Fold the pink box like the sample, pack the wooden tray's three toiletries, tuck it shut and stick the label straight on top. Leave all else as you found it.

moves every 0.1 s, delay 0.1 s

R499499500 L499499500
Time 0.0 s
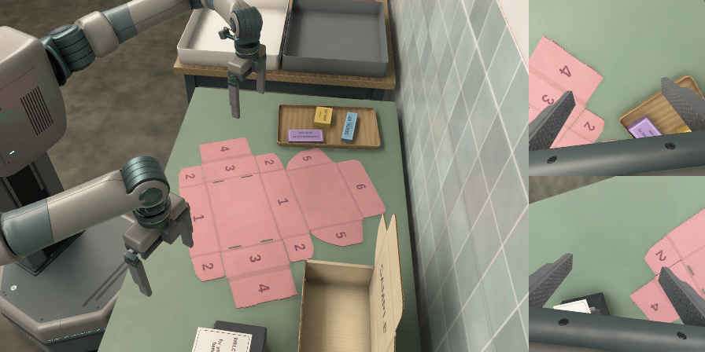C546 R449712389500600500552500585128e369657364 L490720537500600500552500585128e450665612

R499497500 L499496500
R499490500e502493501 L499490500e502491498
R498481500e502483501 L498481499e502482498
R498472500e501474501 L498472499e502473498
R498467500e502470502 L498466500e502470498
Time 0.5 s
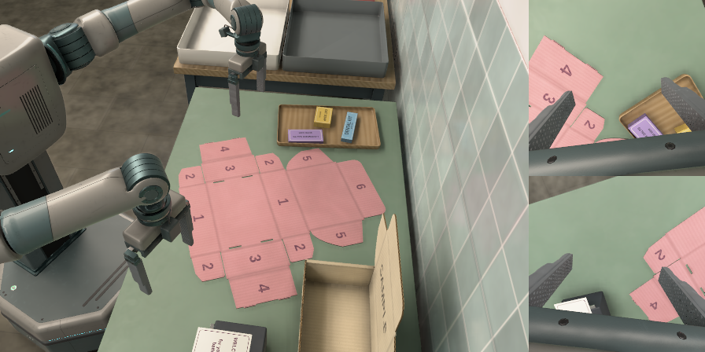C546 R450709389500600500552500585128e369654364 L490717537500600500552500585128e450662612

R498465500e502470502 L499464500e502469497
R499467500e502471502 L499467500e502470497
R499469499e502472502 L499469499e502471498
R499472499e502474501 L498472500e501472498
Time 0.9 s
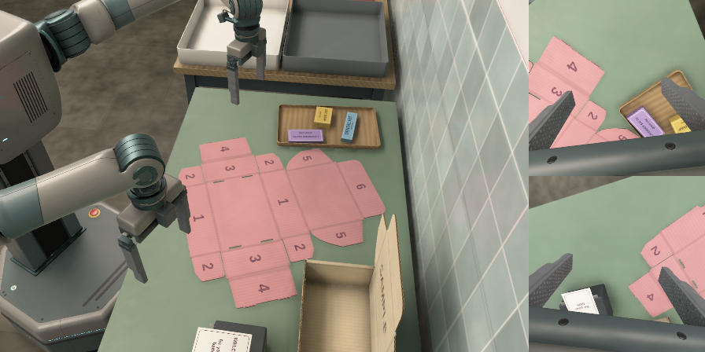C546 R449698389500600500552500585128e369643364 L490706537500600500552500585128e450652611

R498478499e502476500 L498477500e501474499
R498487500 L498486500e501483499
hold
hold
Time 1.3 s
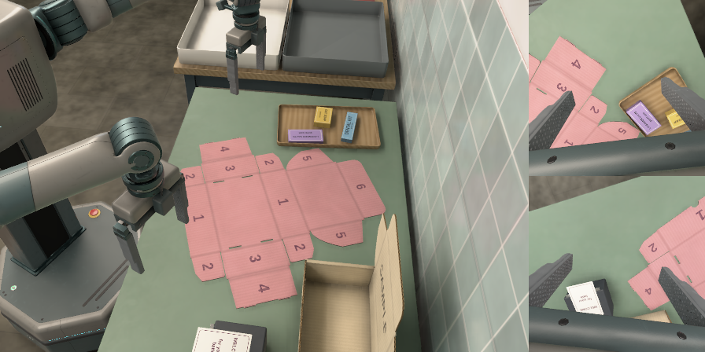C546 R449690389500600500552500585128e369635364 L489698537500600500552500585128e450643612

hold
hold
hold
hold
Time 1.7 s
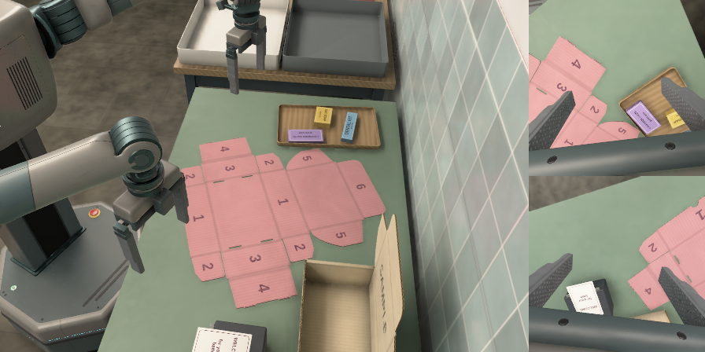C546 R449690389500600500552500585128e369635364 L490698537500600500552500585128e449643612

B499499505
B497497516
B494495529
B491493541
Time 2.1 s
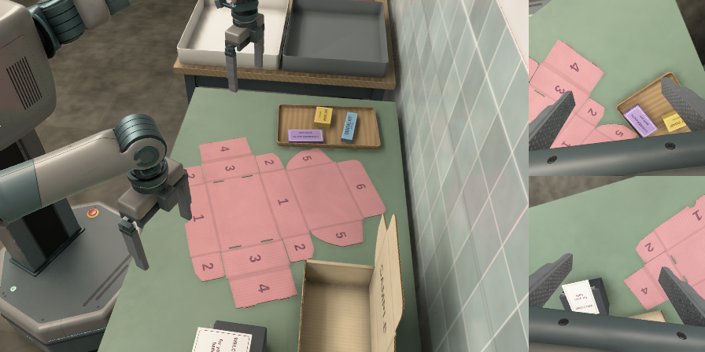C546 R452690392500600500550500587128e371635364 L488698542500600500550500587128e447643614

B489491551
B488490561
B486488569
B485487576
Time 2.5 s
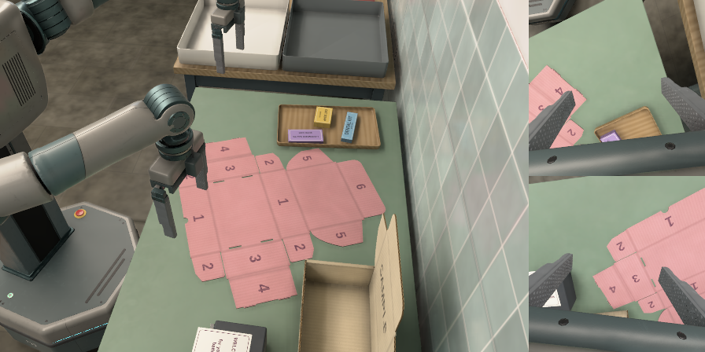C546 R462690414500600500536500593128e384635372 L474698567500600500536500593128e425643630

B484486580
B484486581
B484485581
B485486579
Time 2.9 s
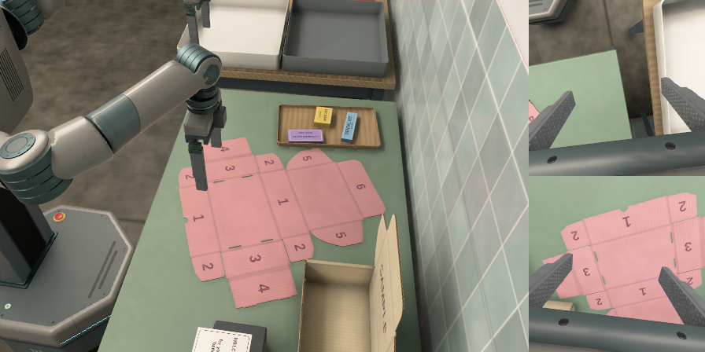C546 R470690447500600500514500599128e404635389 L447698599500600500514500599128e386643649

B486487575
B487488568
B488489560
B489491550
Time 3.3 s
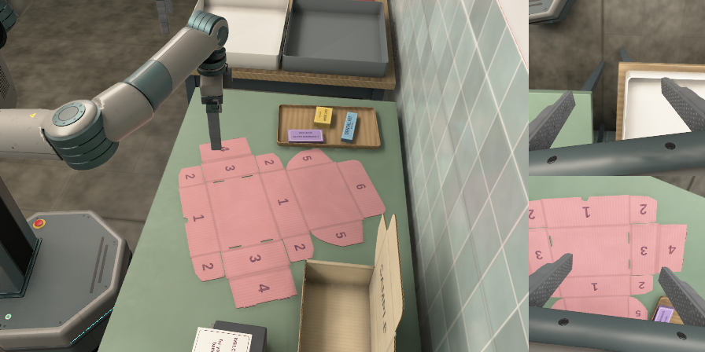C546 R471690478500600500493500600128e419635408 L418698622500600500493500600128e346643658

B492494539
B495496527
B497498515
hold
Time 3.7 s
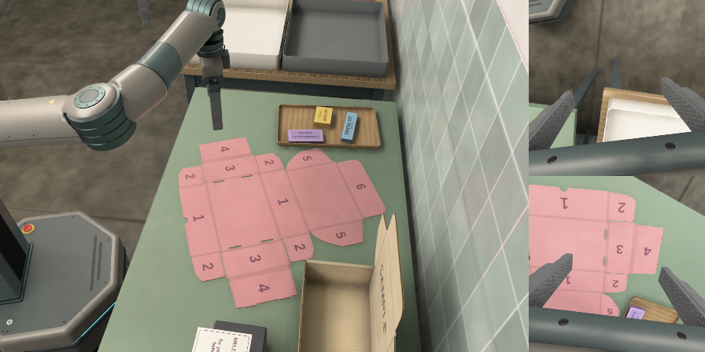C546 R469690493500600500483500599128e426635420 L401698631500600500483500599128e323643660

hold
hold
L499498499
hold
hold
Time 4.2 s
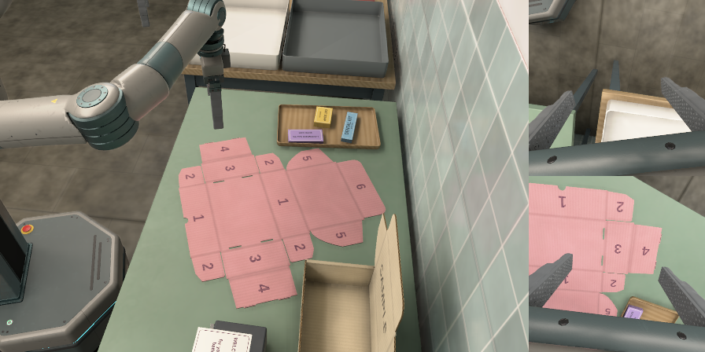C546 R469690494500600500482500598128e426635421 L401698631500600500482500598128e321643660

hold
R506505488501500497460 L508502488501500498460
R514512476501500494460 L517506477501500496460
R523520461502499491460 L529511463501500494460
R529525451503499489460 L536513454502499492460
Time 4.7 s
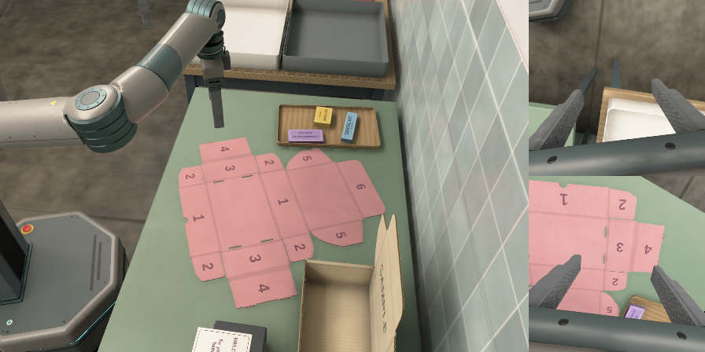C546 R471692491503600500482500598089e426636418 L403699628502600500482500598088e324643659

R532528447503499487460 L541515449502499491460
R533528446503499486460 L542516447502499490460e544497485
R533528446503499486461 L542516448501499490461
R533527446503499486500 L542516448501499490500
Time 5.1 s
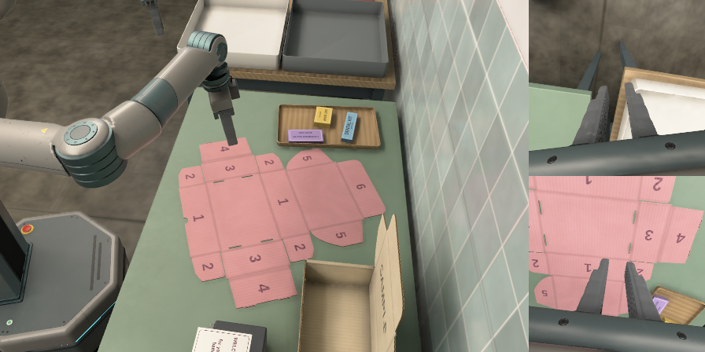C546 R482701474516599504481500598009e422642402 L416704612511599503481499598009e337642655

R533528446503499486500 L542515448502500490500
R533528446503499486500 L542515448502500490500
R533528446503499486500 L542515448502500490500e550504471
R533527446503499486500 L542515448501499491500e550505468
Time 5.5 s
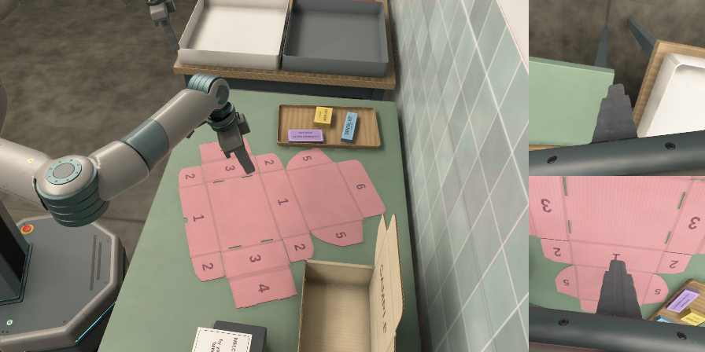C546 R494711456532594507480499598000e416650386 L431710595522597505481499598000e353643648

R532526447503499486500 L542515448501499491500e549504465
R532527446503499486500 L542515448502499490500
R532527446502499486500 L541516448502499490500
R533526446502499486500 L541515449502500490500
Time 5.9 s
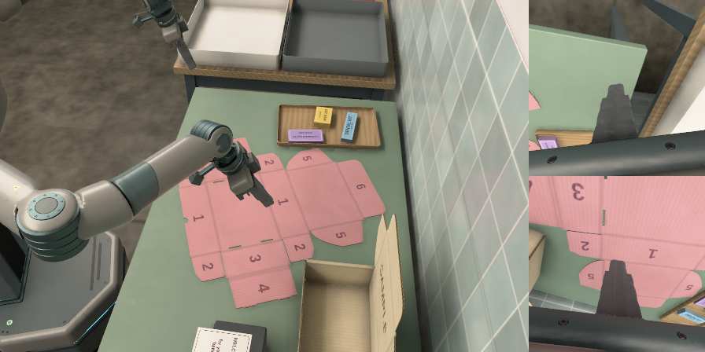C546 R505721437547588511478499598000e409657374 L446716577532595507479499598000e370644637

R533525447503499486500 L541515449501500490500
R531525449503499487500e488519487 L542515449502500490500e541513455
R526521456502499488500e491516492 L542515449502499490500e539513449
R520516466502500490500 L542515449502499490500e537514447
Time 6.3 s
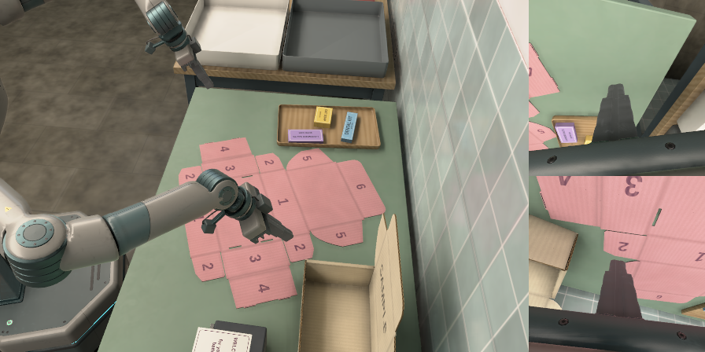C546 R517730419559579515477499597000e403665367 L461721559542590510479499598000e385648622

R512509480e497510499 L541515450501499490500e533517447
Re501505502 L541515450502500490500e530519446
Re502501503 L541514451502500490500e527519444
Re502500503 L541514450502500490500e525520441
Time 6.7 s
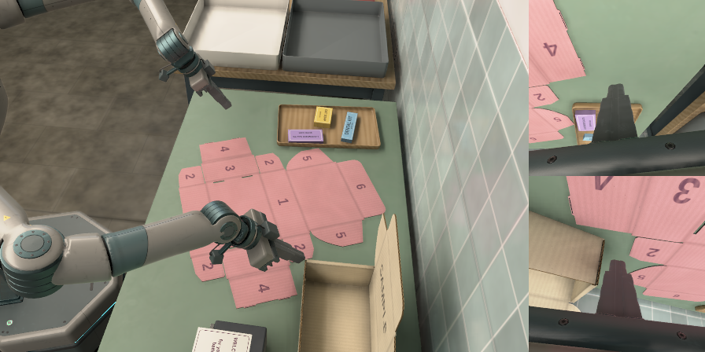C546 R523735410566574516476499597000e401668366 L475727541551585512477499597000e396653604

L541514450502499490500e522522438
L540513451502499490500e518522438
L534511459501499491500e513518446
L526508469501500493500e508515458
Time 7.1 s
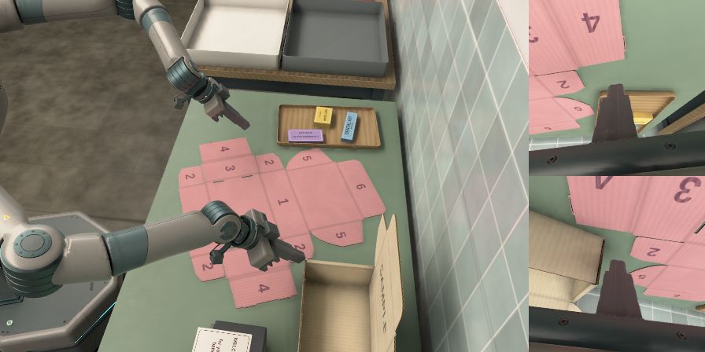C546 R523735410566573516477500597000e401668366 L490733523560579515477499597000e404660583

R498498501 L515504483
hold
hold
L499499501500500499500
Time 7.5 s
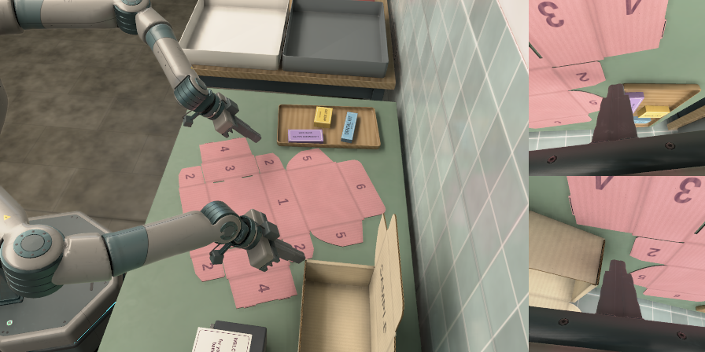C546 R523735410566573516477500597000e401668366 L497735515564575516476499597000e406663572

hold
hold
hold
hold
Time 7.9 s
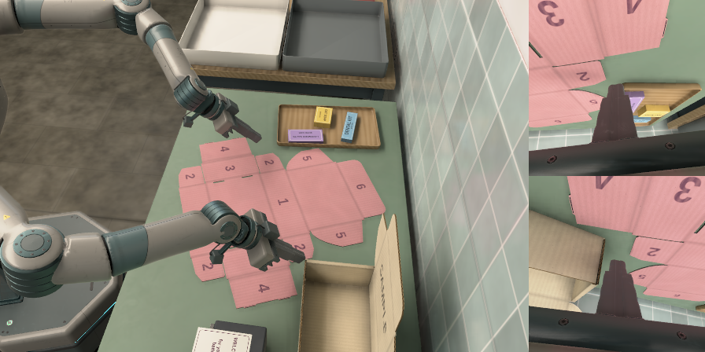C546 R523735410566573516477500597000e401668366 L497735515565575516476500597000e406663572

R498498502 L499498501
R497497502 L498497502
hold
L498498502
R499498502
hold
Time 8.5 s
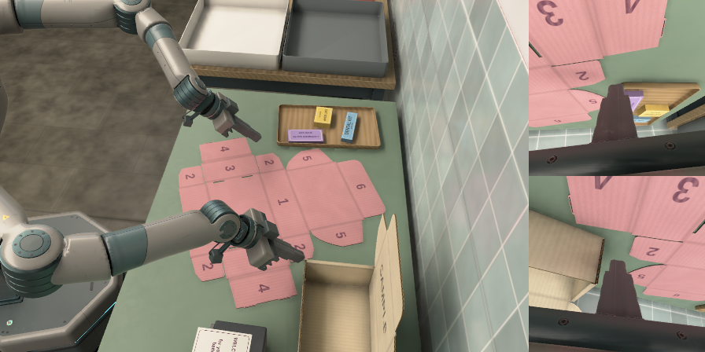C546 R522735410566573516477500597000e401667365 L497734515565575516476500597000e406663573

hold
R498508501 L498508500
R497517500 L497517500499500501500
R496524500 L497525500499500502500
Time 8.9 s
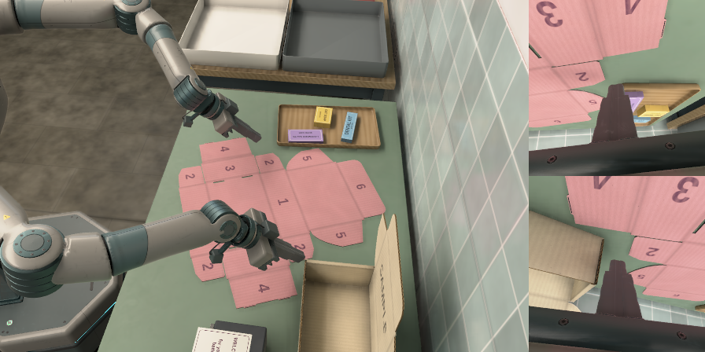C546 R522736410566573516477500597000e401668366 L497736515565575516476500597000e406663573

R497524500 L498524501
R497520501 L497521500
R495516501499500500500 L496516500500500501500e499509495
R489509500498500504500 L492510500499501504500
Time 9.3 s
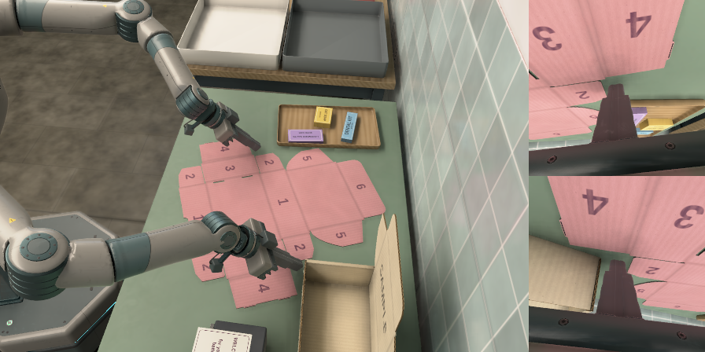C546 R522744410566573516477500597000e401671367 L496744515563576516476500597000e406669572

R480504499498501509500 L487504501498502506500
R470502498497503515500 L483502502498503509500
R463502499496505518500 L480502503498504509500
R458502500496506520500 L480502504498506510500
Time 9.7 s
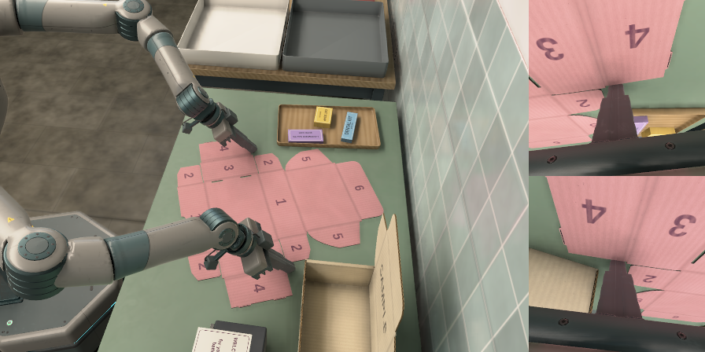C546 R515746409558580513479500598000e401670366 L493746515558581513479500598000e406669573

R455502501496506521500 L479502504498507510500
R454502500497507521500 L479502505499507510500
R453502501497507521500 L477502505499507510500
R453502501497507520500 L477502505499507510500e498496511
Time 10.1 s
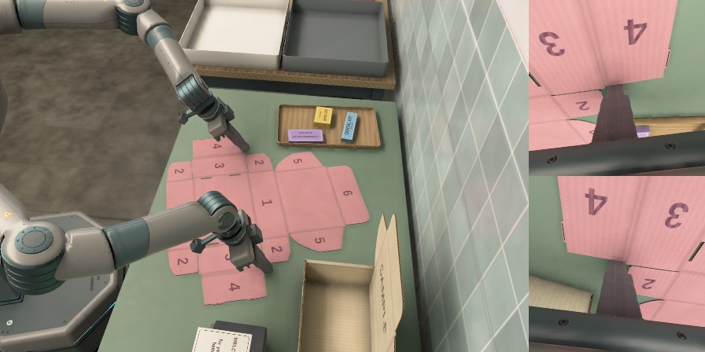C546 R501747409538592506486500599000e402666366 L487746516550586507486500599000e405667578

R452502502498506520500 L477502504499507510500
R452502502498507520500 L477502504500507511500
R452502501499507519500 L477502504500506510500
R452502502499507513500 L477502503500506510500
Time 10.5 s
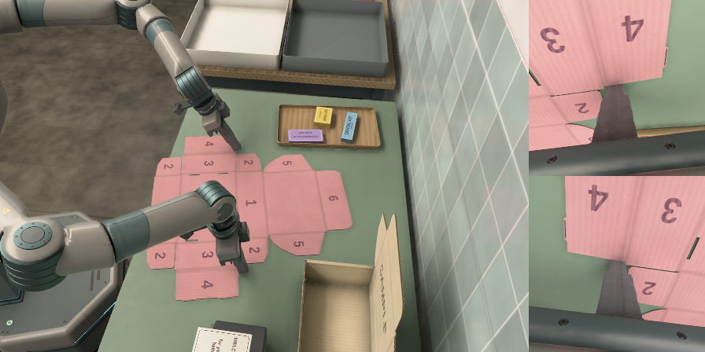C546 R486747409516599501494500600000e402664366 L480747517540591502494500600000e404665583

R452501502500506507500 L477502503500507510500
R452501502500507503500e480496479 L478502503500507510500
R452501502500507502500 L477502502500507510500
R451501503500507502500 L477502502500507510500
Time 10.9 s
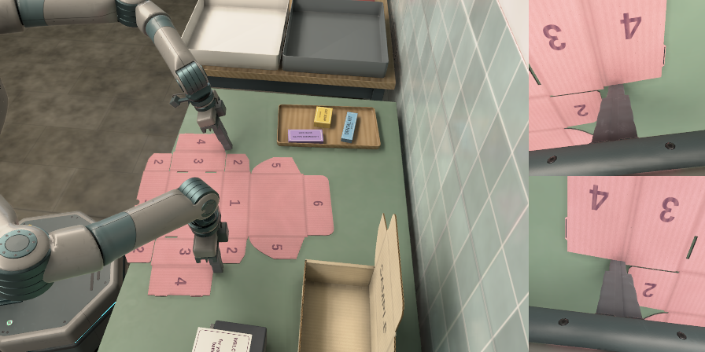C546 R470748410509600500502500600000e398663362 L473747518530595500502500600000e403665586

R452501504500506502500 L477502502500507510500
R455501504501506502500 L479502502501506509500
R461501504501505503500 L481501502501505508500e501498498
R471501503501504503500 L486501501501504505500
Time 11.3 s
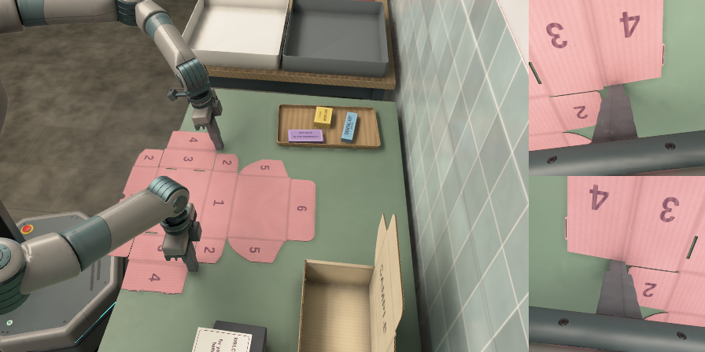C546 R455748411510600499510500600000e390662354 L467747518520598498510500600000e403665587

R482499502 L490499501
R492489501500501502500 L496488501
R499476503500501501540 L499474500500500500500
R500462511500500501540 L496457497500500499500
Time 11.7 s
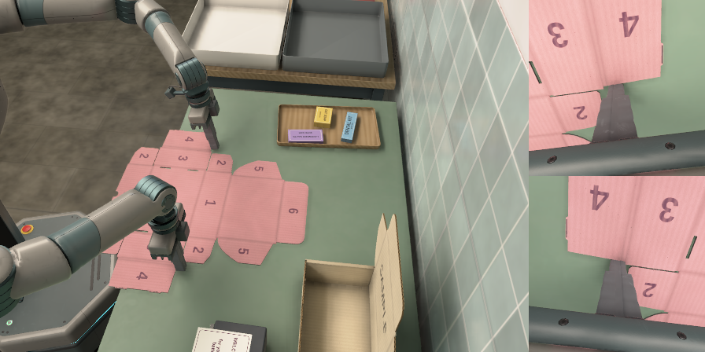C546 R449746411507600499513500599000e386662352 L464746518517599498513500599000e403664588

R497458522500500501540e513485509 L485451493500500498500e501484501
R491468539500500502540e522487517 L468461487500500497500e498475508
R488480552500500503540 L452477480499500497500e498480506
R486491560500500503531 L443491476499500496500
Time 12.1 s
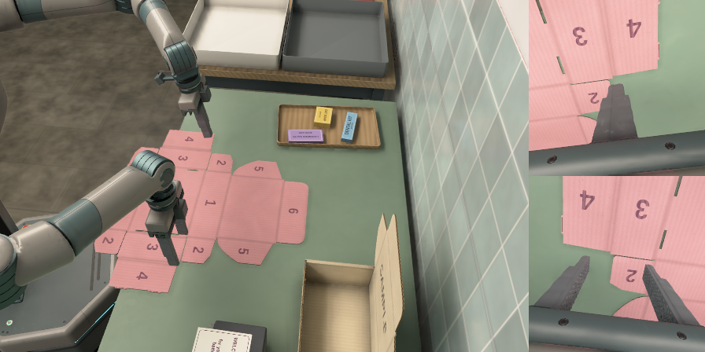C546 R448734420506600499513500599090e389658354 L458732515519598498513499599000e402657590

R485494562500500503500 L439496474499500496500
R485494563501500503500 L439497474499500496500
R485495561501500503500 L438496474499500497500
R487496552e529500536 L438496474499500497500
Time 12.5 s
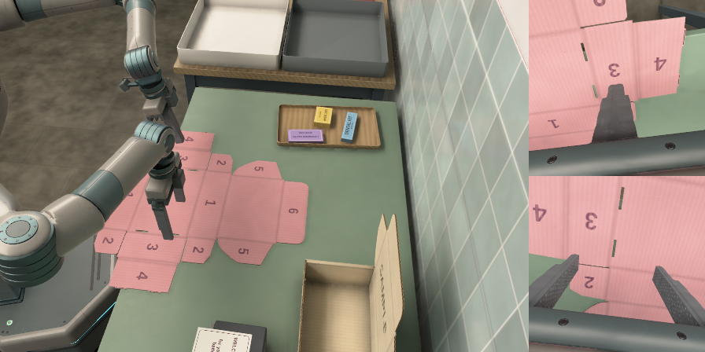C546 R444732441502600499513500599110e401657365 L438730506525597497513500599000e402652591

R489497540500500502500e522498528 L438497473499500497500
R493497523 L438497473500500496500
R496498511 L438497473500500496500
L439497473500500496500
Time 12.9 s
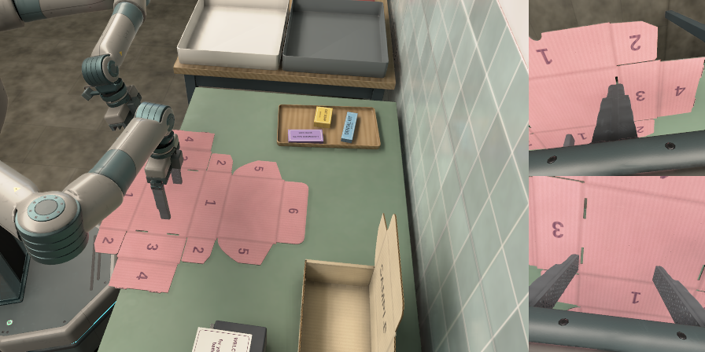C546 R441732453500600499513501599110e409657375 L417729497529596497513500599000e404652584

L441497474499500497500e508501457
L449497479499500497500
L460497484
L476498491
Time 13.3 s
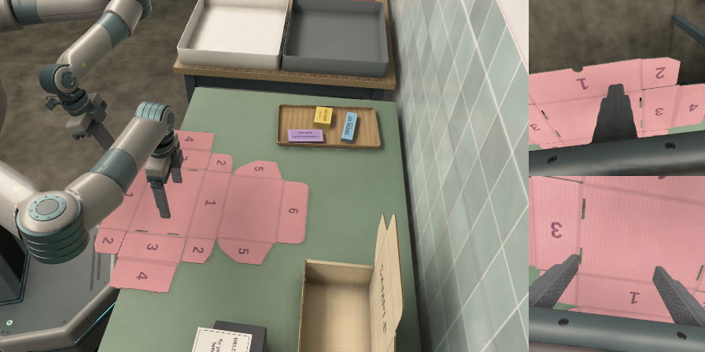C546 R441731454500600500513500599110e410657375 L398728489534594496512500599000e407652570

L488499496
hold
hold
hold
hold
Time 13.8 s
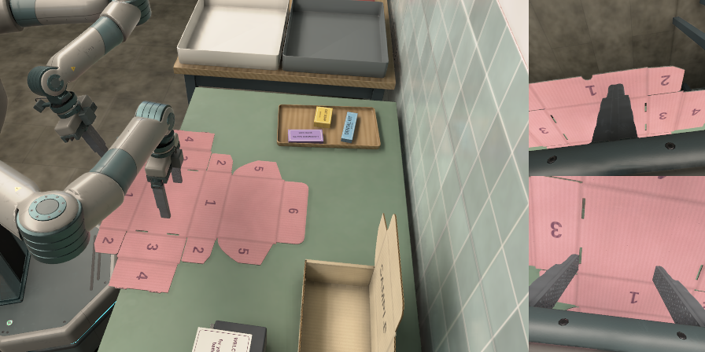C546 R441731454500600500513500599110e410657375 L393728487534594496512500599000e408652564

hold
R499500500
L499500500
hold
R499499500
hold
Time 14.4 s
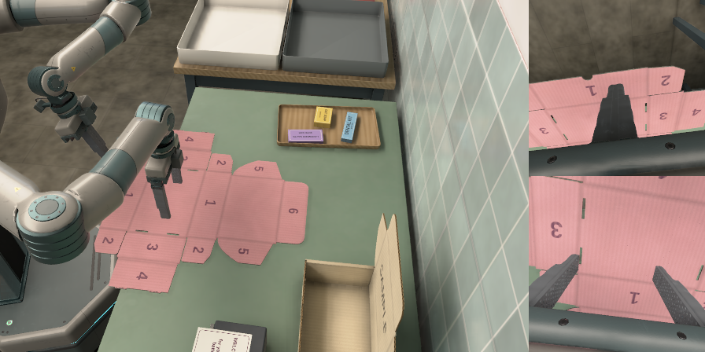C546 R441732454500600500513500599110e410657375 L393728487534594496512500599000e408652564

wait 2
R497509500 L491503499500500499500
R495520500 L484510496500500497500
R493533499 L483523492499501493500
R494537500 L488534489499501489500
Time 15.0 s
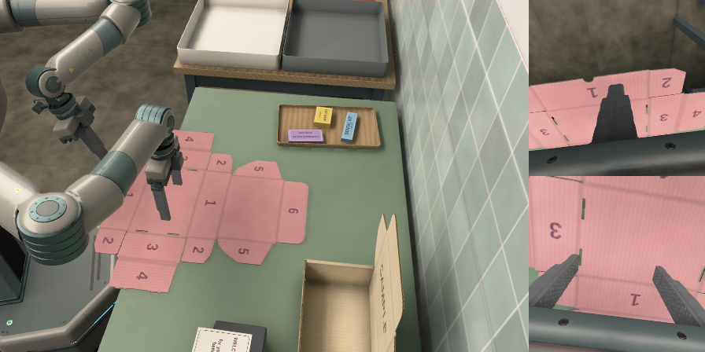C546 R440734453500600500513500599110e409658375 L391729486535594496512500599000e408653562

R495534500 L494535489498500488500
R498526501 L496529491498500490500
R498519500 L498517495499500494500e499512486
R499515501 L498507498
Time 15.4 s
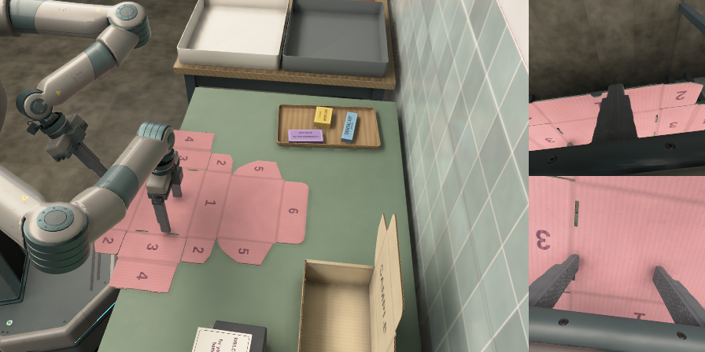C546 R439746453500600500513500599110e409665375 L389740482546589494513500599000e408663552

R498513500500500500500 L499501500500500499500
hold
hold
hold
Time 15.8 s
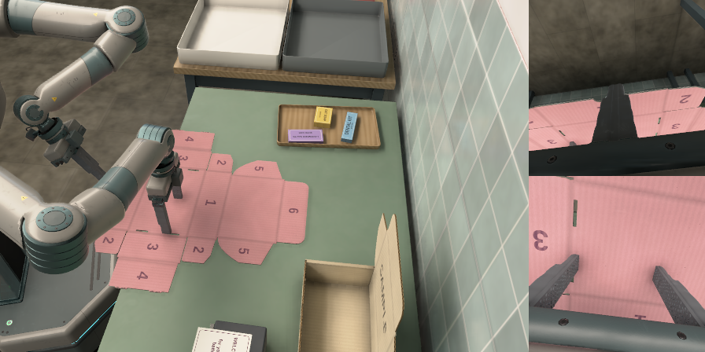C546 R439747453501600500513500599110e409665375 L388742482548587494513500599000e408664549

hold
hold
hold
L501499501
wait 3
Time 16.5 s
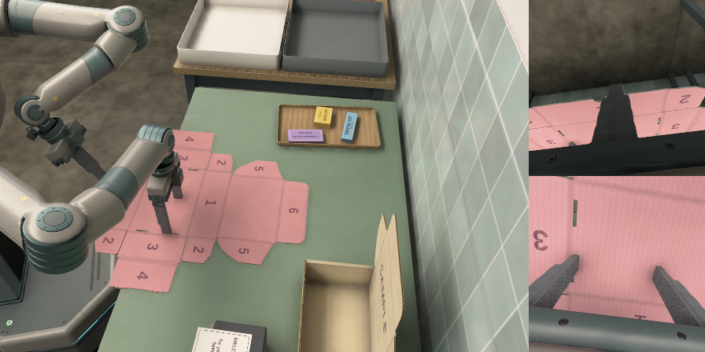C546 R439747453500600500513500599110e409665375 L388742482548587494513500599000e408664550

L503511500499500496500
L507523499499500491500
L517536497499500489500
L526538496499500490500e497523496
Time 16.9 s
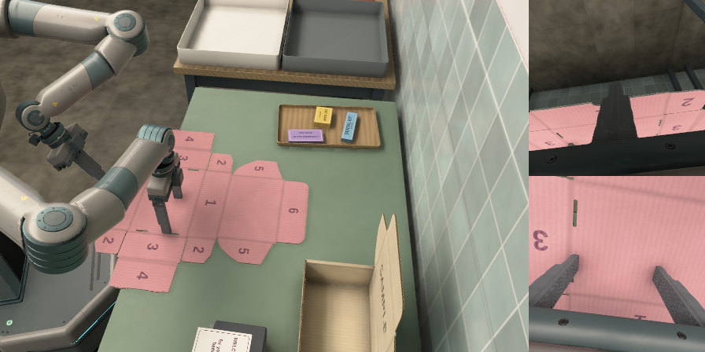C546 R439747453500600500513500599110e409665375 L390747482553584493513500599000e407667549

L526529497499500493500e498514501
L518515498e500504503
L509494499e501493503
L504479500e503483504
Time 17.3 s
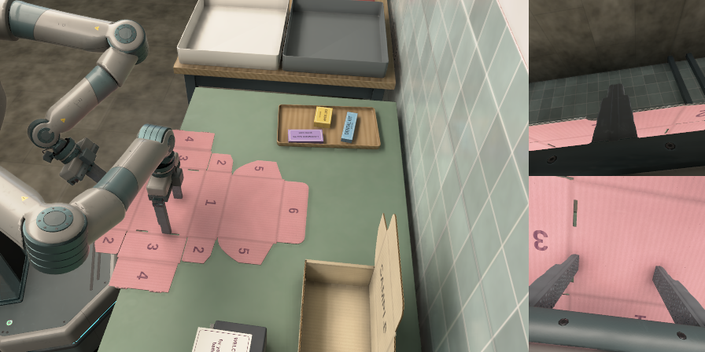C546 R439747453500600500513500599110e409665375 L397756480560580493513500599000e406673547

L506465500e504473506
L510459499499500500500e504468509
L517457498498500501500
L522460497495500502500
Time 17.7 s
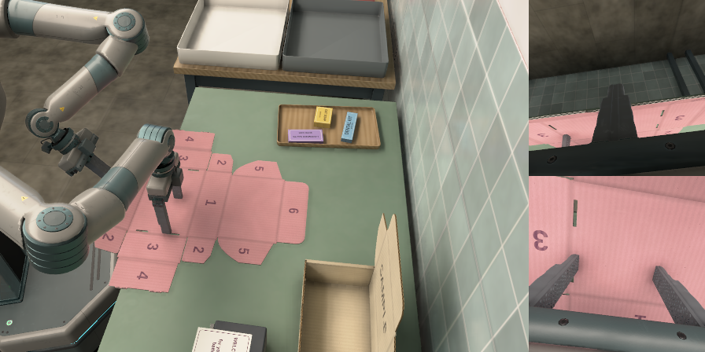C546 R439747453500600500513500599110e409665375 L400745480559580492513500599000e407666549

L524468497492500505500
L525476498488500507500
L526484498487501508500e497493553
L527488498486501509500e495495552
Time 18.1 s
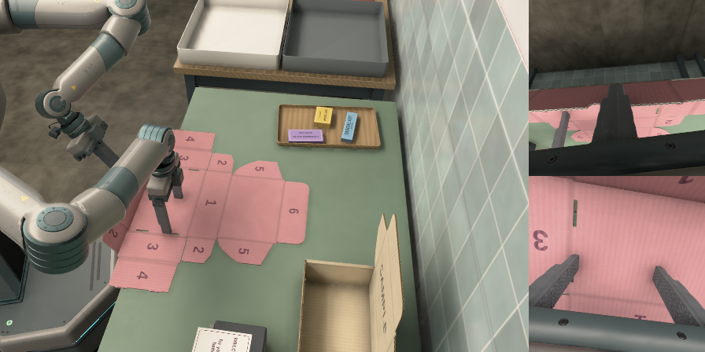C546 R439747453501600500514500599110e409665375 L407736479554583485513510599000e408658560

Re500505501 L529493497487502510500
L529496496487502511500
L529500497487502510500
L528504497487502509500
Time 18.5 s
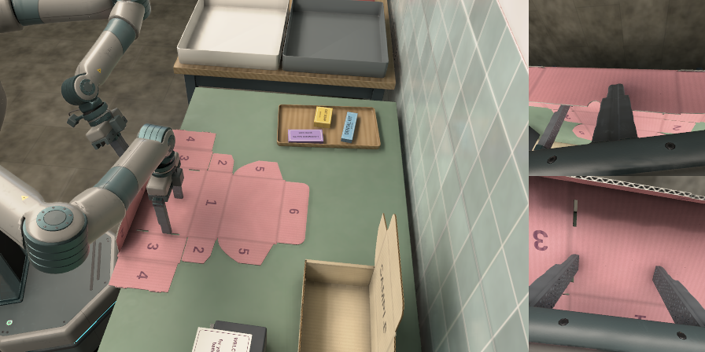C546 R439747453501600500514500599110e409665375 L416733478543586471512526596000e406656576

L526508498489502508500
L524509498491502507500
L516507498494502504500
L509503499
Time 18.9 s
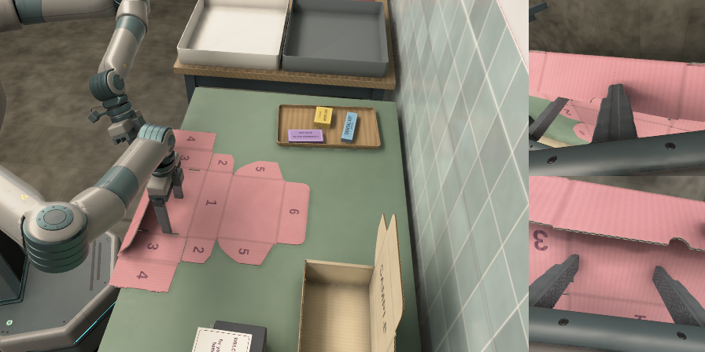C546 R439747453501600500514500599110e409665375 L424736477533585460511539591000e403661587

hold
L503500500
hold
L501499500
L491493502503500499500
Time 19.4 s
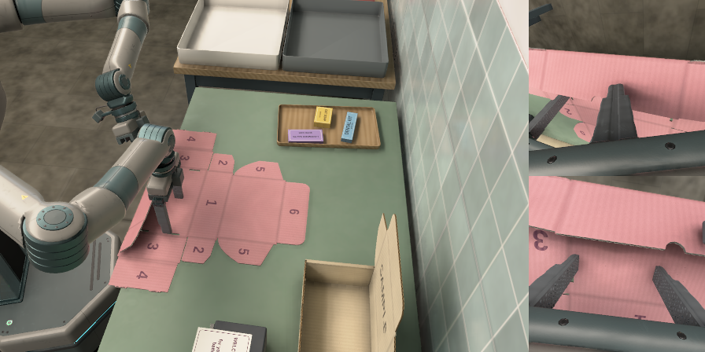C546 R439747453501600500514500599110e409665375 L425736477532585458512540591000e403662588

L478485503507500500500
Re500506501 L463479503512501504500e507466478
R496511499 L456477501515503508500e508457467
R497499498 L466471497518504512500
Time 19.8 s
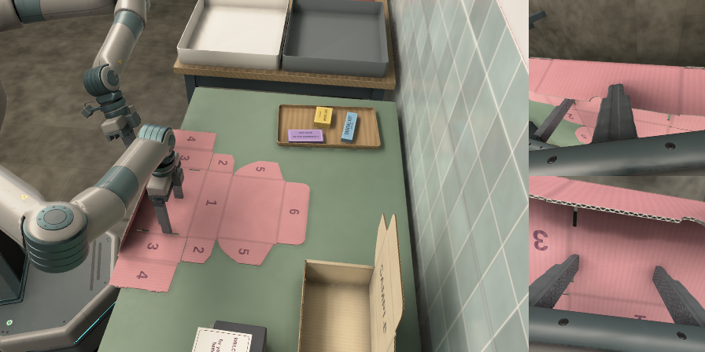C546 R439747453501600500514500599110e409665375 L417731478530589465512533594000e404657585

R499485496501499501460 L484468493520504513540
R502466491502502502500 L508474485521503514540
R505450486504505502500 L523489479520502514540
R505453478507511504500e482478476 L528514479516502513540
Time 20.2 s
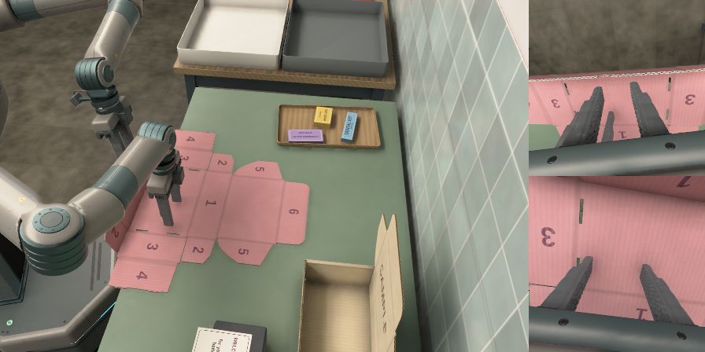C546 R440741451499600501515499599070e408663374 L414722475515598486512512598050e406641570

R506464472510515506500 L524536483512501511540
R507474468512517508500 L515551489507501508521
R508477467512518508500 L507554494503500505500
R508477467512518508500 L501545498
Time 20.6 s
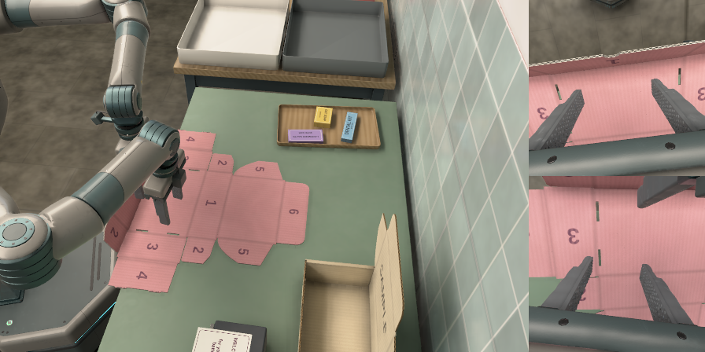C546 R442729442493599514532489594070e400657364 L422734469501600500513500599100e408646552

R507477467512519508500 L499533500
R507477467512519508500 L498524501500500500500e500516494
R508477467512519508500 L499520501e500513494
R509477467512518508500e478498483 L500517501500500499500
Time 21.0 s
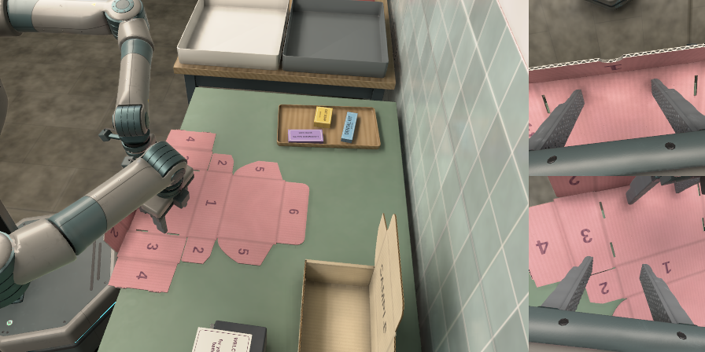C546 R445721430489595530554480582070e390657354 L422746468500600500513500599100e408656549

R509477468511518508500 L500513501499500497500
R509478469511518509500 L500513502499500492500
R509483473510518511500 L500513502499500487500
R508489479508517513500 L501513501498500482500
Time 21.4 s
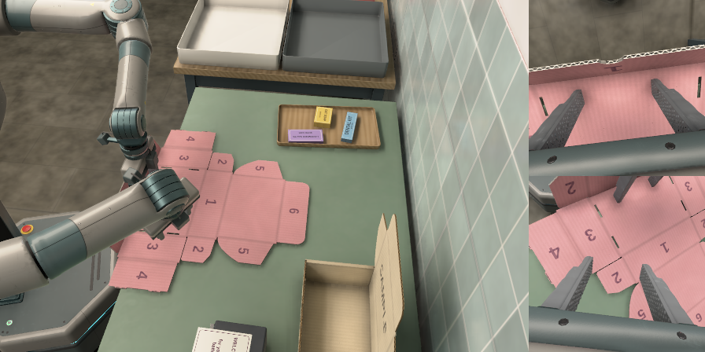C546 R448713419488588545572477565070e382656349 L422747468506600499513500599100e408656549

R507494486506515515500 L502513501498500480500
R505499492505514517500 L503513502498500478500
R505502496504513519500 L504513502498500478500
R504504498503513520500 L505513501498500477500
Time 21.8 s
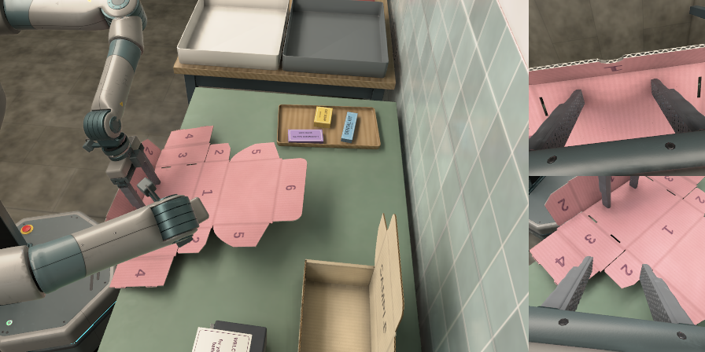C546 R450711414481581555586486549070e382657349 L422748468531595496513500599100e408652549

R504504499503512520500 L505513501498500478500
R504504499503512519500 L506512501498500482500
R504503499503512519500 L506511501499500486500
R504504499503513519500
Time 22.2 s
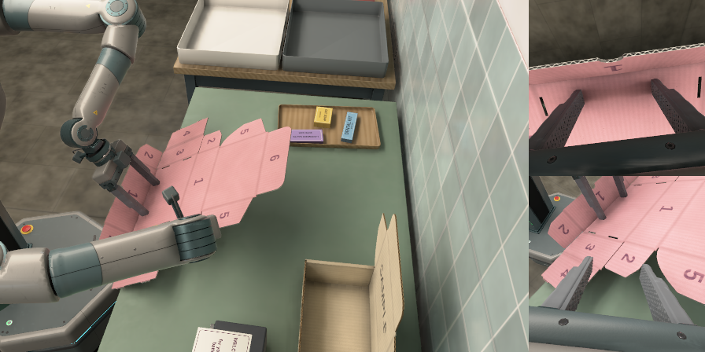C546 R452712413472573562593506536070e388659353 L422748468555583493513500599100e408653546

R505503500503513520500 L506511500500500497500
R505503500503513520500
R505503500503512520500e513506513
R505504499503512519500 L506510501
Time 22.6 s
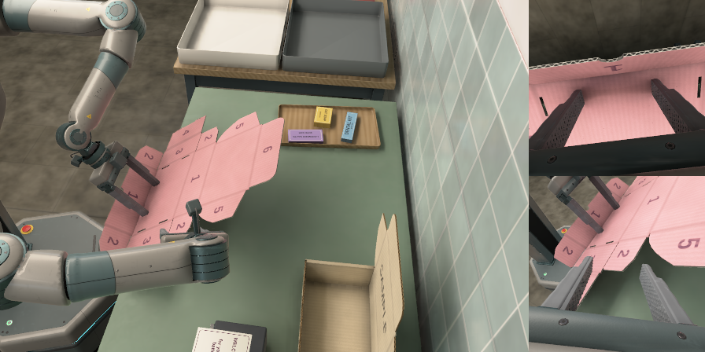C546 R453714413465563569594527522070e392662356 L422748468559580492513500599100e408655544

R506503499504512519500
R506503499504512519500
R506503499503512519500
R506503499503512519500
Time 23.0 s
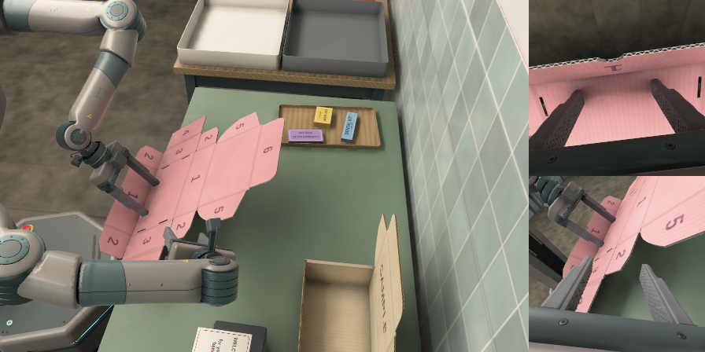C546 R455715412463552577587548510070e396665360 L422748468559580492513500599100e408655544

R506503500503512520500
R506503500503513520500
R507503499503513520500
R507503499503512519500
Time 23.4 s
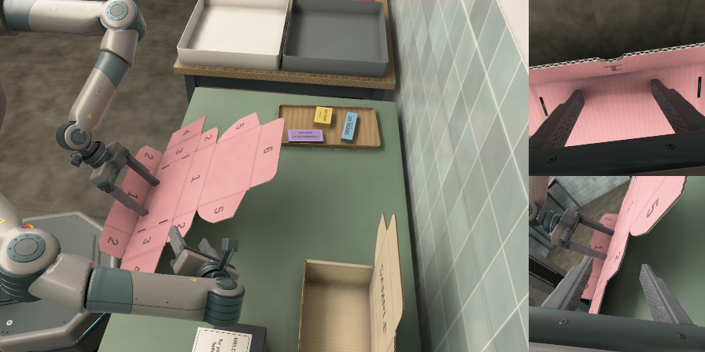C546 R457716412464540584574567500070e399669364 L422748468559580492513500599100e408655544

R507503499503512519500
R506503499503510516500
R505502500502508513500
R503501500501505507500
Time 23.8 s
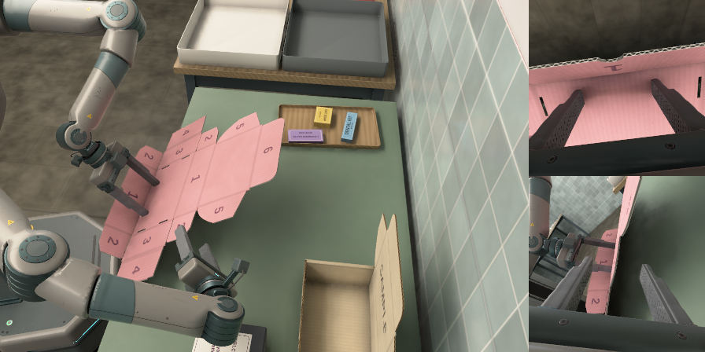C546 R459717411468529590558581494070e401674367 L422748468559580492513500599100e408655544

hold
hold
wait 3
R501501500
hold
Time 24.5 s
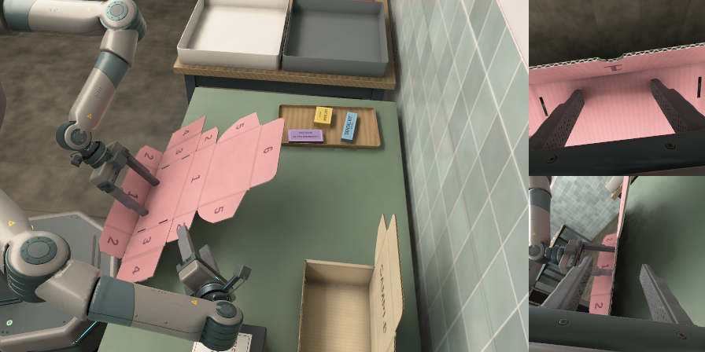C546 R460717411470528591554584493070e401675367 L422748468559580492513500599100e408655544

R501501501
hold
hold
R496503512500500499500
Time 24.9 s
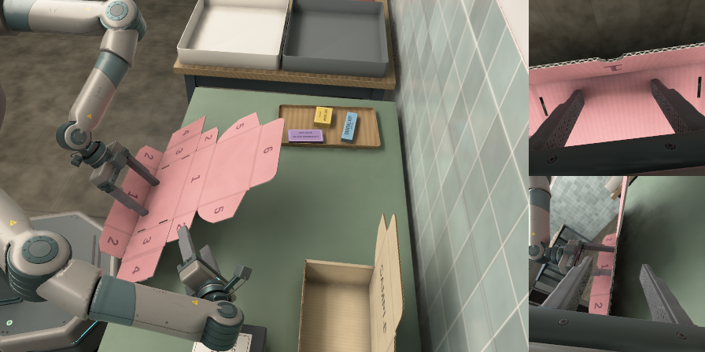C546 R460717411470528591554584493070e401675367 L422748468559580492513500599100e408655544

R491506524501500498500
R486509536e481496481
R485510541500501498500
R486511542500501499500
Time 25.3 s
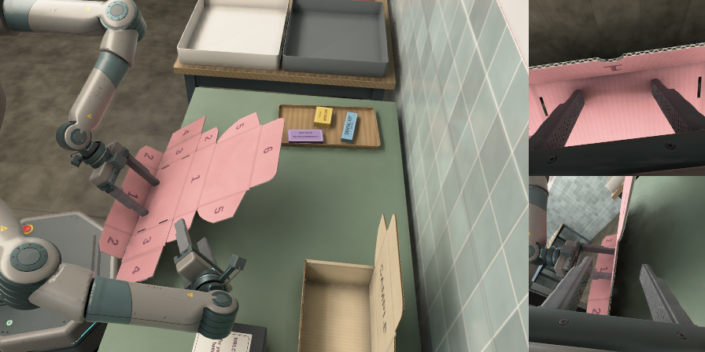C546 R457719419470528591556583493070e397675364 L422748468559580492513500599100e408655544

R487512542
R487513542
R487513542
R488511538
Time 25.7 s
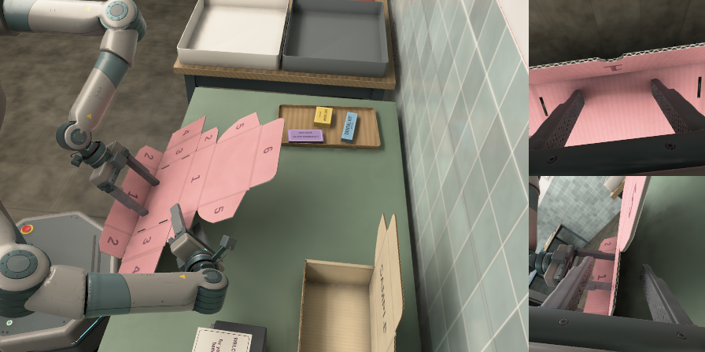C546 R452723434471528591557582493070e394675360 L422748468559580492513500599100e408655544

R490509532
R494506520
R497503510
R500501503
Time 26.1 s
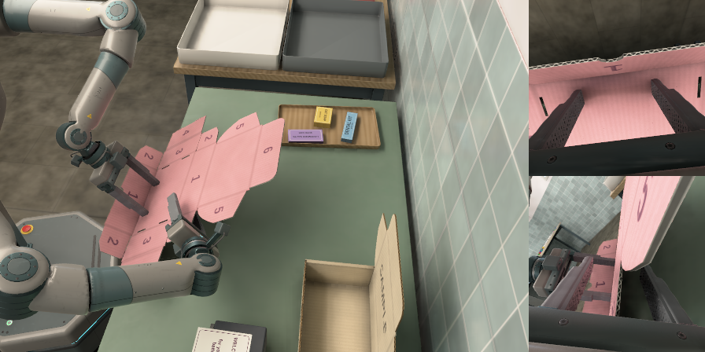C546 R449726444471528591557582493070e393677360 L422748468559580492513500599100e408655544

R500500501500500500460
R501500500500500500460
R500500500500500500460
R501500500500500500470
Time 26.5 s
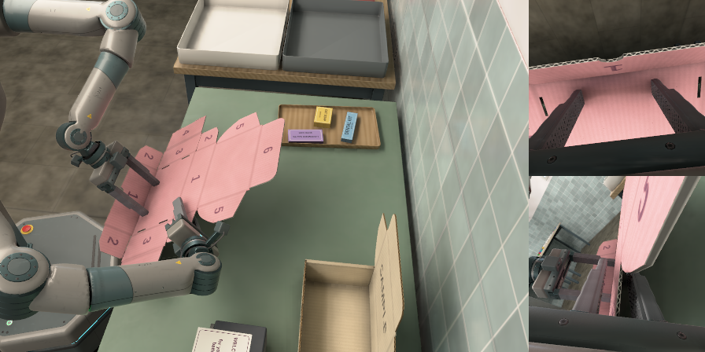C546 R449726444471528592557582493029e393677360 L422748468559580492513500599100e408655544

hold
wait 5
L505509501
L499500502e500497499
Re501498501 L491488504500500502460e500488501
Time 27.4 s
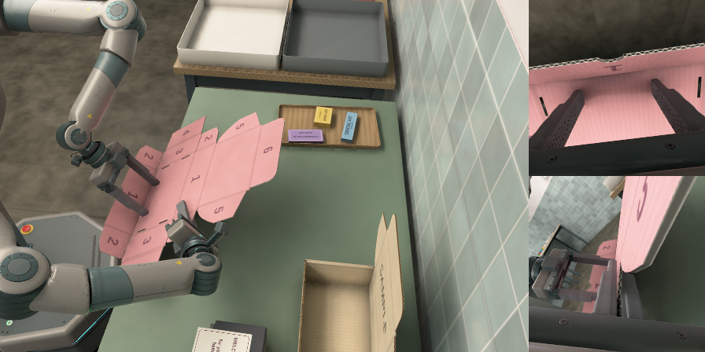C546 R449727444471528592556582493002e393677360 L422748468559580492513500599100e408655544

L483471510499500505460e500476513
R498498501500500499500 L477454518497501508460e500466531
R497495501499500494500 L479445526494501512460e499460554
R499494502499500489500 L483444532493502515460e495460567
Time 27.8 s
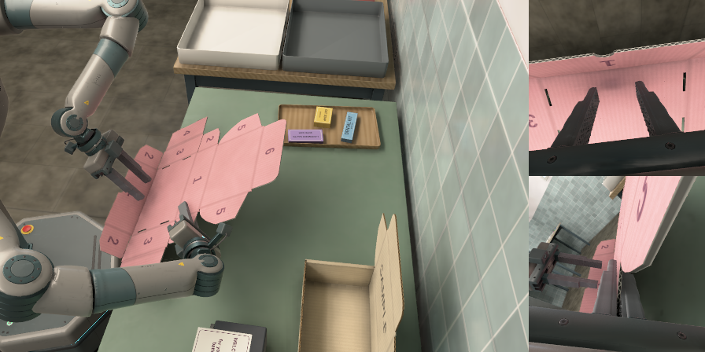C546 R450727444471528591557582493002e393676359 L417739471554584491513503599040e408648548

R501494501498500484500 L486447536492501518475e490464576
R504494501497500480500 L487453540492501518500e485470578
R506494500497500477500 L489472547494501514500
R508497499496500476500 L490494555496501509500
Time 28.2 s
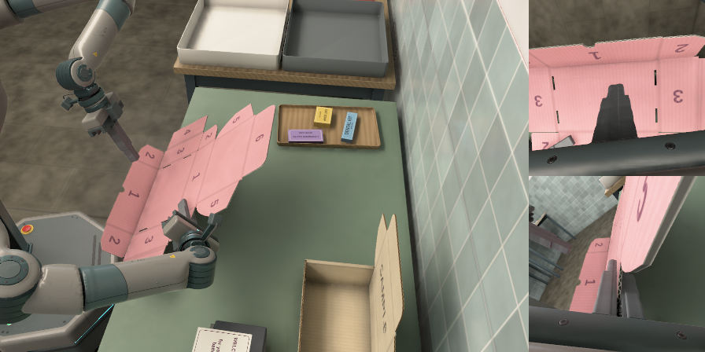C546 R450725444477535591571570491002e390673357 L413721484536591482513514598000e405635572

R514508499497500475500 L491514560499501505500
R520517498497500475500 L492523560500500504500
R523526498497500476500 L493523551e482515548
R522528498497500478500 L495518539500500502500
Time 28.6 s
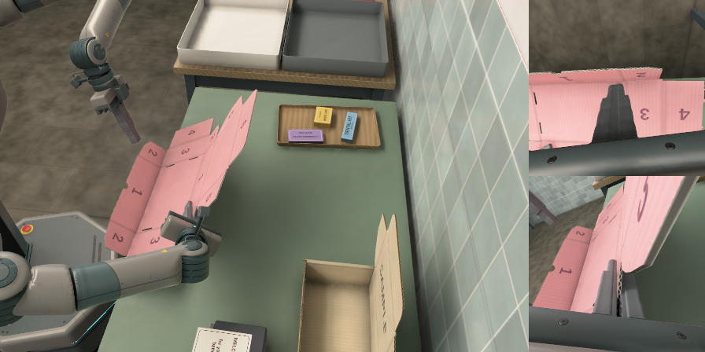C546 R456728444487544589587548489002e388672354 L410725504530593480513517598000e399638596

R519529497497500480500 L496510523
R516528498498501482500 L497505511
R513527498498501484500
R511524499498501487500 L499500501
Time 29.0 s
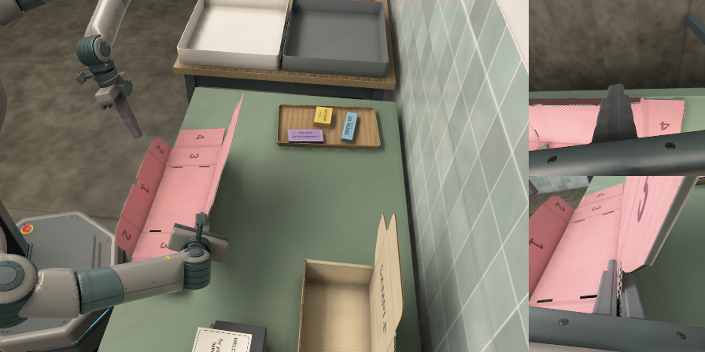C546 R462738443497548588595527488002e388676356 L409729511528594479513518598000e394641606

R507515500499500491500
hold
R500501501
hold
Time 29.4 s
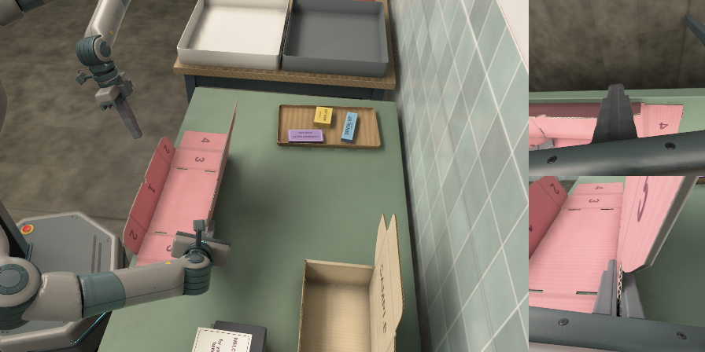C546 R465743442502549587598518487002e388679356 L409729511528594480513517598000e394641606

hold
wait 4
L506509500503503500500
L515519500505505500500
L526531499508508500500
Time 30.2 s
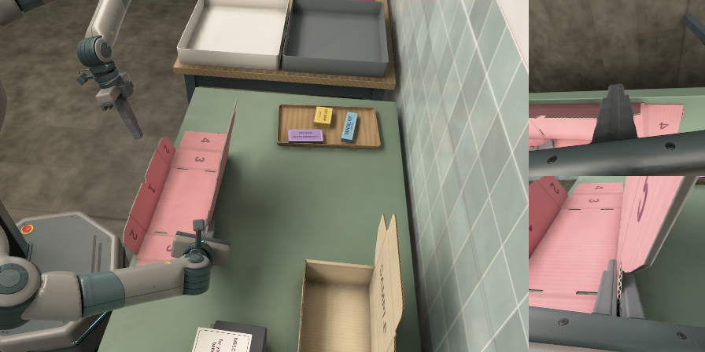C546 R465743442502549587598518487002e388679356 L410731511528594481514516598000e395641606

L534537499509510501500
L540531499509511502500e512509476
L544520499507510503500e510503477
L547503497505510506500
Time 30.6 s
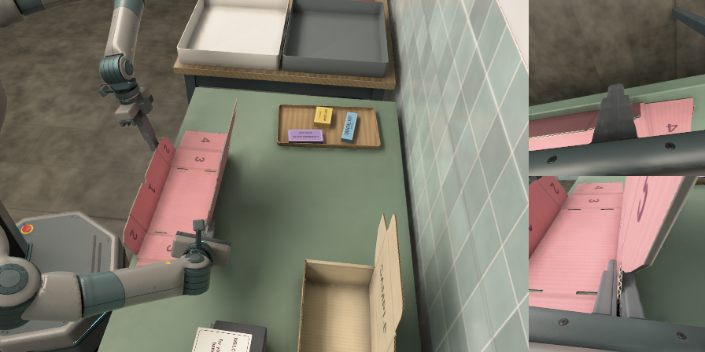C546 R465743442502549587598518487002e388679356 L422742511524596487525506597000e399645599

L547493494504511509500
L544489485503512512500
L537491475503513512500
L526494463502513512500
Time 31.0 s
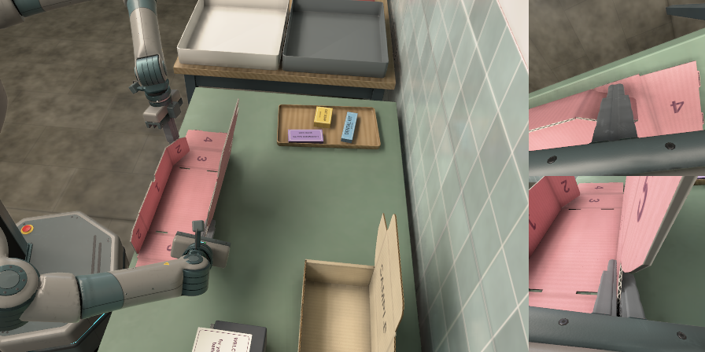C546 R465743442504549587597518486002e388680356 L438741508511599490537505593000e402644591

L514496456502513510500
L502497458501512506500e511510452
L496499467500511502500
L498499489496509499500
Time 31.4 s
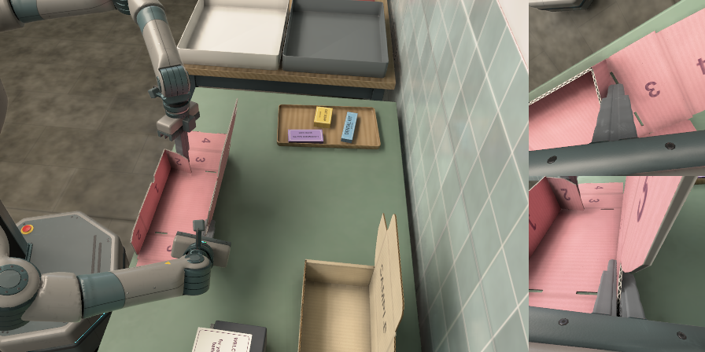C546 R465743442502549587598518487002e388679356 L443740494498600492550508586000e406648574

L506499511491508499500
L514498531485509499500
L520498542482510499500
L527499545480512497500
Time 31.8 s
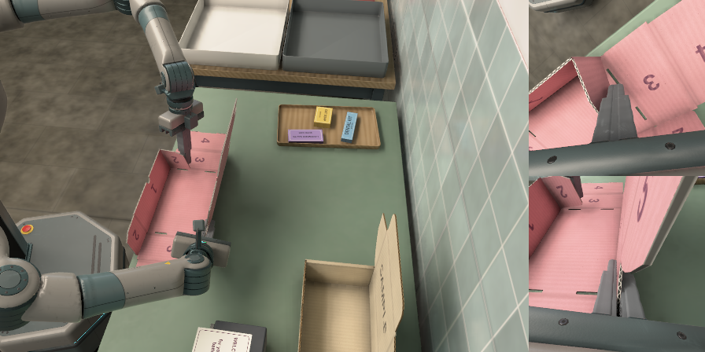C546 R465743442502549587598518487002e388679356 L445740497498598481559517579000e406651578

L533501544480512494500e481532552
L538503542481511491500e482533542
L541504539481511489500e483534533
L546504531483511488500
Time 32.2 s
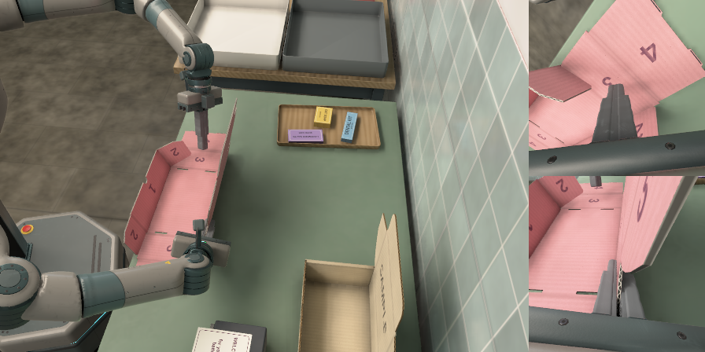C546 R465743442502549587598518487002e388679356 L457740512500591459571529564000e399661598

L551504521484511486500
L556503505486510484500
L556503492488509483500
L544502477491508485500
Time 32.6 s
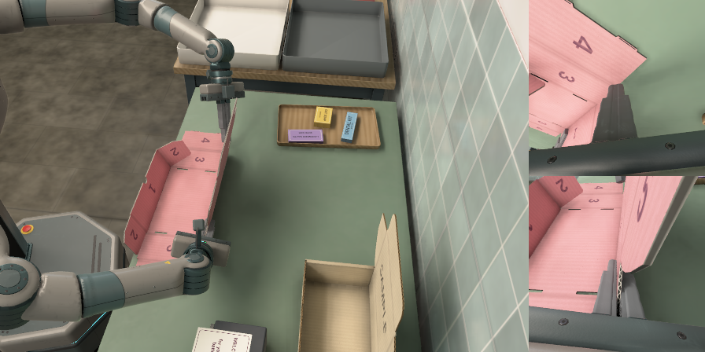C546 R465743442502549587598518487002e388679356 L475742518507581442583528549000e396673601

L528502467494506488500e511515463
L509502462497505490500e506509476
L495500465499503492500e502504491
L475498480500501493500e493501519
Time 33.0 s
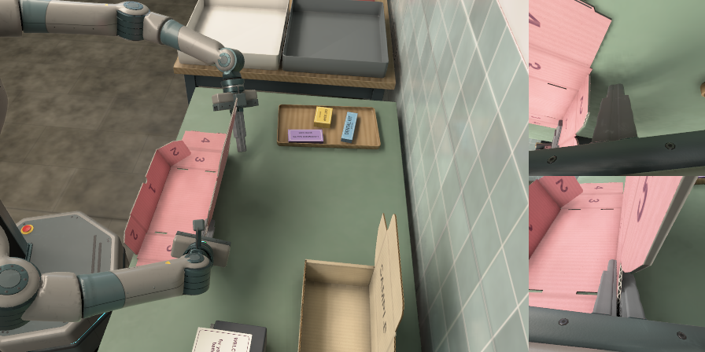C546 R465743442502549587598518487002e388679356 L484743508513575436589519541000e400679589

L459495495501500494500e484496541
L448492499504499492500e483484548
L445490490507499490500e489473536
L452490473510500489500e502465510
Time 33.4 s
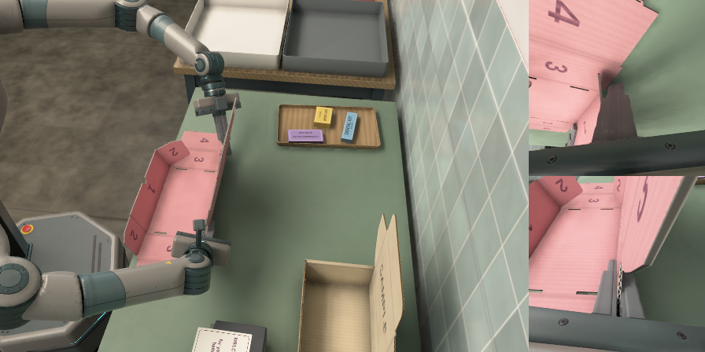C546 R465743442501549587598518488002e388679356 L472742504520576438590510541000e396678600

L463493460512500489500
L478497456512501492500
L491499460510502495500
L499500474507502498500
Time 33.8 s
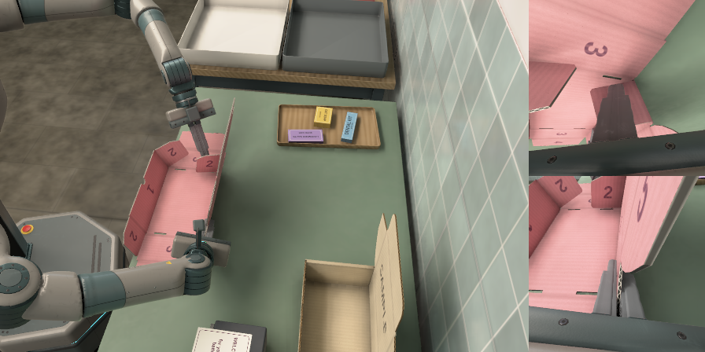C546 R465743442501549587598518488002e389679357 L460740492530581449591493542000e398666600

hold
hold
hold
hold
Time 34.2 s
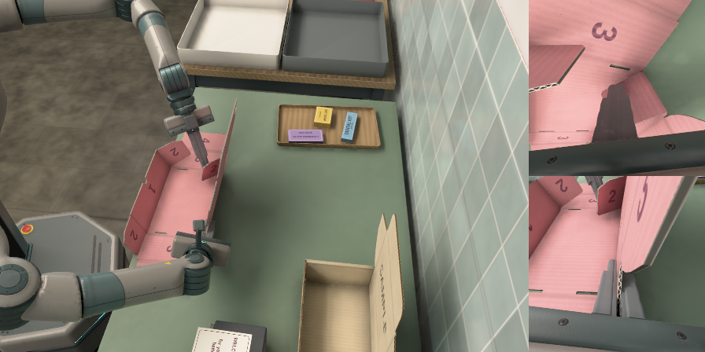C546 R465743442502549587598518487002e388679356 L460740487530583452591490540000e401664592

L497498513499504501500
L494496527498507502500
L491493545497511504500
L489490556497514505500
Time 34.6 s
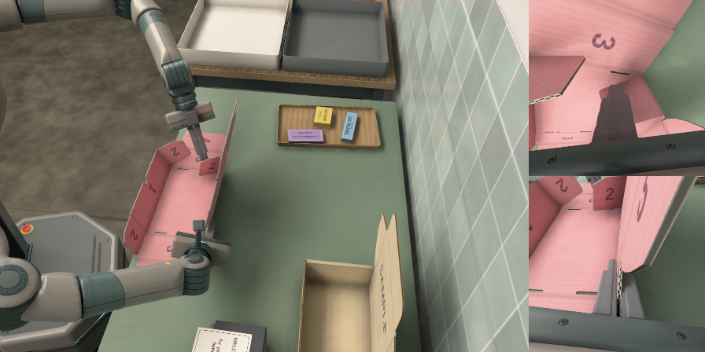C546 R465743442503549587598518487002e388679356 L460739492526583450593492536000e400664596

L485484561497516505500e476505545
L482479561496517506510e476503541
L476476558496517505509
R498499501 L469477555497517505540
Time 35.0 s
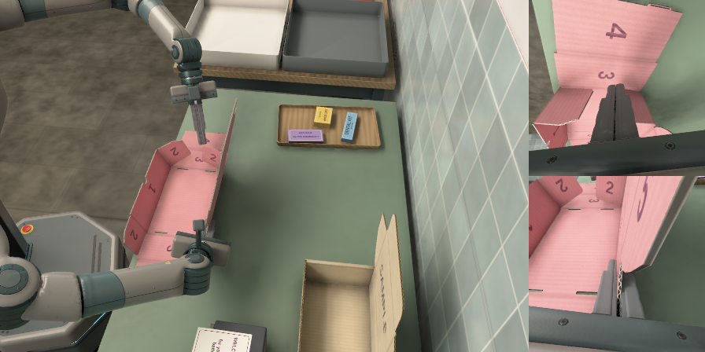C546 R465743442502549587598518487002e388679356 L455734512511582443598499518010e392666611

R498494501503500499500 L457483546498515503536
R498489500505500499500 L446488537498512502540e468499539
R499483500507500498500 L438493530499509501539e464499540
R499480500508500498500 L435495527499508500540e462498539
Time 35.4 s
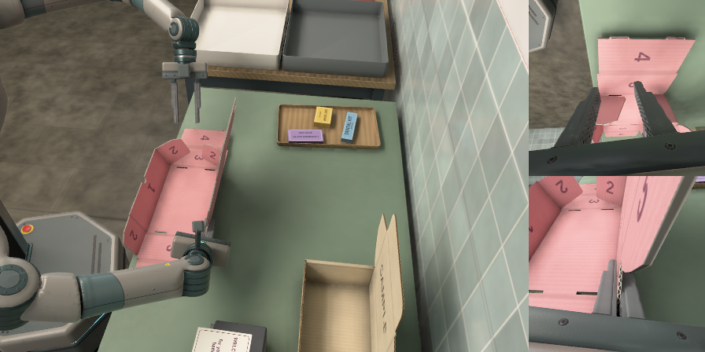C546 R465741442502547588598518488002e388679356 L440728528499580440600502502065e381666625

R499480500508499498500 L434497526499508500537e461499536
R500482500508500499500 L437501525499508500536e461501533
R500488500 L448517521499508500500e467510525
R499494500503500499500 L463535516499507499500e476520515
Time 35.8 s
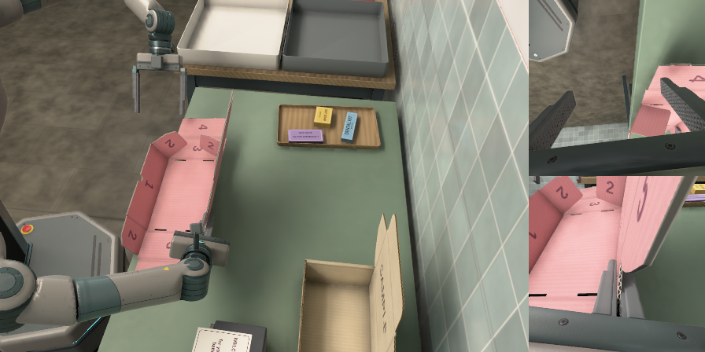C546 R465735442502539592598518490002e386680355 L419728536495579439600501493126e367665639

L487546509e493525501
L511544504499503499500
L535530498
L550514494
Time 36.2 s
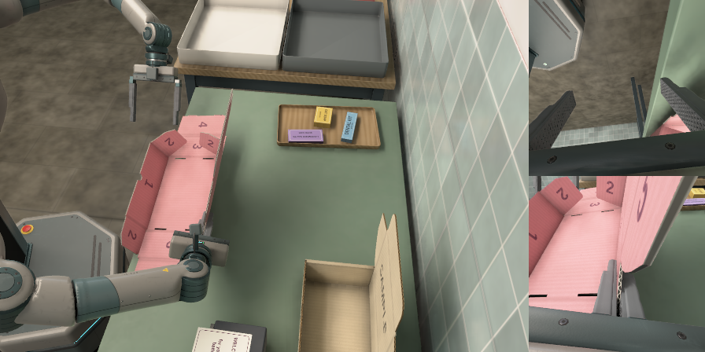C546 R465734442503538593598518490002e386680355 L416742540492579439599500487126e362671642

L551502493
L542499494e528502475
L525499496
hold
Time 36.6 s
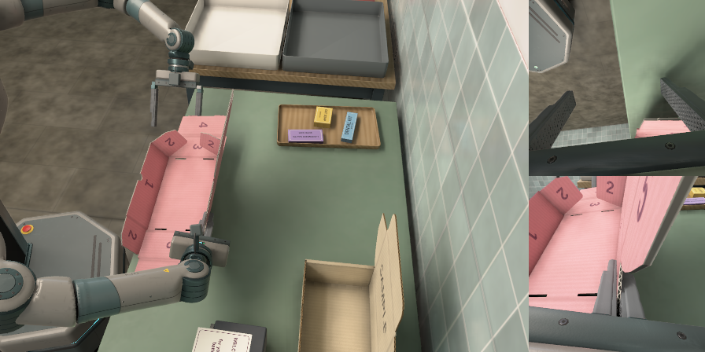C546 R465735442503538593598518490002e386680355 L432744537491578439599501487126e372675633

hold
L499498501
hold
hold
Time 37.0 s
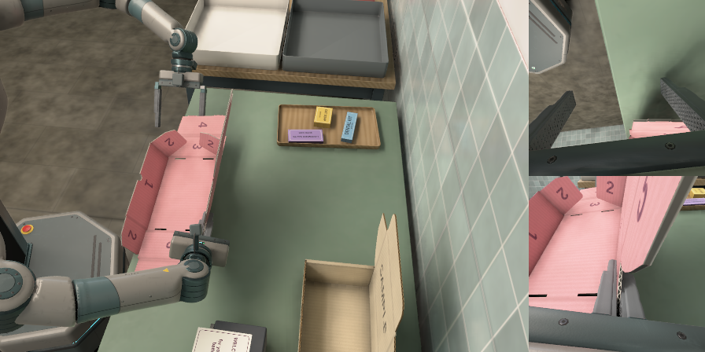C546 R465735442503538593598517490002e386680355 L434744537492579439599500487126e374675631

hold
R498498501
R498498502
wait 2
R499498501
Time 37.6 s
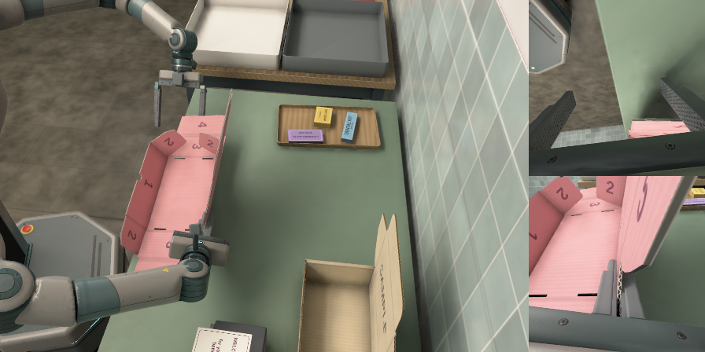C546 R465735442502538593598517490002e386680355 L434744537492579439599500487126e374675631

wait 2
R499502501499500500500 L499488496496500500500
R499507501497500500500 L498475490491500501500
R499511501495500500500 L496458481490500501500
R499511501495500500500 L494449474492500500500e504488499
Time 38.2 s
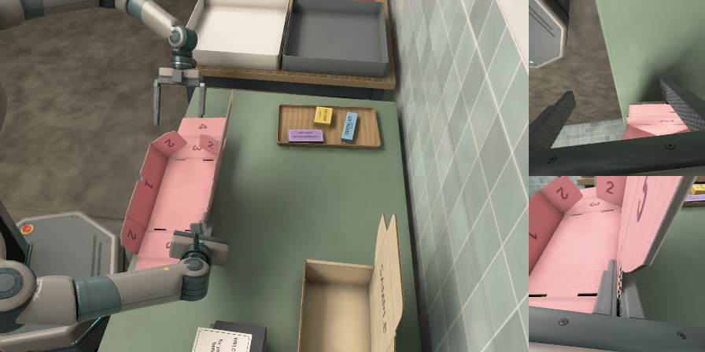C546 R465736442502540592598518490002e386680355 L434739535492575434599500488126e373675632

R498512502495500500500 L492455468496499493500e504480501
R498512502495500500500e505497503 L492470466501497486500e501478503
R498512501494500500500 L491486469504496481500
R500510501494501499500 L492494473507496479500
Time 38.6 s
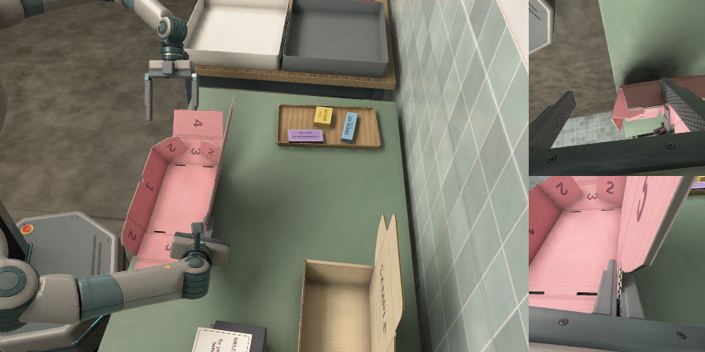C546 R464740442501545589598518489002e387680356 L431726525500573432599491490126e374669633

L493500478509498480500
L495504482511499480500
R500501501 L496506484513500480500
L496507485513499481500
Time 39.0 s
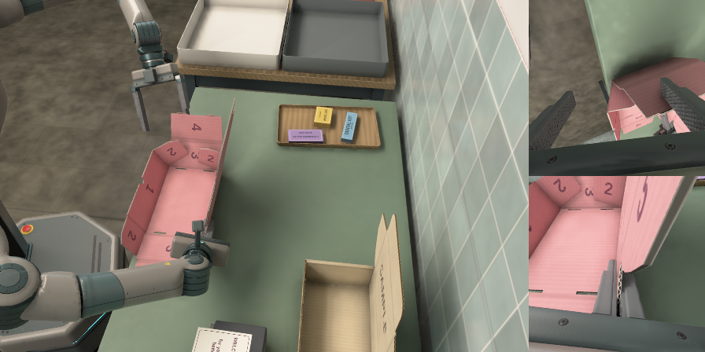C546 R464743442502548587598518488002e388679356 L430726517520578441594468490126e376663632

L497504485512493486500
R499499501 L499504485509485491497
L501502485507480495500
L502501485506477497500
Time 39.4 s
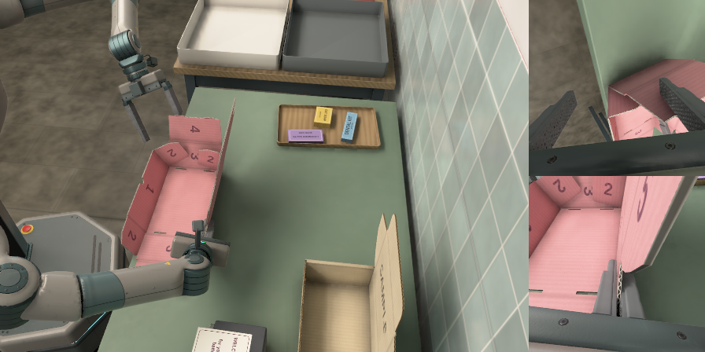C546 R464743442502549587598518488002e388679356 L429728512538581455589455494123e382663625

R499499501499501495500 L501501486505477497500
R498499501498501491500 L500501486505477497497
R497499501498501488500 L500501487505477497500
R497499501499500489500 L499501487506477498500e528506447
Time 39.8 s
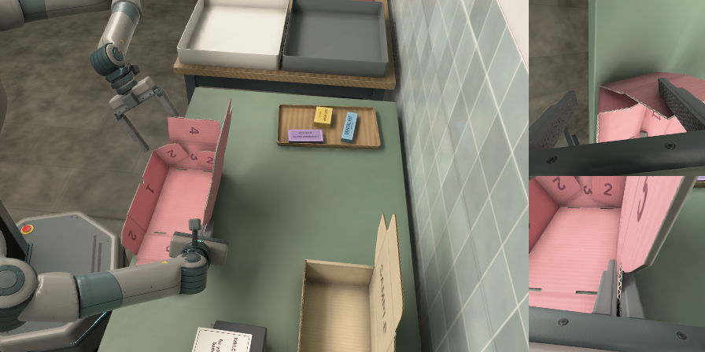C546 R464743442505550587598512487002e387678355 L429729507551581472586452516120e391667612

R498499501499500492500 L499502487506477499500e526505443
L500503487507478499494e524503442
L505502488508481499500
L510500489509485499490
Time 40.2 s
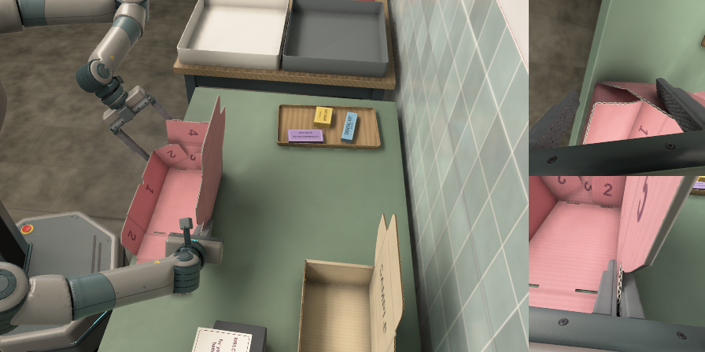C546 R464743442509550586599504488002e385678353 L430730502557582492578449535114e400669594

L517495489509492501500
L521492489508499504500
L525490489507507505500
L525491489506512504497
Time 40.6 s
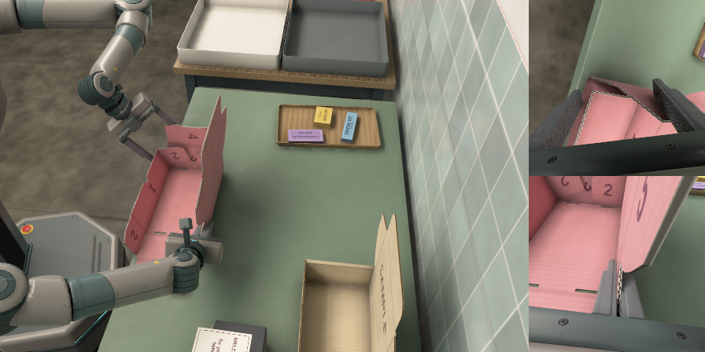C546 R464743442510550586599504487002e384678353 L436729498556583506576446536104e405667579

L521492490505515502500
L514495491504515499500
L508496492504516497500
L503497492503516496500
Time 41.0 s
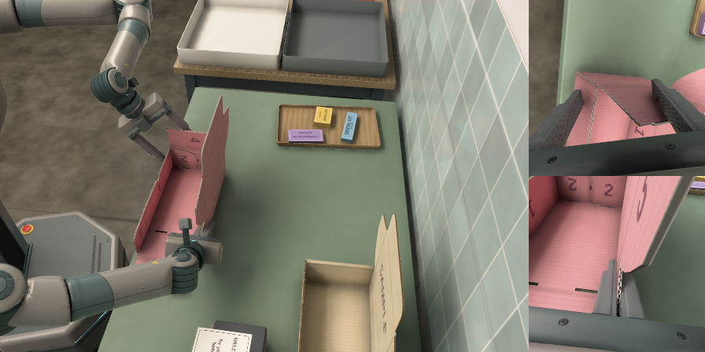C546 R465743442511550586599503485002e384678353 L442727494554584502583447519101e406662577

L501498492503516496500
L500498491503516497496
L500500491503516500500
L500501491503516502497
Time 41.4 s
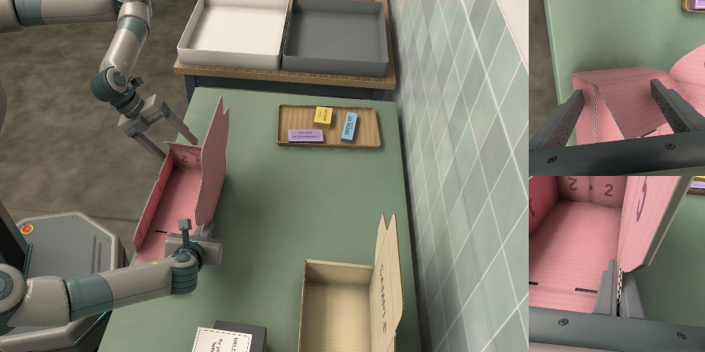C546 R465743442511550586599503485002e384678352 L443726492556583496583444501098e405660579

L499502492502516504500
L499503492502516505500e499494505
Re505502504 L499504493502515506500e500493502
L498504493503513508496e501492498
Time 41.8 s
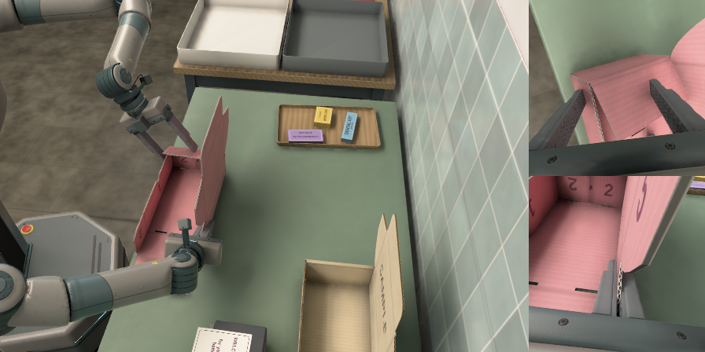C546 R464743442511550586599503485002e384678352 L443727490550586490585449483095e405658581

L499505494504511510500e502495495
L499505494504510512500
L499505494503509513500
L498506495503509513497
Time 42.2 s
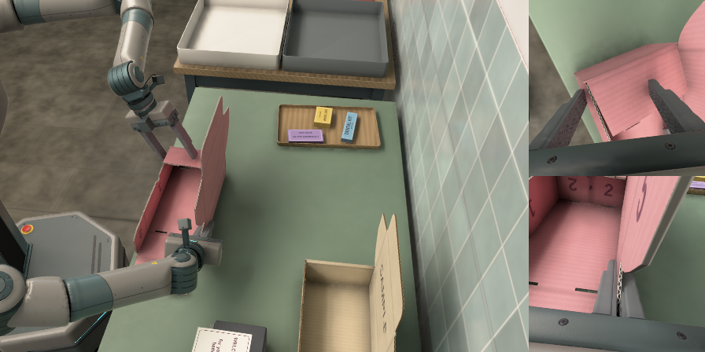C546 R465743442512550586599503485002e384678352 L442729488537592489587462470092e405655579

L498507496504508513500
L498508497504507513500
L498509498505505514500
L498510499505504514500
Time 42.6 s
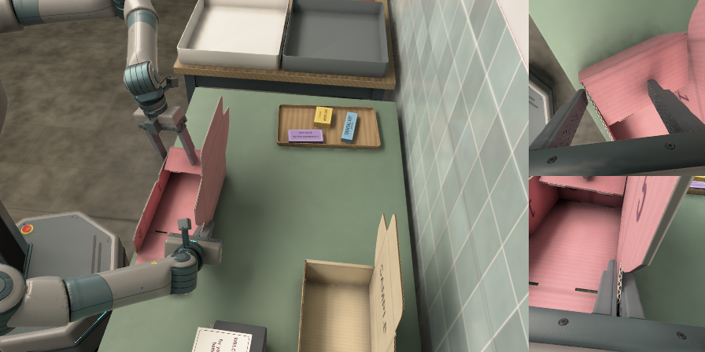C546 R465743442512550586599503485002e384678352 L442731487521597492589478461089e406654575

L498509500505503514500
L498508501504502512503
L498506501503502508500
hold
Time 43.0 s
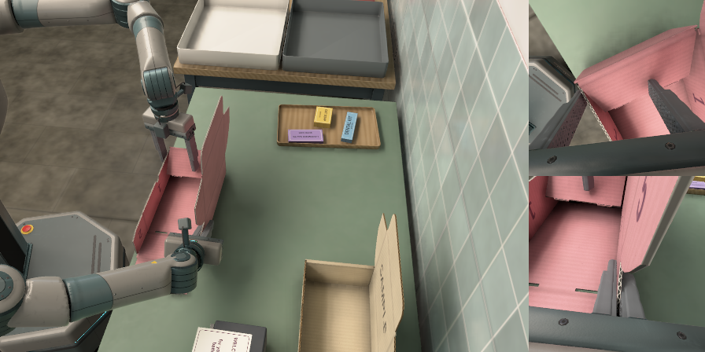C546 R464743442511550586599503485002e384678352 L442733487505600498590495457092e407656568

L499502501
hold
hold
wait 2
L498503505499504499512
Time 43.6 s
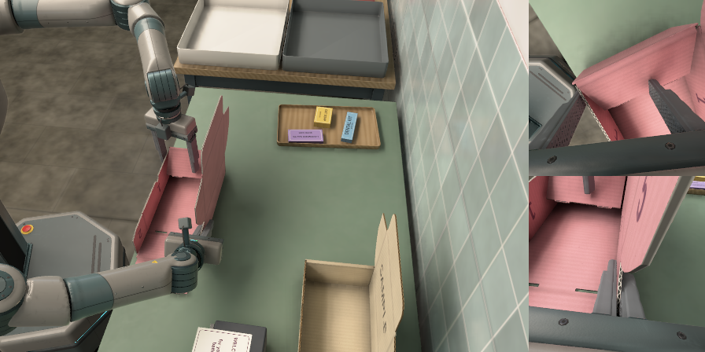C546 R464743442511550586599503485002e384678352 L442734487503600499590497456092e408657566

L496505508499510499520
L496507513499516499500
L496507515500520500500
L500506514500523500500e498504511
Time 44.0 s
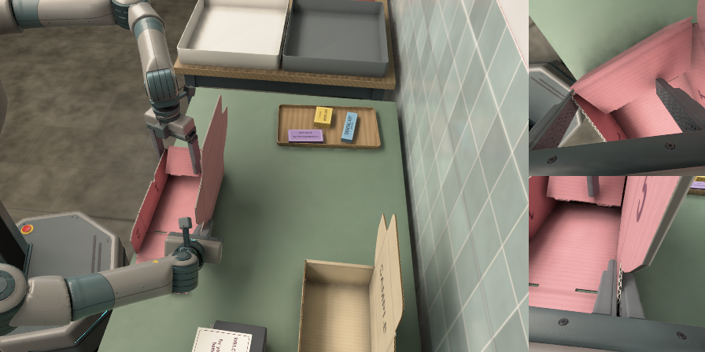C546 R464743443510550586599504486002e384678353 L441735489504600497585495448113e407658569

L502505512501524500493e499503506
L505505511501524499500e499502505
L505505510502523498490e500503501
L506504507503523497500e500500499
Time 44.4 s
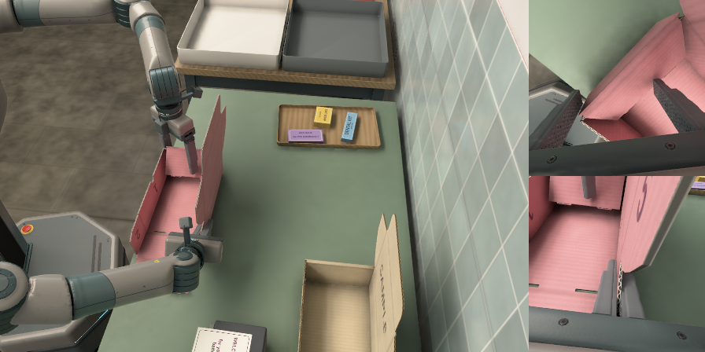C546 R464743443509550586599504487002e385678353 L442737493504600497567495426106e407659573

L506503505504522495489e501498496
L507503504505522494500e501497495
L507503503505522493491e501497495
L507503503505522493500
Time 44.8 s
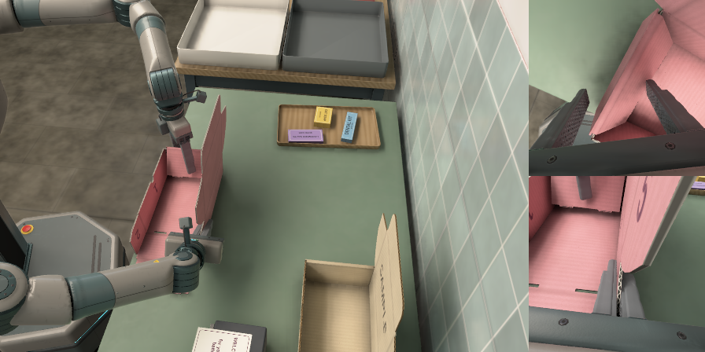C546 R464743443509550586599504487002e384678353 L444739495508600499545495411085e407658573

L506503503506522493495
L506504502507522494500
L505504501508522495496
L505505501509521496500
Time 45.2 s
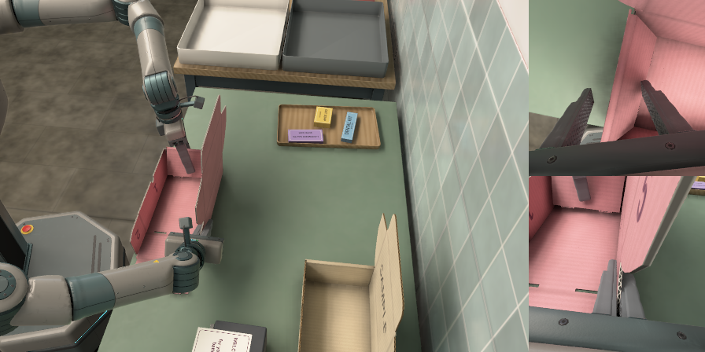C546 R464743443509550586599504487002e384678353 L447740495516599502519499402071e407656572

L505505501509521497496
L504504501508518497500
L503504501507514498489
L501504503509508498500
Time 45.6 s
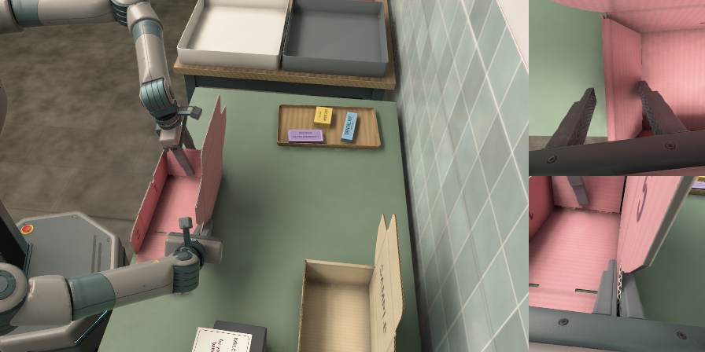C546 R464743442509550586599504487002e384678353 L449742495522597507494509401063e407655569

L500504505511504498484
L499503504509501498500
L500502505505500499490
L499501504502499500490
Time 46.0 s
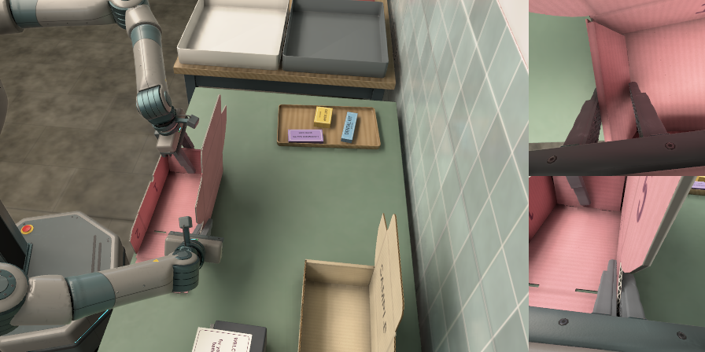C546 R464743443509550586599504487002e384678353 L449743495525596515487519403037e408654563

L499500501500499500481
L499498500495499500500
L499498499491500501491
L499499499490500501492e498504518
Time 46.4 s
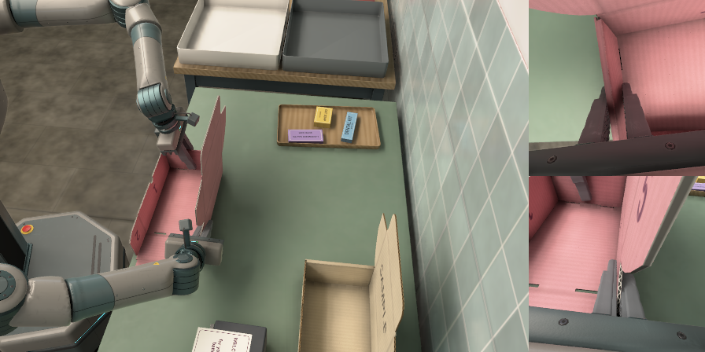C546 R464743442509549587599504487002e384678353 L449742496524596511487515402015e408654566

L499498499490500501493
L498498498493499501495
hold
hold
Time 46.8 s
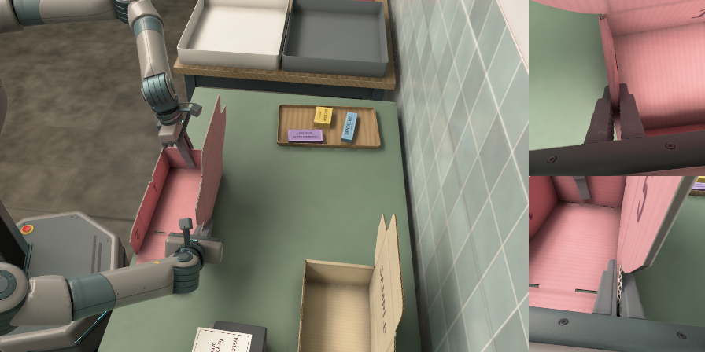C546 R464743442509550586599504487002e384678353 L449742495522598498487501401008e406657575

hold
L499497500
L499497500499500500500
hold
L499498500
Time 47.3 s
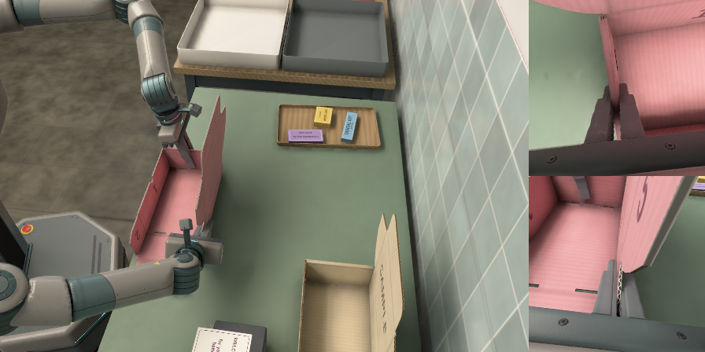C546 R464743442509549587599504487002e384678353 L449742495522597498487501401008e406656574

L499504500
L499511500
L499517500
L499521500
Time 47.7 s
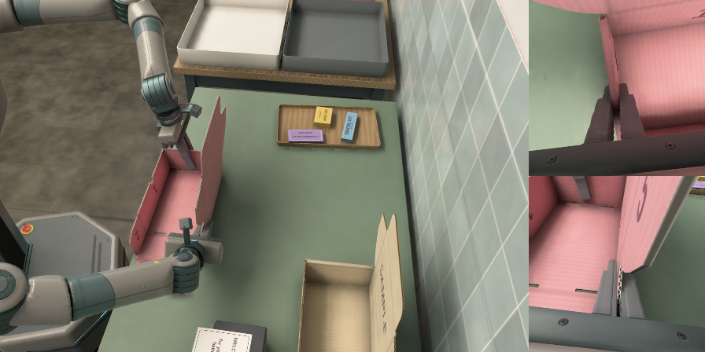C546 R464743442509550586599504487002e384678353 L449743495522597497487500401008e406657575

L499528501
L499533501
L499534501500499500506
L499531501500499500506
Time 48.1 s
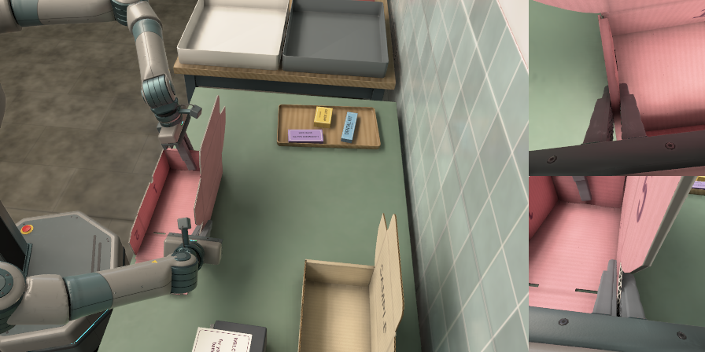C546 R463743442510551586599503487002e385678353 L449744495523597497486500401009e406659575

hold
hold
hold
hold
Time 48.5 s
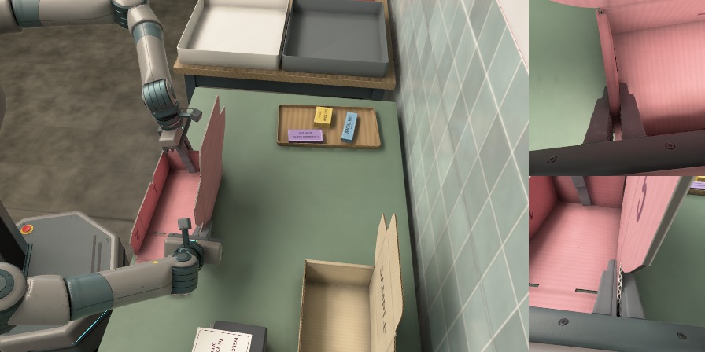C546 R464743442510550586599503487002e385678353 L449746495523597497487500401009e406660574

hold
hold
R500499503500500500524 L499515501
L499510500
L499505500
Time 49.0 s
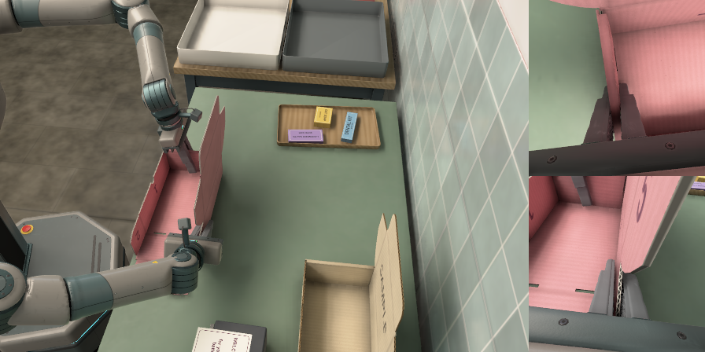C546 R464743442510550586599503487023e385678353 L449746495523597497487500401009e406660574

R500498499 L499502500
R498492489 L499501500
R496485477
R494476462
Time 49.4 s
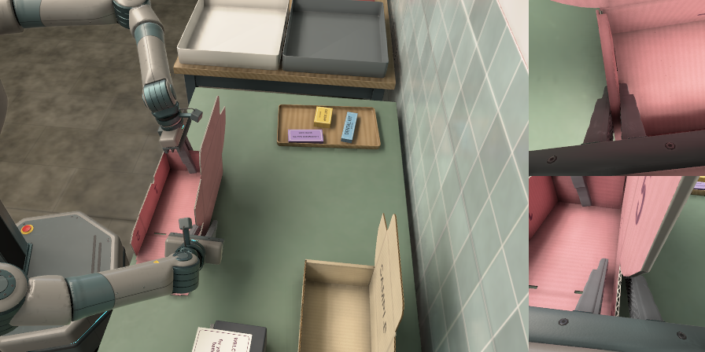C546 R464743442509550586599504487026e384678353 L450746494523597497487500401009e406660574

R493471453
R493467446
R494467446
R500469451497500500500
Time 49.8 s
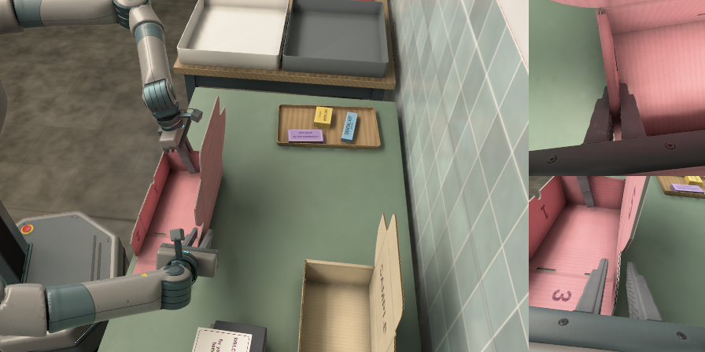C546 R462734427510550586599503487026e377673347 L450746494523597497487500401009e406660574

R507474460493499500500
R517485477486499500500
R523498494482500499474
R520520513483503499500e520495512
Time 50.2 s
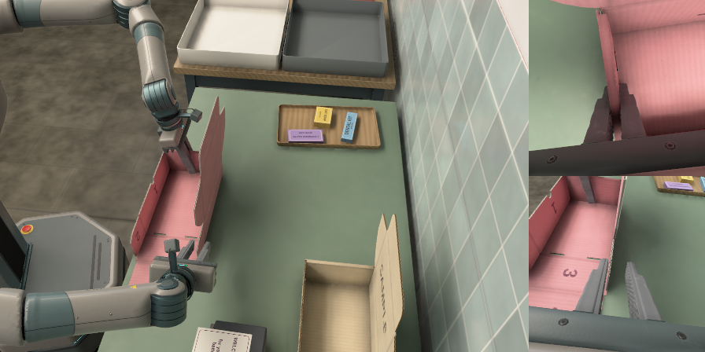C546 R464725412509556582599502487026e375668345 L449746494523597497487500401009e406660574

R509536523486506499500
R487536524491509498500
R468523518494511496500 L498501501
R457509513494513495500
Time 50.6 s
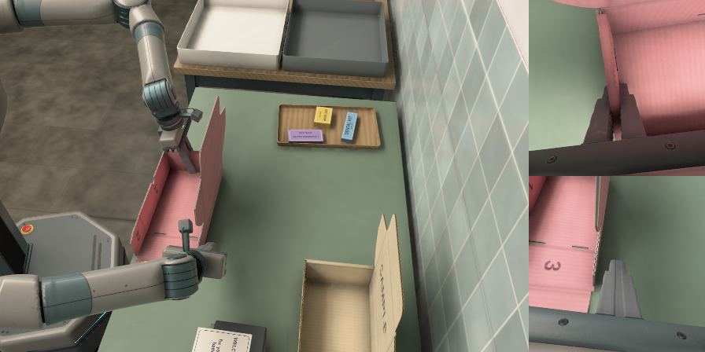C546 R468734417514570571598499482000e379667347 L450746494523597496487499401009e406660574

R456502513493513494500
R464499518492513494500
R472499523491511494500
R481499528490511494500
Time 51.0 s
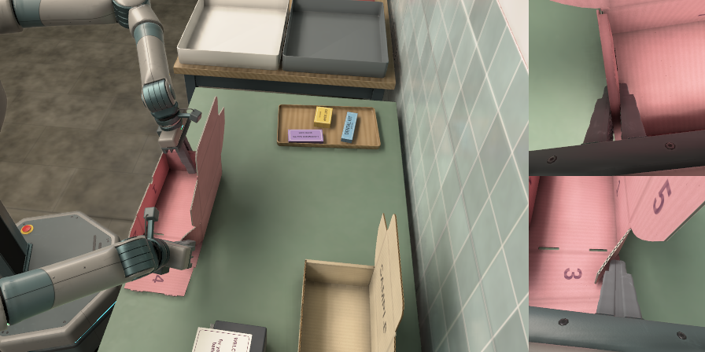C546 R455737422529574561594490467000e365663339 L449746494523597496485500401009e406660575

R488499532489510494500
R494498535489509495500
R501497535490507498500
R505497529491506501500
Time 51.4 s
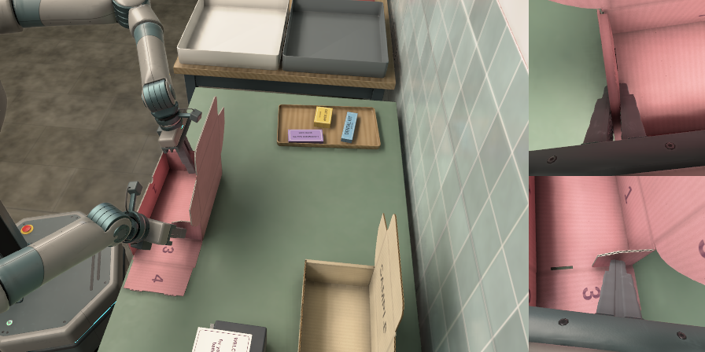C546 R449737432541578547588479458000e366662340 L449746494523597496486500401009e406660575

R501494515494506505500
R492490501497507509500
R480484488498508513500
R472479482499510517500e493486495
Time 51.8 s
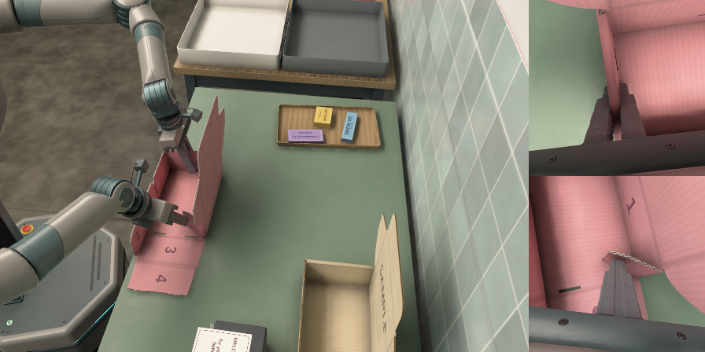C546 R450736438540583537586479453000e375664344 L450746494523597497487500401009e406660574

R465475479499510519500e489484493
R461473479499511520500e488485493
R457474479498511520500e486486491
R455477480498512520500e486490493
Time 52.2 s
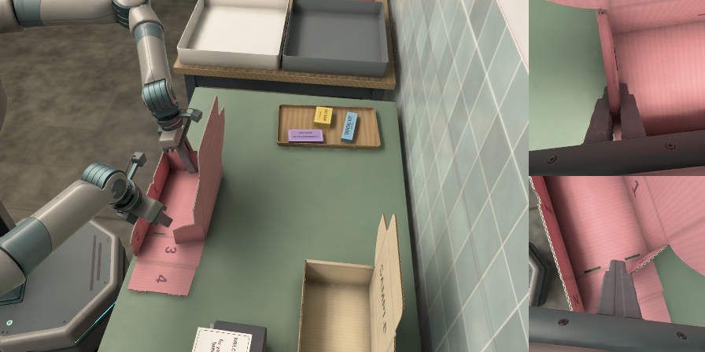C546 R439728432527591532582496443000e371659342 L449746494523597497487500401009e406660574

R452486483498513520500
R450495488498513519500
R451506492498514518500
R457515496498516516500
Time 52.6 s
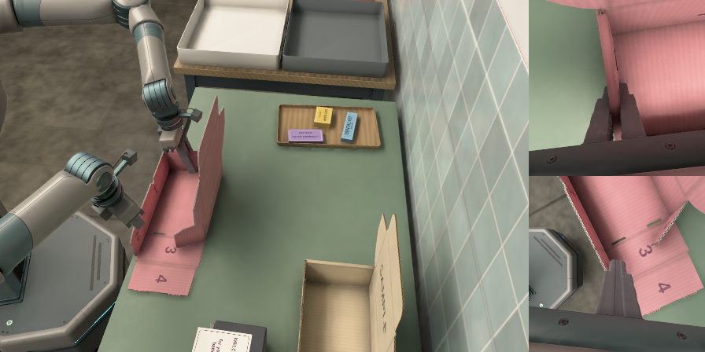C546 R424723426510596528572512432000e366656339 L449746494523597497487500401009e406660574

R472528502497518512500
R490537505497520509500
R514534504497518505500
R534523501498517502500
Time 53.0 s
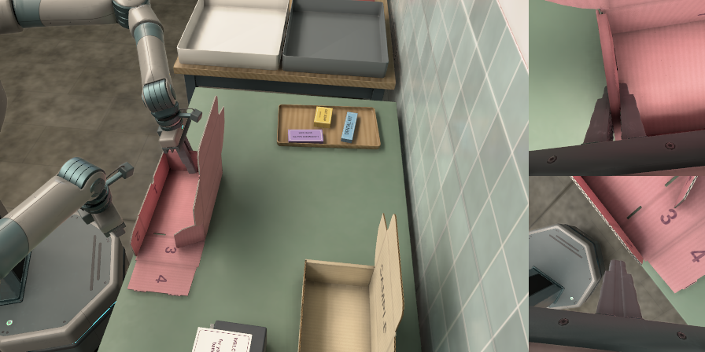C546 R413731425500597524554520418000e365658339 L449746494523597497487500401009e406660574

R547509504499517499500e529502515
R549502513500518498500
R542498528500519497500
R532498540500519497500
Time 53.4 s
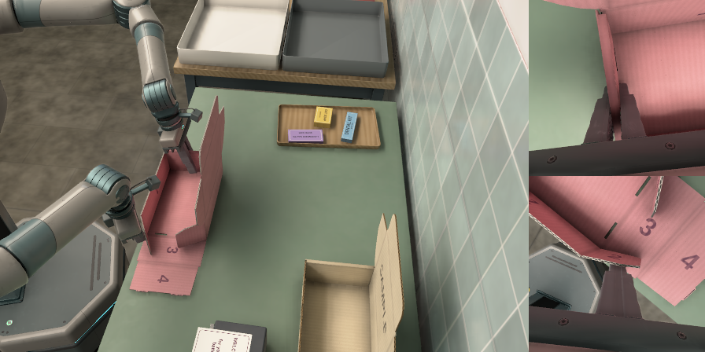C546 R426737426503597522535520408000e374659344 L450746494523597497488500401009e406660574

R518498542500517497500
R507498535501514498500
R500498521
hold
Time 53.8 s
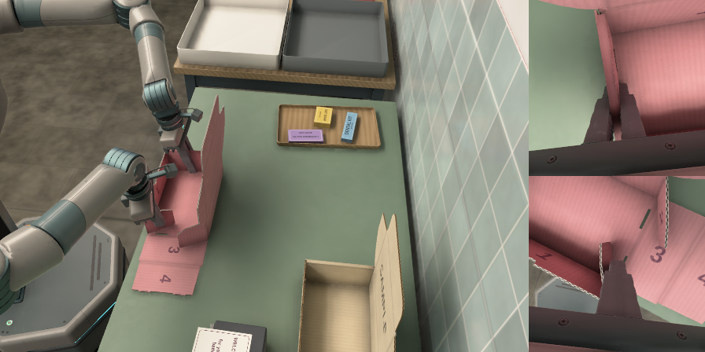C546 R435736439510597521516519403000e386661352 L450746494523597497488500401009e406660574

R499499503
hold
hold
hold
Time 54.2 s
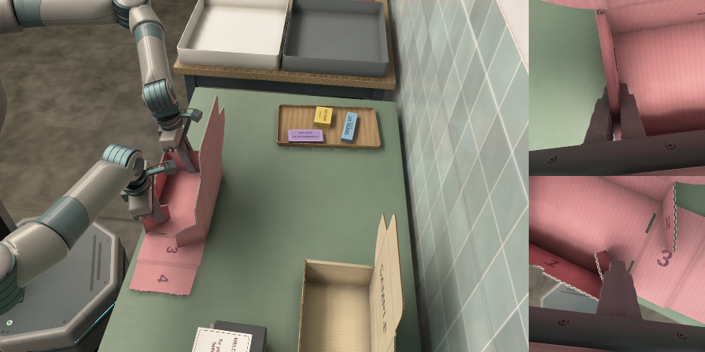C546 R435736441511597521513520403000e388661352 L449746494523597497487500401009e406660574

hold
R501499490504503499500
R502498477508506498500
R502497461513510497500 L499501500498500501500
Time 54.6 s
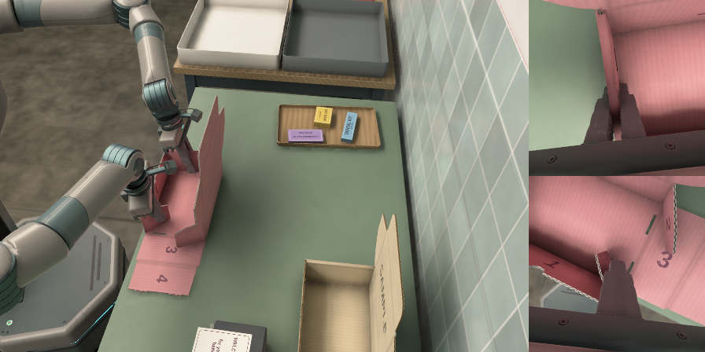C546 R435736441512597522513521403000e387661352 L449746494523597497487500401009e406660574

R500495453516512496500 L499500500496500501500
R493491448519514496500 L499500501494500501500
R484487448520514496500 L499500502493500501500
R473486448520513496500 L499500502492500501500
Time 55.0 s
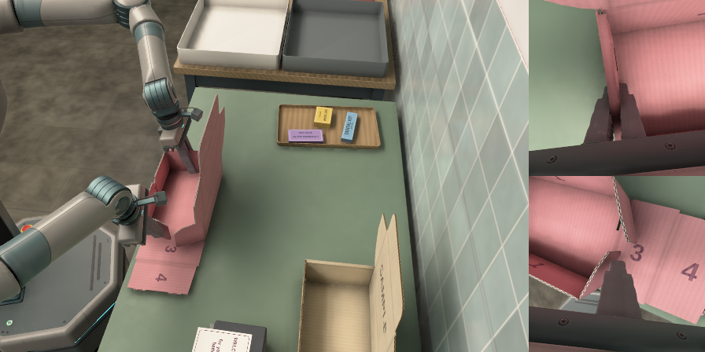C546 R435735426519591537501537407000e366660339 L449746494522597494487497401009e406661576

R465488450519511497500 L499500502493499501500
R456495455519508497500 L499500502495499501500
R451502461518504498500e423488492 Le499504502
R452516468518502498500e437497496
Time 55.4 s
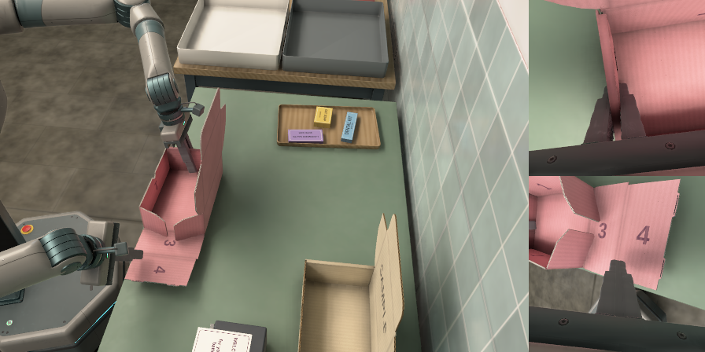C546 R424732409528579554491558419000e335654331 L449746494521597486487489401009e405663581

R462526474517500498500e460509499
R490532482515500498500
R520530487511499498500
R547519491506499499500
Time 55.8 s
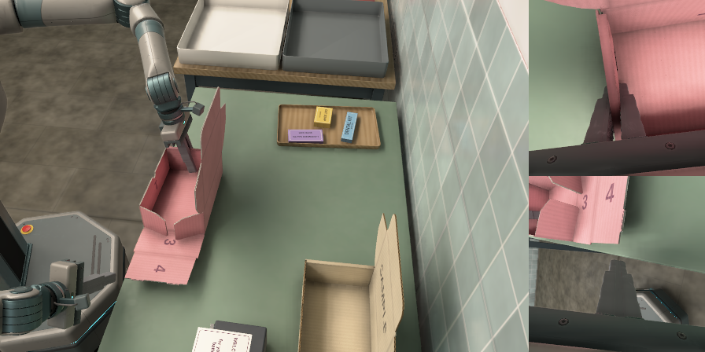C546 R411739399531566568491573433000e318655330 L449746494521597486487489401009e405664582

R559510493503500500500
R556502495501500500500
R545499496
R526498497
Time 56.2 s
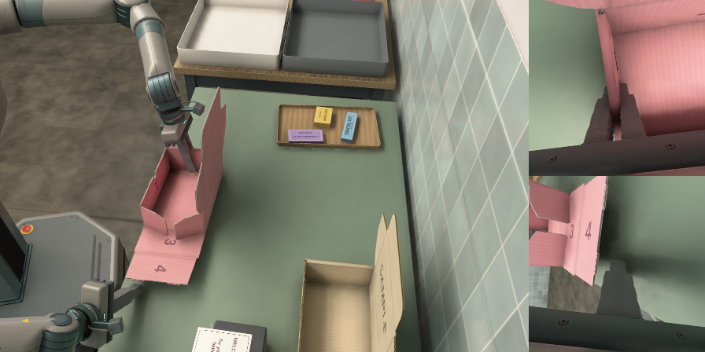C546 R429745395531561573492578438000e336659331 L450746495521597486487489401009e405663582

R512498499
hold
hold
L499500500
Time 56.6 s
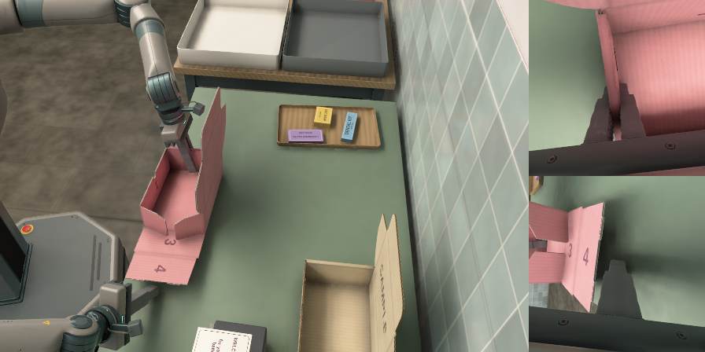C546 R436744395531561573492578438000e342660332 L450746495521597486487489401009e405663582

R499498502
R500496511
R501491521501500500500
R502483526
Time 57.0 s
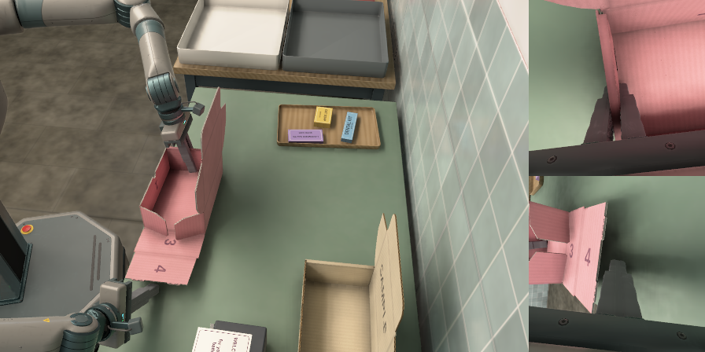C546 R436744396531561572492578438000e342659332 L450746494521597486487489401009e405663582

R502475525500500500500
R502468519498500500500
R501465516497500500514
R501465515497500500500
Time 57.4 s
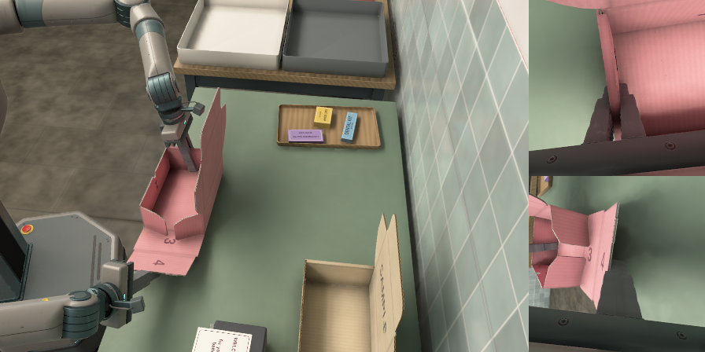C546 R437736403532562572492577437003e342659332 L450746495521597487487490401009e405663582

R501469516497500500540
R501481521499500500540
R502495527500499499514
R502506531
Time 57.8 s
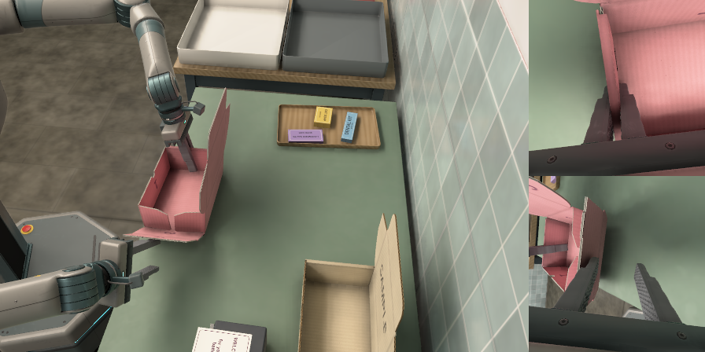C546 R437727409531564570491575435054e340658331 L450746495521597487487489401009e405663582

R503509534500500500496
R503509534498500500500
R503508530496500500497e524499506
R501503524492500501500e522498505
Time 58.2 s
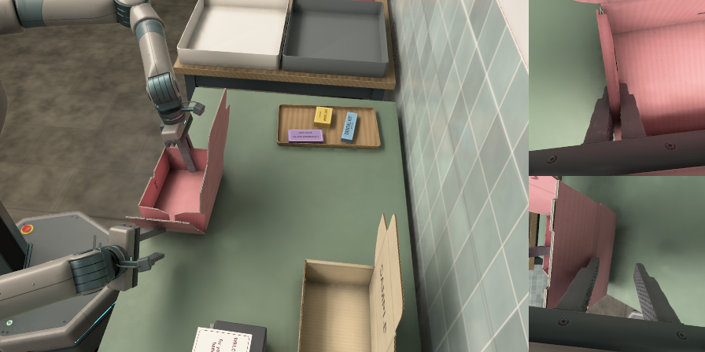C546 R439730419531564570492575434049e347658333 L450746495521597487488490401009e405663582

R501496519489500501500e520496505
R501492515488500501500e519497504
R501490513489500501504e518496505
R501487514e516496504 L499500499501500500500
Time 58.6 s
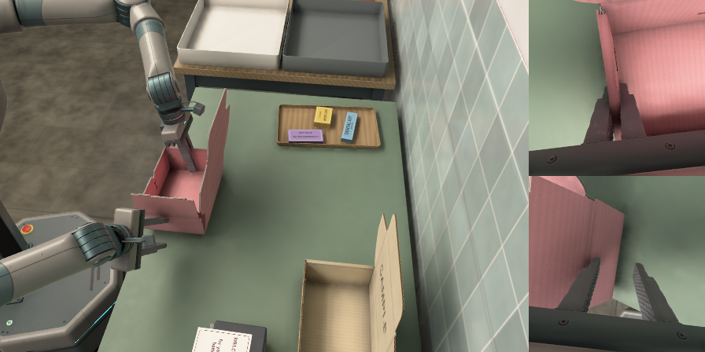C546 R439729426530573562491567426049e353657334 L450746495521597486487489401009e405663581

R502484517497500500504e515496504 L499500499504500499500
R502488524497500500500e521496507 L499501499507500499500
R503496529495500500504e531496511 L499501500508500499500
R503506534493500501500e539496516 L498501499510500499500
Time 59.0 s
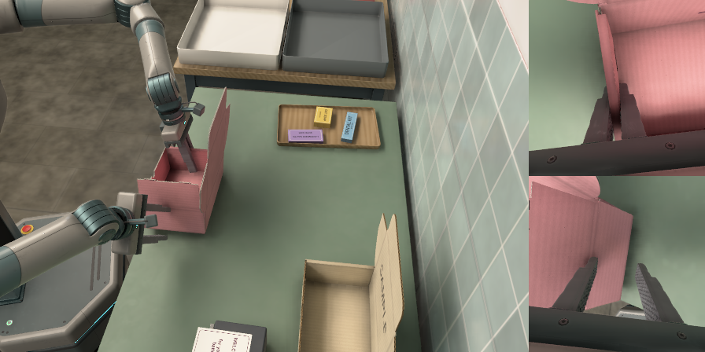C546 R440726430530577557490562422060e357656336 L450746495521597487487490401010e405663581

R503515535493499501504e542497517 L497501495511500498500
R502521529492499501500e540498519 L496501490510500499506
R501523525491499501500
R501520523489499501500 L494501481
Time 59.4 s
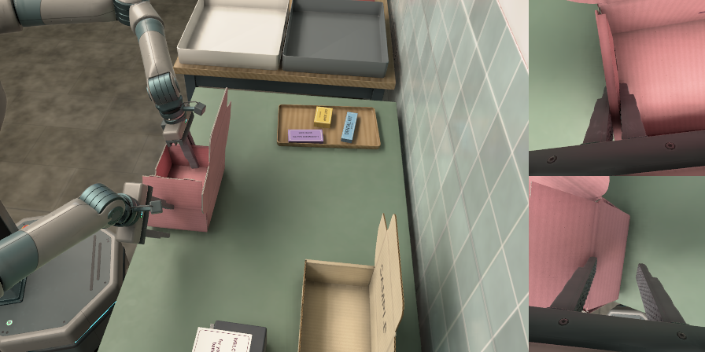C546 R441730434529583548488553416059e366655339 L451746499522597495487498401009e405661580

R501517522489498501505
R500499501500500500500 L500500501500500500500
R500500501502500500500
hold
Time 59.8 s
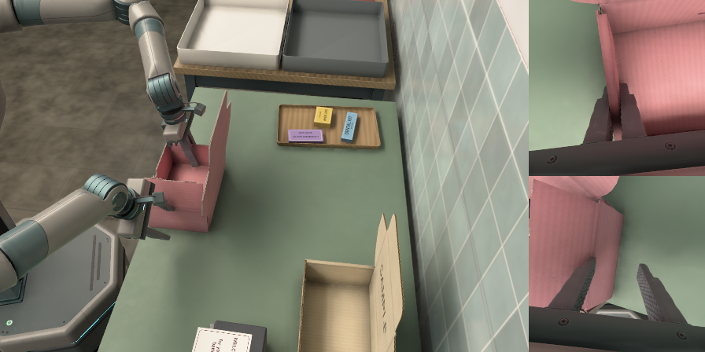C546 R441732434529586541488546412063e371654342 L451746501522597497487500401010e405660579

hold
R498499504500500500496
hold
hold
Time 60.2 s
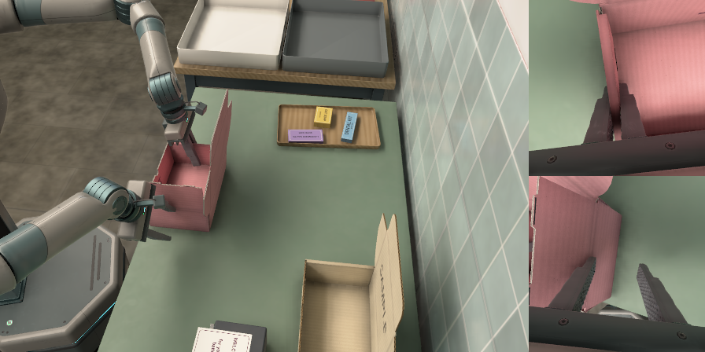C546 R441732434529586542488546412059e370655341 L452746502522597498487501401009e405660580

hold
hold
R499492500501499500500
R499483497
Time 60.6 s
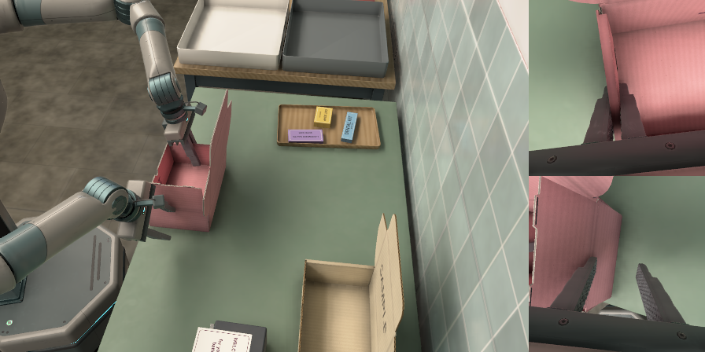C546 R441732433529586542487547412059e370655341 L452746502522597498487501401009e405660580

R499474498502498500500
R499469502503499499496
R500468511505499499500
R501471520506499499495 L499502504506499499506
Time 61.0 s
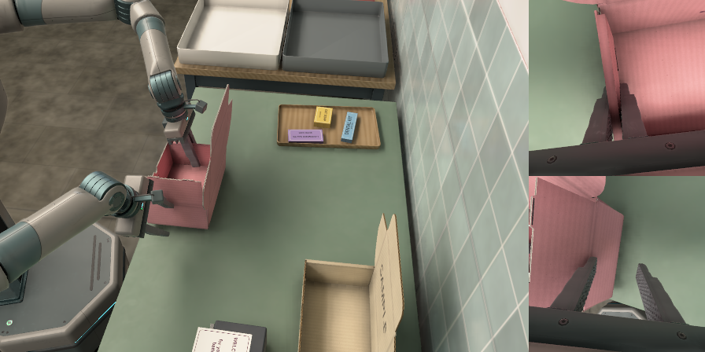C546 R441725432528586543488547413058e368654340 L451746500522597492487495401011e405661582

R502483529507499499500 L499501500507500499506
R503500533508500499510e519497511 L500500500
R503515533507500499506e521502510
R503525528505500499508e521506511
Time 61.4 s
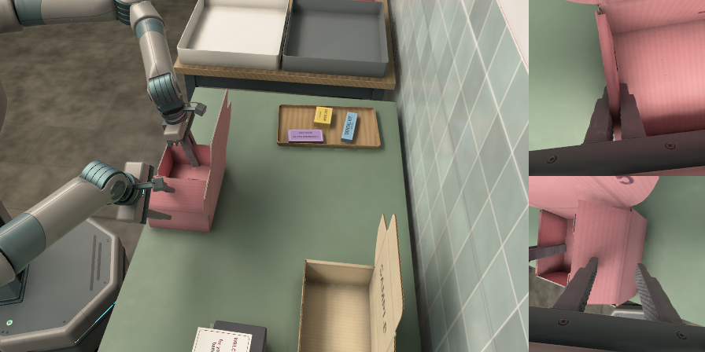C546 R442721441529582549489554417069e370652341 L451746501522597498487500401009e405660579

R501532519500500500500e522509512
R500534510495500501500e523507513
R499528504491500501500e523502515
R499524503489500501500
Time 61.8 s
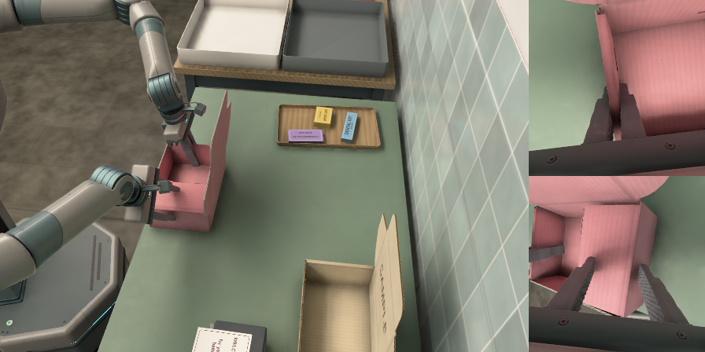C546 R443730447529583548489553416064e377654345 L451746501522597498487501401009e405660579

R499517502487500502500
R499513500487500502500
R499510498486500502500
R499509497487500501503
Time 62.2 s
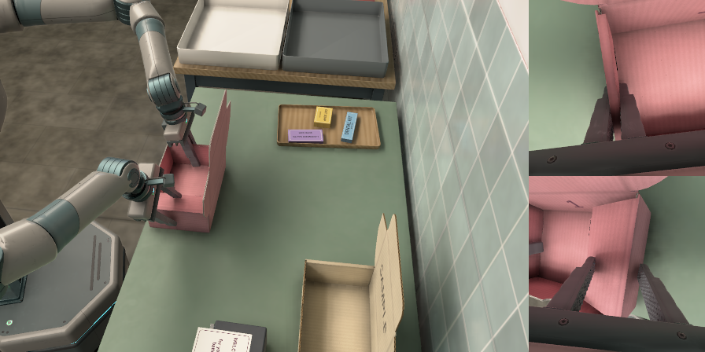C546 R443736447527589536488540409063e385653350 L451746501522597498487501401009e405660579

R499507496486500501500
R498506496486500502500
R498506495484500502500
R498506494482500502500
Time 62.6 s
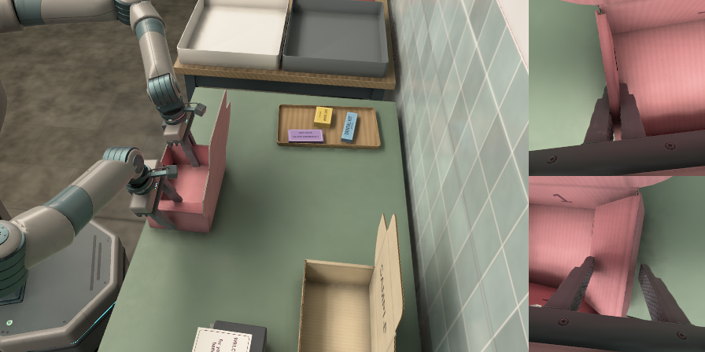C546 R443739446525594521488525404066e392652356 L451746501522597498487501401009e405660579

R499507494480500502500e533490535
R499507493478500503497e535489539
R499506493480500503500e532491539
R498505494482500502488e527493534
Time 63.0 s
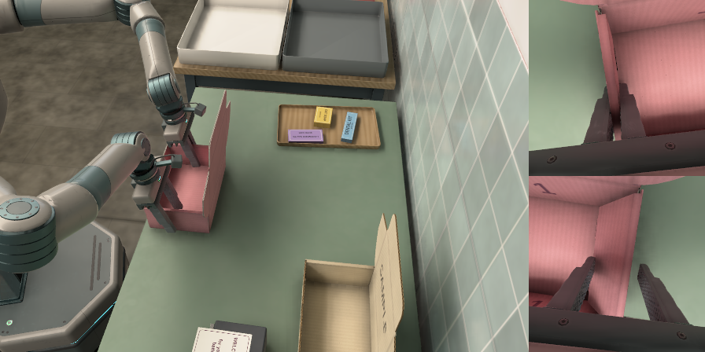C546 R443741444523597499488502401064e402649366 L451746501522597498487501401009e405660579

R498505494484500502500
R498504495484500502484
R498503497488500501500
R498501497493500501490
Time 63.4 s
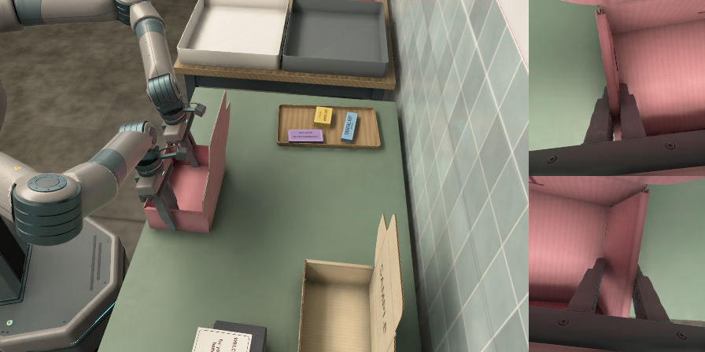C546 R442742442520596481488484402037e410646377 L451746500522597498487501401009e405660579

R498501498497500500490
R499500501499500500490
R499499502504500499490
R500498506510500499490
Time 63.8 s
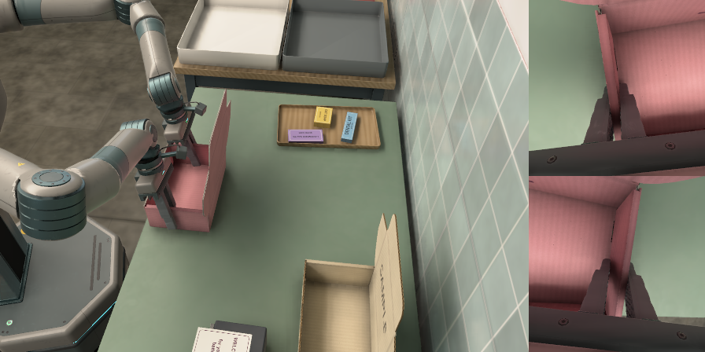C546 R442742441520596479487481403020e412646379 L452746501522597498487501401009e405660579

R500497506515500498490
R500496506516500498491
R499497505510500499494
R500498504504500499495
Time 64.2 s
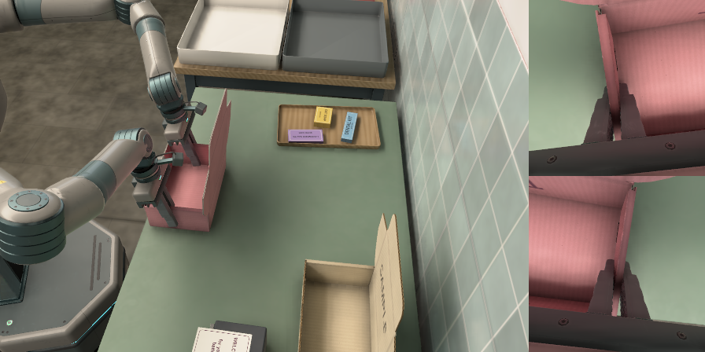C546 R442742442522597496487499401009e405648369 L451746501522597498487500401009e405660580

hold
hold
hold
hold
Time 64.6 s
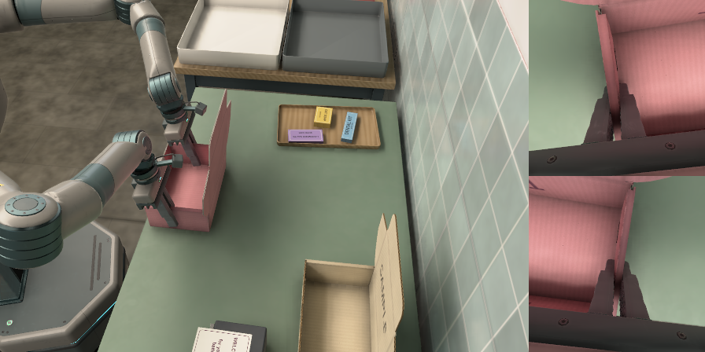C546 R442742442522597497487500401008e403649368 L452746502522597498487501401009e405660579

R500503503501500500506
R500510504
R500516504
R499523503e505510505
R499529503501500500506
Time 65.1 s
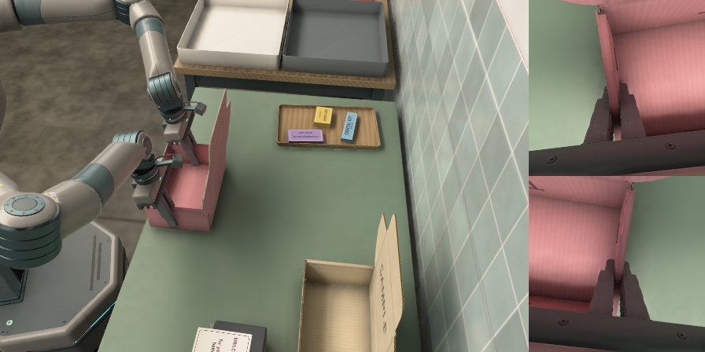C546 R442742442522597497487500401009e404649368 L451746502522597498488501401009e405660579

R499533503501500500506
R499530502
hold
L500500496500500500500
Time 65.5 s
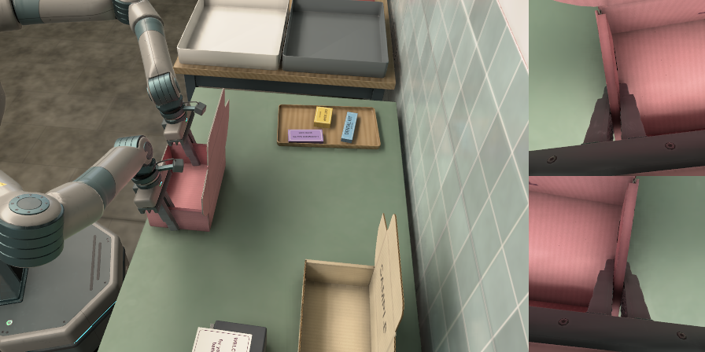C546 R442746443523597497488499401010e405651369 L451746502522597498488501401009e405660579

R499519502
hold
R500516502 L501499496
R506501500 L506492494
R514486498 L514485492
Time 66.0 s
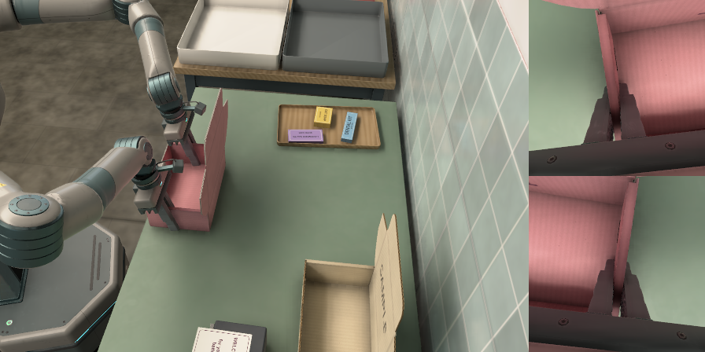C546 R442746443523597497487500401009e404651369 L451746502522597498488501401009e405660579

R530480493 L529482486
R542479489e503486505 L541482482
R549489487500501499500 L549492481500501499500
R550500488500501499500 L551502481
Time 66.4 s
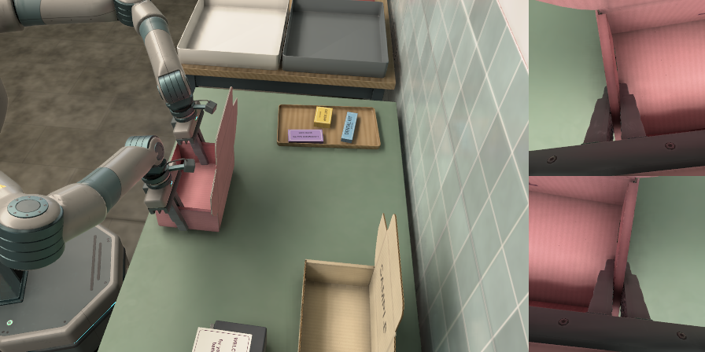C546 R451743440522598497487500401009e404649368 L460742499521598498487501401009e407658574

R541509491 L541511484
R529513494500500499531 L527515488500500498531
R515510499 L513511493
hold
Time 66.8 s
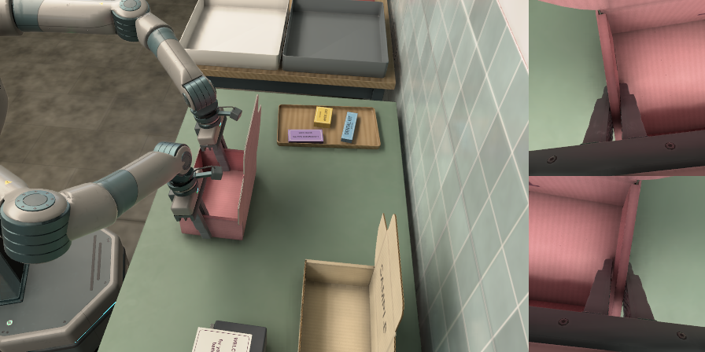C546 R466745436521598497487500401030e406650371 L475745493521598498486501401024e408663561

hold
hold
hold
hold
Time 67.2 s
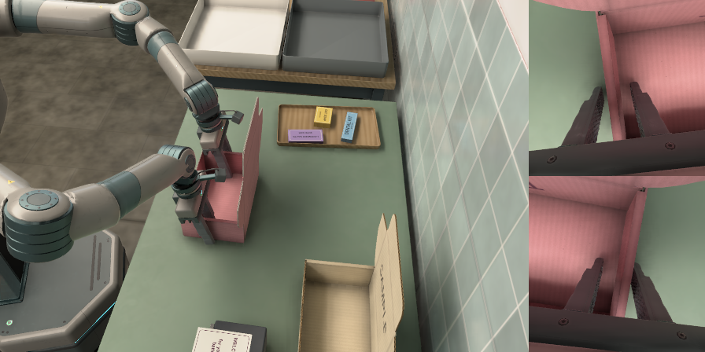C546 R467746435522597497487500401040e407651372 L476746493522597498486501401040e408664559

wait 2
R499485500499493501500 L499486501500498500500
R499470501499485502500 L499471500500497500500e501484498
R500450501498476503500 L499450500499495500500e502470499
R497440501497470504520 L498438501498494501524
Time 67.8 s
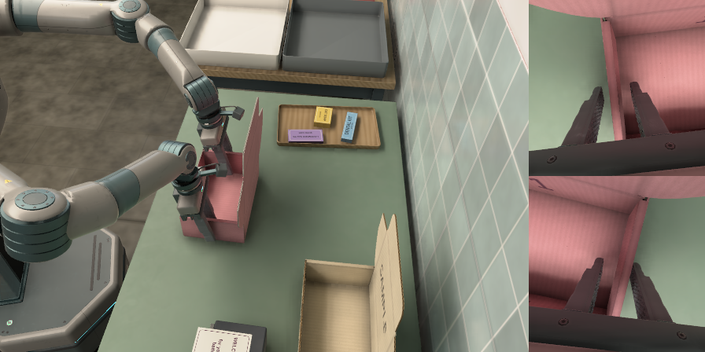C546 R467741435521598499497499400040e406649371 L477741493522597498489501401040e408662559

R494436499497465504500 L496434508497488501500
R488441496497462504500 L493440518496481502500
R477456492499460503500 L488458532495471502500
R465472487500458502500e474494474 L484476543494464502500e494485538
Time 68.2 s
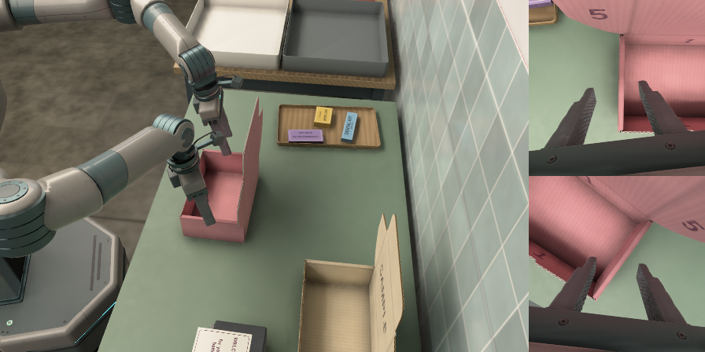C546 R465720434516599503537497407060e402640367 L475720496521598498505497400064e408650563

R456485484501458502500 L481491551493460503500e491492548
R452491482501457501500 L481495553492458503500e490495548
R451493482502457501500 L480496554492458503500
R450494482502457501500 L480497553492458503500
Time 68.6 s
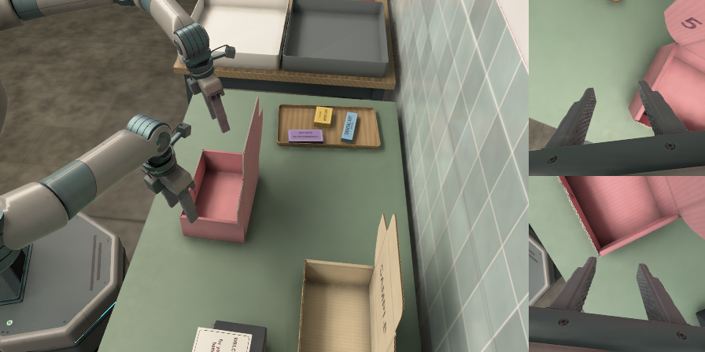C546 R451715429511599511577498437060e391639357 L469716513519598499550490414064e405645579

R450495481502458501500 L480497553493458503500
R450495481502458501500 L481498553493457504500
R450494480502457501500 L481498553493457504500e482500542
R450494480502457501500 L481498553493457503500e480499542
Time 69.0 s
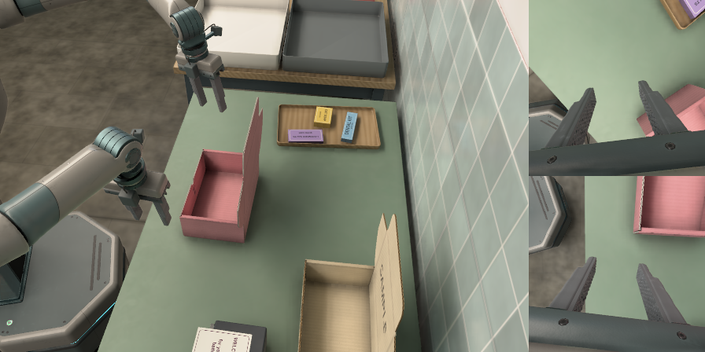C546 R434713422504598518598499482060e378643346 L463715531516599500585486450064e400645596

R450494480502457501500 L480497553494458503500e479498540
R451494481501459501500 L480497553495458503500e478499538
R457495483501464501500 L480497554496457503500
R467496487501472501500 L481497554496457503500
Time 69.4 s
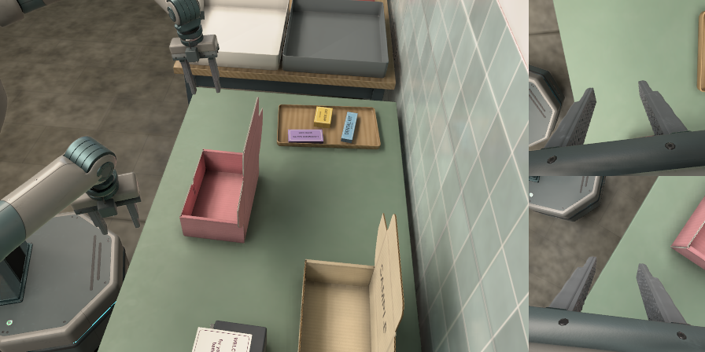C546 R417711415494598519595499532060e366647339 L457715549513599500599487499064e392644611

R479497492501483501500 L481497554496457503500
L481497553496458503500
L480497553496457502500e472498532
L480497552496457502500
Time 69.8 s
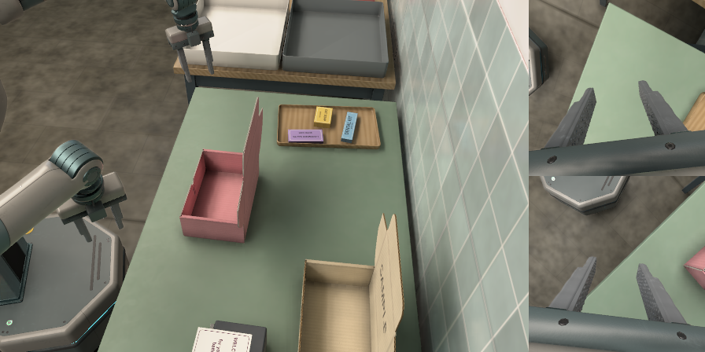C546 R411711412490598519587499550060e360649337 L451714567510600501587491548064e383644624

L481497553496457502500
L480497553496458503500
L481497553497458502500
L480497553498457502500e471499524
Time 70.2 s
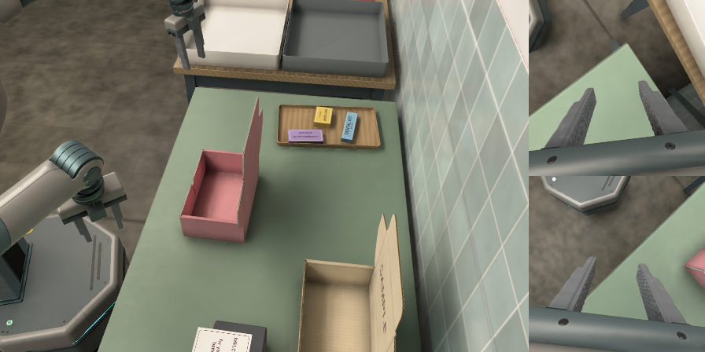C546 R411711412489598519587500550060e360650337 L444713585507600500553496585064e372644635

L481497553499457502500e473499521
L481497553499457502500e472498520
L481497553499457502500e474501518
L480497552499457502500e473499517
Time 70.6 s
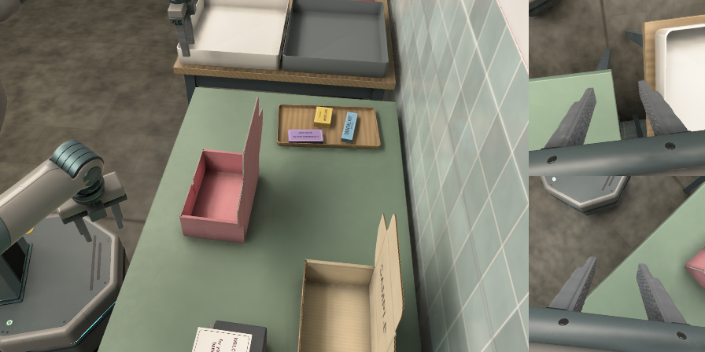C546 R411711412489598519587500550060e360649337 L438712603505600501504499600064e362644643

L480497552499457503500
L481497551499459502500
L484497544499465502500
L487497535499472501500
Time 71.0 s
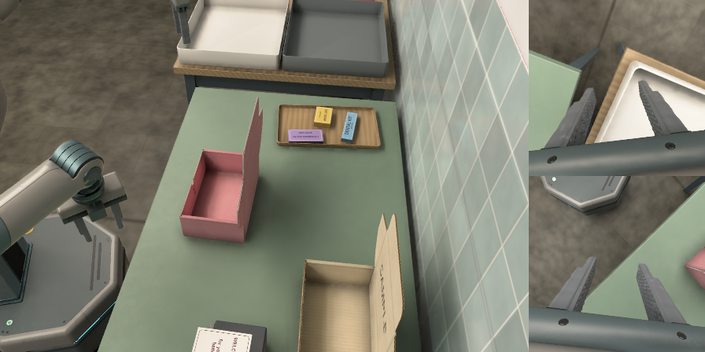C546 R411711412489598519587500550060e360650337 L432711621501600501455500589064e352644649

L492498520500483501500
hold
hold
L499499500500500500500
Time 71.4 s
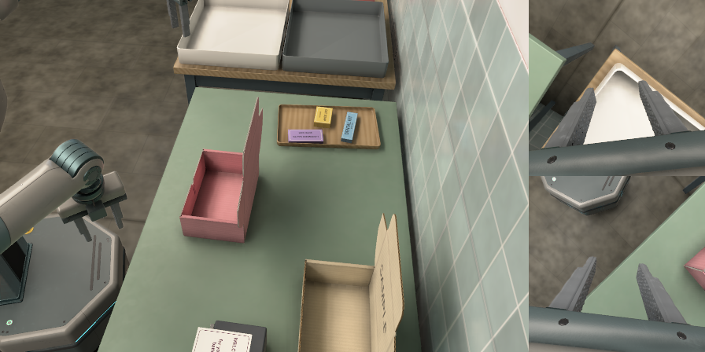C546 R411710412489598519587500550060e360649337 L429711628500600501438500578064e347645651

hold
hold
hold
L499499499
R499499499
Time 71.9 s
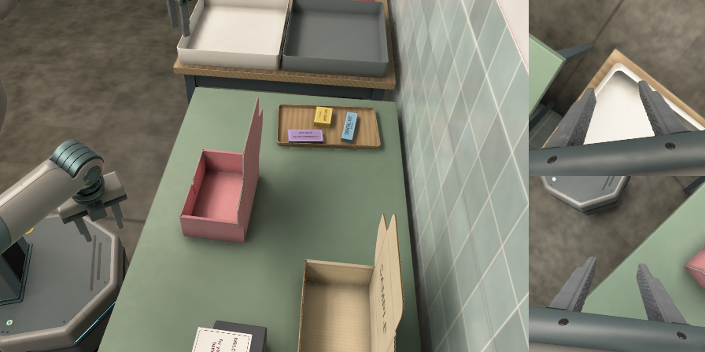C546 R411711412489598519587500550060e360649337 L429711628500600500438500578064e347645651

hold
hold
hold
B500500499
B503501493
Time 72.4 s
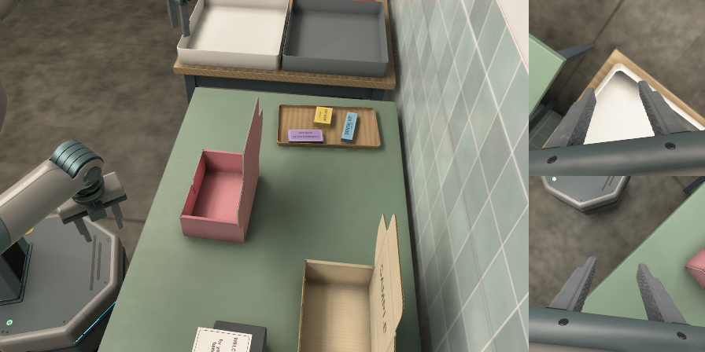C546 R411710412489598519587500550060e360650337 L429711628500600500438500578064e347645651

B509503482
B516506468
B523508456
B529510445
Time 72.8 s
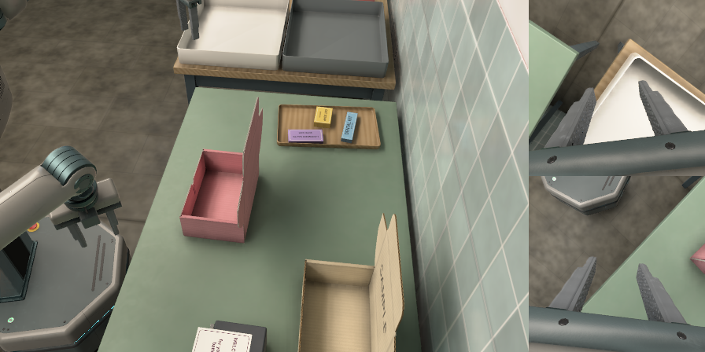C546 R409710407491598519590500544060e356649336 L441711621500600500443500582064e358645650

B533511436
B536512428
B539513423
B541513420
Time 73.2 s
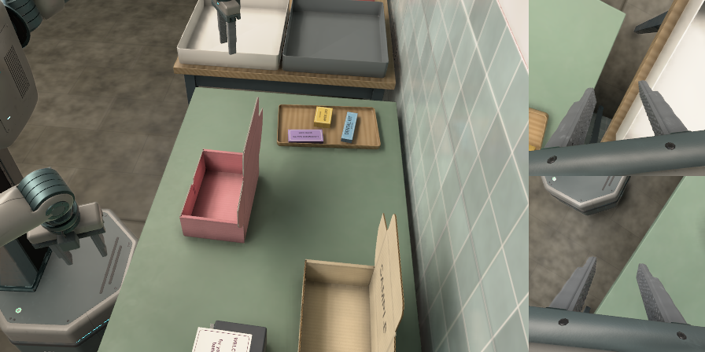C546 R404710394494598521596500526060e339649334 L476711598500600500460500591064e397645643

B541513420
B539512422
B537512427
L497498500 B533511434
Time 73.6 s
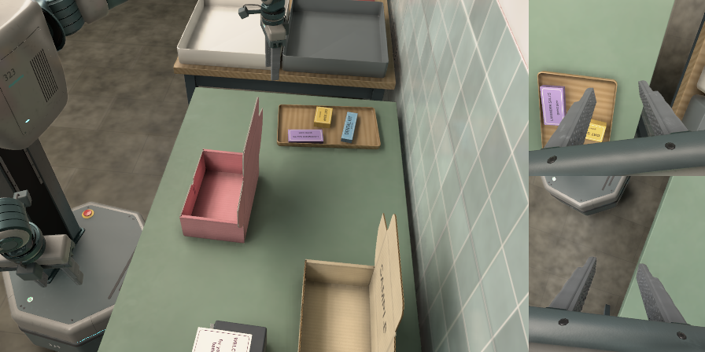C546 R395711379499598521600500504060e318650335 L511711561500600500481500598064e444645623

B528509443
B523507454
B517506466
B510504479
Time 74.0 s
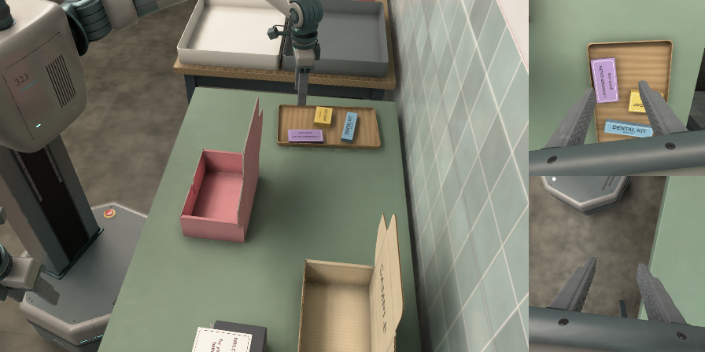C546 R386710370503598521599500489060e302650339 L529711532500600501497499600064e475645602

hold
hold
hold
hold
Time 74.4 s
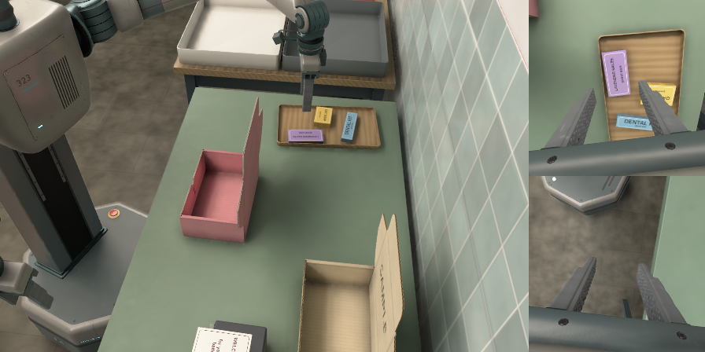C546 R384710369503598521599500486060e298650340 L531711528500600500499500600064e481645597

hold
hold
hold
hold
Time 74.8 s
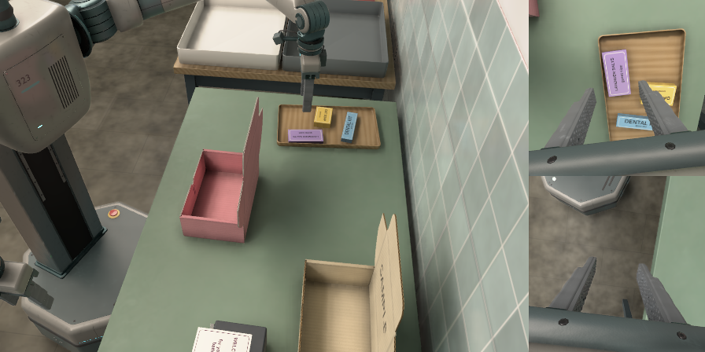C546 R385711369503598521599500486060e299650340 L531711527500600500499500600064e481645597

L500502501499509499540
L501506501498518498540
L501511501497530497540
L502514501497537497524
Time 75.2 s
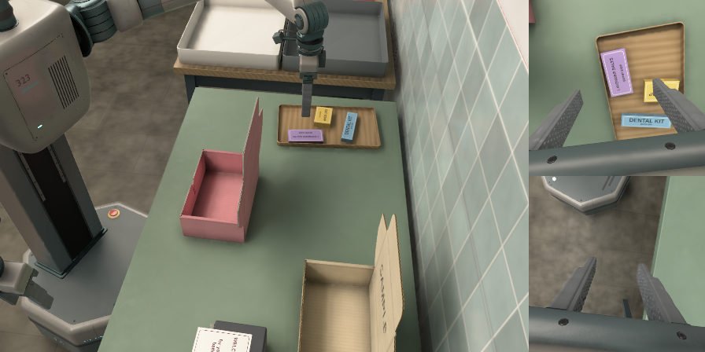C546 R385710369503598521599500486060e299650340 L532712527501600499512501599109e481645597

L501516501497541497500
L502515500496543496500e497509507
L501515500496543496500e496507508
L501515500496543496500
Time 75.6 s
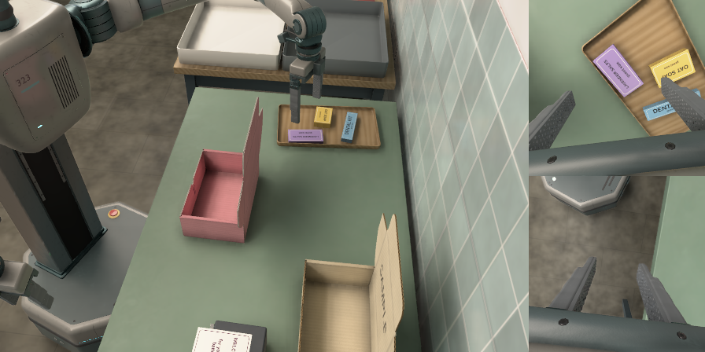C546 R385710369503598521599500486060e299650340 L533718527504600494557503582128e480649600

L501516500496543496500
L501516500496543496500
L501515501496543496500
L500514501496542496500
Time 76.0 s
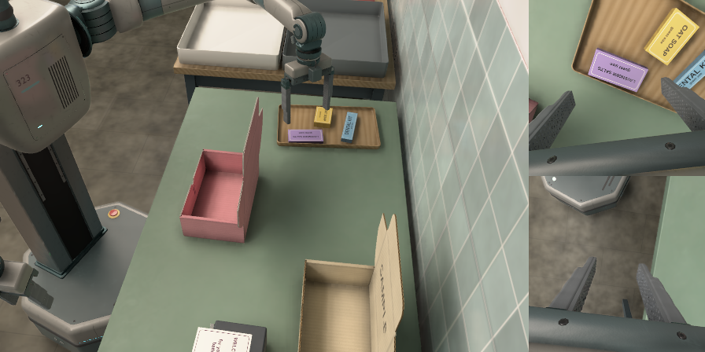C546 R385710369503598521599500486060e299650340 L533723527503599487590503543128e478652603

L500512501497536497500e501507500
L500510500498528497500e502504498
L500505500499517498500e501501498
hold
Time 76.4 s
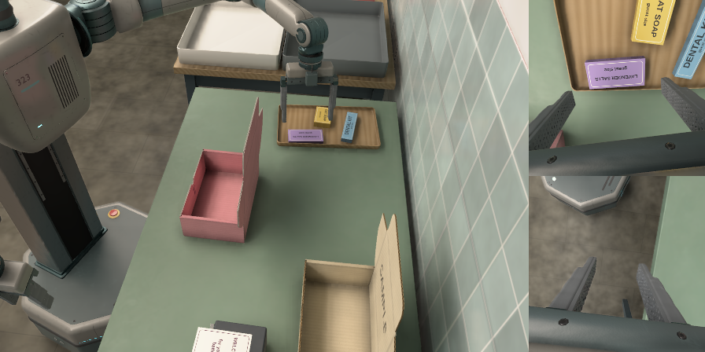C546 R385710369503598521599500486060e299649340 L533728527500599483600500504128e478655604

hold
hold
hold
L499510500
L498521500
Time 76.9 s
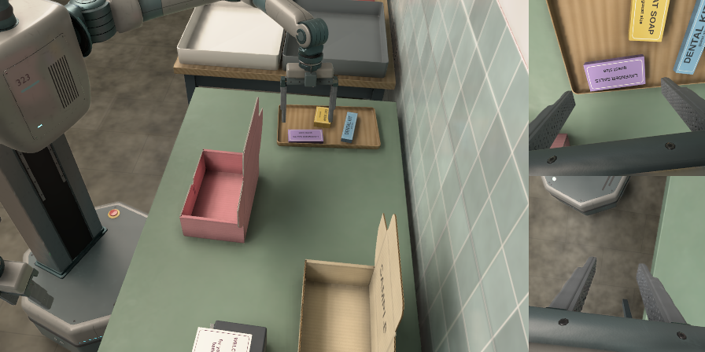C546 R385710369503598521599500486060e299649340 L533728527500599483600500500128e478655604

L498535500500501500500
L499540501
L499538501
L499529501
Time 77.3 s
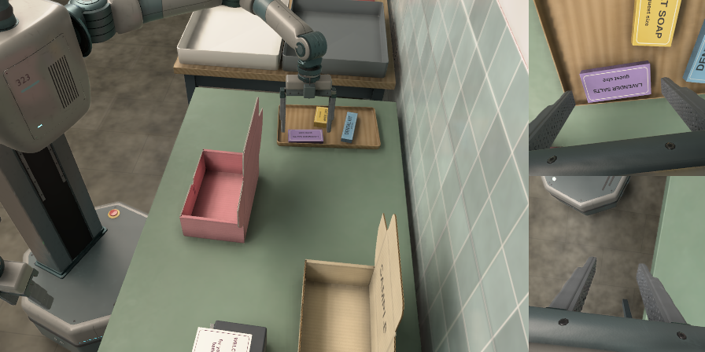C546 R385710369503598521599500486060e299649340 L533740527500599483600500499128e478659603

L499516500
hold
hold
L499499501500500500497
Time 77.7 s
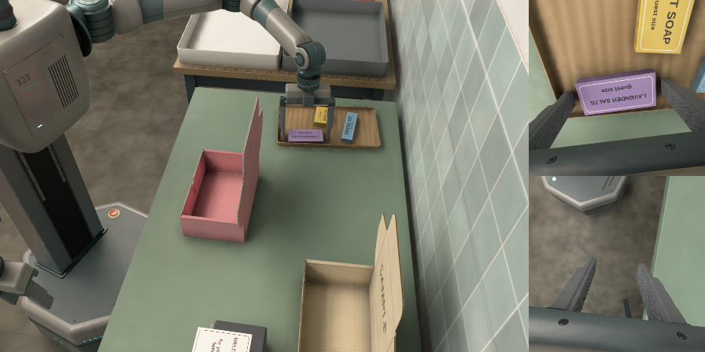C546 R385710369503598521599500486060e299649340 L533746527500599483600500499128e478662602

L499499501500500500496
L499499501500500500497
hold
L499499500500500500497
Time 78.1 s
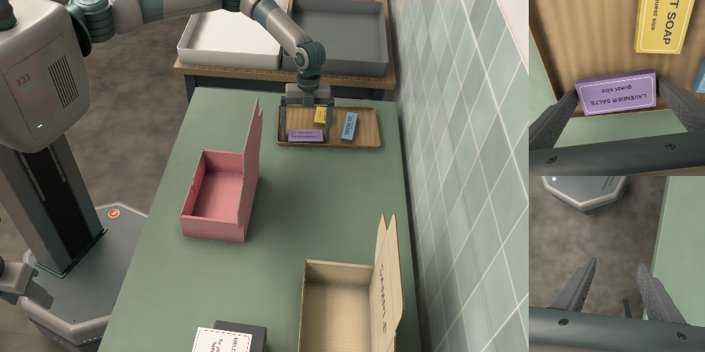C546 R385710369503598521599500486060e299649340 L533746527500599483600500499122e478662602

hold
L500499500500500500497
hold
L499499500500500500497
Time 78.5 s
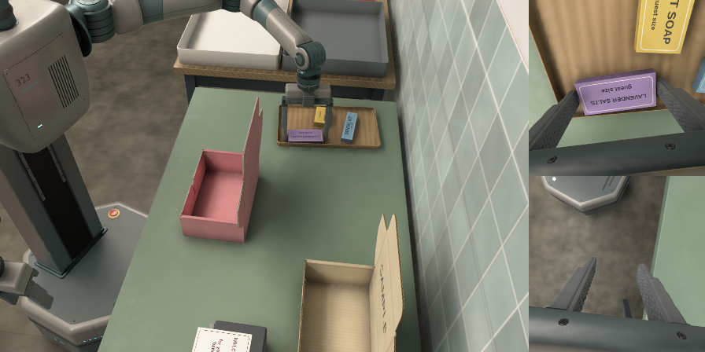C546 R385710369503598521599500486060e299649340 L533746527500599483600500499116e479662602

hold
L499499501500500500497
hold
L500499501500500500497
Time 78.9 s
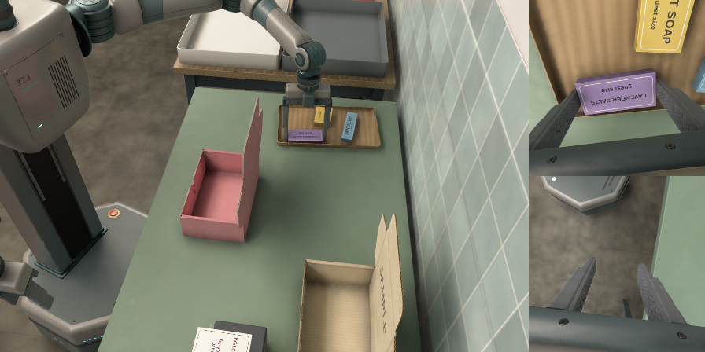C546 R385710369503598521599500486060e299649340 L533746527500599483600500499110e479662602

hold
L499499500500500500497
hold
hold
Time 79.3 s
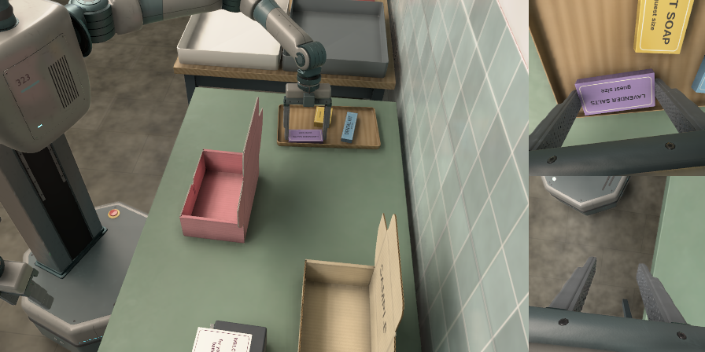C546 R385710369503598521599500486060e299649340 L533746527500599483600500499106e479662602

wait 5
L499485501500499500500e500491501
L498470501500498500500
L493451500500493500500
L485442501501487500500
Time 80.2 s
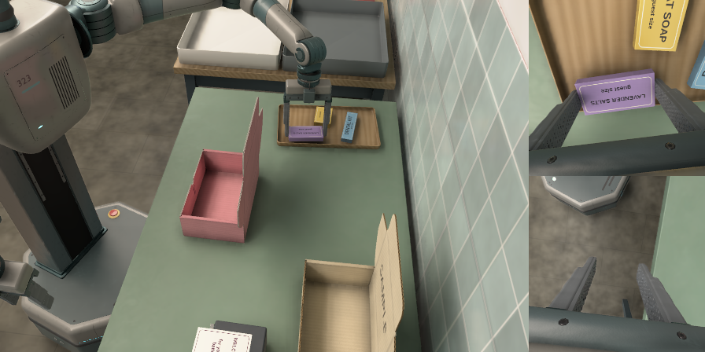C546 R385710369503598521599500486060e299650340 L533740527500599483600500500106e478660603

L473442502501481501500
L461451502502477501500
L447469503501475501500e484487523
L438485503501474501500e482492525
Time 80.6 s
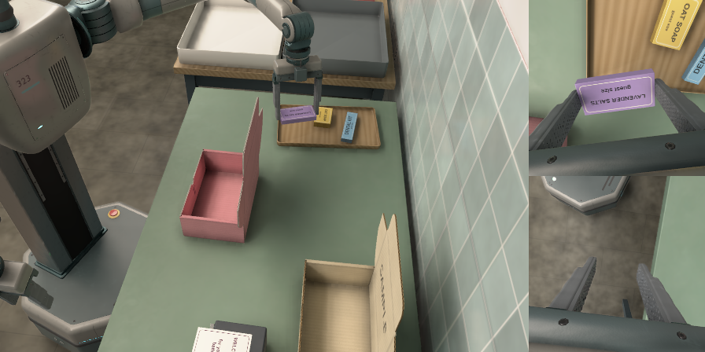C546 R385710369503598521599500486060e299650340 L524722528503599485597500523106e475653608

L432496504501474501500
L430499504501474501500
L430500504501475501500
L431500501501475501500
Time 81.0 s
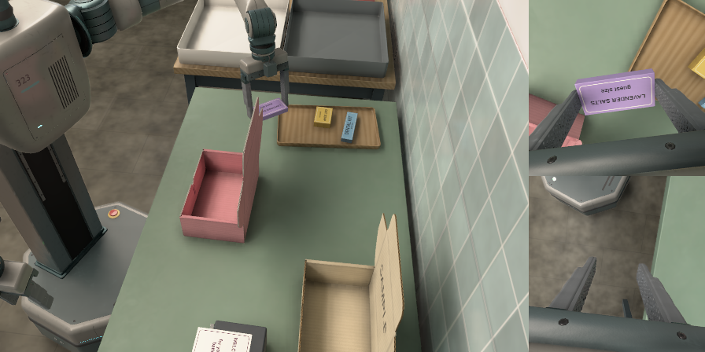C546 R385710369503598521599500486060e299650340 L501720529508599488586499551106e469651617

L437501490500474501500
L447501476500474501500e519495475
L465500456499477501500
L482500442500480501500
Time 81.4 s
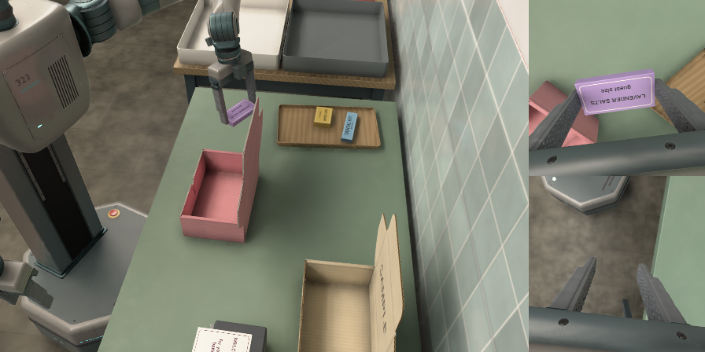C546 R384710369503598521599500486060e299650340 L481720525512599491566499575106e468651617

L494500434499482500500
L497500431499482500500
L497499432499483499500e533494419
L497499432499483499500
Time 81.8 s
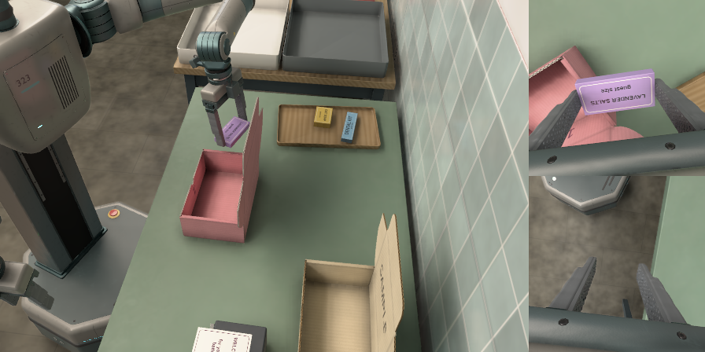C546 R385711369503598521599500486060e299649340 L479720502513599494548499588106e483649594

L498498432499483499500
L498499432498483499500
L499502433498483498500
L500509438498484498500
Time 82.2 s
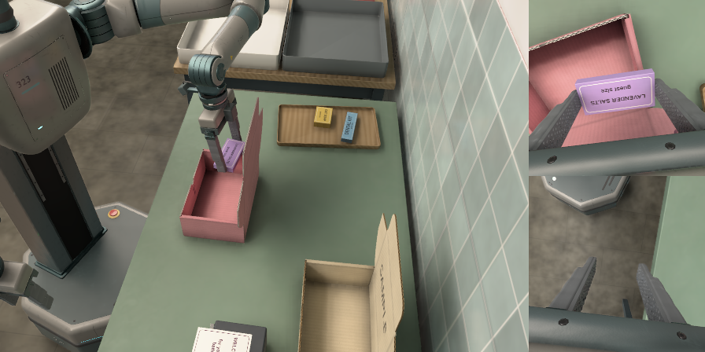C546 R385710369503598521599500486060e299650340 L478720479515599496529499596106e491648566

L504527453499488499500e503514448
L508545471499493499500
L511556488
L511555497
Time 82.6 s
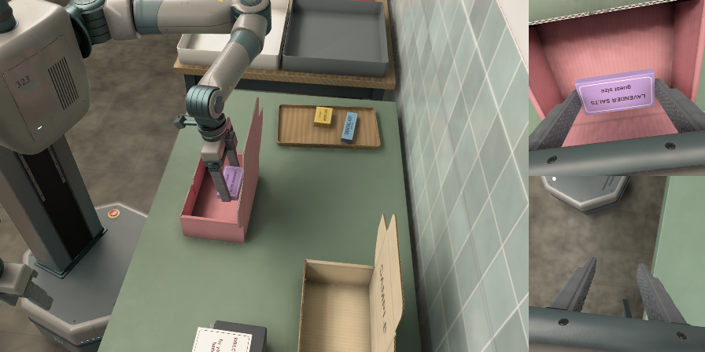C546 R384711369503598521599500486060e299650340 L479730463517599498515499599106e493652546

L508544501
L504531502
L501517502
L500507501499500500512
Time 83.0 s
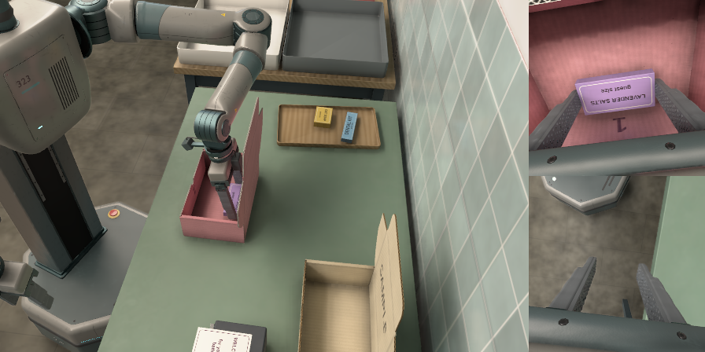C546 R385711369503598521599500486060e299650340 L482745462517598498515499599106e493662544

hold
hold
hold
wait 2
L497485502
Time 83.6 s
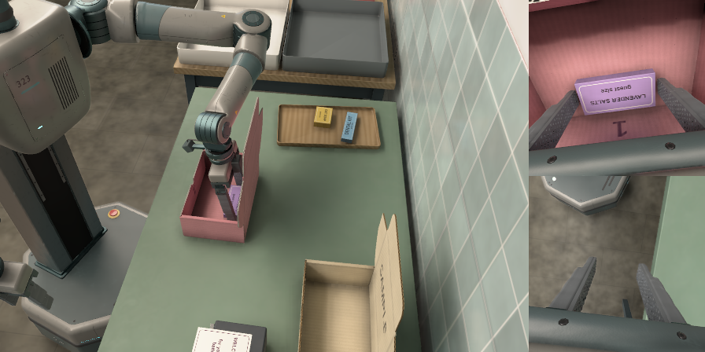C546 R385711369503598521599500486060e299650340 L482746462517598497515500599118e492664545

L495469502
L492450503e501469500
L490441506500501500500e500463502
L490442519501505500500e500464516
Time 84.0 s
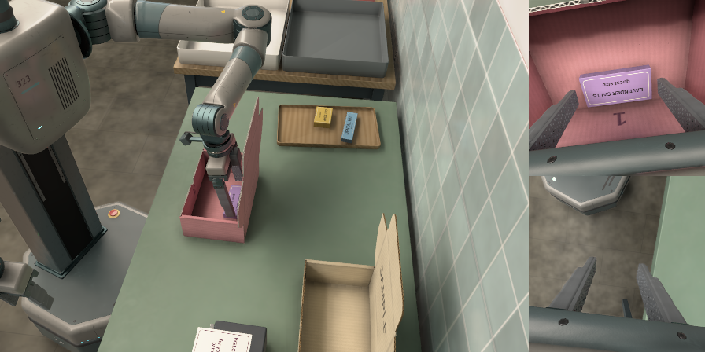C546 R385711369503598521599500486060e299650340 L481738462517598497515500599118e493659545

L491452535502510501497e499471533
L495470553503515502500e497482551
L498486565503518502497e494492565
L500496571504520502500e490499571
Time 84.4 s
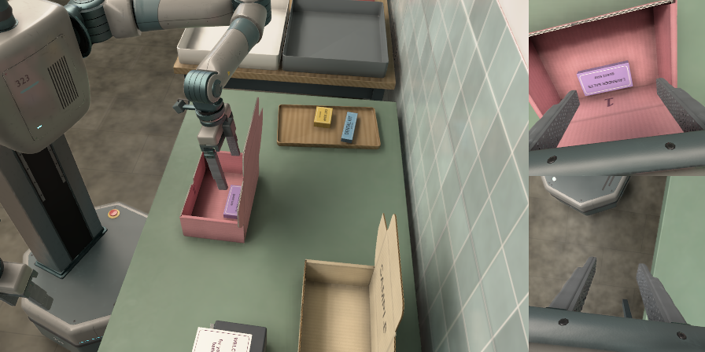C546 R384711369503598521599500486060e299649340 L478721472517599497525499597115e492648555

L500499572504521502497e485500573
L500500571504521502500
L500500571504521502497
L500499571504521502500
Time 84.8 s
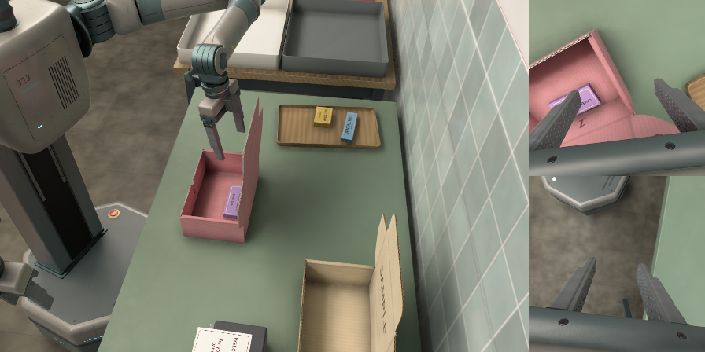C546 R385711369503598521599500486060e299650340 L478720496514599497548496588109e488647581

L502499571504521502497
L510500568504523502500
L522500561504524502497e463503558
L539500544503524502500
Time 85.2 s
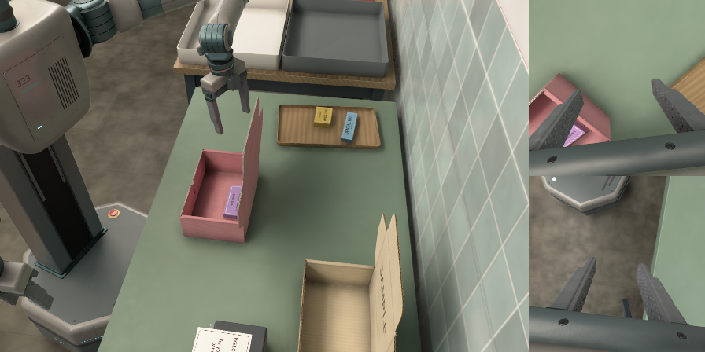C546 R385710369503598521599500486060e299650340 L479720520511599497568494573103e476650606

L555500527503523502497
L565501514502522502500
L569500509502522501497
L569500507502522501500
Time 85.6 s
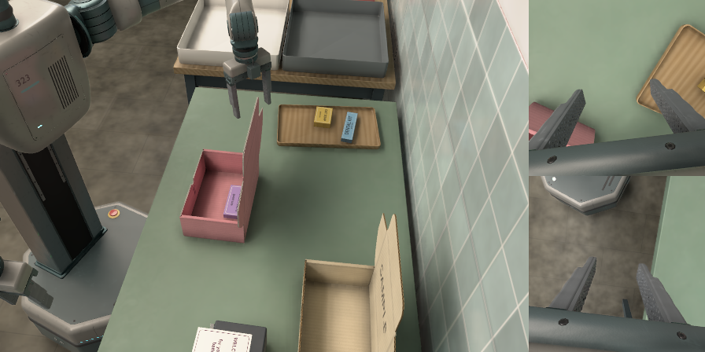C546 R385710369503598521599500486060e299650340 L496720532507600498586495551097e470650616

L569500507502522500497
L569500507501522500500e518497474
L569500507501522500497
L569499507501522500500
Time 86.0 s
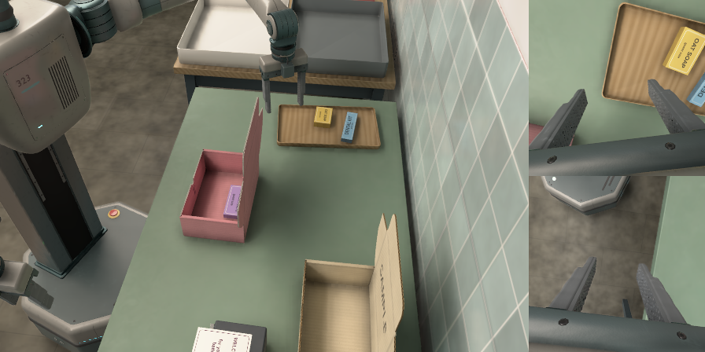C546 R385710369503598521599500486060e299650340 L519721534504600498596496527091e474651610

L569500507502522500497
L570500506502521501500
L569500506502521501497
L564499505502520500500
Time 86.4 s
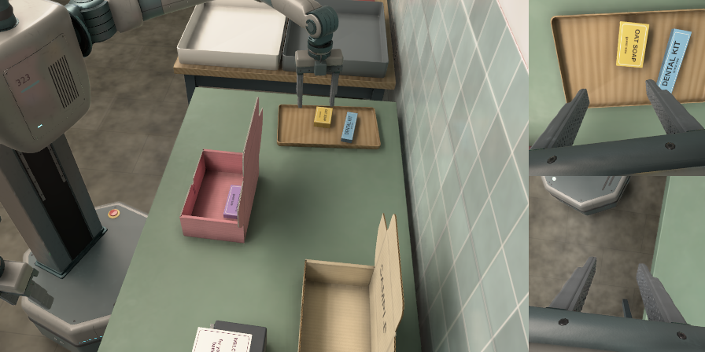C546 R385710369503598521599500486060e299649340 L543721537501600498600499501085e481650598

L558500505502519500497e521501440
L547505504501515499500e518502445
L534514502501510499497e512509455
L519518501501506498500e508512472
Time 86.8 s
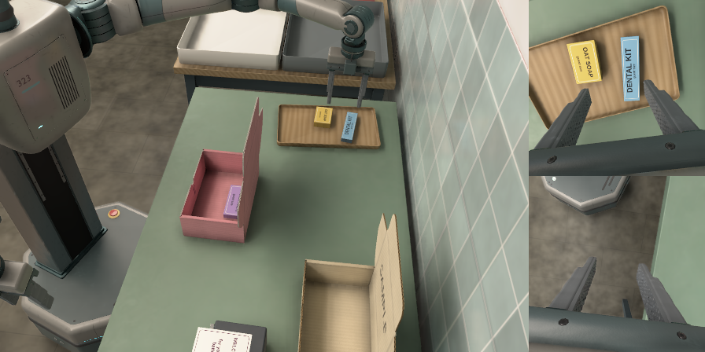C546 R385711369503598521599500486060e299650340 L564721539499600499598501479079e489651579

L508515500501503499497e503511484
Le501504491
L500500499500500499497
hold
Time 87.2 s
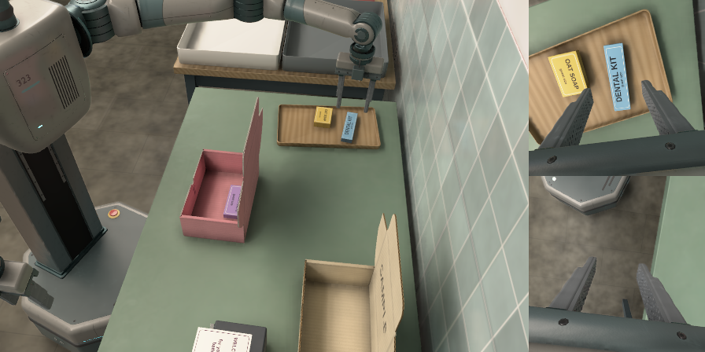C546 R385710369503598521599500486060e299649340 L569726540499600500596500474073e490654572

L499499500500500499497
hold
L499499500500500500497
hold
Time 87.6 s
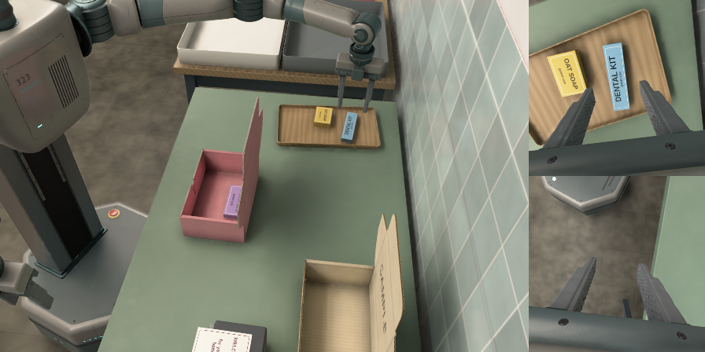C546 R385711369503598521599500486060e299649340 L569726540500600500597500474067e490654573

L498499500500500500497
hold
hold
hold
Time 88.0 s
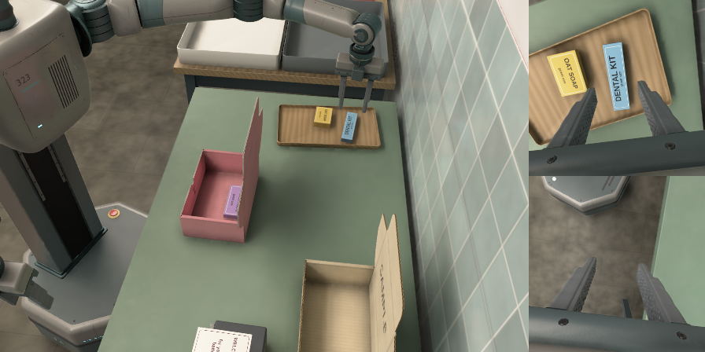C546 R385711369503598521599500486060e299649340 L569726539500600500597500474061e490654573

L500511500
L500523500
L500539500
L499545501
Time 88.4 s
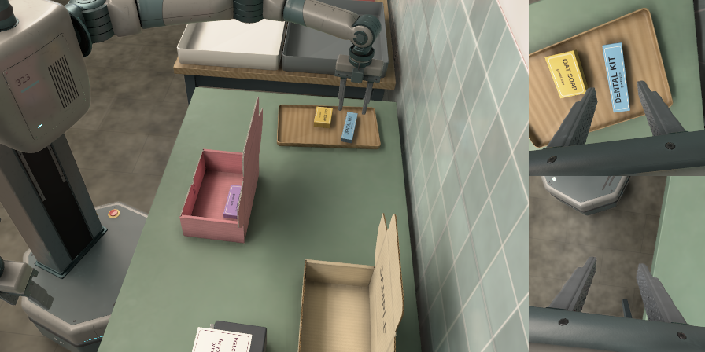C546 R385710369503598521599500486060e299649340 L569729539500600500597500474061e490655572

L499542501
L499532500
L499518500
hold
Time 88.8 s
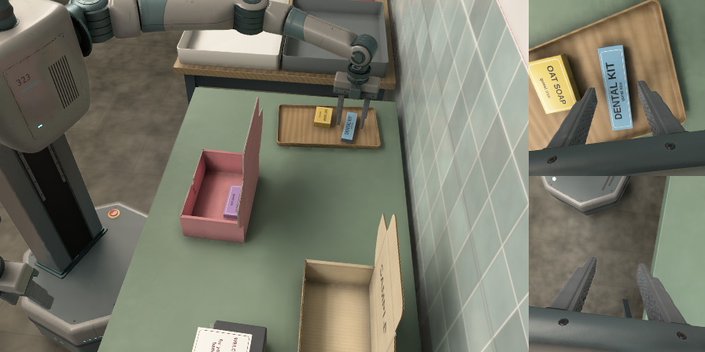C546 R385710369503598521599500486060e299649340 L569744539500600500597500474061e490663570

hold
L498499501500500500497
L499499501500500500496
L499499501500500500497
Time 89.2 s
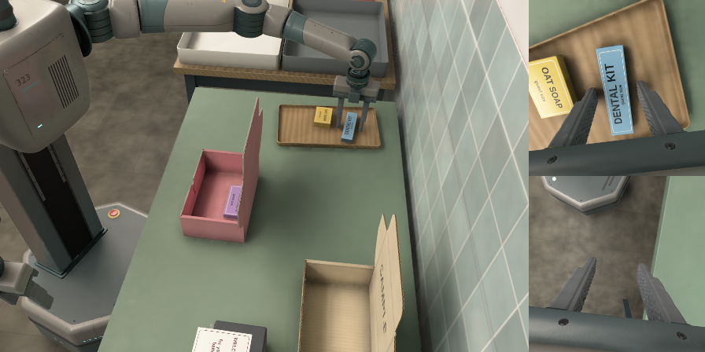C546 R385710369503598521599500486060e299649340 L569746539500600500597500474058e490664570

hold
L498499500500500500497
hold
L499499500500500500497
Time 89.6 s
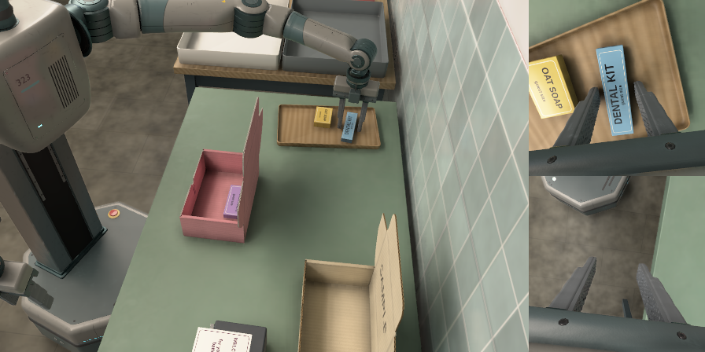C546 R385710369503598521599500486060e299649340 L569746539500600500597500474052e490665570

hold
L499499501500500500497
hold
L499498501500500500497
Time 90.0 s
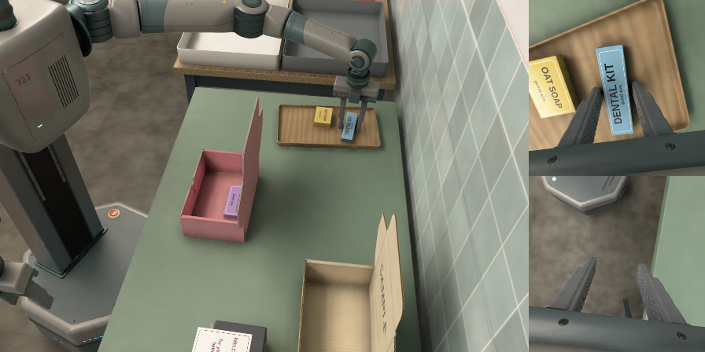C546 R385710369503598521599500486060e299649340 L569746539500600500597500474046e490665569

hold
L499499500500500500497
hold
L499499501500500500497
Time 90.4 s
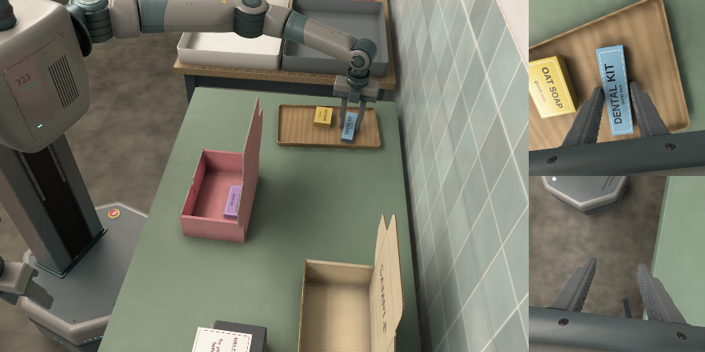C546 R385710369503598521599500486060e299649340 L569746539500600500596500474040e491665569

hold
L499499501500500500497
hold
L498499500500500500497
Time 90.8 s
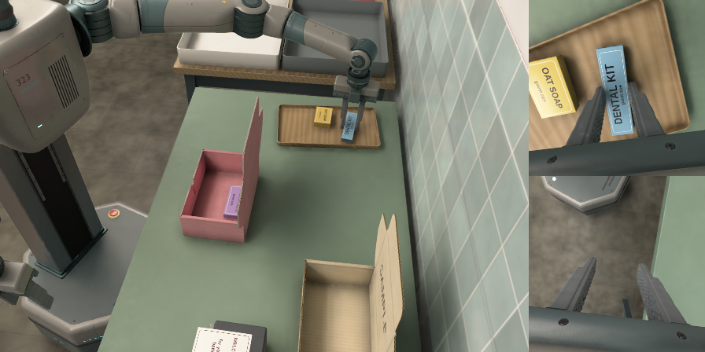C546 R385710369503598521599500486060e299649340 L569746539500600500596500474034e491665569

hold
hold
L499499501
hold
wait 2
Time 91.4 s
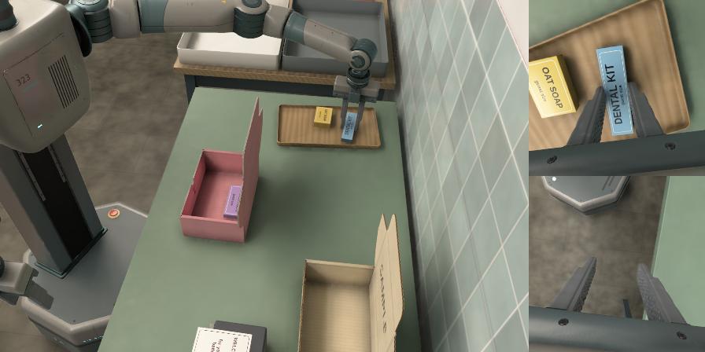C546 R385710369503598521599500486060e299649340 L569746539500600500596500474033e491665569

hold
L498485500
L496471500e499483506
L489453499e497474519
L479444499e494469530
L467444498499499500500e490471539
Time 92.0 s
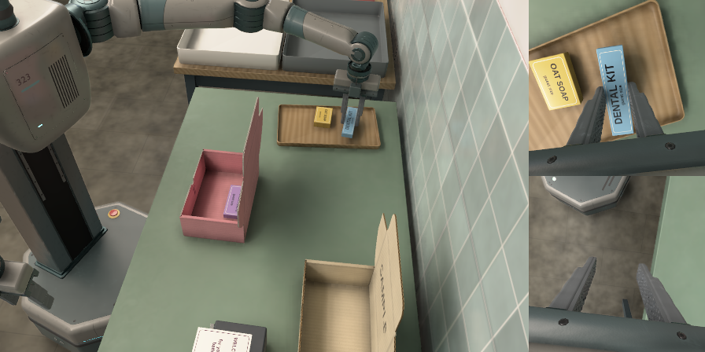C546 R385710369503598521599500486060e299649340 L568738539500600500597500474033e490660572

L458449497e487474542
L447466496500498500500e484482544
L438482494500498501500e482490543
L432494493500498501500
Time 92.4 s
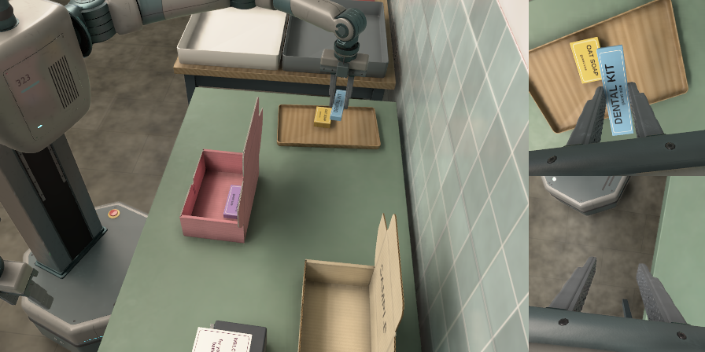C546 R385710369503598521599500486060e299649340 L556721538501600500597499475033e486650588

L430499493
L430499494500498501500
L430499494
L430500493
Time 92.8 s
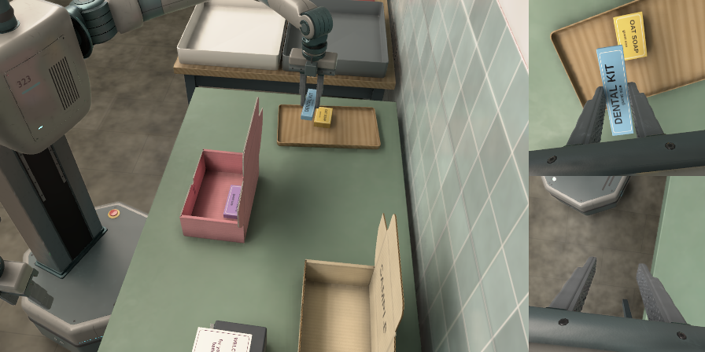C546 R385710369503598521599500486060e299650340 L533720536501600500597499477033e479650602

L430500493499499502500e486500522
L430500493499498502500e488500518
L430500493e489499516
L430500493500498501500e492500511
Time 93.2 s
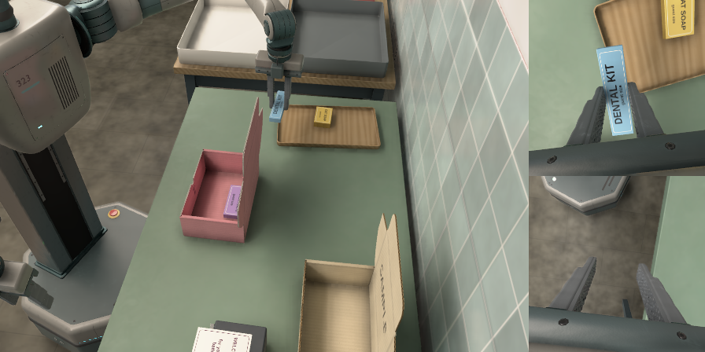C546 R385710369503598521599500486060e299649340 L510720533501600500598499479033e473650611

L431500491500498501500e495499507
L437500482
L445500470
L460499454500499501500
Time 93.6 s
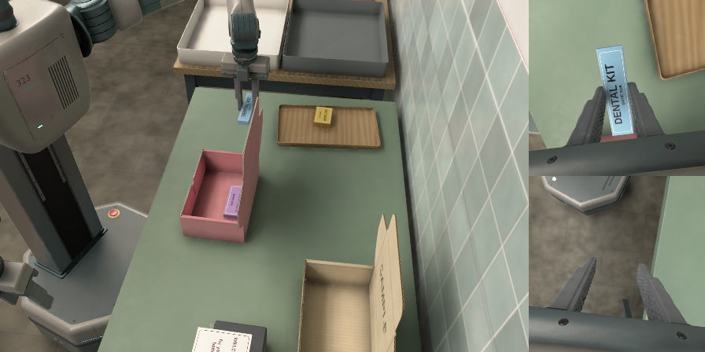C546 R385710369503598521599500486060e299650340 L486720530501600500598499481033e471650614

L472500442
L481500435500498501500
L484500433e533494428
L485499433499499501500e528495428
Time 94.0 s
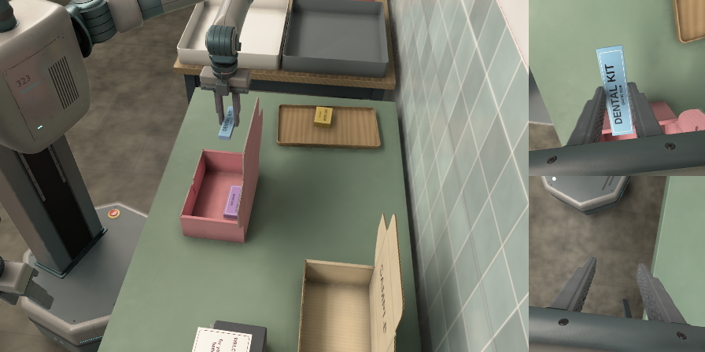C546 R385710369503598521599500486060e299650340 L475720512501600501598499482033e482648596

L486499433e523495428
L486499433499499500500e518497427
L486500433e513497426
L486503434499499500500
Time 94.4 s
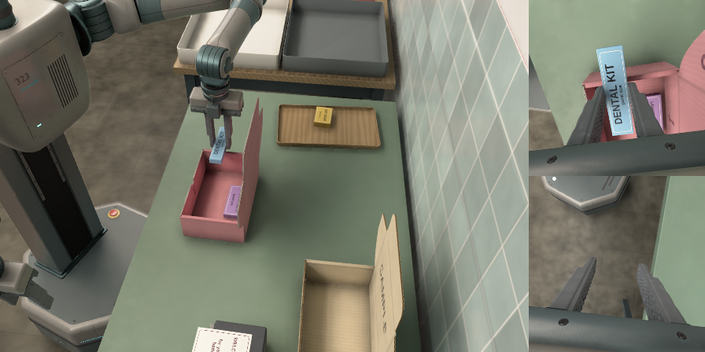C546 R385711369503598521599500486060e299649340 L471720489500600501599500484033e490646571

L487508439499499500500
L490527455
L494546474
L498557491
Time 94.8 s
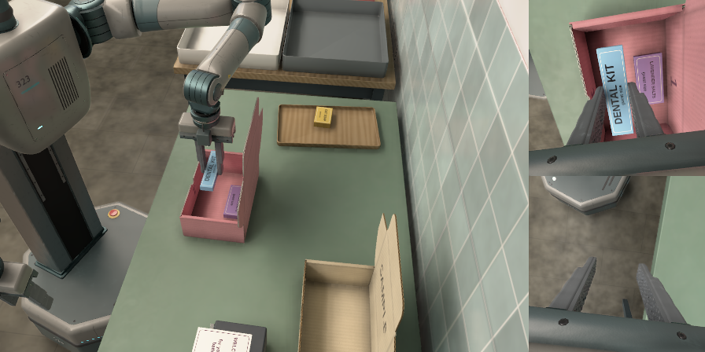C546 R384711369503598521599500486060e299650340 L466723467500600501599500485033e493648548

L499556499
L500544502e499527497
L499532502e499518498
L499517501
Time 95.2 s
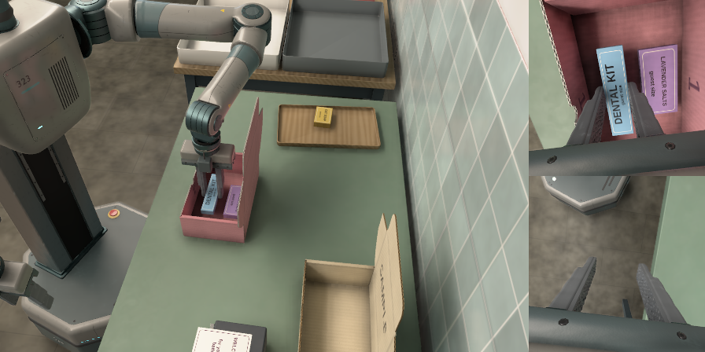C546 R385710369503598521599500486060e299650340 L466742465500600501599500485033e493660544

L499507501500500500511
L500501501
hold
hold
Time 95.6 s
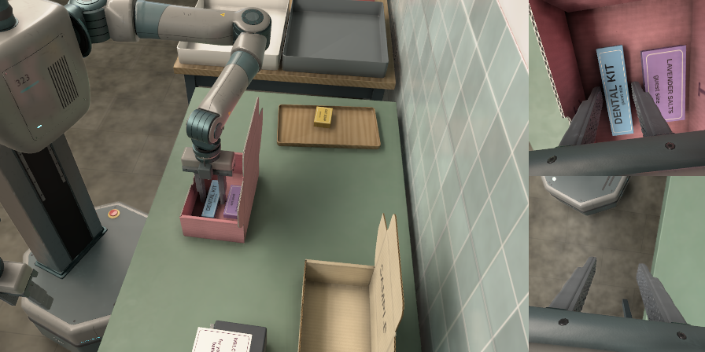C546 R384711369503598521599500486060e299649340 L466746465500600500599500485044e492662543

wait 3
L500485501
L500470501
L500451501
L499442504
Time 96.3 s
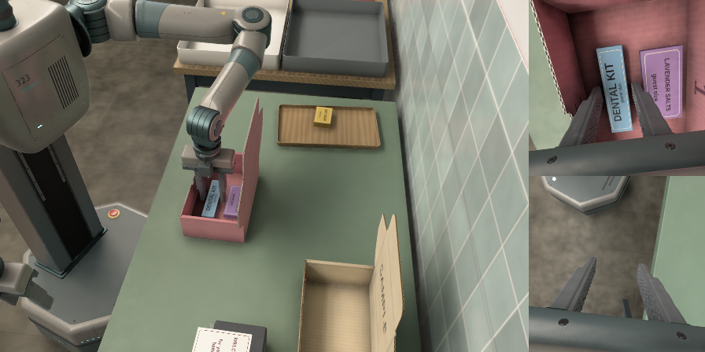C546 R385711369503598521599500486060e299649340 L466743465500600500599500485044e493660544

L502442515
L505450531500500500535e499470534
L509468549e497480550
L511484560e495490564
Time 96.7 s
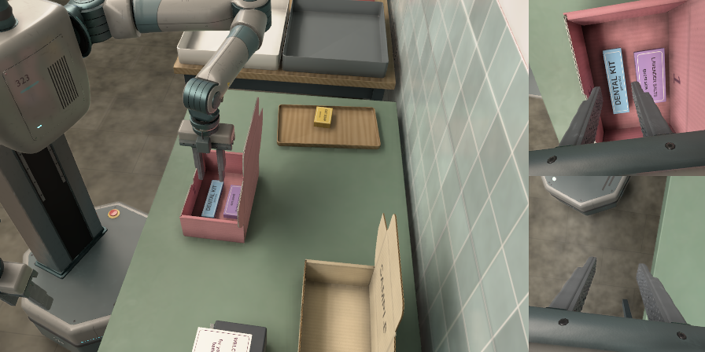C546 R384711369503598521599500486060e299649340 L466724469500600500599500485052e493649549

L512495567500501500500e491500570
L513499568e486501571
L513500568
L513500568
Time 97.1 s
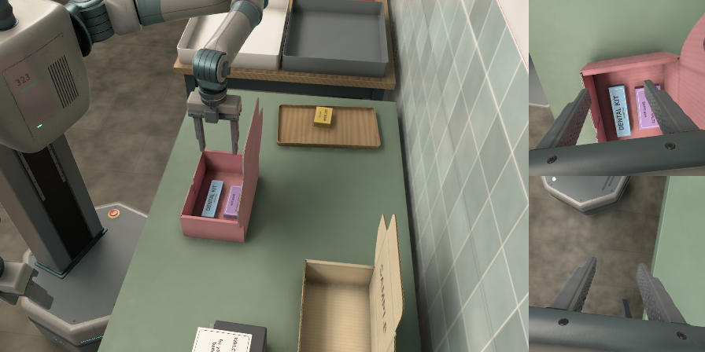C546 R385711369503598521599500486060e299649340 L471720490500600499599499484079e490646573

L512499568
L513500569
L517500567501501500500e466506564
L523500563e465504557
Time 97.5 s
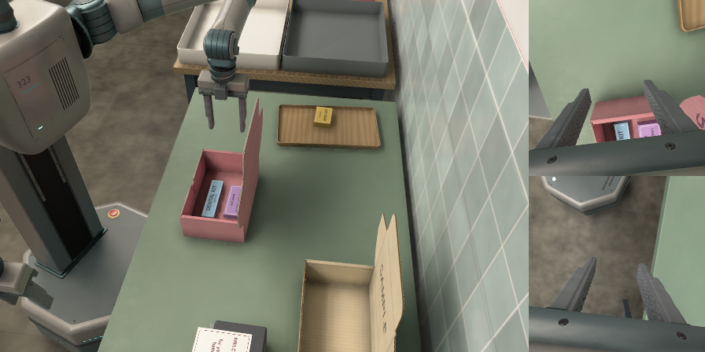C546 R385710369503598521599500486060e299650340 L475720513500600499599500484079e481648598

L536500551
L549501540
L559500529
L564500523
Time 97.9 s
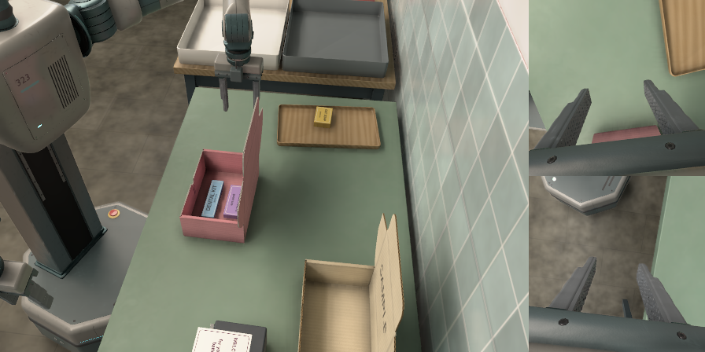C546 R384710369503598521599500486060e299650340 L486720532500600500599500483079e470650615

L565500520500501500500
L565500520
L565499520500501499500e509498488
L565499520e512498484
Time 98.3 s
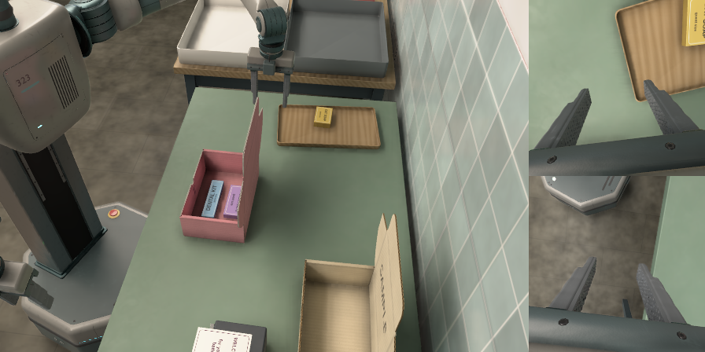C546 R385710369503598521599500486060e299650340 L508721539499600500598501482079e470651615

L566499519e515497479
L566500519e517500476
L566500519e519498471
L562502517
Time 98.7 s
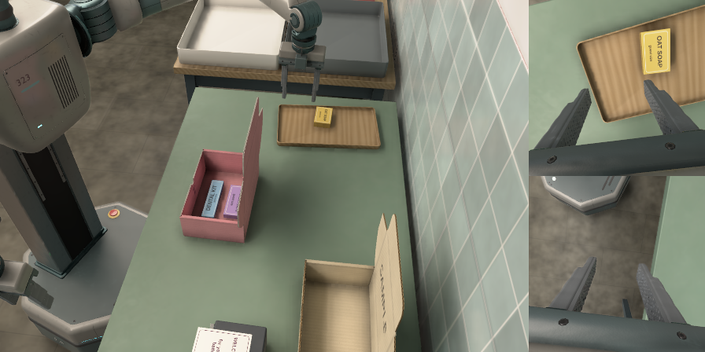C546 R385710369503598521599500486060e299649340 L531721546499600500598501482079e474650610

L546510513
L528518507
L512517502501501498500
hold
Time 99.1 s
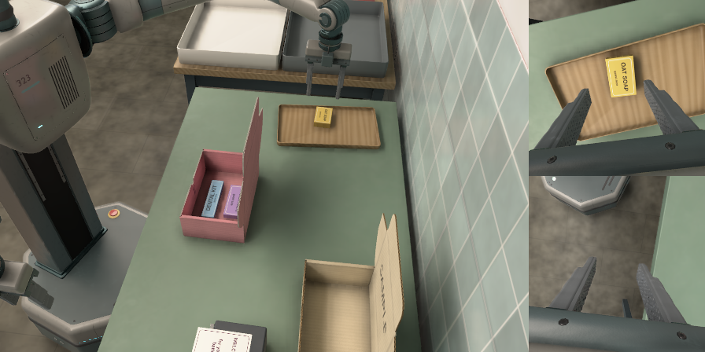C546 R385710369503598521599500486060e299650340 L548724552499600500598501482079e479651601

hold
L499499500
hold
L499501500
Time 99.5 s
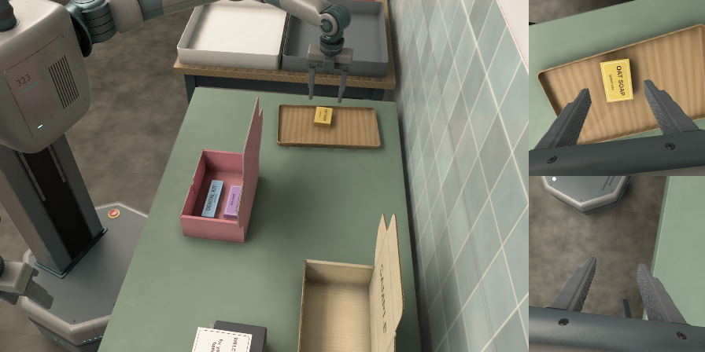C546 R385710369503598521599500486060e299650340 L549727551500600500598500481079e480652601

L499510499
L499523498
L500537498
L500545499
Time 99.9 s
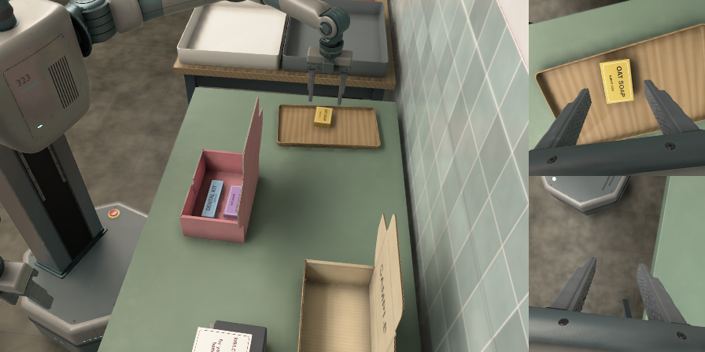C546 R385710369503598521599500486060e299650340 L549730551500600500598500481079e480654600

L499541500
L499532500
L499517500
hold
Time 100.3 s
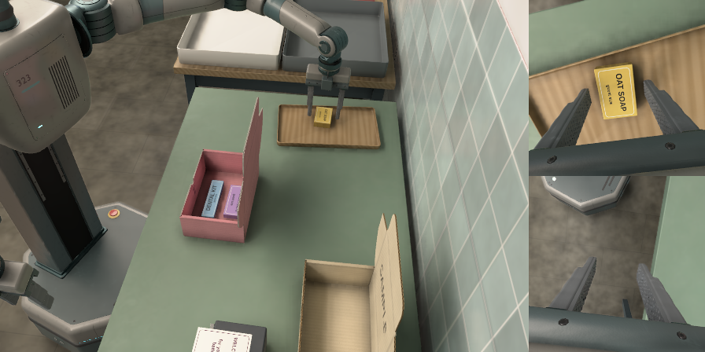C546 R385710369503598521599500486060e299650340 L549744551500600500598500481079e481660599

L499501500
L499499500500500500497
L499499500500500500496
L499499500500500500497
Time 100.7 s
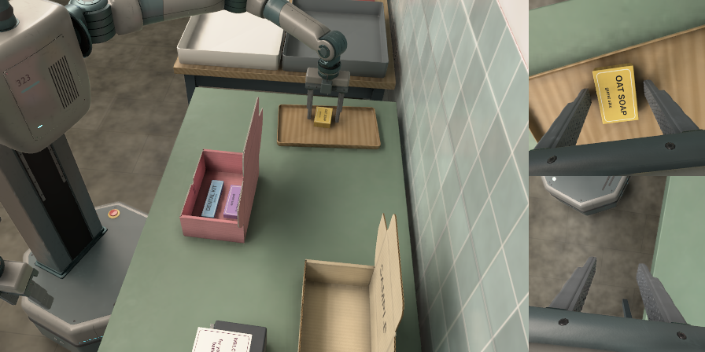C546 R385710369503598521599500486060e299650340 L549746551500600500598500481075e481661598

hold
L499499501500500500497
hold
L499499501500500500497
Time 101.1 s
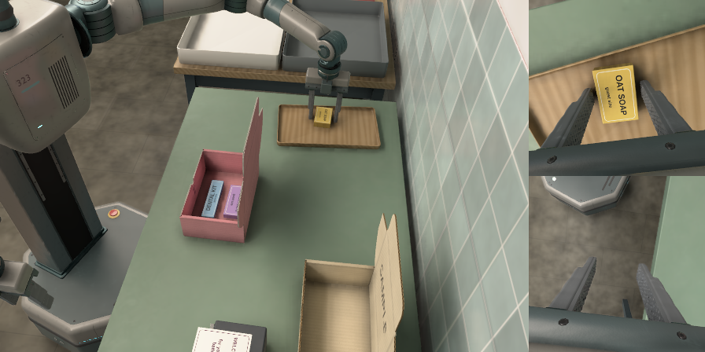C546 R385710369503598521599500486060e299650340 L549746551500600500598500481069e481661598

hold
L499499500499500500497
hold
L500499500500500500497
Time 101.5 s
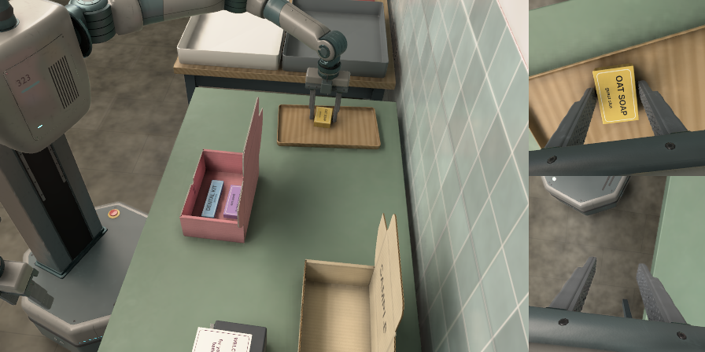C546 R385710369503598521599500486060e299650340 L549746551500600500598500481063e481661598

hold
L499499500500500500497
hold
L499499501500500500497
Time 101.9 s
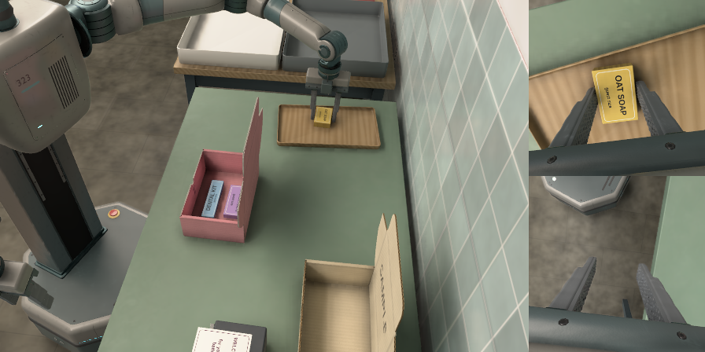C546 R385710369503598521599500486060e299650340 L549746551500600500598500481057e481661598

hold
L499499500500500500497
hold
L499499500500500500497
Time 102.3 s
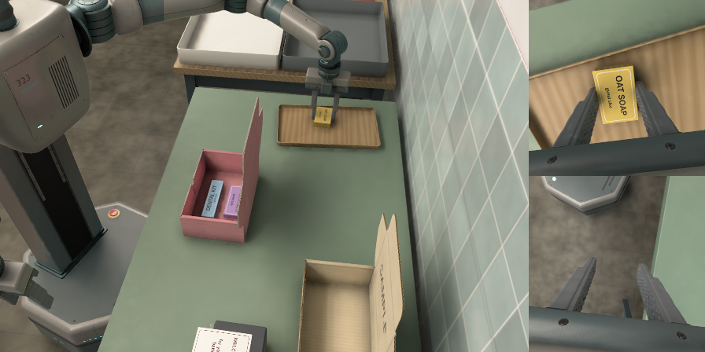C546 R385710369503598521599500486060e299650340 L549746551500600500598500481052e481661598

hold
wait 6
L499485500e501491499
L497469500
L491450498
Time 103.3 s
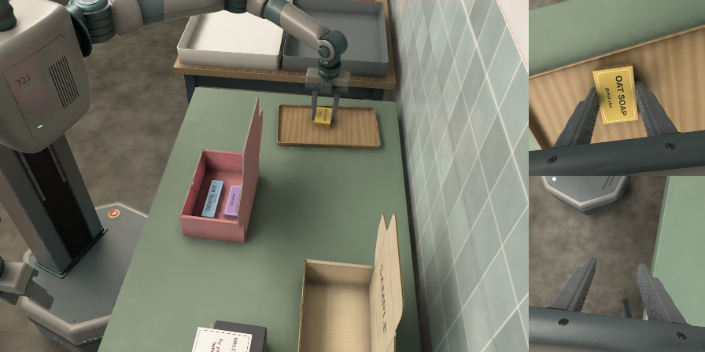C546 R385710369503598521599500486060e299650340 L549746551500600500598500481051e481660598

L482442495
L470442492
L459451489
L448468485500499500500e485487523
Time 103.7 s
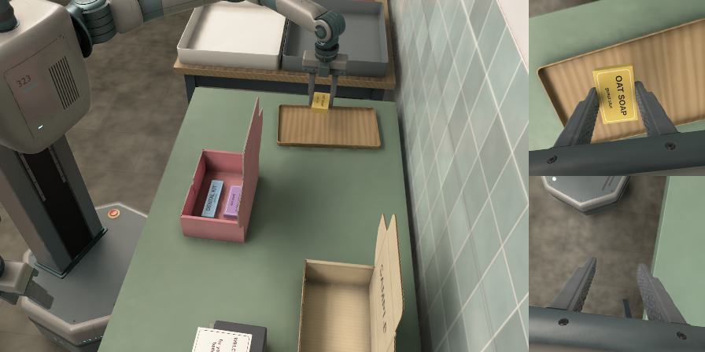C546 R385710369503598521599500486060e299650340 L545728549500600500598500481051e478653603

L439484483e486492521
L434495482
L432499481
L432500480
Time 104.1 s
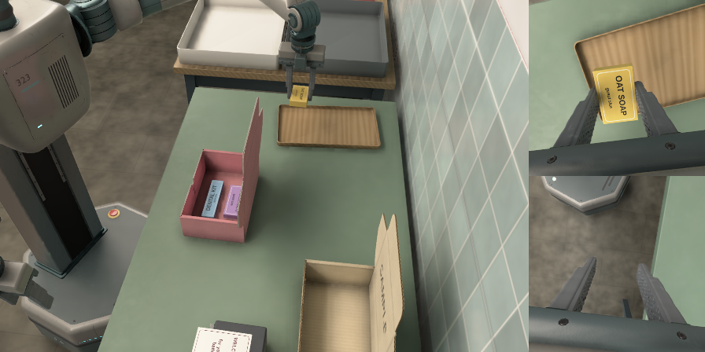C546 R385710369503598521599500486060e299649340 L526720544501600501598499482051e473650611

L431500480499499501500
L431500480
L431500480
L433500477e504498494
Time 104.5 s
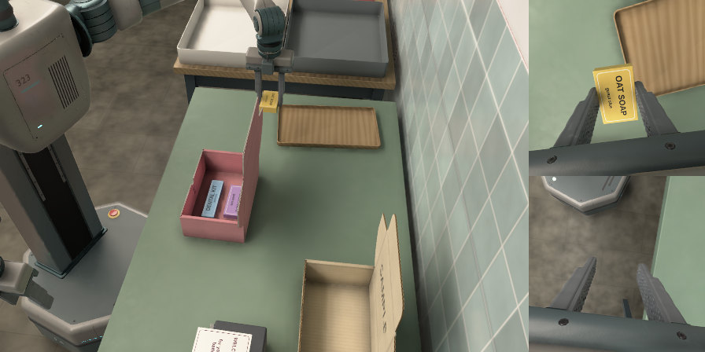C546 R385710369503598521599500486060e299650340 L503720537501600500598499483051e469651616

L436500473500499502500e510494487
L450500460
L466500447
L481500435
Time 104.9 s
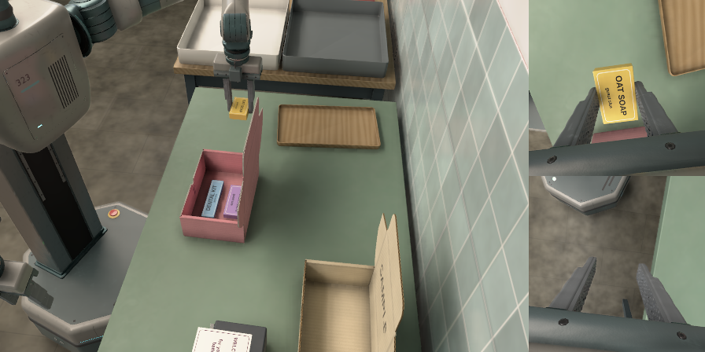C546 R384711369503598521599500486060e299650340 L482720528501600500599499484051e472649612

L489500431
L492500430
L492499431499499500500e527494426
L492499432
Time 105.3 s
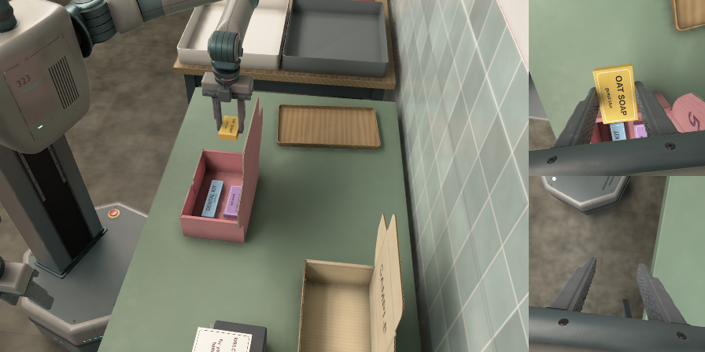C546 R385711369503598521599500486060e299650340 L477720505500600501599500484051e485648590

L493498432
L493499432
L493502433
L494516443
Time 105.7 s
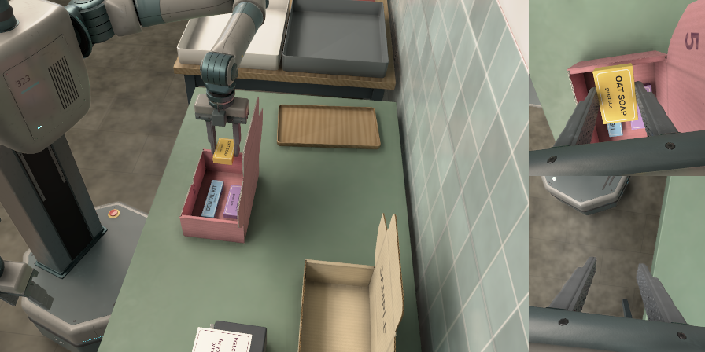C546 R385711369503598521599500486060e299650340 L474720482500600501599500485051e491646564

L495532456
L498547476e501526470
L499551490
L500544499
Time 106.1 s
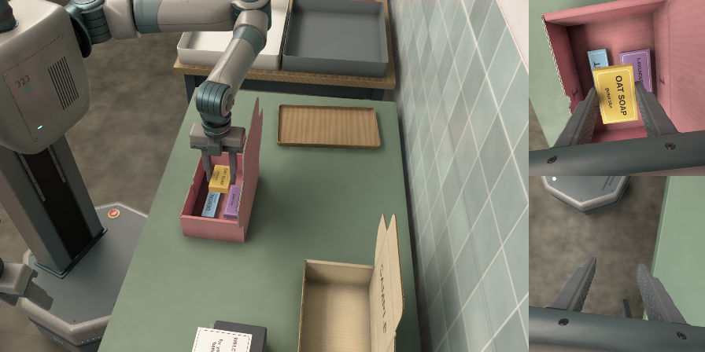C546 R384711369503598521599500486060e299650340 L473729464500600501599500485051e493652546

L499532502
L500517502
L500507502500500499511
hold
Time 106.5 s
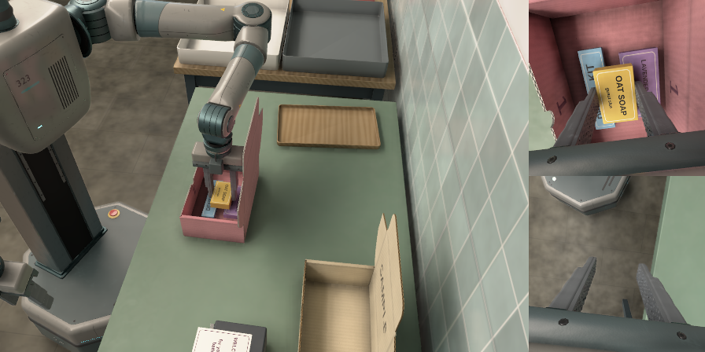C546 R385711369503598521599500486060e299650340 L473742464500600500599500485051e493659545

L500500502500500500500
L500499501
hold
hold
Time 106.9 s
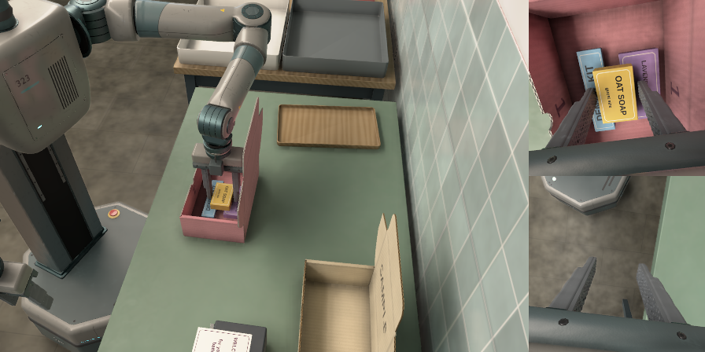C546 R384711369503598521599500486060e299650340 L473742464500600500599500485062e493659545

L499489501
L499478502
L498463504
L496455507
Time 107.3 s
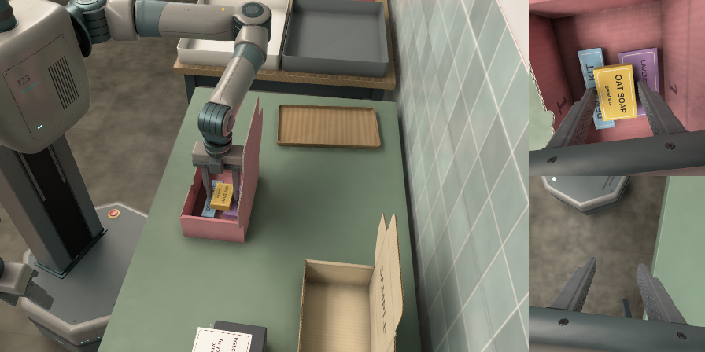C546 R385711369503598521599500486060e299650340 L473739464500600500599500485062e493657545

L493451512
L491452516e499470515
L491460518
L493469515
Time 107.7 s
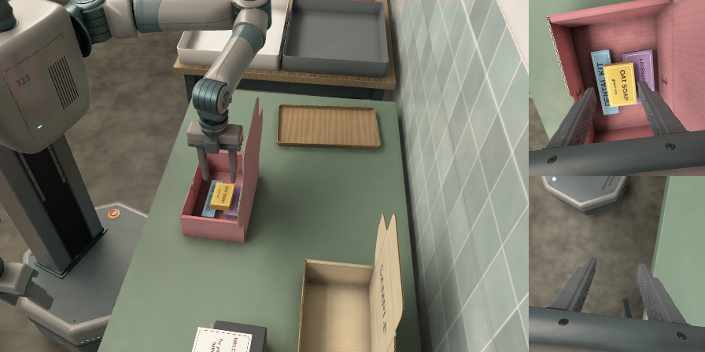C546 R385711369503598521599500486060e299650340 L471724467500600500599500485062e493649549

L495483509
L497492505
L499498502
hold
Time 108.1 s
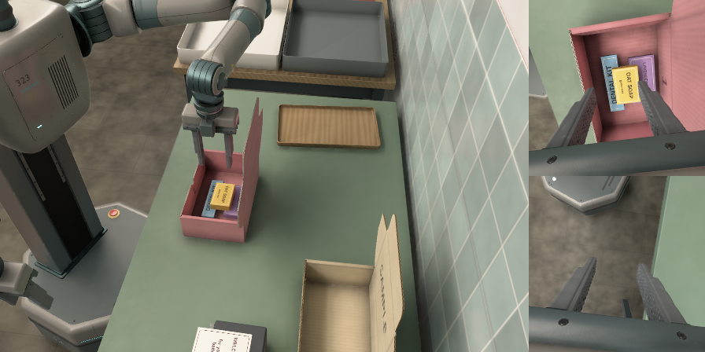C546 R384711369503598521599500486060e299649340 L469716470500600500599500485062e492643552

hold
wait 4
B499497502
L500499502 B498489508
B495477518
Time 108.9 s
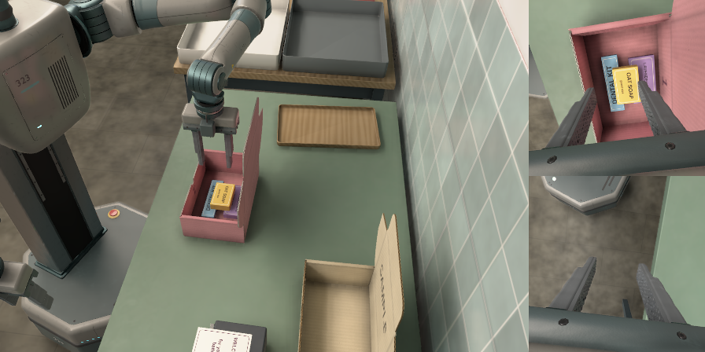C546 R385711369503598521599500486060e299649340 L469716471500600500599500485062e492643552

B493464528
B491452536
B490443542
B489437547
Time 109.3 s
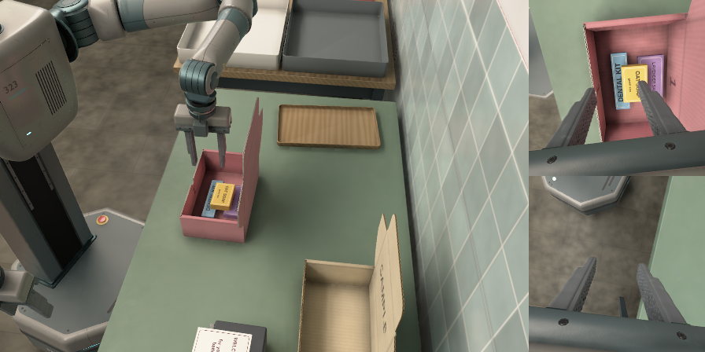C546 R386710362501598521600500493060e302649327 L463716470500600500600500492062e480643552

B489434550
B489433551
L500500501 B489435550
B489439547
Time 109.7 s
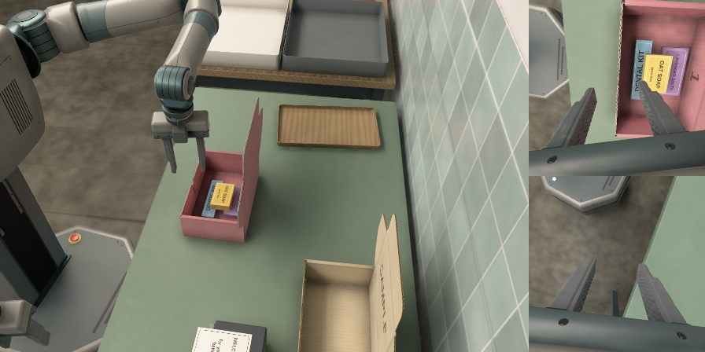C546 R389711347499598521600500507060e312649301 L451716464500600500600500506062e456643549

B490446542
B492454535
B494465527
B496477518
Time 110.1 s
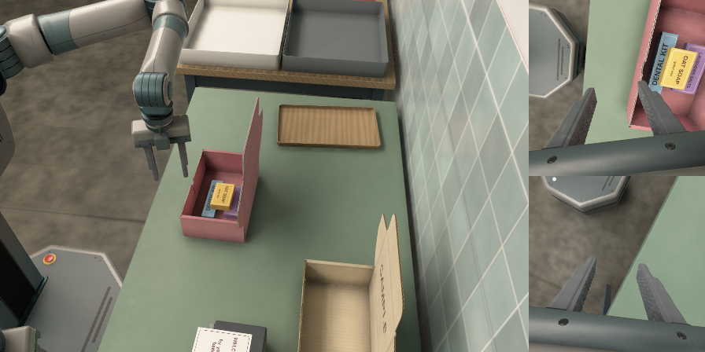C546 R394711335496598521598500520060e323649280 L441716459500600500598500518062e435643544

B498490508
hold
hold
hold
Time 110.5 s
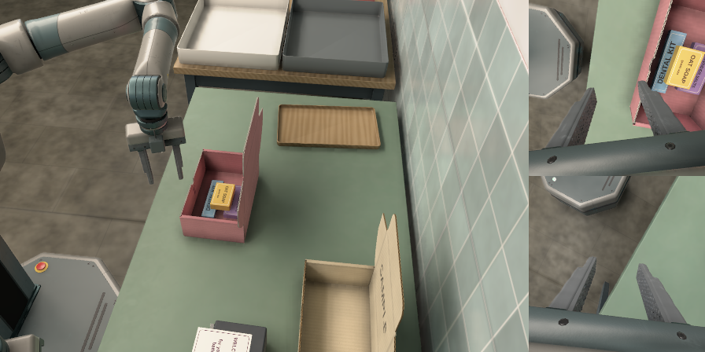C546 R396711332495598521597500523060e327649275 L438716458500600500598500521062e430644542

hold
hold
hold
hold
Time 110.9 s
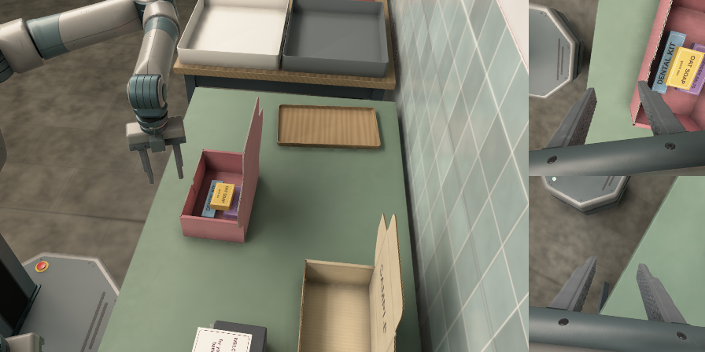C546 R396711332495598521597500523060e326649275 L438716458500600500598500521062e431643542

hold
R508496510500501500497 L507494511497501500497
R518493520501502500500 L515488521493503500496
R530489534501504500497 L526481535489505501497
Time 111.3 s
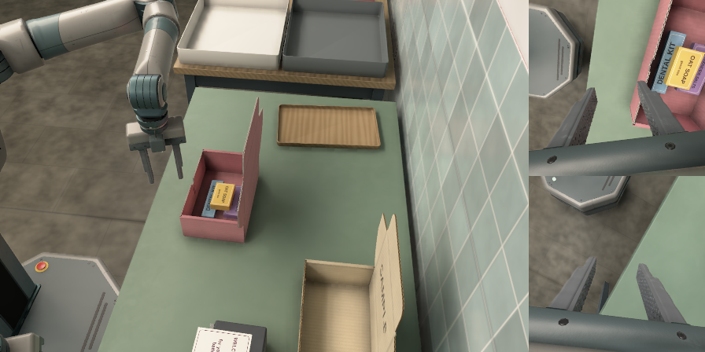C546 R397710332495598521597500522057e327649275 L439716458500600500598500521059e430643543

R538487543501505500500 L533478544486506501500
R542485548502506501496 L537475548485507501497
R544485548502506501500e561478519 L537473549485507500500
R544485548502506500500e560478523 L537472549485507500497
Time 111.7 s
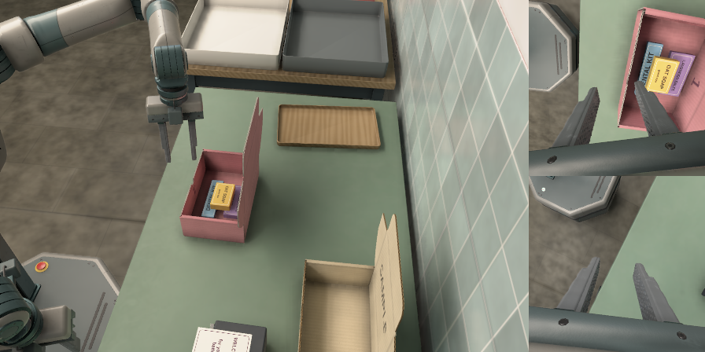C546 R409707345496597522598500517050e344644278 L449709471498599485599504514053e421646561

R544485548502506500500e559480526 L536473549485507500500
R544485548503506500500e556483528 L537473549485507501500
R544485548503506500500e554484531 L537473549485507501500
R544486548503506499500 L538473549485507500500
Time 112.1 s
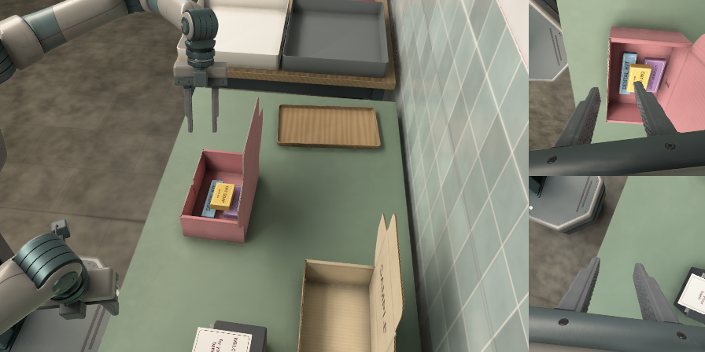C546 R424702361496597525599501510050e364636286 L462700488495595468600507505050e411648573

R544486548502506499500 L538474547485507500500
R543485548502506499500 L543480543484506500500e507505493
R542485547502505500500 L548487537484506499500e518503482
R540486543502505500500 L550497527485506499500e526501471
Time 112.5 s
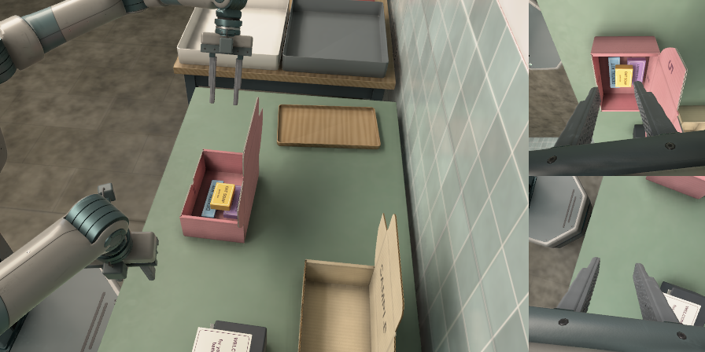C546 R440697378498596528600501503050e382632298 L476691504491587451600508495050e408650576

R536488538502505500500 L548502519487505498500e531500464
R533489535502505500500 L544506512490504498500e535503456
R533488535502504499500 L538505508492503498500e534504452
R534488537502504499500 L531505506493503498500e535503447
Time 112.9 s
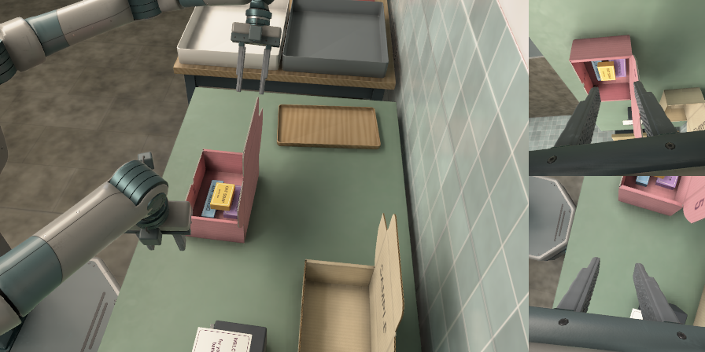C546 R453693392498596529600502498050e394628311 L493691513488577437599506488050e417650566

R539487540502505499500 L520504503
R543487541502506500500 L510502501
R549489537502506500500e532500551 L502500499500500500500
R552492531502506500500e531503553
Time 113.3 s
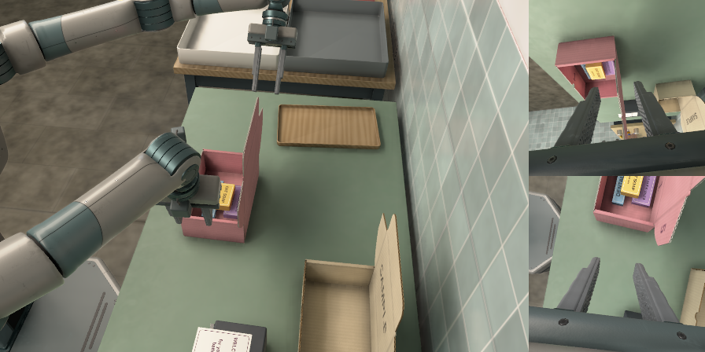C546 R467689406500595532600503492050e405627325 L502693515487573433599503485050e426651553

R550496521502505500500e525506547
R542499513502504500500
R527500506
hold
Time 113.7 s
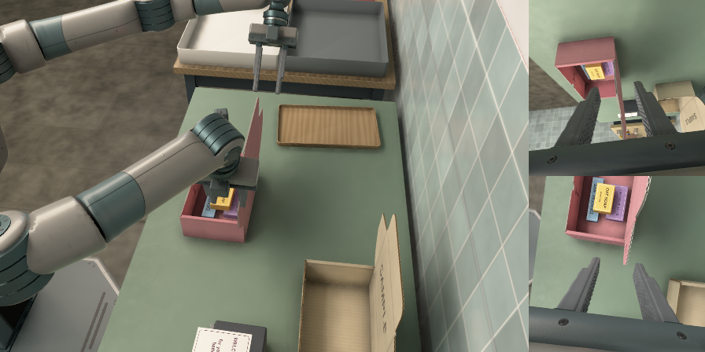C546 R484687415500594534599504486050e414628341 L503693515487573432599504485050e426651552

hold
hold
R499499499500501499500
R499499499
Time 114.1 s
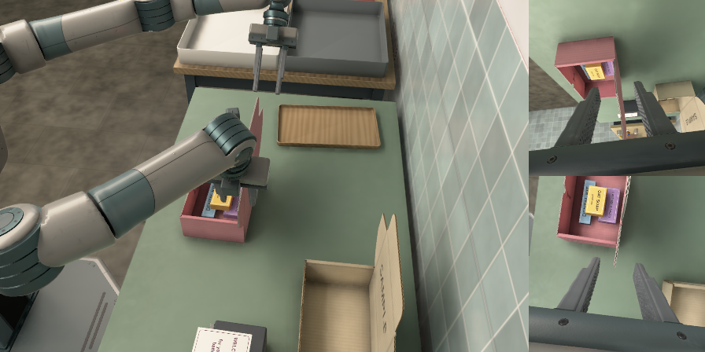C546 R487687415501594534599504485050e415628344 L503693515487573433599504485050e426651552

hold
hold
hold
L497498498
R499499498 L496498497
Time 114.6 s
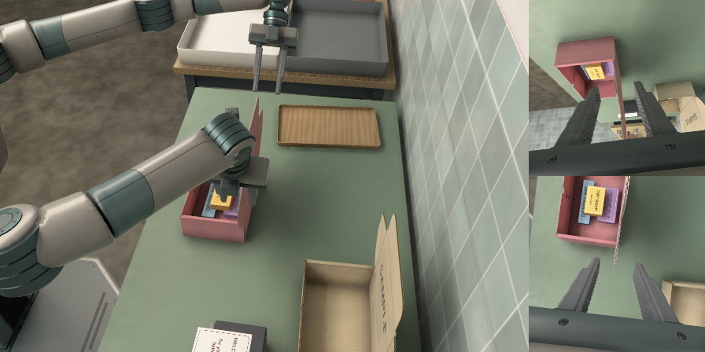C546 R487687415502594534599504485050e415628344 L503693515487573433599504485050e426651552

R499499497 L496498496
L496498497
hold
hold
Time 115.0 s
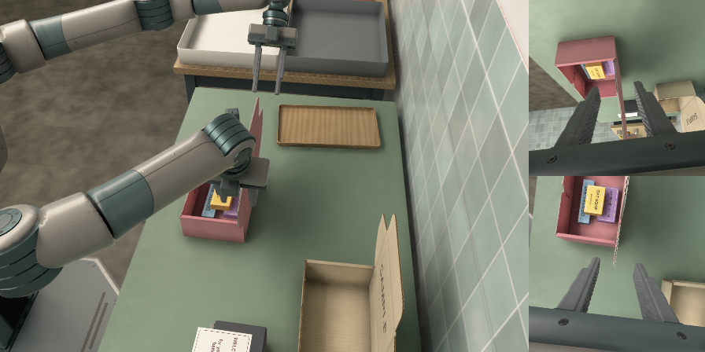C546 R487687415502594534599503485050e415628343 L502692514487573433599504485050e426651553

R499508503 L496506492
R499518507500499500500 L494514486
R499531511 L492523477
R500538514 L491528473500499500500
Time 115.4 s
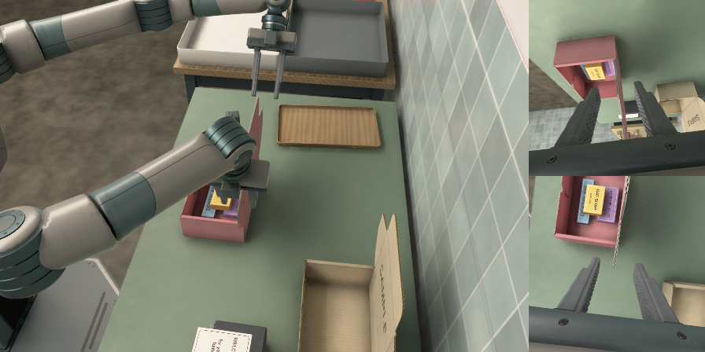C546 R487691416502594534599503485050e416629344 L501696512487573433599504485050e425652555

R499542515 L491531469
R499541515 L492531469
R499534512 L494526473
R499527509500500500460 L495520479500500499460
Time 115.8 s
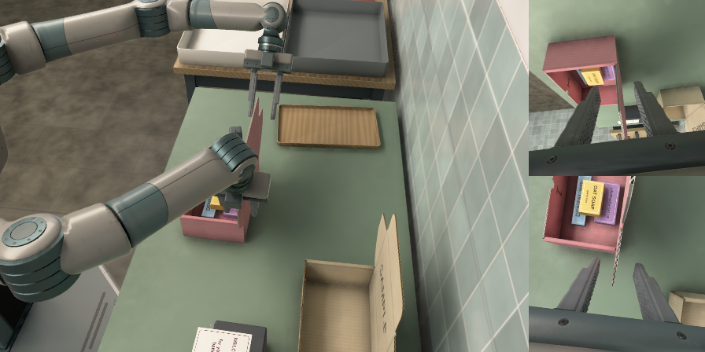C546 R488705422501594534599504486050e418637346 L499706502487573433599504485050e423659558

R499515505500500499460 L496511487500500499460
R498507502500500500460 L497504494500500499460
L498500498500500500486
hold
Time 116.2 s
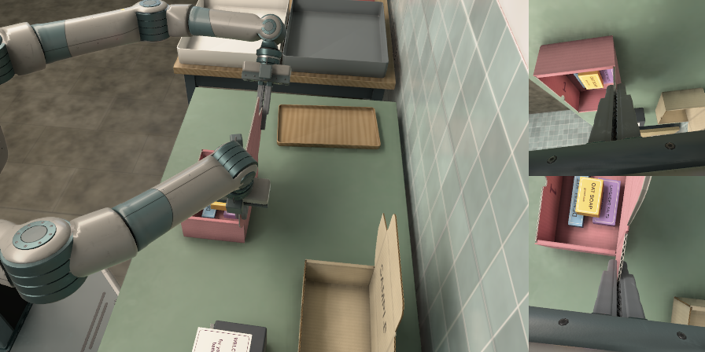C546 R488711424502594534599504486002e419641348 L498711498488573433599503485002e422662559

hold
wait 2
R499500500500501499500 L498499498500499500500
R497499501500506500500 L497499498500494500500e494497509
R495499501500512500500e498492497 L495499498500487500500
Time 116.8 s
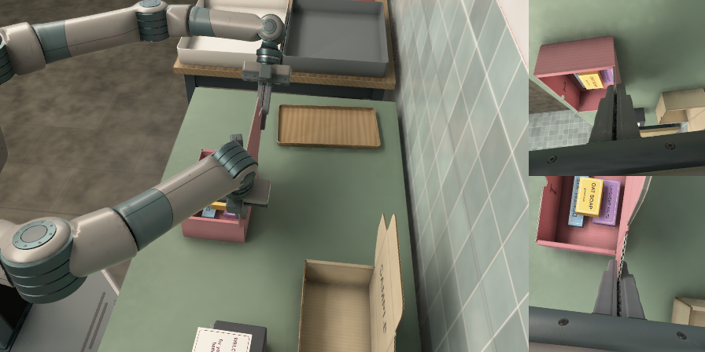C546 R488711424501594534599504485002e419641348 L498711498488573433599503486002e422662559

R493499503500520500500e496487494 L492499498501480500500
R490499504500525500500e495485492 L489499498501475500500
R490499504499529500500e495483495 L488499497501472500500
R489499505499530500500e495481498 L488499496501470500500
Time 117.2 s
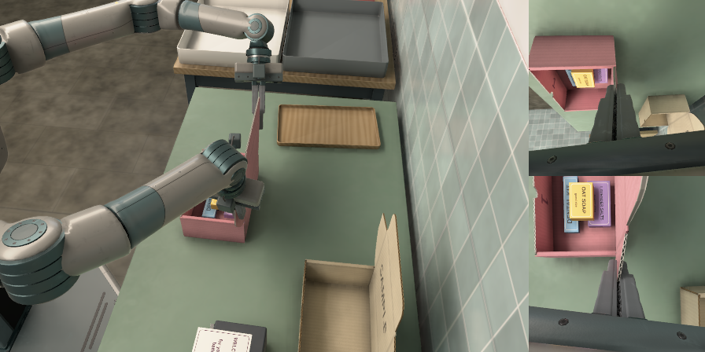C546 R486710424508594532594503467002e418636345 L497711498501573432600503506002e414661570

R490499506499530499500e496478503 L489499495501470500500
R491499507499530499500e497477508 L489499494501470500500
R491499507499530499500e498476513 L489499494501470500500
R492499508499531499500 L489500494501471500500
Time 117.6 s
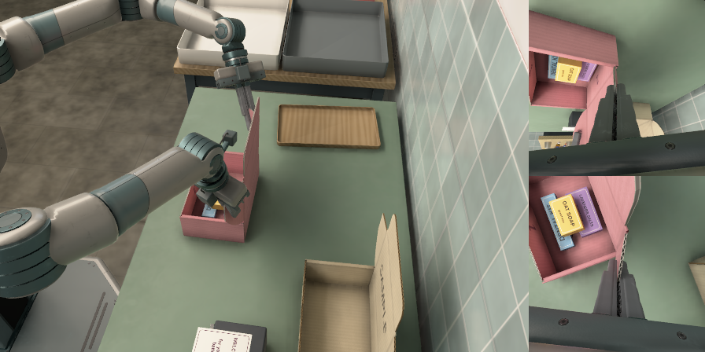C546 R483710426519595526577502436002e416629344 L493710497526574438591502541002e402658582

R492500508500530498500 L490500493501472499500
R493500509500529497500e500487514 L490501493500472498500e495502504
R493500509500529497500e501479527 L490501492500472498500e500511500
R493501509500529496500 L491501492500472498500
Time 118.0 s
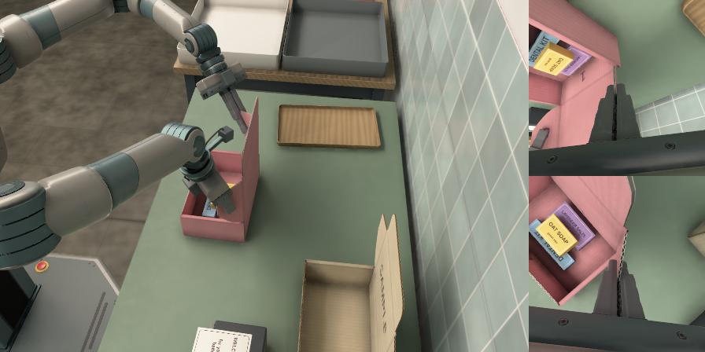C546 R480711428529594517549500413002e415621350 L490711495548573451571500570002e396654587

R493501510500530495500 L491502491499472497500
R493502510500529493500 L491503491498472495500
R493503510501529491500 L491504491497472493500
R493504510501527490500 L491504491496473492500
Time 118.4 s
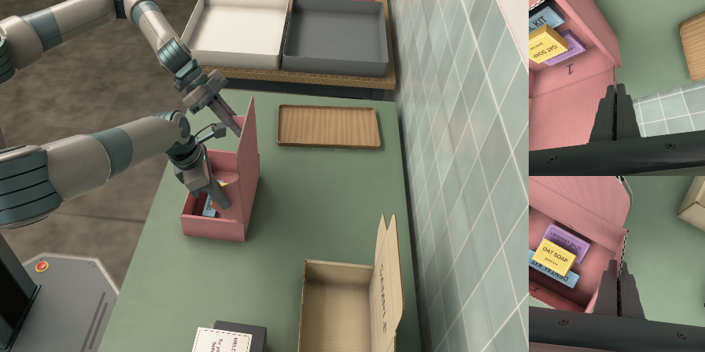C546 R478711432538592505516499401002e415613360 L486711493566569470543499590002e398659585

R491506509501525486500 L491506492495476488500
R490508508501522481500 L490508494494479484500
R488512506500515476500 L489512496493485479500e505541487
R487515504499509473500e507514537 L487514498494491475500e495544494
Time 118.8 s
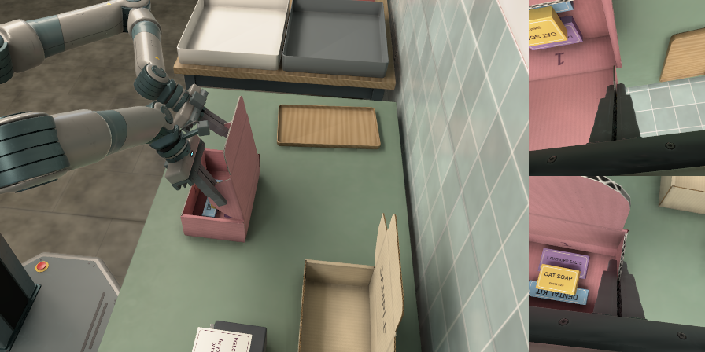C546 R476713435552585492485500401002e415609373 L483713490581557488514500599002e404669579

R487517502497503472500e515534527 L488515500495497473500e487544499
R488517501496501472500e520552519 L489516501496499473500
R490516501496500476500e520557512 L491514501498500477500
R492513500497499480500e517554506 L492511500499501481500
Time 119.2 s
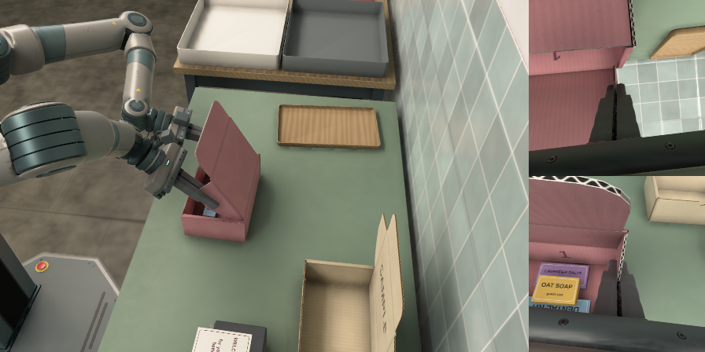C546 R472718436576564486479503402002e419617383 L479718490596528491508505600002e401684578

R495508500499499488500e510537502 L494506500500501489500
Re505521500
R498502500
hold
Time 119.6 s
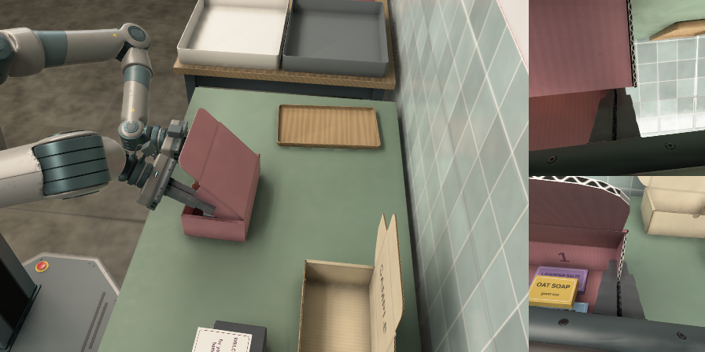C546 R470721436586549485480504402002e423630385 L478721490599510490509505599002e397692578

hold
R499499499500500500500
hold
hold
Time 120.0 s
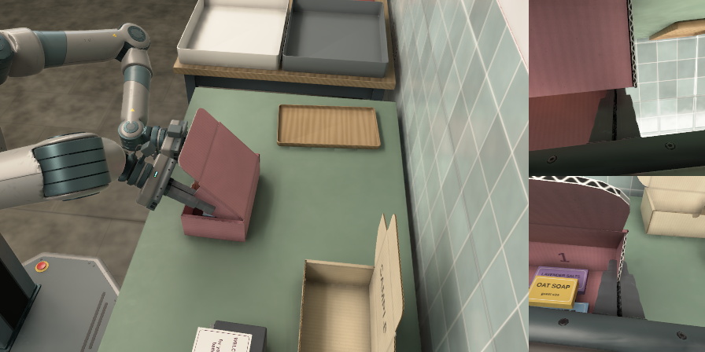C546 R470721436586549485480504402002e423630385 L477721490599510490509505599002e397692578

hold
R499499499500500499520 L499499499
hold
hold
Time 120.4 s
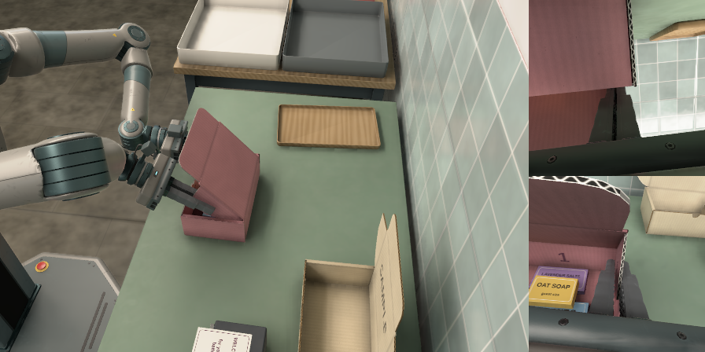C546 R470721436586549485480504402021e423630385 L477721490599511490510505599002e397692578

hold
hold
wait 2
R491495501499499501500
R478489503497498503500
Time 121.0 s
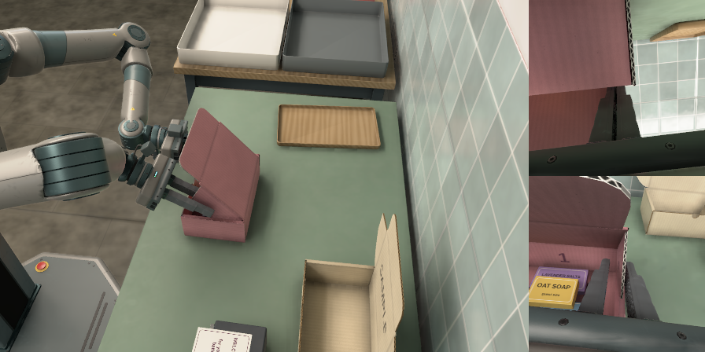C546 R470721436586548485480504402022e423630385 L477721490599511490510505599002e397692578

R463480505495496505500e494478506
R452472504492495507500e490467508
R456468490487490511500e485454491
R468467470482485516500e478443466
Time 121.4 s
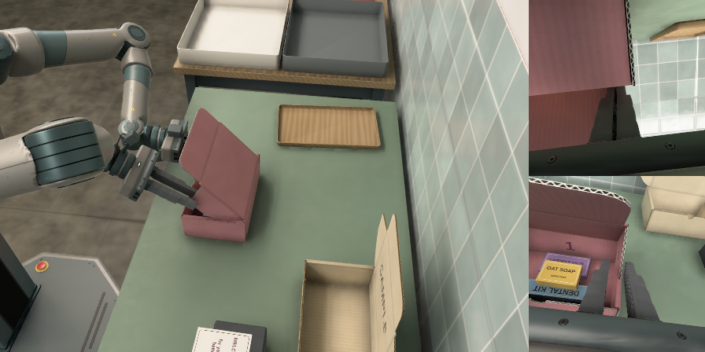C546 R458714438584553486485497401022e421624387 L478721490599511490510505599002e397692578

R490466455478481520500
R507464451477478523500
R520463459478477522500e460442440
R527462470481477521500e459448458
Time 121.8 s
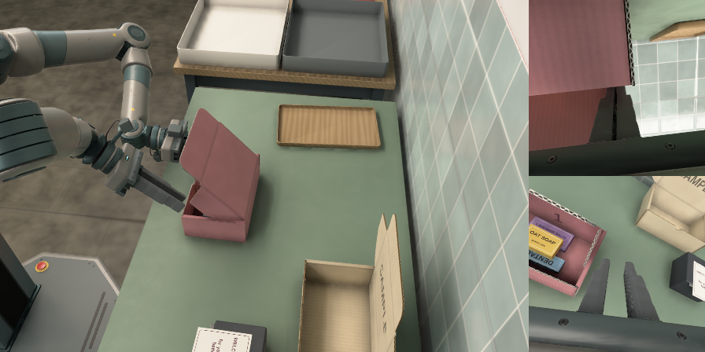C546 R455703424573568488511471405022e412604372 L477721490599511490510505599002e397692578

R530462482483477519500e466459476
R533461495485477518500
R534462505486477517540
R533465515487475516540e505508497
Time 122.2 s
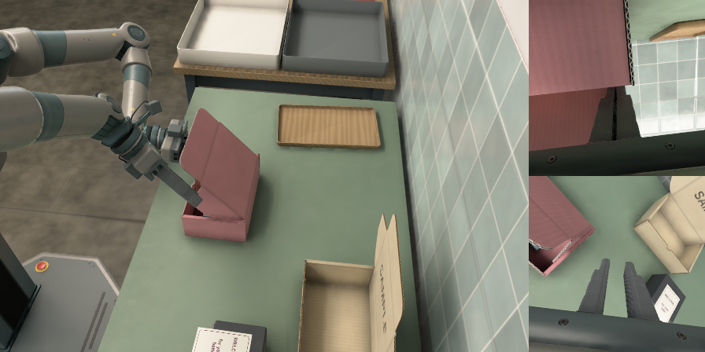C546 R466690419558581490543459420022e400588360 L477721490599511490509504599002e397692578

R530468522488474516540e520527497
R525475531489472517530e530539506
R520483544489469519500
R513491557490467519500
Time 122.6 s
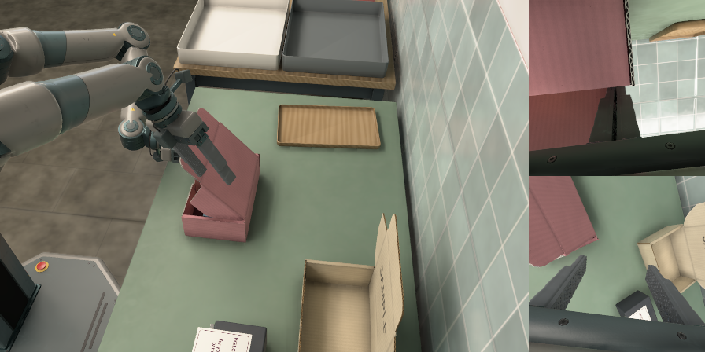C546 R476680427543590494573461443088e404594359 L478721490599511490509505599002e397692578

R509496565491466519500
R502501562492470516500
R494509551495478511500
R485515538497488506500
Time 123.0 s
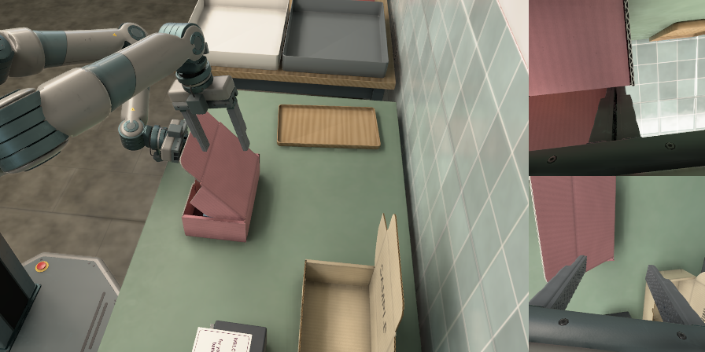C546 R479679448524597497595476479088e413605378 L478721491599511490509504599002e397692578

R478520526499495502500
R474523518
R474526511501499501500
R478528505501500502500
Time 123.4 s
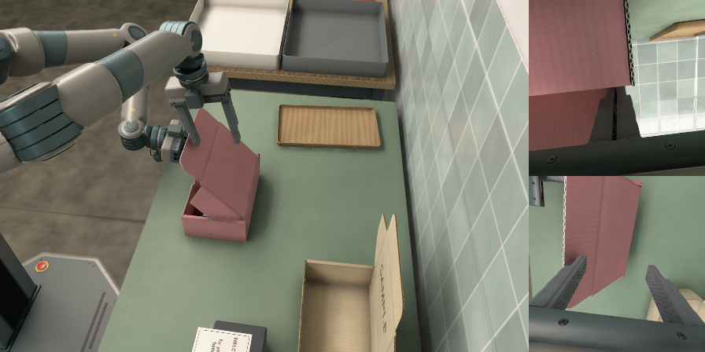C546 R472686458520598496597479486088e415609387 L477721490599511490509505599002e397692578

R484531502501500504500
R491535500501500505500
R498538499501500506500
R504538498501500507500e511530506
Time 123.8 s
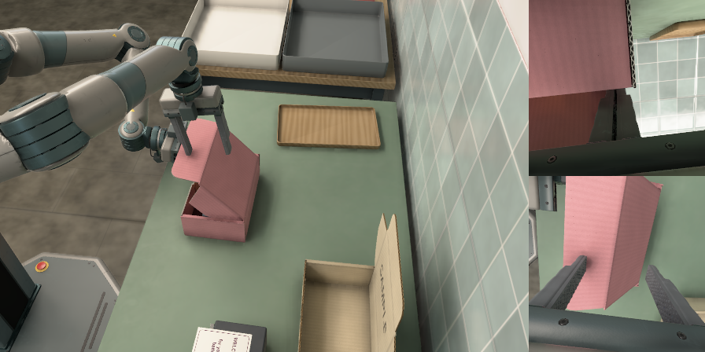C546 R467696459515599498598484486088e417613386 L477721490599510490510505599002e397692578

R509537497501500507497e511532508
R510535497501500506488e510531509
R507534498501500504500
R504528498
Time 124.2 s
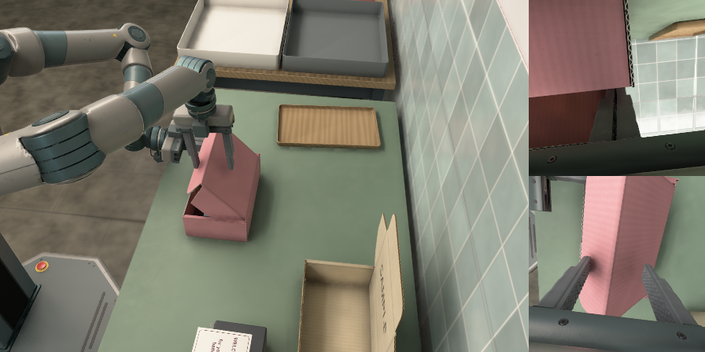C546 R470708459506600499599494486076e421623388 L478721491599510491509504600002e397692577

R501519498
hold
hold
R500502498500501500500 L498498499499500500500
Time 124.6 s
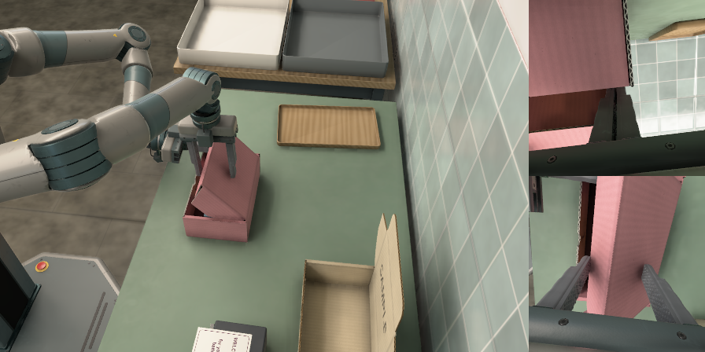C546 R471713459505600499599495486076e422628389 L478721490599511491509504600002e397692577

hold
hold
hold
L499499499499501500520
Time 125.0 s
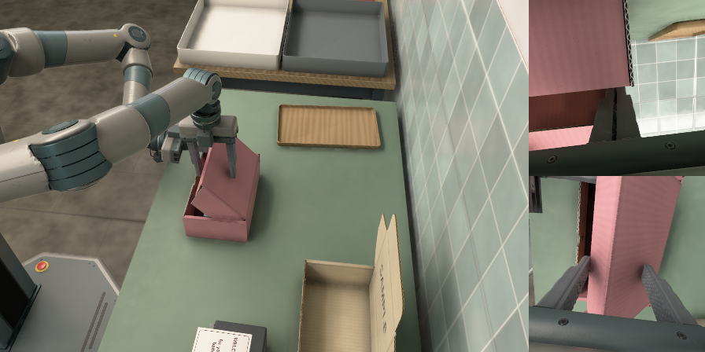C546 R471714459505600499599495486076e422628389 L478721490599511491509504600002e397692577

hold
hold
L499499499500500500500
R500500498500500500500
hold
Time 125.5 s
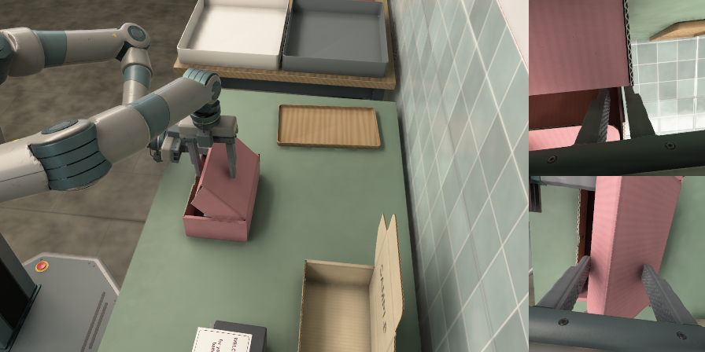C546 R471714459505600499599495486076e422628389 L477721490599511490509505599022e397692578

L495499500
L485497501
L472496502
L458495503e488504508
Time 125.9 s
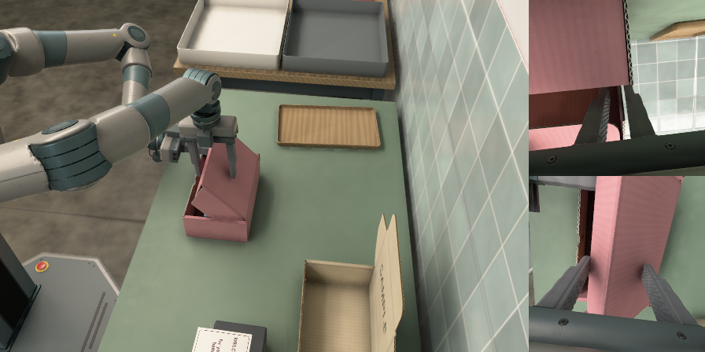C546 R471714459505600499599495486076e422628389 L476721491599511490509505599022e397692578

L453493507e484502512
L455490516e478495519
R498504498500500500496 L467486527e472484526
R494511498500498500500 L483484538
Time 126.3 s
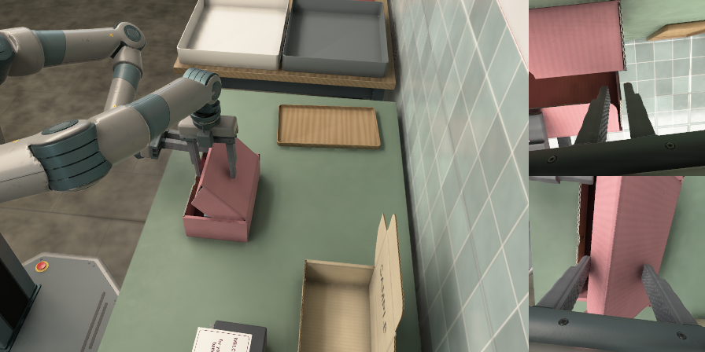C546 R471714459505600499599495486076e422628389 L462719493599511490509505599022e391693582

R489517499500498500497 L496483541
R485522499 L502486537
R483523500500499501500 L503489526
R484524500
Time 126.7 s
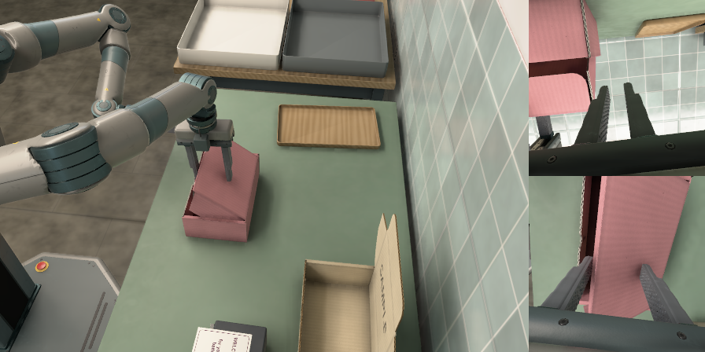C546 R468717459506600499599494488070e422629387 L458714506599511490509505599022e379683593

R486525499500500503500
R490526499500500507500 L500499500
R492519499500500509500
R493504499500499510500
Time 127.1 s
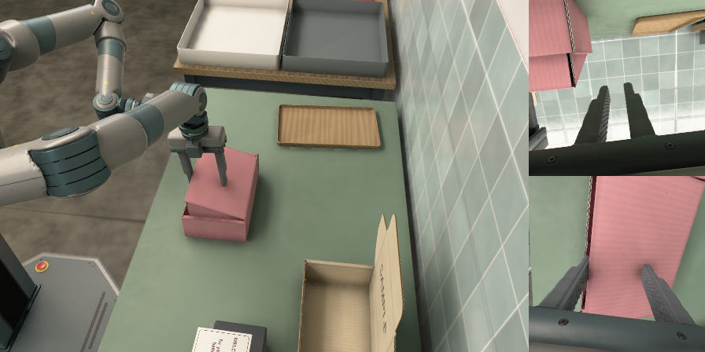C546 R465723459509600500599491488074e423630387 L458712510599510490509505599022e376680595

R487492499
R474485501
R462486502501500508509e498490495
R456495503e497488496 L497497499
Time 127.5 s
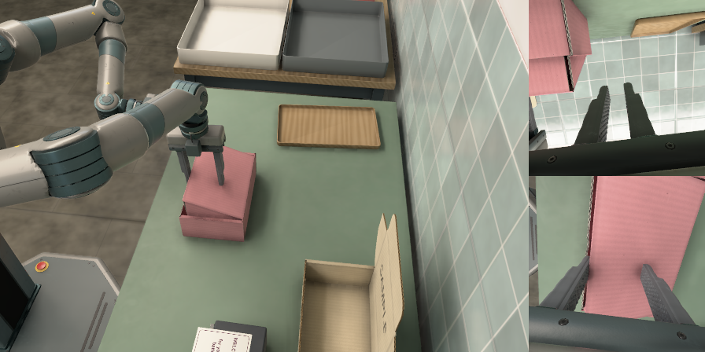C546 R462721459504600500599496489071e423630386 L459713510599511490509505599022e376680595

R461506503
R474518502
R487524500
R496525499
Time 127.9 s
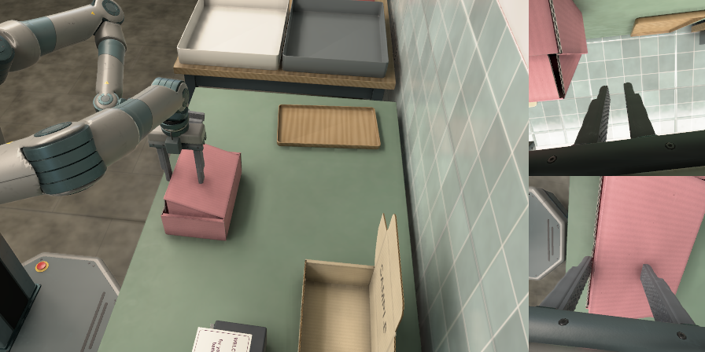C546 R449721461501600500599499488072e422626385 L458713510599511490509505599022e376680595

R498521499
R499516499
R499511499
hold
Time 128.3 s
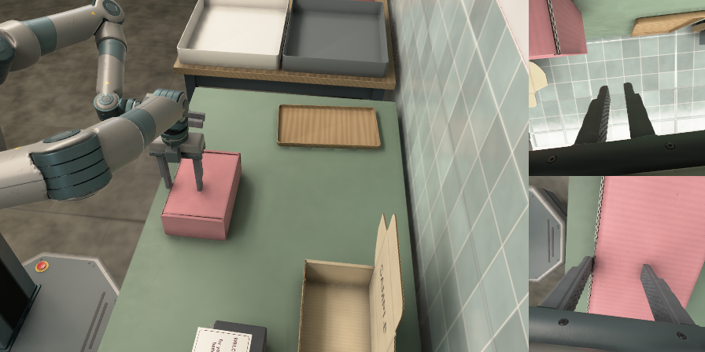C546 R448728461500600500599500488072e423630385 L458713510599511490509505599022e376680595

hold
hold
hold
L501499500
L502500500
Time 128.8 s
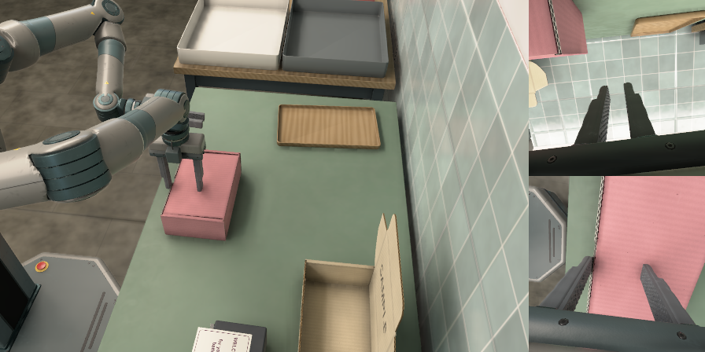C546 R448728461499600500599501488072e423631385 L458713510599511490509505599022e376680595

hold
L501500500
hold
hold
R499496499 L505499496506502504500
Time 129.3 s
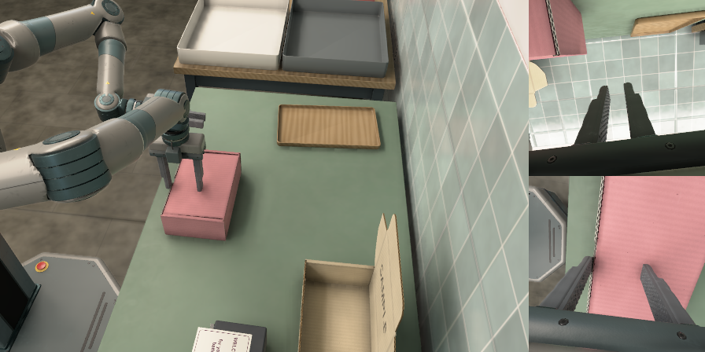C546 R448728461499600500599501488072e423631385 L459713510599511490509505599022e376680595

R499482497499500498500 L511499493513505509500
R500465487499500496500 L517499489521509515500
R500453474499500493460 L517498486525512519500e513468500
R500462456499500489460 L514498485528514521500e518466496
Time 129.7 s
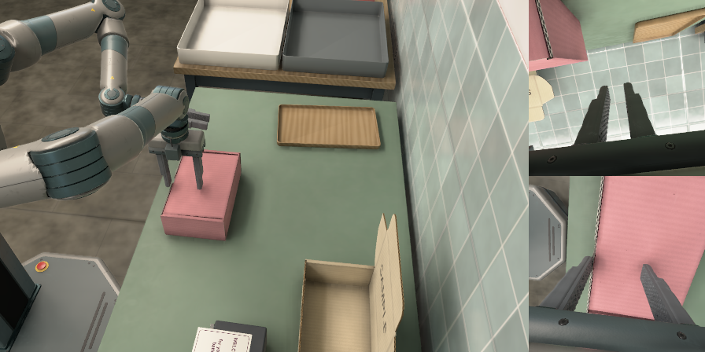C546 R449724460501600499599499488072e422627384 L463714509597520488514494599022e377677596

R501479442498501486461 L511498486529514522500e523466493
R503492433498501485500 L506499487530514523500e527469490
R503496432498501485500 L502499489530515523478e530468486
R503496431498501485500 L498499490530516523500e534466481
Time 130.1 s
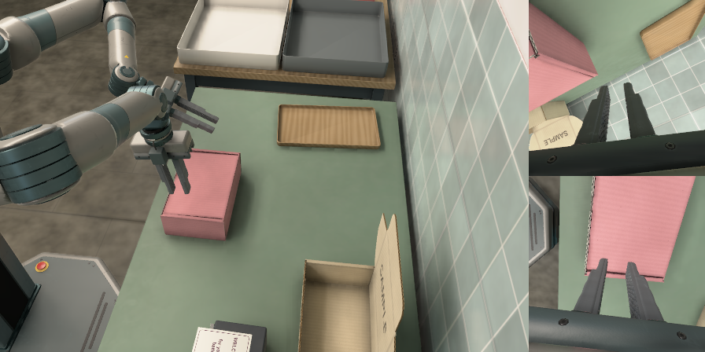C546 R449714443516599497598484488028e417614369 L467713504586548485534468588022e384665594

R502496431497501485500 L496499490529517523500
R502496430497501484500 L495500490525520523500
R502497431497500484500e478492449 L495501489521524524500
R502498431498500484500e477497448 L495502489517527524500
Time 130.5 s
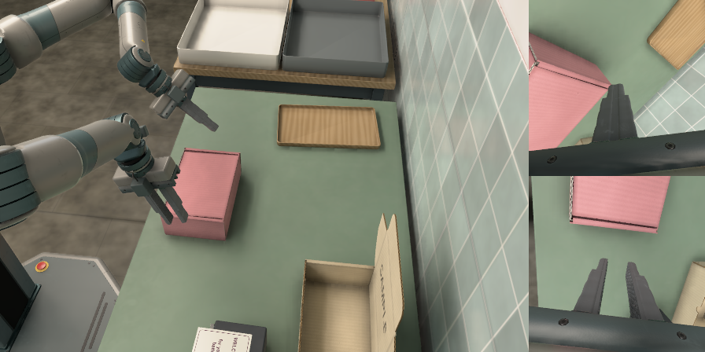C546 R451713419534594495593466487028e410608351 L467713501567573490560453565000e395654587

R502499432498500485500e477511441 L495501489515528524500
R502500431498501485500e476528433 L496500489514529524500
R502502430497501484500e474545427 L497500489514529524500
R503504430497501484500e469556426 L498499489514529524500
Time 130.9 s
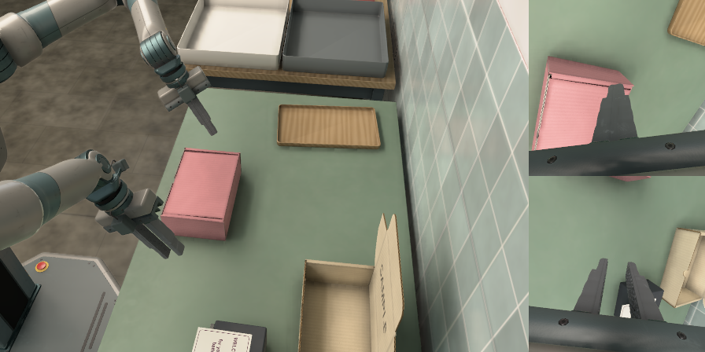C546 R452713396551586493585449489028e401610330 L466714498540591488588465532000e402645581

R503508432497501484500e464561429 L497499490514528523500
R503513434498501484500e457567432 L497498492511524519500
R502518437498501484500e453566440 L497498495509519515500
R501518447498501486500e455560451 L497498497505511509500
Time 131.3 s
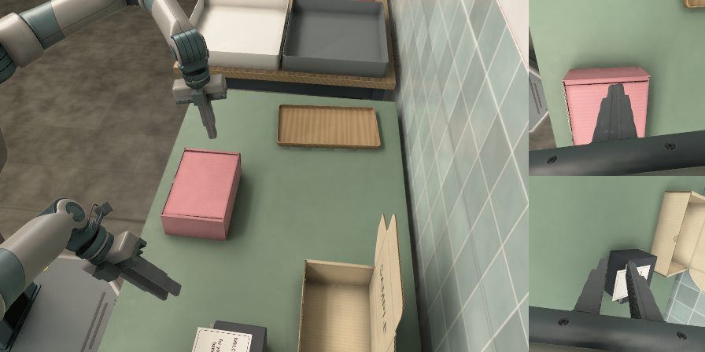C546 R453716373566575490574434489028e389629305 L466713494511599495599489497000e413640569

R500514459498501489500 L498499499503505504500
R500508476499500493500
hold
hold
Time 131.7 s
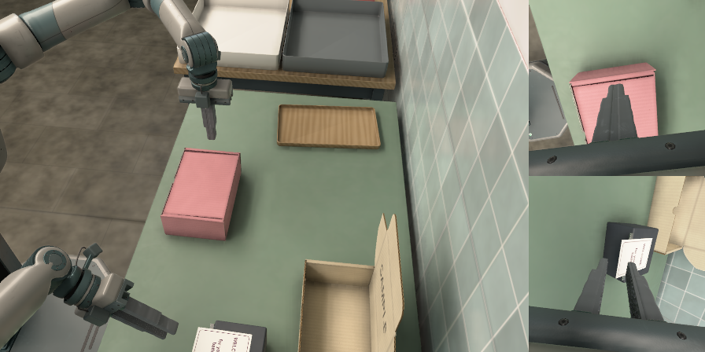C546 R454721357575565488564424490028e375646291 L465713493503600499599497486000e417639565

hold
hold
hold
hold
R499499501 L498499501
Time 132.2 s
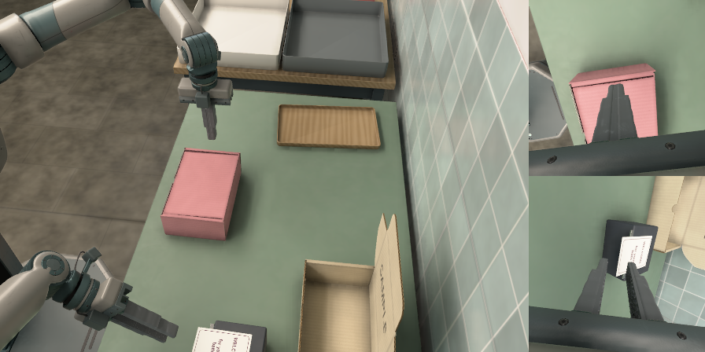C546 R454721356576564489564423490028e374647290 L466713493503600499599497487000e417639565

R500499502
hold
L499499501
hold
hold
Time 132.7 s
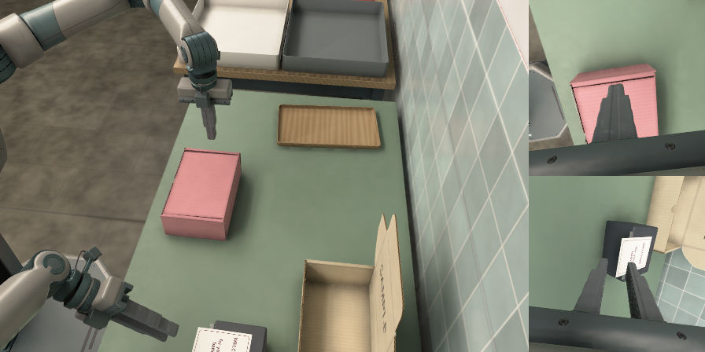C546 R454721357576564489564423490028e375647291 L465713494503600499599497487000e416639565

R509506499
R518513497
R527518495
R529517495
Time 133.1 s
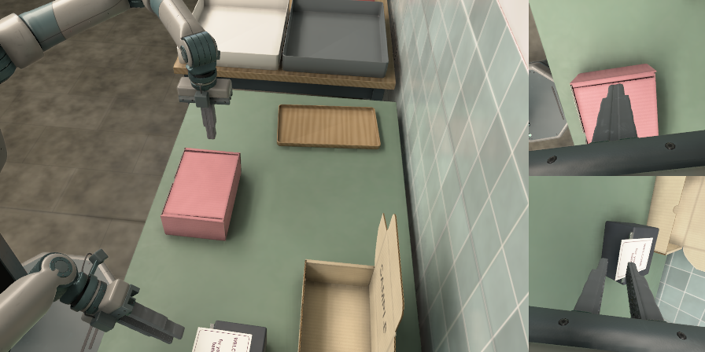C546 R458724356576564489564424490028e376648291 L465713494503600499599497487000e416639565

R527513496
R523508497e513503510
R515503497e508500506
R507499499500500500472e506497505
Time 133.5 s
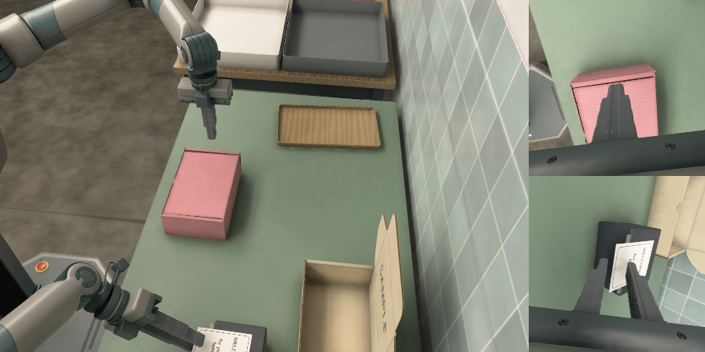C546 R467729354576564488564424490028e380650293 L465713494503600499599497487000e416639565

R501495500
R499494500
R495507500
R496506500
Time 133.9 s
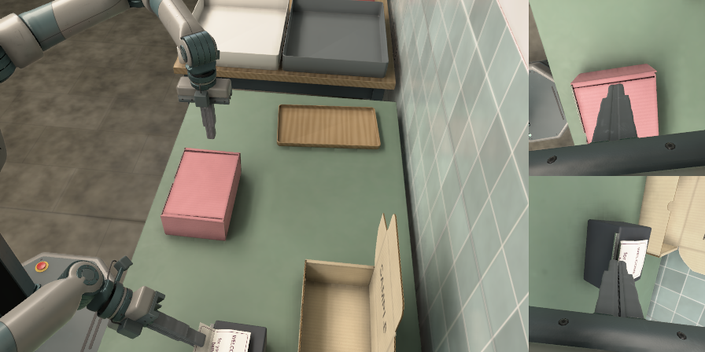C546 R469726354578562488561422490000e380649294 L465713494503600499599497487000e416639565

hold
R497505501
R499497500
R502489500
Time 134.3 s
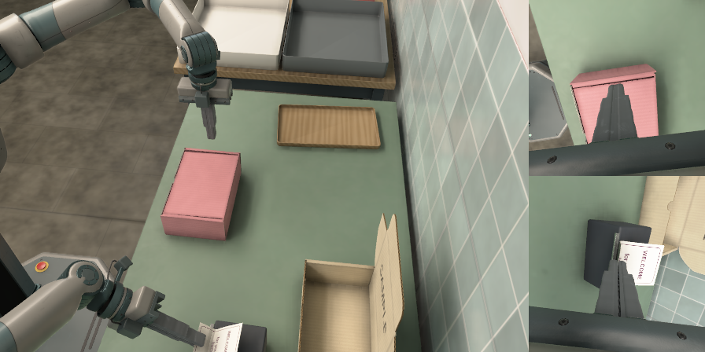C546 R469726354577562488562422490000e380649294 L465713494503600499599497487000e416639565

R506480499
R510472499
R512471498e501481503
R513472498e502481504
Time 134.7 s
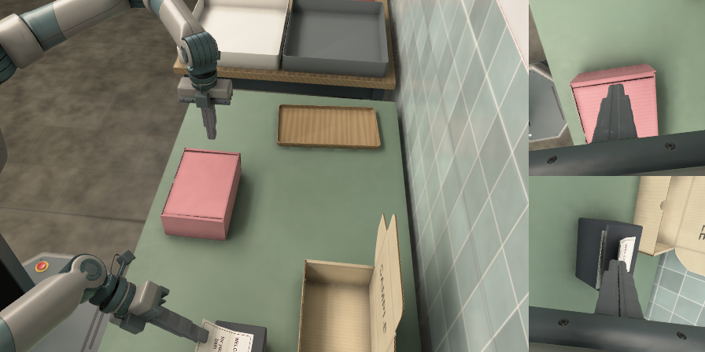C546 R472719354576564489564423490000e379645294 L465713494503600499599497487000e416639565

R513471498e503481506
R511468501e502481505
R506466513e508480510
R499467529e516480517
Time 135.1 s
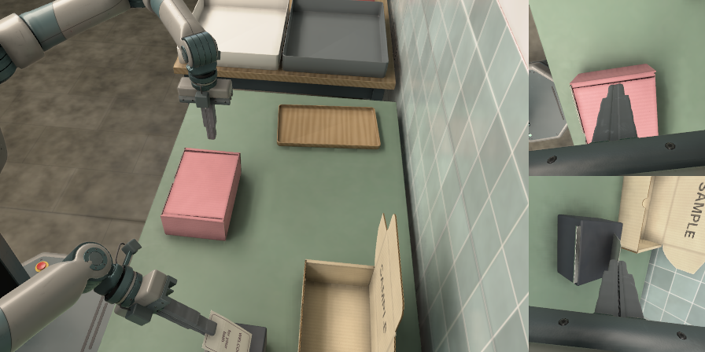C546 R476710353575565488564424490000e380638295 L465713494503600499599497487000e416639565

R494477547e529483527
R490488558e538488536
R489496564e544493543
R488500566e544494545
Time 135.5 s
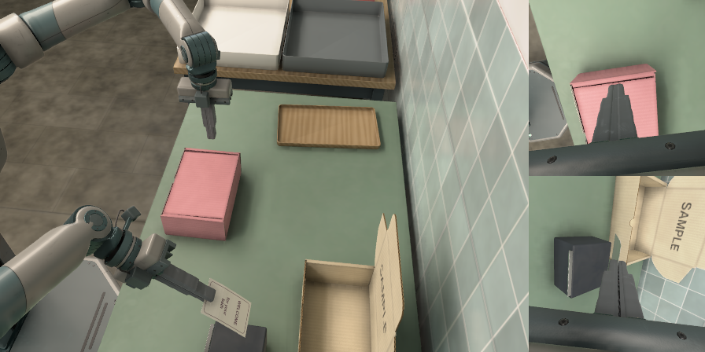C546 R474702369576565489564424490000e387632302 L465713494503600499599497487000e416639565

R487500566e544496551
R487499565e542498554
R487500565500499500500e539498556
R488499565e536499559
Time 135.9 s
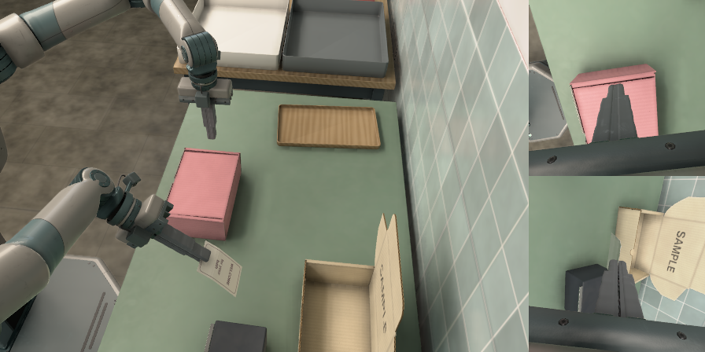C546 R471702392576565488564424490000e402630319 L465713494503600499599497487000e416639565

R488500565e533498561
R487499565
R487500565
R487499565
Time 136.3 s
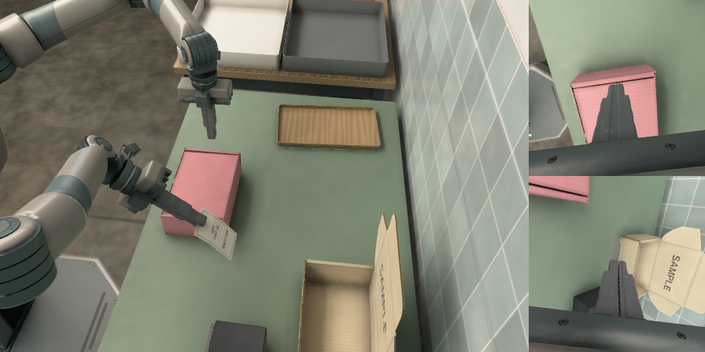C546 R467703414576565489564424491000e414629340 L465713494503600499599497487000e416639565

R488500565
R488499565500499499500e516504565
R487500565e512504565
R487499565e508504566
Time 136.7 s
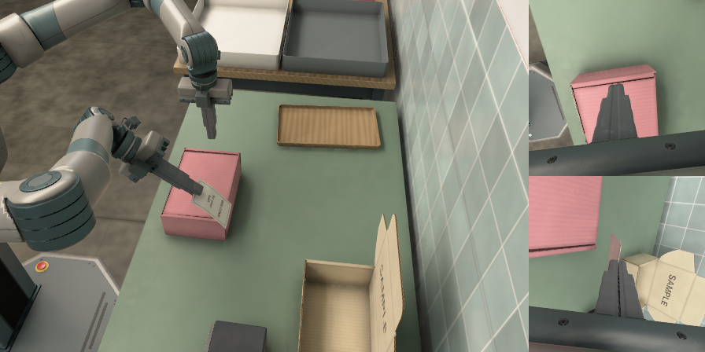C546 R463703437576564489564423491000e421630362 L465713494503600499599497487000e416639565

R487499564e504505566
R488500561
R490504549
R492508534501499500500
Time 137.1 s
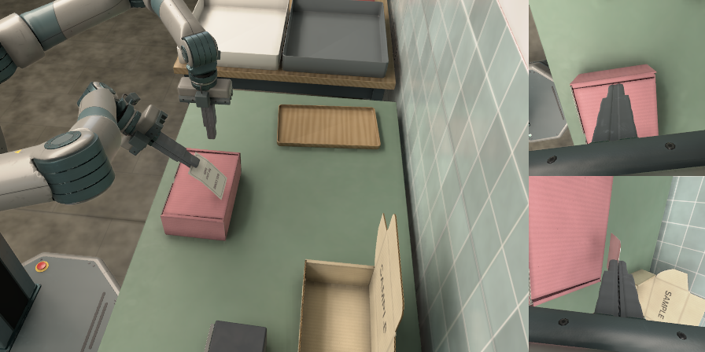C546 R459703459576564489564423491000e423631385 L465713494503600499599497487000e416639565

R496507517
hold
R499500501500500500500
hold
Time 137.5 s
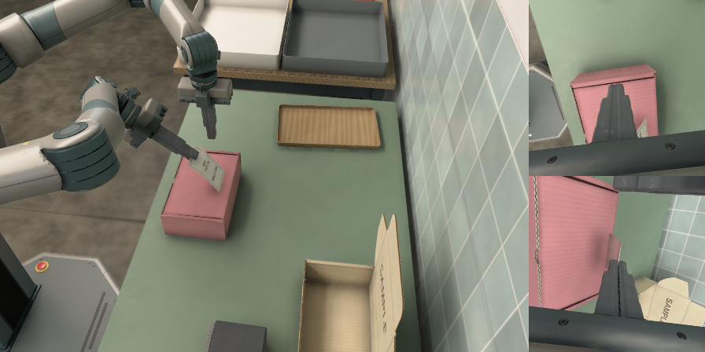C546 R458705465576564490564423491000e423634394 L465713494503600499599497487000e417639565

hold
R498507499
R497515499 L499499497500500500520
R493521499 L500501487
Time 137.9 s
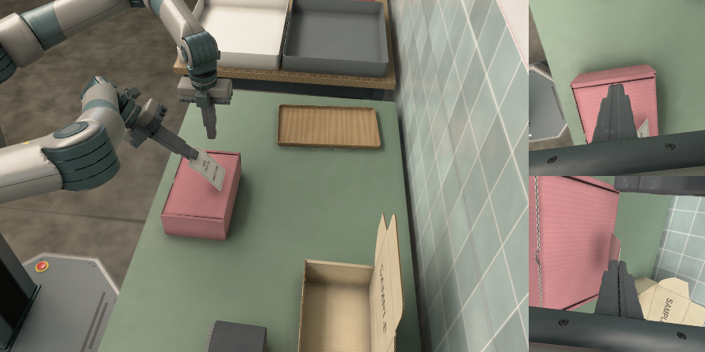C546 R458706466576564489564423491000e423634395 L465713494503600499599497487000e416639565

R490521501 L502503473
R487520501 L504506456
R486520500 L506508445
R487520500 L505515440
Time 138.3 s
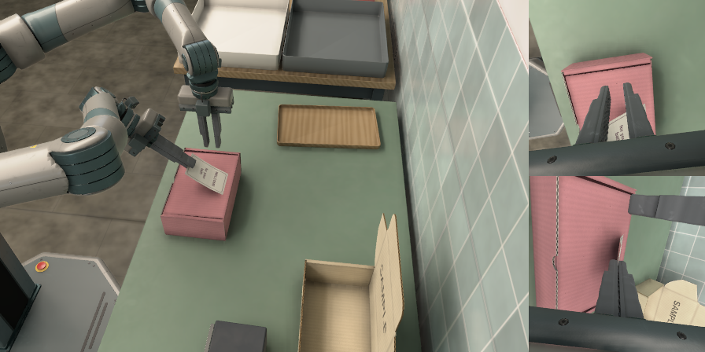C546 R455714466576564489564423492000e424639397 L467715485503600499599497487020e420639559

R487521500 L503521443
R489521501 L499527455
R491519501 L498528470e513515475
R494513500 L497525485e507513487
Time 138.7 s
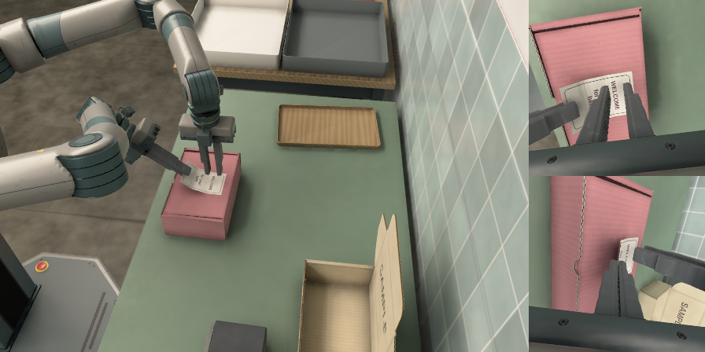C546 R451721466576564489564423491000e424644399 L468723466502600500599498487020e430643544

R496506500 L498520493e504511493
R497499500
R498496500500500500514 L499507499
L499506499
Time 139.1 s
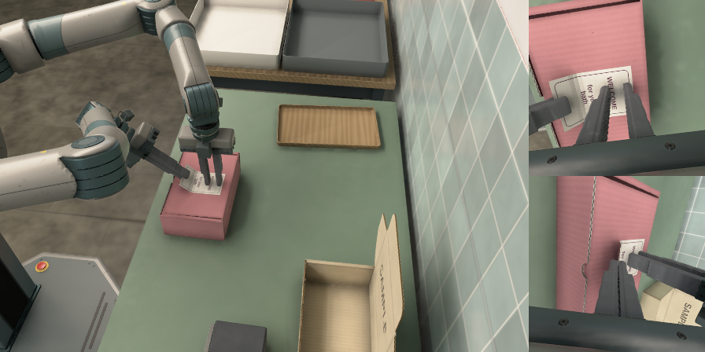C546 R450724467576564489563423491000e424647400 L467728464503600499599497487020e431646541

hold
R498498500
R497498500
R491495500
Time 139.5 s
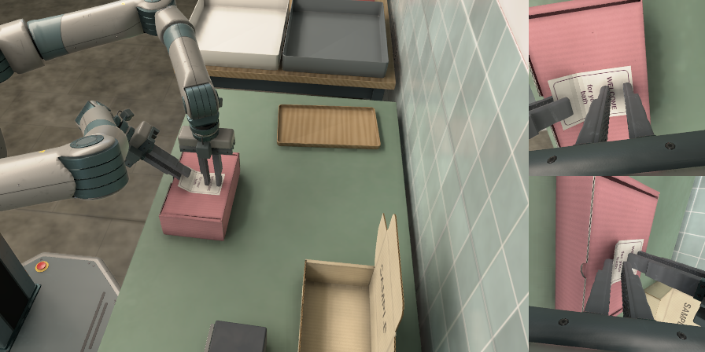C546 R450723467576564489564423491014e424647400 L467728464503600499599497486020e431646541

R484492499
R478487493
R476483484 L499504499
R476477471e500473483 L498495499
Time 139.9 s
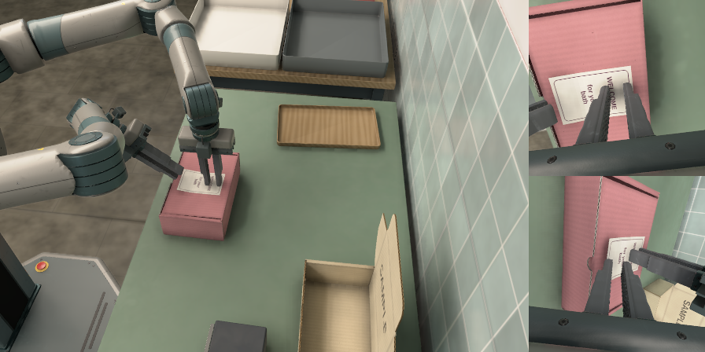C546 R444721466576564490564423492014e424646401 L467728464503600499599497486020e431646540

R476474462e497461481 L493486500
R478475461e495453481 L477484502
R481480468e493457488 L461486505
R487487481e494471494 L456494506
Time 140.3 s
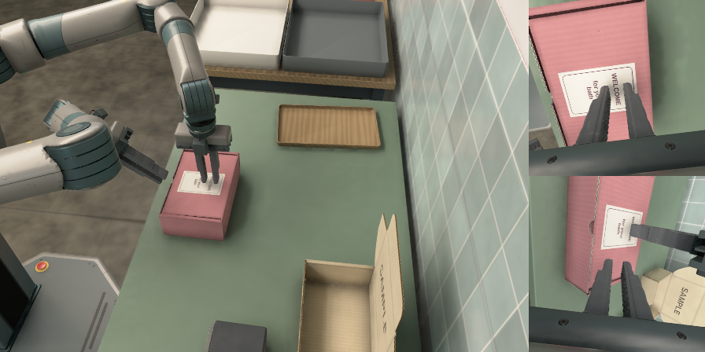C546 R437713454576564490564423491014e423635396 L464724464503600499599497487020e431644542

L464500505
L478507503
L489513500
L496515499
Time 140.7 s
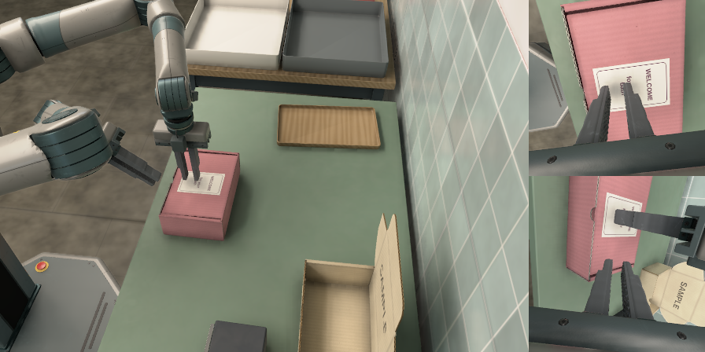C546 R435711451576564489564423491014e421627394 L452725466503600499599497487020e428643547

L498515499
L499510499
R499499499
hold
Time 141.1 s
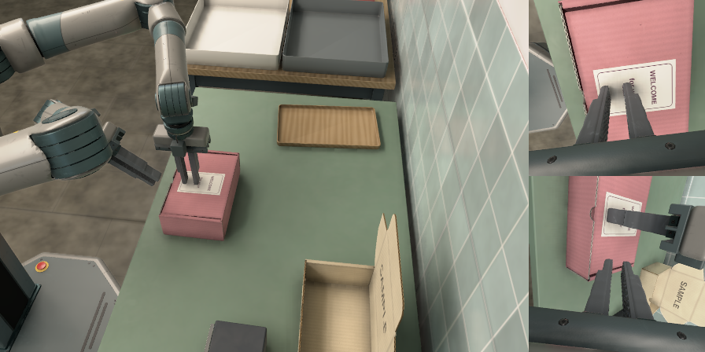C546 R435711451576564489564423491014e421627395 L452728466503600499599497487020e428646547

hold
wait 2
R500499498
hold
hold
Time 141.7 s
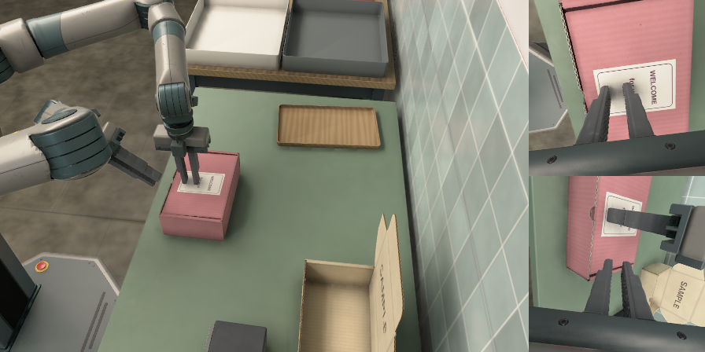C546 R435711451576564489564423491014e421627394 L452728466503600499599497487020e429646547

R499500499
hold
hold
R499499499500500500540 L499494500
R500499499500500500540 L499481503500500500540e497487503
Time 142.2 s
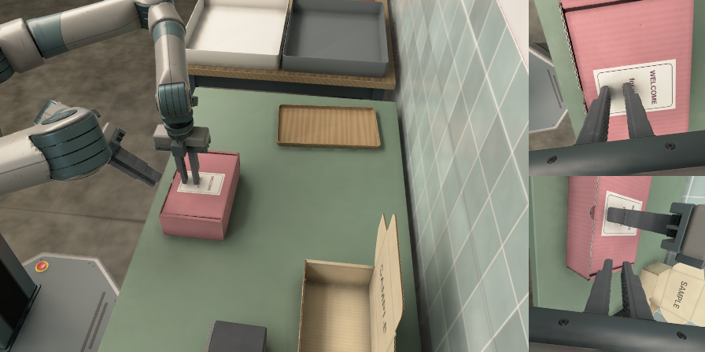C546 R435711451576564489564423491015e421627394 L452728466503600499599497487020e429646547

R499499499500500500540 L501467516500500500540
R498498499500500500516 L503458531500500500540
L504458545500500500520
L505462549
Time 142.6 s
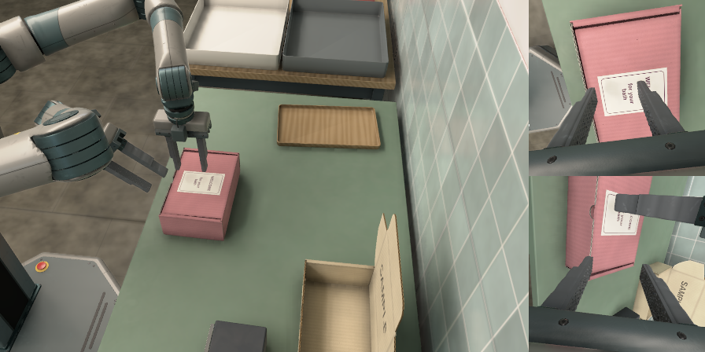C546 R435711450576564489564424491070e421627394 L453718472503600499599497487070e426640551

L505469544
L504476534
L502485520
hold
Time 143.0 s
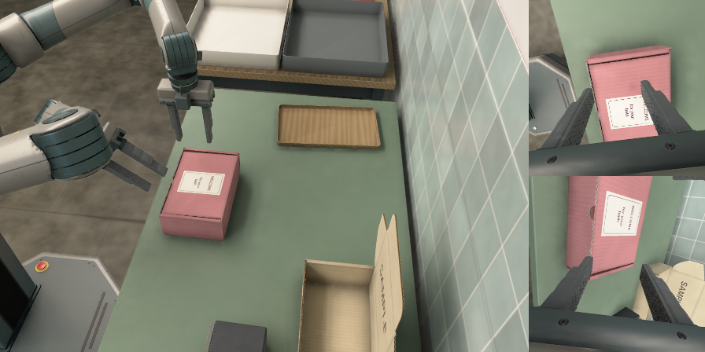C546 R435711451576564489564424492070e421627394 L455708487503600499599497487070e417637563

hold
hold
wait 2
L499499498
R498499500
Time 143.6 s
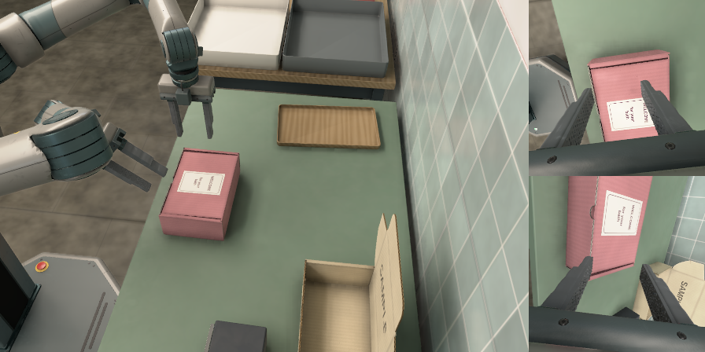C546 R435711451576564489564424492070e421627394 L455707489503600499599497487070e416636565

hold
hold
hold
hold
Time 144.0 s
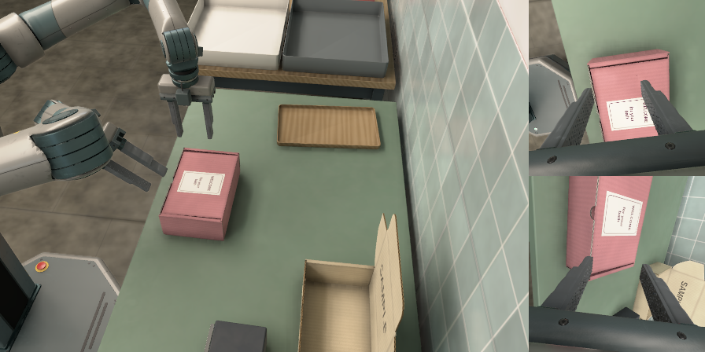C546 R435711451576564489564424492070e421627394 L455707488503600499599497487070e416636565

hold
hold
hold
hold
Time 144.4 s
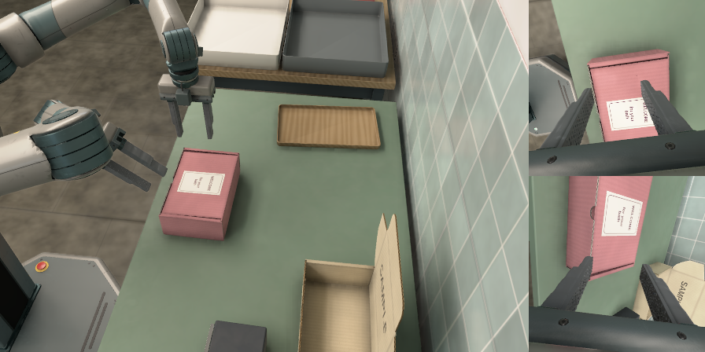C546 R435711451576564489564424492070e421627394 L455707488503600499599497487070e416636565

done
